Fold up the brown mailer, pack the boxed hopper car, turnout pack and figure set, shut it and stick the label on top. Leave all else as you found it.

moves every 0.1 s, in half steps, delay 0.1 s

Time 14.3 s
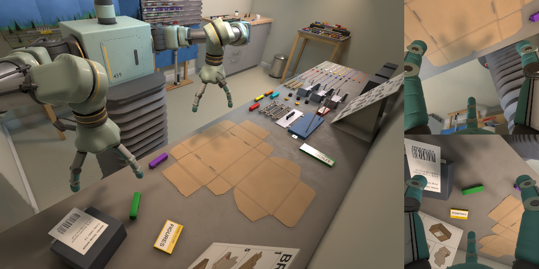C540 R448607333500600500565500576142t500418647i571541647m429541647e379562324 L514604418500600500434500424142t500582647i571459647m429459647e542556482

R500498503 L500498503
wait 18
B500505498
B499518493
L500498506 B498533487
B497545482
B497551481
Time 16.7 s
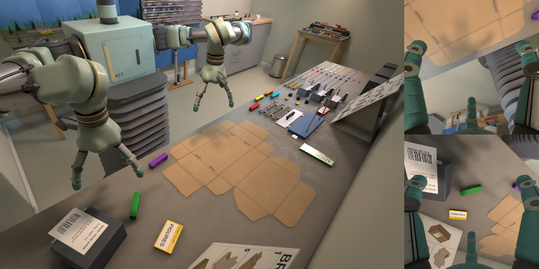C540 R448608336500600501567499574142t500418647i571541647m429541647e381562330 L516604420501600501433501426142t500582647i571459647m429459647e547556485

R503494508 B498548482
B499537486
B499521491
hold
hold
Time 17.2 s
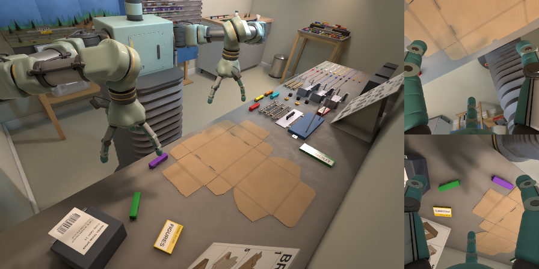C540 R458607354499600499571501571142t500418647i571541647m429541647e387562349 L530604434499600500429499430142t500582647i571459647m429459647e561556493

hold
hold
hold
hold
hold
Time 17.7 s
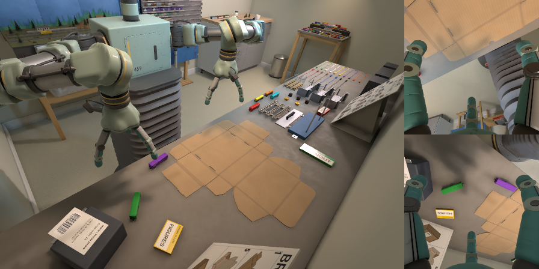C540 R455607352500600500571500570142t500418647i571541647m429541647e386562349 L527604432500600500429500430142t500582647i571459647m429459647e561556493

hold
hold
hold
hold
hold
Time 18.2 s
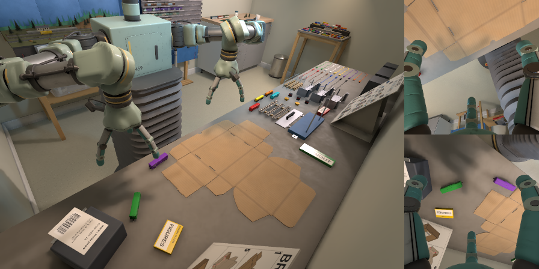C540 R455607352500600500571500570142t500418647i571541647m429541647e386562349 L528604432500600500429500430142t500582647i571459647m429459647e561556493

hold
R525498514500482500500t500508500i493496500m507496500 L479506496499484499500t500492500i493504500m507504500
R555502524500462500500t500512500i490494500m510494500 L455518489496466496500t500488500i489506500m511506500
R597504541500436500500t500511500i490494500m510495500 L427540480493444493500t500489500i490506500m510506500
R627508551500418500500t500508499i491495499m509495499 L414562476492426489500t500491500i491505500m509505500
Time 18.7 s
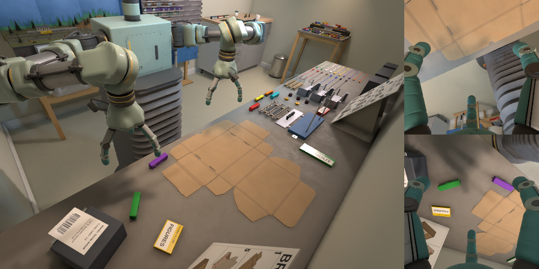C540 R458608354500600500566500575133t500426647i564537647m436537647e389562349 L525605431501600500434500425133t500575647i564463647m436463647e560557491

R646508561500406500500t500506500i497498500m503498500 L421588477489414489500t500494500i490506500m510506500
R653510565499400499500t500505500i497498500m503498500 L438608483489410489500t500495500i490506500m510506500
R654508567499398499500t500498501i494497501m505497501 L460624491489408489500t500495500i491506500m509505500e479610450
R655508568499396499500t500510502i478488500m522487500 L477628500489410489500t500493500i490506500m510506500
R657508567499396499500t500502500i499500500m501499500 L489616503492430491500t500492500i490506500m510506500
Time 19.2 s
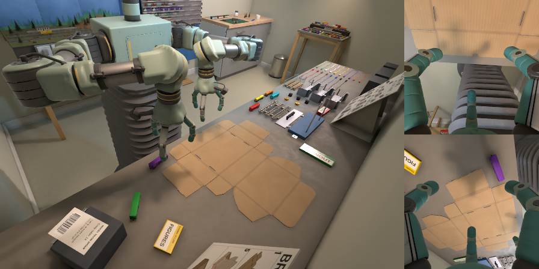C540 R486610364499600500509500600113t500435647i556532647m444532647e418559351 L512623427510599496483498401103t500563647i550471647m450471647e556572477

R655510565500396497500t500512499i489494499m511493499 L496596504494454494500t500492500i490505499m510506499e492562494
R655510565500398497500t500497498i510505499m490506499 L497562503t500492500i490506494m510506494e496532499
R653510565500398497500 L499532501499490499500t500491500i489506490m510506490
R650522563499398499500 Lt500492499i490506487m510506487
R638542560499398499500t500498500 Lt500489494i496502494m504502494
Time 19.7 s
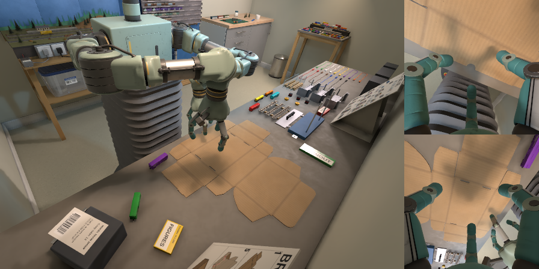C540 R518612377499600501442499581103t500439647i550529647m449529647e448556366 L511641427515599497516495401070t500551647i534481642m466481642e554584475

R609580547499404499500 Lt500488490i498501495m503501495
R575612533500416497500i501501500 Lt500488489
R540622517500442497500 Lt500491495i496502498m504502498
R514608506 Lt500490500i488507494m512507494
R501570501 Lt500501501i501500500m499500500
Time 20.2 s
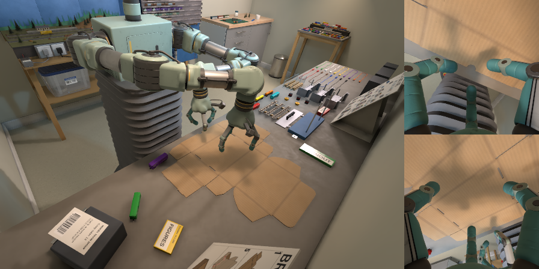C540 R539628386499600500405499532110t500437647i554531647m446531647e468565384 L511641427515599497516494401048t500533636i528484633m473484633e554584475

R496536501 Lt500501496i503498501
R496512501
hold
hold
hold
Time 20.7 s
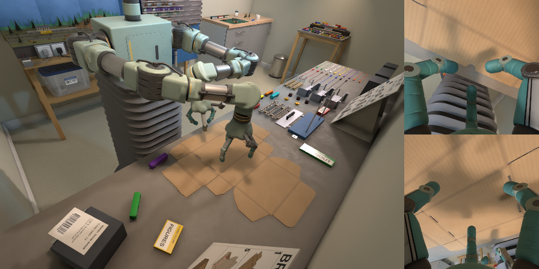C540 R540637386500600500404500527110t500437647i555531647m446531647e469571384 L511641427515599497516494401047t500532633i527484632m472484632e554584475

hold
hold
R493494501 L496496501
hold
R493494501 L494494500
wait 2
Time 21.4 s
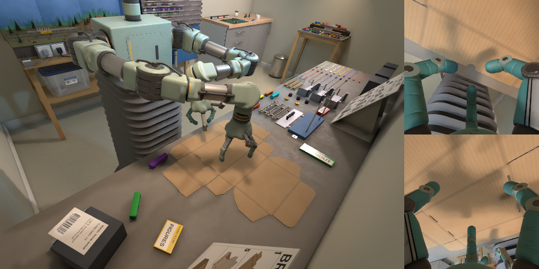C540 R540637386500600500404500527110t500437647i555531647m446531647e469571384 L511641427515599497516495401047t500532633i527484632m472484632e554584475

hold
R494508500 L497502500
R493522499 L497508500
R492538497 L497516500
R490550496 L496522499
R490550496 L496526499499500499500
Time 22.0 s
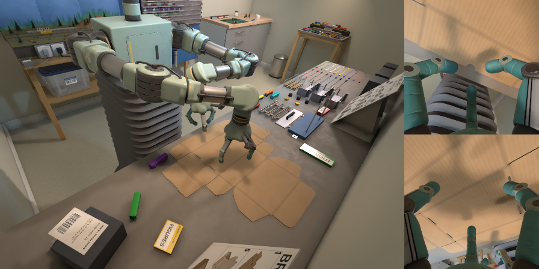C540 R539640386500600500404500527110t500437647i555531647m446531647e468572383 L511642427515599497516494401047t500532633i527484632m472484632e554585474

R490544499 L494526497
R493532499 L494526497
R494526500 L494526497e497514500
R496522501 L494522500e499506499
R496520501 L496518499
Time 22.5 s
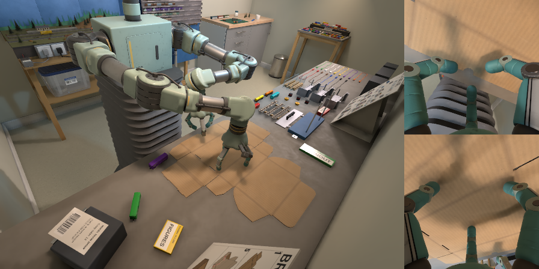C540 R538649385500600500404500527110t500437647i555531647m446531647e468578383 L510648426516599496516494401047t500532633i527484632m472484632e553589474

R496522501 L497522500
R496528501 L499526499
R496530501 L504522493
L510512487
L514504483
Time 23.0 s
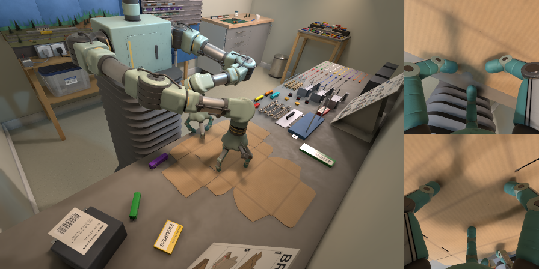C540 R538650385500600500404500528111t500437646i555532646m446532646e469579384 L510652426516599496516494401047t500532633i527484632m472484632e553591474

L516502482
Ri499499501 L514500486
hold
Rm500499502 Lm502503501
Ri499500502 L504502496
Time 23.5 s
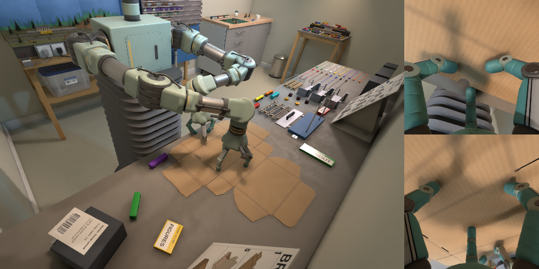C540 R538650385500600500404500528111t500437646i555532646m445532646e469579385 L512653424515599497516494401050t500532633i527484632m470481632e553590474

Lm503505500
Lm504506500
R496530501499500499500 L506502494
L507502493m505507500
Rt500501501 L509502492496500496500
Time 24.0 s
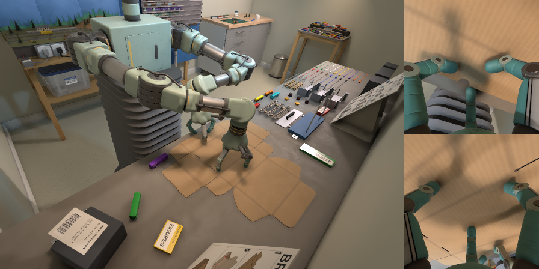C540 R538650385499600500404499527110t500437646i555531646m446531646e469579385 L512653424515599497516494401050t500532633i527484632m470481633e553590474

L509500492490500490500m506508500e503488500
Ri498500501 L507498493483498483500m506509499e501474493
R496530501 L506496494479498479500m507510499e501460487
Rm499500502 L506494494477498477500m508511498e500454483
L506494494477498477500m508512498e496456479
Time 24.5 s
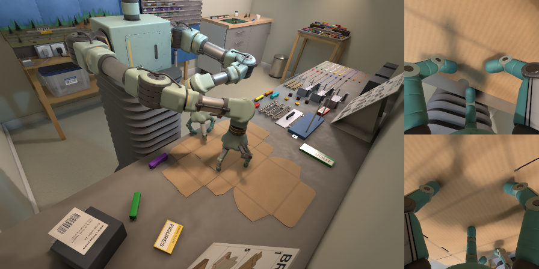C540 R538650385500600500404500527110t500436647i555531647m446531646e469579385 L512652423520597491515487402051t500532633i527484632m469480633e553587474

Rt500502500 L506492494479498479500m509513497e493454476
L507490493479498479500e492456475
Rm499501501 L507488493480498480500m510514496e490464476
L509486492483498483500m511515496e489466477
L509484492484498487500m512516495e490464482
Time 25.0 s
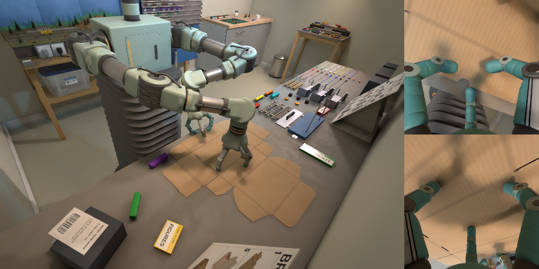C540 R538650385499600501404499527110t500437647i555531647m446531647e469579385 L512650424533592478512473404051t500532633i527484632m469480634e552579469

Rt500502499i498501501m499501500 L509482489487498490500m513517494e493462484
L509484489
Lm514518492
Rt500499500 Lm514518491
Rm498503501 Lm514518491
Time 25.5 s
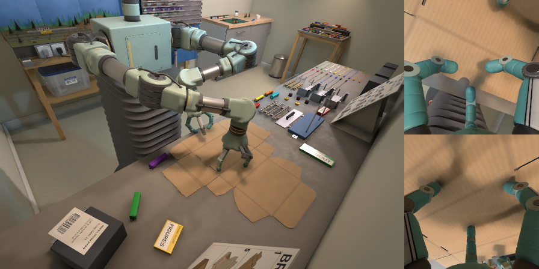C540 R538650385499600500404499527109t500438646i556531647m446530646e470579385 L512648424537589473510467406050t500532633i527484632m469480635e551573467

Lm514518491
Rt500499501i496502501m498504501
Rm497505501
Ri496503501m497506501 L507496490
Ri495503501 L507492490m509513495
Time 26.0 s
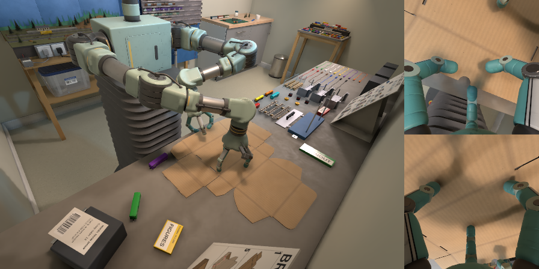C540 R538650385499600500404499527109t500437647i556531647m446529646e470579385 L512647424537589473510467406046t500532633i527484632m474486631e550573466

Rt500499500m497507501 L509488489e499484499
L510484487m508512496e496470496
Ri495503501 L511480486m508511497e497464497
Rm496508500 L513478484m507510497
Ri494503501 L514476483m507510498
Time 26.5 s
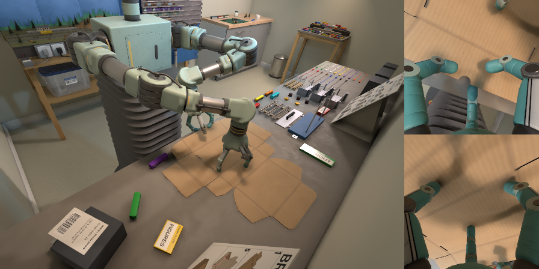C540 R538650384500600501404499527109t500437647i556531647m446530647e469579385 L512646423538588473510467406045t500532633i527484632m475487631e550569466

Rt500499499 L514474483496492499500m506509498
Rm496509500 L517474483494486500500
L518472484492476500500m505508499
Ri494503501m496509500 L521472484490466501500m504507499
Rt500500501 L524472484490458501500m502505500e493472493
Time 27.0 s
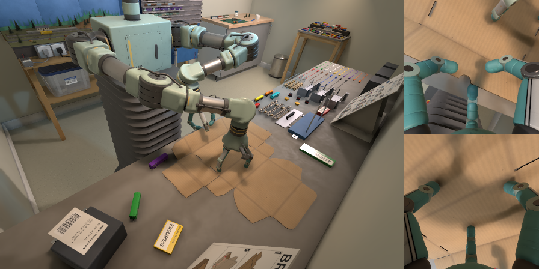C540 R539650384499600501404499528110t500437646i555531646m446530647e470579385 L514641422539588473515465407043t500532633i527484632m476489630e550565466

Ri494503501m496509500 L524470484487452501500m501503501e492470491
Rm496509500 L525470480487450501500m500502501
L527476479487448504500m499501500
Rt500501500m497509500 L531480475486450506500m499500500
Rm497510500 L535486473482450507500m500500499e501496504
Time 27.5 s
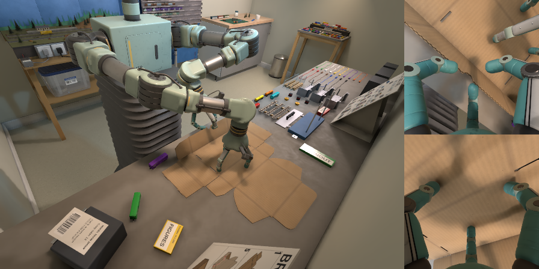C540 R539650384500600500404500528110t500437647i555532646m445531647e469579385 L519636419545587479542459419044t500532633i527484632m475488633e549561465

L541496473479462510500m500500499e511500520
L550510473479482516500e532520550
Ri494502501 L555524479477500520500m500501499
L557536486476510524500m500501500
L551542492479512518500
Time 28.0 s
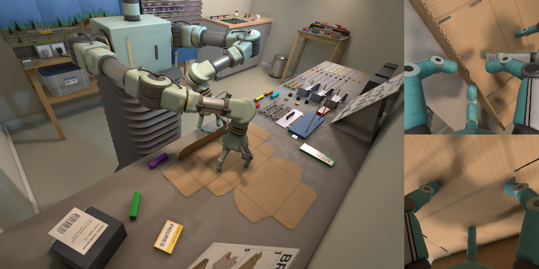C540 R539650384500600500404500528112t500437647i554532646m444534646e469579385 L527636413541588477561455435046t500532633i527484632m473485632e553563471

Rm499504500 L544542487486508511500m499501501
Rm500503500 L533538485m499500502
Ri494502501m500502500 L521530482m499499502
Ri495500501m500500501 L513522487
Rt500505500i493496501m506494501 Lm500498502
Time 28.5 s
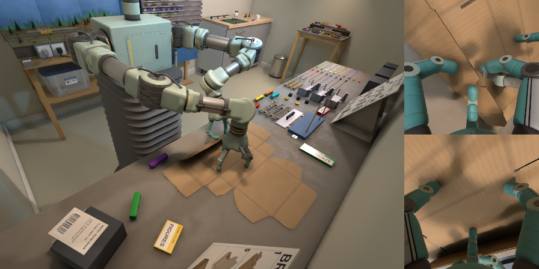C540 R539650384500600500404500528113t500436647i554532646m443536646e469579385 L534643411532589467562454436047t500532633i527484632m473486631e558573482

Rt500509500i488494501m511491502 Li500500501m499497503
Rt500511501i487494501m513491502
Rt500508501i489496501m510493502 Li500500502m499497504
Rt500504500i492498501m507495501 Lm499496504
Rt500502500i495499501m506496501
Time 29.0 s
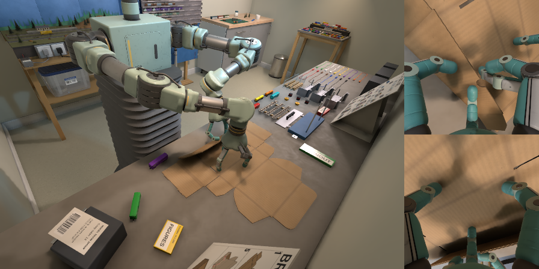C540 R538650385500600500404500527107t500440647i553529646m445533646e469579385 L535644410532589467562454436047t500532633i528484631m473486631e558574482

Rt500501500i497500501m505496501 Lm498495505
Rt500499500i498501501m504497501 Li500501503
Lm498495505
Ri499501501m503497501 Lm497494505
Rt500498500i499502501 Lm497494505
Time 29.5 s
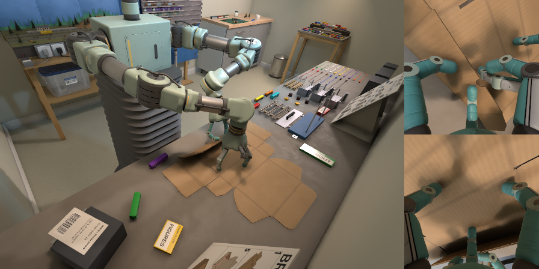C540 R538650385500600500404500527107t500440646i553529646m445533645e469579385 L535644410532589467562454436047t500532633i528483632m473486631e558574482

hold
Ri500502501m502498501 Lm497493505
hold
Lm496493505
Li501502502
hold
L506512497500500500500
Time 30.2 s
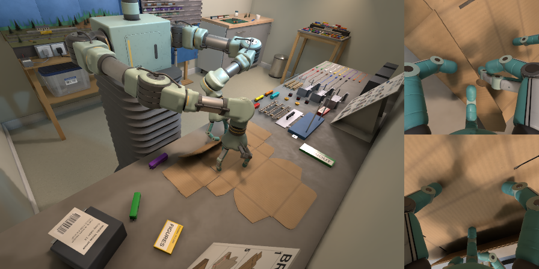C540 R538650385500600500404500528107t500440646i553529646m445533645e469579385 L535644410532589467562454436047t500532633i528483633m473484632e558574482

Li501502502
Lm495495505
hold
Lm495496504
Lm495497504
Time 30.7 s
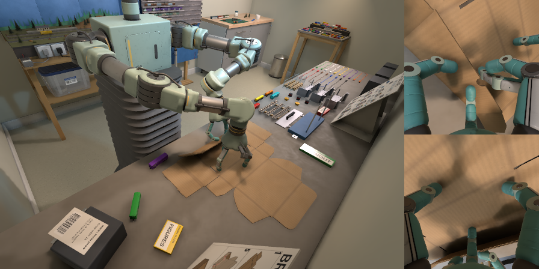C540 R538650385500600500404500528107t500440646i553529646m445533645e469579385 L535644410531589466562454436048t500532633i527484633m472482633e559574483

Li502502501
Lm496498503
Lm496499503
Li502501501
Lm497500503
hold
Lm497501503
Li502500501
hold
Lm497501502
Lm497502502
hold
Li503499501
Lm498503502
hold
hold
Lm498504503
Li503498502
hold
hold
hold
Lm498504502
Li502497502m498505502
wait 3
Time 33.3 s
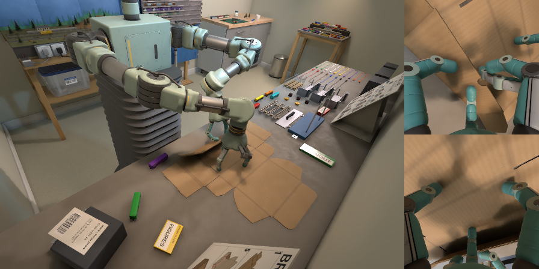C540 R538650385500600500404500528107t500440646i553529646m445533645e469579385 L534644410531589466561454436048t500532633i528484632m472483633e559574483

Lm498505502
hold
Li502497503
hold
Lm498506502
hold
L504506496m499505502
L500494503
L493482513500500500500
L480474534m499503502
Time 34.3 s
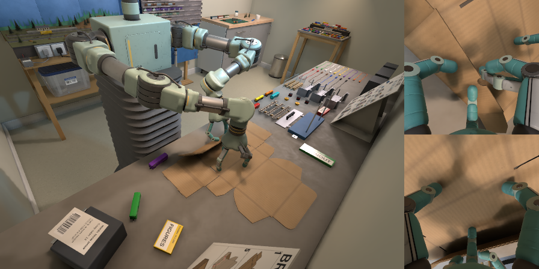C540 R538650385500600500404500528107t500440646i553529646m445533645e469579385 L534644410531589467561454436048t500532633i528484633m471486633e559574483

L469474554i501500500m500502501
L464488578i499502498m501501500
L473504592499502501500i498502498m500500499e518498555
L496510595489506520500m500500499e532514626
L520506593476512541500i499501499m501496499e534536709
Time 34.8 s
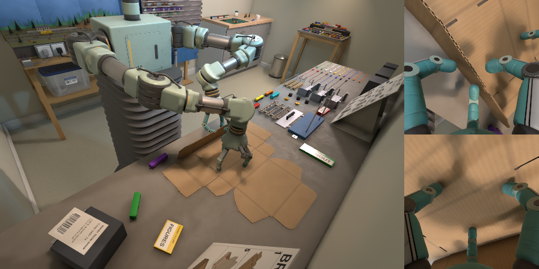C540 R538650385500600500404500527107t500441646i553530646m445534645e469579384 L530641421531589466561454436048t500532633i529483633m471488634e561571488

L538500592465516558500m502496499e518544770
L545496591459518566500
L542492579459516561500
L537490562463512551500
L525490537473508532500
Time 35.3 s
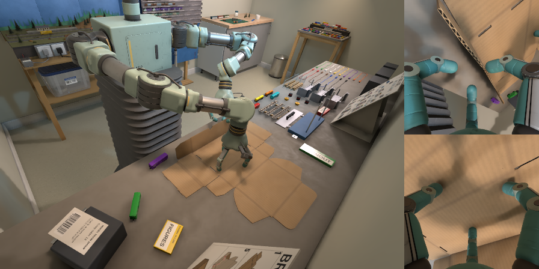C540 R538650385500600500404500528107t500441646i553530646m445534645e469579384 L534642440496585447569464437048t500532633i528484633m473484633e563578534

hold
hold
L503498500
hold
hold
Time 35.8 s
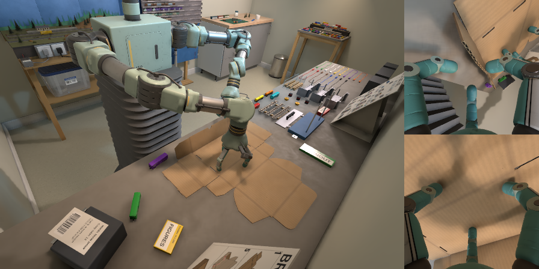C540 R538650385500600500404500527107t500441646i553530646m445534645e469579384 L537641444482576438572467439047t500532633i528484633m473484633e559579547

hold
L528494492
L557488483
L569482470
L562478461
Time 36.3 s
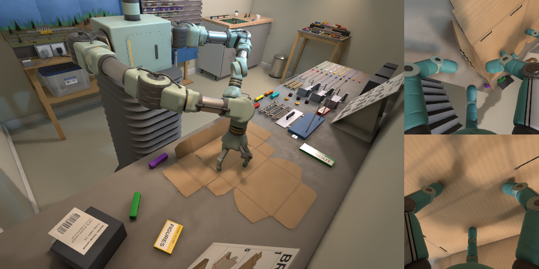C540 R538650385500600500404500527107t500441646i553530646m445534645e469579384 L541640443482577438572467439047t500532633i528484633m473484633e559578547

L547478448503500503500
L535480439507502504500e520490432
L520482429517506511500e524484408
L507484425527510518500e524478388
Re500520503 L490488425534512523500e520480370
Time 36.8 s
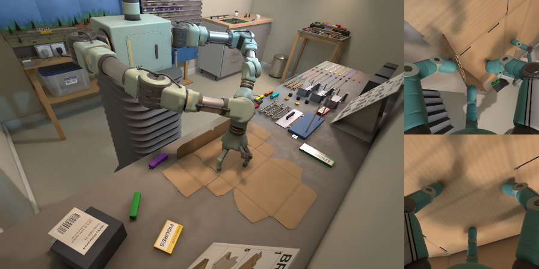C540 R538650385500600500404500527107t500441646i553530646m445534645e469579384 L551637434479578441572471437048t500532633i529483633m473484633e562576537

L476490428537512526500e514480361
L461496435538512527500
L452500443537512528500i497502499
L445502456535514527500
L442506467534512526500
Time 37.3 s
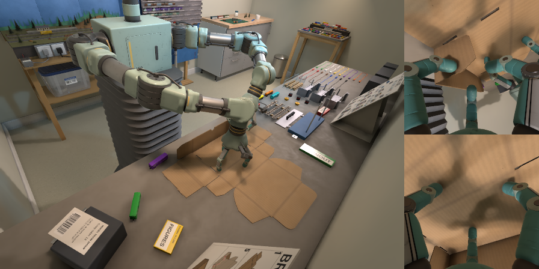C540 R538650385500600500404500527107t500441646i553530646m445534645e469579384 L546636421461585464569500427049t500532633i529484633m473484633e565573511

L442510479531512523500
L446510489527510521500i498500500
L462508496520506514500
L479504499511504509500i499499500
hold
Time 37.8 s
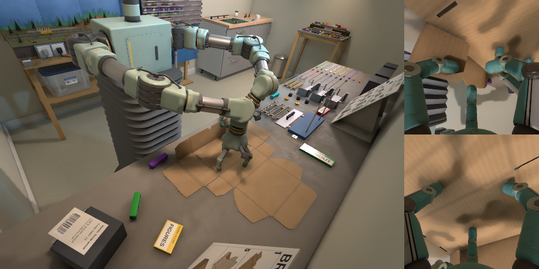C540 R538650385500600500404500527107t500441646i553530646m445534645e469579384 L535637417446583484561526425046t500532633i527486632m473484633e562573495

Li500498501
hold
hold
Li501499500
hold
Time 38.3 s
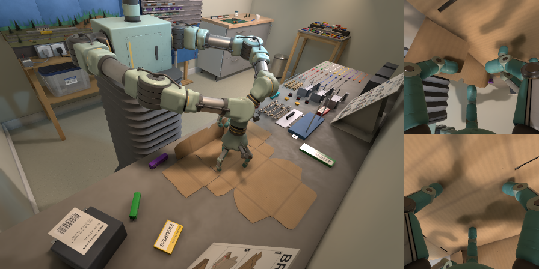C540 R538650385500600500404500527107t500441646i553530646m445534645e469579384 L534637418444582487560528425047t500532633i526484633m473484633e562574494

hold
hold
Li502499501
L500502497
hold
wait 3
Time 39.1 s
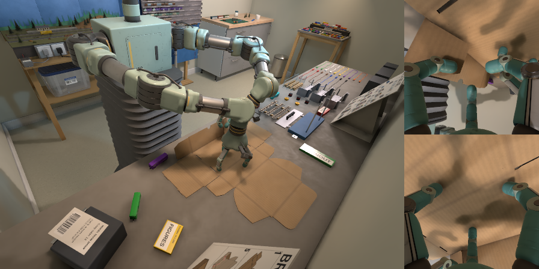C540 R538650385500600500404500527107t500441646i553530646m445534645e469579384 L534638417444582487560528425048t500532633i528483633m473484633e562574494

L521492507486494489500
L542478514475492480500
L566446521475494477500
L581422521484504479500i500500499
L602428506493518476500
L620452488500528469500i499501500
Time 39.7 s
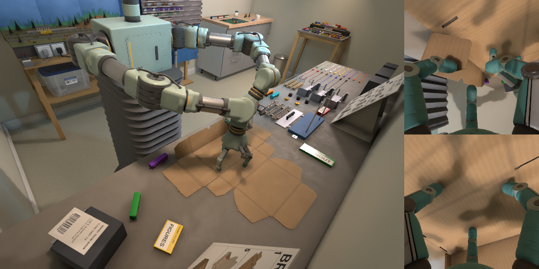C540 R538650385500600500404500528107t500441646i554530646m445534645e469579384 L543632420454585476564513424048t500532633i528483633m473484633e564570503

L632484471501536465500
L634506459503538460500
L633526458503540460500
L625544458501540459500
L599576466501540459500
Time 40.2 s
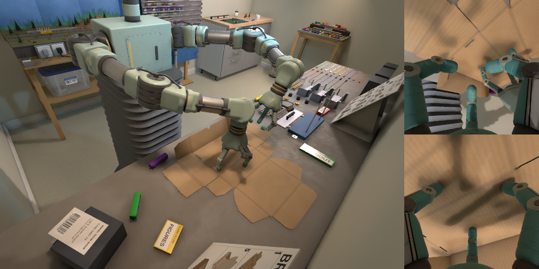C540 R538650385500600500404500527107t500441646i553530646m445534645e469579384 L569628415470594484547500412047t500532633i528484633m473484633e560563489

L567604476501538459500
L535612487501528470500
L514602494
L504580499
L499560499500502497500
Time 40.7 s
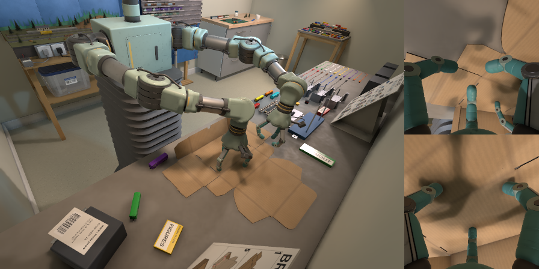C540 R538650385500600500404500527107t500441646i553530646m445534645e469579384 L583646411489599490525493403047t500532633i527484633m473484633e556572477

L494536494
L489518489
L484506484
L482504484499500501500
L486502489493500507500i501500501
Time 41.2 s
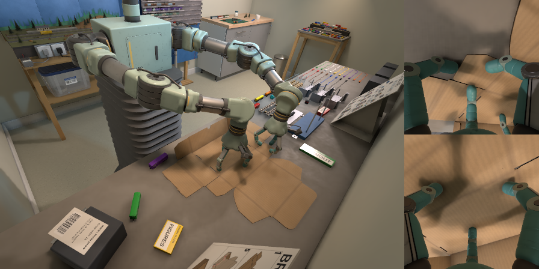C540 R538650385500600500404500527107t500441646i553530646m445534645e469579384 L583653410490599490524492403047t500532633i527484632m473484633e555577475

L490498493486502514500i501500501
L493496496482502521500
L496492499479500524500
L496488499477500525500i498502501
L496484499477500525500
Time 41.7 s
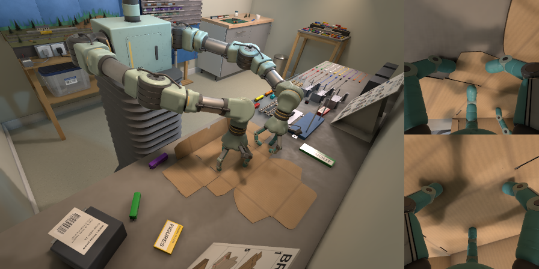C540 R538650385500600500404500528107t500441646i554530646m445534645e469579384 L582652409482597482524487404049t500532633i530482632m473484633e556578478

L496478499480500523500i497503501
L494472497483500520500i495504500
L492466494
L489462491i493505498
L484458487i492505497
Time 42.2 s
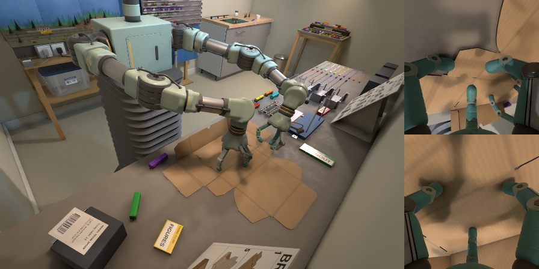C540 R538650385500600500404500528107t500441646i554530646m445534645e469579384 L582648409470591471527479406050t500532633i532482635m473484633e558580481

L479454482i491506497
L472452477i491506496
L465452470i491506497
L458458463i492506497
L453464459
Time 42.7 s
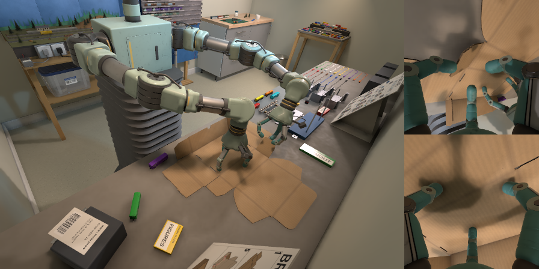C540 R538650385500600500404500528108t500441646i554530646m445534645e469579384 L579639407469590470527478406047t500532633i527484631m473484633e558575482

L449472455497502503500i498502501
L448478453496500504500i501500502
L448488453494500506500i503499503
L448498453491500508500i504498503
L452508457491500511500i504498503
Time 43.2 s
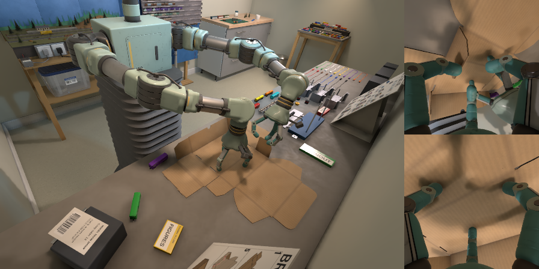C540 R538650385500600500404500527108t500441646i553530646m445534645e469579384 L570634398468589468527477407043t500532633i522487631m473484633e557573479

L456518459490500513500i504498503
L462526465489500514500i504497502
L468532470486500514500i505497502
L475534477487500513500i504497501
L480532483490500510500
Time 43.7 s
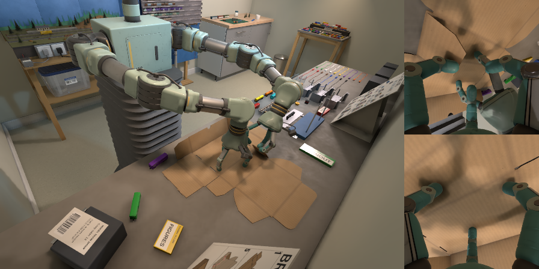C540 R538650385500600500404500527108t500441646i553530646m445534645e469579384 L561637390460584462529473408047t500532633i527485633m473484633e555578476

L489524489493500507500i502498500
Li501499500
hold
hold
L497500500
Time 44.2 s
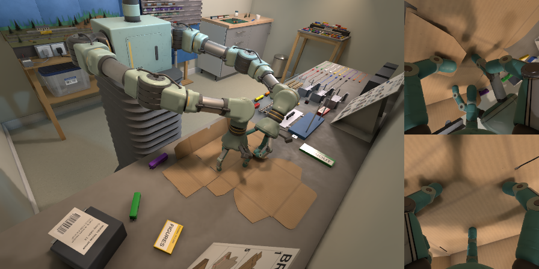C540 R538650385500600500404500527108t500441646i553530646m445534645e469579384 L559641388456580458530470410048t500532633i529483633m473484633e555583475

Li500501499
Li499501499
hold
hold
Li499500500
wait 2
L510478510507500493500
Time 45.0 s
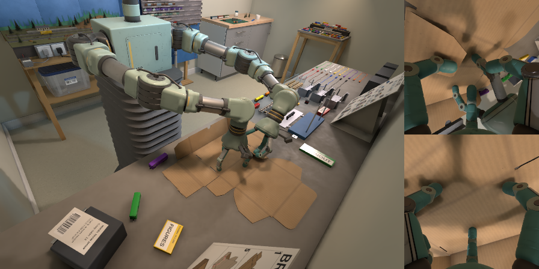C540 R538650385500600500404500527108t500441646i553530646m445534645e469579384 L559641388456580458530469410048t500532633i528484632m473484633e555583475

L524456524513500487500
L541422550514500483500i499500500
L554408574516500484500e521416547
Re500526506 L561422606517500483500i500501500e528420574
L562452630520500480500
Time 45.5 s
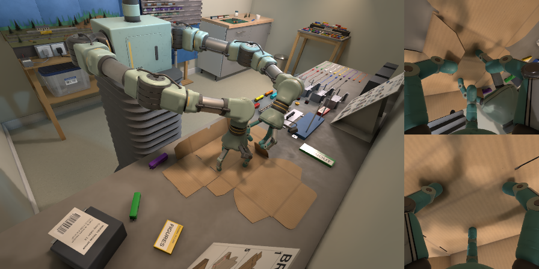C540 R538650385500600500404500527108t500441646i553530646m445534645e469579384 L564632394462585464528473408047t500532633i527484632m473484633e557574479

L559486647523500477500i501500500
L555506654524500476500
L551520656524500476500
L546538651524500476500
L531570630524500476500
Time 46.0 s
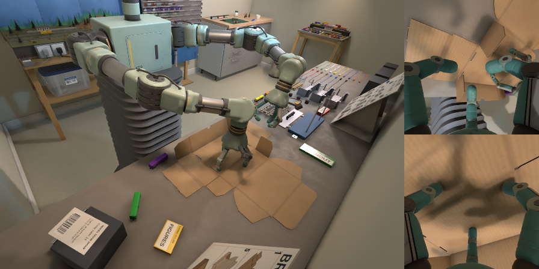C540 R538650385500600500404500527108t500441646i554530646m445534645e469580384 L577628423476594476525483405047t500532633i528484632m473484633e563563501

L514602602523500477500
L497612568517500483500
L490606541
L489582520
L491562508
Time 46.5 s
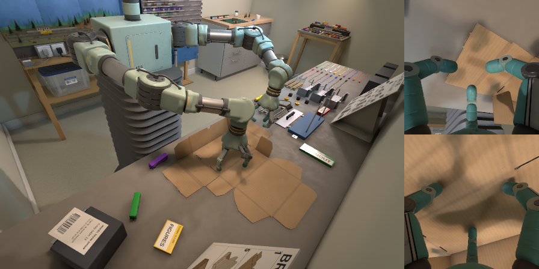C540 R538650385500600500404500527108t500441646i554530646m445534645e469580384 L581646443490599489524492403048t500532633i528484632m473484633e565568513

L492536497
L489518489
L483506483i500500501
L480504483
L484504487i500500502
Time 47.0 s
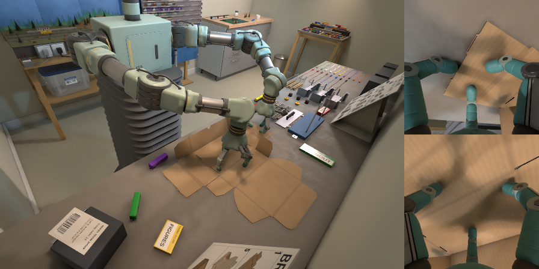C540 R538650385500600500404500527108t500441646i554530646m445534645e469580384 L579653444491599490524492403047t500532633i528484631m473484633e565572513

L489504491
Li498501502
hold
Li497502503
hold
L493504496497502506500i496503502
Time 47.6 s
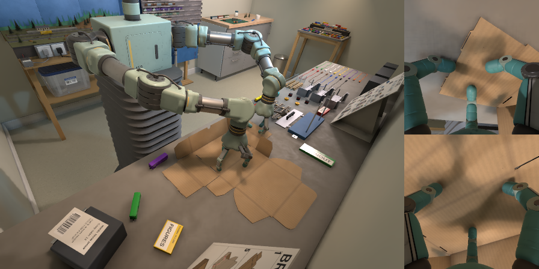C540 R538650385500600500404500527108t500441646i554530646m445534645e469580384 L578653442491599490524492403049t500532633i530482632m473484633e565571512

L493502496490502513500i495503502
L493500496483500520500
L493496496479500524500i494504502
L494492497477500525500i494504501
L494488497476502527500i493504501
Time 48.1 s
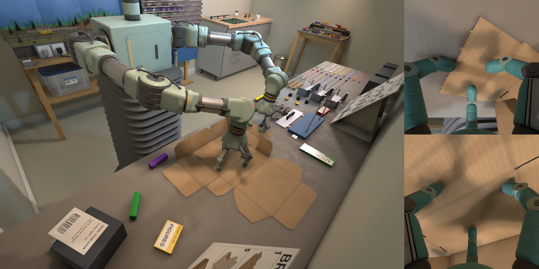C540 R538650385500600500404500528108t500441646i554530646m445534645e469580384 L578652442483597482525487404049t500532633i530482634m473484633e565573515

L494484497477502525500
L494478494480502523500i492505499
L493472493486500517500i491505498
L490466490i490506497
L486460486i489506496
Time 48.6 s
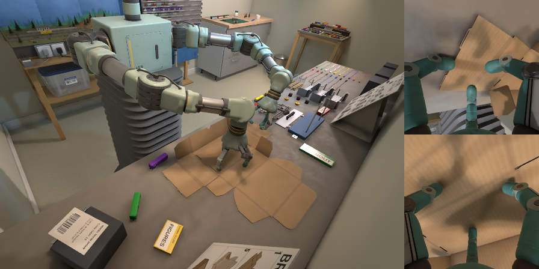C540 R538650385500600500404500528108t500441646i554530646m445535645e468580384 L578648443470591471527479406050t500532633i532482636m473484633e565576520

L482458482i488506495
L476458479497502503500i487507494
L473462476i487507494
L470464473i487507494
L469470472i488507496
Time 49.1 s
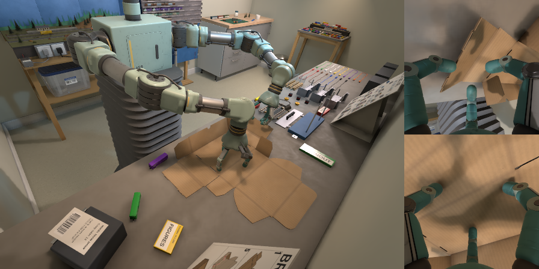C540 R538650385500600500404500528108t500441646i554530646m445535645e468580384 L576641441470591470527478406048t500532633i529483632m473484633e565573521

L472478474
L479488482i495503501
L494500497i500500503
L511510511i503498504
L525524526i505497505
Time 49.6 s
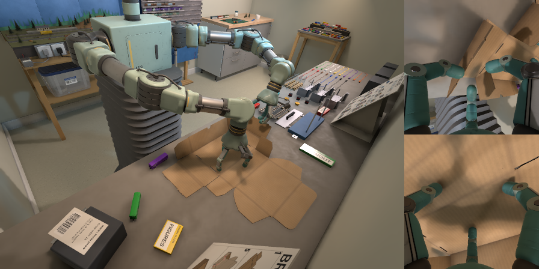C540 R538650385500600500404500527108t500441646i554530646m445534645e469580384 L573637438469590470526477406040t500532633i518489627m473484633e565571519

L532536533i507496506
L532544533i507496505
L527550527i506496504
L520548517i504498501e500520494
L508542506i502499499
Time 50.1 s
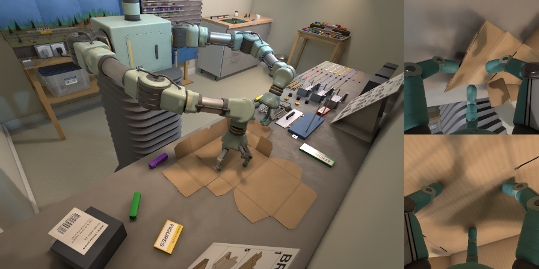C540 R538650385500600500404500527108t500441646i554530646m445534645e469580384 L579645444468590470526478406047t500532633i527484634m473484633e565575521

L500530500
L497516497i500500499
hold
hold
hold
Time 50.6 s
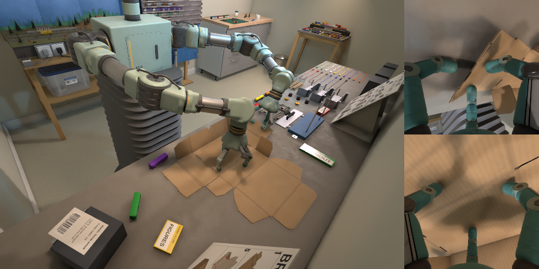C540 R538650385500600500404500527108t500441646i554530646m445534645e469580384 L580650445468590469526477406047t500532633i528484633m473484633e564577521

L487500487
L475498477i499500500
L466492469
L463484466
L468466467
L469446469
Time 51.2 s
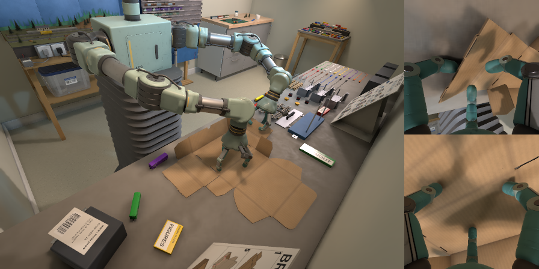C540 R538650385500600500404500527108t500441646i554530646m445534645e469580384 L576649441468590470527478406047t500532633i527484633m473484633e565576519

L469424469
L462412465
L452406455i500500499
L441408443i500501499
L427420432i499501499
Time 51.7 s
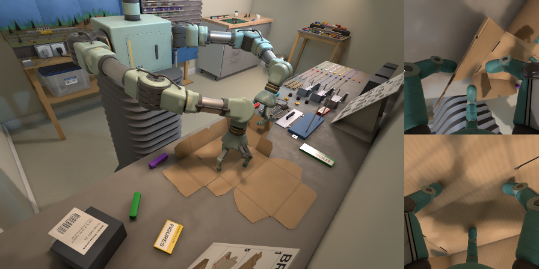C540 R538650385500600500404500527108t500441646i554530646m445534645e469580384 L569636434469590469527477406048t500532633i529483633m473484633e565570518

L417438422
L417462422i498502499
L422482425503500497500e493484431
L435498438i498501500e493490436
L448508450504500496500e492490443
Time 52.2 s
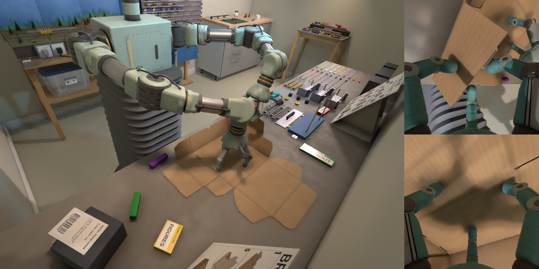C540 R538650385500600500404500527108t500441646i554530646m445534645e469580384 L554624420469590470526478406047t500532633i528484632m473484633e564564507

L466508469
L480506483i500500501
hold
L497502497i501499502
hold
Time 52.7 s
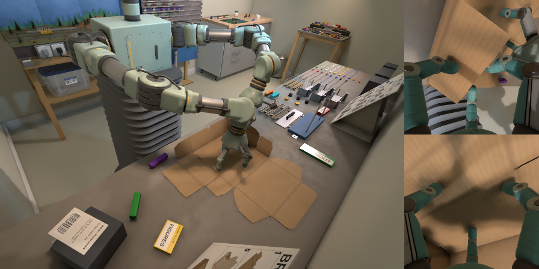C540 R538650385500600500404500527108t500441646i554530646m445534645e469580384 L547625414471591472526479406046t500532633i526485631m473485633e563562500

Li502498503m499499500
L514496511500500503500
L538488535497500506500
L564482558494498506500i503498502m500499499
L579482574
L585484579497500503500m501500500
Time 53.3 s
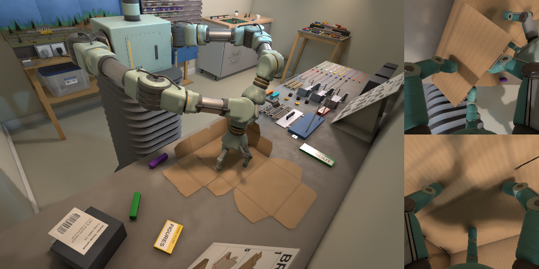C540 R538650385500600500404500527108t500441646i554530646m445534645e469580384 L552624418469591471526479406048t500532633i528484634m472484633e564563505

L583488578
R496520501 L576480571i499501499
R496506501 L565462562
R496492501 L537446537501496499500t500503505i506496509m492496510
R496476501 L497438503507488496500t500514513i514492513m485492514
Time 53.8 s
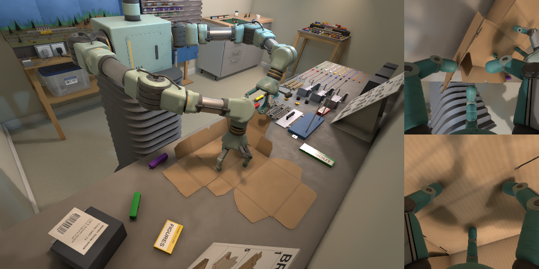C540 R538650385500600500404500527108t500441646i554530646m445534645e469580384 L568620433468590469527478406048t500532633i529484633m473484633e564562518

R496454501t500509500i486493500m512491501 L459444470513478493500t500520513i515491511m485492511
R493428501t500523499i470483497m527483499 L431458448517470492500m490494505
R489412503503504494500t500535494i457475488m541476490 L417474436521462490500
R486404503507510487500t500497500i502501500m499500500 L411488431523458489500
R476410507511516480500t500494502i509505500m493504500 L412498429524456490500m499500500
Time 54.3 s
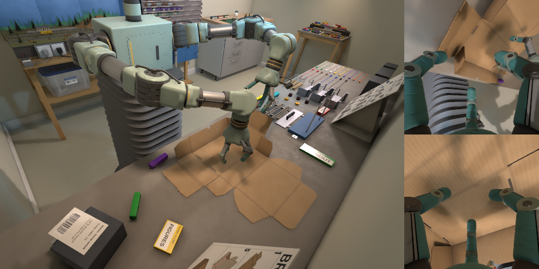C540 R538641385500600500404500528054t500461645i527515644m470517645e467574382 L562611428476593473540484410087t500551647i544474646m456474646e563555514

R458422511514520475500t500497496i511506496m492504494 L414506431524456490500e479464397
R438440520516522473500t500511490i496498488m506497487 L420522433523456489500e476476391
R421460525516524473500t500511487i498499494m504498493 L428542442523456489500e475490392
R409476528517524472500t500504494i497499494m503498494 L442566456523456489500
R405488532517524472500t500500499 L462586473524456490500
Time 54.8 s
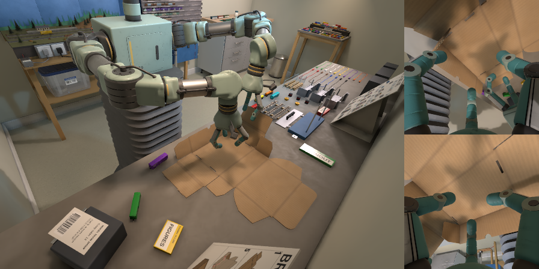C540 R531627387517598507409512541052t500465637i529517636m471517635e452569367 L547614415490598484564494424088t500552647i545474646m455474647e559549495

R404494534517524472500t500499501i498499497 L479598484523458489500
R404498534517522472500t500501498 L490602493521460490500
R404500534516522473500t500507498i492495497m508496497 L494604497517468492500
R404498534516522473500t500513496i484491492m516491492 L496606501
R405500535516522473500t500500499i501501501m499501501 L499596501
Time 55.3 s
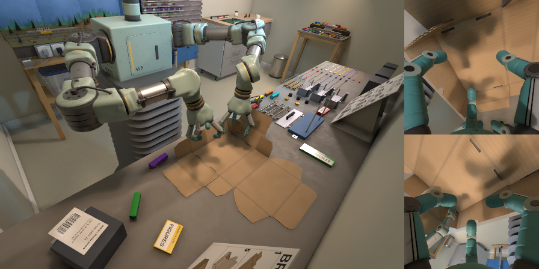C540 R513626393538592513421524557046t500468634i526515632m474515632e428578354 L542633411499600498583499444088t500552647i545474646m455474647e556555480

R405500535517524472500i507504503 L499582501
R408510532517524472500 L499564501
R414524527517522472500 L499546501
R432546517514518477500 L499536504
R459566507 L499530501
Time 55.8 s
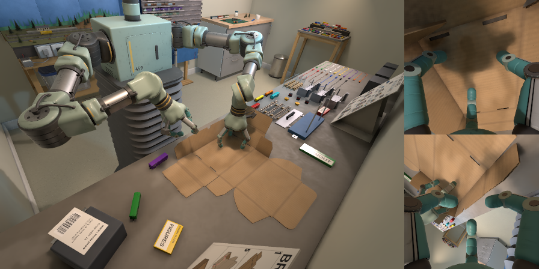C540 R495627399557581515437531571047t500468633i527516633m473515633e405590350 L542649411500600500585500447088t500552647i545474646m455474647e556566477

R483572497 L499530504
R503568492
R509552492
R508530494 Li498500502
Lm498499502
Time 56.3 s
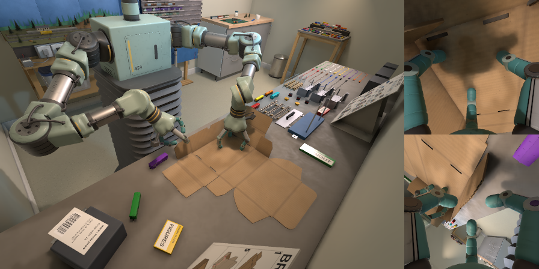C540 R490639399562577515443532575048t500468633i528516633m473516633e395602353 L542650411500600500585500447088t500552647i546474645m456474645e556567476

L500528506
R501500501 Li497500503
hold
Lm497500502
hold
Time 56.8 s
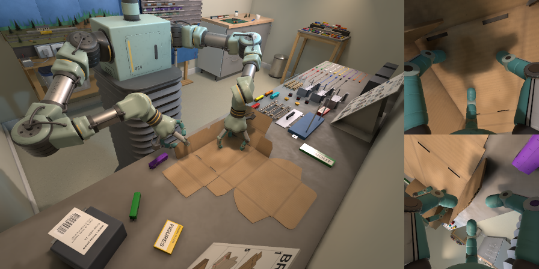C540 R491641399562577515443532575048t500468633i528516633m473516633e395603353 L542650411500600500585500447088t500552647i546474646m456474646e556567476

R503498500 Li496500502
R507500501
Li496500502m496500502
hold
hold
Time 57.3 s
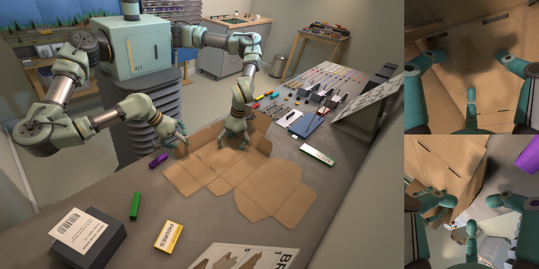C540 R491641399562577515442532575048t500468633i528516633m473516633e395603353 L542650411499600500585501447088t500552647i546474646m456474646e555567476

hold
R509490480 Lt500501500i495500502m495499502
R516482462499502499500
R527476448
R535474448500500500500 Lm495499501
R548474455503500503500
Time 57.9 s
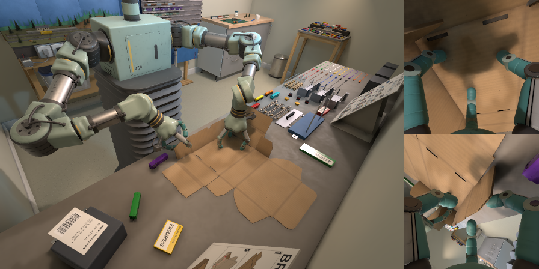C540 R493640394563577514443532576048t500468633i528516633m473516633e395601353 L542650411499600500585501447088t500552647i546474647m456474647e556567476

R559476463504498507500 Lt500499500
R568478478511494517500 Lm494499501
R572482490520490525500i499498499
R574486506525488531500 Li495500502
R573490520528488534500i498498499
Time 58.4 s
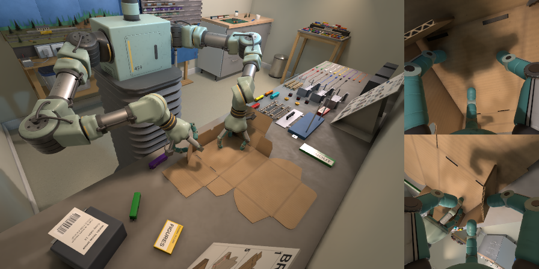C540 R504636388556580520439524576049t500468633i529517633m473516633e406596352 L542650411499600500585501447088t500552647i546474647m456474647e556567476

R566494533530486535500
R558498544530486535500i497499499
R547502552528488534500 Li495501502
R537508557527488533500i496499499 Lm493499501
R524510555524490530500i497499499
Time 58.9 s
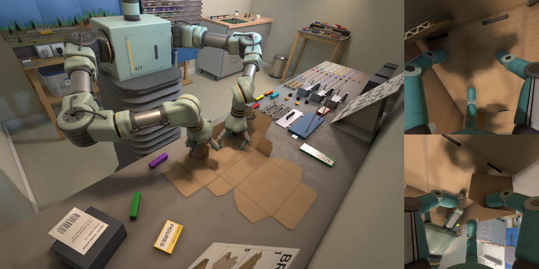C540 R516635394533585541430493571048t500468633i529516633m473516633e428592356 L542650411499600501585501447088t500552647i545474647m455474647e555567476

R514512551523490526500
R506508537516494518500
Ri499501500
Lt500501500
Ri500501501
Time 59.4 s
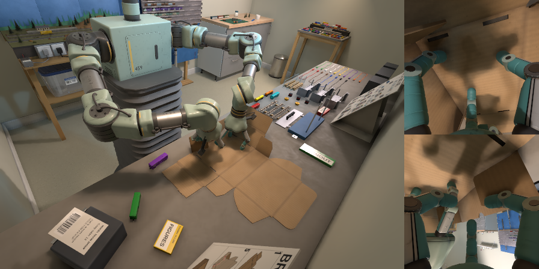C540 R519637404517582554429472565046t500468633i526515632m473516633e439592361 L542650411499600501585501447088t500552647i545474647m455474647e555567476

R500500500i501501501
Li496501501
Ri501502501 Lm494499500
Lt500499500
Ri502502501
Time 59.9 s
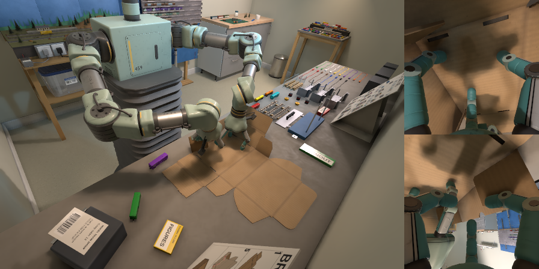C540 R519637404516582554429472564047t500468633i526516632m473516633e439592361 L542650411499600501585501447088t500553647i545474646m455474646e555567476

Lm494499501
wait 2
Ri501500500 Li496502502
hold
R499502499i501500500
Lm494499502
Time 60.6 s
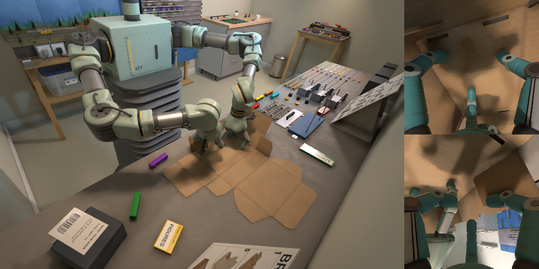C540 R519637404516582554429472565048t500468633i528516633m473516633e439592361 L542650411500600501585501447089t500552647i545474646m455474646e555567476

hold
hold
hold
R492490477490504487500
R485478453479508476500 Li497502502
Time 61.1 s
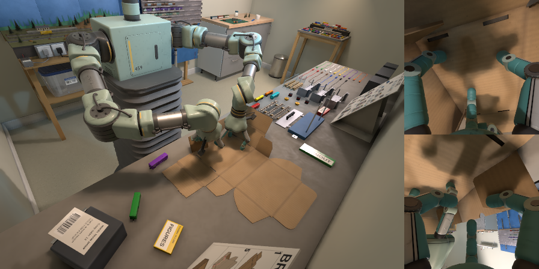C540 R518637404516582554429472565048t500468633i528516633m473516633e439592361 L542650411499600500585501447088t500552647i545474646m455474647e556567476

R475446429476504476500
R475422415479496484500
R487428397476482496500 Lm494499501
R506454378470472501500i499500500
R523484367465464504500
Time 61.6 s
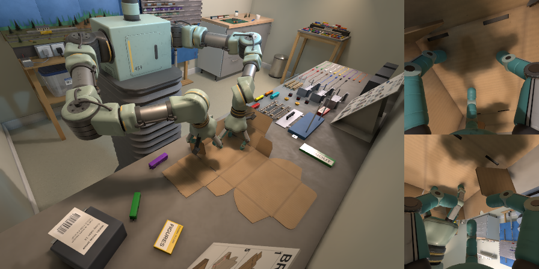C540 R515628390526587543426489567048t500468633i528516633m473516633e431584356 L542650411499600500585501447088t500552647i545474647m455474647e556567476

R531506361462460504500
R534524361459460504500
R534544370459460504500 Lt500501500
R527574397458460503500
R519602431460460503500 Lm493498501
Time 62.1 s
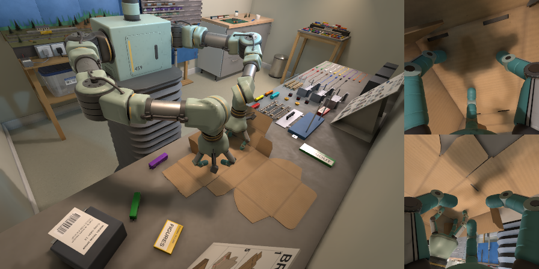C540 R520630363515596525412502547048t500468633i528516633m473516633e442573360 L542650411499600500585501447088t500552647i545474647m455474647e556567476

R509610463470470501500
R504602484
R500580494
R501560501
R506536506
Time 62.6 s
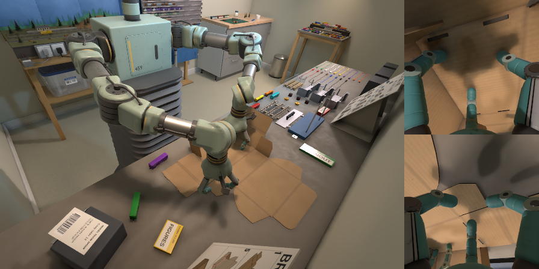C540 R522649353510599510405507529048t500468633i528516633m473516633e449580365 L542650411499600500585501447088t500552647i545474647m455474647e556567476

R510520510
R513506513
R514504514
R510500513507500493500
R506496508514500486500i501499501
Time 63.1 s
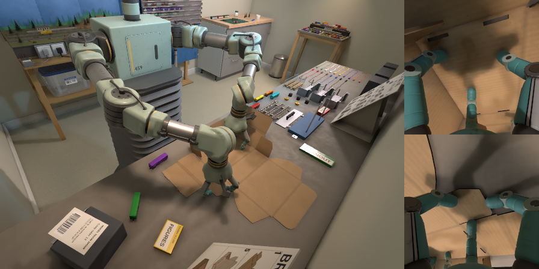C540 R524653354511599509405508529048t500468633i527517632m473516633e451583367 L542650411499600500585501447088t500552647i545474647m455474647e556567476

R501494504520500480500i499498501
R500490503523500477500 Lm493498500
R500486503523500477500i497497501 Li497501501
R500482503523500477500
R500478503521500479500i496496500
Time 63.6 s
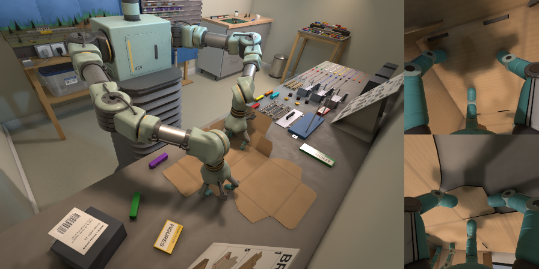C540 R525651355522596519406515530050t500468633i530518633m473516633e445585363 L542650411499600501585501447088t500552646i545474647m455474646e555567476

R501472504518500482500i495496499
R504466507i494496498 Lm493498501
R508462511i493495497 Lt500500501
R514458514i492495497 L499528504499500499500
R518456518503498497500i492495497 Lm492498502
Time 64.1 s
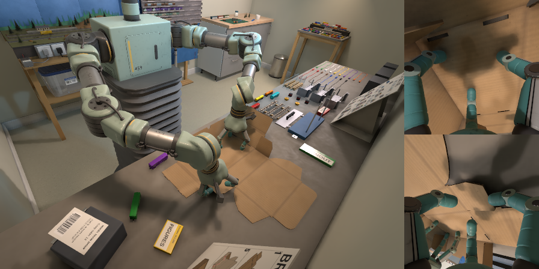C540 R525646355531591528408522532050t500468633i531518634m473516633e440586360 L542650411500600500585500447088t500552647i545474646m455474646e556567476

R525454526i492495497 Li496502502
R530454533i492494497 Lt500500499
R537458540 L499530504
R544462544
R547472547i499498501
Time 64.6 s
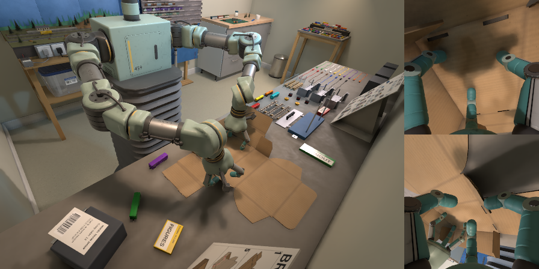C540 R528637359532590529408522532045t500468633i524514630m473516633e442581361 L542650411499600500585501447088t500552646i545474646m455474646e556567476

R548478548503500497500i501500502
R548488548506500494500i503501503
R548498545509500492500i503502503
R545508543511500489500i504502502
R542518540513502487500i504502502
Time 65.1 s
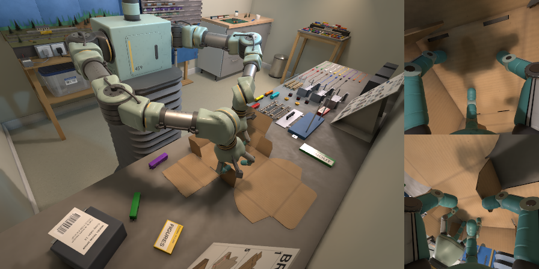C540 R538633368534589531408524532044t500468633i523513631m473516633e449580366 L542650411499600501585501448088t500552646i545474647m455474647e556567476

R535526535513502487500i504503502
R530532530513500487500i504503502
R523534523511500489500i504503502 Li497502502
R518534518511500489500i503502501
R511524511i502501500
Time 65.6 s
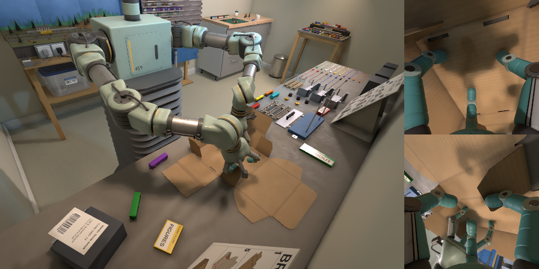C540 R545638375541583539411528535048t500468633i528516633m473516633e453587369 L542650411499600501585501448088t500552646i545474647m455474647e556567476

hold
Li498502502
Lm493498501
hold
Ri500500499
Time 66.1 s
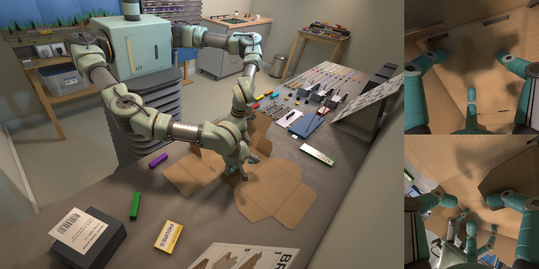C540 R547641377544580541412530536049t500468633i529517633m473516633e453590370 L542650411499600501585501448088t500552646i545474647m455474647e555567476

Ri499500499
hold
hold
Ri499499500
Li498501501
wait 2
R489478489493500507500 Lt500500501
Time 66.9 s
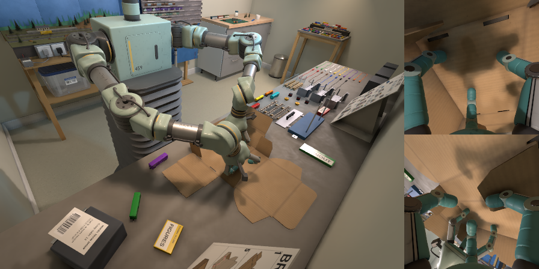C540 R547641376544580541412530536048t500468633i528516632m473516633e453590370 L542650411499600501585501447088t500552646i545474646m455474647e556567476

R473456476487500513500
R448424459484500516500
R421408449484500516500
R388422445483500517500 Lt500501500
R364452446482500521500
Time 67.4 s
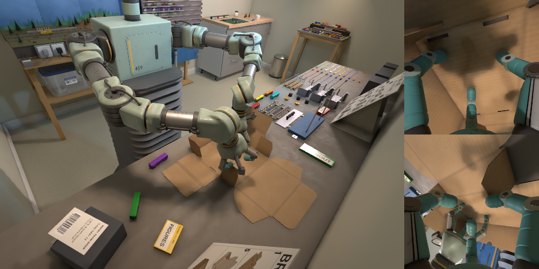C540 R538630370537586534409526534048t500468633i528516632m473516633e449581365 L542650411499600500585501447088t500551647i545474646m455474647e556567476

R347486449480500523500 Li499502502m493499501
R342506452479500524500
R339522454477500525500
R345538460479500527500 Lt500501500
R366572476479500527500
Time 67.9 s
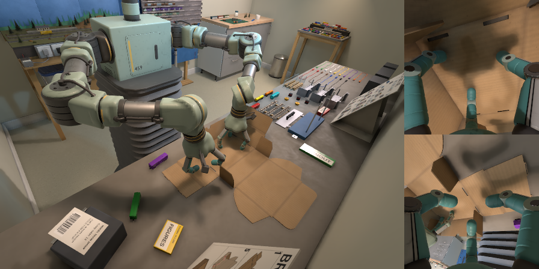C540 R508628360524595520406517531048t500468633i528516632m473516633e426573353 L542650411499600500585501448088t500552647i545474646m455474647e556567476

R394602493480500525500e445534487
R431614507484498518500
R459606513
R482582513
R494560508
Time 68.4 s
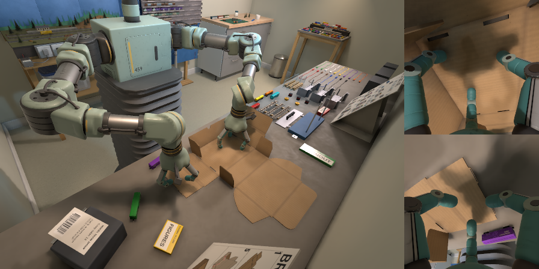C540 R490647358511599509405508529048t500468633i528516632m473516633e414578350 L542650411499600501585501448088t500552647i545474646m455474646e556567476

R503536508 Lm492499501
R511518511
R517506514
R517504517
R513504513i501501502
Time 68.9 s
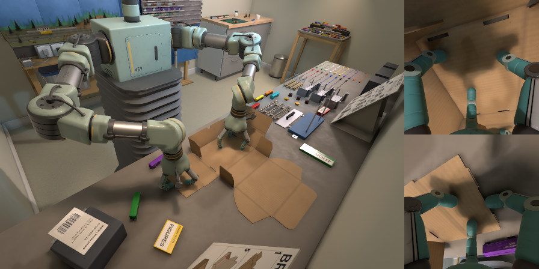C540 R491653360511599509405508529048t500468633i527516631m473516633e415582350 L542650411499600500585501448088t500552647i545474647m455474646e556567476

hold
Ri498499502
hold
Li498501501
Ri496498502
R504504504506500497500 Lm491498500
R506500506511500489500i495498502
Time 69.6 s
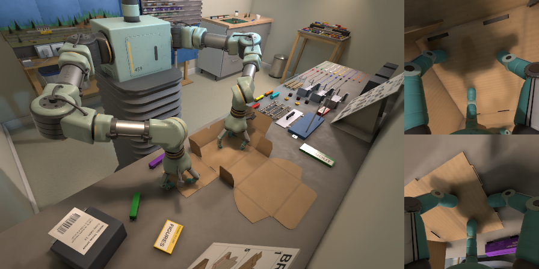C540 R491653361510599508405508529050t500468633i530517632m473516633e416582351 L542650411499600500585501447088t500552647i546474646m455474646e556567476

R506498506518500482500 Li497501502m491498501
R503494506523500477500i494497502
R503490506524500476500i494496501
R501486504524500476500i493496501
R503482506523498477500i492496500
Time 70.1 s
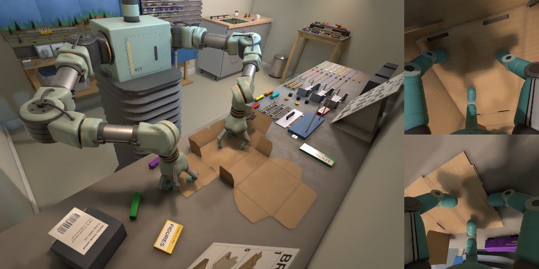C540 R491651361521596519406515531050t500468633i531518634m473516633e410585350 L542650411499600501585501447088t500552647i546474646m455474646e555567476

R504478504520498480500i491495499 Lm490498501
R506472506516500484500i490495497
R508466509i489494496
R513462513i488494495
R517460517i488493494
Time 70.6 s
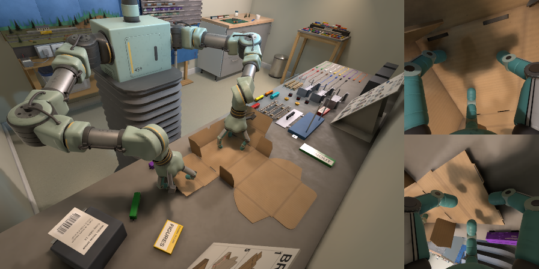C540 R491646360531591528408521533051t500468633i532518636m473516633e403587349 L542650411500600501585501447088t500552647i546474647m455474646e556567476

R521460521503498497500i487493494 Lt500500501
R525462526i487493494
R527466527i488493495
R528470528
R525478526 Lt500500499i496501501m492499501
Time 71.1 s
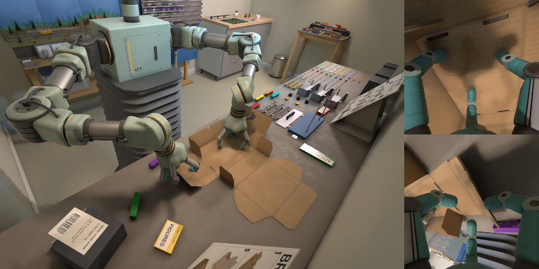C540 R494639363532590529408522532044t500468633i523514629m473516633e405584349 L542650411500600500585500448090t500552647i546474647m453473646e556567476

Ri497499501 Lt500498499i495502500m502502501
R503500503i501501503 Lt500493499i490506499m511506500
R486510489i503502504 Lt500489499i485509499m517509499
R473524476i505503505 Lt500490499i486508499m515508499
R466534469i506504505 Lt500495500i490505500m512506500
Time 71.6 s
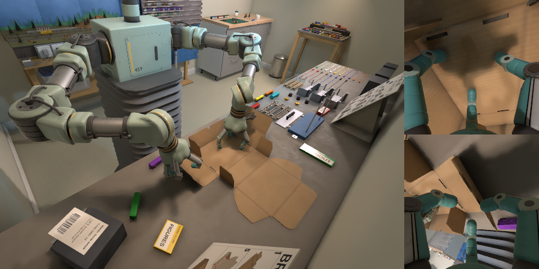C540 R495637364532590530408522532042t500468633i521512629m473516633e406583349 L542650411499600500585500447085t500547646i545475645m454474646e556567476

R466544469i506504505 Lt500501501i494502501m506503501
R472548474i504503503 Lt500502501i498500501m503502501
R480548483i503501500 Lt500503500i499500501m501501501
R493542493i501500499 Lt500504500i500499501m500500501
R500530500 Lt500505501i501499502
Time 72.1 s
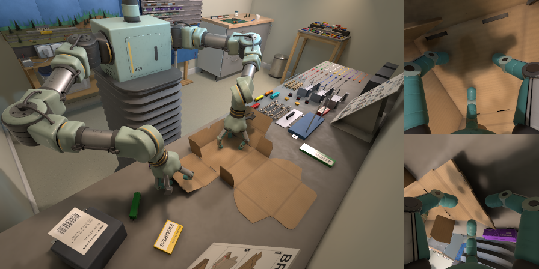C540 R489646359532590530408522532048t500468633i528516634m473516633e401587349 L542650411500600500585500447079t500545646i542477645m458476645e556567476

Ri500500499
R503506503 Lm499499502
Li502498502
Lt500505501
hold
Lm498499501
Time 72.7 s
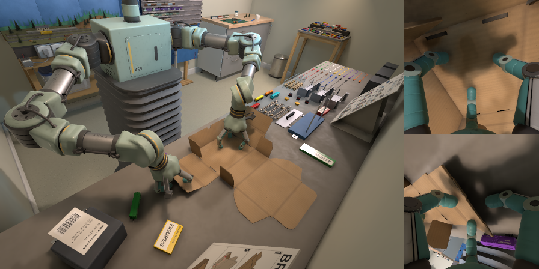C540 R489650359532590530408522532048t500468633i528516633m473516633e401589349 L542650411500600500585500447079t500546646i542476645m458476645e556567476

hold
R503498503 Lt500505500
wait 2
R503498503
hold
Lt500503501
hold
R504498504
R514498511
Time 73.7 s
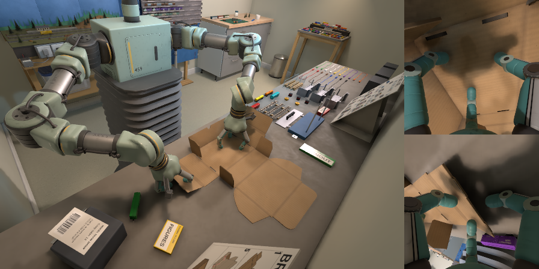C540 R489649359532590530408522532048t500468633i528516633m473516633e401589349 L542650411500600500585500447081t500548646i542476645m458476645e556567476

R524498521
R532492530
R537484534
R535464533
R532446530
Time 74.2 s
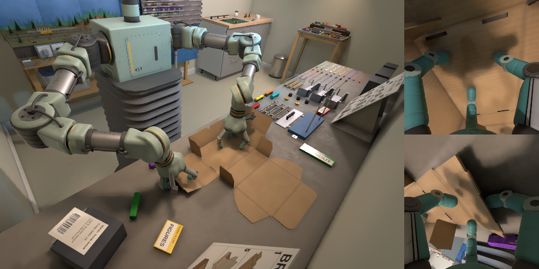C540 R493649363532590530408522532048t500468633i528516633m473516633e405589350 L542650411500600500585500447081t500548646i542476645m458476645e556567476

R532424530
R538412535
R549406547
R561408558
R573420571
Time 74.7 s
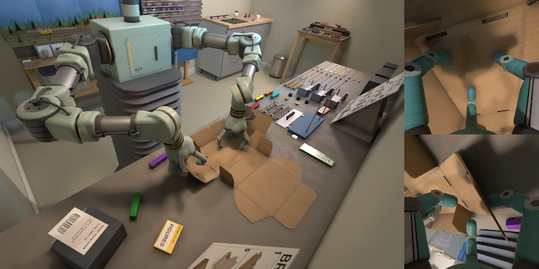C540 R500635369532590530408522532049t500468633i529517633m473516633e411583350 L542650411500600500585500447081t500548646i542476645m458476645e556567476

R582438579i498499500
R583462578499500501500
R578482572497500503500
R565500562496500504500i498499500
R554508551496500504500
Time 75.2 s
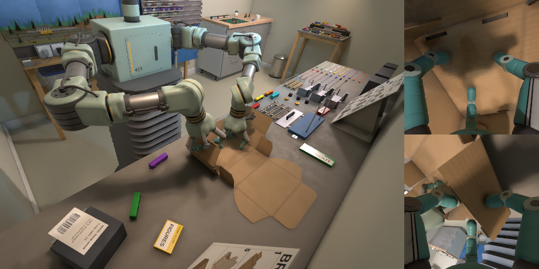C540 R515623383532590529408522532048t500468633i528516633m473516633e428576354 L542650411500600500585500447081t500548646i542476645m458476645e556567476

R534508534
hold
R507502507
Ri501501501
hold
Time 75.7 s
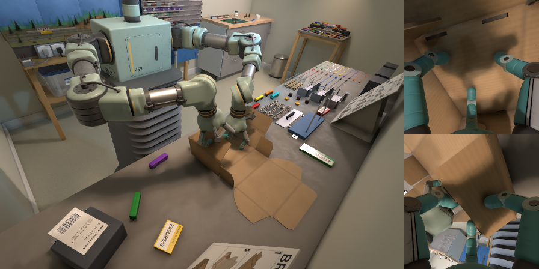C540 R522624390530591527407521532047t500468633i526515632m473516633e436575357 L542650411500600500585500447081t500548646i542476645m458476645e555567476

hold
R476492476503500497500i502501501
R449484452506500494500
R427480429
R415482421
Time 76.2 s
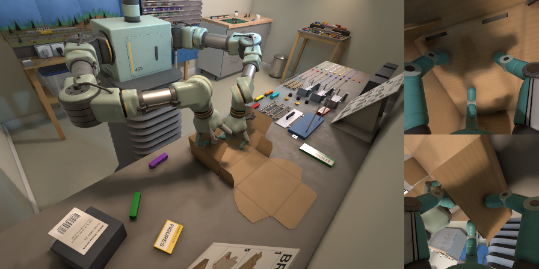C540 R517623385531591529408522532048t500468633i528516633m473516633e432576355 L542650411500600500585500447081t500548646i542476645m458475645e555567476

R415486421
R418484423
R431470433
R451458445t500504500i496498500m504498500
R509464452494500506500t500505500i495497500m505497500
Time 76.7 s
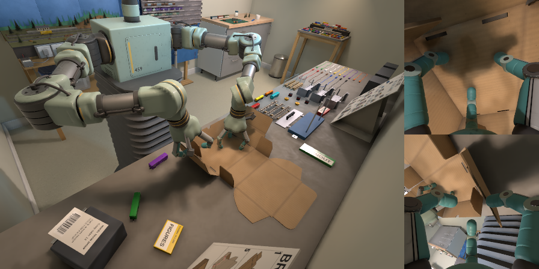C540 R501619370532590530408523532048t500468633i528516633m473516633e414574350 L542650411500600500585500447081t500548646i542476645m458475645e556567476

R569486456490500513500
R620512459484500518500t500503500i497498500
R640534462483500520500t500504499i497498499m503498499
R636556466480500520500t500501500i499499500m501500500
R623572473480500517500
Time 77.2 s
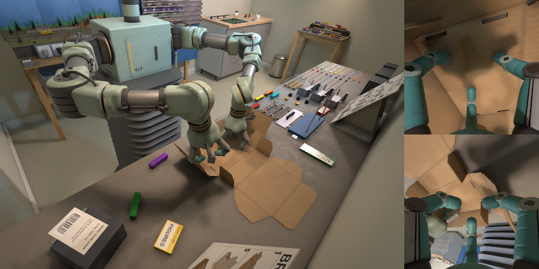C540 R517619361524594524406516531035t500475633i522513633m478513633e430568354 L542650411500600500585500447081t500548646i542476645m458475645e556567476

R592582485482500516500m499501500
R562582497484500513500t500503500i497499500m503498500
R534572503t500505500i495498500m504497500
R520560506t500505500i495498500
R511550506t500504500i495497500m504497500
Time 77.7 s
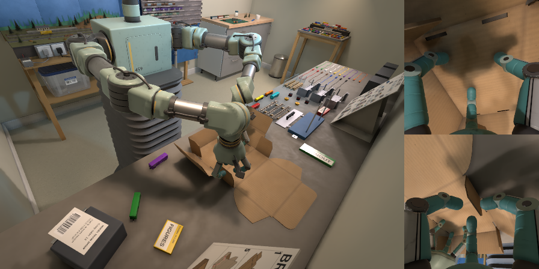C540 R532634358515598514405510529029t500478633i519511633m481511633e455572369 L542650411500600500585500447081t500548646i542476645m458475645e555567476

R507544507t500503500i495497500m504497500
R503532506t500503500i495497500m504498500
Rt500504500i495497500m505498500
Rt500504500i495497500m505498500
Rt500504500i495497500m505497500
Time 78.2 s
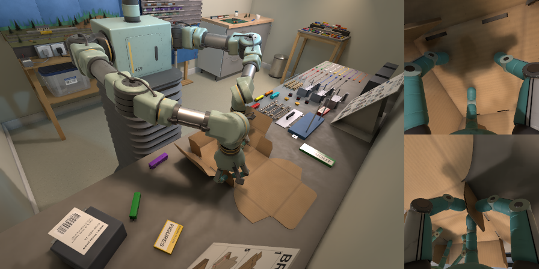C540 R533642359515598513405510529015t500483633i512507633m487508633e457577371 L542650411500600500585500447081t500548646i542476645m458475645e555567476

Rt500505500i495497500m504497500
Rt500505500i495497500m505497500
Rt500505499i500500499m505497499
R500498503499500501500t500500499m506497499
R496492513493498501500t500503497i494496495m505498496
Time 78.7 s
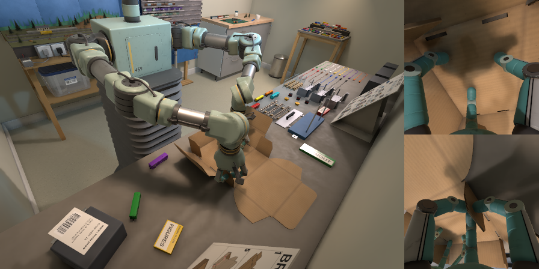C540 R533642359515598513405510529005t500489633i509506634m492504634e457577371 L542650411500600500585500447081t500548646i542476645m458475645e555567476

R490484524487496501500t500510493i483490487m513493488
R483480534482496501500t500517487i475486477m521489478
R479480538479500501500t500518486i474486473m523489475
R477484542479504501500i473485472
R476488547482506501500
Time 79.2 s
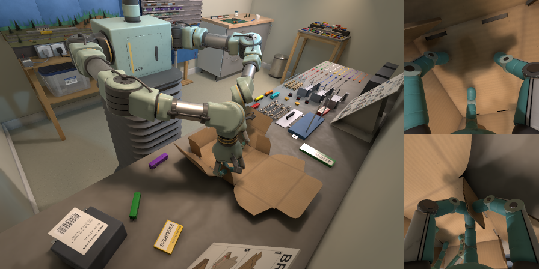C540 R531639363514599503404513527000t500491631i510504633m495501632e453574368 L542650411500600500585500447081t500547646i542476645m458475645e556567476

R476492549483510500500i472486472
R476498549484514499500
R476506549487518496500
R477512548490520493500t500517486
R477518548493522490500
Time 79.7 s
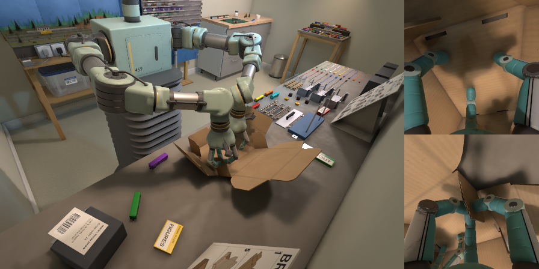C540 R527638371516598489407518533001t500491631i511503634m495500631e449571365 L542650411500600500585500447081t500547646i542476645m458475645e556567476

R479524547496524487500
R480530542499524484500
R484532538500524480500
R489528528501518484500
hold
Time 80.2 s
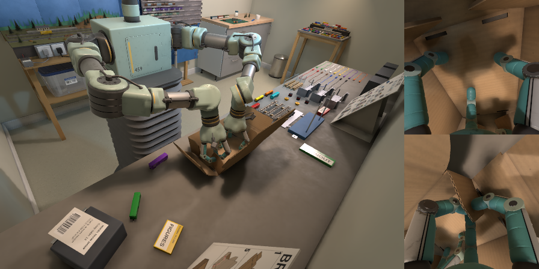C540 R523641378524595482416529546001t500492631i512501634m495501631e446573362 L542650411500600500585500447081t500548646i542476645m458475645e555567476

hold
hold
hold
hold
R497510506501500501500
R496514507501500504500
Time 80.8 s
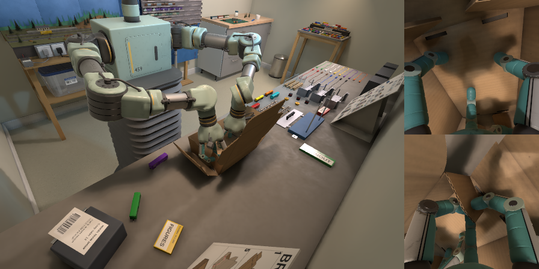C540 R522642379526595481419532549002t500492631i513501634m495501631e445575362 L542650411500600500585500447081t500548646i542476645m458475645e555567476

R493516510500500506500
R493516510499500507500
R491516508499500507500
R491514508499500507500
R494512508
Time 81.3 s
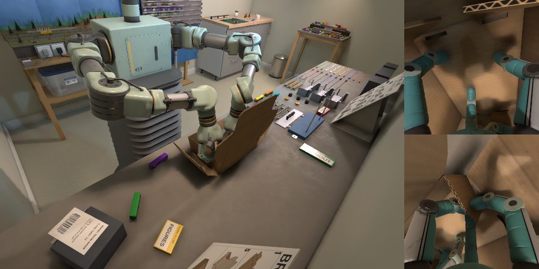C540 R521644380523595479418530548001t500492631i513500634m495501631e446575363 L542650411500600500585500447081t500548646i542476645m458475645e555567476

hold
hold
hold
R499508504 L501514507
R499510504 L501498507
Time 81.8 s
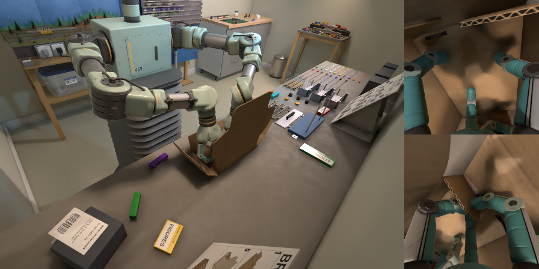C540 R520645380521595478417529548001t500492631i513500634m495501631e447574363 L542650411500600500585500447081t500548646i542476645m458475645e555567476

R499512504 L501484507t500504500i503498501m497499501
L501468507t500504500i505498501m497499501
R497510503501500501500 L499446504497500497500t500503500i505498501m497498501
L497428503496502496500t500495500i496503500m504503500
L496420501493508493500t500488496i490506496m510506496
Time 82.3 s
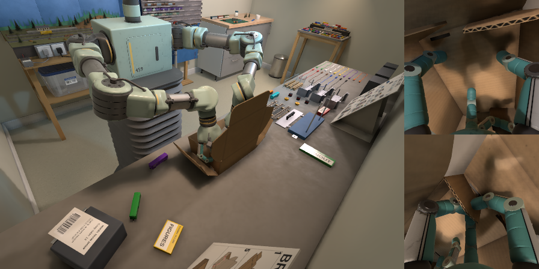C540 R521645381521595478417529548001t500492631i513500634m495501631e446574363 L542647412500600500585500447089t500552647i545474647m455474647e556564477

L494420506492512489500t500488495
L483430517490516487500t500489492i490506491m510506491
L470444532489516486500t500493493i495503494m505503494
L457464545487518484500t500495494i496502494m504502494
L449482554487518484500t500498497i496502494m504502494
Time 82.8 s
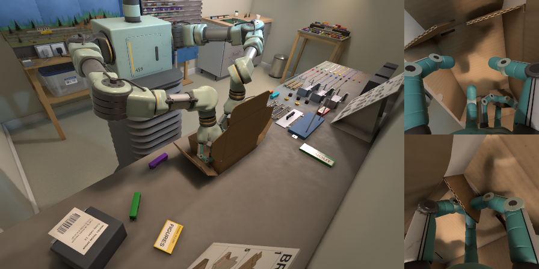C540 R521645381521595478417529548001t500492631i513500634m495501631e446574363 L540632413507600494580490441057t500536639i532482639m468482639e556554482

L445494558487518484500
L443500559487516484500t500500499
L446510556487516484500t500498498
L452524551489516486500t500497499i498501499m502501499
L466544537492514489500t500496501i493504497m507504497
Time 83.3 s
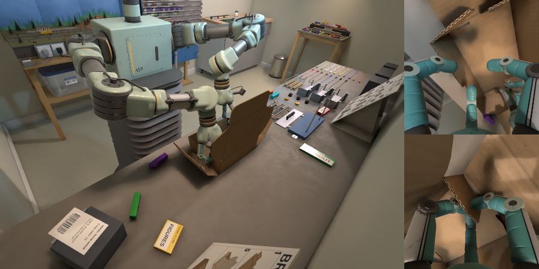C540 R521645381521595478417529548001t500492631i513500634m495501631e446574363 L531631424517597483571476434049t500534635i528484633m472484633e558551489

L479560521493512493500t500500499i500499500m499500500
L490560510i502499501m498499501e503540486
L497552503497504497500t500501498
L504526493
L514504483
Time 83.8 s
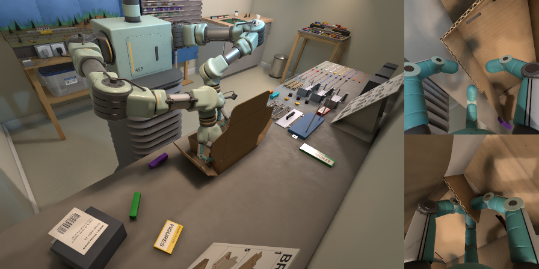C540 R521645381521595478417529548001t500492631i513500634m495501631e447574363 L526641428521595477564469430047t500532633i527484633m473484633e559557488

L521486476
L524480473
L521482476
L517488480
L510492487
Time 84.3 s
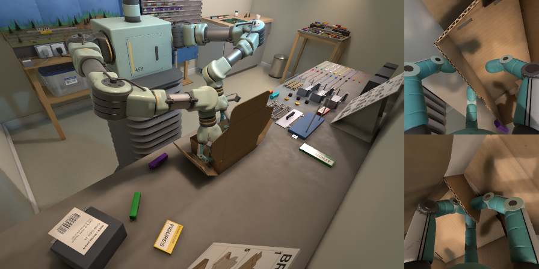C540 R521645381521595478417529548001t500492631i513500634m495501631e447574363 L530640424521595477564469430048t500532633i528484633m472484633e559556488

L503494494
L493488507i500500499
L486472517t500496500i496502499m503503500
L490430518i496503500m504503500
L504392518i496503500m505503500
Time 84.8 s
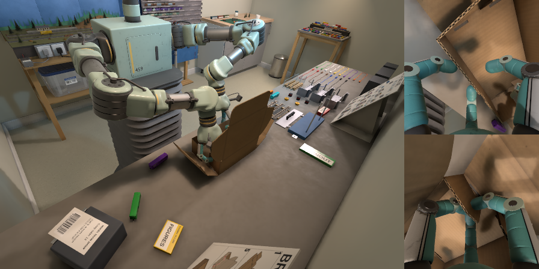C540 R521645381521595478417529548001t500492631i513500634m495501631e447574363 L531638424521595477564468430047t500531633i527484632m473484633e559555488

L544384527499506504500t500498500i496502500m505503500e504434589
L585404543496514510500t500495500i496502500m504502500e512460632
L623440558491528517500t500493498i494503497m506503497
L643468567486540523500t500497500i498501500m501501500
L648488570482546527500t500497498i493504497m507504496
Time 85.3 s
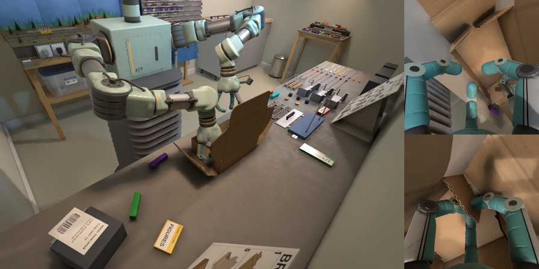C540 R520645381521595478417529548001t500492631i513500634m495501631e447575363 L541620430516595474561470427032t500524632i521488632m480488632e560546507

L646496567480550528500t500502501i501500502m499499501
L638506562482550527500t500500501
L631520558482550527500m497498502
L614548550482548524500
L583588536483542523500
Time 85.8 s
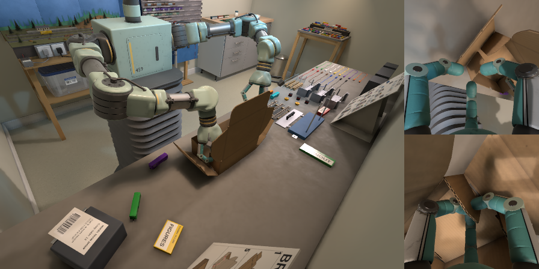C540 R521645381521595478417529549001t500492631i513500634m495501631e446575363 L569620442487592463541471413029t500523633i520489633m481489632e562558533

L551616523486532517500
L524620510491520508500
L507594504
L499556501
L497524500
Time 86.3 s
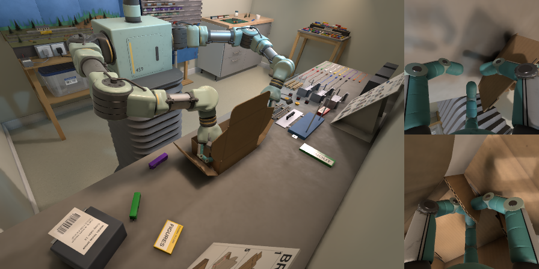C540 R521645381520595478417529549001t500492631i513500634m495501631e446575363 L580639447468586460526467409030t500523633i520489633m481488632e564571530

hold
hold
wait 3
L497496500
L496494501
hold
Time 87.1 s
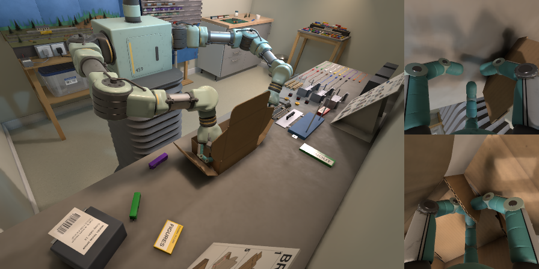C540 R521645381520595478417529549001t500492631i513500634m495501631e446575363 L580643447469586460525467409030t500523633i520489633m481488632e564573529

hold
hold
L476496479
R499508501 L456496456500502500500e503492469
L438494438501502501500
R499506501 L432490435501502501500
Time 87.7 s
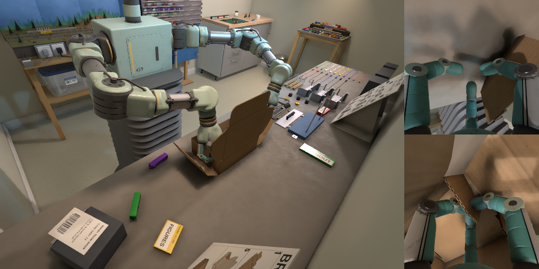C540 R521645381520595478417529549001t500492631i513500634m495501631e446575363 L577642445469586460525467409030t500523633i520489633m481488632e564572529

L432476438500502503500
L436458442497502503500
L435452443494502506500
L435456443
L438472449506500494500t500501500
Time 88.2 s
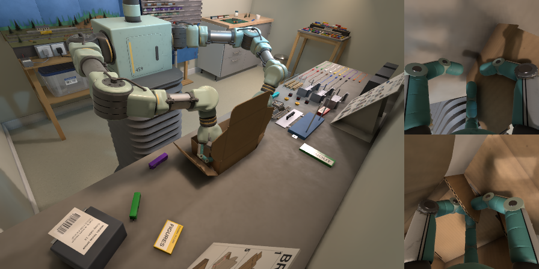C540 R521645381520596478417529549001t500492631i513500634m495501631e447574363 L565637433466585460524467409029t500522633i520489633m481488632e564569522

L449484457517498480500
R497506500 L460492466528496469500
L470496476534496463500
L480500483531496466500m498501501
L484508487526496472500e486458429
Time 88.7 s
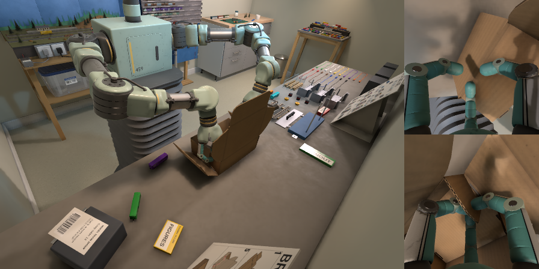C540 R521645381520595478417529549001t500492631i513500634m495501631e447574363 L556634425477593470522474406029t500523632i520489633m482487631e564561511

L487520490518496479500m496503502e487472442
L489530491513498484500m495503503e492492452
L493536493m494503504e496506465
L496540496
L499540499t500502502m493503507
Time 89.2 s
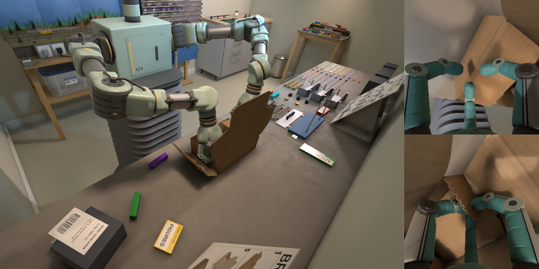C540 R521645380520595478417529549001t500492631i512500634m495501631e447575363 L554635424491598481521483404028t500522631i520489633m484487628e562555501

L499540499t500502503m492504508
L499540499t500500501i497501498m495503505
Lt500497500i493503496m499504503
Lt500494499i490505494m503506501
Lt500493499i489506493m505507501
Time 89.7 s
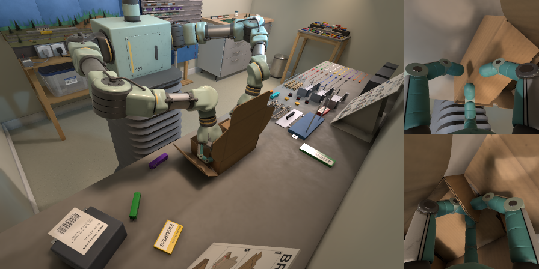C540 R521645380521595478417529548001t500492631i512500634m495501631e447575363 L554636423492598481521483404025t500522629i518490631m484487625e562555500

Li493504496m503505503
Lt500497502i499501500m500502505
Lt500501504i504498503m497500507
Lt500503505i506497504m495498508
L499532510t500504506i507496504m493497509
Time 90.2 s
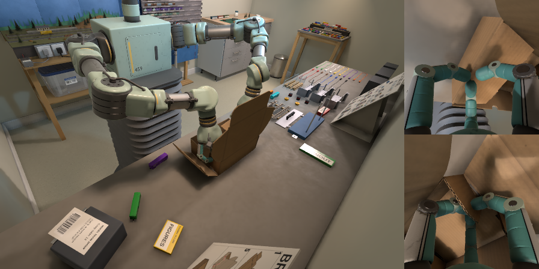C540 R520645380521595478417529548001t500492631i512500634m495501631e447575363 L554637422492598480520482404010t500516626i509494627m490493623e562555500

L494536508503498503500t500505506
L491540508501496504500i504498502m492496509
L491542508t500505506i503498501
L491544508i502499501m491495509
Li502499501
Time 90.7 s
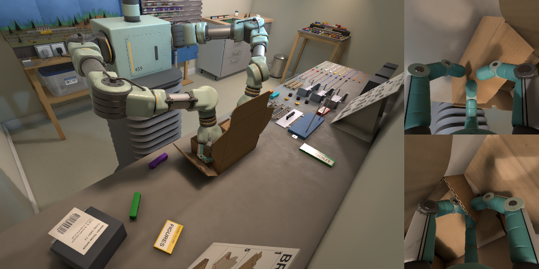C540 R521645380520595478417529548001t500492631i512500634m495501631e447575363 L554637422492597479522481404016t500517626i517490631m491494622e562556501

Lt500505507m490495510
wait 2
L496526510503500503500
L497512511501500507500m490494510
L499500513504500513500
L499492513508500520500
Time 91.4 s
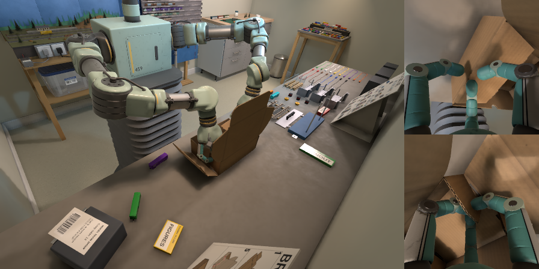C540 R521645380520595478417529548001t500492631i512500634m495501631e447575363 L554637422491597478522480405018t500518626i519489632m490495623e562556502

L496490513511500523500
L490490516511500523500
L477494525508500517500
L466498537
L456500549t500502501i501499501m499499501
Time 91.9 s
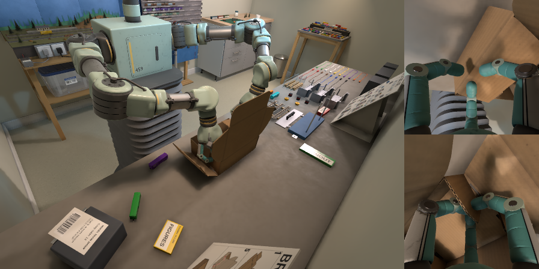C540 R521645380520596478417528549001t500492631i512500634m495501631e447574363 L553635425478596483524489404027t500522632i519489632m481489632e562557502

L450502555
L450504555496500496500
L455506551489496489500t500501501
L463508540480492477500
L472510528473486470500t500500502
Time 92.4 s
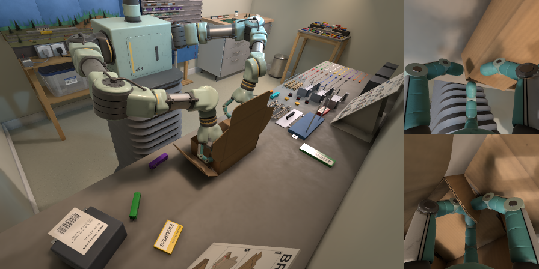C540 R521645380520596478417529549001t500492631i512500634m495501631e447574363 L544635434479596482525487404030t500523632i519489633m481488632e563556512

L479510516469484466500
L486512508465482465500
L492514500465480465500
L496512496466480466500e504532507
L501510490475486474500t500499501e504526496
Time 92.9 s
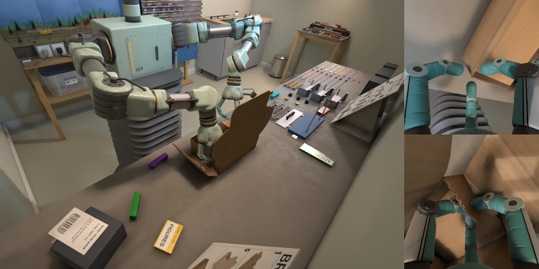C540 R521645381520595478417529548001t500492631i512500634m495501631e447574363 L542636437504592460529461413030t500524633i519489633m481488633e563558522

L509508486483492483500e503520492
L511506483e503510489
L514506483t500502503e503504489
hold
L507504493t500503503m499501500
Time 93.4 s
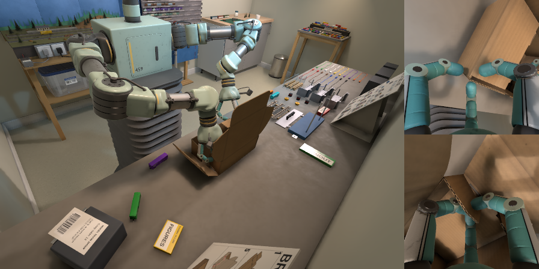C540 R521645381520595478417529548001t500492631i512500634m495501631e447574363 L543636434517585450528447420028t500521631i519489633m480488633e564561521

hold
Lt500504503
Lm500502500
Lt500504503
Lt500503503m500502500
hold
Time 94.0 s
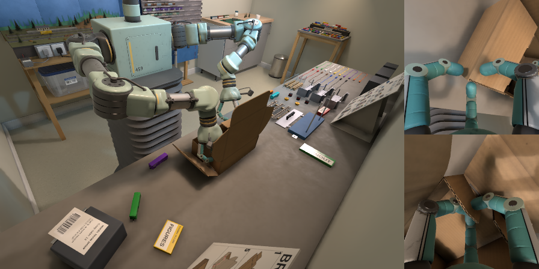C540 R521645381520595478417529548001t500492631i512500634m495501631e447574363 L544636433517585450528447420030t500523632i519489633m480488632e564561521

L501504501510502507500m500502500
L497500508524506518500m500503500
L497498508538512533500
L499494507545518543500e499480473
L501492504548522551500
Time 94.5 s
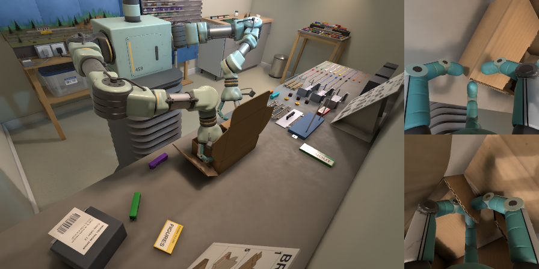C540 R521645381520595478417529548001t500492631i512500634m495501631e447574363 L544636434510590457529456415031t500525634i519488633m480490632e563558520

L504492499547522555500t500499501m500499500
L511494489539518551500t500498501
L520496475527512535500m500498500
L531498463t500499501
L541500453506502503500t500502502
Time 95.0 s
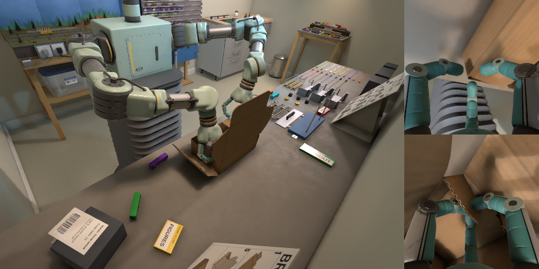C540 R521645381520596478417529548001t500492631i512500634m495501631e447574363 L545635434477596485526492404029t500521632i519488633m480489633e563556510

L541504453496500487500
L537506458487500470500t500503502
L526512469485500465500t500504502
L513522482490500470500t500505503
L504530490499500482500
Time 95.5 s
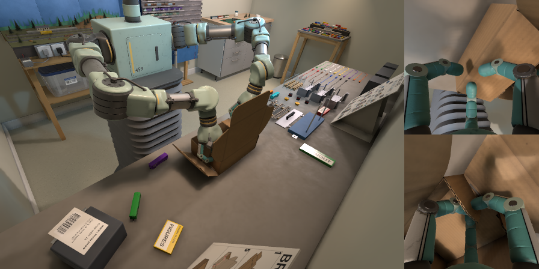C540 R521645381520595478417529548001t500492631i512500634m495501631e447574363 L552635426485597483524487404028t500521632i519488633m480488632e562556503

L501536496t500504502
L501536499m499500504
L501536501m498499506
hold
Lt500506505m497497509
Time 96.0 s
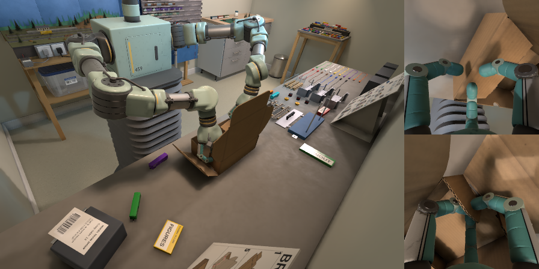C540 R521645380521595478417529548001t500492631i512500634m495501631e447575363 L553636424493598481523483404027t500521630i519488633m482490628e562555501

hold
Lt500506506m496496510
Lm495496511
Lt500507507m495495512
L501534501m494495512
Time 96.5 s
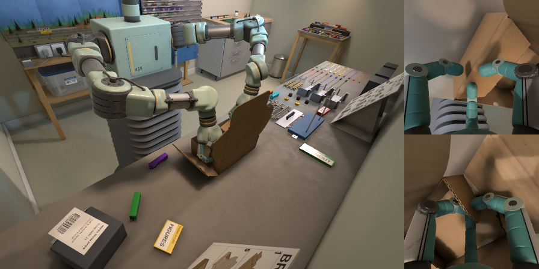C540 R521645380521595478417529548001t500492631i512500634m495501631e447575363 L553636424492598481523483404027t500522631i519488633m482490628e562555501

Lt500508506m493494512
Lt500508506m493493512
Lm492492512
L501542501
L501546501m491492512
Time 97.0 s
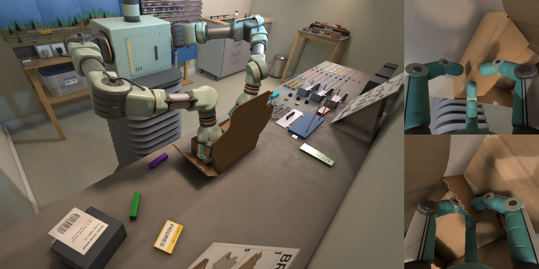C540 R521645380521595478417529548001t500492631i512500634m495501631e447575363 L553635424492598481523483404027t500522632i519488633m483490630e562555501

L501548501t500508505m490492512
hold
Lt500509506
Lm489492513
L503548503
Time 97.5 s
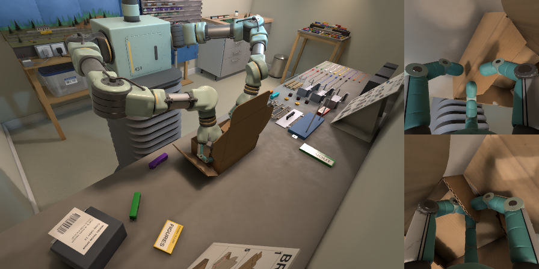C540 R521645380521595478417529548001t500492631i512500634m495501631e447575363 L553635424492598481523483404027t500522632i519488633m483490630e562555501

Lm488491513
hold
Lm487491513
L503540503500500500500t500509506
L503530503497500503500m486491513
L504518504500500508500t500510506
L504508507504500516500m485491512
L500502511510500521500t500504502m485491511
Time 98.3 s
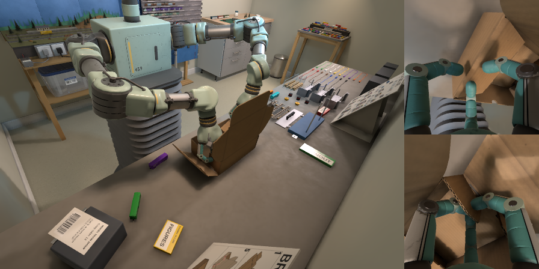C540 R521645380520595478417529548001t500492631i512500634m495501631e447575363 L553635424489597480523483404032t500528636i519488633m482489632e562556502

L491502517511500525500t500501501m485491510
L477502528511500523500t500499500m486491508
L472504534t500496498m487492506
L476504527t500495497m493494502
L486504517t500494497m499498499
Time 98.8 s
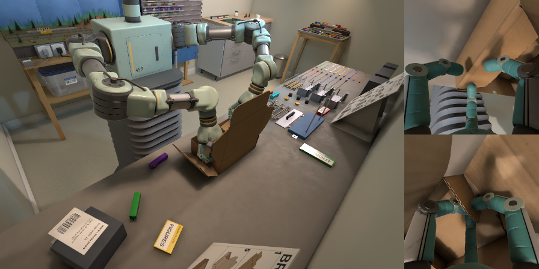C540 R521645381520596479417528548001t500492631i512500634m495501631e447574363 L550634427476596485525491404042t500529636i519488633m469483641e563557503

Lt500495498m503500497
Lm505501497
Lt500498499m507502496
R497498500500500500500 L497498500m507503496
Lt500499499m507504496
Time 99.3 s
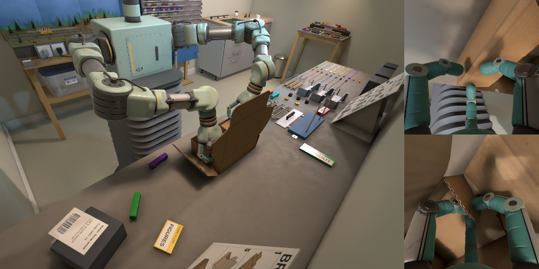C540 R521645381520596478417529548001t500492631i512500634m495501631e447574363 L549635428475596486525492403035t500523633i519488633m474484636e563557504

Lm505504497
hold
hold
L473502527499500499500t500501501
L453504552496500496500
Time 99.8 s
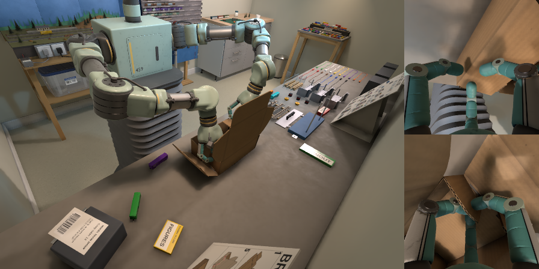C540 R521645380520595478417529548001t500492631i512500634m495501631e447574363 L549634428475596486525492404029t500522631i519488633m480488633e563557505

L446508559489496486500t500501502
L453510549482492476500t500501502
L466512531473488467500
L479512516466484463500
L487512504465482465500t500501503
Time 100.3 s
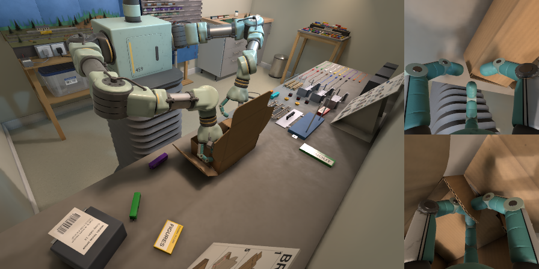C540 R521645381520595478417528548001t500492631i512500634m495501631e447574363 L543635436490596474527478406030t500523632i519488633m480488633e563556516

L493512496466482466500
L499508490475488474500
L504506484486494483500
L507508484497498492500
L506510486503500497500
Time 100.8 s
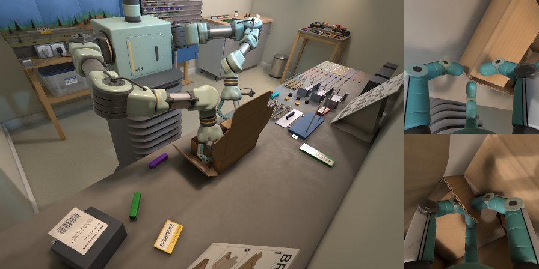C540 R521645381520595478417529548001t500492631i512500634m495501631e447574363 L543636435511589457528455415029t500522632i519488633m480488633e564559521

L504516490506502500500
L501524493
L501528496506502503500t500502504e501508479
L501530496t500503504m500501500
L503526497t500503505
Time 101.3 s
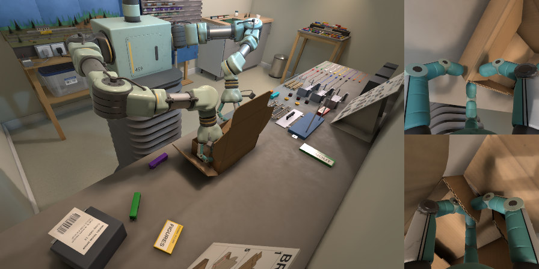C540 R521645381520595478417529548001t500492631i512500634m495501631e447574363 L543638433511590458527456414029t500522630i519488633m480487633e564560518

L501524499504500501500t500504506m500502500
Lm500503500
Lt500505507
hold
Lm500504500
Lt500505509
Lm501504500
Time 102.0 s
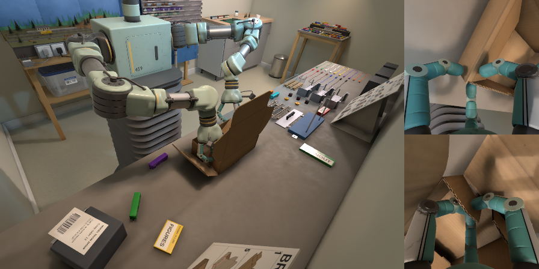C540 R521645381520595478417529548001t500492631i512500634m495501631e447574363 L543638433510590457526456414030t500522629i519488633m480487633e564560518

L500520500500504508500t500506509
L497518500490512518500
L494514500484520532500t500506508
L494508500482526541500t500504506m501503499
L496496496487524541500
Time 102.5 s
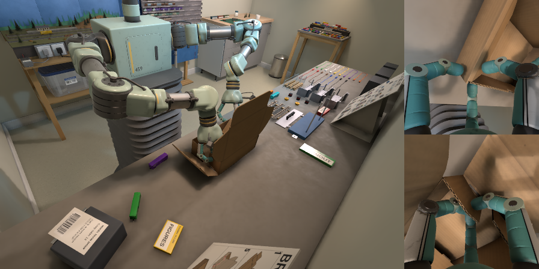C540 R521645381520596478417528548001t500492631i512500634m495501631e447574363 L542640433501588453524454414032t500528637i519488633m480490633e564562522

L494496494501518535500t500498500m500499500
L493502490525508526500t500496498m500498500
L492512491551502517500t500495496m500497500e502466397
L492516494566498507500t500494496e495452361
L493518496571500500500t500495496
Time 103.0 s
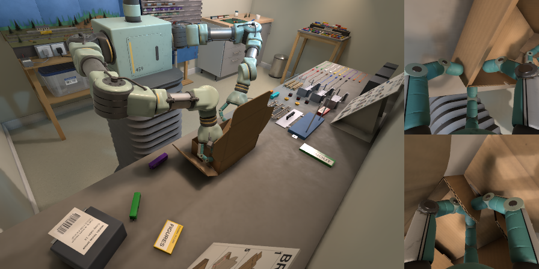C540 R521645381520596478417528548001t500492631i512501634m495501631e447574363 L541640432477588460525465410032t500527637i520488633m481489633e564563521

L494522500565500494500t500495496
L496524501557502492500
L497528503547504487500t500494499m504503500
L494528503537504483500t500496500
L496524504527504482500t500497501m504503500
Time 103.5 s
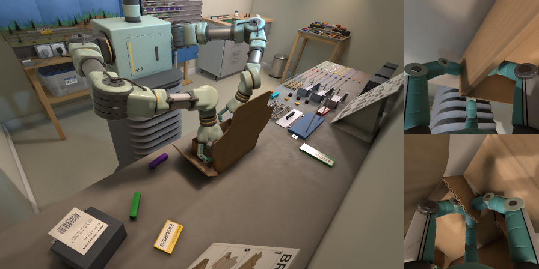C540 R521645381520596478417528548001t500492631i512501634m495501631e447574363 L540645432479598499524504403029t500522632i520488633m481489633e561555495

L499520510518502487500t500497501i499501500m499500500
L501512513511500492500i499501499e496512479
L503506514e504518501
L501502513t500497501i498501499
L500500511i499501499
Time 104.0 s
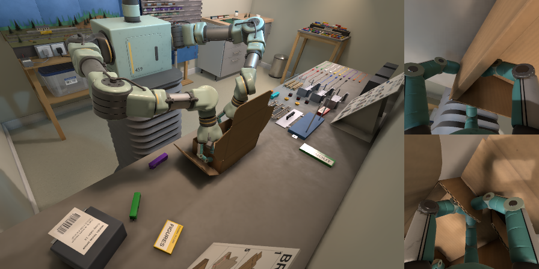C540 R520645381520596478417528548001t500493631i513500634m496502631e447574363 L540647433488599512522514404029t500519632i524486633m482490633e558554487

L500498508
Lt500497500
Lt500496500i499501499
L499498504t500496499
Lt500496499
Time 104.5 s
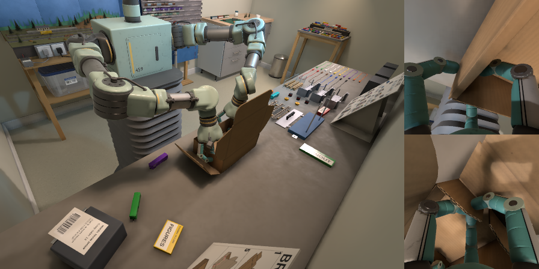C540 R521645381520596478417528548001t500493631i513500634m496502631e447574363 L540647434488599512523515404029t500518633i525485634m482490633e559555488

Lt500496496i490506495m508505495
Lt500490492i482511489m516509489
Lt500486489i477514484m520511485
hold
Lm514508488
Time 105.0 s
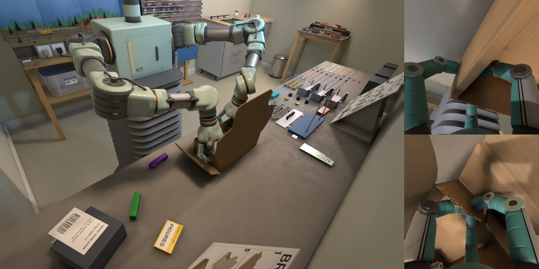C540 R521645381520596478417528548001t500493631i513500634m496502631e447574363 L540647434488598512523515404022t500515631i525487632m489493630e559555488

Lt500491494m511508489
Lt500493497m509508490
Lt500494497i477510486m508508491
Lt500501500i483507491m501504496
Lt500512504i493501497m489497502
Lt500518506i499497500m483493504
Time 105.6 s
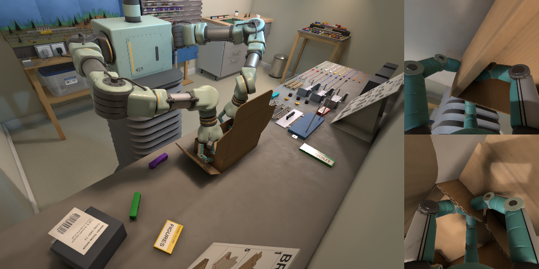C540 R521645381520596478417528548001t500493631i513500634m496502631e447574363 L540647435488598512522515404018t500512627i527490632m492493628e559555488

Lt500518507m482491505
Lt500514504i500496500m489494503
Lt500510502m496498501
Lt500501500i494502498m506504498
Lt500492498i489506495m513507495
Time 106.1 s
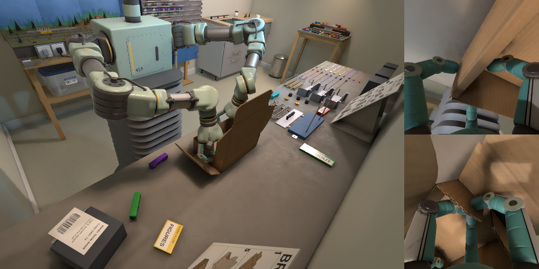C540 R521645381520596478417528548001t500493631i513500634m496502631e447574363 L540647434488598512523515404046t500535634i526485633m475486632e559555488

Lt500485495i484510491m517510491
Lt500489495i487508492m512507493
Lt500493496i490507496m507504498
Lt500496498i493505498m502501501
Lt500499500i495504499m499500502
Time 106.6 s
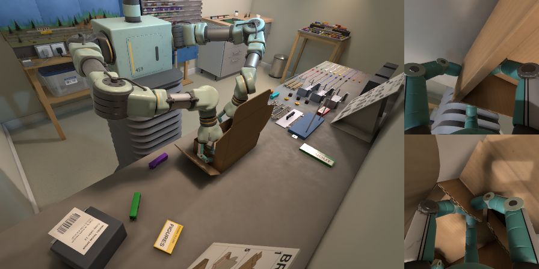C540 R521645381520596478417528548001t500493631i513500634m496502631e447574363 L540647435488598512523515404027t500525631i521488631m488493628e559555488

L499498499t500501500i496503499m497499502
L501504499501500499500t500502500i497502499m497498502
L503512497504500496500m497498502
L506518494506500494500t500502501i498501500m497498502
L506522494507500493500t500499500i495504498m501501499
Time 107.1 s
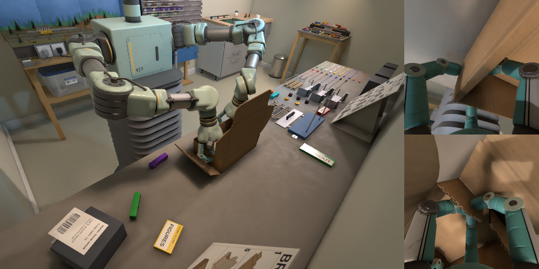C540 R521645381520596478417528548001t500493631i513500634m496502631e447574363 L541648434489598513523515404030t500526631i521487632m485491631e559555488

L507518496t500493498i487509493m509506494
L507514501t500487494i479514485m517511486
L508512506497498503500t500486494i477516482m519512484
L508512511493496510500
L506510514489494514500i477515484
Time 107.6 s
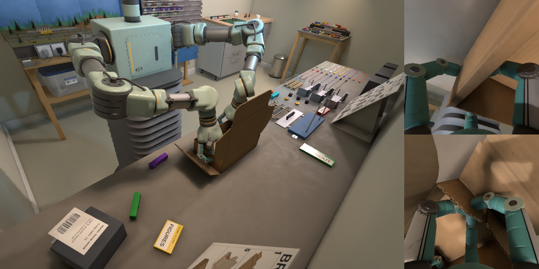C540 R520645380520595478417529548001t500493631i513500634m496502631e447574363 L542650434491599514522516404026t500522628i521487631m487491630e558556485

L504506513486494517500m516511486
L503504511484494518500t500492497i480511488
L501502510483494517500
Ri469489471 L499498510486494514500i484506490m511509489
L497494508489496511500t500489496i481508490m514510490
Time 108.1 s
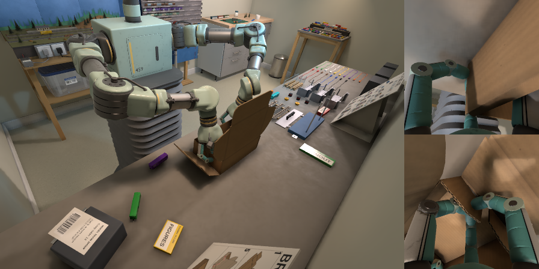C540 R521645380520596478417528548001t500493631i513500634m495502631e447574363 L543650436480598504524509403011t500517627i514496627m494494626e561560495

hold
Lt500489494i481507489
hold
Lt500490493i482506488m511508488
Lt500491494i484505490m509507490
Lt500492495i485504492m508507492
Lt500493495i486503492m507506492
Lt500494496i487503493m507506493
L499502501m506506493
L499506501i488504493
L497504494504500496500t500496497i491502495m503504495
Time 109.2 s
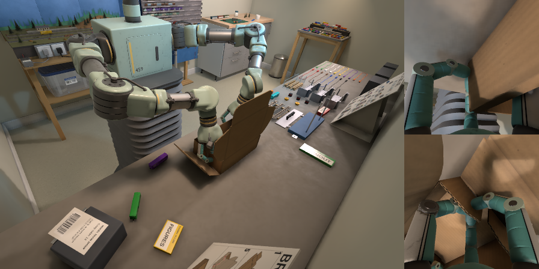C540 R521645380520596478417528548001t500493631i513500634m496502631e447574363 L542650436476597500524506403009t500517630i514497629m495495629e563561499

L499500484511504489500t500501500i498498500m495499500
L497496480516506484500t500505503i505494504m487495504
L497494480516506484500t500506503i507493504m485494505
L494490489514504486500t500506503i507494504m486494504
L493486499510502487500t500502501i505495502m494497502
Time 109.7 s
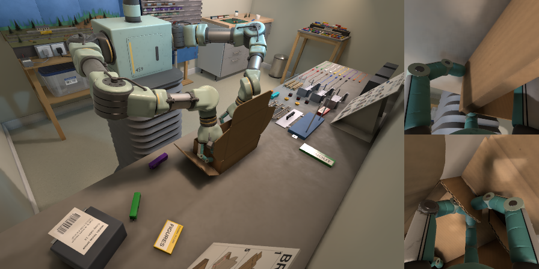C540 R521645381520596478417528548001t500493631i513500634m495502631e447574363 L543650434483598508522512403025t500522632i518490632m483490632e561559492

L494468506501502484500i502498501
L497448508487500479500i500500499m501500500
L499428510470496473500
L497416508455490469500i499501500
L501428513442486470500i499501500
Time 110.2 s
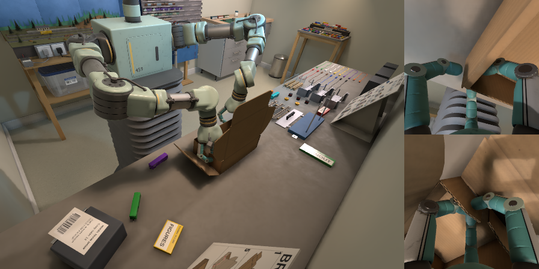C540 R521645380520596478417528548001t500493631i513500634m496502631e447574363 L543642434497600502523503403031t500523633i521488632m480488633e559552493

L507454518436484473500
L507478518448486482500
L503490511467490490500
L499494504484496496500
hold
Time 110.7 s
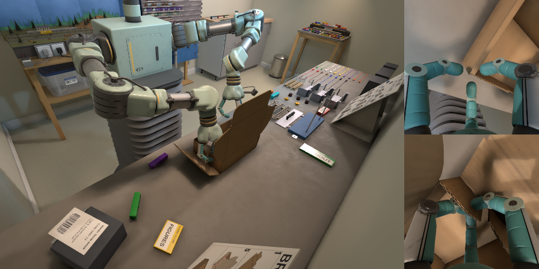C540 R521645381520596478417528548001t500493631i513500634m496502631e447574363 L545634436513594469530467411030t500523633i520488633m480488633e562550513

hold
hold
hold
L521494482517504503500t500499499m501501499
L543490460533508507500t500497498i496502498m504503498
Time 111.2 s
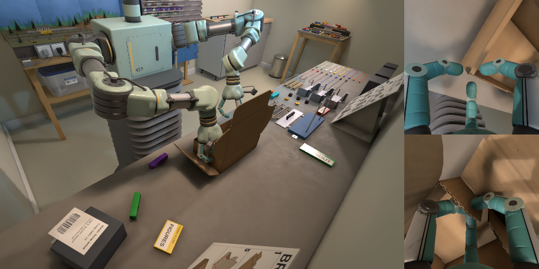C540 R521645381520596478417528548001t500493631i513500634m496502631e447574363 L545634436513594468530466411030t500523633i520488633m480488633e562550515

L560484444545514511500t500500499i499500500m500501500
L558484439547514513500t500498500i497502499m503502499
L541494453533512510500t500501501i501500501m499499501
L518510473
L506524492507504501500
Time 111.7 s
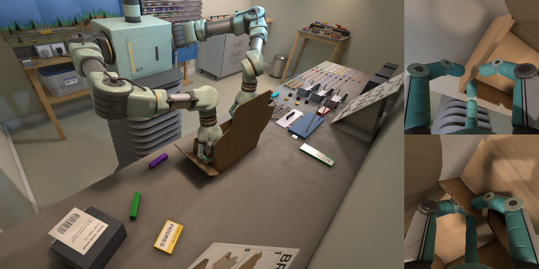C540 R521645380520596478417528548001t500493631i513500634m496502631e447574363 L555633427505600493524492403026t500521632i518490632m482490632e559546497

L500530500
L499530501e500516483
Ri470489472m521489477 L500534503
Rt500510491i476493479m514493484 L501534501m499499503
Rt500497499i491501492m500501496 L503536503m498500505
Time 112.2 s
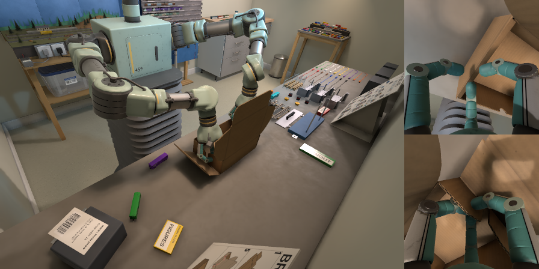C540 R520645380520595478417529548001t500493631i513500634m496502631e447574363 L555636426504600495523494403026t500521631i519489632m483489628e558547493

Rt500488502i503508498m488508501 Lt500500501i498501499m498500504
Rt500488503i505510499m487508502 L503530506t500498501i494503497m501503503
Rt500489503i507509501 L503518506t500495499i490505494m504505501
Rt500496501i504505501 L504502507t500493499i490506493m507506500
Rt500499500i501502501 L504482507t500495500i494504496m504505501
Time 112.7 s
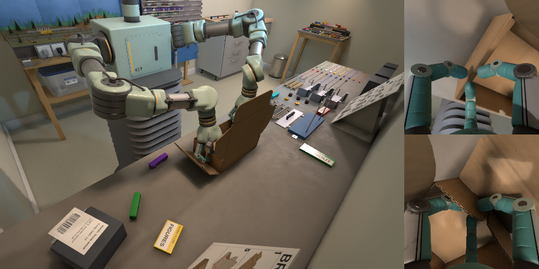C540 R520645381520596479417528548023t500480633i518509632m484509632e447575363 L555637426504600495523494403016t500517628i512493629m486490626e558548493

R500492503i499500500 L500464503500494500500t500498501i499501500m501502502
R493470510 L477454483501472501500t500504502i505497503m496498503
R484442516 L455454460501444504500t500512503i513492505m489494504
R477416520 L436468439503424506500t500517505i518490505m485491505
R475400517t500497500i503501500m498502500 L429486429503414506500i515491504m487493504
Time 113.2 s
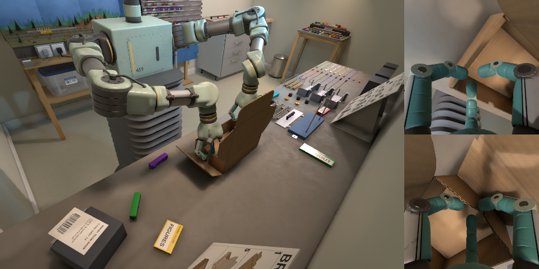C540 R520640382520596478417529548025t500480633i517510633m483510633e446572363 L552631423503600496539495408024t500522631i516491630m483490630e557545491

R465390501 L432510429504410507500
R452388480501498499500t500498500i502501500m498501500 L438536435504412507500
R427410452510494496500 L452572452503432506500t500501499
R403442431518486490500 L466600469500458503500
R384472415530476485500 L480608486t500500499
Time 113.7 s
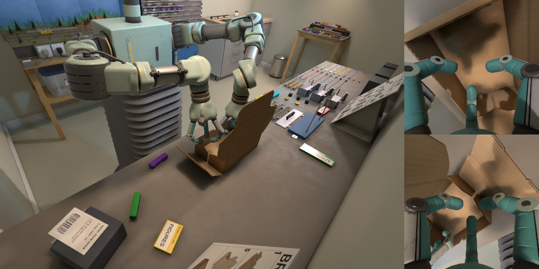C540 R511621379522596481417529548030t500477633i520511633m480511633e438559359 L540637410500600500582500443048t500532634i528484632m473484633e552548475

R377494408538470479500 L489596494e499566470
R384524412542466475500 L496572499
R397554422544464473500 L497550503
R428592445541466476500 L500536503500500500500
R458618466535472479500 L501530504
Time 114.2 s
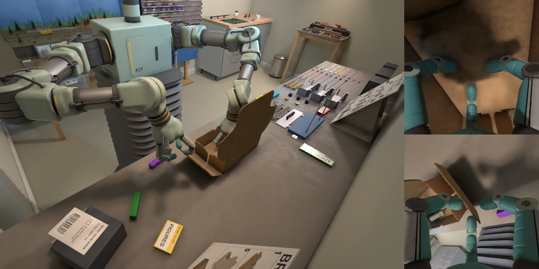C540 R489624363537592513412530537030t500477633i520511633m480511633e401569348 L538653409500600500585500448048t500532633i528484632m473484632e552560470

R483620486523480486500 L501528504
R494604494513490493500
R501568499 Lm499500502
Li499501503
R501512501 Lm499500503
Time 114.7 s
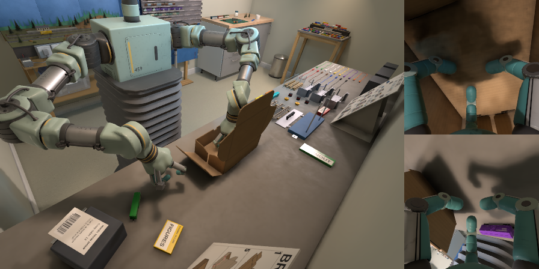C540 R486643360541586529411532531030t500477633i520511633m480511633e392585349 L539654409500600499585500448048t500532631i528483630m473484631e552561470

Lt500501503i499501504
Lm499500504
Li499502504
R517496511 Lt500501503i499502504m498501504
R547492530500498500500 Lt500501503i499502504
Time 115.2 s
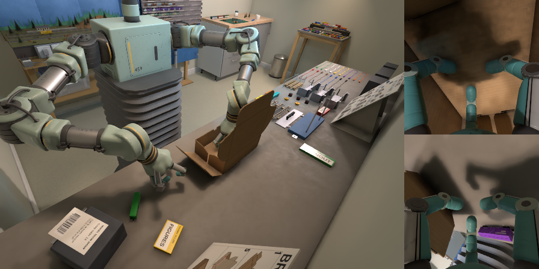C540 R485644360541586529411532531030t500477633i520511633m480511633e392586349 L539654409500600500585500448048t500532632i528483631m473484631e551561469

R575486550499496499500 Lt500501503i499502504
R590484562 Li499502504m498500504
R589476564499496499500 Lt500501503i499502505
R576462560501498499500 Lm497500504
R566452558504498496500
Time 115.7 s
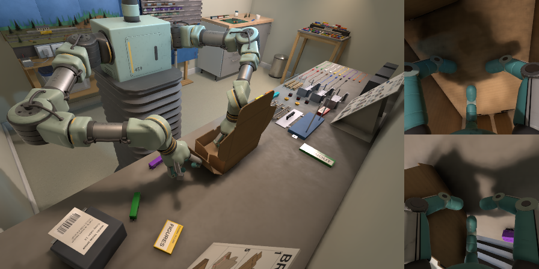C540 R499642370541586530410533529030t500477633i520511633m480511633e404586349 L539653409500600500585500448048t500532633i528484632m473484632e551561469

R561452558506498494500
R558462558500500500500
R552476552487500513500
R542488543476502524500
R531494531466504534500m499500500 Lm496500504
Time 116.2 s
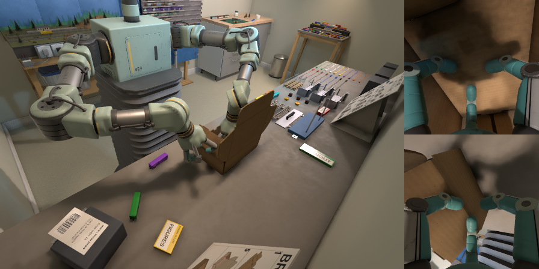C540 R511634381540587529410532528029t500477633i520511633m481511633e417583351 L539653409500600500585500448048t500532633i528484633m473484632e551561469

R521498521466506534500 Lt500502502
R517504514470506530500m497499501
R514514511477504523500m495498502
R511522509483502517500m494498503
R510530507489502511500
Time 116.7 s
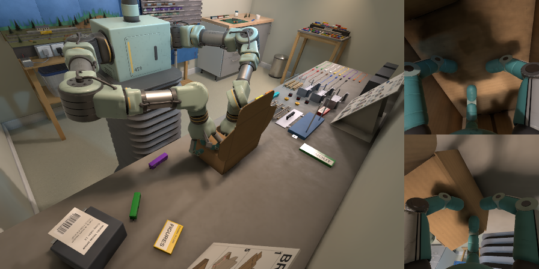C540 R513634384522597510405519526028t500478632i520511633m484513630e433572356 L538653409500600500585500448048t500532633i528484633m473485633e551561469

R508532506493500507500t500499501m492498505 Lt500500501i499501503m495499503
R506532503
Rm491498507
Rt500498502m490498508 Lt500500502
Rm489498508 Lm495498504
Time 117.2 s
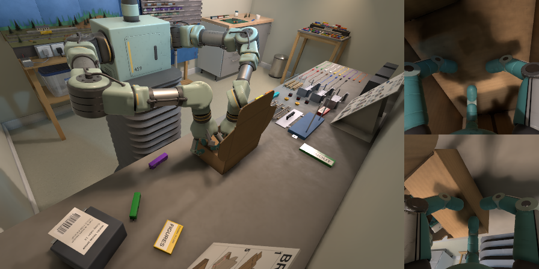C540 R514636385519598506405517525028t500478632i520511633m484513628e438571358 L538653409500600500585500448047t500532633i528484632m473485632e551561469

Rm488497509 Lt500499502i500500504
Rm487497509 L501528504
Rm486497510
Rm484497511 Li500501503
Rt500499503m483497511 Lm495498503
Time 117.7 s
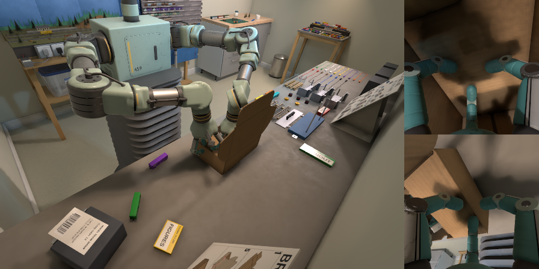C540 R514636385519598507405517525028t500477632i520511633m484512629e438571358 L539653409500600500585500448047t500531633i528484633m473484633e551561469

hold
Rt500499502m482498511
Rm481498511 Lm494498503
R506528500m480498511 Li501501503
R506532500m479498511
R507536501m479498511
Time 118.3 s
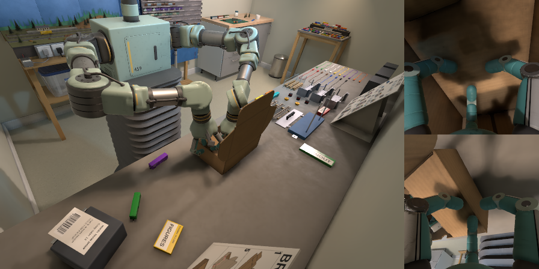C540 R514635384519598507405517525028t500477633i520511633m483511631e437571358 L539653409500600499585499448047t500531633i528484632m473484632e551561469

R507538501m478498511
Lt500499501
Rt500499501m477498511
hold
Rm476498511 Lm494497504
hold
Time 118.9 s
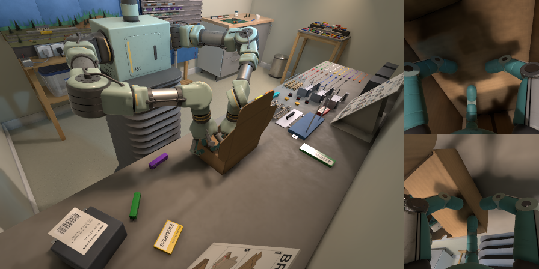C540 R514635384519598507405517525028t500477633i520511633m483511630e437571358 L539653409500600499585499448047t500531633i528484632m472484632e551562469

Rm475498511
hold
R507536501 L500520503i502501504
R507532501t500499500m474498511 L500508503
R507530501 L503498506501498501500
L511494511500496500500
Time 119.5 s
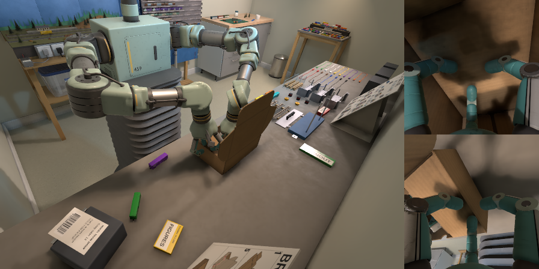C540 R514635384519598508404516525029t500477633i520511633m482511631e437571358 L539653409500600500585500448047t500531633i527484633m472484633e551561469

Rm475498510 L518494516500494500500t500500501m494497503
Rt500501500m477501510 L523498520t500501500
Rm480506511 L516510518t500501499i502499501m498498501
Rm484510511 L510526513i501499500m500499500
Rm488513511 L503530508t500501499i502499500m501500500
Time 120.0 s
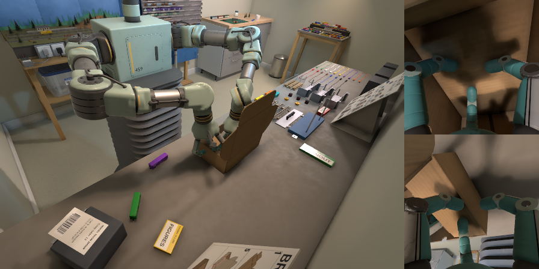C540 R515636384520598507405517525034t500478632i520511633m469499631e438571358 L542653411500600500587500450050t500531633i527485635m468482635e553560472

R494526503m492515510 L503528506i502499500m501500500
Rm493516510 L503526506t500501501i502499501m502500501
Rt500499501m495518510 Li502499502m503501502
Rm496519510
Rt500498502m497520510 Li502499503m503501503
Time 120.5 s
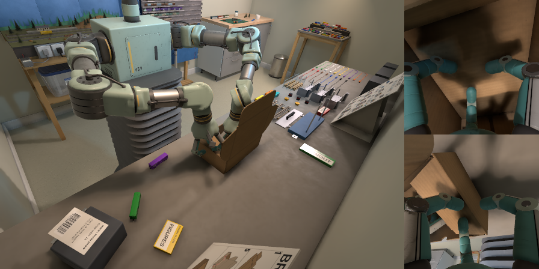C540 R515636384520598507405518526033t500478632i520511633m471501633e437571358 L542654411500600499587500450049t500531632i528484631m470483632e553561472

Rm496520509 Lm502501503
Rm498519507 Lt500502501
Rt500497504m503515502 Lt500502502i502500504
Rt500504499i491495494m511504498 Lt500503502
Rt500512495i481489486m525492488 Lm499500504
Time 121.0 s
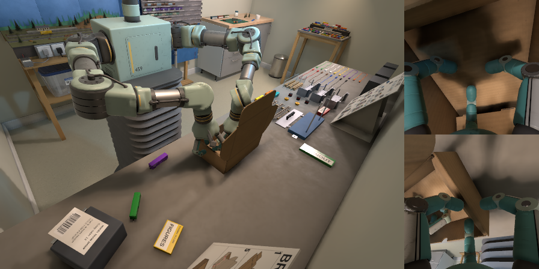C540 R516636385520598506405518526038t500478630i519511633m467514640e438571358 L542654411500600499587500450047t500531632i528484631m473484632e553561472

R492520500503500503500t500517491i477487480m534486479
R497514497513498490500t500513495i485492489m530488482 Li502499505
R504506499527496476500t500505500i497498500m521496481 Lm498499504
R507500499538494465500t500498504i506501507m509504493 Li503499505
R508500503541494462500t500494505i509502508m500508501 Lt500502502
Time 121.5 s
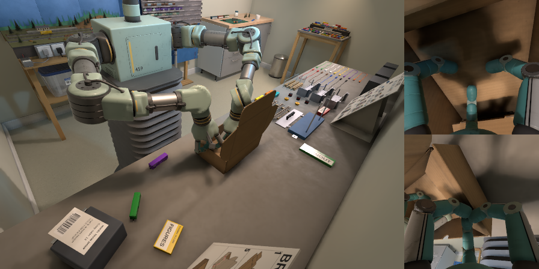C540 R516637386526595514406522526000t500492624i501504621m489500624e436575357 L542654411500600499587500450047t500532632i527484632m473485632e553561472

R513508507530496470500t500491507i511502508m495509506 Lm498498504
R513516510514498486500t500492505i510504506m492508506 Lt500502502i503498505m497498504
R511528511493502507500t500492505i510504506m491507506 Lm496498504
R511540511479502524500 Lm495497504
R516550507467504535500t500493505i510504508m493505506 Lt500501502
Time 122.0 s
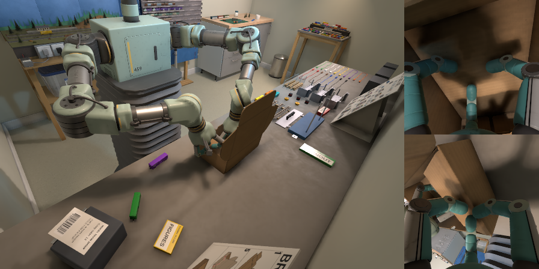C540 R518637387538589525409531528011t500485627i508506623m486507625e428583354 L542653411500600500587500450047t500532633i528485632m474485632e553561472

R521562504462504541500t500490506i514506509m491506507
R521574504460504542500t500488507i516507511m491507508 Lm494496504
R520586506460504542500t500487508i516506511m491507509 Lt500500502i503497505
R516594504466504537500t500487508i518507515m488508511 L501526504m493495503
R507504496503500500500t500489509i515505516m491506512 L507504496i504496504
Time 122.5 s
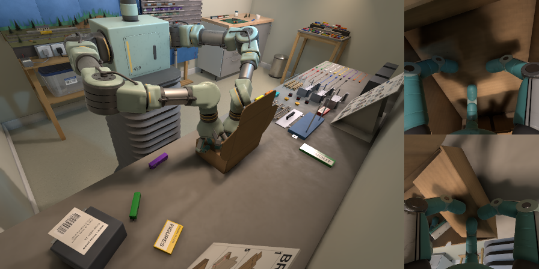C540 R519638387515599501404514525021t500481626i513512620m485509622e445572362 L542653411501600499587499450046t500532633i527485633m474486633e553562472

Rt500488511i514504518m490506514
Rt500489510i515503518m487508515 Lt500500501m494494503
Rt500494506i516503517m487507512 Li506497504
Rt500500501i517502515m488506510 L501506501i506499503
Rt500506497i518501514m489505508 Lt500502501i506500503
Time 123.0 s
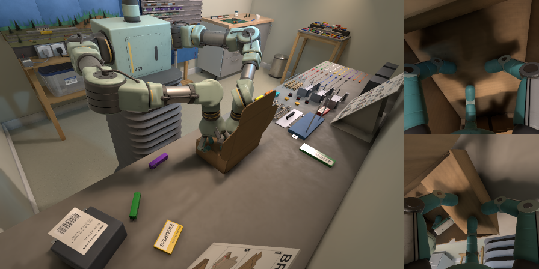C540 R521635387517598504405515526037t500468637i516515629m478513634e445570362 L543653411500600500587500450048t500531634i526481633m473482633e553561472

Rt500507496 Li506501503m493499502
Rt500505497i519500511m493505504
Rt500502498i520500511m494505503 Li506501502
Ri521500510m495505502 Li506501502m494499501
Rt500497499i525501510m493506501 L500506500i506502502m494499501
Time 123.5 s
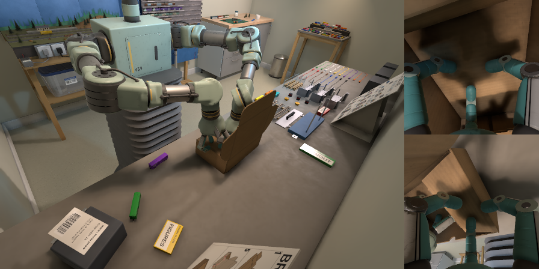C540 R520635387517598504405515526034t500475633i517515631m475513636e445569362 L543653411500600500587500450049t500531634i528482634m472483634e553561472

R493530496504498496500t500497500i526501510m494506501 L500500500m494500501
R486528494509496492500i526500509m495506500 L500496503
R483532491520496480500i526500509m498504500 L506498508497500500500t500501501i504501501m497499500
R486536491530494470500i526501509m500502499 L508500514i503500501m499500500
R489540494537494463500i525502509m501501499 L507508513t500498499i496500499m506502499
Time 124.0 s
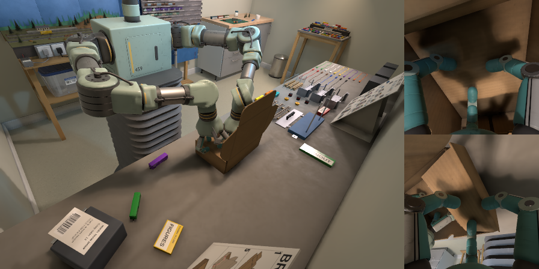C540 R519635387522597509405519526042t500472633i522512631m470517635e441571360 L543653411500600500587500450054t500532635i531485634m467483634e553561472

R496544499535494465500m503500499 L504518510t500496497i492502497m511504497
R503548503i526506512m504499499 L503528503t500493497i489504496m513506496
R507552504i523508513m504499499 L501532501t500495497i491504497m510505496
Ri490502497m505500499 L500530503t500498500i496502499m504502499
Rt500506497i479498496m509497496 L496526507t500502501i501500501m498499501
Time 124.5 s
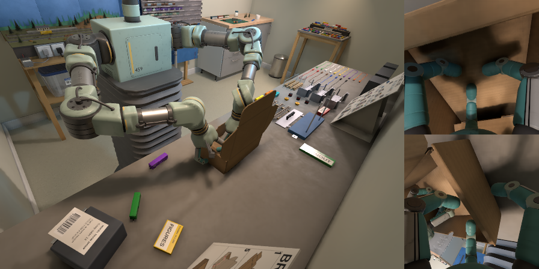C540 R520641388537589527409530527055t500472633i544515640m472515634e430584355 L544654412500600498587499451033t500526629i521488628m480488629e554562474

Rt500513493i470491489m517492490 Lt500503503i503498503m496498503
Rt500517491i473489485m522489486 Lt500503503i504498504m495498503
R497504497t500514493i478489485m518491489 Lt500504504i505497505m495497504
Rt500513496i481489484m513494496 Li506497505m494496504
Rt500507500i488492491m504501503
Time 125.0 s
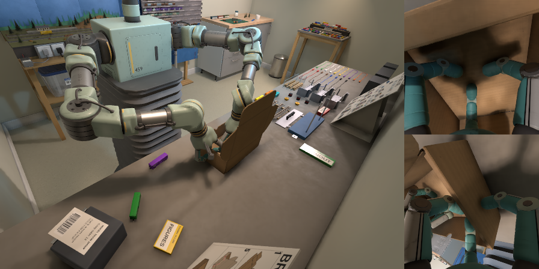C540 R519642388538589527409531527020t500485628i521512632m487505625e429586355 L544655412501600498587498451033t500527628i520488627m480489628e554562474

R501500504496502504500t500503501i494495496m498505506 Li506496505
R507502504487502513500t500501500i497497498m495508505
R511506506476504524500t500499500i499498499m494507504 Lt500504504m494497504
R514512506467504532500t500499501i501499500
R513520504463504537500t500498501i500500501m498500500 Li507496505
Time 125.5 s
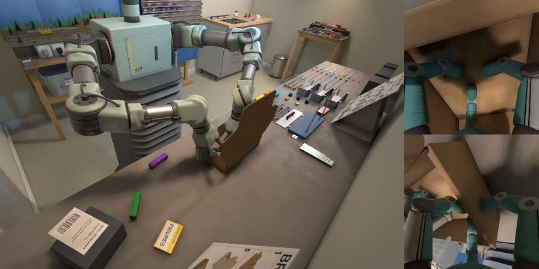C540 R520642388531593519407526526023t500486630i522512631m484510631e433582356 L544655412501600498587498451033t500527628i520489627m479488628e554562474

R510526501462504538500t500498501i500500501 Lm494496504
R507526501466504534500t500498501m499500500
R503518500477504523500 Lt500505504
Rt500499502m499501501
Ri498500500m499501501
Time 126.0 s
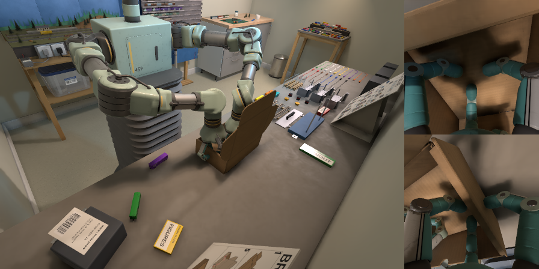C540 R521646388510599497404511525028t500484631i525514632m482510631e450573365 L544655412501600498587498451034t500527628i520489627m479488628e554562474

hold
Ri499500500
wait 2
Ri501500500
Rt500498500i502501500m498501500
Rt500496500i503502501m497502500
Rt500495500i504502503m496502500
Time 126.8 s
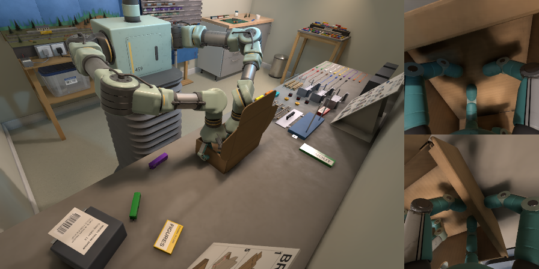C540 R521646388509600496404510525030t500483632i526515632m481511632e451573366 L544655412501600498587498451034t500527628i520489627m479488628e554562474

Rt500490501i503502503m495503500
Rt500489501i500501500
Rt500490501i497499498
Rt500497501i496498498m498502501
Rt500501500
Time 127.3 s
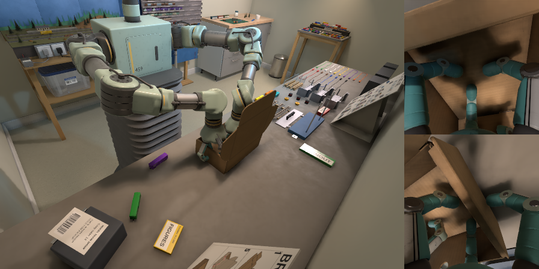C540 R521646388509600496404510525045t500470633i528517634m475513632e451573366 L544655412501600498587498451034t500527628i520489627m479488628e554562474

hold
hold
R500504500497500503500
R501510501494500506500m500502501
R501518501493500507500
R501524501491500508500t500503500m502500501
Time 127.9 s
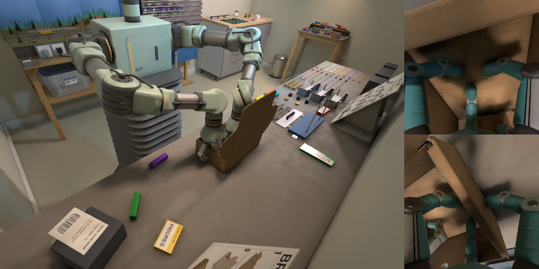C540 R521647388508600495404509525043t500470633i526515633m474514633e452573367 L544655412501600498587498451034t500527628i520489627m479488628e554562474

R499522499t500506500m505498500
hold
R496506496499500499500t500504500m505498499
R494500494503500494500t500503500m505498500
R490498493509500492500m505498500
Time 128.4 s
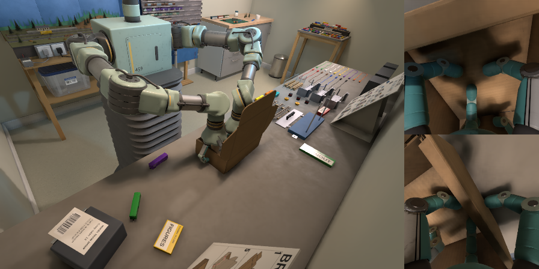C540 R521650388504600492403506525038t500476633i526515633m477513633e454574369 L544655412501600498587498451034t500527628i520489627m479488628e554562474

R489498491513500487500t500500499m505498500
R489496489517498486500t500499499m506498499
R489496489517498483500m507498499
R490492487516500484500m508498498
R492492489513500487500
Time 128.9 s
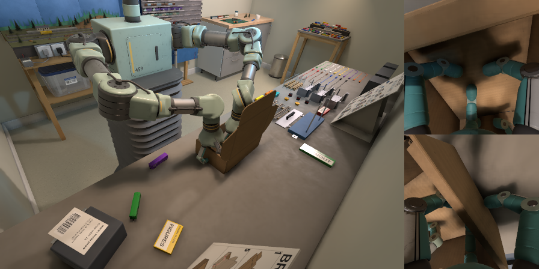C540 R520650388513599500404512524037t500473633i525515633m478509635e448577364 L544655412501600498587498450034t500527628i520489627m479488628e554562474

R493492487509500492500m510499497
R494494489m510499498
R494498492494502506500
R496500493484504516500m511499497
R497500492483504517500m512498496
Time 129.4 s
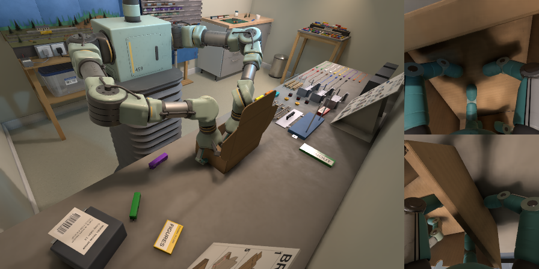C540 R520649387518598506404516524037t500472634i525515633m479507636e444578361 L544655412501600498587498450034t500527628i520489627m479488628e554562474

R497502492t500502499
hold
Rm512499496
hold
hold
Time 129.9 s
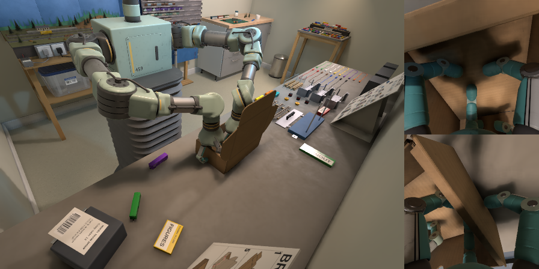C540 R520649387511599498404511524035t500473633i525515633m480505636e449575364 L544655412501600498587498450034t500527628i520489627m479488628e554562474

R494498489m512500496 L496532507
R493492487501500499500 L496540507
R492488486504500496500
R492484486506500494500m513500496 L496540507
R492486486507500493500m513500496
R490488484509500492500m513500496
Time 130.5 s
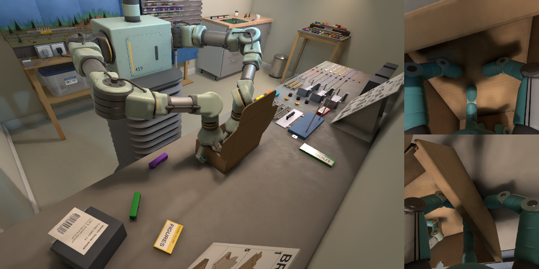C540 R519647387513599501404512524034t500473633i525515633m482503637e447575363 L544655412501600497587498451034t500527628i520488626m479487627e554562474

R490492484507500493500m514500495
R490494484506500494500t500505498i495497498m515500492
Rt500512493i486491491m524495482
R493498487501502499500t500519489i478487485m531491473
R494504489497504503500t500520488i481489486m531491471
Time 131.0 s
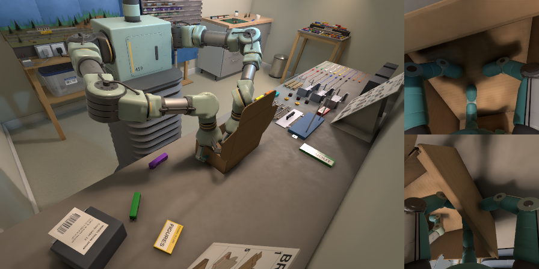C540 R519646387517598505404516523023t500476632i518510629m487498634e443576361 L544655412501600497587498451034t500527627i520488626m478487627e554562474

R494510489493504507500t500519489i481489487m527495478
R494510492493504507500t500516491i480488485m521500486
R494510492i480487485m522499487
Ri479486483
hold
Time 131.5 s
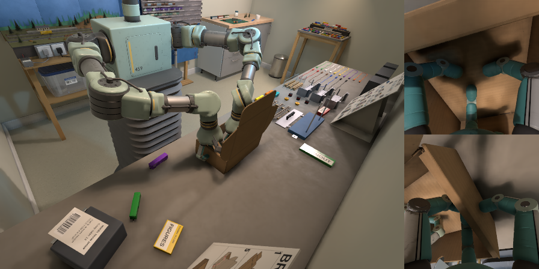C540 R519646386515599501404514523016t500482630i517511630m494493629e445575362 L544655412501600497587498451034t500527627i520488626m478487627e554562474

hold
Rt500514491i480485482m522501485
R494510492t500507496i489492492m511498493
R496506493t500499500i499500500m501500500
R499504496499502504500t500498500i501501500m499501500
R500502497496502507500t500497500i502502500m498502500
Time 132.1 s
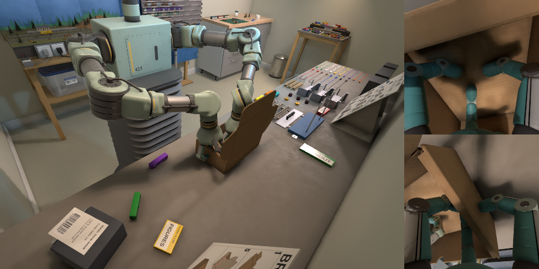C540 R519646386515599501404514524016t500481630i517510630m494492630e445575362 L544655412501600497587498451034t500527627i520488626m479487627e554562474

R504502499494502508500t500497500i504503500m497503500
R504504501491504508500t500492502i508504501m490509501
R506510503491502508500t500492502i506503502m480516502
R504518504491502508500t500496502i503501502m483520502
R503526503491502508500t500501501i499498502m492513502
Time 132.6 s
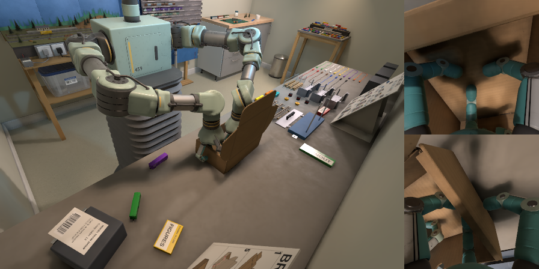C540 R519647386509599496404510524034t500472632i524515631m481503631e449574365 L544655412501600497587498451034t500527627i521488626m479487627e554562474

R501530501491502508500i498498501m500506501
R501526501493500507500
hold
hold
hold
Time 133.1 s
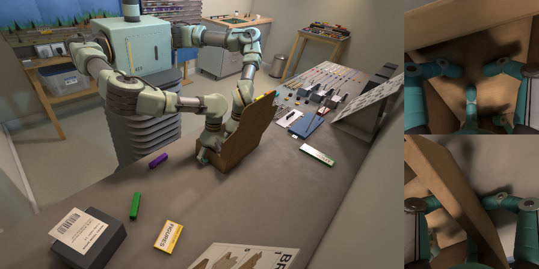C540 R520652387504600492403506525036t500474633i522513632m477513632e453575368 L544655412501600497587498451034t500527627i521488626m479487627e554562474

hold
hold
Rm501500501
R500502497
hold
R499502496
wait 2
R500500497499502501500i496497500m505498500
hold
R500500494504502499500i496497500m505497499
R499500493508500494500i500501500m506497499
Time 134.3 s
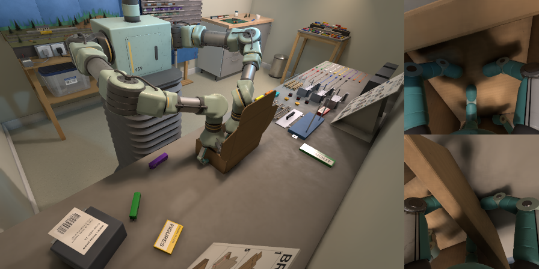C540 R519652387504600491403506525032t500474633i520511633m479511634e454575368 L544655412501600497587498451034t500527627i521488626m479487627e554562474

R496498490513500490500
R496496490513498487500m506498499
R494496489516498484500m507498499
R494494489516498484500
R493494490514500486500i500499500m509498498
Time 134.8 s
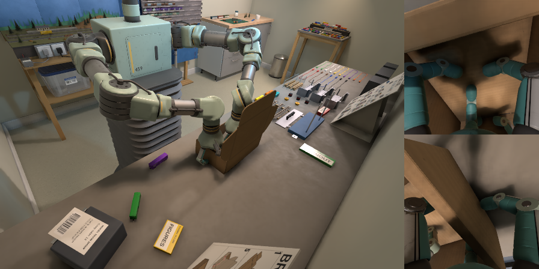C540 R519652386510599498404510525031t500474633i520512633m481509635e449577365 L544655412501600497587498451034t500527627i521488626m479487627e554562474

R494492489511500489500m509498497
R496494490509500492500m511497496
R497494492
Rm512497495
Rm512497495
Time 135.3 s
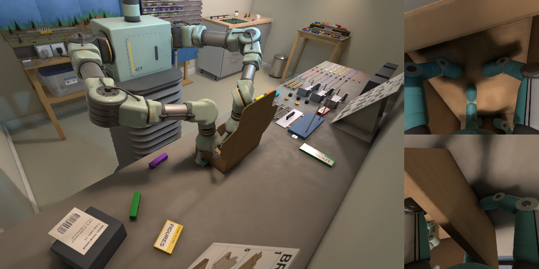C540 R519651386517598506404515525031t500473633i520511633m481508637e443580361 L544655412501600497587498451034t500527627i521488626m479487627e554562474

Rm513496495
hold
Rm513496495
Rm514496494
R499498490
R496498487t500509496i490495495m519494487 L497540508
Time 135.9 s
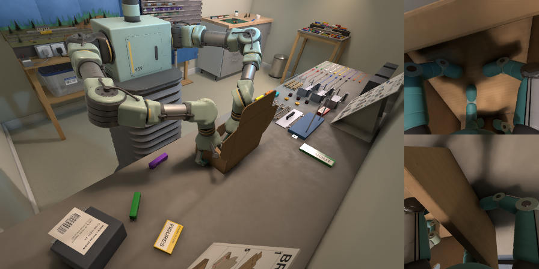C540 R519651386518598507404516525029t500474633i520511633m483505638e443580361 L544655412501600497587498451034t500527627i521488626m479487627e554562474

R494496486t500516491i481490486m527489476
R493496484t500521487i476487479m532487466 L499540510
R492494486t500515491i480488482m526491475 L500540511
R493490487t500513494i480488484m523493480
Rt500513493m524493479 L501540513
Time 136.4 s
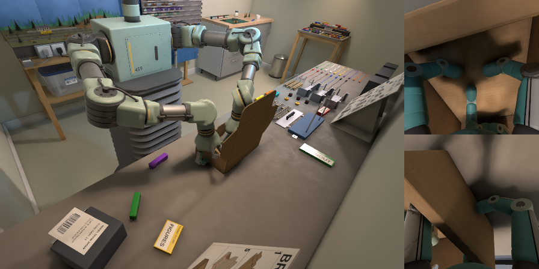C540 R518651386518598507404516524009t500485628i513507629m494496629e442580361 L544655412501600497587498450034t500527627i520488626m478487627e554562474

R494490486t500514492i479488482m525493478
Rt500516490i477487480m526492476
hold
Rt500517489i476487479m527491474
hold
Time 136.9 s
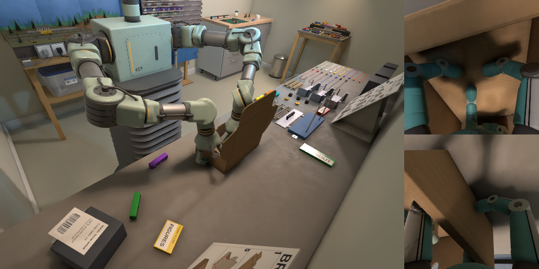C540 R518650386518598506404516524008t500486631i512507632m495496633e442579360 L544655412501600497587498450034t500526627i520488626m478487627e554562474

hold
Rt500517487i476486477m527491472
R496498487500504500500
R499502490496504504500 L500540511
R501506493491504508500 L499540510
R503510494487504513500 L497540508
R504512496486504514500i477487477 L496540507
Rt500511492i482490484m519496482
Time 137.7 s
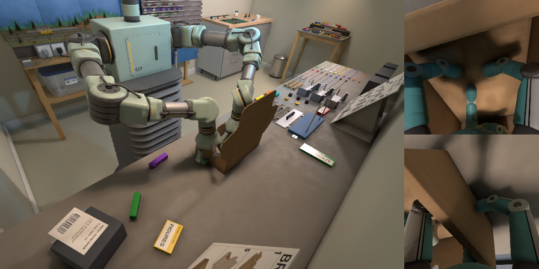C540 R518650386514599502404513524007t500486632i513507633m495496633e445578362 L544655412501600497587498450034t500527627i520488626m478487627e554562474

R503512494t500500497i495497494m501505494
R501512493497502503500t500492501i505503500m487513500
Ri507504501m485514501
Rt500491504i508504503m486512503
Rt500495502i504502501m491510501
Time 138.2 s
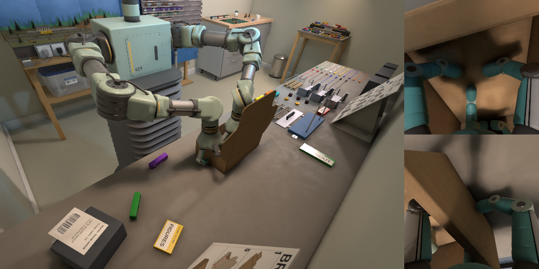C540 R518652385510600497404510525018t500481631i515509631m486505631e448577364 L544655412501600497587498451034t500526627i521488626m479487627e554562474

Rt500496502m497504501
Rt500499500m501501500
Rt500502499m502498500
hold
hold
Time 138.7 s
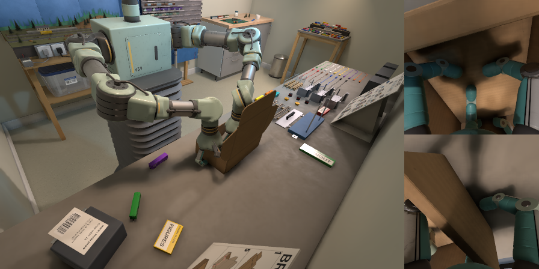C540 R518652385509600497404510525030t500476633i519511632m480512632e448577364 L544655412501600497587498451034t500527627i521488626m479487627e554562474

R503496500
R503484503496500504500
R503464503493502507500
R501436504493502507500
R496412501
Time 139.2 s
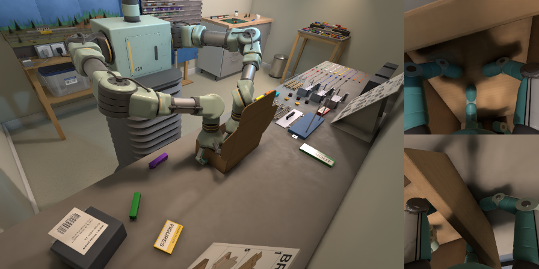C540 R518649385507600495404509525029t500478632i519511632m481511632e449575365 L544655412501600497587498451034t500526627i521488626m479487627e554562474

R483404497500500503500
R472408489501500504500
R475436489
R483464489
hold
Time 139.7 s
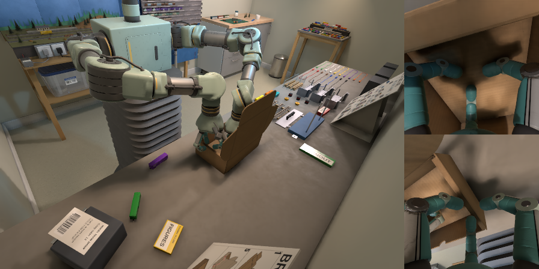C540 R515632384505600494403506525029t500478633i519511632m480511633e447563364 L544655412501600497587498451034t500527627i521488626m479487627e554562474

R499496499501500501500m501500500
hold
hold
R503510500
R504522501501498499500
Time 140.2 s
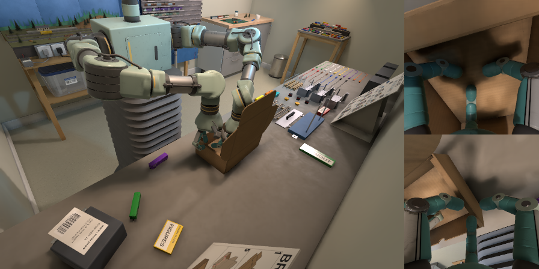C540 R514631384504600495403506525028t500478632i519511632m481511632e446562364 L544655412501600497587498451034t500527627i521488626m479487627e554562474

R504532501
R503534500
R501532499
R500534497
R500536494m498501503 L496538507
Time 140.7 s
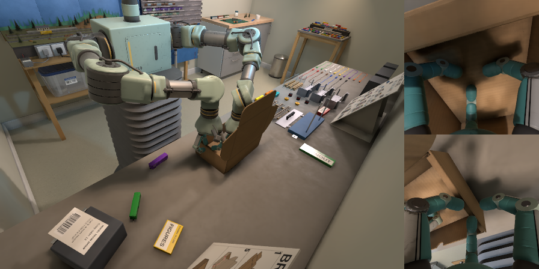C540 R515635385506600496403507524027t500478632i519511632m482511630e447565364 L544655412501600497587498451034t500527627i521488626m479487627e554562474

R499536496t500500501i498499499m498500503
R499534496t500502500i495497497m501499502
R499530496t500505499i491495495m505496501
R497518494t500507498i489494493m507494499
R496500496i493496496m505496501
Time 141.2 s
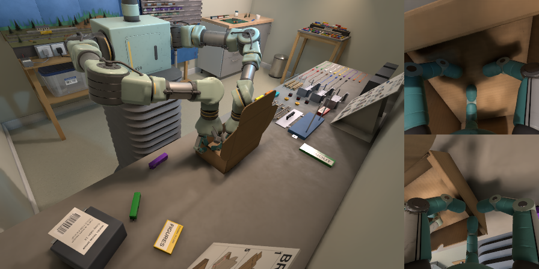C540 R515636385506600496403507524017t500482628i513508629m487509625e447566364 L544655412501600497587498451034t500527627i521488626m478487627e554563474

R496480496t500502502i499499500m501499503
R497464497t500498504i504502504m497501505
R499464499t500496503i506503504m496502504
Rt500493503i509505505m492505505
hold
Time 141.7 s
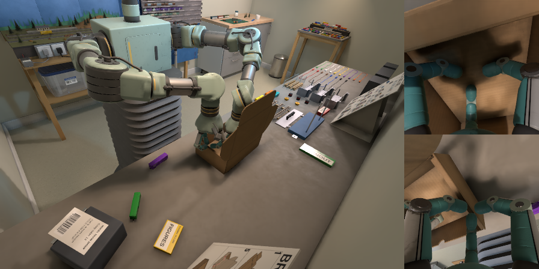C540 R515632384505600495403506525015t500483631i513507630m487507630e446563364 L544655412501600497587498451034t500527627i521488626m479487627e554562474

hold
hold
hold
R500492500501512501500 L496512507
R500486500503526503500 L496482507504504501500
R499476504507546504500 L496442507504518501500
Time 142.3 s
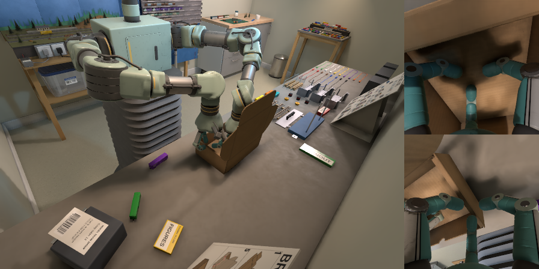C540 R514632384505600495404506526027t500478632i519511632m481511633e446562364 L544655412501600498587498451034t500527627i521488626m479487627e554562474

R494470508507560504500 L497400506501534501500
R487464513507568504500 L494364506499542501500m498499501
R479464518507568504500 L487354510500540500500i501499501
R472466525504552504500 L482370516500528500500m499500501
R469470528503530503500 L479398518
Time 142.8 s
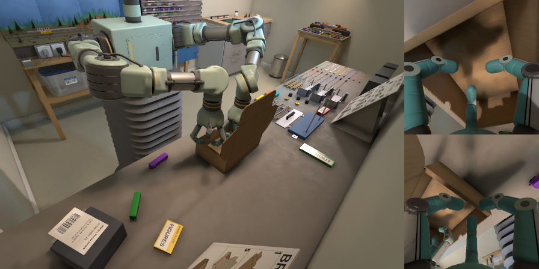C540 R514626385501600499420501560027t500478632i519511632m481511633e446560364 L544637413500600499576499435047t500532632i527485632m473484632e554550478

R474480523 L483436517
R486488514
hold
hold
hold
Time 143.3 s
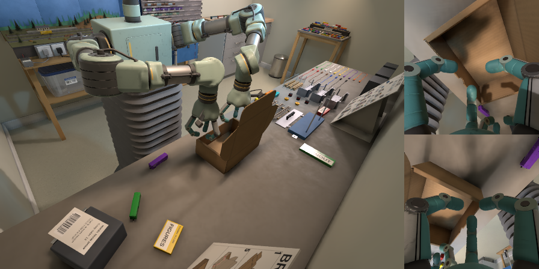C540 R510623389500600500429500570027t500478632i519511632m481511633e444558363 L541624415500600499571499430048t500532632i527484633m472484633e553542482

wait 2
R494496503
hold
R496496504
hold
L496498501
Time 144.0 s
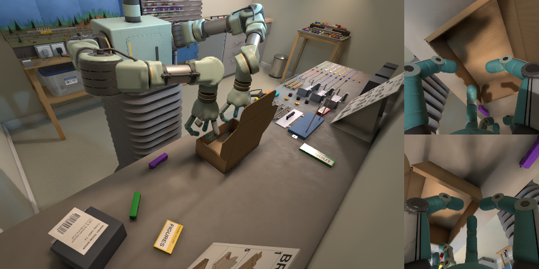C540 R509623390500600500429500570027t500478632i519511632m481511633e444558363 L541624415500600499571500430047t500532632i527484633m472484633e553542482

hold
hold
B500499502
R497498500 B500497511
B501494525
B502491540
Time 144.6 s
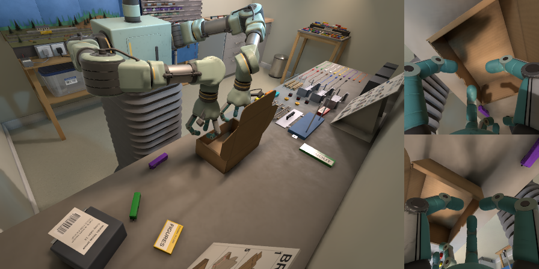C540 R511623391500600500427500569027t500478632i519511632m481511633e445558363 L542624417500600499573500432047t500532632i527484633m472484633e552542483

B502489553
B503487563
B503485570
B503484573
B503484573
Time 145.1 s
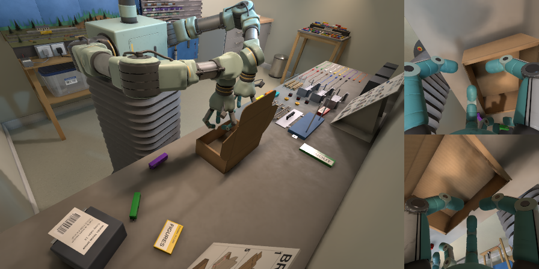C540 R526623405499600500414499551028t500478632i519511632m481511633e466558363 L551624438500600499586500449047t500532632i527484633m472484633e547542503

B503484570
B503486564
B503488554
B502491541
B501494527
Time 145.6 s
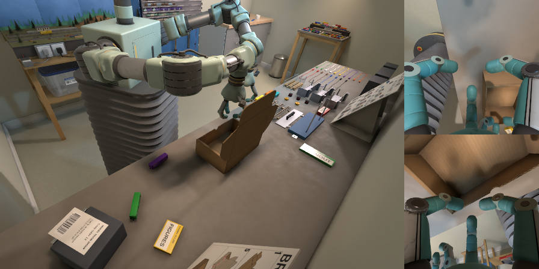C540 R537623423499600500405500530028t500478632i519511632m481511633e490558370 L554624461500600499595500470047t500532632i527484633m472484633e535542524

B500498512
hold
hold
hold
hold
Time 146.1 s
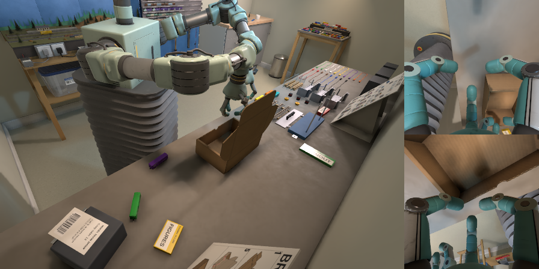C540 R539622427500600500404500527028t500478632i519511632m481511633e495558372 L554624465500600499596500473047t500532632i527484633m472484633e532542528

R479496476t500497500i503502500m497501500
R458494452500504500500t500489501i510506501m490506501
R431492419500526500500t500487506i517510511m483509511
R411492397500554500500t500479514i516509512m484509512
R400492382500580500500i513508511m486508511
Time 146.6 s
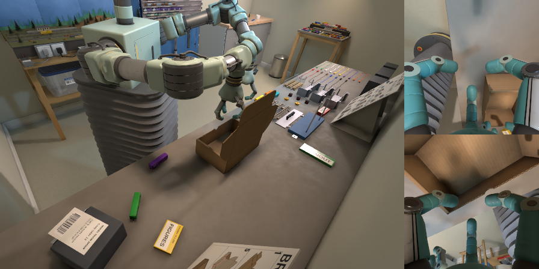C540 R532622419500600500406500533054t500467636i531518639m469518639e491557365 L554624465500600499596500473047t500532632i527484633m472484633e532542528

R394492377500594500500i507504505m493504505
R394490377500600500500t500497502
R394490377500604500500
R396490378499604501500
R396490378499606501500
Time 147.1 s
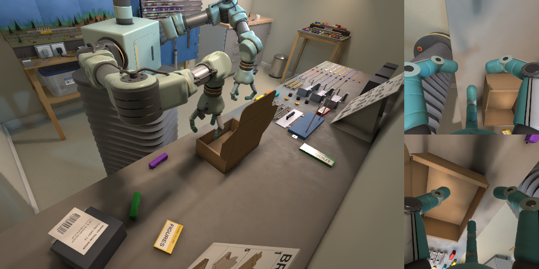C540 R512621394501600500445500584078t500453647i541524647m459523647e469560342 L554624464500600499596500473047t500532632i527484633m472484633e532542528

R396490378499606501500
R398492375500606500500
R404492373500604500500
R411494368500604500500
R422494363499604501500
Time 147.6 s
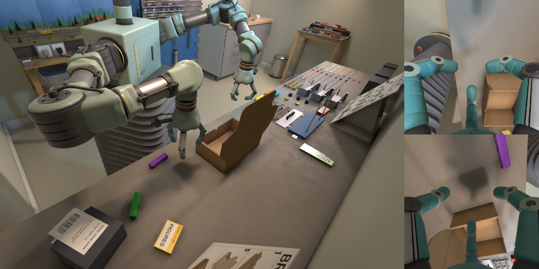C540 R492619368501600500515499599078t500453647i541524647m459523647e439565327 L554624464500600499596500473047t500532632i527484633m472484633e532542528

R434496357499604501500
R441496353499604501500
R442498351499604501500
R444498350499604501500
R444496350499604501500
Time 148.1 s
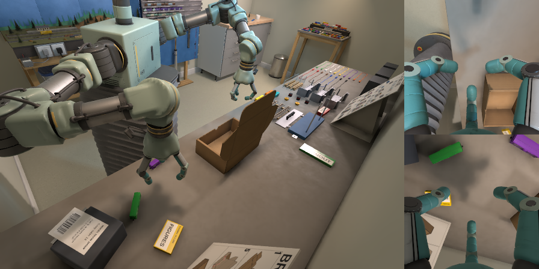C540 R480619339500600500577500564078t500453647i541524647m459523647e413569324 L554624464500600499596500473047t500532632i527484633m472484633e532542528

R445496351500604500500
R445496351499604501500
R445498351499604501500
R445498349497604500500
R445498349497604500500
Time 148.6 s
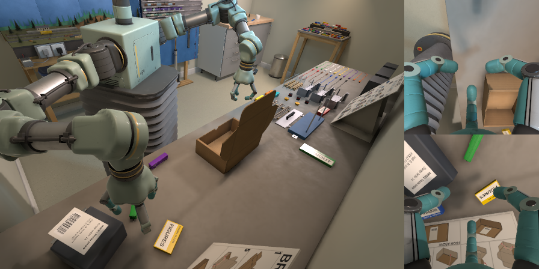C540 R469619308500600501600500497078t500453647i541524647m459523647e402571325 L554624464500600499596500473047t500532632i527484633m472484633e532542528

R444498350497602500500
R444502350497584500500
R444514353497564500500e554490494
R448546366499538501500
R454576385
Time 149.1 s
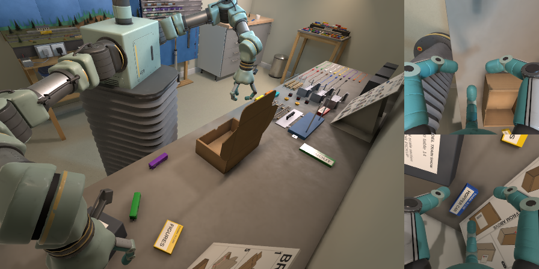C540 R458621278500600501580500440078t500453647i541524647m459523647e404571324 L554624464500600499596500473047t500532632i527484633m472484633e532542528

R463594415
R475590443
R486562472
hold
R496510499
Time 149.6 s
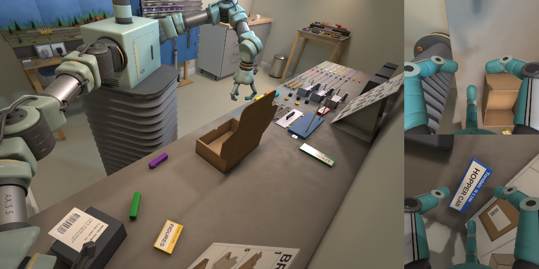C540 R452637263500600501577501436078t500453647i541524647m459523647e416574323 L554624464500600499596500473047t500532632i527484633m472484633e532542528

hold
hold
hold
R504514507499500499500
R506532511
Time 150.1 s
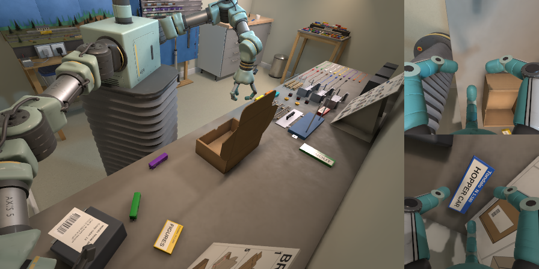C540 R452638262500600500577501437078t500453647i541524647m459523647e417574324 L554624464500600499596500473047t500532632i527484633m472484633e532542528

R506548511
R503554508497500500500
R500546506
R499534504t500504498i496498499m504498498
R499520504t500510493i490494490m510494490
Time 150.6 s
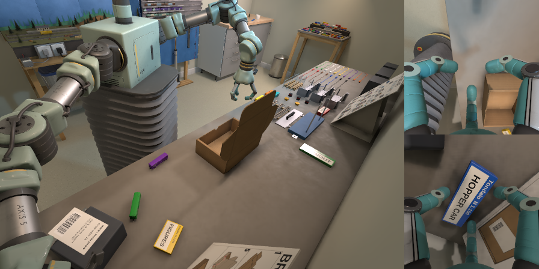C540 R453648263500600499577500437078t500453647i541524647m459523647e416578324 L554624464500600499596500473047t500532632i527484633m472484633e532542528

R499510504t500512489i490494489m510494489
R499504504t500511490i493496493m507496493
R499502504t500506498i498499501m503499501
R499502504t500503502i495496501m505496501
R499502504t500505502i492494500m507494500
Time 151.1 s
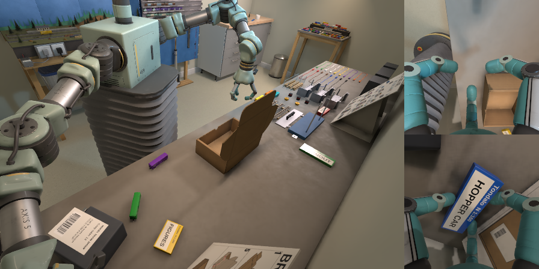C540 R453650263500600499577499437056t500464638i531519639m470519639e417579324 L554624464500600499596500473047t500532632i527484633m472484633e532542528

hold
Rt500508497i495495497m506495497
R497492503t500508496
R497482503
R499456504m503495498
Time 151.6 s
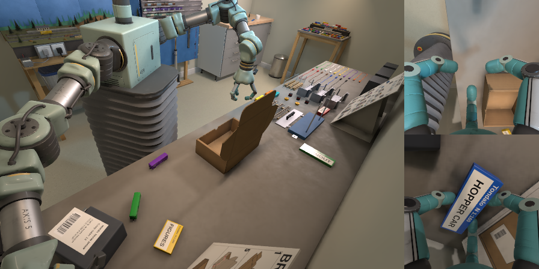C540 R453651263500600499577500437050t500464639i527517638m474517638e417579324 L554624464500600499596500473047t500532632i527484633m472484633e532542528

R499426504
R500390508
R501364516500498500500
R511368545500488500500i498495499m502495498
R524390578500474500500
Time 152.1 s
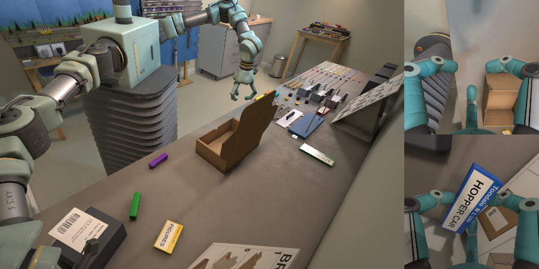C540 R454633264500600499578499437050t500464639i527517638m474517638e414574324 L554624464500600499596500473047t500532632i527484633m472484633e532542528

R535428612500450500500
R542462633500428500500
R546486646501410501500
R549498651503402500500
R551502653503398500500
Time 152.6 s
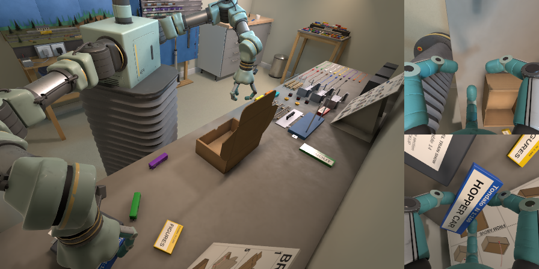C540 R461622287500600498596499474051t500464639i527517638m473517637e402571325 L554624464500600499596500473047t500532632i527484633m472484633e532542528

R549502651503398500500i498494499m501494499
R551502653503396500500
R548502653503398500500
R549502654503398500500
R549502651501398499500e552492493 Le500502494
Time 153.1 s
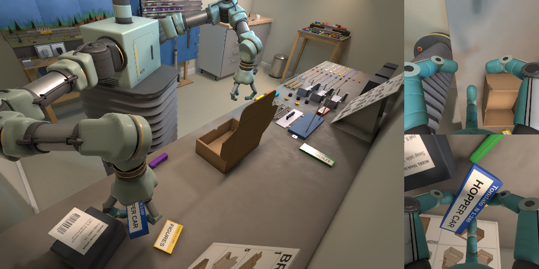C540 R472623316501600499590500543051t500463639i527517638m473516638e401571325 L554624464500600499596500473047t500532632i527484633m472484633e532542528

R549502651501398499500
R548500650500398500500
R548500650501398501500i499494499m501495499
R552502649501398501500
R561502646503398500500e624480509
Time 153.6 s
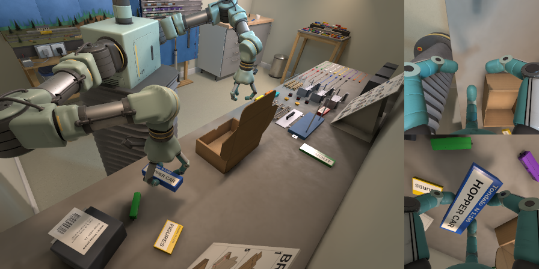C540 R482624346500600500540500591051t500463639i527516638m473516638e413569324 L554624464500600499596500473047t500532632i527484633m472484633e532541528

R570502639501398499500
R585504630501400499500
R595504623500400500500
R603506618500400500500
R607506613500400500500
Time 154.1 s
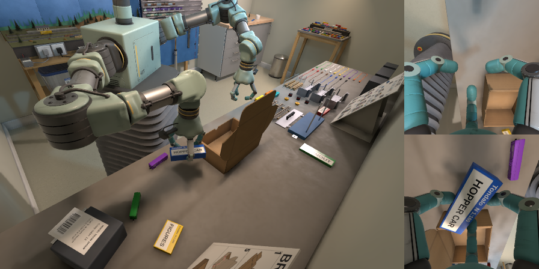C540 R498625372500600500472500596051t500463639i527516638m473516638e440566327 L554624464500600499596500473047t500532632i527484633m472484633e532541528

R610506613501416499500
R611504615501436499500
R614504618501462499500
R613504616
R602504605
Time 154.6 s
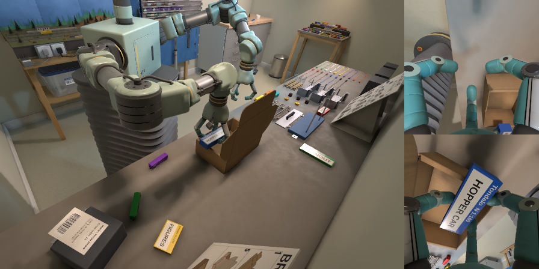C540 R521627395499600501430499571051t500463639i527516638m473516638e470564342 L554624464500600499596500473047t500532632i527484633m472484633e532541528

R583504586
R554502557
hold
hold
hold
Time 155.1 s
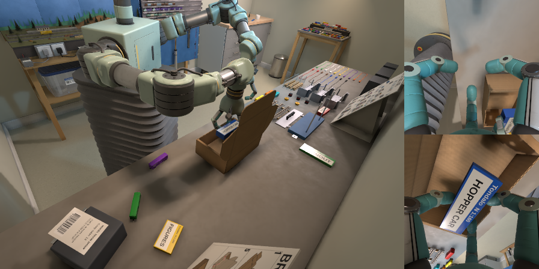C540 R535628409499600501429499570051t500463639i527516638m473516638e486564357 L554624465500600499596500473047t500532632i527484633m472484633e532541528

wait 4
R499496501
hold
hold
R499514501
R499534501
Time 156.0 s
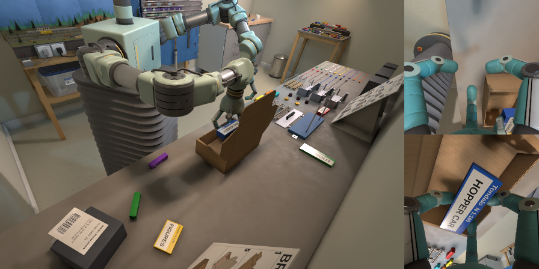C540 R535628409500600501429499570051t500463639i527516638m473516638e486565357 L554624464500600499596500473047t500532632i527484633m472484633e532541528

R499560501
R499578501
R496588501
R496590501
R496574501
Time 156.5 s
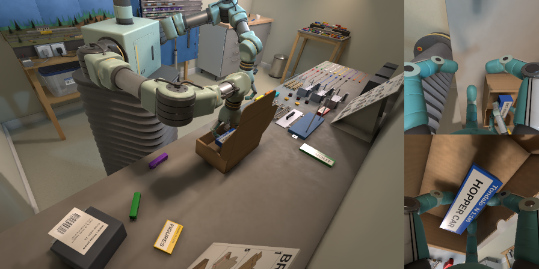C540 R535641409500600501429499570051t500463639i527516638m473516638e487572357 L554624464500600499596500473047t500532632i527484633m472484633e532541528

R499552501t500507497i499496499m500496500
R499526501t500502499i500498500m500499500
R499506501t500499501i501500501m499500501
R497496500t500498502i502501503m498501503
R497492500t500497505i503502505m497501505
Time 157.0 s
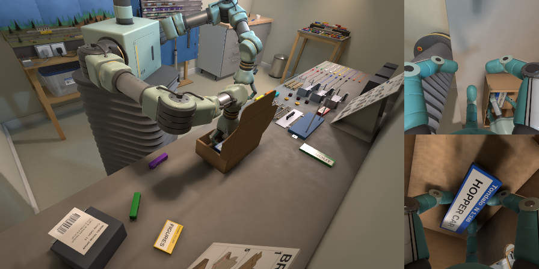C540 R535650409500600501429499570053t500461640i528517639m472517638e487579358 L554624464500600499596500473047t500532632i527484633m472484633e532541528

R497494500t500497505i504502506m496502506
Rt500495506i508504506m493504506
Rt500497503m493504504
Ri505502502
Rt500498500i503501500m497501500
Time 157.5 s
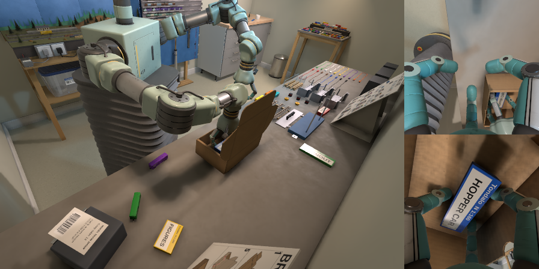C540 R535649409500600501429499570069t500456647i536521647m464521647e487578358 L554624464500600499596500473047t500532632i527484633m472484633e532541528

Ri503501500m498501500
R497482500t500499500i503502500 L491494511
R497454500 L479490532
R494412497500494500500i501501500 L463482562
R487374493500484500500 L447476592500502500500
R466362474500472500500 L438470610
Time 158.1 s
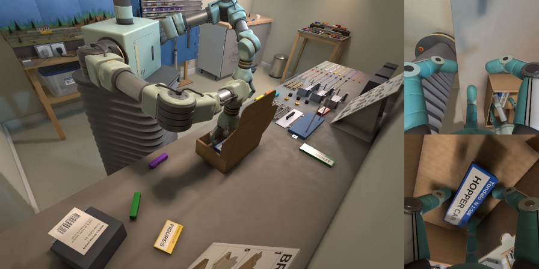C540 R535644408500600501429499570074t500455647i539523647m462522647e487575357 L552623468500600499596500473047t500532632i527484633m472484633e531540532

R435374446500458500500 L432468621501504501500
R407402418500450500500 L435470616
R387428398500446500500 L442474597
R387448398500448500500 L457482568
R400462411499456501500 L473490538
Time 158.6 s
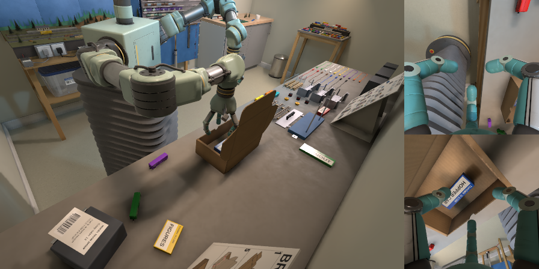C540 R523621398500600501413500548074t500455647i539523647m462522647e474559346 L540618491500600499596500472047t500532632i527484633m472484633e522536556

R427474435500468503500
R458484463500482503500
L500498503
hold
hold
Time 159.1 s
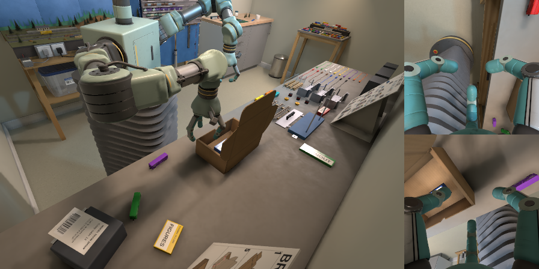C540 R509616385499600501404499529074t500455647i539523647m462523647e458556336 L537617495500600500596500472047t500532632i527484633m472484633e519536561

hold
hold
hold
hold
L499496501
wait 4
B500502496
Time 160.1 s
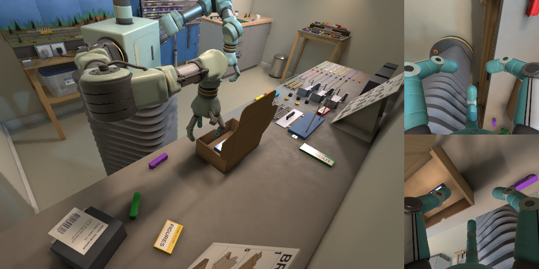C540 R509616385499600501404499529074t500455647i539523647m462523647e458556336 L537617496500600500596500472047t500532632i527484633m472484633e519536561

B500504488
B499508479
B499511471
B499514462
B499517454
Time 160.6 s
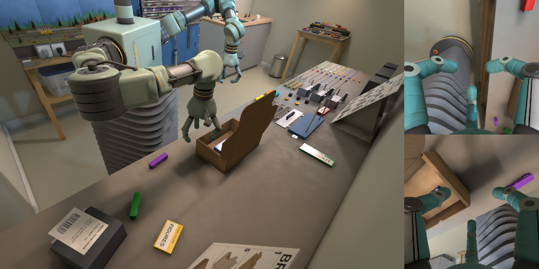C540 R505616383499600501406499534074t500455647i539523647m462523647e451556337 L539617492500600500594500466047t500532632i527484633m472484633e525536558

B499520447
B499522441
B499524435
B499526430
B499528425
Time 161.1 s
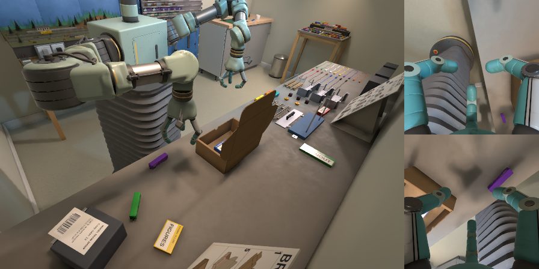C540 R488616378499600501415499552074t500455647i539523647m462523647e427556344 L544617478500600500585500448047t500532632i527484633m472484633e543536546

B499529421
B499530419
B500531417
B500532416
B499532416
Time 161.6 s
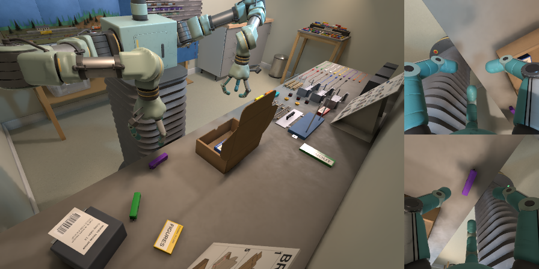C540 R464616378500600501433499575074t500455647i539523647m462523647e396556362 L546617457500600500567500426047t500532632i527484633m472484633e565536522

B499531417
L499498504 B499530419
B499529421
B499528425
B500526430
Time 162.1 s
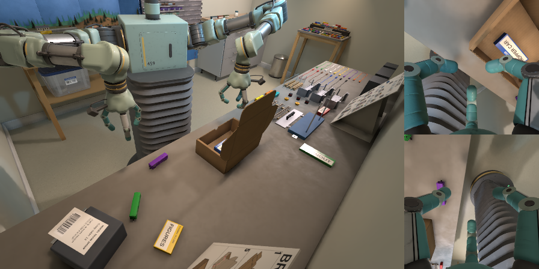C540 R440616385500600501459499591074t500455647i539523647m462523647e370556391 L542617436499600500541500409047t500532632i527484633m472484633e580536492

B499524435
B499522441
B499519448
B499517455
B499514463
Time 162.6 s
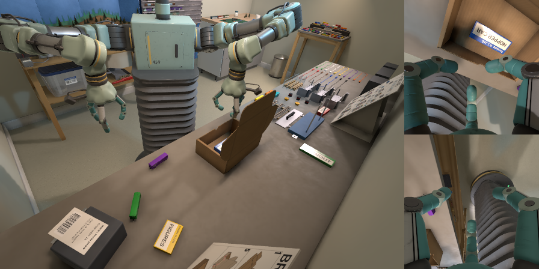C540 R424616394500600501481499598074t500455647i539523647m462523647e357556416 L535617420499600500519500402047t500532632i527484633m472484633e584536466

B499511471
B500507479
B500504488
hold
hold
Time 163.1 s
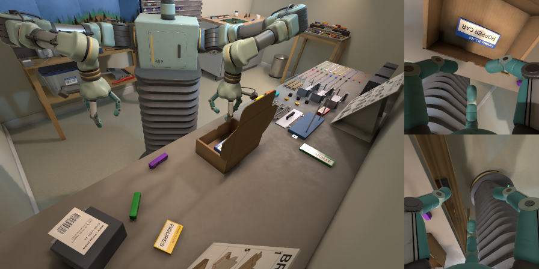C540 R417616399500600501491499600074t500455647i539523647m462523647e353556428 L531617414499600500509500400047t500532632i527484633m472484633e584536455

hold
hold
hold
L521502521500506500500t500501502i502499503m498499503
L545508543500512500500t500504507i510494512m491494512e541524541
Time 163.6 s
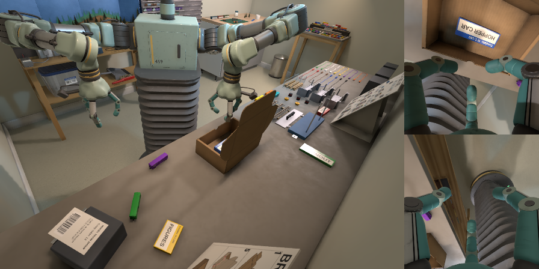C540 R417616399500600501491499600074t500455647i539523647m462523647e353556428 L530617414500600500509500400047t500532632i527484633m472484633e584536455

L579514571500520500500t500517513i516491513m484491513e576552579
L603518592500524500500t500518511i515491509m485491509e596578610
L619522605500528500500e600596637
L624524611500530500500e592610654
L624524611500530500500e573616664
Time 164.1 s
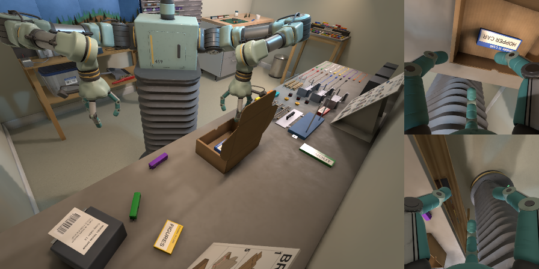C540 R417616399500600501491499600074t500455647i539523647m462523647e353556428 L545620427499600500497500400086t500550646i544474646m456474646e599546472

L624524611500530500500t500502500e555618674
L626524609500532497500t500501500
L629522598500532497500
L631518553501532499500
L636512500501530499500
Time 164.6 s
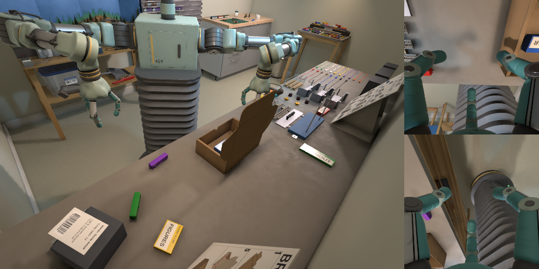C540 R417616399500600501491499600074t500455647i539523647m462523647e353556428 L571625448499600499475499403089t500552646i546474647m454474646e610571507

L637504448501532499500
L635500414501532499500
L632498397500532497500
L627496393500532497500
L626496391497532497500
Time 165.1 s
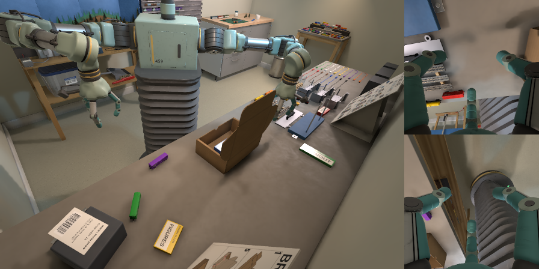C540 R417616399500600501491499600074t500455647i539523647m462523647e353556428 L598627440498600501455500411089t500552646i546474647m454474646e610572509

L626494391497532497500e485442380
L622494393497530497500
L616494396497528497500
L601500408497524497500
L584512422497520497500
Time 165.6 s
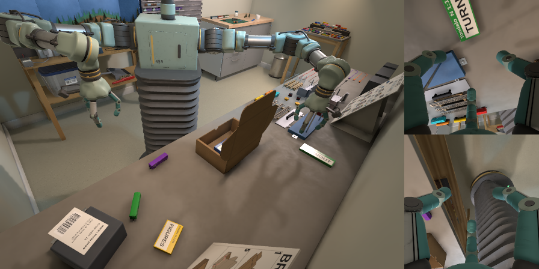C540 R417616399500600501491499600074t500455647i539523647m462523647e353556428 L623627419499600501437500422089t500552646i546474647m454474646e607562487

L569520434497516497500
L557530446497514497500
L538550462
L521560479
L507548493
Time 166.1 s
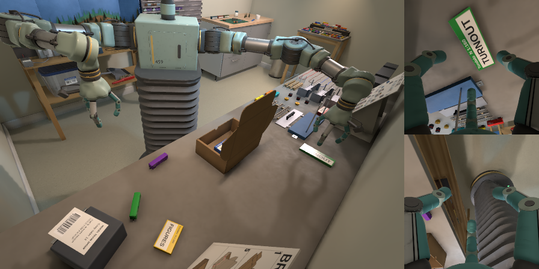C540 R417616399500600501491499600074t500455647i539523647m462523647e353556428 L638632406499600501429500430089t500552646i546474647m454474646e599565464

hold
hold
hold
hold
hold
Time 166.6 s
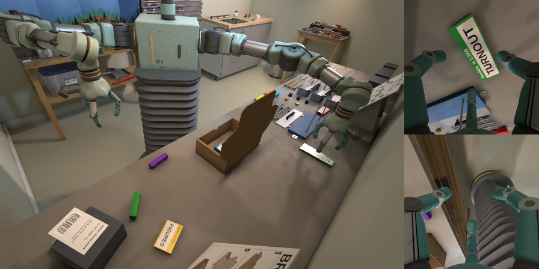C540 R417616400500600501491499600074t500455647i539523647m462523647e353556428 L639639405500600500428500430089t500552646i546474647m454474646e597569461

hold
hold
L494494503
hold
hold
L494496503
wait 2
L494516503
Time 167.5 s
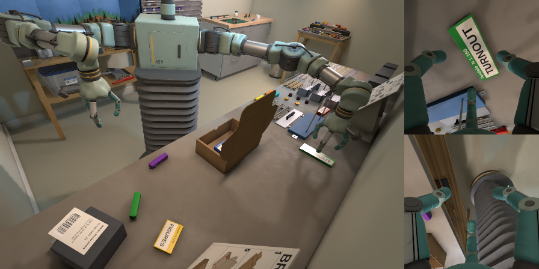C540 R417616399500600501491499600074t500455647i539523647m462523647e353556428 L639639405500600500428500430089t500552646i546474647m454474646e597569461

L493534501
L493550501500502500500
L494554500
L496546501
L496534504t500496500i496502500m504502500
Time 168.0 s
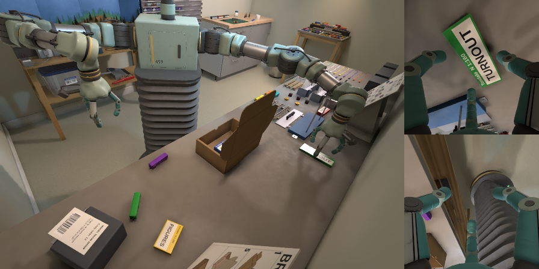C540 R417616399500600501491499600074t500455647i539523647m462523647e353556428 L638646404500600500428500431089t500552646i546474647m454474646e597573460

L496518504t500488496i490506496m511506496
Lt500488495i490506496
Lt500490494i492505495m508505495
Lt500495500i494504500m505504500
Lt500493501i492505500m508506500
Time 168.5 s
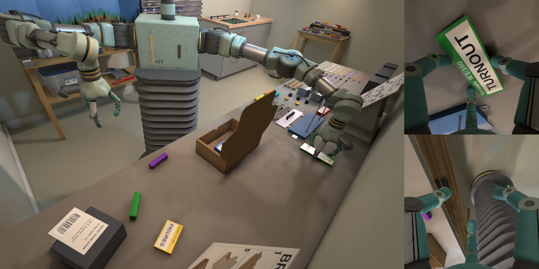C540 R417616399500600501491499600074t500455647i539523647m462523647e353556428 L638651404500600500428500431067t500542642i536479643m464478642e596576459

Lt500491500i490507499m510507499
Lt500490498
L497498503t500490497i495507498m506507498
L497500503i494506498m506506498
L496502504
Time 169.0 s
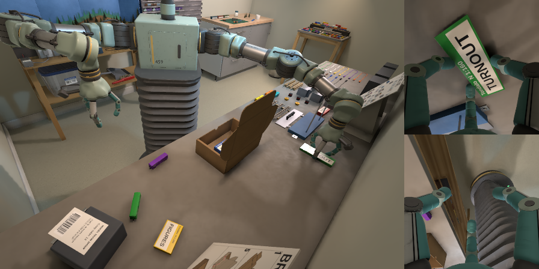C540 R417616399500600501491499600074t500455647i539523647m462523647e353556428 L638651404500600500428500431060t500541644i530480643m470480643e596576459

hold
L496498504
L497492503
L497480503
L497456503
L496428504
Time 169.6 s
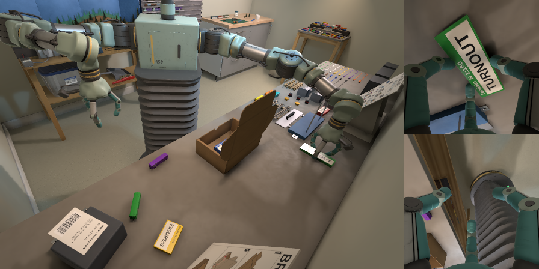C540 R417616399500600501491499600074t500455647i539523647m462523647e353556428 L638650404500600500428500431059t500541643i529480643m471480643e596576459

L489392508
L480370517500498500500
L463390534500488500500
L445426549500476500500
L432460562500466500500
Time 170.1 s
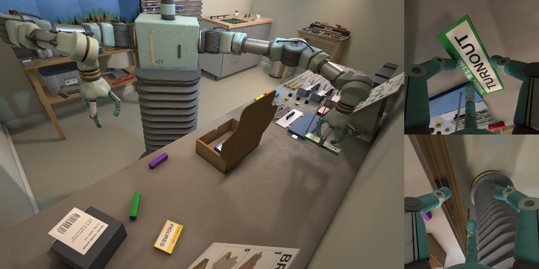C540 R417616399500600501491499600074t500455647i539523647m462523647e353556428 L636632406500600500429500430055t500540643i527480642m473480642e600564467

L416478575500456500500
L399488586500448500500
L385494597500440500500
L377496606500436500500
L373496610501434501500
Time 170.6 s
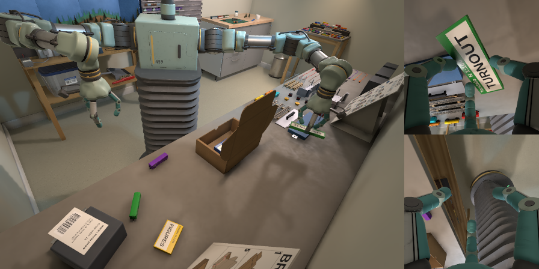C540 R418616399500600501491499600074t500455647i539523647m462523647e353556428 L620627421500600500453500412055t500540643i527480642m473480642e608564491

L371498611501432501500
L371498611501432501500
L371500611501432501500
L368498600501432501500
L361498579501432501500
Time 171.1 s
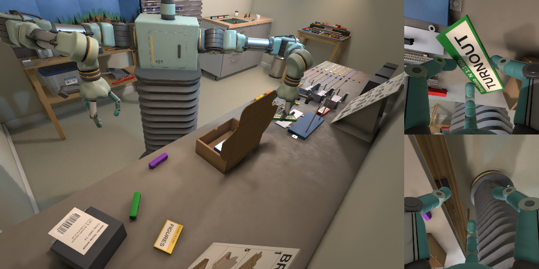C540 R417616399500600501491499600074t500455647i539523647m462523647e353556428 L595627442501600500498500400055t500540643i527480642m473480642e610574511

L363498529501432501500
L367500471501432501500
L374500422501432501500
L379500395500432503500e475408319
L380500385500438503500e457424309
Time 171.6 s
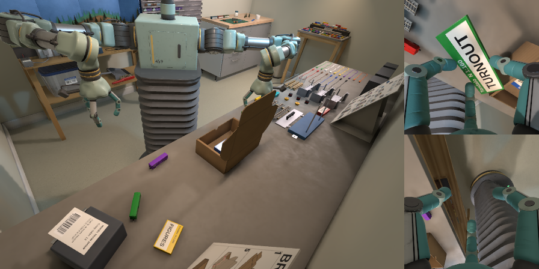C540 R417616400500600501491499600074t500455647i539523647m462523647e353556428 L569627446501600500543499410055t500540643i527480642m473481642e610569503

L380500382500446503500e442438315
L380500382500462503500
L380500382
L390500389499490501500
L407500406
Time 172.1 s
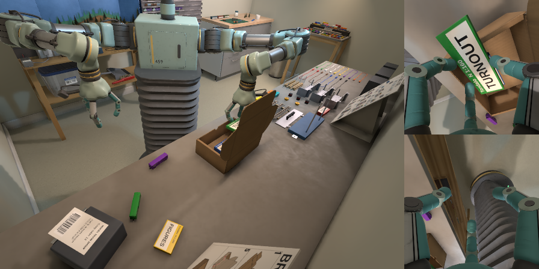C540 R417616399500600501491499600074t500455647i539523647m462523647e353556428 L546628422501600501570500429055t500540643i527480642m473481642e599557467

L434500436
L462498465
hold
hold
hold
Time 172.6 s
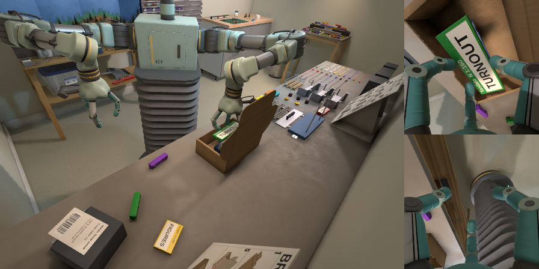C540 R417616399500600501491499600074t500455647i539523647m462523647e353556428 L533628409500600500571500430055t500540643i527480642m473480642e588555451

hold
hold
hold
L503498503
hold
L504498501
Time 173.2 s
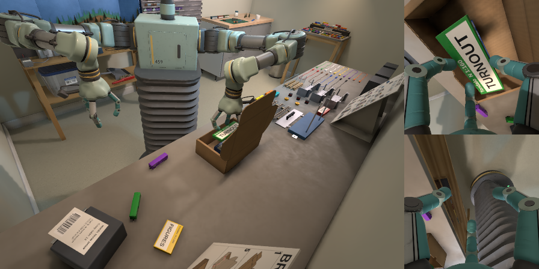C540 R417616399500600501491499600074t500455647i539523647m462523647e353556428 L534628409500600500571500430055t500540643i527480642m473480642e588555451

hold
hold
hold
L500502503
L500524503
L500552503
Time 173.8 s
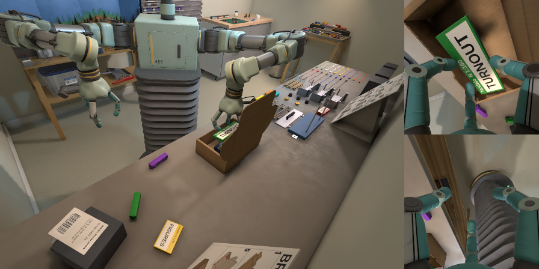C540 R417616399500600501491499600074t500455647i539523647m462523647e353556428 L534628409500600500571500430055t500540643i527480642m473480642e589556451

L499572501
L499580501
L499566501
L500548503t500492498i497505498
Lt500496500i502503500m498503500
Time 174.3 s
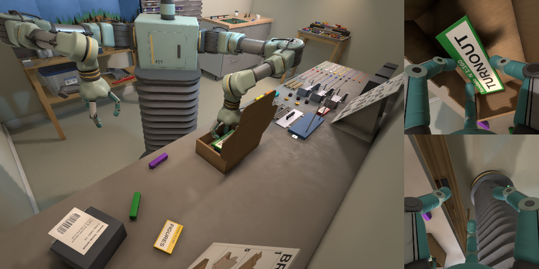C540 R417616399500600501491499600074t500455647i539523647m462523647e353556428 L534641409500600500571500430055t500540643i527480642m473480642e588563449

L500508503t500504502i510498503m490498503
Lt500510503i516494505m484494505
L500504503t500509503i517494505m483494505
Lt500507502m489495502
Lt500502500i504498500m496498500
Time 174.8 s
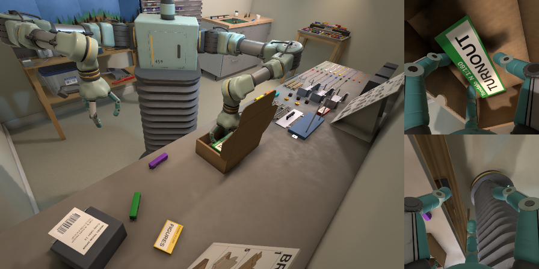C540 R417616399500600501491499600074t500455647i539523647m462523647e353556428 L534644409500600500571500430079t500549646i540476646m460476646e588565449

Lm499500500
Lt500499500i499500500
hold
hold
R497498503 L500468500
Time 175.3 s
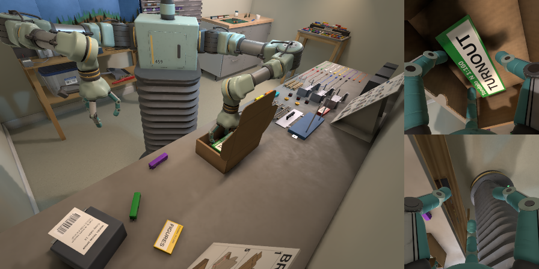C540 R417616399500600501491499600074t500455647i539523647m462523647e353556428 L534644409500600500571500430085t500550647i544475647m456475647e588565449

R494500506497500500500 L500440503500504500500
L499422504500524500500e500452508
L497424506500548500500e496446507
R497498503 L496438507500572500500
L494450508500588500500
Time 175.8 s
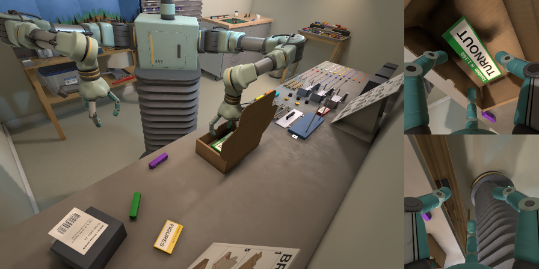C540 R416616400500600500491500600074t500455647i539523647m462523647e352556429 L534633409500600500560500420085t500550647i544475647m456475647e589559450

L493452513500590500500
L489444517500580500500
L483432525500556500500
L480426531
L483444525
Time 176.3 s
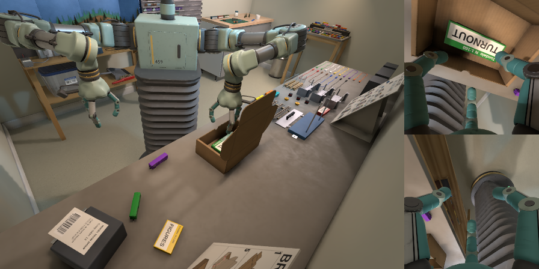C540 R416617400500600500491500600074t500455647i539523647m462523647e352556429 L532622412500600500512500401085t500550647i543475647m456475647e588550452

hold
L496486507
hold
hold
hold
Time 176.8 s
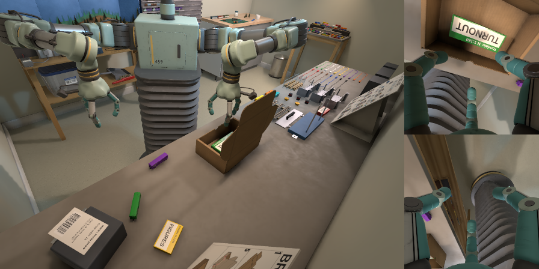C540 R416616400500600500491500600074t500455647i539523647m462523647e352556429 L530617414500600500509500400085t500550647i543475647m456475647e588547454

B500499503
B501497511
B502494522
B504490534
B505487546
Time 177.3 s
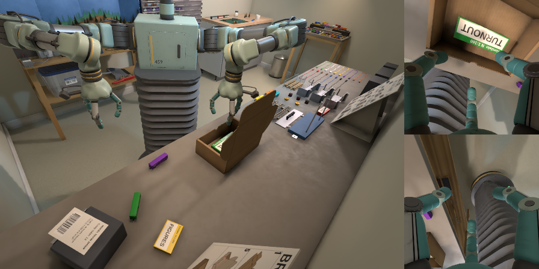C540 R420616397500600500487500599074t500455647i539523647m462523647e353556425 L533617417500600500514500401085t500550647i543475647m456475647e588546457

B506485556
B507483564
B508480570
B509479575
B509479578
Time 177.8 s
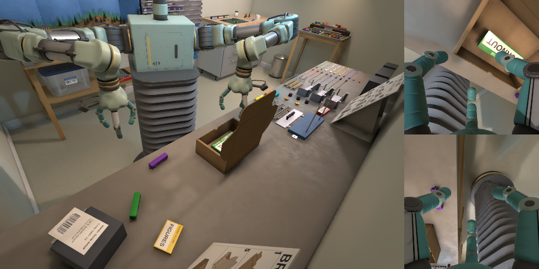C540 R439616385500600500465500594074t500455647i539523647m462523647e366556399 L544617430500600500536500407085t500550647i543475647m456475647e589547480

B509479580
B509478579
B509479576
B508481571
B507482565
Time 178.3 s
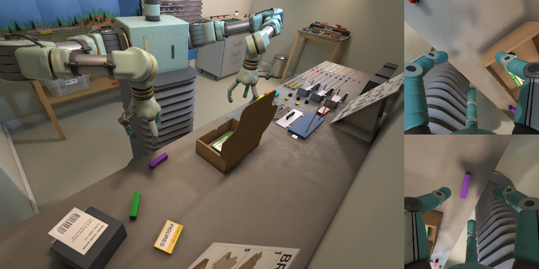C540 R465617377500600500439500580074t500455647i539523647m462523647e393556369 L554617449500600500561500421085t500550647i543475647m456475647e583547511

B506484557
B505487547
B504490536
B503493525
B501497513
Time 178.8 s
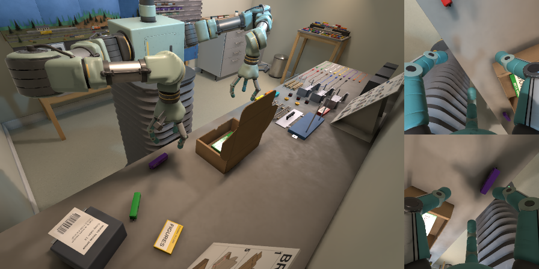C540 R483617375500600500426500567074t500455647i539523647m462523647e415556354 L557617463500600500574500433085t500550647i543475647m456475647e573547530

hold
hold
hold
hold
hold
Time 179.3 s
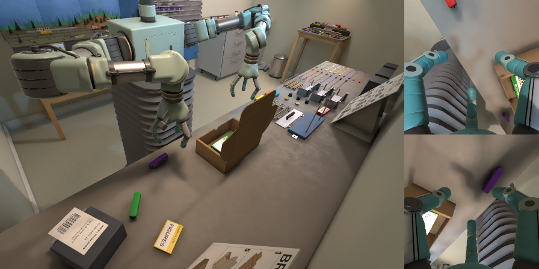C540 R484616376500600500425500566074t500455647i539523647m462523647e417556353 L557617464500600500575500434085t500550647i543475647m456475647e572546532

R503512477500512500500t500498500i502501500m497501500
R507526453500526500500
R513540417500544500500t500498500
R514546387500556500500
R513542363500564500500
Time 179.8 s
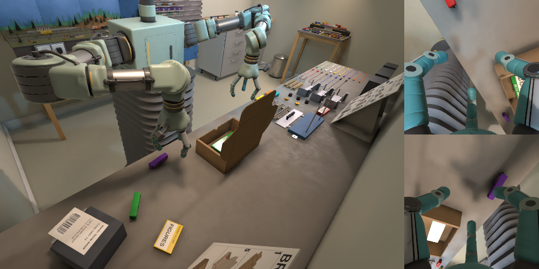C540 R486621367500600500436500577078t500453647i541524647m459523647e417558352 L557617464500600500575500434085t500550647i543475647m456475647e572546532

R509532353499568499500
R503518347497570500500
R499508346497570500500
R496502346499570501500
R496502346499570501500
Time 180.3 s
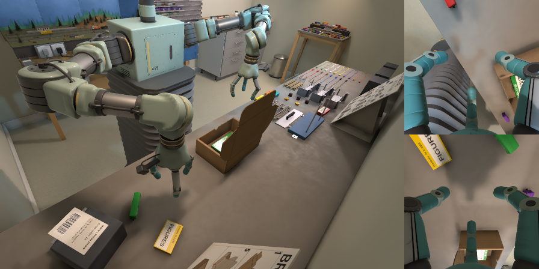C540 R488626337500600501478499598079t500453647i541524647m459523647e418563352 L557617464500600500575500434085t500550647i543475647m456475647e572546532

R496518351497570500500
R497538364497568500500
R497558398497560500500
R497566435497548500500
R499552470497532500500
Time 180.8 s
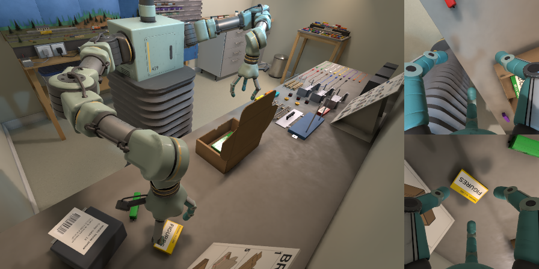C540 R487633310500600501524499597079t500453647i541524647m459523647e430568353 L557617464500600500575500434085t500550647i543475647m456475647e572546532

hold
hold
R497500503
hold
hold
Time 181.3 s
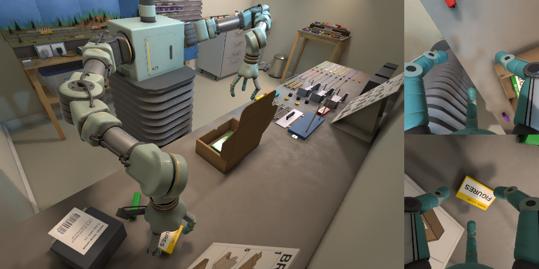C540 R487639308500600500534500594079t500453647i541524647m459523647e433572353 L557617464500600500575500434085t500550647i543475647m456475647e572546532

hold
hold
R500496506
hold
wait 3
R499514507
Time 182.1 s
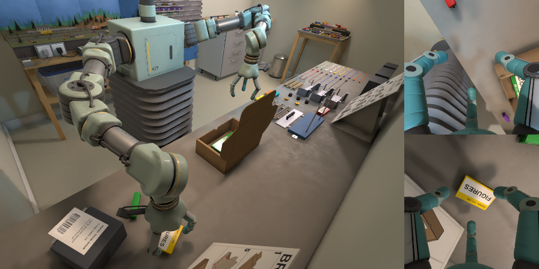C540 R487639308500600500534500594079t500453647i541524647m459523647e433572353 L557617464500600500575500434085t500550647i543475647m456475647e572546532

R497534511
R496552510
R496556507
R497548506
R499534504t500504499i496498499m504498499
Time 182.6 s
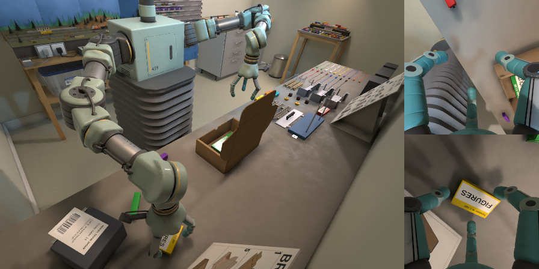C540 R487646309500600500534500594079t500453647i541524647m459523647e432576353 L557617464500600500575500434085t500550647i543475647m456475647e572546532

R499520504t500510493i490494490m511494490
R499510504t500512489i490494489m511494489
R499506504t500511489i492495491m508496491
R497504503t500506498i498499502m501500502
R497504503t500499505i497499504m503499504
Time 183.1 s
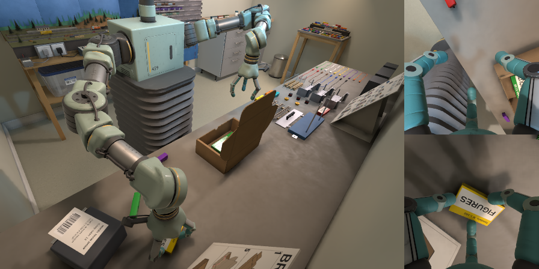C540 R487651309500600500534500594054t500466636i531518637m469517636e433579353 L557617464500600500575500434085t500550647i543475647m456475647e572546532

R497504503t500498506m502499504
Rm504498501
Rt500501501m503499501
R497500503t500503499i497499500m503499500
R499486504500502500500t500504499i495498500m505498499
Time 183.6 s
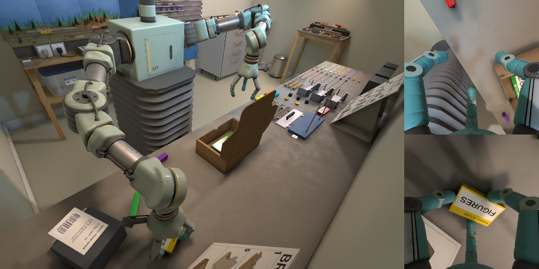C540 R487651309500600500534500594057t500463642i532517641m468517642e433579353 L557617464500600500575500434085t500550647i543475647m456475647e572547532

R499458504500504500500t500504499i494497499m506498498
R499430507500506500500t500506497i491496496m509496496
R499396521500508500500
R498378544500512500500t500506497
R498388581500514500500
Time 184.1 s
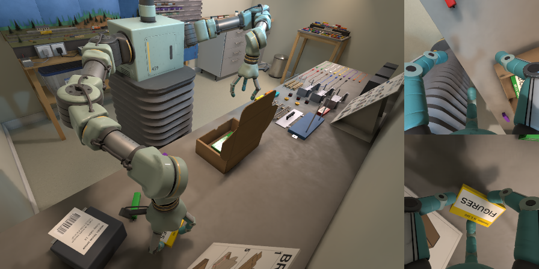C540 R487640310500600500537500593055t500465641i532517640m469517641e431574353 L557617464500600500575500434085t500550647i543475647m456475647e572546532

R498414615500514500500
R498450643500514500500
R498474657501514499500
R501490663501516499500
R507498665503516500500
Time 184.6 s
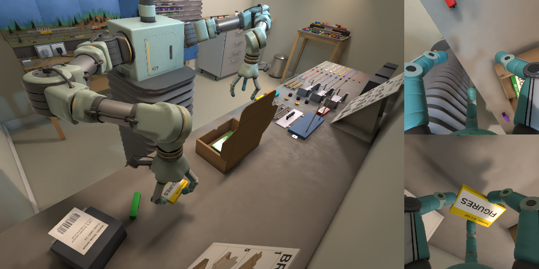C540 R487627334500600499546501589055t500465640i532517640m469517640e419565352 L557617464500600500575500434085t500550647i543475647m456475647e572546532

R521502663501516501500
R539502658501514501500
R563500649501514501500
R583500637501514499500
R602500625501514499500
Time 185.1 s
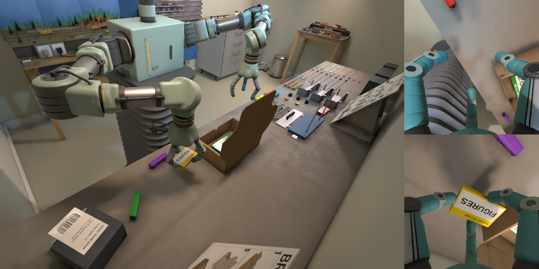C540 R495627365500600499555501583055t500465640i532517640m469517640e423567352 L557617464500600500575500434085t500550647i543475647m456475647e572546532

R613500616501514499500
R619500611501514499500
R620498609501510499500
R621498608500506500500
R617500606
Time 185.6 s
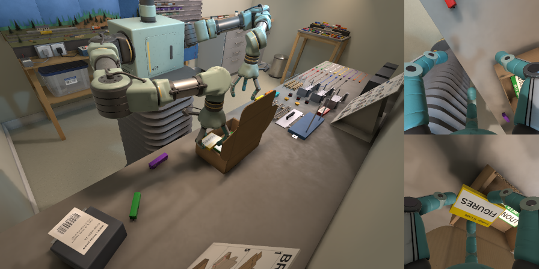C540 R518628388500600500562500578055t500465640i532517640m469517640e450569359 L557617464500600500575500434085t500550647i543475647m456475647e572546532

R603500592
R580500575
R551498548
hold
hold
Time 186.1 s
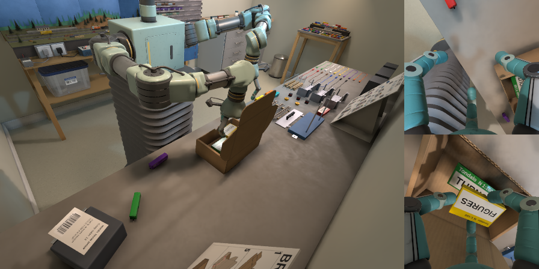C540 R536628404499600500563501578055t500465640i532517640m469517640e472570372 L558617464500600500575500434085t500550647i543475647m456475647e572546532

hold
hold
hold
hold
hold
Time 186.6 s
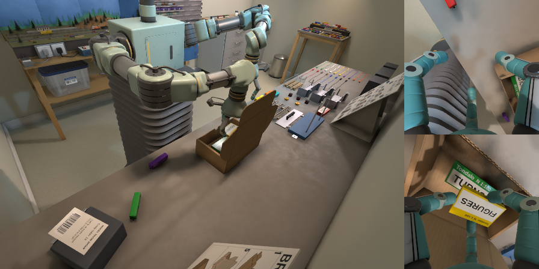C540 R536628404500600500563500578055t500465640i532517640m469517640e473570373 L557617464500600500575500434085t500550647i543475647m456475647e572546532

R497498497
R496498496
Ri493496498m508497497
hold
hold
hold
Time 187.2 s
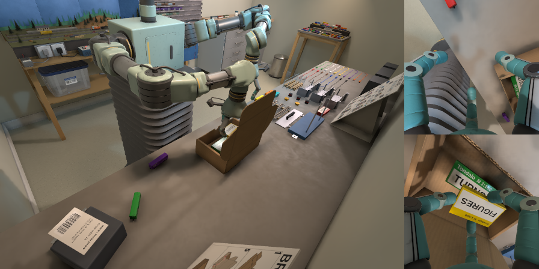C540 R536628403500600500563500578055t500465640i532517640m469517640e473570373 L558617464500600500575500434085t500550647i543475647m456475647e572546532

R496520501
R496542501
R496564501500502500500t500505498i492497498m508497498
R497566500i491498498
R496558501t500502499
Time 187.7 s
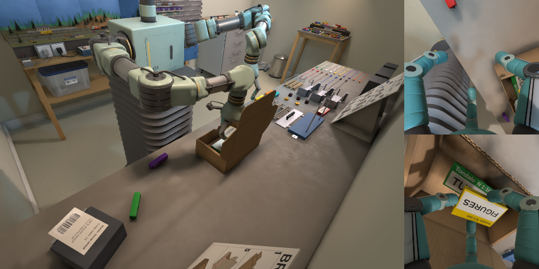C540 R536633404500600500563500578052t500469639i532516640m469517640e473573373 L558617464500600500575500434085t500550647i543475647m456475647e572546532

R497542500i493499498m506498498
Rt500501500i498499499m502499499
R497506500t500499501i501500501m500500501
R496496501t500499502i502501503m499501503
Rt500497505i503502505m498502505
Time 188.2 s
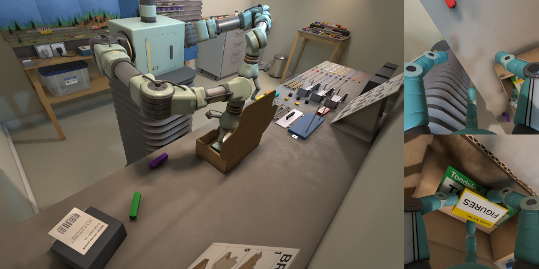C540 R536642404500600500564500577054t500468639i533516640m468517640e473579373 L557617464500600500575500434085t500550647i543475647m456475647e572546532

R497494500t500496506i503502505m497502505
Rt500491505i506505504m495504504
R497498500t500490503i507507504
Rt500489502i508509503m497503501
Rt500490501i503504501m498502500
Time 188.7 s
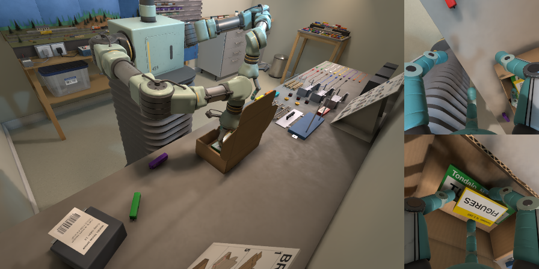C540 R536641404500600500564500577067t500461646i538520647m463521646e473578373 L557617464500600500575500434085t500550647i543475647m456475647e572546532

Rt500491501i499500499
R496492499t500493500 L499494496t500494500i495503500m505503500
R494468497501500499500 L501490484497500503500t500488493i490506493m510506494
R490436493501498499500t500505497i495497496m505497495 L509482469494502506500t500488492i490506492m510506493
R476402482501492496500t500511494i490494488m510494488 L516474453491502508500t500489489i489506487m511506488
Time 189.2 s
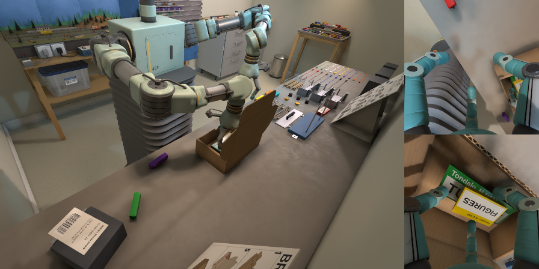C540 R536640404500600500564501577078t500450647i540523647m461522647e473578373 L558616464500600500575500434074t500544645i539478646m460478646e572546532

R459388467501478493500t500512492i489493486m511494487 L520468441489502511500t500488491i490506491m511506490
R442398453501452487500t500511490i491494490m510495491 L524464431486502511500t500491494i490506494m510505493
R428416442501428482500t500512491i491495496m509495496 L524462428484502513500i492505498m509505497
R421432435501414479500i495497499m507496499 L528460427484504513500m505503499
R418442432501408476500t500506498i495498500 L530460428486504514500t500498500m503502500
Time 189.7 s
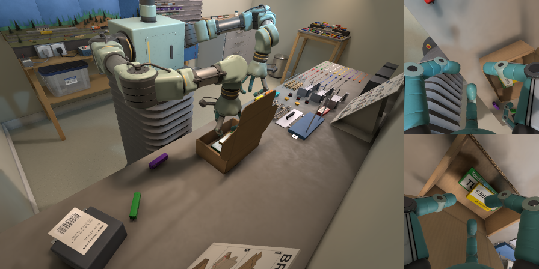C540 R529621397506600501546496589044t500467635i525514633m475514633e462566365 L562611452492599492574501433038t500527633i523487633m477487633e573546527

R418444432501404476500t500504499i497498500 L533460431486504514500t500503502
R420446431503404475500t500500502i499500500 L535458436486502514500t500499499i496502498m505503498
R424444426503402475500t500501499i495497498m504498498 L540456441484502513500t500499499i499500500m501500500
R435442424503404475500t500501500i499500500m500499500 L544454442486502511500t500495498i497501499m502501499
R459436419500404475500t500504498i497498499m503498499 L548458444486502511500t500499500i501499501m498499501
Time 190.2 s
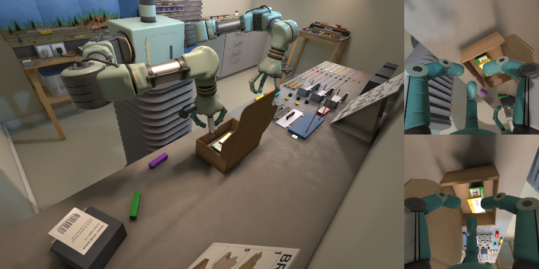C540 R514610383519598511482492598033t500473633i520512632m481511632e436562355 L569603438482597483572501431030t500527632i518489632m482490632e572547519

R493434417501410476500t500501500i501501501m498501501 L551464444487502510500t500497501i502499501
R536438414501430482500t500502500 L551482441t500498501
R567452417501452487500m498501501 L547498442
R578484434499474493500 L535514448499500501500
R568508452 L524520462
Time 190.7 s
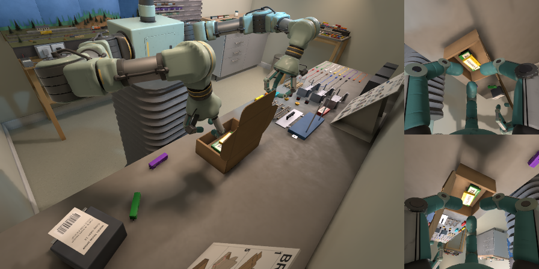C540 R514598366523594525432497574030t500476633i519512633m480511633e431557354 L579598426476594476571501430030t500523633i520488633m480489632e571547507

R542516475 L510514479
R520510489 L501506493
hold
hold
hold
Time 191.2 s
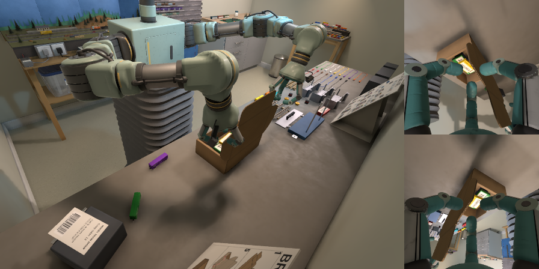C540 R523600360523594525429499570030t500477633i519512633m480511633e440557356 L582600420475594477571501430030t500523633i520488633m480489632e570549501

hold
hold
L499498501
R499498504
hold
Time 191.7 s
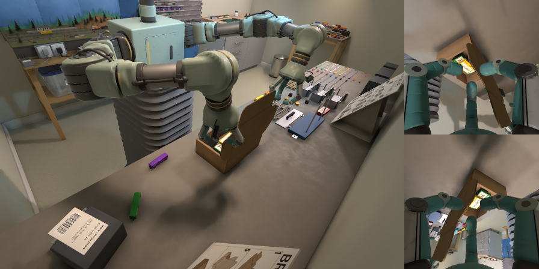C540 R523600360523594525429499570030t500477633i519512633m480511633e440557356 L582601420476594476571501430030t500523633i520488633m480489632e570549501

hold
R501512510 L493512501499500501500
R507528516501500501500t500505500i496497500m504498500 L489528497t500495500i496502500m504502500
R510542518 L486542494i496503500
R511546517t500505500i495497500m505498500 L484546493t500495500i496503500m504502500
R508542514t500504500i495497500m505497500 L486544491t500496500i495503500m504502500
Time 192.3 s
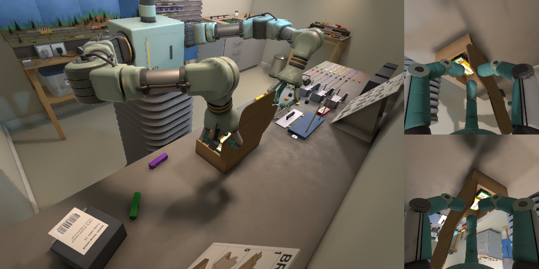C540 R524605362523594526429498570022t500481633i516509633m483510633e441559356 L581605419475594476571501430023t500519633i517490633m483490633e571551501

R507534513t500503500i495497500m504497500 L487534493t500496500i495503500m504503500
R503520508t500503500i495497500m505497500 L490522496t500496500i495503500m504503500
Rt500504500i495497500m505497500 Lt500496500i495503500m504503500
Rt500504500i495497500m505497500 Lt500496500i495503500m505502500
Rt500504500i495497500m505497500 L497498503t500495500i495503500m505502500
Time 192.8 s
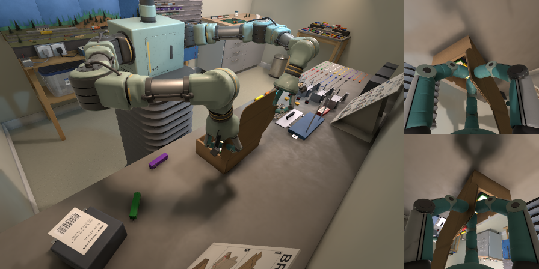C540 R526610364523594526429498570008t500486633i510506633m490506633e442563356 L579611418475594476571501430009t500513633i510494633m489494633e571555500

Rt500505500i495497499m505497499 Lt500500499i495503500m505502500
R497498503500504500500t500500499i499499499m503498499 L496498504500498500500t500501499i500500499m505503500
R493498510500520500500t500504496i493496494m507496494 L490498507500482500500t500496497i496503496m503502497
R489498517499540501500t500509492i487492487m512492488 L483498511500460500500t500490494i490506491m508505492
R482498527499564501500t500513490i483490483m516490484 L473496518501434499500t500486491i484509486m513508486
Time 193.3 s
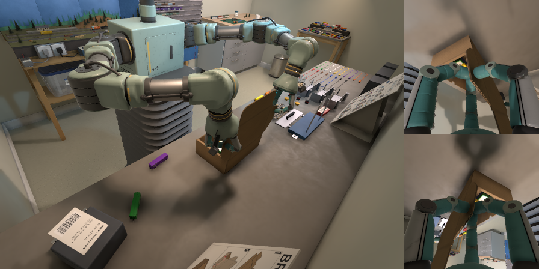C540 R525611364524594524432498574002t500488632i507504633m493504633e441563356 L579611418476594475575501433002t500511632i507496633m494495633e572555501

R480496537499584501500t500513491 L463496520501416499500t500486491i483510485m515510485
R482496544499596499500i484490485 L458494517500404500500
R487496547499602499500 L452494511500398500500
R496496549500606500500 L449496503500394500500e501504504
R504496552500612500500 L446496494500388500500e499510479
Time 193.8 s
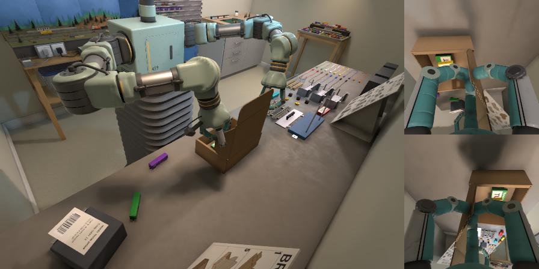C540 R522611370533594506485499599001t500489632i506504632m495504632e434564354 L572611421495594467599501486001t500510632i506495632m495494632e574554511

R514496554500616500500 L448498487500384500500e493506453
R521496552499620501500 L451496479499380499500
R525496548497616500500 L453496473500384497500
R528496542497610500500 L459496470500390497500
R527496533497594500500 L468496470500406497500
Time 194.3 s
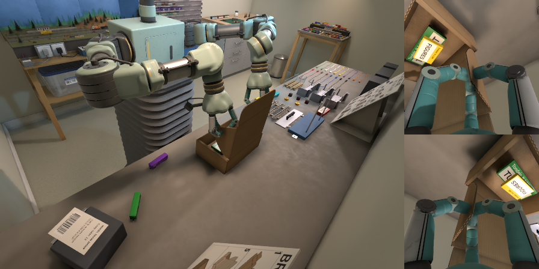C540 R525611379526595481559500580000t500489632i505504632m495504632e445562358 L564611418520594474580500560000t500510632i505495632m494495632e572553504

R523496523499572501500 L476496476501426499500
R516496516499548501500 L486496483501452499500
L492496491500474500500
R496496501500494500500t500507496i491495493m508495493 L499496504500504500500t500493495i492506493m508505493
R483496491500458500500t500499500i499500500m501500500 L507496518500542500500t500501500i499500500m501500500
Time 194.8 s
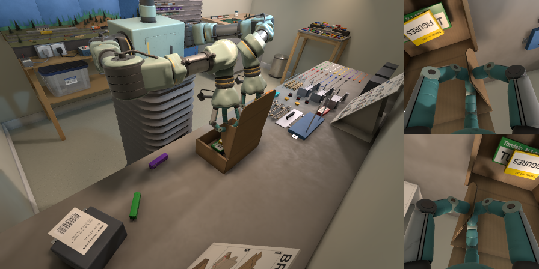C540 R529610382516595472586500550000t500489632i505504632m495504632e458559364 L561611415529594484549499587000t500510632i505495632m494495632e567550491

R472498480501424499500t500498500i501501500m499501500 L518498530500576500500t500502500i501499500m499499500
R468498473501404499500t500497500i502501500m498501500 L527498533499598501500t500503500i502499500m498498500
R468498467501398499500t500497499i503502499m497502499 L532498530497604500500t500503499i503498499m497498499
R475498466501400499500t500495500i507504500m493504500 L534498526497600500500t500506500i507496500m494497500
R477482472501420499500t500494500 L530482524497580500500t500506499i507497500m494498500
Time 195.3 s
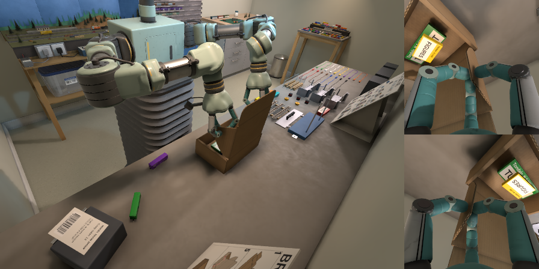C540 R524610378528595485549499587008t500485632i508505632m492506632e446561358 L565611419516594471587500550008t500514632i508494632m491493632e572553503

R476454484500450497500 L516454527t500504500m495499501
R476422496500476500500t500493500i508504500m493504500 L503432528500524500500t500506500i507497500m493497501
R482400501497492506500t500487502i514508500m486507501 L496428527t500513501i513493501m487493501
R494390506496500510500i514508502m486507502 L504440524496512501500t500515506i519490509m481489509
R511388511496502513500 L523456517487528507500t500521513i522488514m477487514
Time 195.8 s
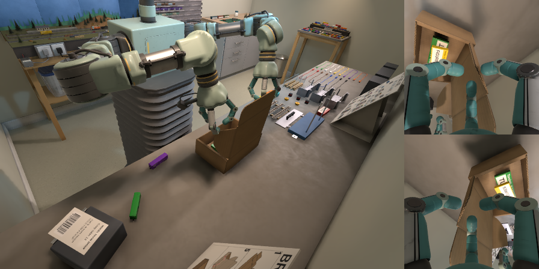C540 R520599375531595493522500598036t500471633i522513632m479513633e436558355 L567602424507594467597500523035t500527633i521487633m479488633e573551513

R532398518497504514500 L538470513479548513500t500524512i520489510m479488510
R554410528497504514500i502501500 L542482509473564518500t500526507i523487506m477487506
R571426540497504514500 L541490504467574521500t500519502
R583438547496504513500 L537494500465578521500t500510500
R589450550496504513500 L533498493463580520500
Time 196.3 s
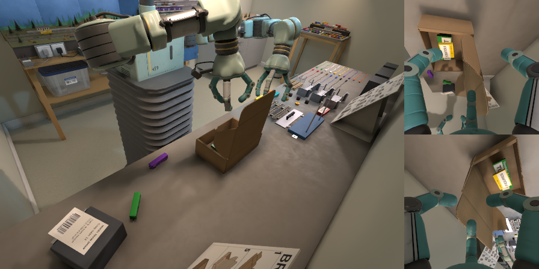C540 R529581379521597491524504597050t500467634i529517634m472516634e448542364 L573597425483588455598512486106t500561647i553470647m447469647e575556520

R592458550497504511500 L528502486463580520500
R582476543497504511500 L521506482465576518500
R564498533497502508500 L516510482470564515500
R540514523497502506500 L507506484477548511500
hold
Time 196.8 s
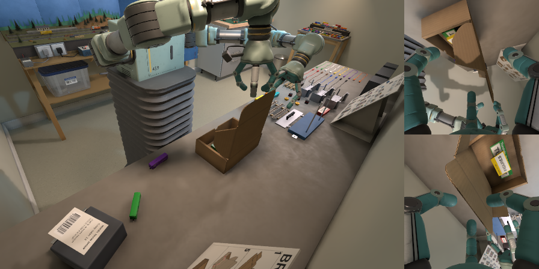C540 R546576388513599489525508596050t500467634i529517634m472516634e468534381 L578598423448572455576515437110t500563646i554469647m446468647e575564513

R503506506
hold
hold
hold
hold
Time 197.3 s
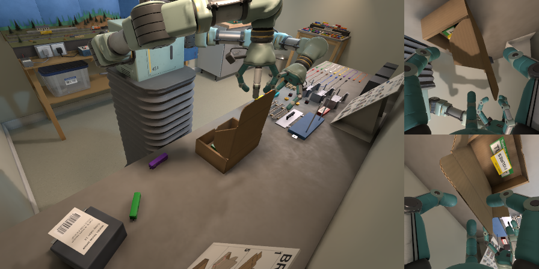C540 R547577389512599488526509596050t500467634i529517634m472516634e472534384 L578598422443570456571514430110t500563646i554469647m446468647e575565508

hold
R494498497 L493498499
R493498496
hold
hold
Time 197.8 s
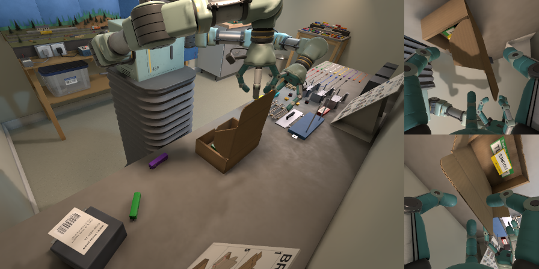C540 R547578389512599488526509596050t500467634i529517634m472516634e471534383 L578598422443570456571514431110t500563646i554469647m446468647e575565508

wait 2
R497510500
R496522499
R496528499
R493524501
R486516511499498499500
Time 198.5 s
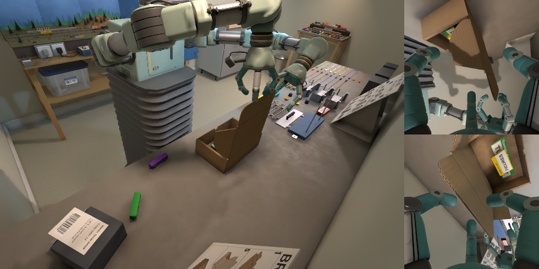C540 R547580388512599488526509596050t500467634i529517634m472516634e471536382 L578598422443570456571514431110t500563646i554469647m446468647e575565508

R473514524496498496500
R450518544492500491500
R432526562489500489500m500501501
R428534566486500486500
R435540559484500484500
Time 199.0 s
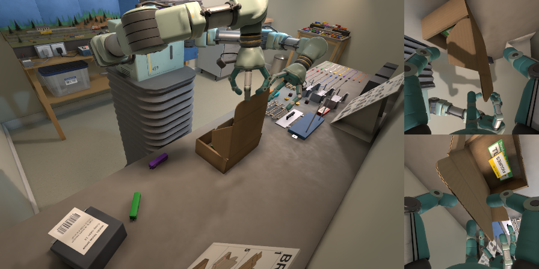C540 R541582394517597483526512596050t500467633i529517634m472516633e467537378 L578598422443570456571514431110t500563646i554469647m446468647e575565508

R448546549483500483500
R460550537483500483500t500500502
R473542524489500489500m499501503
L499500499
R494522500t500498504
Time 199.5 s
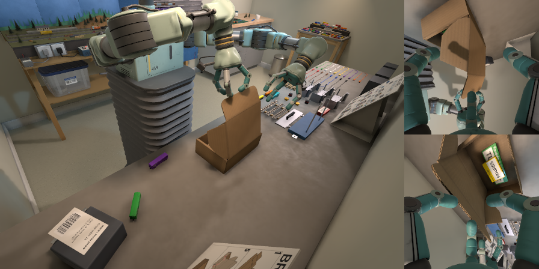C540 R531588404529591472528520594048t500469632i529517634m473516632e462538373 L578598422443570456571514431110t500563646i554469647m446468647e575565507

Rt500498503m497502503
Rm497503503
Rt500497502
Rm497503502
hold
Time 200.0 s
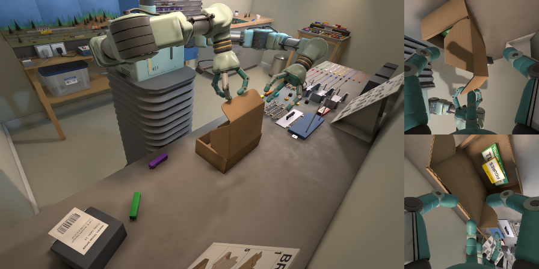C540 R531590404529591471528520594049t500468634i529517634m472516634e462539373 L578598422443570456571514431110t500563646i554469647m446468647e575566507

R496512499499500499500
R493522501496500496500t500498501
R493534501494500494500
R494544503493500493500
R499552499492500491500t500498500
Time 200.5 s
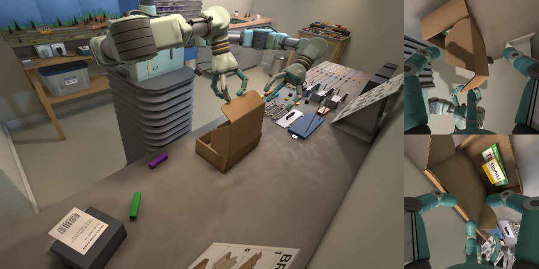C540 R531592404531590470529521593050t500467635i529517634m471516634e462541373 L578598422443570456571514431110t500563646i554469647m446468647e575565507

R501558496489500491500
R506562489489500491500t500498500m499502501
R511562483490500490500
R513560482492500491500m499502500
R513554484t500501500
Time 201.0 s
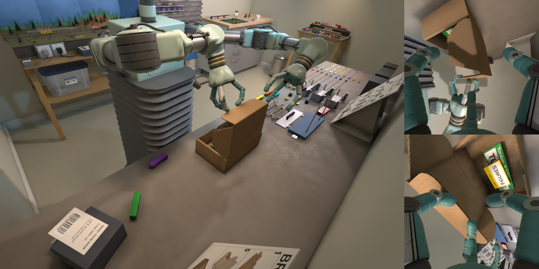C540 R532603403537586464530526592052t500466634i529517634m471517634e464547371 L578598422443570456571514431110t500563646i554469647m446468647e575565507

R507540490t500501500
R503520494
R492482506501500501500
R480444517504500504500m500500501
R477408520508500509500
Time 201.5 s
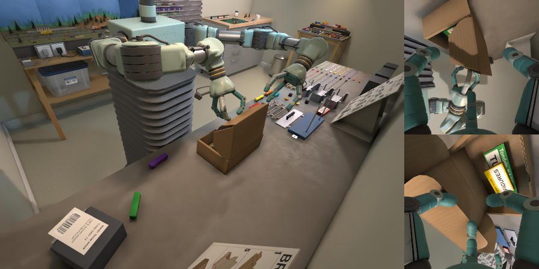C540 R534609401539584462531527591052t500467634i529517634m470518634e466551371 L578598422443570456571514431110t500563646i554469647m446468647e575565508

R480390514511500511500t500503499i498499499m503498499
R479384490516502510500t500511498i490494498m510494498
R472388460518504504500t500511498i490494499m511494498
R461410424533512493500t500508499i490494499m509494499
R448438394548520483500t500508500i489494500m511494500
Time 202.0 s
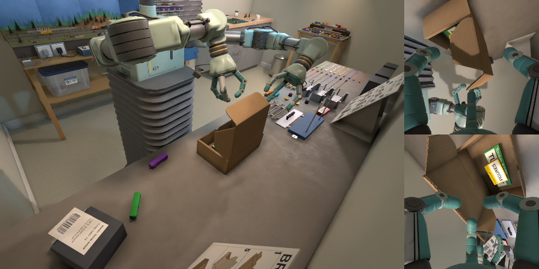C540 R530590402534589468530522593035t500475633i522513633m478513633e460540371 L578598422443570456571514431110t500563646i554469647m446468647e575565508

R439462374561526476500t500512500i490494500m510494500
R437476366568530475500t500504498i496498497m504497497
R438484364569530473500t500498500i498499500m502499500
R439494366571532472500t500502500i498499500m502499500
R451526380571532472500t500503501e383606467
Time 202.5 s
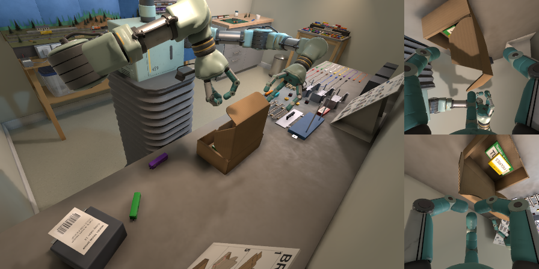C540 R520581379543590498545480587013t500484631i512507631m488507631e433553356 L578598421443570456571514431110t500563646i554469647m446468647e575565508

R465562397569532473500t500504500
R485600425569532473500t500502499i496497498m504497498
R500622452569530473500t500507495i490494492m510494492
R516634479568530475500t500501500i499499500m501499500
R525636500562528477500t500503499i496498498m505498498
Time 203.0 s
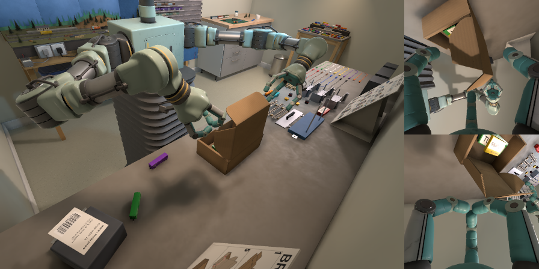C540 R514594361562574528553435555002t500489631i507503630m493504630e413576351 L578598421443570456571514431110t500563646i554469647m446468647e575566508

R531620514545520483500t500499503i504503503m497502503
R531596523525512489500
R524560524i503502502
R514530517i501501501
hold
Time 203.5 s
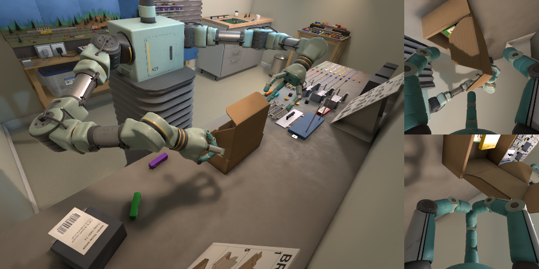C540 R520616362573556538550417526005t500489633i509505632m491505632e409597354 L578598421443570456571514431110t500563646i554469647m446468647e575566508

hold
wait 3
R500496503
R500496506
R500496506
R500496506
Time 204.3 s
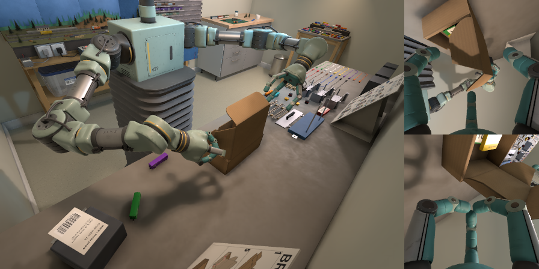C540 R521617363574556538549417526006t500489633i509505632m491505633e409598354 L578598421443570456571514431110t500563646i554469647m446468647e575566508

hold
hold
hold
R511496509 L489506475499500499500
R523494517501500501500 L479514450
R520496528 L462520445497500497500
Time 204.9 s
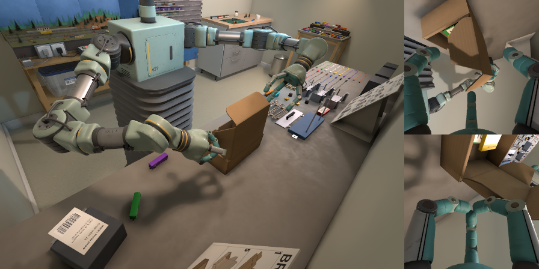C540 R522617364574556538549417526006t500489633i509505632m491505633e410598354 L577599420443570456571514431110t500563646i554469647m446468647e575566507

R510500538 L451520453
R500506551 L438516469497500497500
R497510559 L431512479497500497500
R498514561 L428510487494500494500
R500516554 L432512494492500494500i499500500
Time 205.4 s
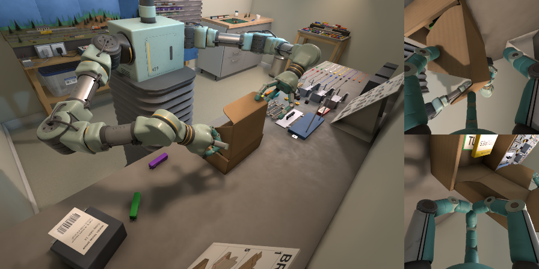C540 R524618372573556539550417526005t500489633i509505632m491505633e412599355 L567603411445570455571511430111t500563646i556468647m445468647e574569503

R497520545i501501501 L442516504490500493500
R490522535 L452520517489500489500e508518540
R482524532i502501501 L456524527484500484500i497500500m501500499e507518552
R474524531 L459530535480500480500i497500500
R472528531 L460534537479500479500
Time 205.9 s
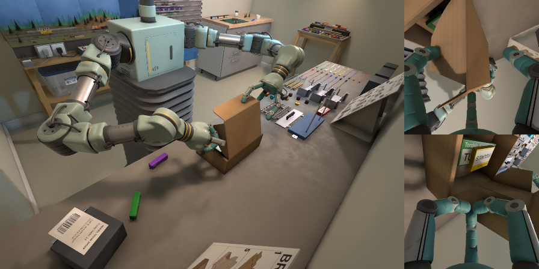C540 R522623380573556539550417525005t500489633i509505632m491505633e410601356 L557607413450571450571500430111t500563646i555469646m445468646e575572510

R473528530i502501501 L462536535479500479500
R476528524 L466540531482500482500m502500501
R480528520 L467542530484500484500
R483528517i502502501 L470546527486500486500m503500501
R484528516 L472548525489500489500i498499501
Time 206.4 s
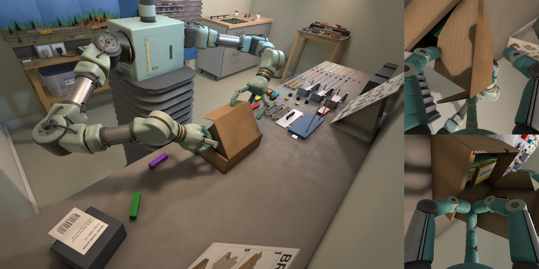C540 R518629385573556539550417526006t500489633i510505632m491505633e405604357 L551614419459570441570482431110t500563646i555469646m444468646e576578523

R489518511 L479536518492500491500
Ri501502501 Lm504500501
R496502504
Ri500502501 L499502501
Li498501500
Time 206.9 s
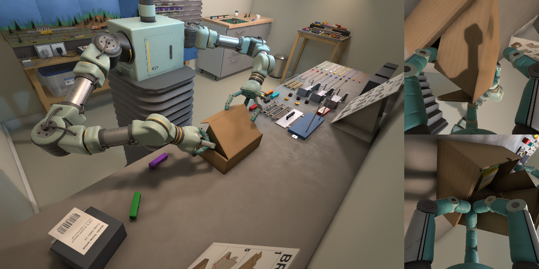C540 R516632386573556539550417526006t500489633i510505633m491505633e403606358 L548620421462568438569476432111t500563646i554467647m444468646e576582529

Lm504501501
R499498501500498500500 Lm505501501
R492500503500482500500 L497498500i499502500
R487504504499466501500 L494500503503500500500
R490512507500452500500 L492504506511500506500
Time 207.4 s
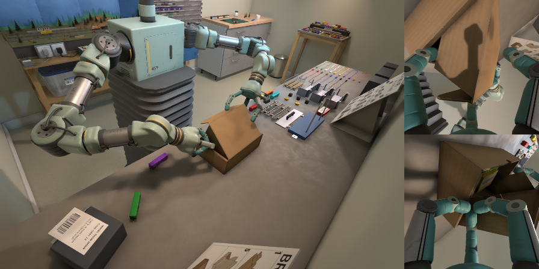C540 R515633386571556542549417528006t500489633i510506633m491505633e403606358 L548620421462568438569476432110t500563646i554468647m445469646e576582529

R496520507500450500500 L489508511523500509500m505500501
R500520508501464499500 L487508516528498503500i500501500
R500516506i500500501 L484504521530496493500i501500500
L480502525525494480500
Ri501498501 L479500527520494472500
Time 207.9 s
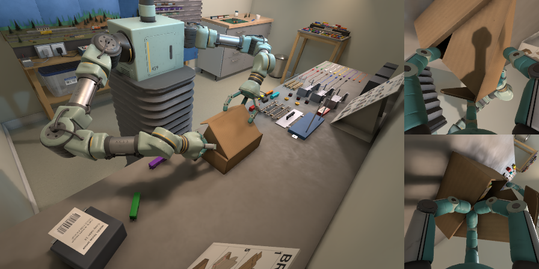C540 R514635387559555559540417539007t500489633i509508633m491506632e409606358 L545622424462576448570487430108t500563646i554469647m447468647e576579525

R500510506499498501500i501497500 L483502525511494460500m502501500
Ri501496500 L487504521504492453500m501501500
R500508506499500501500i501495500 L493508510503492455500
L501510499503492463500m501500500
Ri501494500m500497501 L510516487506494475500t500497501m501500500
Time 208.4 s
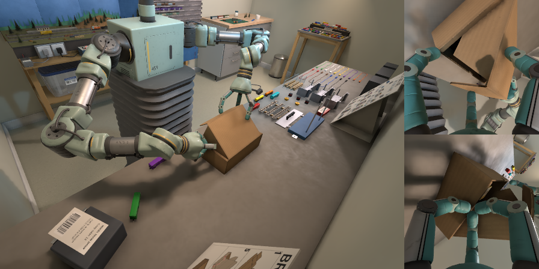C540 R514635387559555559539417540008t500489633i509509633m491507632e409606358 L543623428487587452568473432109t500564646i554469647m447469647e576570522

Ri501493500 L517522483507496482500m499500500
L520526480511496492500
Ri501492500 L520524480514496497500
Rm499498501 L516518484
Ri502492499m499498501
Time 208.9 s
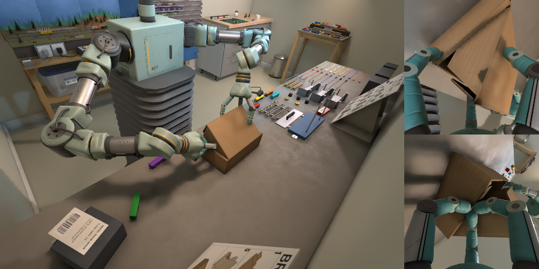C540 R514635387559555559539417540007t500489633i509508633m491506632e409606358 L547627425496590458568471432109t500562647i554469647m446467647e576568515

hold
Ri502491499
Ri502491499 Lm501503501
Ri502491499 Lt500500499
L501500499m501504500
Rt500500499i502490498 L504498499503498503500m501505500
hold
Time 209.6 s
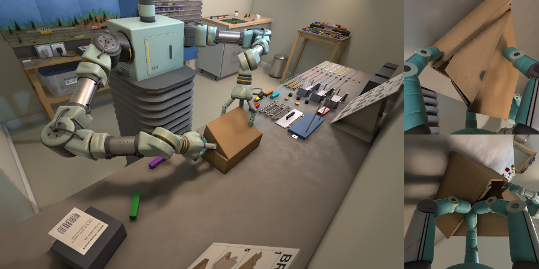C540 R514635387559555559539417539006t500489633i509507633m491505632e409606358 L547628424496591459568472432110t500563646i554469647m445467646e576568513

L501500501
Ri502490499 L497504503503498503500m502505501
Rm499500502 L494508506t500499501
Ri502489498 L494512508504502501500m503505501
L496516510503506500500
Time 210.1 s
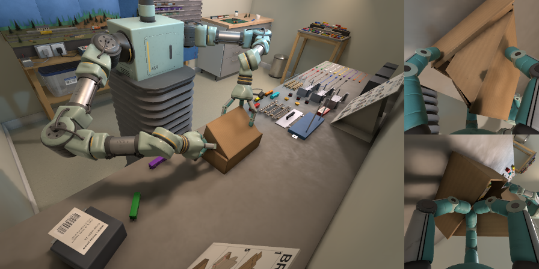C540 R514635387559555559539417539006t500489632i509507633m491504632e409606357 L547628424495592460568474432111t500565646i554469647m445469647e576568513

Rm498500502 L499520513503512497500t500496501
Ri503489498m498501502 L504522516504520496500t500495501m503504500
L508522517507530496500t500494501
L511522517510536496500t500493501e499492496
Rt500500501i503488498m498501503 L514520517516540496500t500493501
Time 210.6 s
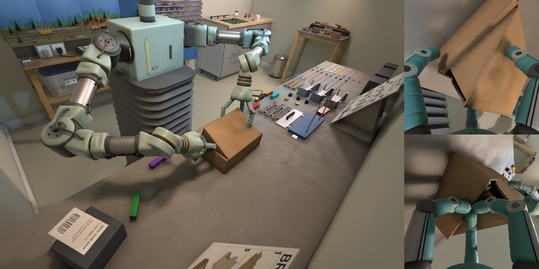C540 R514635387559555559539417539006t500489632i509506633m491504632e409606357 L548631427494592462558472424112t500566646i554469647m445469647e576569514

Rm498502503 L516524518520542494500t500492501
L514528517520542494500t500491502
L514532514520540494500t500489502m502500501
L510536513517534497500t500488502
Rm498502503 L506538511517524503500t500486502m501499500
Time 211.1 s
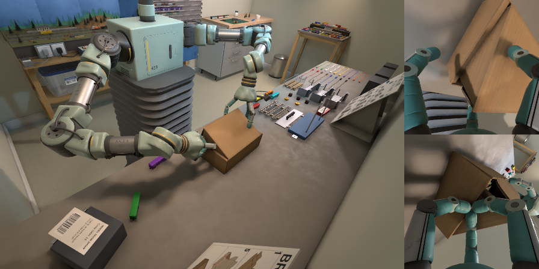C540 R514635387559556559539417540006t500489633i510504632m491505632e410606358 L552632429493595469534473410112t500568645i554469647m446471647e576565514

L500540508517514506500t500485503m501499500
Ri502491499m498503503 L497542508t500483503m501499500
Lt500482503m501499500
Lt500481503m501499500
Lt500480503
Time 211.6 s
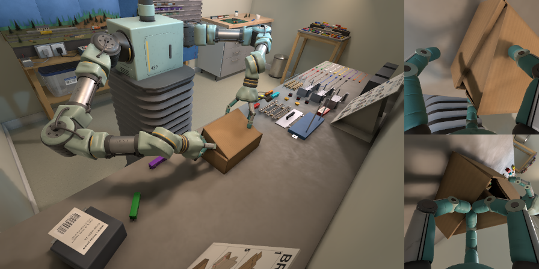C540 R514635387559556559539417540006t500489633i510505632m490505633e410606358 L553632429492594468526471408113t500569645i554469647m446469647e576565515

Lt500478503
Lt500477504
Ri502492500m498503503 Lt500476504
L493534507524500510500t500476503
Rm498504503 L494508506532498518500t500475503
L494484500538492527500t500475502
L487480496530476530500t500474502
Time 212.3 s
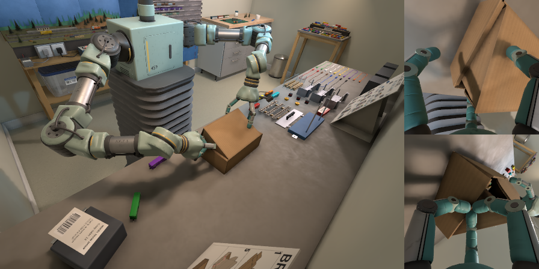C540 R514635387559555559539417539006t500489633i510505633m490505633e410606358 L553631429489595471528475407111t500566647i554469647m446468647e576565514

Ri502492499m498503502 L479488496516460524500m500501500
L472496497503452517500t500480500m499500500
L473502499500452511500t500486499m499503500
Rm498501501 L476508499500464508500t500490499
Rm498500501 L482510499503476508500t500493499m501506501
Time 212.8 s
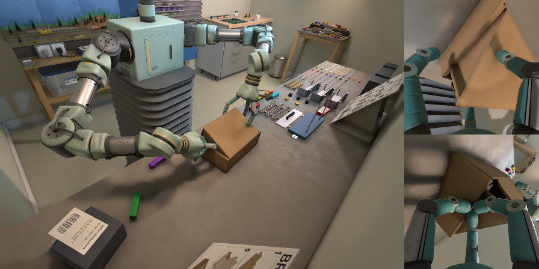C540 R514635387559556559539417539007t500489633i510505632m490507633e409606357 L550628427484595472553484417105t500552648i554469647m445463646e575564512

L487512501506488508500t500495499m502507501
L490514504508496509500t500496499m502508501
L494516506514504509500t500497500m502509501
Rm499500501 L496518507516510507500t500497500m501509501
Ri503492500 Lt500498500m501510501
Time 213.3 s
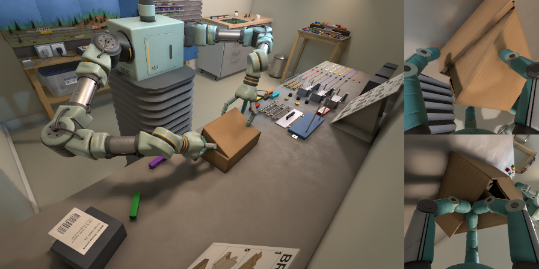C540 R514635388559556559539417540007t500489633i509505632m489507633e409606358 L548628427483595473558488420107t500557647i554469647m445465646e575565511

Rm500500501 L497518506511506506500t500498501m501510501
Ri503492501 Lt500498501m502509500
Rm500499502 Lt500498501m503508500
Ri503493501m501499501 Lt500498501m504508500
Lt500498502
R494500500i504493501 L499516501507504507500t500499502
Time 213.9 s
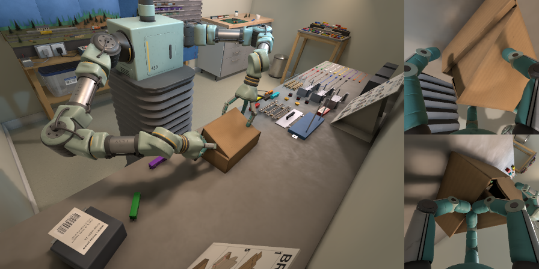C540 R514635387559556559539417540006t500489633i509505632m490506633e410606358 L548628428482595476555489417109t500560646i554469647m444469646e575564510

R492480494 L501516504507508507500m505507501
R487452493497498508500t500498500i506495501m498501501 L503514506506512506500
R487418493491496517500i502502500m499501499 L503514508507516504500t500499501m506506501
R494402503483492534500i499507500m499501499 L503512508507516504500t500500501m507505501
R504402516476488549500 L503512508506518503500m508504501
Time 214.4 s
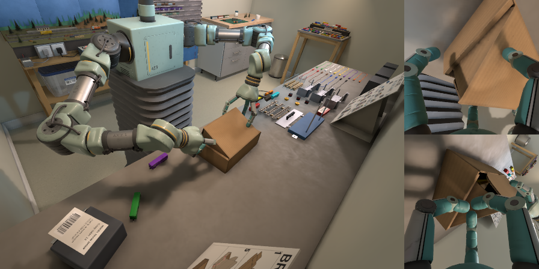C540 R512628386555560558543420542010t500487633i513501633m489506633e410602356 L549628428481595476550489414109t500561647i554469647m443471647e575564511

R521418535469486562500i499504499 L501510510506514503500t500500501
R537442551465484569500 Lt500500501m507502500
R551466565463484571500 Lt500500501m506501500
R559484571463484571500
R556496568466486565500 Lm504500500
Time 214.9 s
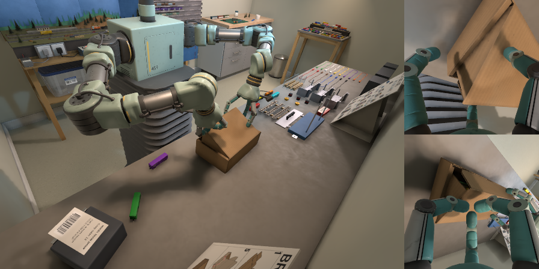C540 R517616394517587547565454561010t500487633i512506632m489507633e435580354 L550628429480595478544489411107t500563647i554469647m448471647e575564511

R549502558472488557500 Lm503500500
R532514541480492540500 L496510501m502500500
R517526523489494523500 Lt500498500m501500500
R504534510494498508500 Lm500499500
R497530503497498500500 Lm499499500
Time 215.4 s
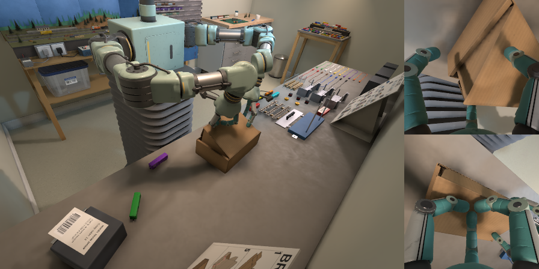C540 R524618403485594532570487570010t500487633i512506632m489507633e464566366 L550628430479595478544489411107t500564647i554469647m449470647e575564511

R496524501497500497500 Lm498499501
R496518501496500496500 Lt500497501m498499500
R497516503t500499501 Lm498499500
R497514503t500498502
Ri500500501 Lm499500500
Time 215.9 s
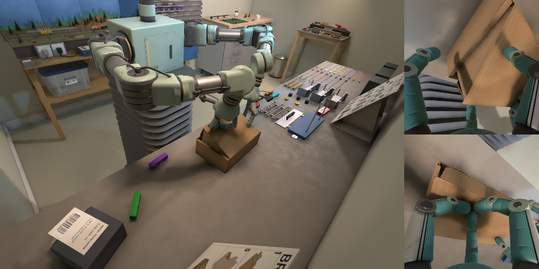C540 R524622403486594530569487571009t500489631i511506632m489507633e464568367 L550628430479595478544489411109t500564647i554469647m447468647e575564511

R497512503t500497503
Ri500500502
Rt500496504
hold
Rt500495505
Ri500501503 L496506501t500496501
L493496499503492503500
Rt500495506 L490488499500482500500
Rt500494506 L479492504486462491500e504522524
Ri502501503 L466500511470444482500t500497500e508554545
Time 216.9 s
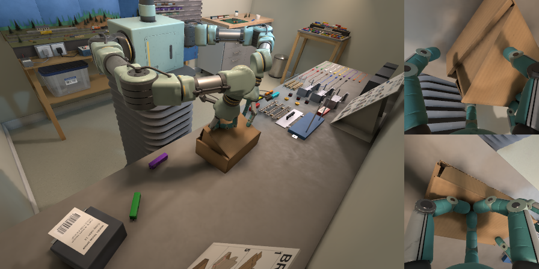C540 R524622403486594530569488571008t500488631i510506632m489507633e464568367 L549628429481595477549489414109t500562647i554469647m446468647e575564511

L462504513462438476500
Ri502502503 L467504501466452480500
Rt500493506 L480504489476472487500t500499500e500516497
R494518503500500497500i503502502 L492506483t500501500
R496520504499498496500 L499508484493496496500t500503500m499501500
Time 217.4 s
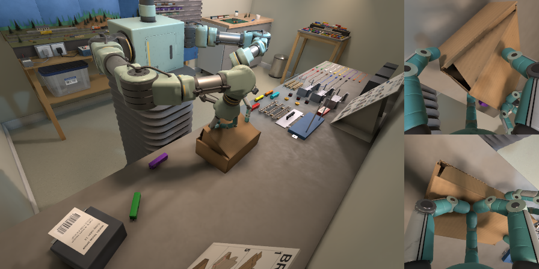C540 R524622403486595530569488571008t500488632i510506633m489507633e464568367 L545629429503590456570466437108t500560647i554469647m446467647e576571517

R496524504497498494500t500493507 L503508489494500494500
R494528506497500494500t500492507i504502503 L501510493m499505500
R494530506497500494500 L501512496
R494532506i504502503 L503512497499498496500m501507501
Rt500491508 Lm501508502
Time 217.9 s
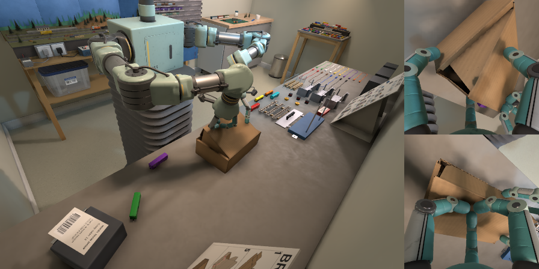C540 R524622403490596528569487571008t500488631i510506632m489507633e463568366 L544630428505588453569462438112t500563647i554469647m444464645e576572517

Ri505502504 L503506497m502509502
Rt500490509i505502504 Lm503509502
Ri505502505 Lm504510502
Rt500489510 L504504496m503508502
Ri506502505 L504504496501496499500t500497500i495503500m507507502
Lt500494500i492505500m510507501
Rt500488511
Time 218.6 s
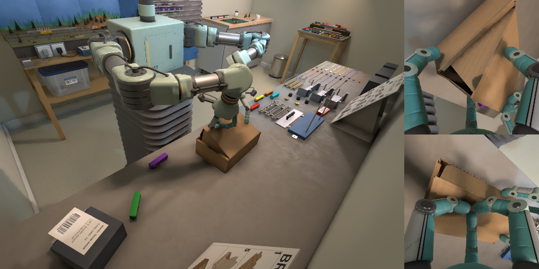C540 R524622403490596527569487571008t500488631i510506631m489507633e463568366 L544631428505587452568462438112t500563647i553469647m442465646e576573517

R496524504501500501500i506503506 L504500496
R497514503504500504500t500487511i507503506 L506496497500498497500m508509502
R499504501506500506500 L506492497t500497500i499500500m506508502
R500496500508500506500t500486510 L507492496501498499500t500499500i501498500m504508502
R500492500508500506500 L508492494503498500500t500501500i502497500m503507501
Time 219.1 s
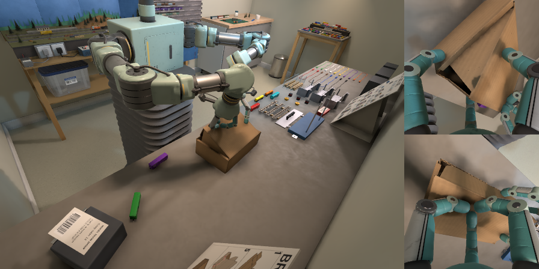C540 R524621403488595528569488571010t500488633i512507634m489507633e464568367 L544630428505587452568461438105t500560647i548473647m444464646e576573517

R497492497507500504500 L507492493504498501500i504498500m503505501
R496494499504500504500i501500501 Lt500502500
Rt500493504i496498497 Li503499500m502503501
Rt500496502i495498496
Rt500498500i496498496
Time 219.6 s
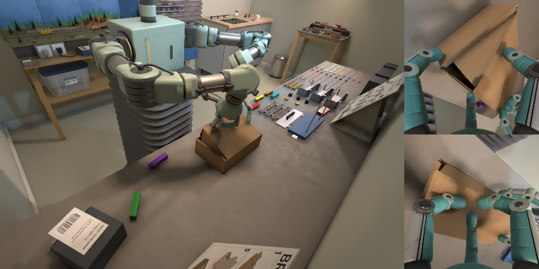C540 R525620403484594532569488571018t500480639i516509637m489507633e466566368 L546630427505588453569463438108t500562647i551470647m444466647e576571516

Rt500500499 Lt500501500i503498500m501503500
Rt500502498
Rt500503498 Li502499500m502504500
Rt500504498
Rt500504497 Lm501504500
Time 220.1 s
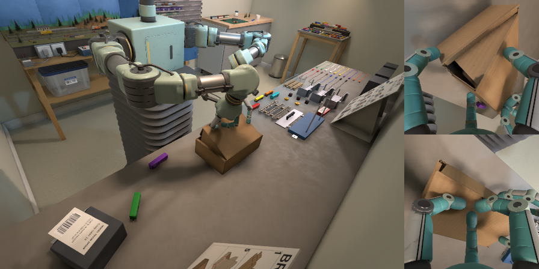C540 R525620403484593532569488571014t500482636i512507633m489507633e465567368 L545629427505588453569463438111t500563647i554469647m445467647e576571516

Rt500503497 Lm501504500
Rt500502498
Lm502503500
R496498499 L499500501t500498500
Rt500501500
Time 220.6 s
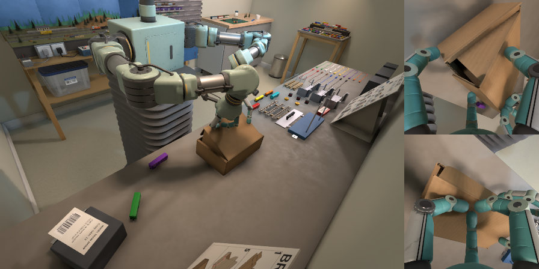C540 R525620403484593532569488571011t500486633i512507633m489507633e465567368 L546629427505588453569463438111t500564647i554469647m445468646e576571516

L501500501
hold
Lt500497500m503503501
L499500501
hold
R494496497t500501499i499499499m501499499 Lm504503501
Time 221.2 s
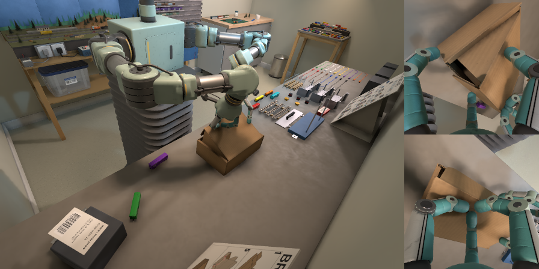C540 R525620403484593532569488571010t500487633i512507633m489507633e465567367 L546629427505588453569463438111t500564646i554469647m444468646e576572516

R484484484t500504498i495497497m505497497 Lt500497500
R470474470503502494500t500501499i499500499m501499499
R458474455509504483500t500503498i495498497m505497497 Lm504503501
R451480445517508466500t500499501i500500501m499501501
R446490440524512451500 Lm505503501
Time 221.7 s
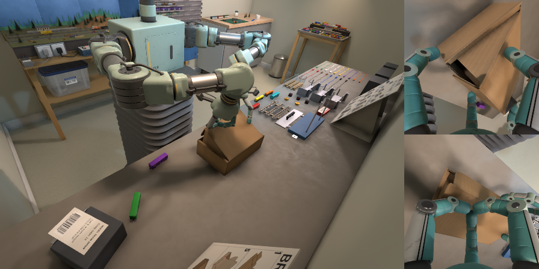C540 R521617398489593534570483570003t500490631i508505630m493504631e460566364 L546630427505588453569463438111t500564646i554469647m445469647e576572516

R448498442528516438500i502501502 Lt500497501
R453510448531518432500
R460524455533520431500 Lt500496501
R473540467533520431500 Lm504503500
R483554480530520434500
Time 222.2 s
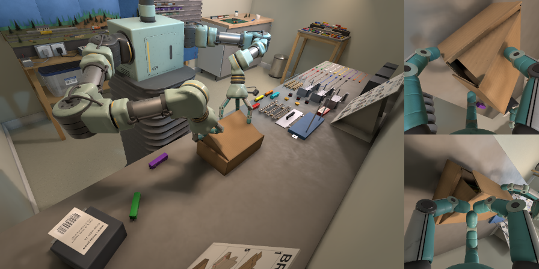C540 R513618388531580551560441555006t500489632i510506632m491506632e429582353 L546630427505588453569463438110t500563647i554469647m446468647e576572517

R493570490526516443500
R501578499518514456500 Lm503503500
R507572504513508473500
R510558507 Lt500496500m502503500
R507542507
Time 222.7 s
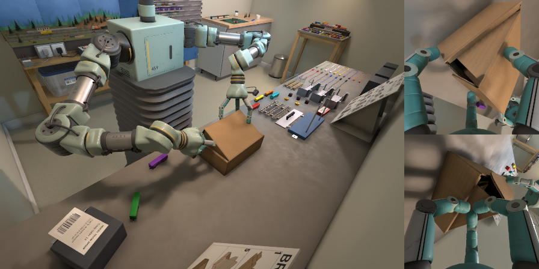C540 R513632386559557557541418539006t500489632i510506632m491506632e408602356 L546630427505588453569463438109t500563647i554469647m447468647e576572517

R504530507
R501518504
hold
R500510506499500501500i500498501m499498501 Lt500497500m501503501
R500508506i500497501m499497501
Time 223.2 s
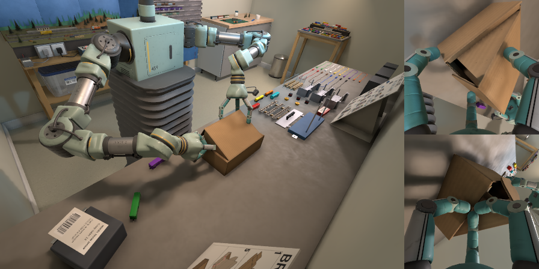C540 R514636386561555558540416538008t500489632i510508632m491508632e408606358 L546630427505588453569463438109t500563647i554469647m447468646e576572516

Ri500496501
Rm499496501
R501510504i500495501 L500494500499502499500
R504514504m499495502 L501486496494510494500
R504516504i500494500 L504480493494516494500m500503500
L507480490500514500500
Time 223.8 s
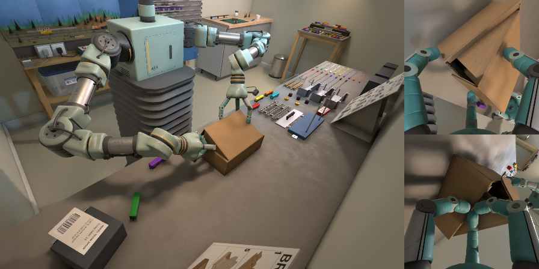C540 R514636386561555557539417538008t500488633i509508633m491507632e408606358 L546629427505588453568462437108t500562647i554469647m447469647e576572517

Ri500494500m498495501 L510484490507508507500t500502500
Rm497494501 L511488489511502511500
Ri500493500 L511490489511500511500
Rm497494502 L510492490m500503500
Ri500493500 L507494493504498504500t500501500m500503500
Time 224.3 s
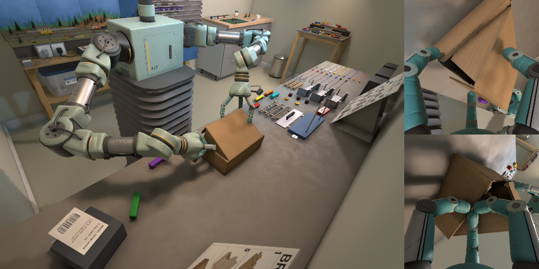C540 R514635386561555557539416538007t500488633i510507633m492507632e409606358 L547626425499589455565466431109t500562647i554469647m446469647e576569516

Ri500492500m496494502
R503518506
Rm495493502 L503498500
hold
Ri500492500
hold
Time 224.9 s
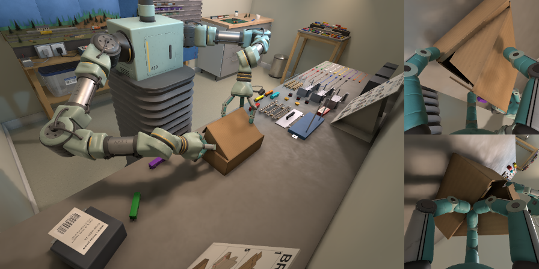C540 R514635386561555557539416538006t500488633i510506632m492506632e409606358 L548625425497590457565469431110t500563647i554469647m446468646e576569515

L504506496503500503500
Rm494494502 L507514490504500504500
Rm494494503 L511518486507498507500
L513520482508498509500
Rm494494503 L510520487510498507500
Ri500492500 L506520492508498506500
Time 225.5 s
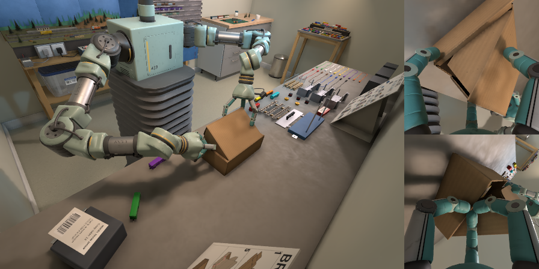C540 R514635387561555557539416538006t500488633i510506632m491506632e409606358 L549627423494591460566473430110t500563647i554469647m445469646e576570513

Rm493494503 L501518499507498504500
L499518501
Ri500492501 L496518504504500504500m500504501
Rm493494504 L496518507506500506500
L496518507507500507500t500497501
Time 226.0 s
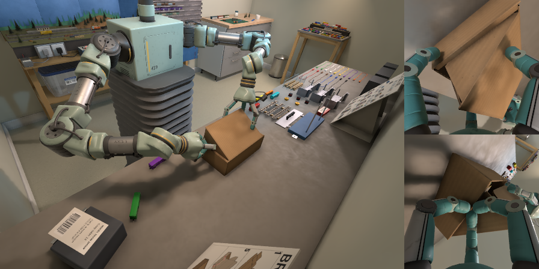C540 R514635387561555557539416539006t500488633i509506632m491505632e409606358 L549630422492592463567477429111t500565646i554469647m446468646e576571511

L496516507508498506500t500495501m500505500
Ri501492500 L496514504508498506500t500494501
Lt500493501
Rm493494503 Lt500492502
Ri502492500 Lt500491502m500506500
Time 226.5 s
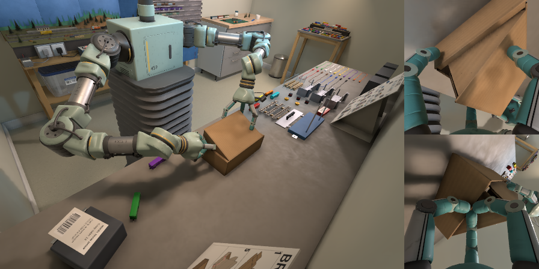C540 R514635387561555557539416538006t500488633i509506633m491505632e409606358 L548631423491593464567479429113t500567646i554469647m445467647e575571511

Rm492495504 Lt500490502
Lt500489502
Lt500488502m500507500
hold
L500512503t500487501
L499516501506498503500
Ri502492500m491495504 L500518503508502503500t500486501m501508500
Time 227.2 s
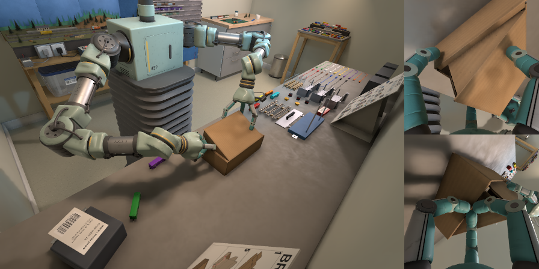C540 R514635387561555557539416538006t500488633i509506633m491505632e409606358 L548631423491593464567479429112t500566646i554469647m445467647e575571511

L501520507513508507500
L507518510518518510500
Ri503492500 L511516514521528513500t500487502m501509500
L514516517521536516500
Rm491496504 L517518517520542517500
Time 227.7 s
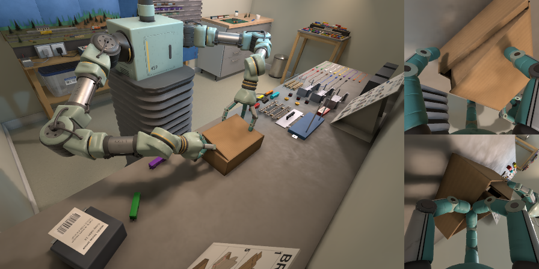C540 R514635387561555557539416539006t500488633i509506633m491505632e409606358 L550632424487595471559484421112t500564646i554469647m443467646e575571509

L516518516520542517500t500487501m504509501
Rm490496504 L513518513517536517500
L508514511514528514500t500492500m501497500
L504518510514520514500t500494500m500494500
L500518508514514511500m499494500
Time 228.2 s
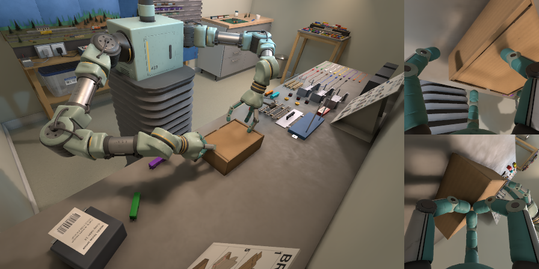C540 R514635387561555557539416538007t500488633i510506632m490506632e409606358 L553633426474595482539493408105t500559647i554469647m446474647e575570507

Lt500495501m499496500
Lt500496501
Rm491495505
Lt500497501
R501500499500500500500 L501500499500500500500
Lt500498501
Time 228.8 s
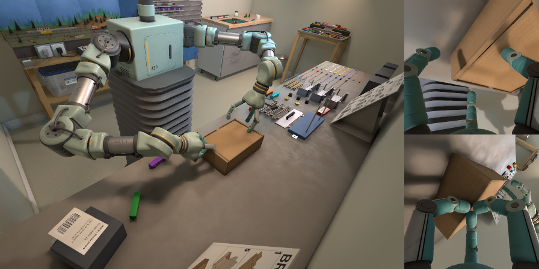C540 R514635387561555557539416539007t500488633i510506632m490506632e409606358 L553633427471595484536496407107t500560647i554469647m446469647e575570505

hold
R500504503m493497504 Lt500501500
Ri501495499m494498503 L499500504t500503500
R497504503 L499498504t500504500
R494490500i500496499 L499484504t500505500
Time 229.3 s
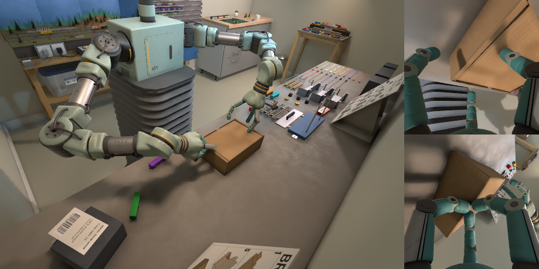C540 R515634386561554557539416538008t500488633i511503633m488503634e408606357 L554632426472594484536495407106t500558648i554469647m446469647e575570506

R493472496i500497499m495499502 L499468501t500505499
R487446490i500499499m496500502 L499442501t500503499
R483424489i498504500m503503499 L497426503t500501499
R480422489i498505500m506503497 L496424504
R482434490i499504500m506503497 L496434504
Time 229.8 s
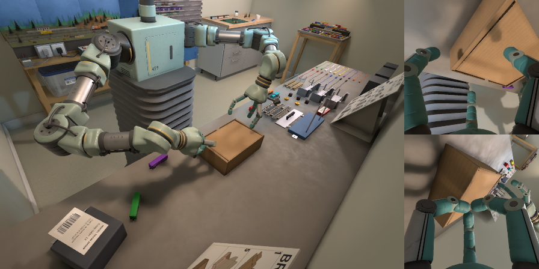C540 R513627384561555557539416538009t500488633i510502633m485504635e407603356 L554624426471595485536496407110t500563647i554469647m446469647e574565506

R489458491m504501498 L497456503
R494476497
hold
hold
hold
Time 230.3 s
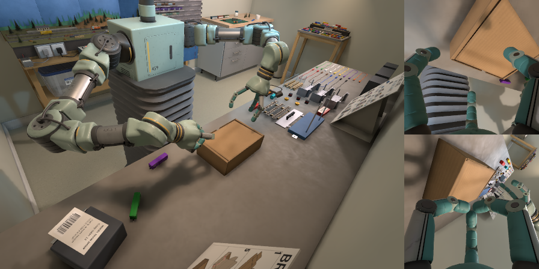C540 R511620383561555557539416538007t500488633i510505633m490505633e406598355 L554617426471595485536496407110t500563646i554469647m446469647e574561506

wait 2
L500498503
R500498503 L501498504
hold
R501498504
hold
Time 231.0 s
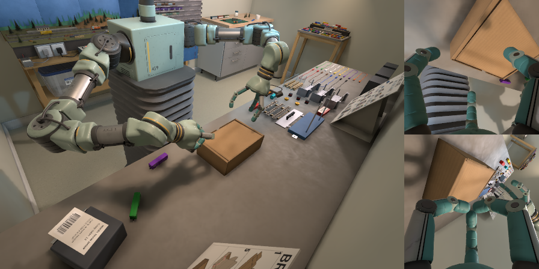C540 R511620383561555557539416538007t500488633i510505633m490505633e406598355 L554617426471595485536496407110t500563646i554469647m446469647e574561506

hold
hold
B499500499
B494500489
B485500472
B476500455
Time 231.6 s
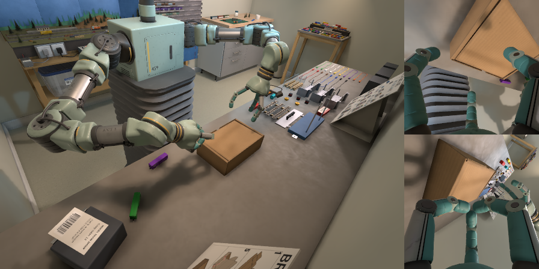C540 R510620383561555557540416538007t500488633i510505633m490505633e404598356 L553618426471595485535496406110t500563646i554469647m446469647e573561506

B471501446
B472501448
B478500460
B489500478
hold
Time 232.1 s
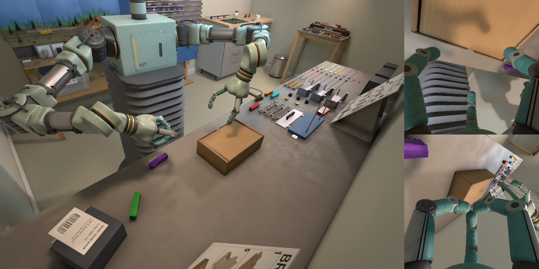C540 R479619383571555545545416531007t500488633i510505633m490505633e372598374 L529616418470595490518495402110t500563646i554469647m446469647e565560492

hold
L503500500
hold
hold
hold
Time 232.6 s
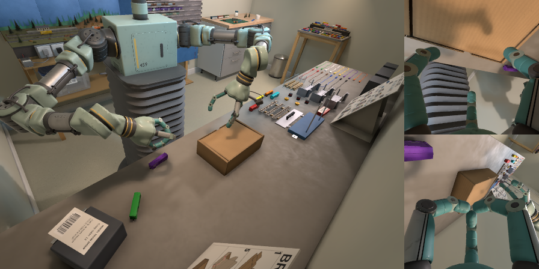C540 R481620381571555545546416530007t500488633i510505633m490505633e371598375 L530618416469594491517496402110t500563646i554469647m446469647e565561491

hold
R503500500
hold
hold
hold
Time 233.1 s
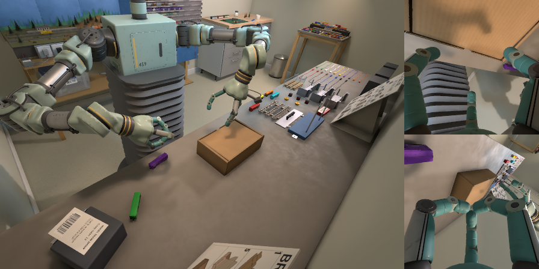C540 R480620382571555545546416530007t500488633i510505633m490505633e371598375 L530617416469595490517496402110t500563646i554469647m446469647e565561491

hold
hold
R480496483500508500500t500494500i505503500m495503500 L501498499501498499500t500494500i496503500m504502500
R459496459500518500500t500489500i510506500m490506500 L504498493501494499500t500487500i490506500m510506500
R431496428500530503500t500490500 L507498487503490494500
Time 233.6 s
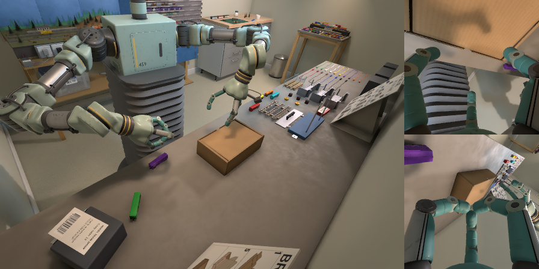C540 R479620382571555544546416530009t500487633i511506632m489506633e370598375 L530617417469595490518496402108t500562646i554469647m446469647e565560491

R410494406500540503500 L507496484503488494500i490505500m510506500
R396494392500546503500i503502500 L509496483504486493500t500497500i490506498m510506498
R390494387500548503500 L513498482504486493500t500497500i490506495m510506495
R389494385500550503500 L513498482504484493500t500495500i490506490m510506490
R390492384500550503500 L514498480504484493500t500489494i489506488m511506488
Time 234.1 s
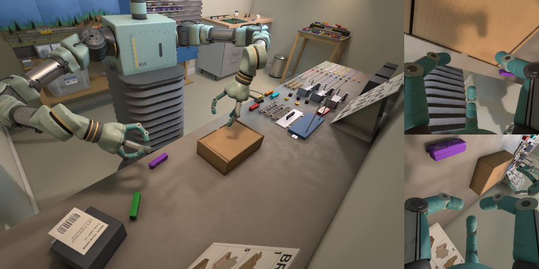C540 R462619363579556525553417517030t500477633i520511632m480511633e353593380 L531617413473596491525498403075t500549646i538478645m462478645e563559488

R390492384500550503500 L514498480504484493500t500488491i490506491m510506491
R390492384500550503500 L513498482504486493500t500489489i490505495m510505495
R390492384499550501500 L513498482504486493500t500488491i491505498m509505498
R391494385499548501500 L513498482504486493500i489506499m511506499
R391494385499548504500 L513498482504484493500t500494498i490506500m510506500
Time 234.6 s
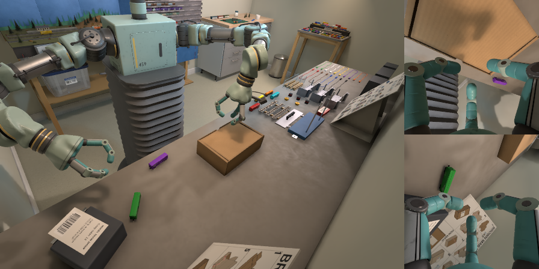C540 R440619338582557497557418497030t500477633i520511632m480511633e339586388 L534617409479597491535499406040t500532635i522487633m478487633e561558484

R394494388499548504500 L511498480504484493500t500495499i496503500m504503500
R407492401500544503500 L514498480504484493500t500494500i496502500m504502500
R424494421500536503500 L514498480504484493500t500489500
R451494450 L514496480504486493500t500498499i496502498m504502498
R475496477499512501500 L511496480504486493500t500493495i488507492m512507492
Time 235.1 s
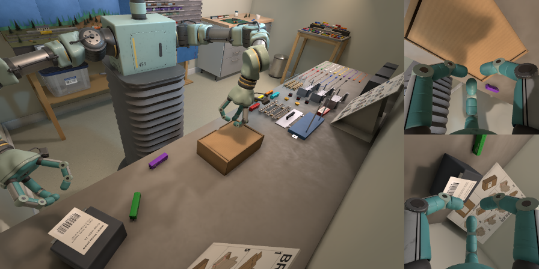C540 R420618316576559472555419479030t500477633i520511632m480511633e335582391 L537617404484598493545500411018t500521633i513492633m487492633e558556479

L511496480504486493500t500496500i500501500m500501500
R499496501 L513498482506484492500t500493497i494503496m506503496
L513498482506484492500t500500502i505497503m495497503
L513498482504484493500t500500502i504497503
L511498480504486493500
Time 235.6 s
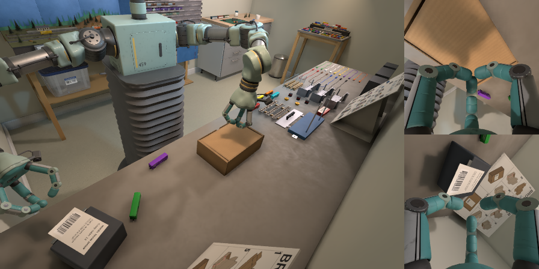C540 R417618312574559468554419477030t500477633i520511632m480511633e335582391 L540617400490599495554501416005t500514630i508496629m492496630e554555473

L513498482504484493500t500499501
L513498482504486493500
L513498482503484492500
L511498480504486493500
L513498482504486493500
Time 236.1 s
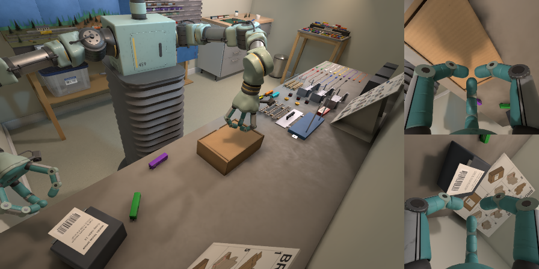C540 R417618312574559468554419477030t500477633i520511632m480511633e335582391 L542617395495600497563501422012t500514633i512493633m488493632e549554468

L511498483504488493500
L510498487503490494500
L506498494501492496500
hold
hold
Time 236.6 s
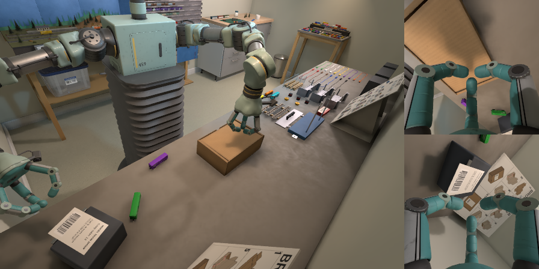C540 R417618312574559468554419477030t500477633i520511632m480511633e335582391 L545617391500600500569500427012t500514633i512493633m488493632e545554463

L500496503
hold
hold
L499498504
R500504506497500492500
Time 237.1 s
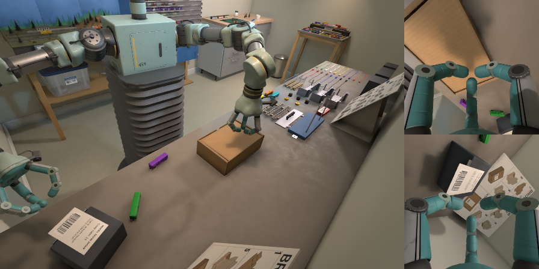C540 R417618312574559468554419477030t500477633i520511632m480511633e335582391 L545617391500600500570500428012t500514632i512493633m488493632e544554463

R500518506492498480500
R499534507486498469500
R497544506483500460500
R496550504480502455500
R501556501480502455500
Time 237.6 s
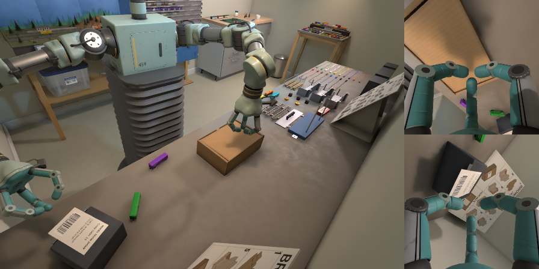C540 R418623313583543466540410483030t500477633i520511632m480511633e333584393 L545617391500600500570500428012t500514633i512493633m488493632e545554463

R508564497480502455500
R518560493485502462500
R527542490489502475500
R530518490
R530502493
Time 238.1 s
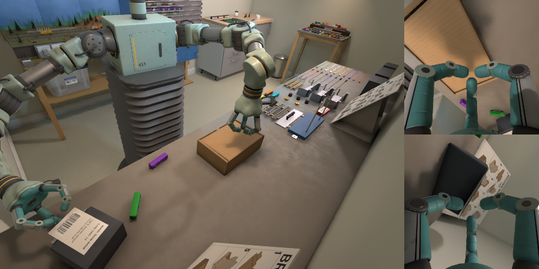C540 R421634311591517462516401493030t500477633i520511632m480511633e337603395 L545618391500600500570500428012t500514633i512493633m488493632e545554463

R524498496t500506500i496498500m505497500
R516498499
Rt500505500i496498500m505497500
Rt500504500i496498500m505497499
R500498503t500503500i496498500m505497499
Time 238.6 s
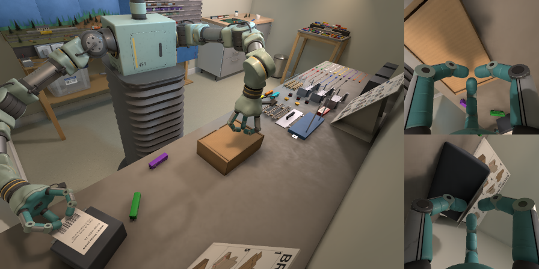C540 R424634310591516462515401494019t500483633i516509633m485508633e340606394 L545617391500600500570500428012t500514632i512493633m488493632e545554463

Rt500504500i496497500m505497500
Rt500504500i496497500m504498500
R501498504t500504500i496497500m504498500
Rt500505500i495498500m505498500
Rt500505500i495498500m504498500
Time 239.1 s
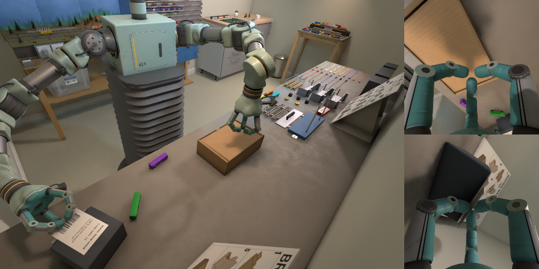C540 R425634310591516462515401494006t500489633i510506633m492505633e340606394 L545617391500600500570500428012t500514632i512493633m488493632e545554463

R499498504t500500499i495498500m504497500
Rt500499499i495497499
Rt500503498i498498497m503497497
R501500504t500507496i494496494m507495493
R499498504t500510494i491494491m510493490
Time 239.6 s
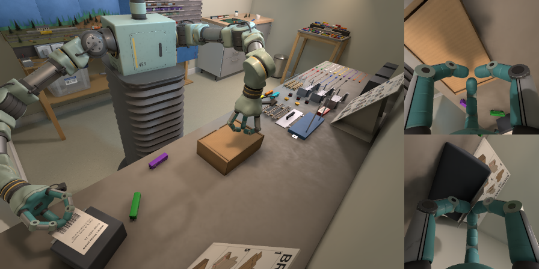C540 R424634310591516462514401494002t500490633i507505633m494505634e340606394 L545617391500600500570500428012t500514632i512493633m488493632e544554463

R494494506t500510494i490493491m511492490
R487486510
R477478514
R467466518i490492491
R459450521t500509493m511492491
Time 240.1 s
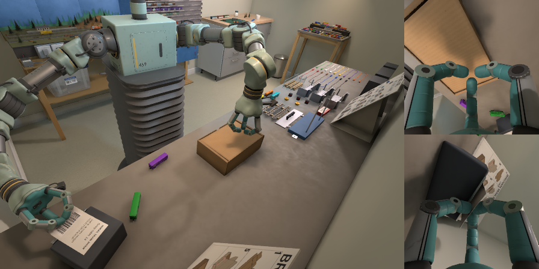C540 R424633310591516462514401494000t500492633i506504632m495504633e339605394 L545618391500600500570500428012t500514632i512493633m488493632e545554463

R473426527500502500500
R507402535500506500500
R547398552501508501500
R586418575503510503500
R610448594503512503500
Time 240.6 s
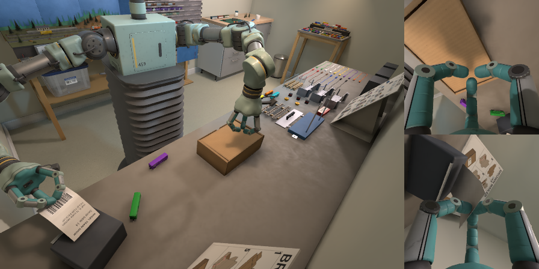C540 R423618316590516459515401493000t500492633i506504632m495504632e331593397 L545617391500600500570500428012t500514633i512493633m488493632e544554463

R621472602501512501500
R623486603500512503500
R624492605500512503500e547520462
R626496606501512504500
R628500609503512506500
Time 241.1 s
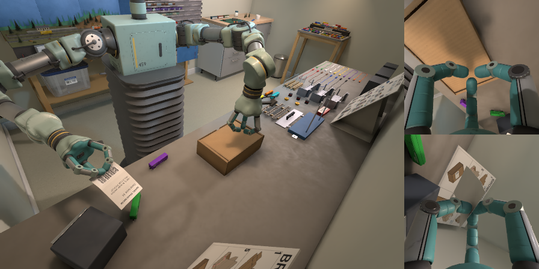C540 R447613335586518451515402490000t500492633i506504632m495504632e333588394 L545617391500600500570500428012t500514632i512493633m488493632e544554463

R631500609503512506500
R631498609501512504500
R631496606501512504500
R631496606501512504500e674608465
R630496605501514504500e692604478
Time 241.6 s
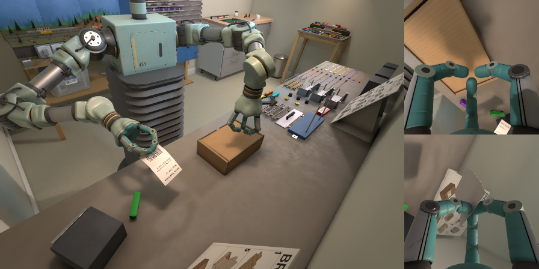C540 R474613356581521445517402487000t500492633i506504632m495504632e353606385 L545617391500600500570500428012t500514632i512493633m488493632e544554462

R631494606501514504500e708598496
R631494606501514504500e716592519
R630494608501512504500e719584541
R631494606500514503500e715572563
R630496608501514504500e709558580
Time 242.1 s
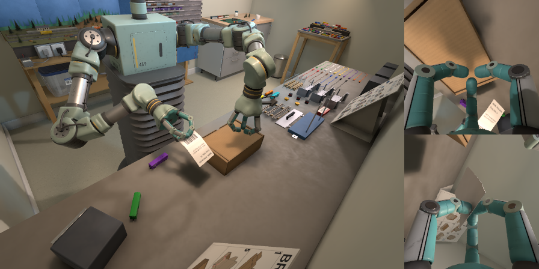C540 R500613376575524439518403484000t500492633i506504632m495504632e393625384 L545617391500600500570500428012t500514632i512493633m488493632e544554462

R633494608501514504500e698542594
R631496609501512504500e684526602
R624494602500512503500e661510602
R606494589501510501500e631498589
R580494569501508501500e596492568
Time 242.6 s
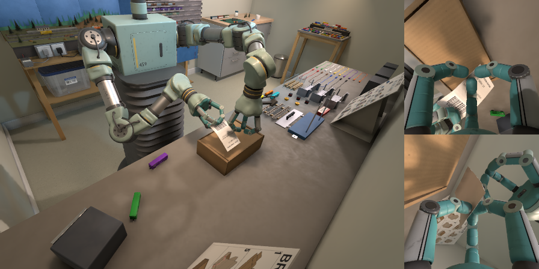C540 R526613396569527432519404481000t500492633i506504632m495504632e432634403 L545618392500600500570500428012t500514632i512493633m488493632e544554463

R547496541
hold
hold
hold
hold
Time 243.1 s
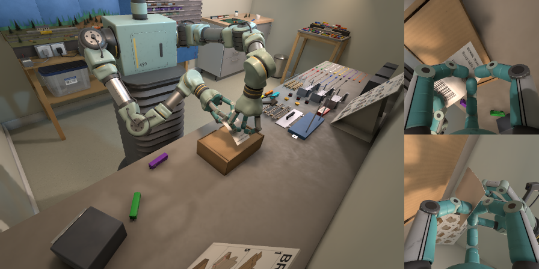C540 R534613403566528431519404480000t500492633i506504632m495504632e445633412 L545617392500600500570500428012t500514632i512493633m488493632e544554463

hold
R497496503
R499504501 L497502503
R499520499501500501500 L496516504
R497536497504498504500 L494528506
R494542500508498509500 L492538506
R493540504514498514500 L492540506
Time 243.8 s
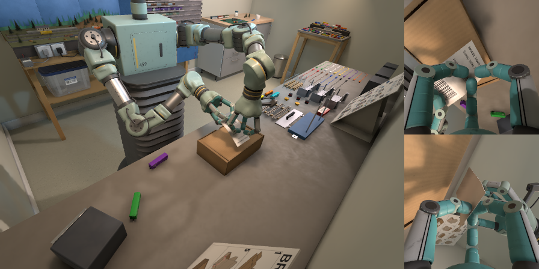C540 R534616403566529431520404479000t500492633i506504632m495504632e444634412 L545620392500600500570500428012t500514632i512493633m488493632e545555463

R491534508518500518500 L490540507
R490528510520500520500e511508525 L491542508
R490520510521500521500e517504528 L493546507
R490516510521500521500e520502528 L494548506
R493508507518500518500 L494546503
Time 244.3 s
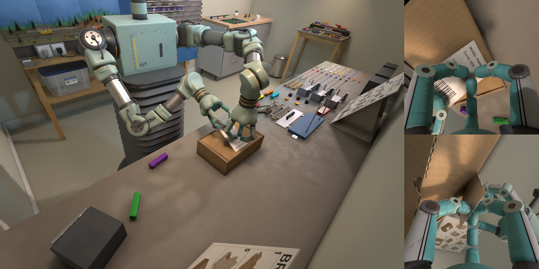C540 R533624404563544435531410469000t500492633i506504632m495504632e444637416 L544628393500600500570500428012t500514632i512493633m488493632e547560463

R494504506514500514500 L494540503
R496500504508500509500 L497536503
L497532503
L497530503
L497530503t500502502
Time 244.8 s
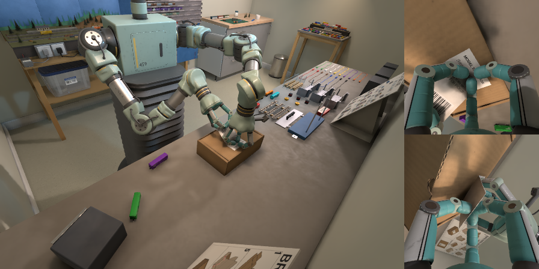C540 R532626405558555440539417461000t500492633i506504632m495504633e447637421 L543636393500600499570500428009t500512631i511493631m488493631e547565463

Li503499503m498499503
L500528503t500505505
Li505498505m496498505
Lt500506507i506498506m496498506
Lt500507507i507497506m495497506
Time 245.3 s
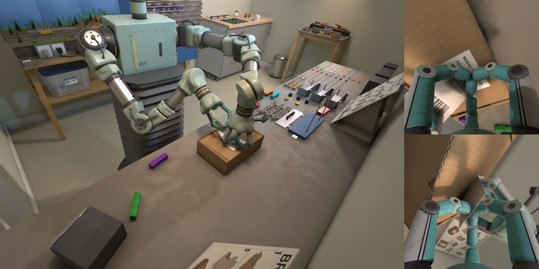C540 R532625405558555440539417461000t500492633i506504632m495504633e447637421 L543636393500600499570499428005t500510629i509494629m491494630e547566463

Lt500508508i507497507m494497507
Lt500509508i508497507
Lt500510509i509496508m493496508
Lm492496508
R500498497501500501500t500506496i493496495m507495495 Lt500511509i510496508
R500494497503500503500t500501499i499499499m501499499 Lt500512509i511495508m491495508
R501492496t500499500i501501500m499501500 Lt500513509i511495508m490494508
Rt500497500i502501500m498501500 Lt500513509i512495508m489494508
R500496500501500501500t500496499i503502499m497502499 Lt500514509i512494508
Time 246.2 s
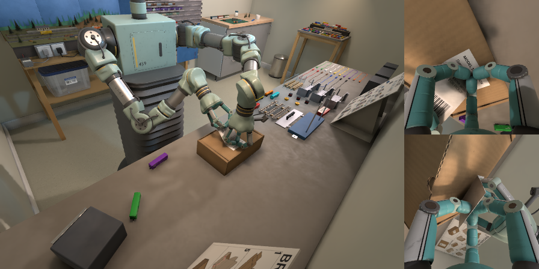C540 R532625405558556441540417460001t500491634i507505633m494505633e448637421 L543636393500600498570499428006t500511631i510494631m491495631e547566463

R499496501t500494499i505503500m494503500 Lt500514509i512494508m489493508
R494496503t500492499i507504500m492504500 Li512494509m489493508
R492496506499500499500t500493498m493503500 Lm489493508
R490496507497500497500t500496497 Lt500514509i511494508m489493507
R489494508t500500496 Li511494508m489493507
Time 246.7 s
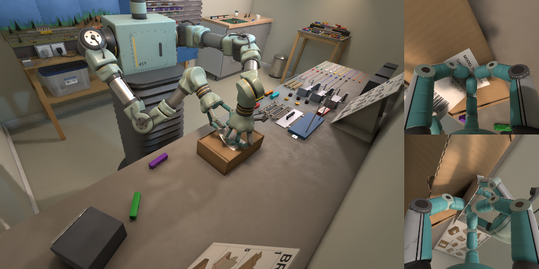C540 R532625405557557441540418459020t500479635i514509632m487508633e448637422 L543636393500600498570499428011t500513632i512494632m489493632e547565463

R490492510t500503495 Lt500513509i511494508
R489490511t500505494 Lt500513509i511494508m489495507
R487488513t500506494
R484488516t500507493 Lt500513509
R486486517t500508493
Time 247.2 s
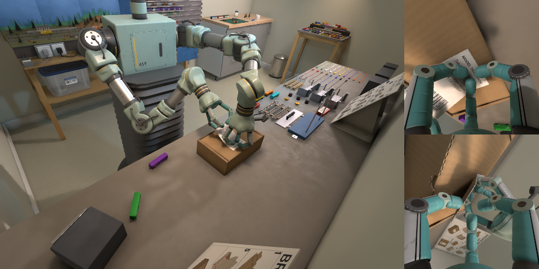C540 R531624406558555440539417461024t500476635i516510632m485509633e448638423 L543635392500600498570499428013t500514632i512492633m488491633e547565463

Rt500508493 Lt500510507i508497506m493498505
R493492510t500507494 Lt500499500i497503499m503503499
Lt500493496i491506494m509506494
Rt500505496 Lt500490494i487508491m513508491
Rt500503498 Lt500490495i489507492m511507492
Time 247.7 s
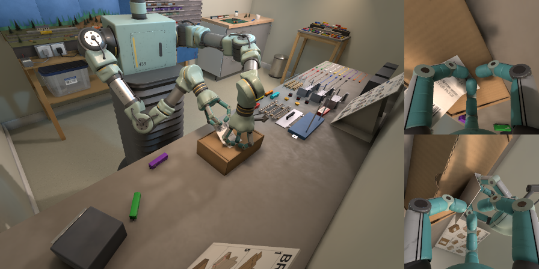C540 R529623408558555440539417461019t500484630i516510632m485509633e448639425 L543636392501600498570498428010t500514631i510494630m489494630e547566463

Rt500501500 Lt500496500i494503497m507503497
R496496504t500500501 Li495502498m505502498
R483490517496500496500t500499502 Lt500505506i507495507m494495507
R466484534490500490500t500499502e483518508 Li508493508m493494508
R448478555484500484500e473528516 Li509492508m491493508
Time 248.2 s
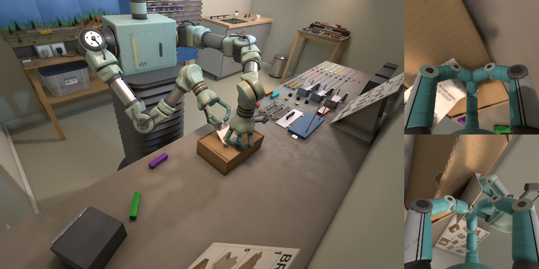C540 R528623408558555440539417461018t500485630i516510632m485509633e448639426 L544637392501600498570499428000t500509627i506498627m493497627e547566463

R436474564482500482500t500499501e467532521 Lt500505506i510493508
R448480552484500484500e475526517 Lt500506507i510492509m491493508
R469488531t500498501e484514510 Lt500507507i511492509m490493508
Lt500508507i511492509m490493508
R497498503t500499501 Lt500508507i511491509m490492508
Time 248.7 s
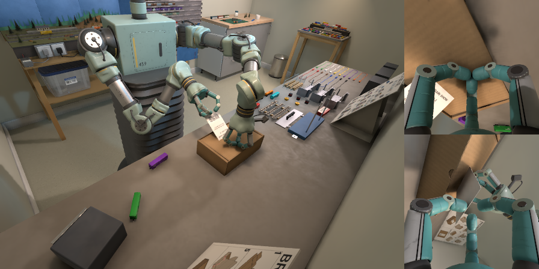C540 R519618418563543435530410470020t500483632i516510632m485509633e443645430 L543636392501600498570498428005t500511629i509495630m491495630e547566463

Lt500508508i511491510m490492509
Lt500509508i512491510m489492509
Lt500510508m489492509
hold
R501500496 Lt500511508i512491509m489492508
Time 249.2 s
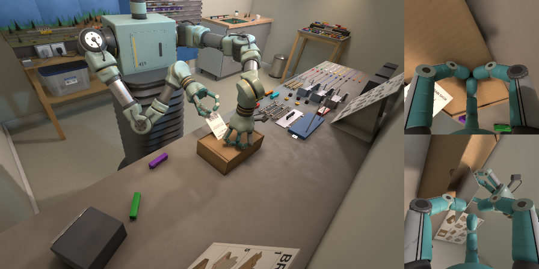C540 R518618419563542435529409470020t500482633i516510632m485509633e443645430 L543636392500600498570499428009t500512631i511494631m489494632e547566463

Li512491509m489492508
Lt500511508i512491509
Lt500512508i512491509m490492508
Li512491509
hold
Lt500512507
R500496497499500499500 L500528506i511491508
R501488499492500491500 L500508506
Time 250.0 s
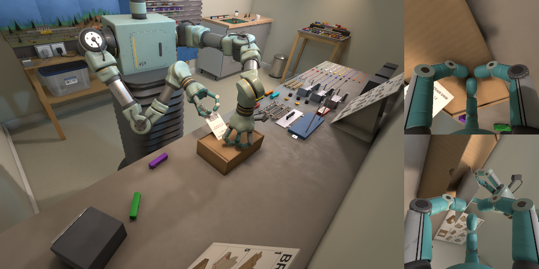C540 R519618418563542435529409470020t500482633i516510632m485509633e443645429 L543635393500600498570499428013t500514633i513493633m487493633e547565463

R504478496486500486500 L501484504m492493507
R511470489483500483500 L503456500
R523468477486500486500 L506430497t500506504i508495505m495495504
R535476462e507460436 L507416493t500498499i500501500m502502498
R547488451t500500499e509454435 L506420492500502500500t500492495i492506494m507506494
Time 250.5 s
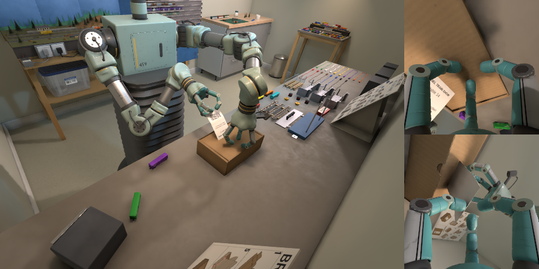C540 R521615416566532432522405477020t500482633i516510632m485509633e442643423 L544631392500600500570500428034t500524639i522485640m480486640e546562463

R550502445501500501500e509454438 L503444494t500491494i490507493m507506494
R548514446507500507500e510460453 Lm505504496
R538524456514500514500 L499492501i496503497
R527532470523500520500 L497504503t500499499
R517536483528500526500 L494514506
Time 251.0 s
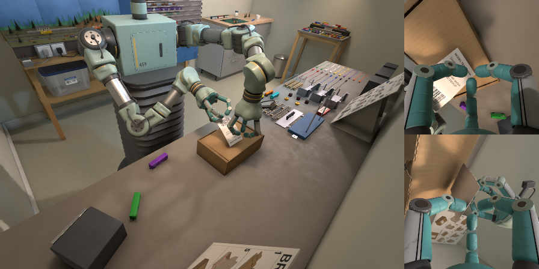C540 R530615406565534432524406476020t500482632i516510632m485509633e444635414 L545621391500600500569500428014t500515633i513492633m487492633e544556462

R507538493532500530500t500500501 L493522507
R503538497532500533500 L491530508
R500534500531500531500e532494538 L491536508
R500532500530500530500 L493536507
R499524499527500524500 L492530506
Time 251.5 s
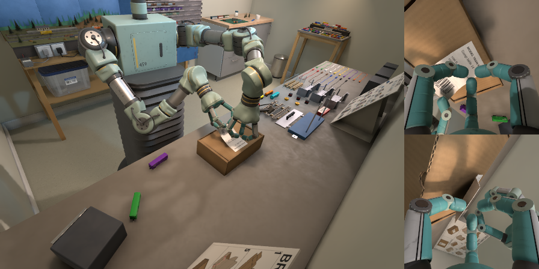C540 R533624404556559442541419458020t500482633i516510632m485509633e450635421 L545626392500600500569500428012t500514633i512493633m488493633e545559462

R497514500520500517500 L493520504
hold
hold
hold
hold
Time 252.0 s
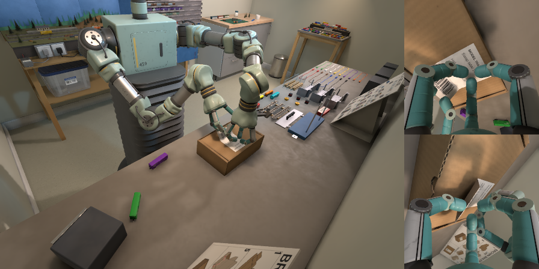C540 R533628404548572450550431448020t500482633i516510632m485509633e454634426 L544630392500600500569500428012t500514633i512493633m488493633e546561463

hold
hold
R496496501 L496496501
R494496503t500500499
L494496500
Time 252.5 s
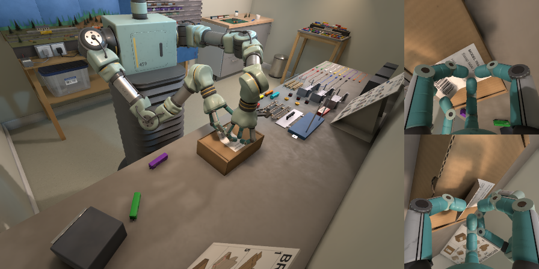C540 R533628404548572450550431448020t500482633i516510632m485509633e454634426 L544630392500600500569500428012t500514633i512493633m488493633e546561463

hold
hold
hold
L499510501
Rt500500501 L499524501
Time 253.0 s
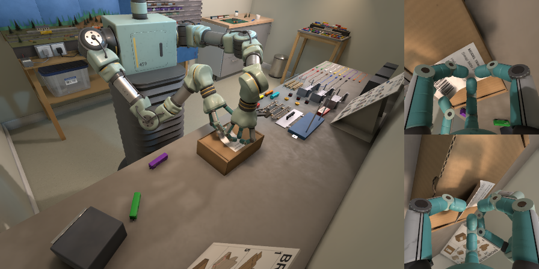C540 R532628404548572450550431448020t500482632i516510632m485509633e454634427 L544630392500600500569500428012t500514633i512493633m488493633e546561462

L499534501
L497536500
L497536500
L496532501
L497536503
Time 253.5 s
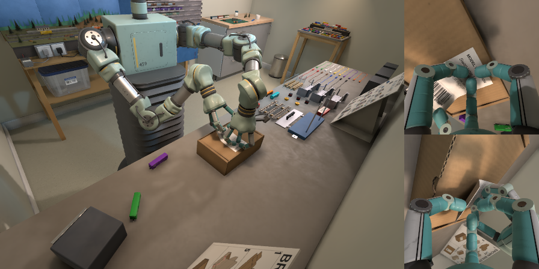C540 R532628404548572450550431448020t500482633i516510632m485509633e454634427 L544635392500600500569500428012t500514632i512493632m488493632e546565462

L497540503i501500501
L497542503i501500502
Lt500502504
Li502499504m498500504
Lt500503505i502499505
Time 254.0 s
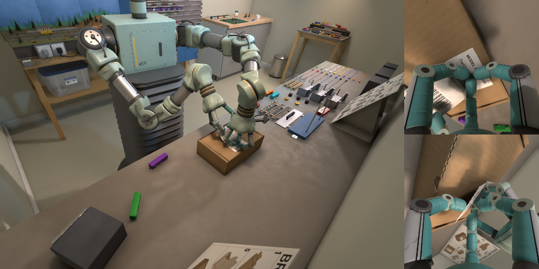C540 R532627405548572450550430448020t500482633i516510632m485509633e454634426 L544636392500600498569499428009t500512629i511494630m489493630e546566462

Lt500503506i503499505m498501505
Rt500501499 L499540504504500501500t500504506i503499506m497501505
Lt500504506m497501505
Lt500505507m497501506
Li504498506m496501506
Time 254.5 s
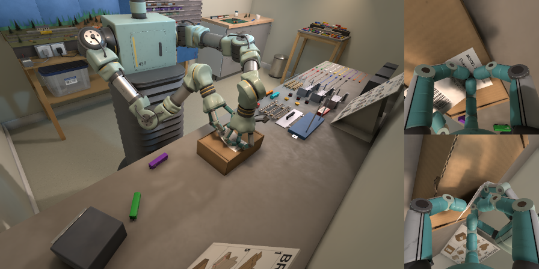C540 R532627405548572450550430448020t500482632i516510632m485509633e454634426 L544636392500600498569499428009t500512630i511494630m489493631e546566461

Li504498507
Lt500506508i505498507
Lt500507508m495501506
R499498499499500499500t500499500 Li506497506
R496498501 Lt500508507i506497506m494501505
R494496503497498497500
R493496504496498496500 Lt500509507i507497506
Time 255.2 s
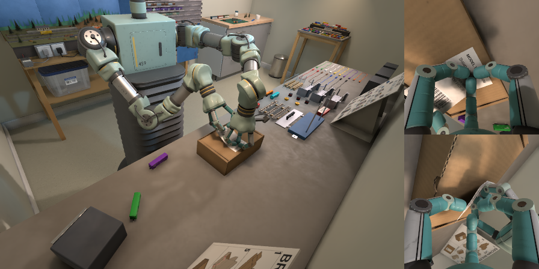C540 R532627405549571449549430449020t500482633i516510632m485509633e454634426 L544636392500600498570499428009t500512632i511494632m489493632e546566461

R492494506496498496500t500501499 Lm493501505
R490494507496500496500 Lt500510508i508496507
R493496507496500496500 Lm492500506
R494496506496500496500 Lt500510508i508495507
R496498504
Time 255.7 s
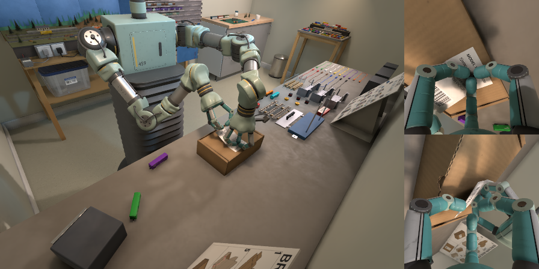C540 R530626406551568448548427451020t500482632i516510632m485509633e452636426 L544636392500600498570498428009t500512632i511494632m489493632e546566461

Lt500511508i509495507m491500506
R499498499499500499500 Li509494507
Li510494507
R500500497 Lt500512508m490499506
hold
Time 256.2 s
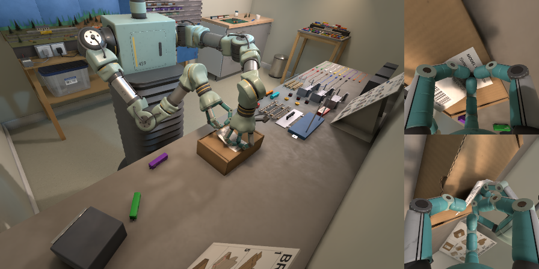C540 R530626407552567447547425452020t500482632i516510632m485509633e451636426 L544636392500600498569498428009t500513632i511494632m489494632e546566461

Lt500512509i511493508
Lt500512509m489499507
Lt500513509i511492508
Li512492508
R503502497 Lm488498507
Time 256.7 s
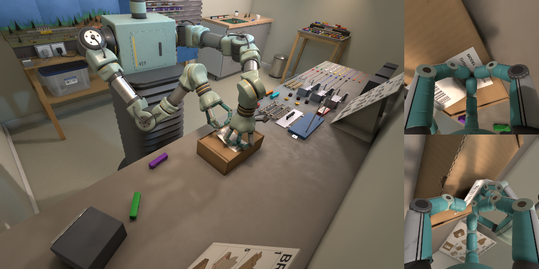C540 R530626407552566446547425453020t500482632i516510632m485509633e451636426 L544636392500600498569498428009t500513632i511495632m489494632e546566461

R504504496 Li512491508
Li513491508
Lt500514509
R501500496 Li512491508m487498507
Li512491509
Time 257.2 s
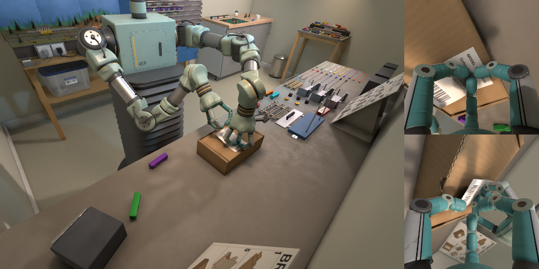C540 R530626407552566446546425452020t500482632i516510632m485509633e451636425 L544636392500600498569498428010t500513632i512494632m489494632e546566461

Lm487497508
R500500497
Re499492482 Lt500514509i512491509
Re494480458 Lm488496507
Re493466434 Lm488496508
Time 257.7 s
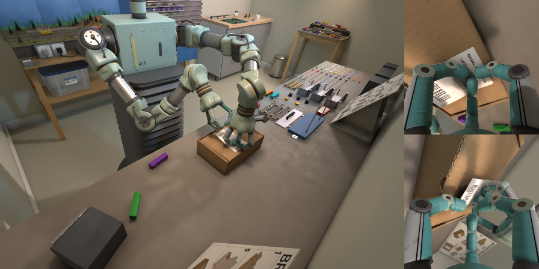C540 R530626406552566446547425453020t500482632i516510632m485509633e451636425 L544636392500600498569498428011t500513632i512493632m488494632e546566461

Re493454422 Li512490509m488495508
Re492446418 Lt500515509
Re493436417 Lm487495508
Re493426417 Li512490510
Re495416418 Lm487494508
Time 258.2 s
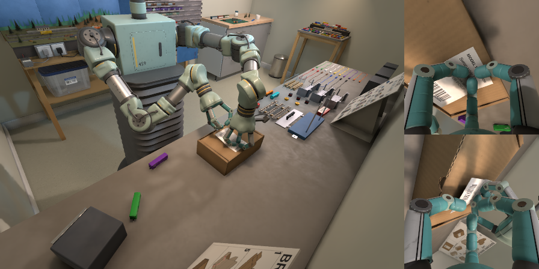C540 R530626407552566446546425453020t500482632i516510632m485509633e449627410 L544636392500600498569498428011t500514632i512493632m488494632e546566461

Re496406422
Re499398428
Re502392436 Lt500514509m488494508
Re504388445 Li511490510
Re507382453 Lt500513509
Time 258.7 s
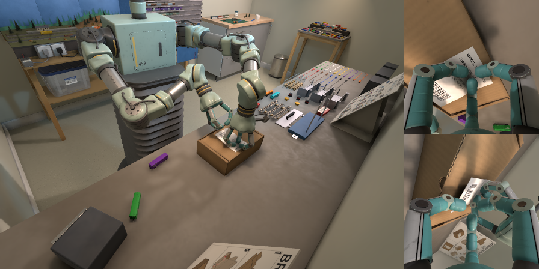C540 R530626407552566446546425453020t500482632i516510632m485509633e449609395 L544635392501600498569498428013t500515632i513493632m487493632e546566461

R494496500e506398466 L499538504m489494508
R486488511500500500500e506428480 L499528504
R470474527499500499500e507452493 L497514506t500512509m490494508
R456464544497500497500e511440494 L497496506
R448450555496500496500t500491500i507504500m492504500 L490486516t500510507
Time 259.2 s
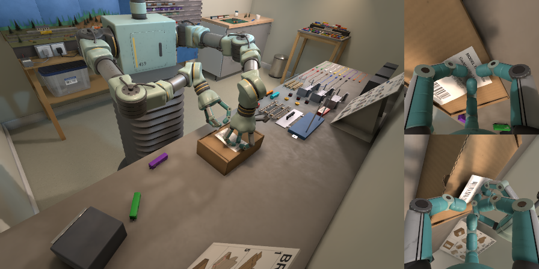C540 R527624409553566446546425453020t500482632i516510632m485509633e450591389 L544635391500600499569499428017t500517634i513492635m485492635e546565461

R443440559t500485502i515508504m485508504 L479480527t500508505i509493506m493496504
R442432561t500483508i518510512m481511512 L467486538t500504502i506496503m498498501
R442428564t500483512i514508511e524366518 L462498544t500499499i502499500m505502496
R445432558i509505508m491505508e520350528 L466514537t500492495i495504496m509505494
R452442548t500494505i504502503e513358533 L476530524t500491493i491507493m508504494
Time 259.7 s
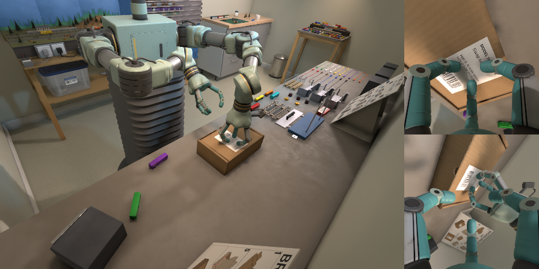C540 R517612420554564445545423455064t500461643i534520643m465520644e454572390 L539633396500600500569500428031t500523639i521485640m481489637e549562465

R463460531e504398527 L486542511i492507493m505503496
R477476517 L493544504t500496496i494505495
R489490506 L494542503
L497538503t500501502i498501500
Lt500502504i499500502m500499503
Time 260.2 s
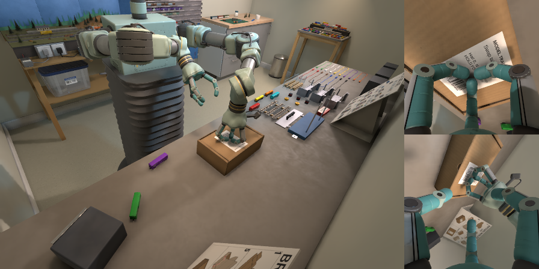C540 R511606426554564445545423455070t500457645i537521645m463521646e456551395 L537636398500600499569499428010t500513629i511494629m488494630e550564467

Lt500502505i500499503m500499504
L500528503t500503506i501499504m499499505
L499516504t500504507i502498505
L499502504t500505507i502498505m499499506
L497488506t500506507i503497505
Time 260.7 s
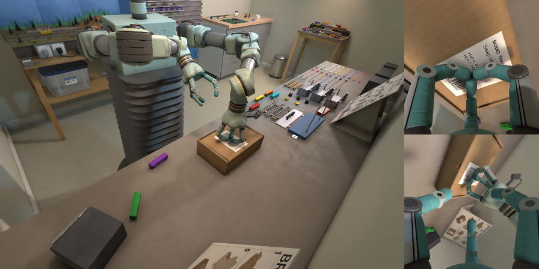C540 R511606426554564445545423454070t500457645i537521645m463521646e456551395 L537636398500600499569499428007t500511630i510495631m489493631e550564467

L490478513m498499505
L480470525t500506505i503497503
L467476535i501500500m499499501
L460490542t500499498i500501498m500500497
L463512537t500497496
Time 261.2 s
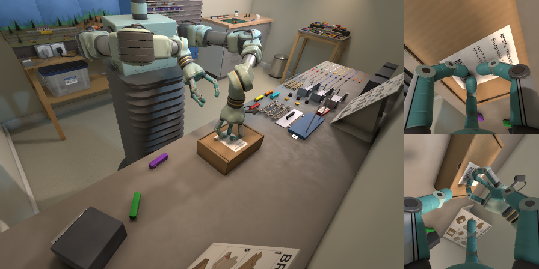C540 R512606425554564445545423454070t500457645i537521645m463521646e456551395 L534633402500600500569500428015t500517637i513492635m487493636e552561469

L476532524
L486544511m500500499
L493544504t500499499
L494540503
L496538504
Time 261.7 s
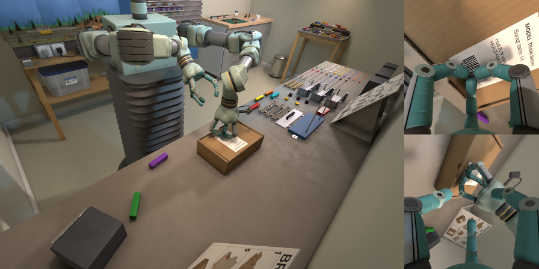C540 R511606426554564445545423454070t500457645i537521645m463521646e456551395 L531636405500600499569499428010t500513630i512494631m488493631e554563471

Lt500502503
Lt500502504m499499503
L497528503t500502505i501498504m499499504
L497514503t500503506i501498505
L497498503i501497505m498499505
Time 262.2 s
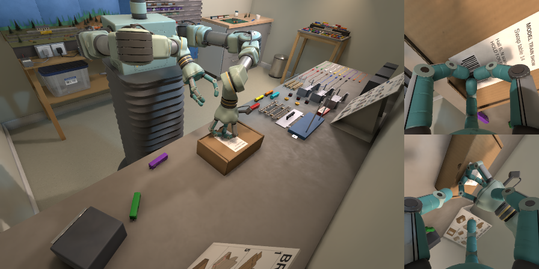C540 R511606426554564445545423454070t500457645i537521645m463521646e456551395 L531637405500600499569499428010t500512630i512494630m489493630e554564471

L496482504t500504506i501497505
L503460503t500516505i511492504m488494504
L513432501t500527504i521486502m478488502
L527412504t500525504i522488505m479488505
L541408513t500512502i513493504m488493504
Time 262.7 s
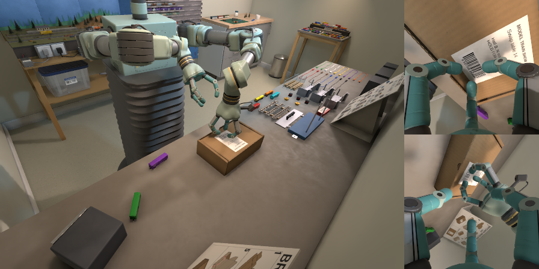C540 R512606425553564445545423454070t500457645i537521645m463521646e456551395 L532630405500600500569500428044t500532637i524484636m475486636e553560471

L554418526t500502501i505499503
L566430535t500498500
L572442544t500498500
L578450550
L578454552
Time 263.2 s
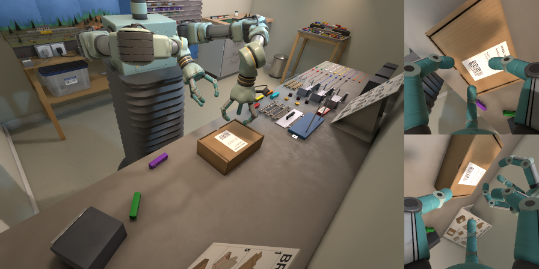C540 R512606425554564445545423454070t500457645i537521645m463521646e456551395 L544616411500600500569500428060t500537639i533481639m467481639e556551479

L579458554t500501501
L578458555
L579458554
L572460550
L562466543
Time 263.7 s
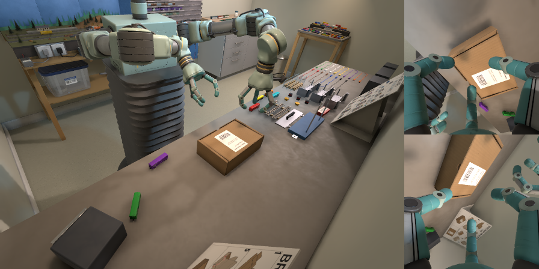C540 R512606425554564445545423454070t500457645i537521645m463521646e456551395 L561608422500600500569500428060t500538639i533481639m467481639e561546491

L542474531
hold
L508492509
hold
hold
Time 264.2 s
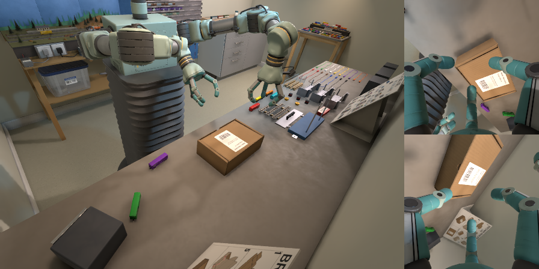C540 R512606425554564445545423454070t500457645i537521645m463521646e456551395 L568604426500600500569500428060t500538639i533481639m467481639e563544497

hold
hold
hold
R496496504
R494494506
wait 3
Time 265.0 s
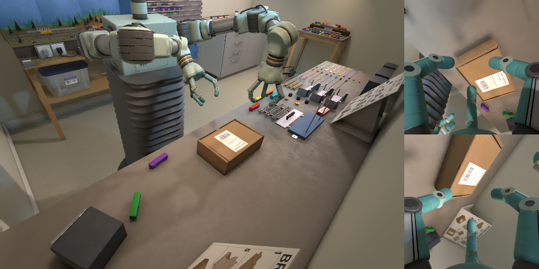C540 R511606426554564445545423454070t500457645i537521645m463521646e456550395 L568604426500600500569500428060t500538639i533481639m467481639e563544497

R496496501
hold
hold
hold
hold
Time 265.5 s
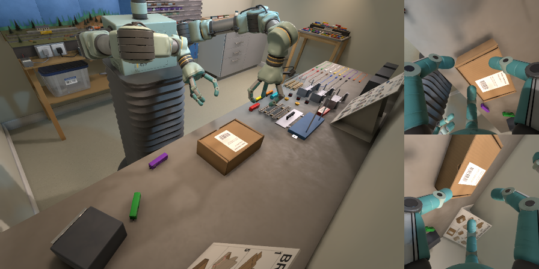C540 R511606426554564445545423454070t500457645i537521645m463521646e456550396 L568604426500600500569500428060t500538639i533481639m467481639e563544497

hold
hold
hold
hold
hold
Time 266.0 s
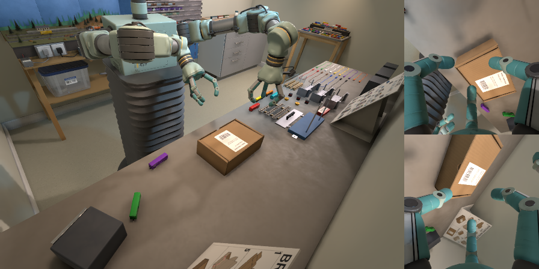C540 R511606426554564445545423454070t500457645i537521645m463521646e456550396 L568604426500600500569500428060t500538639i533481639m467481639e563544497

done
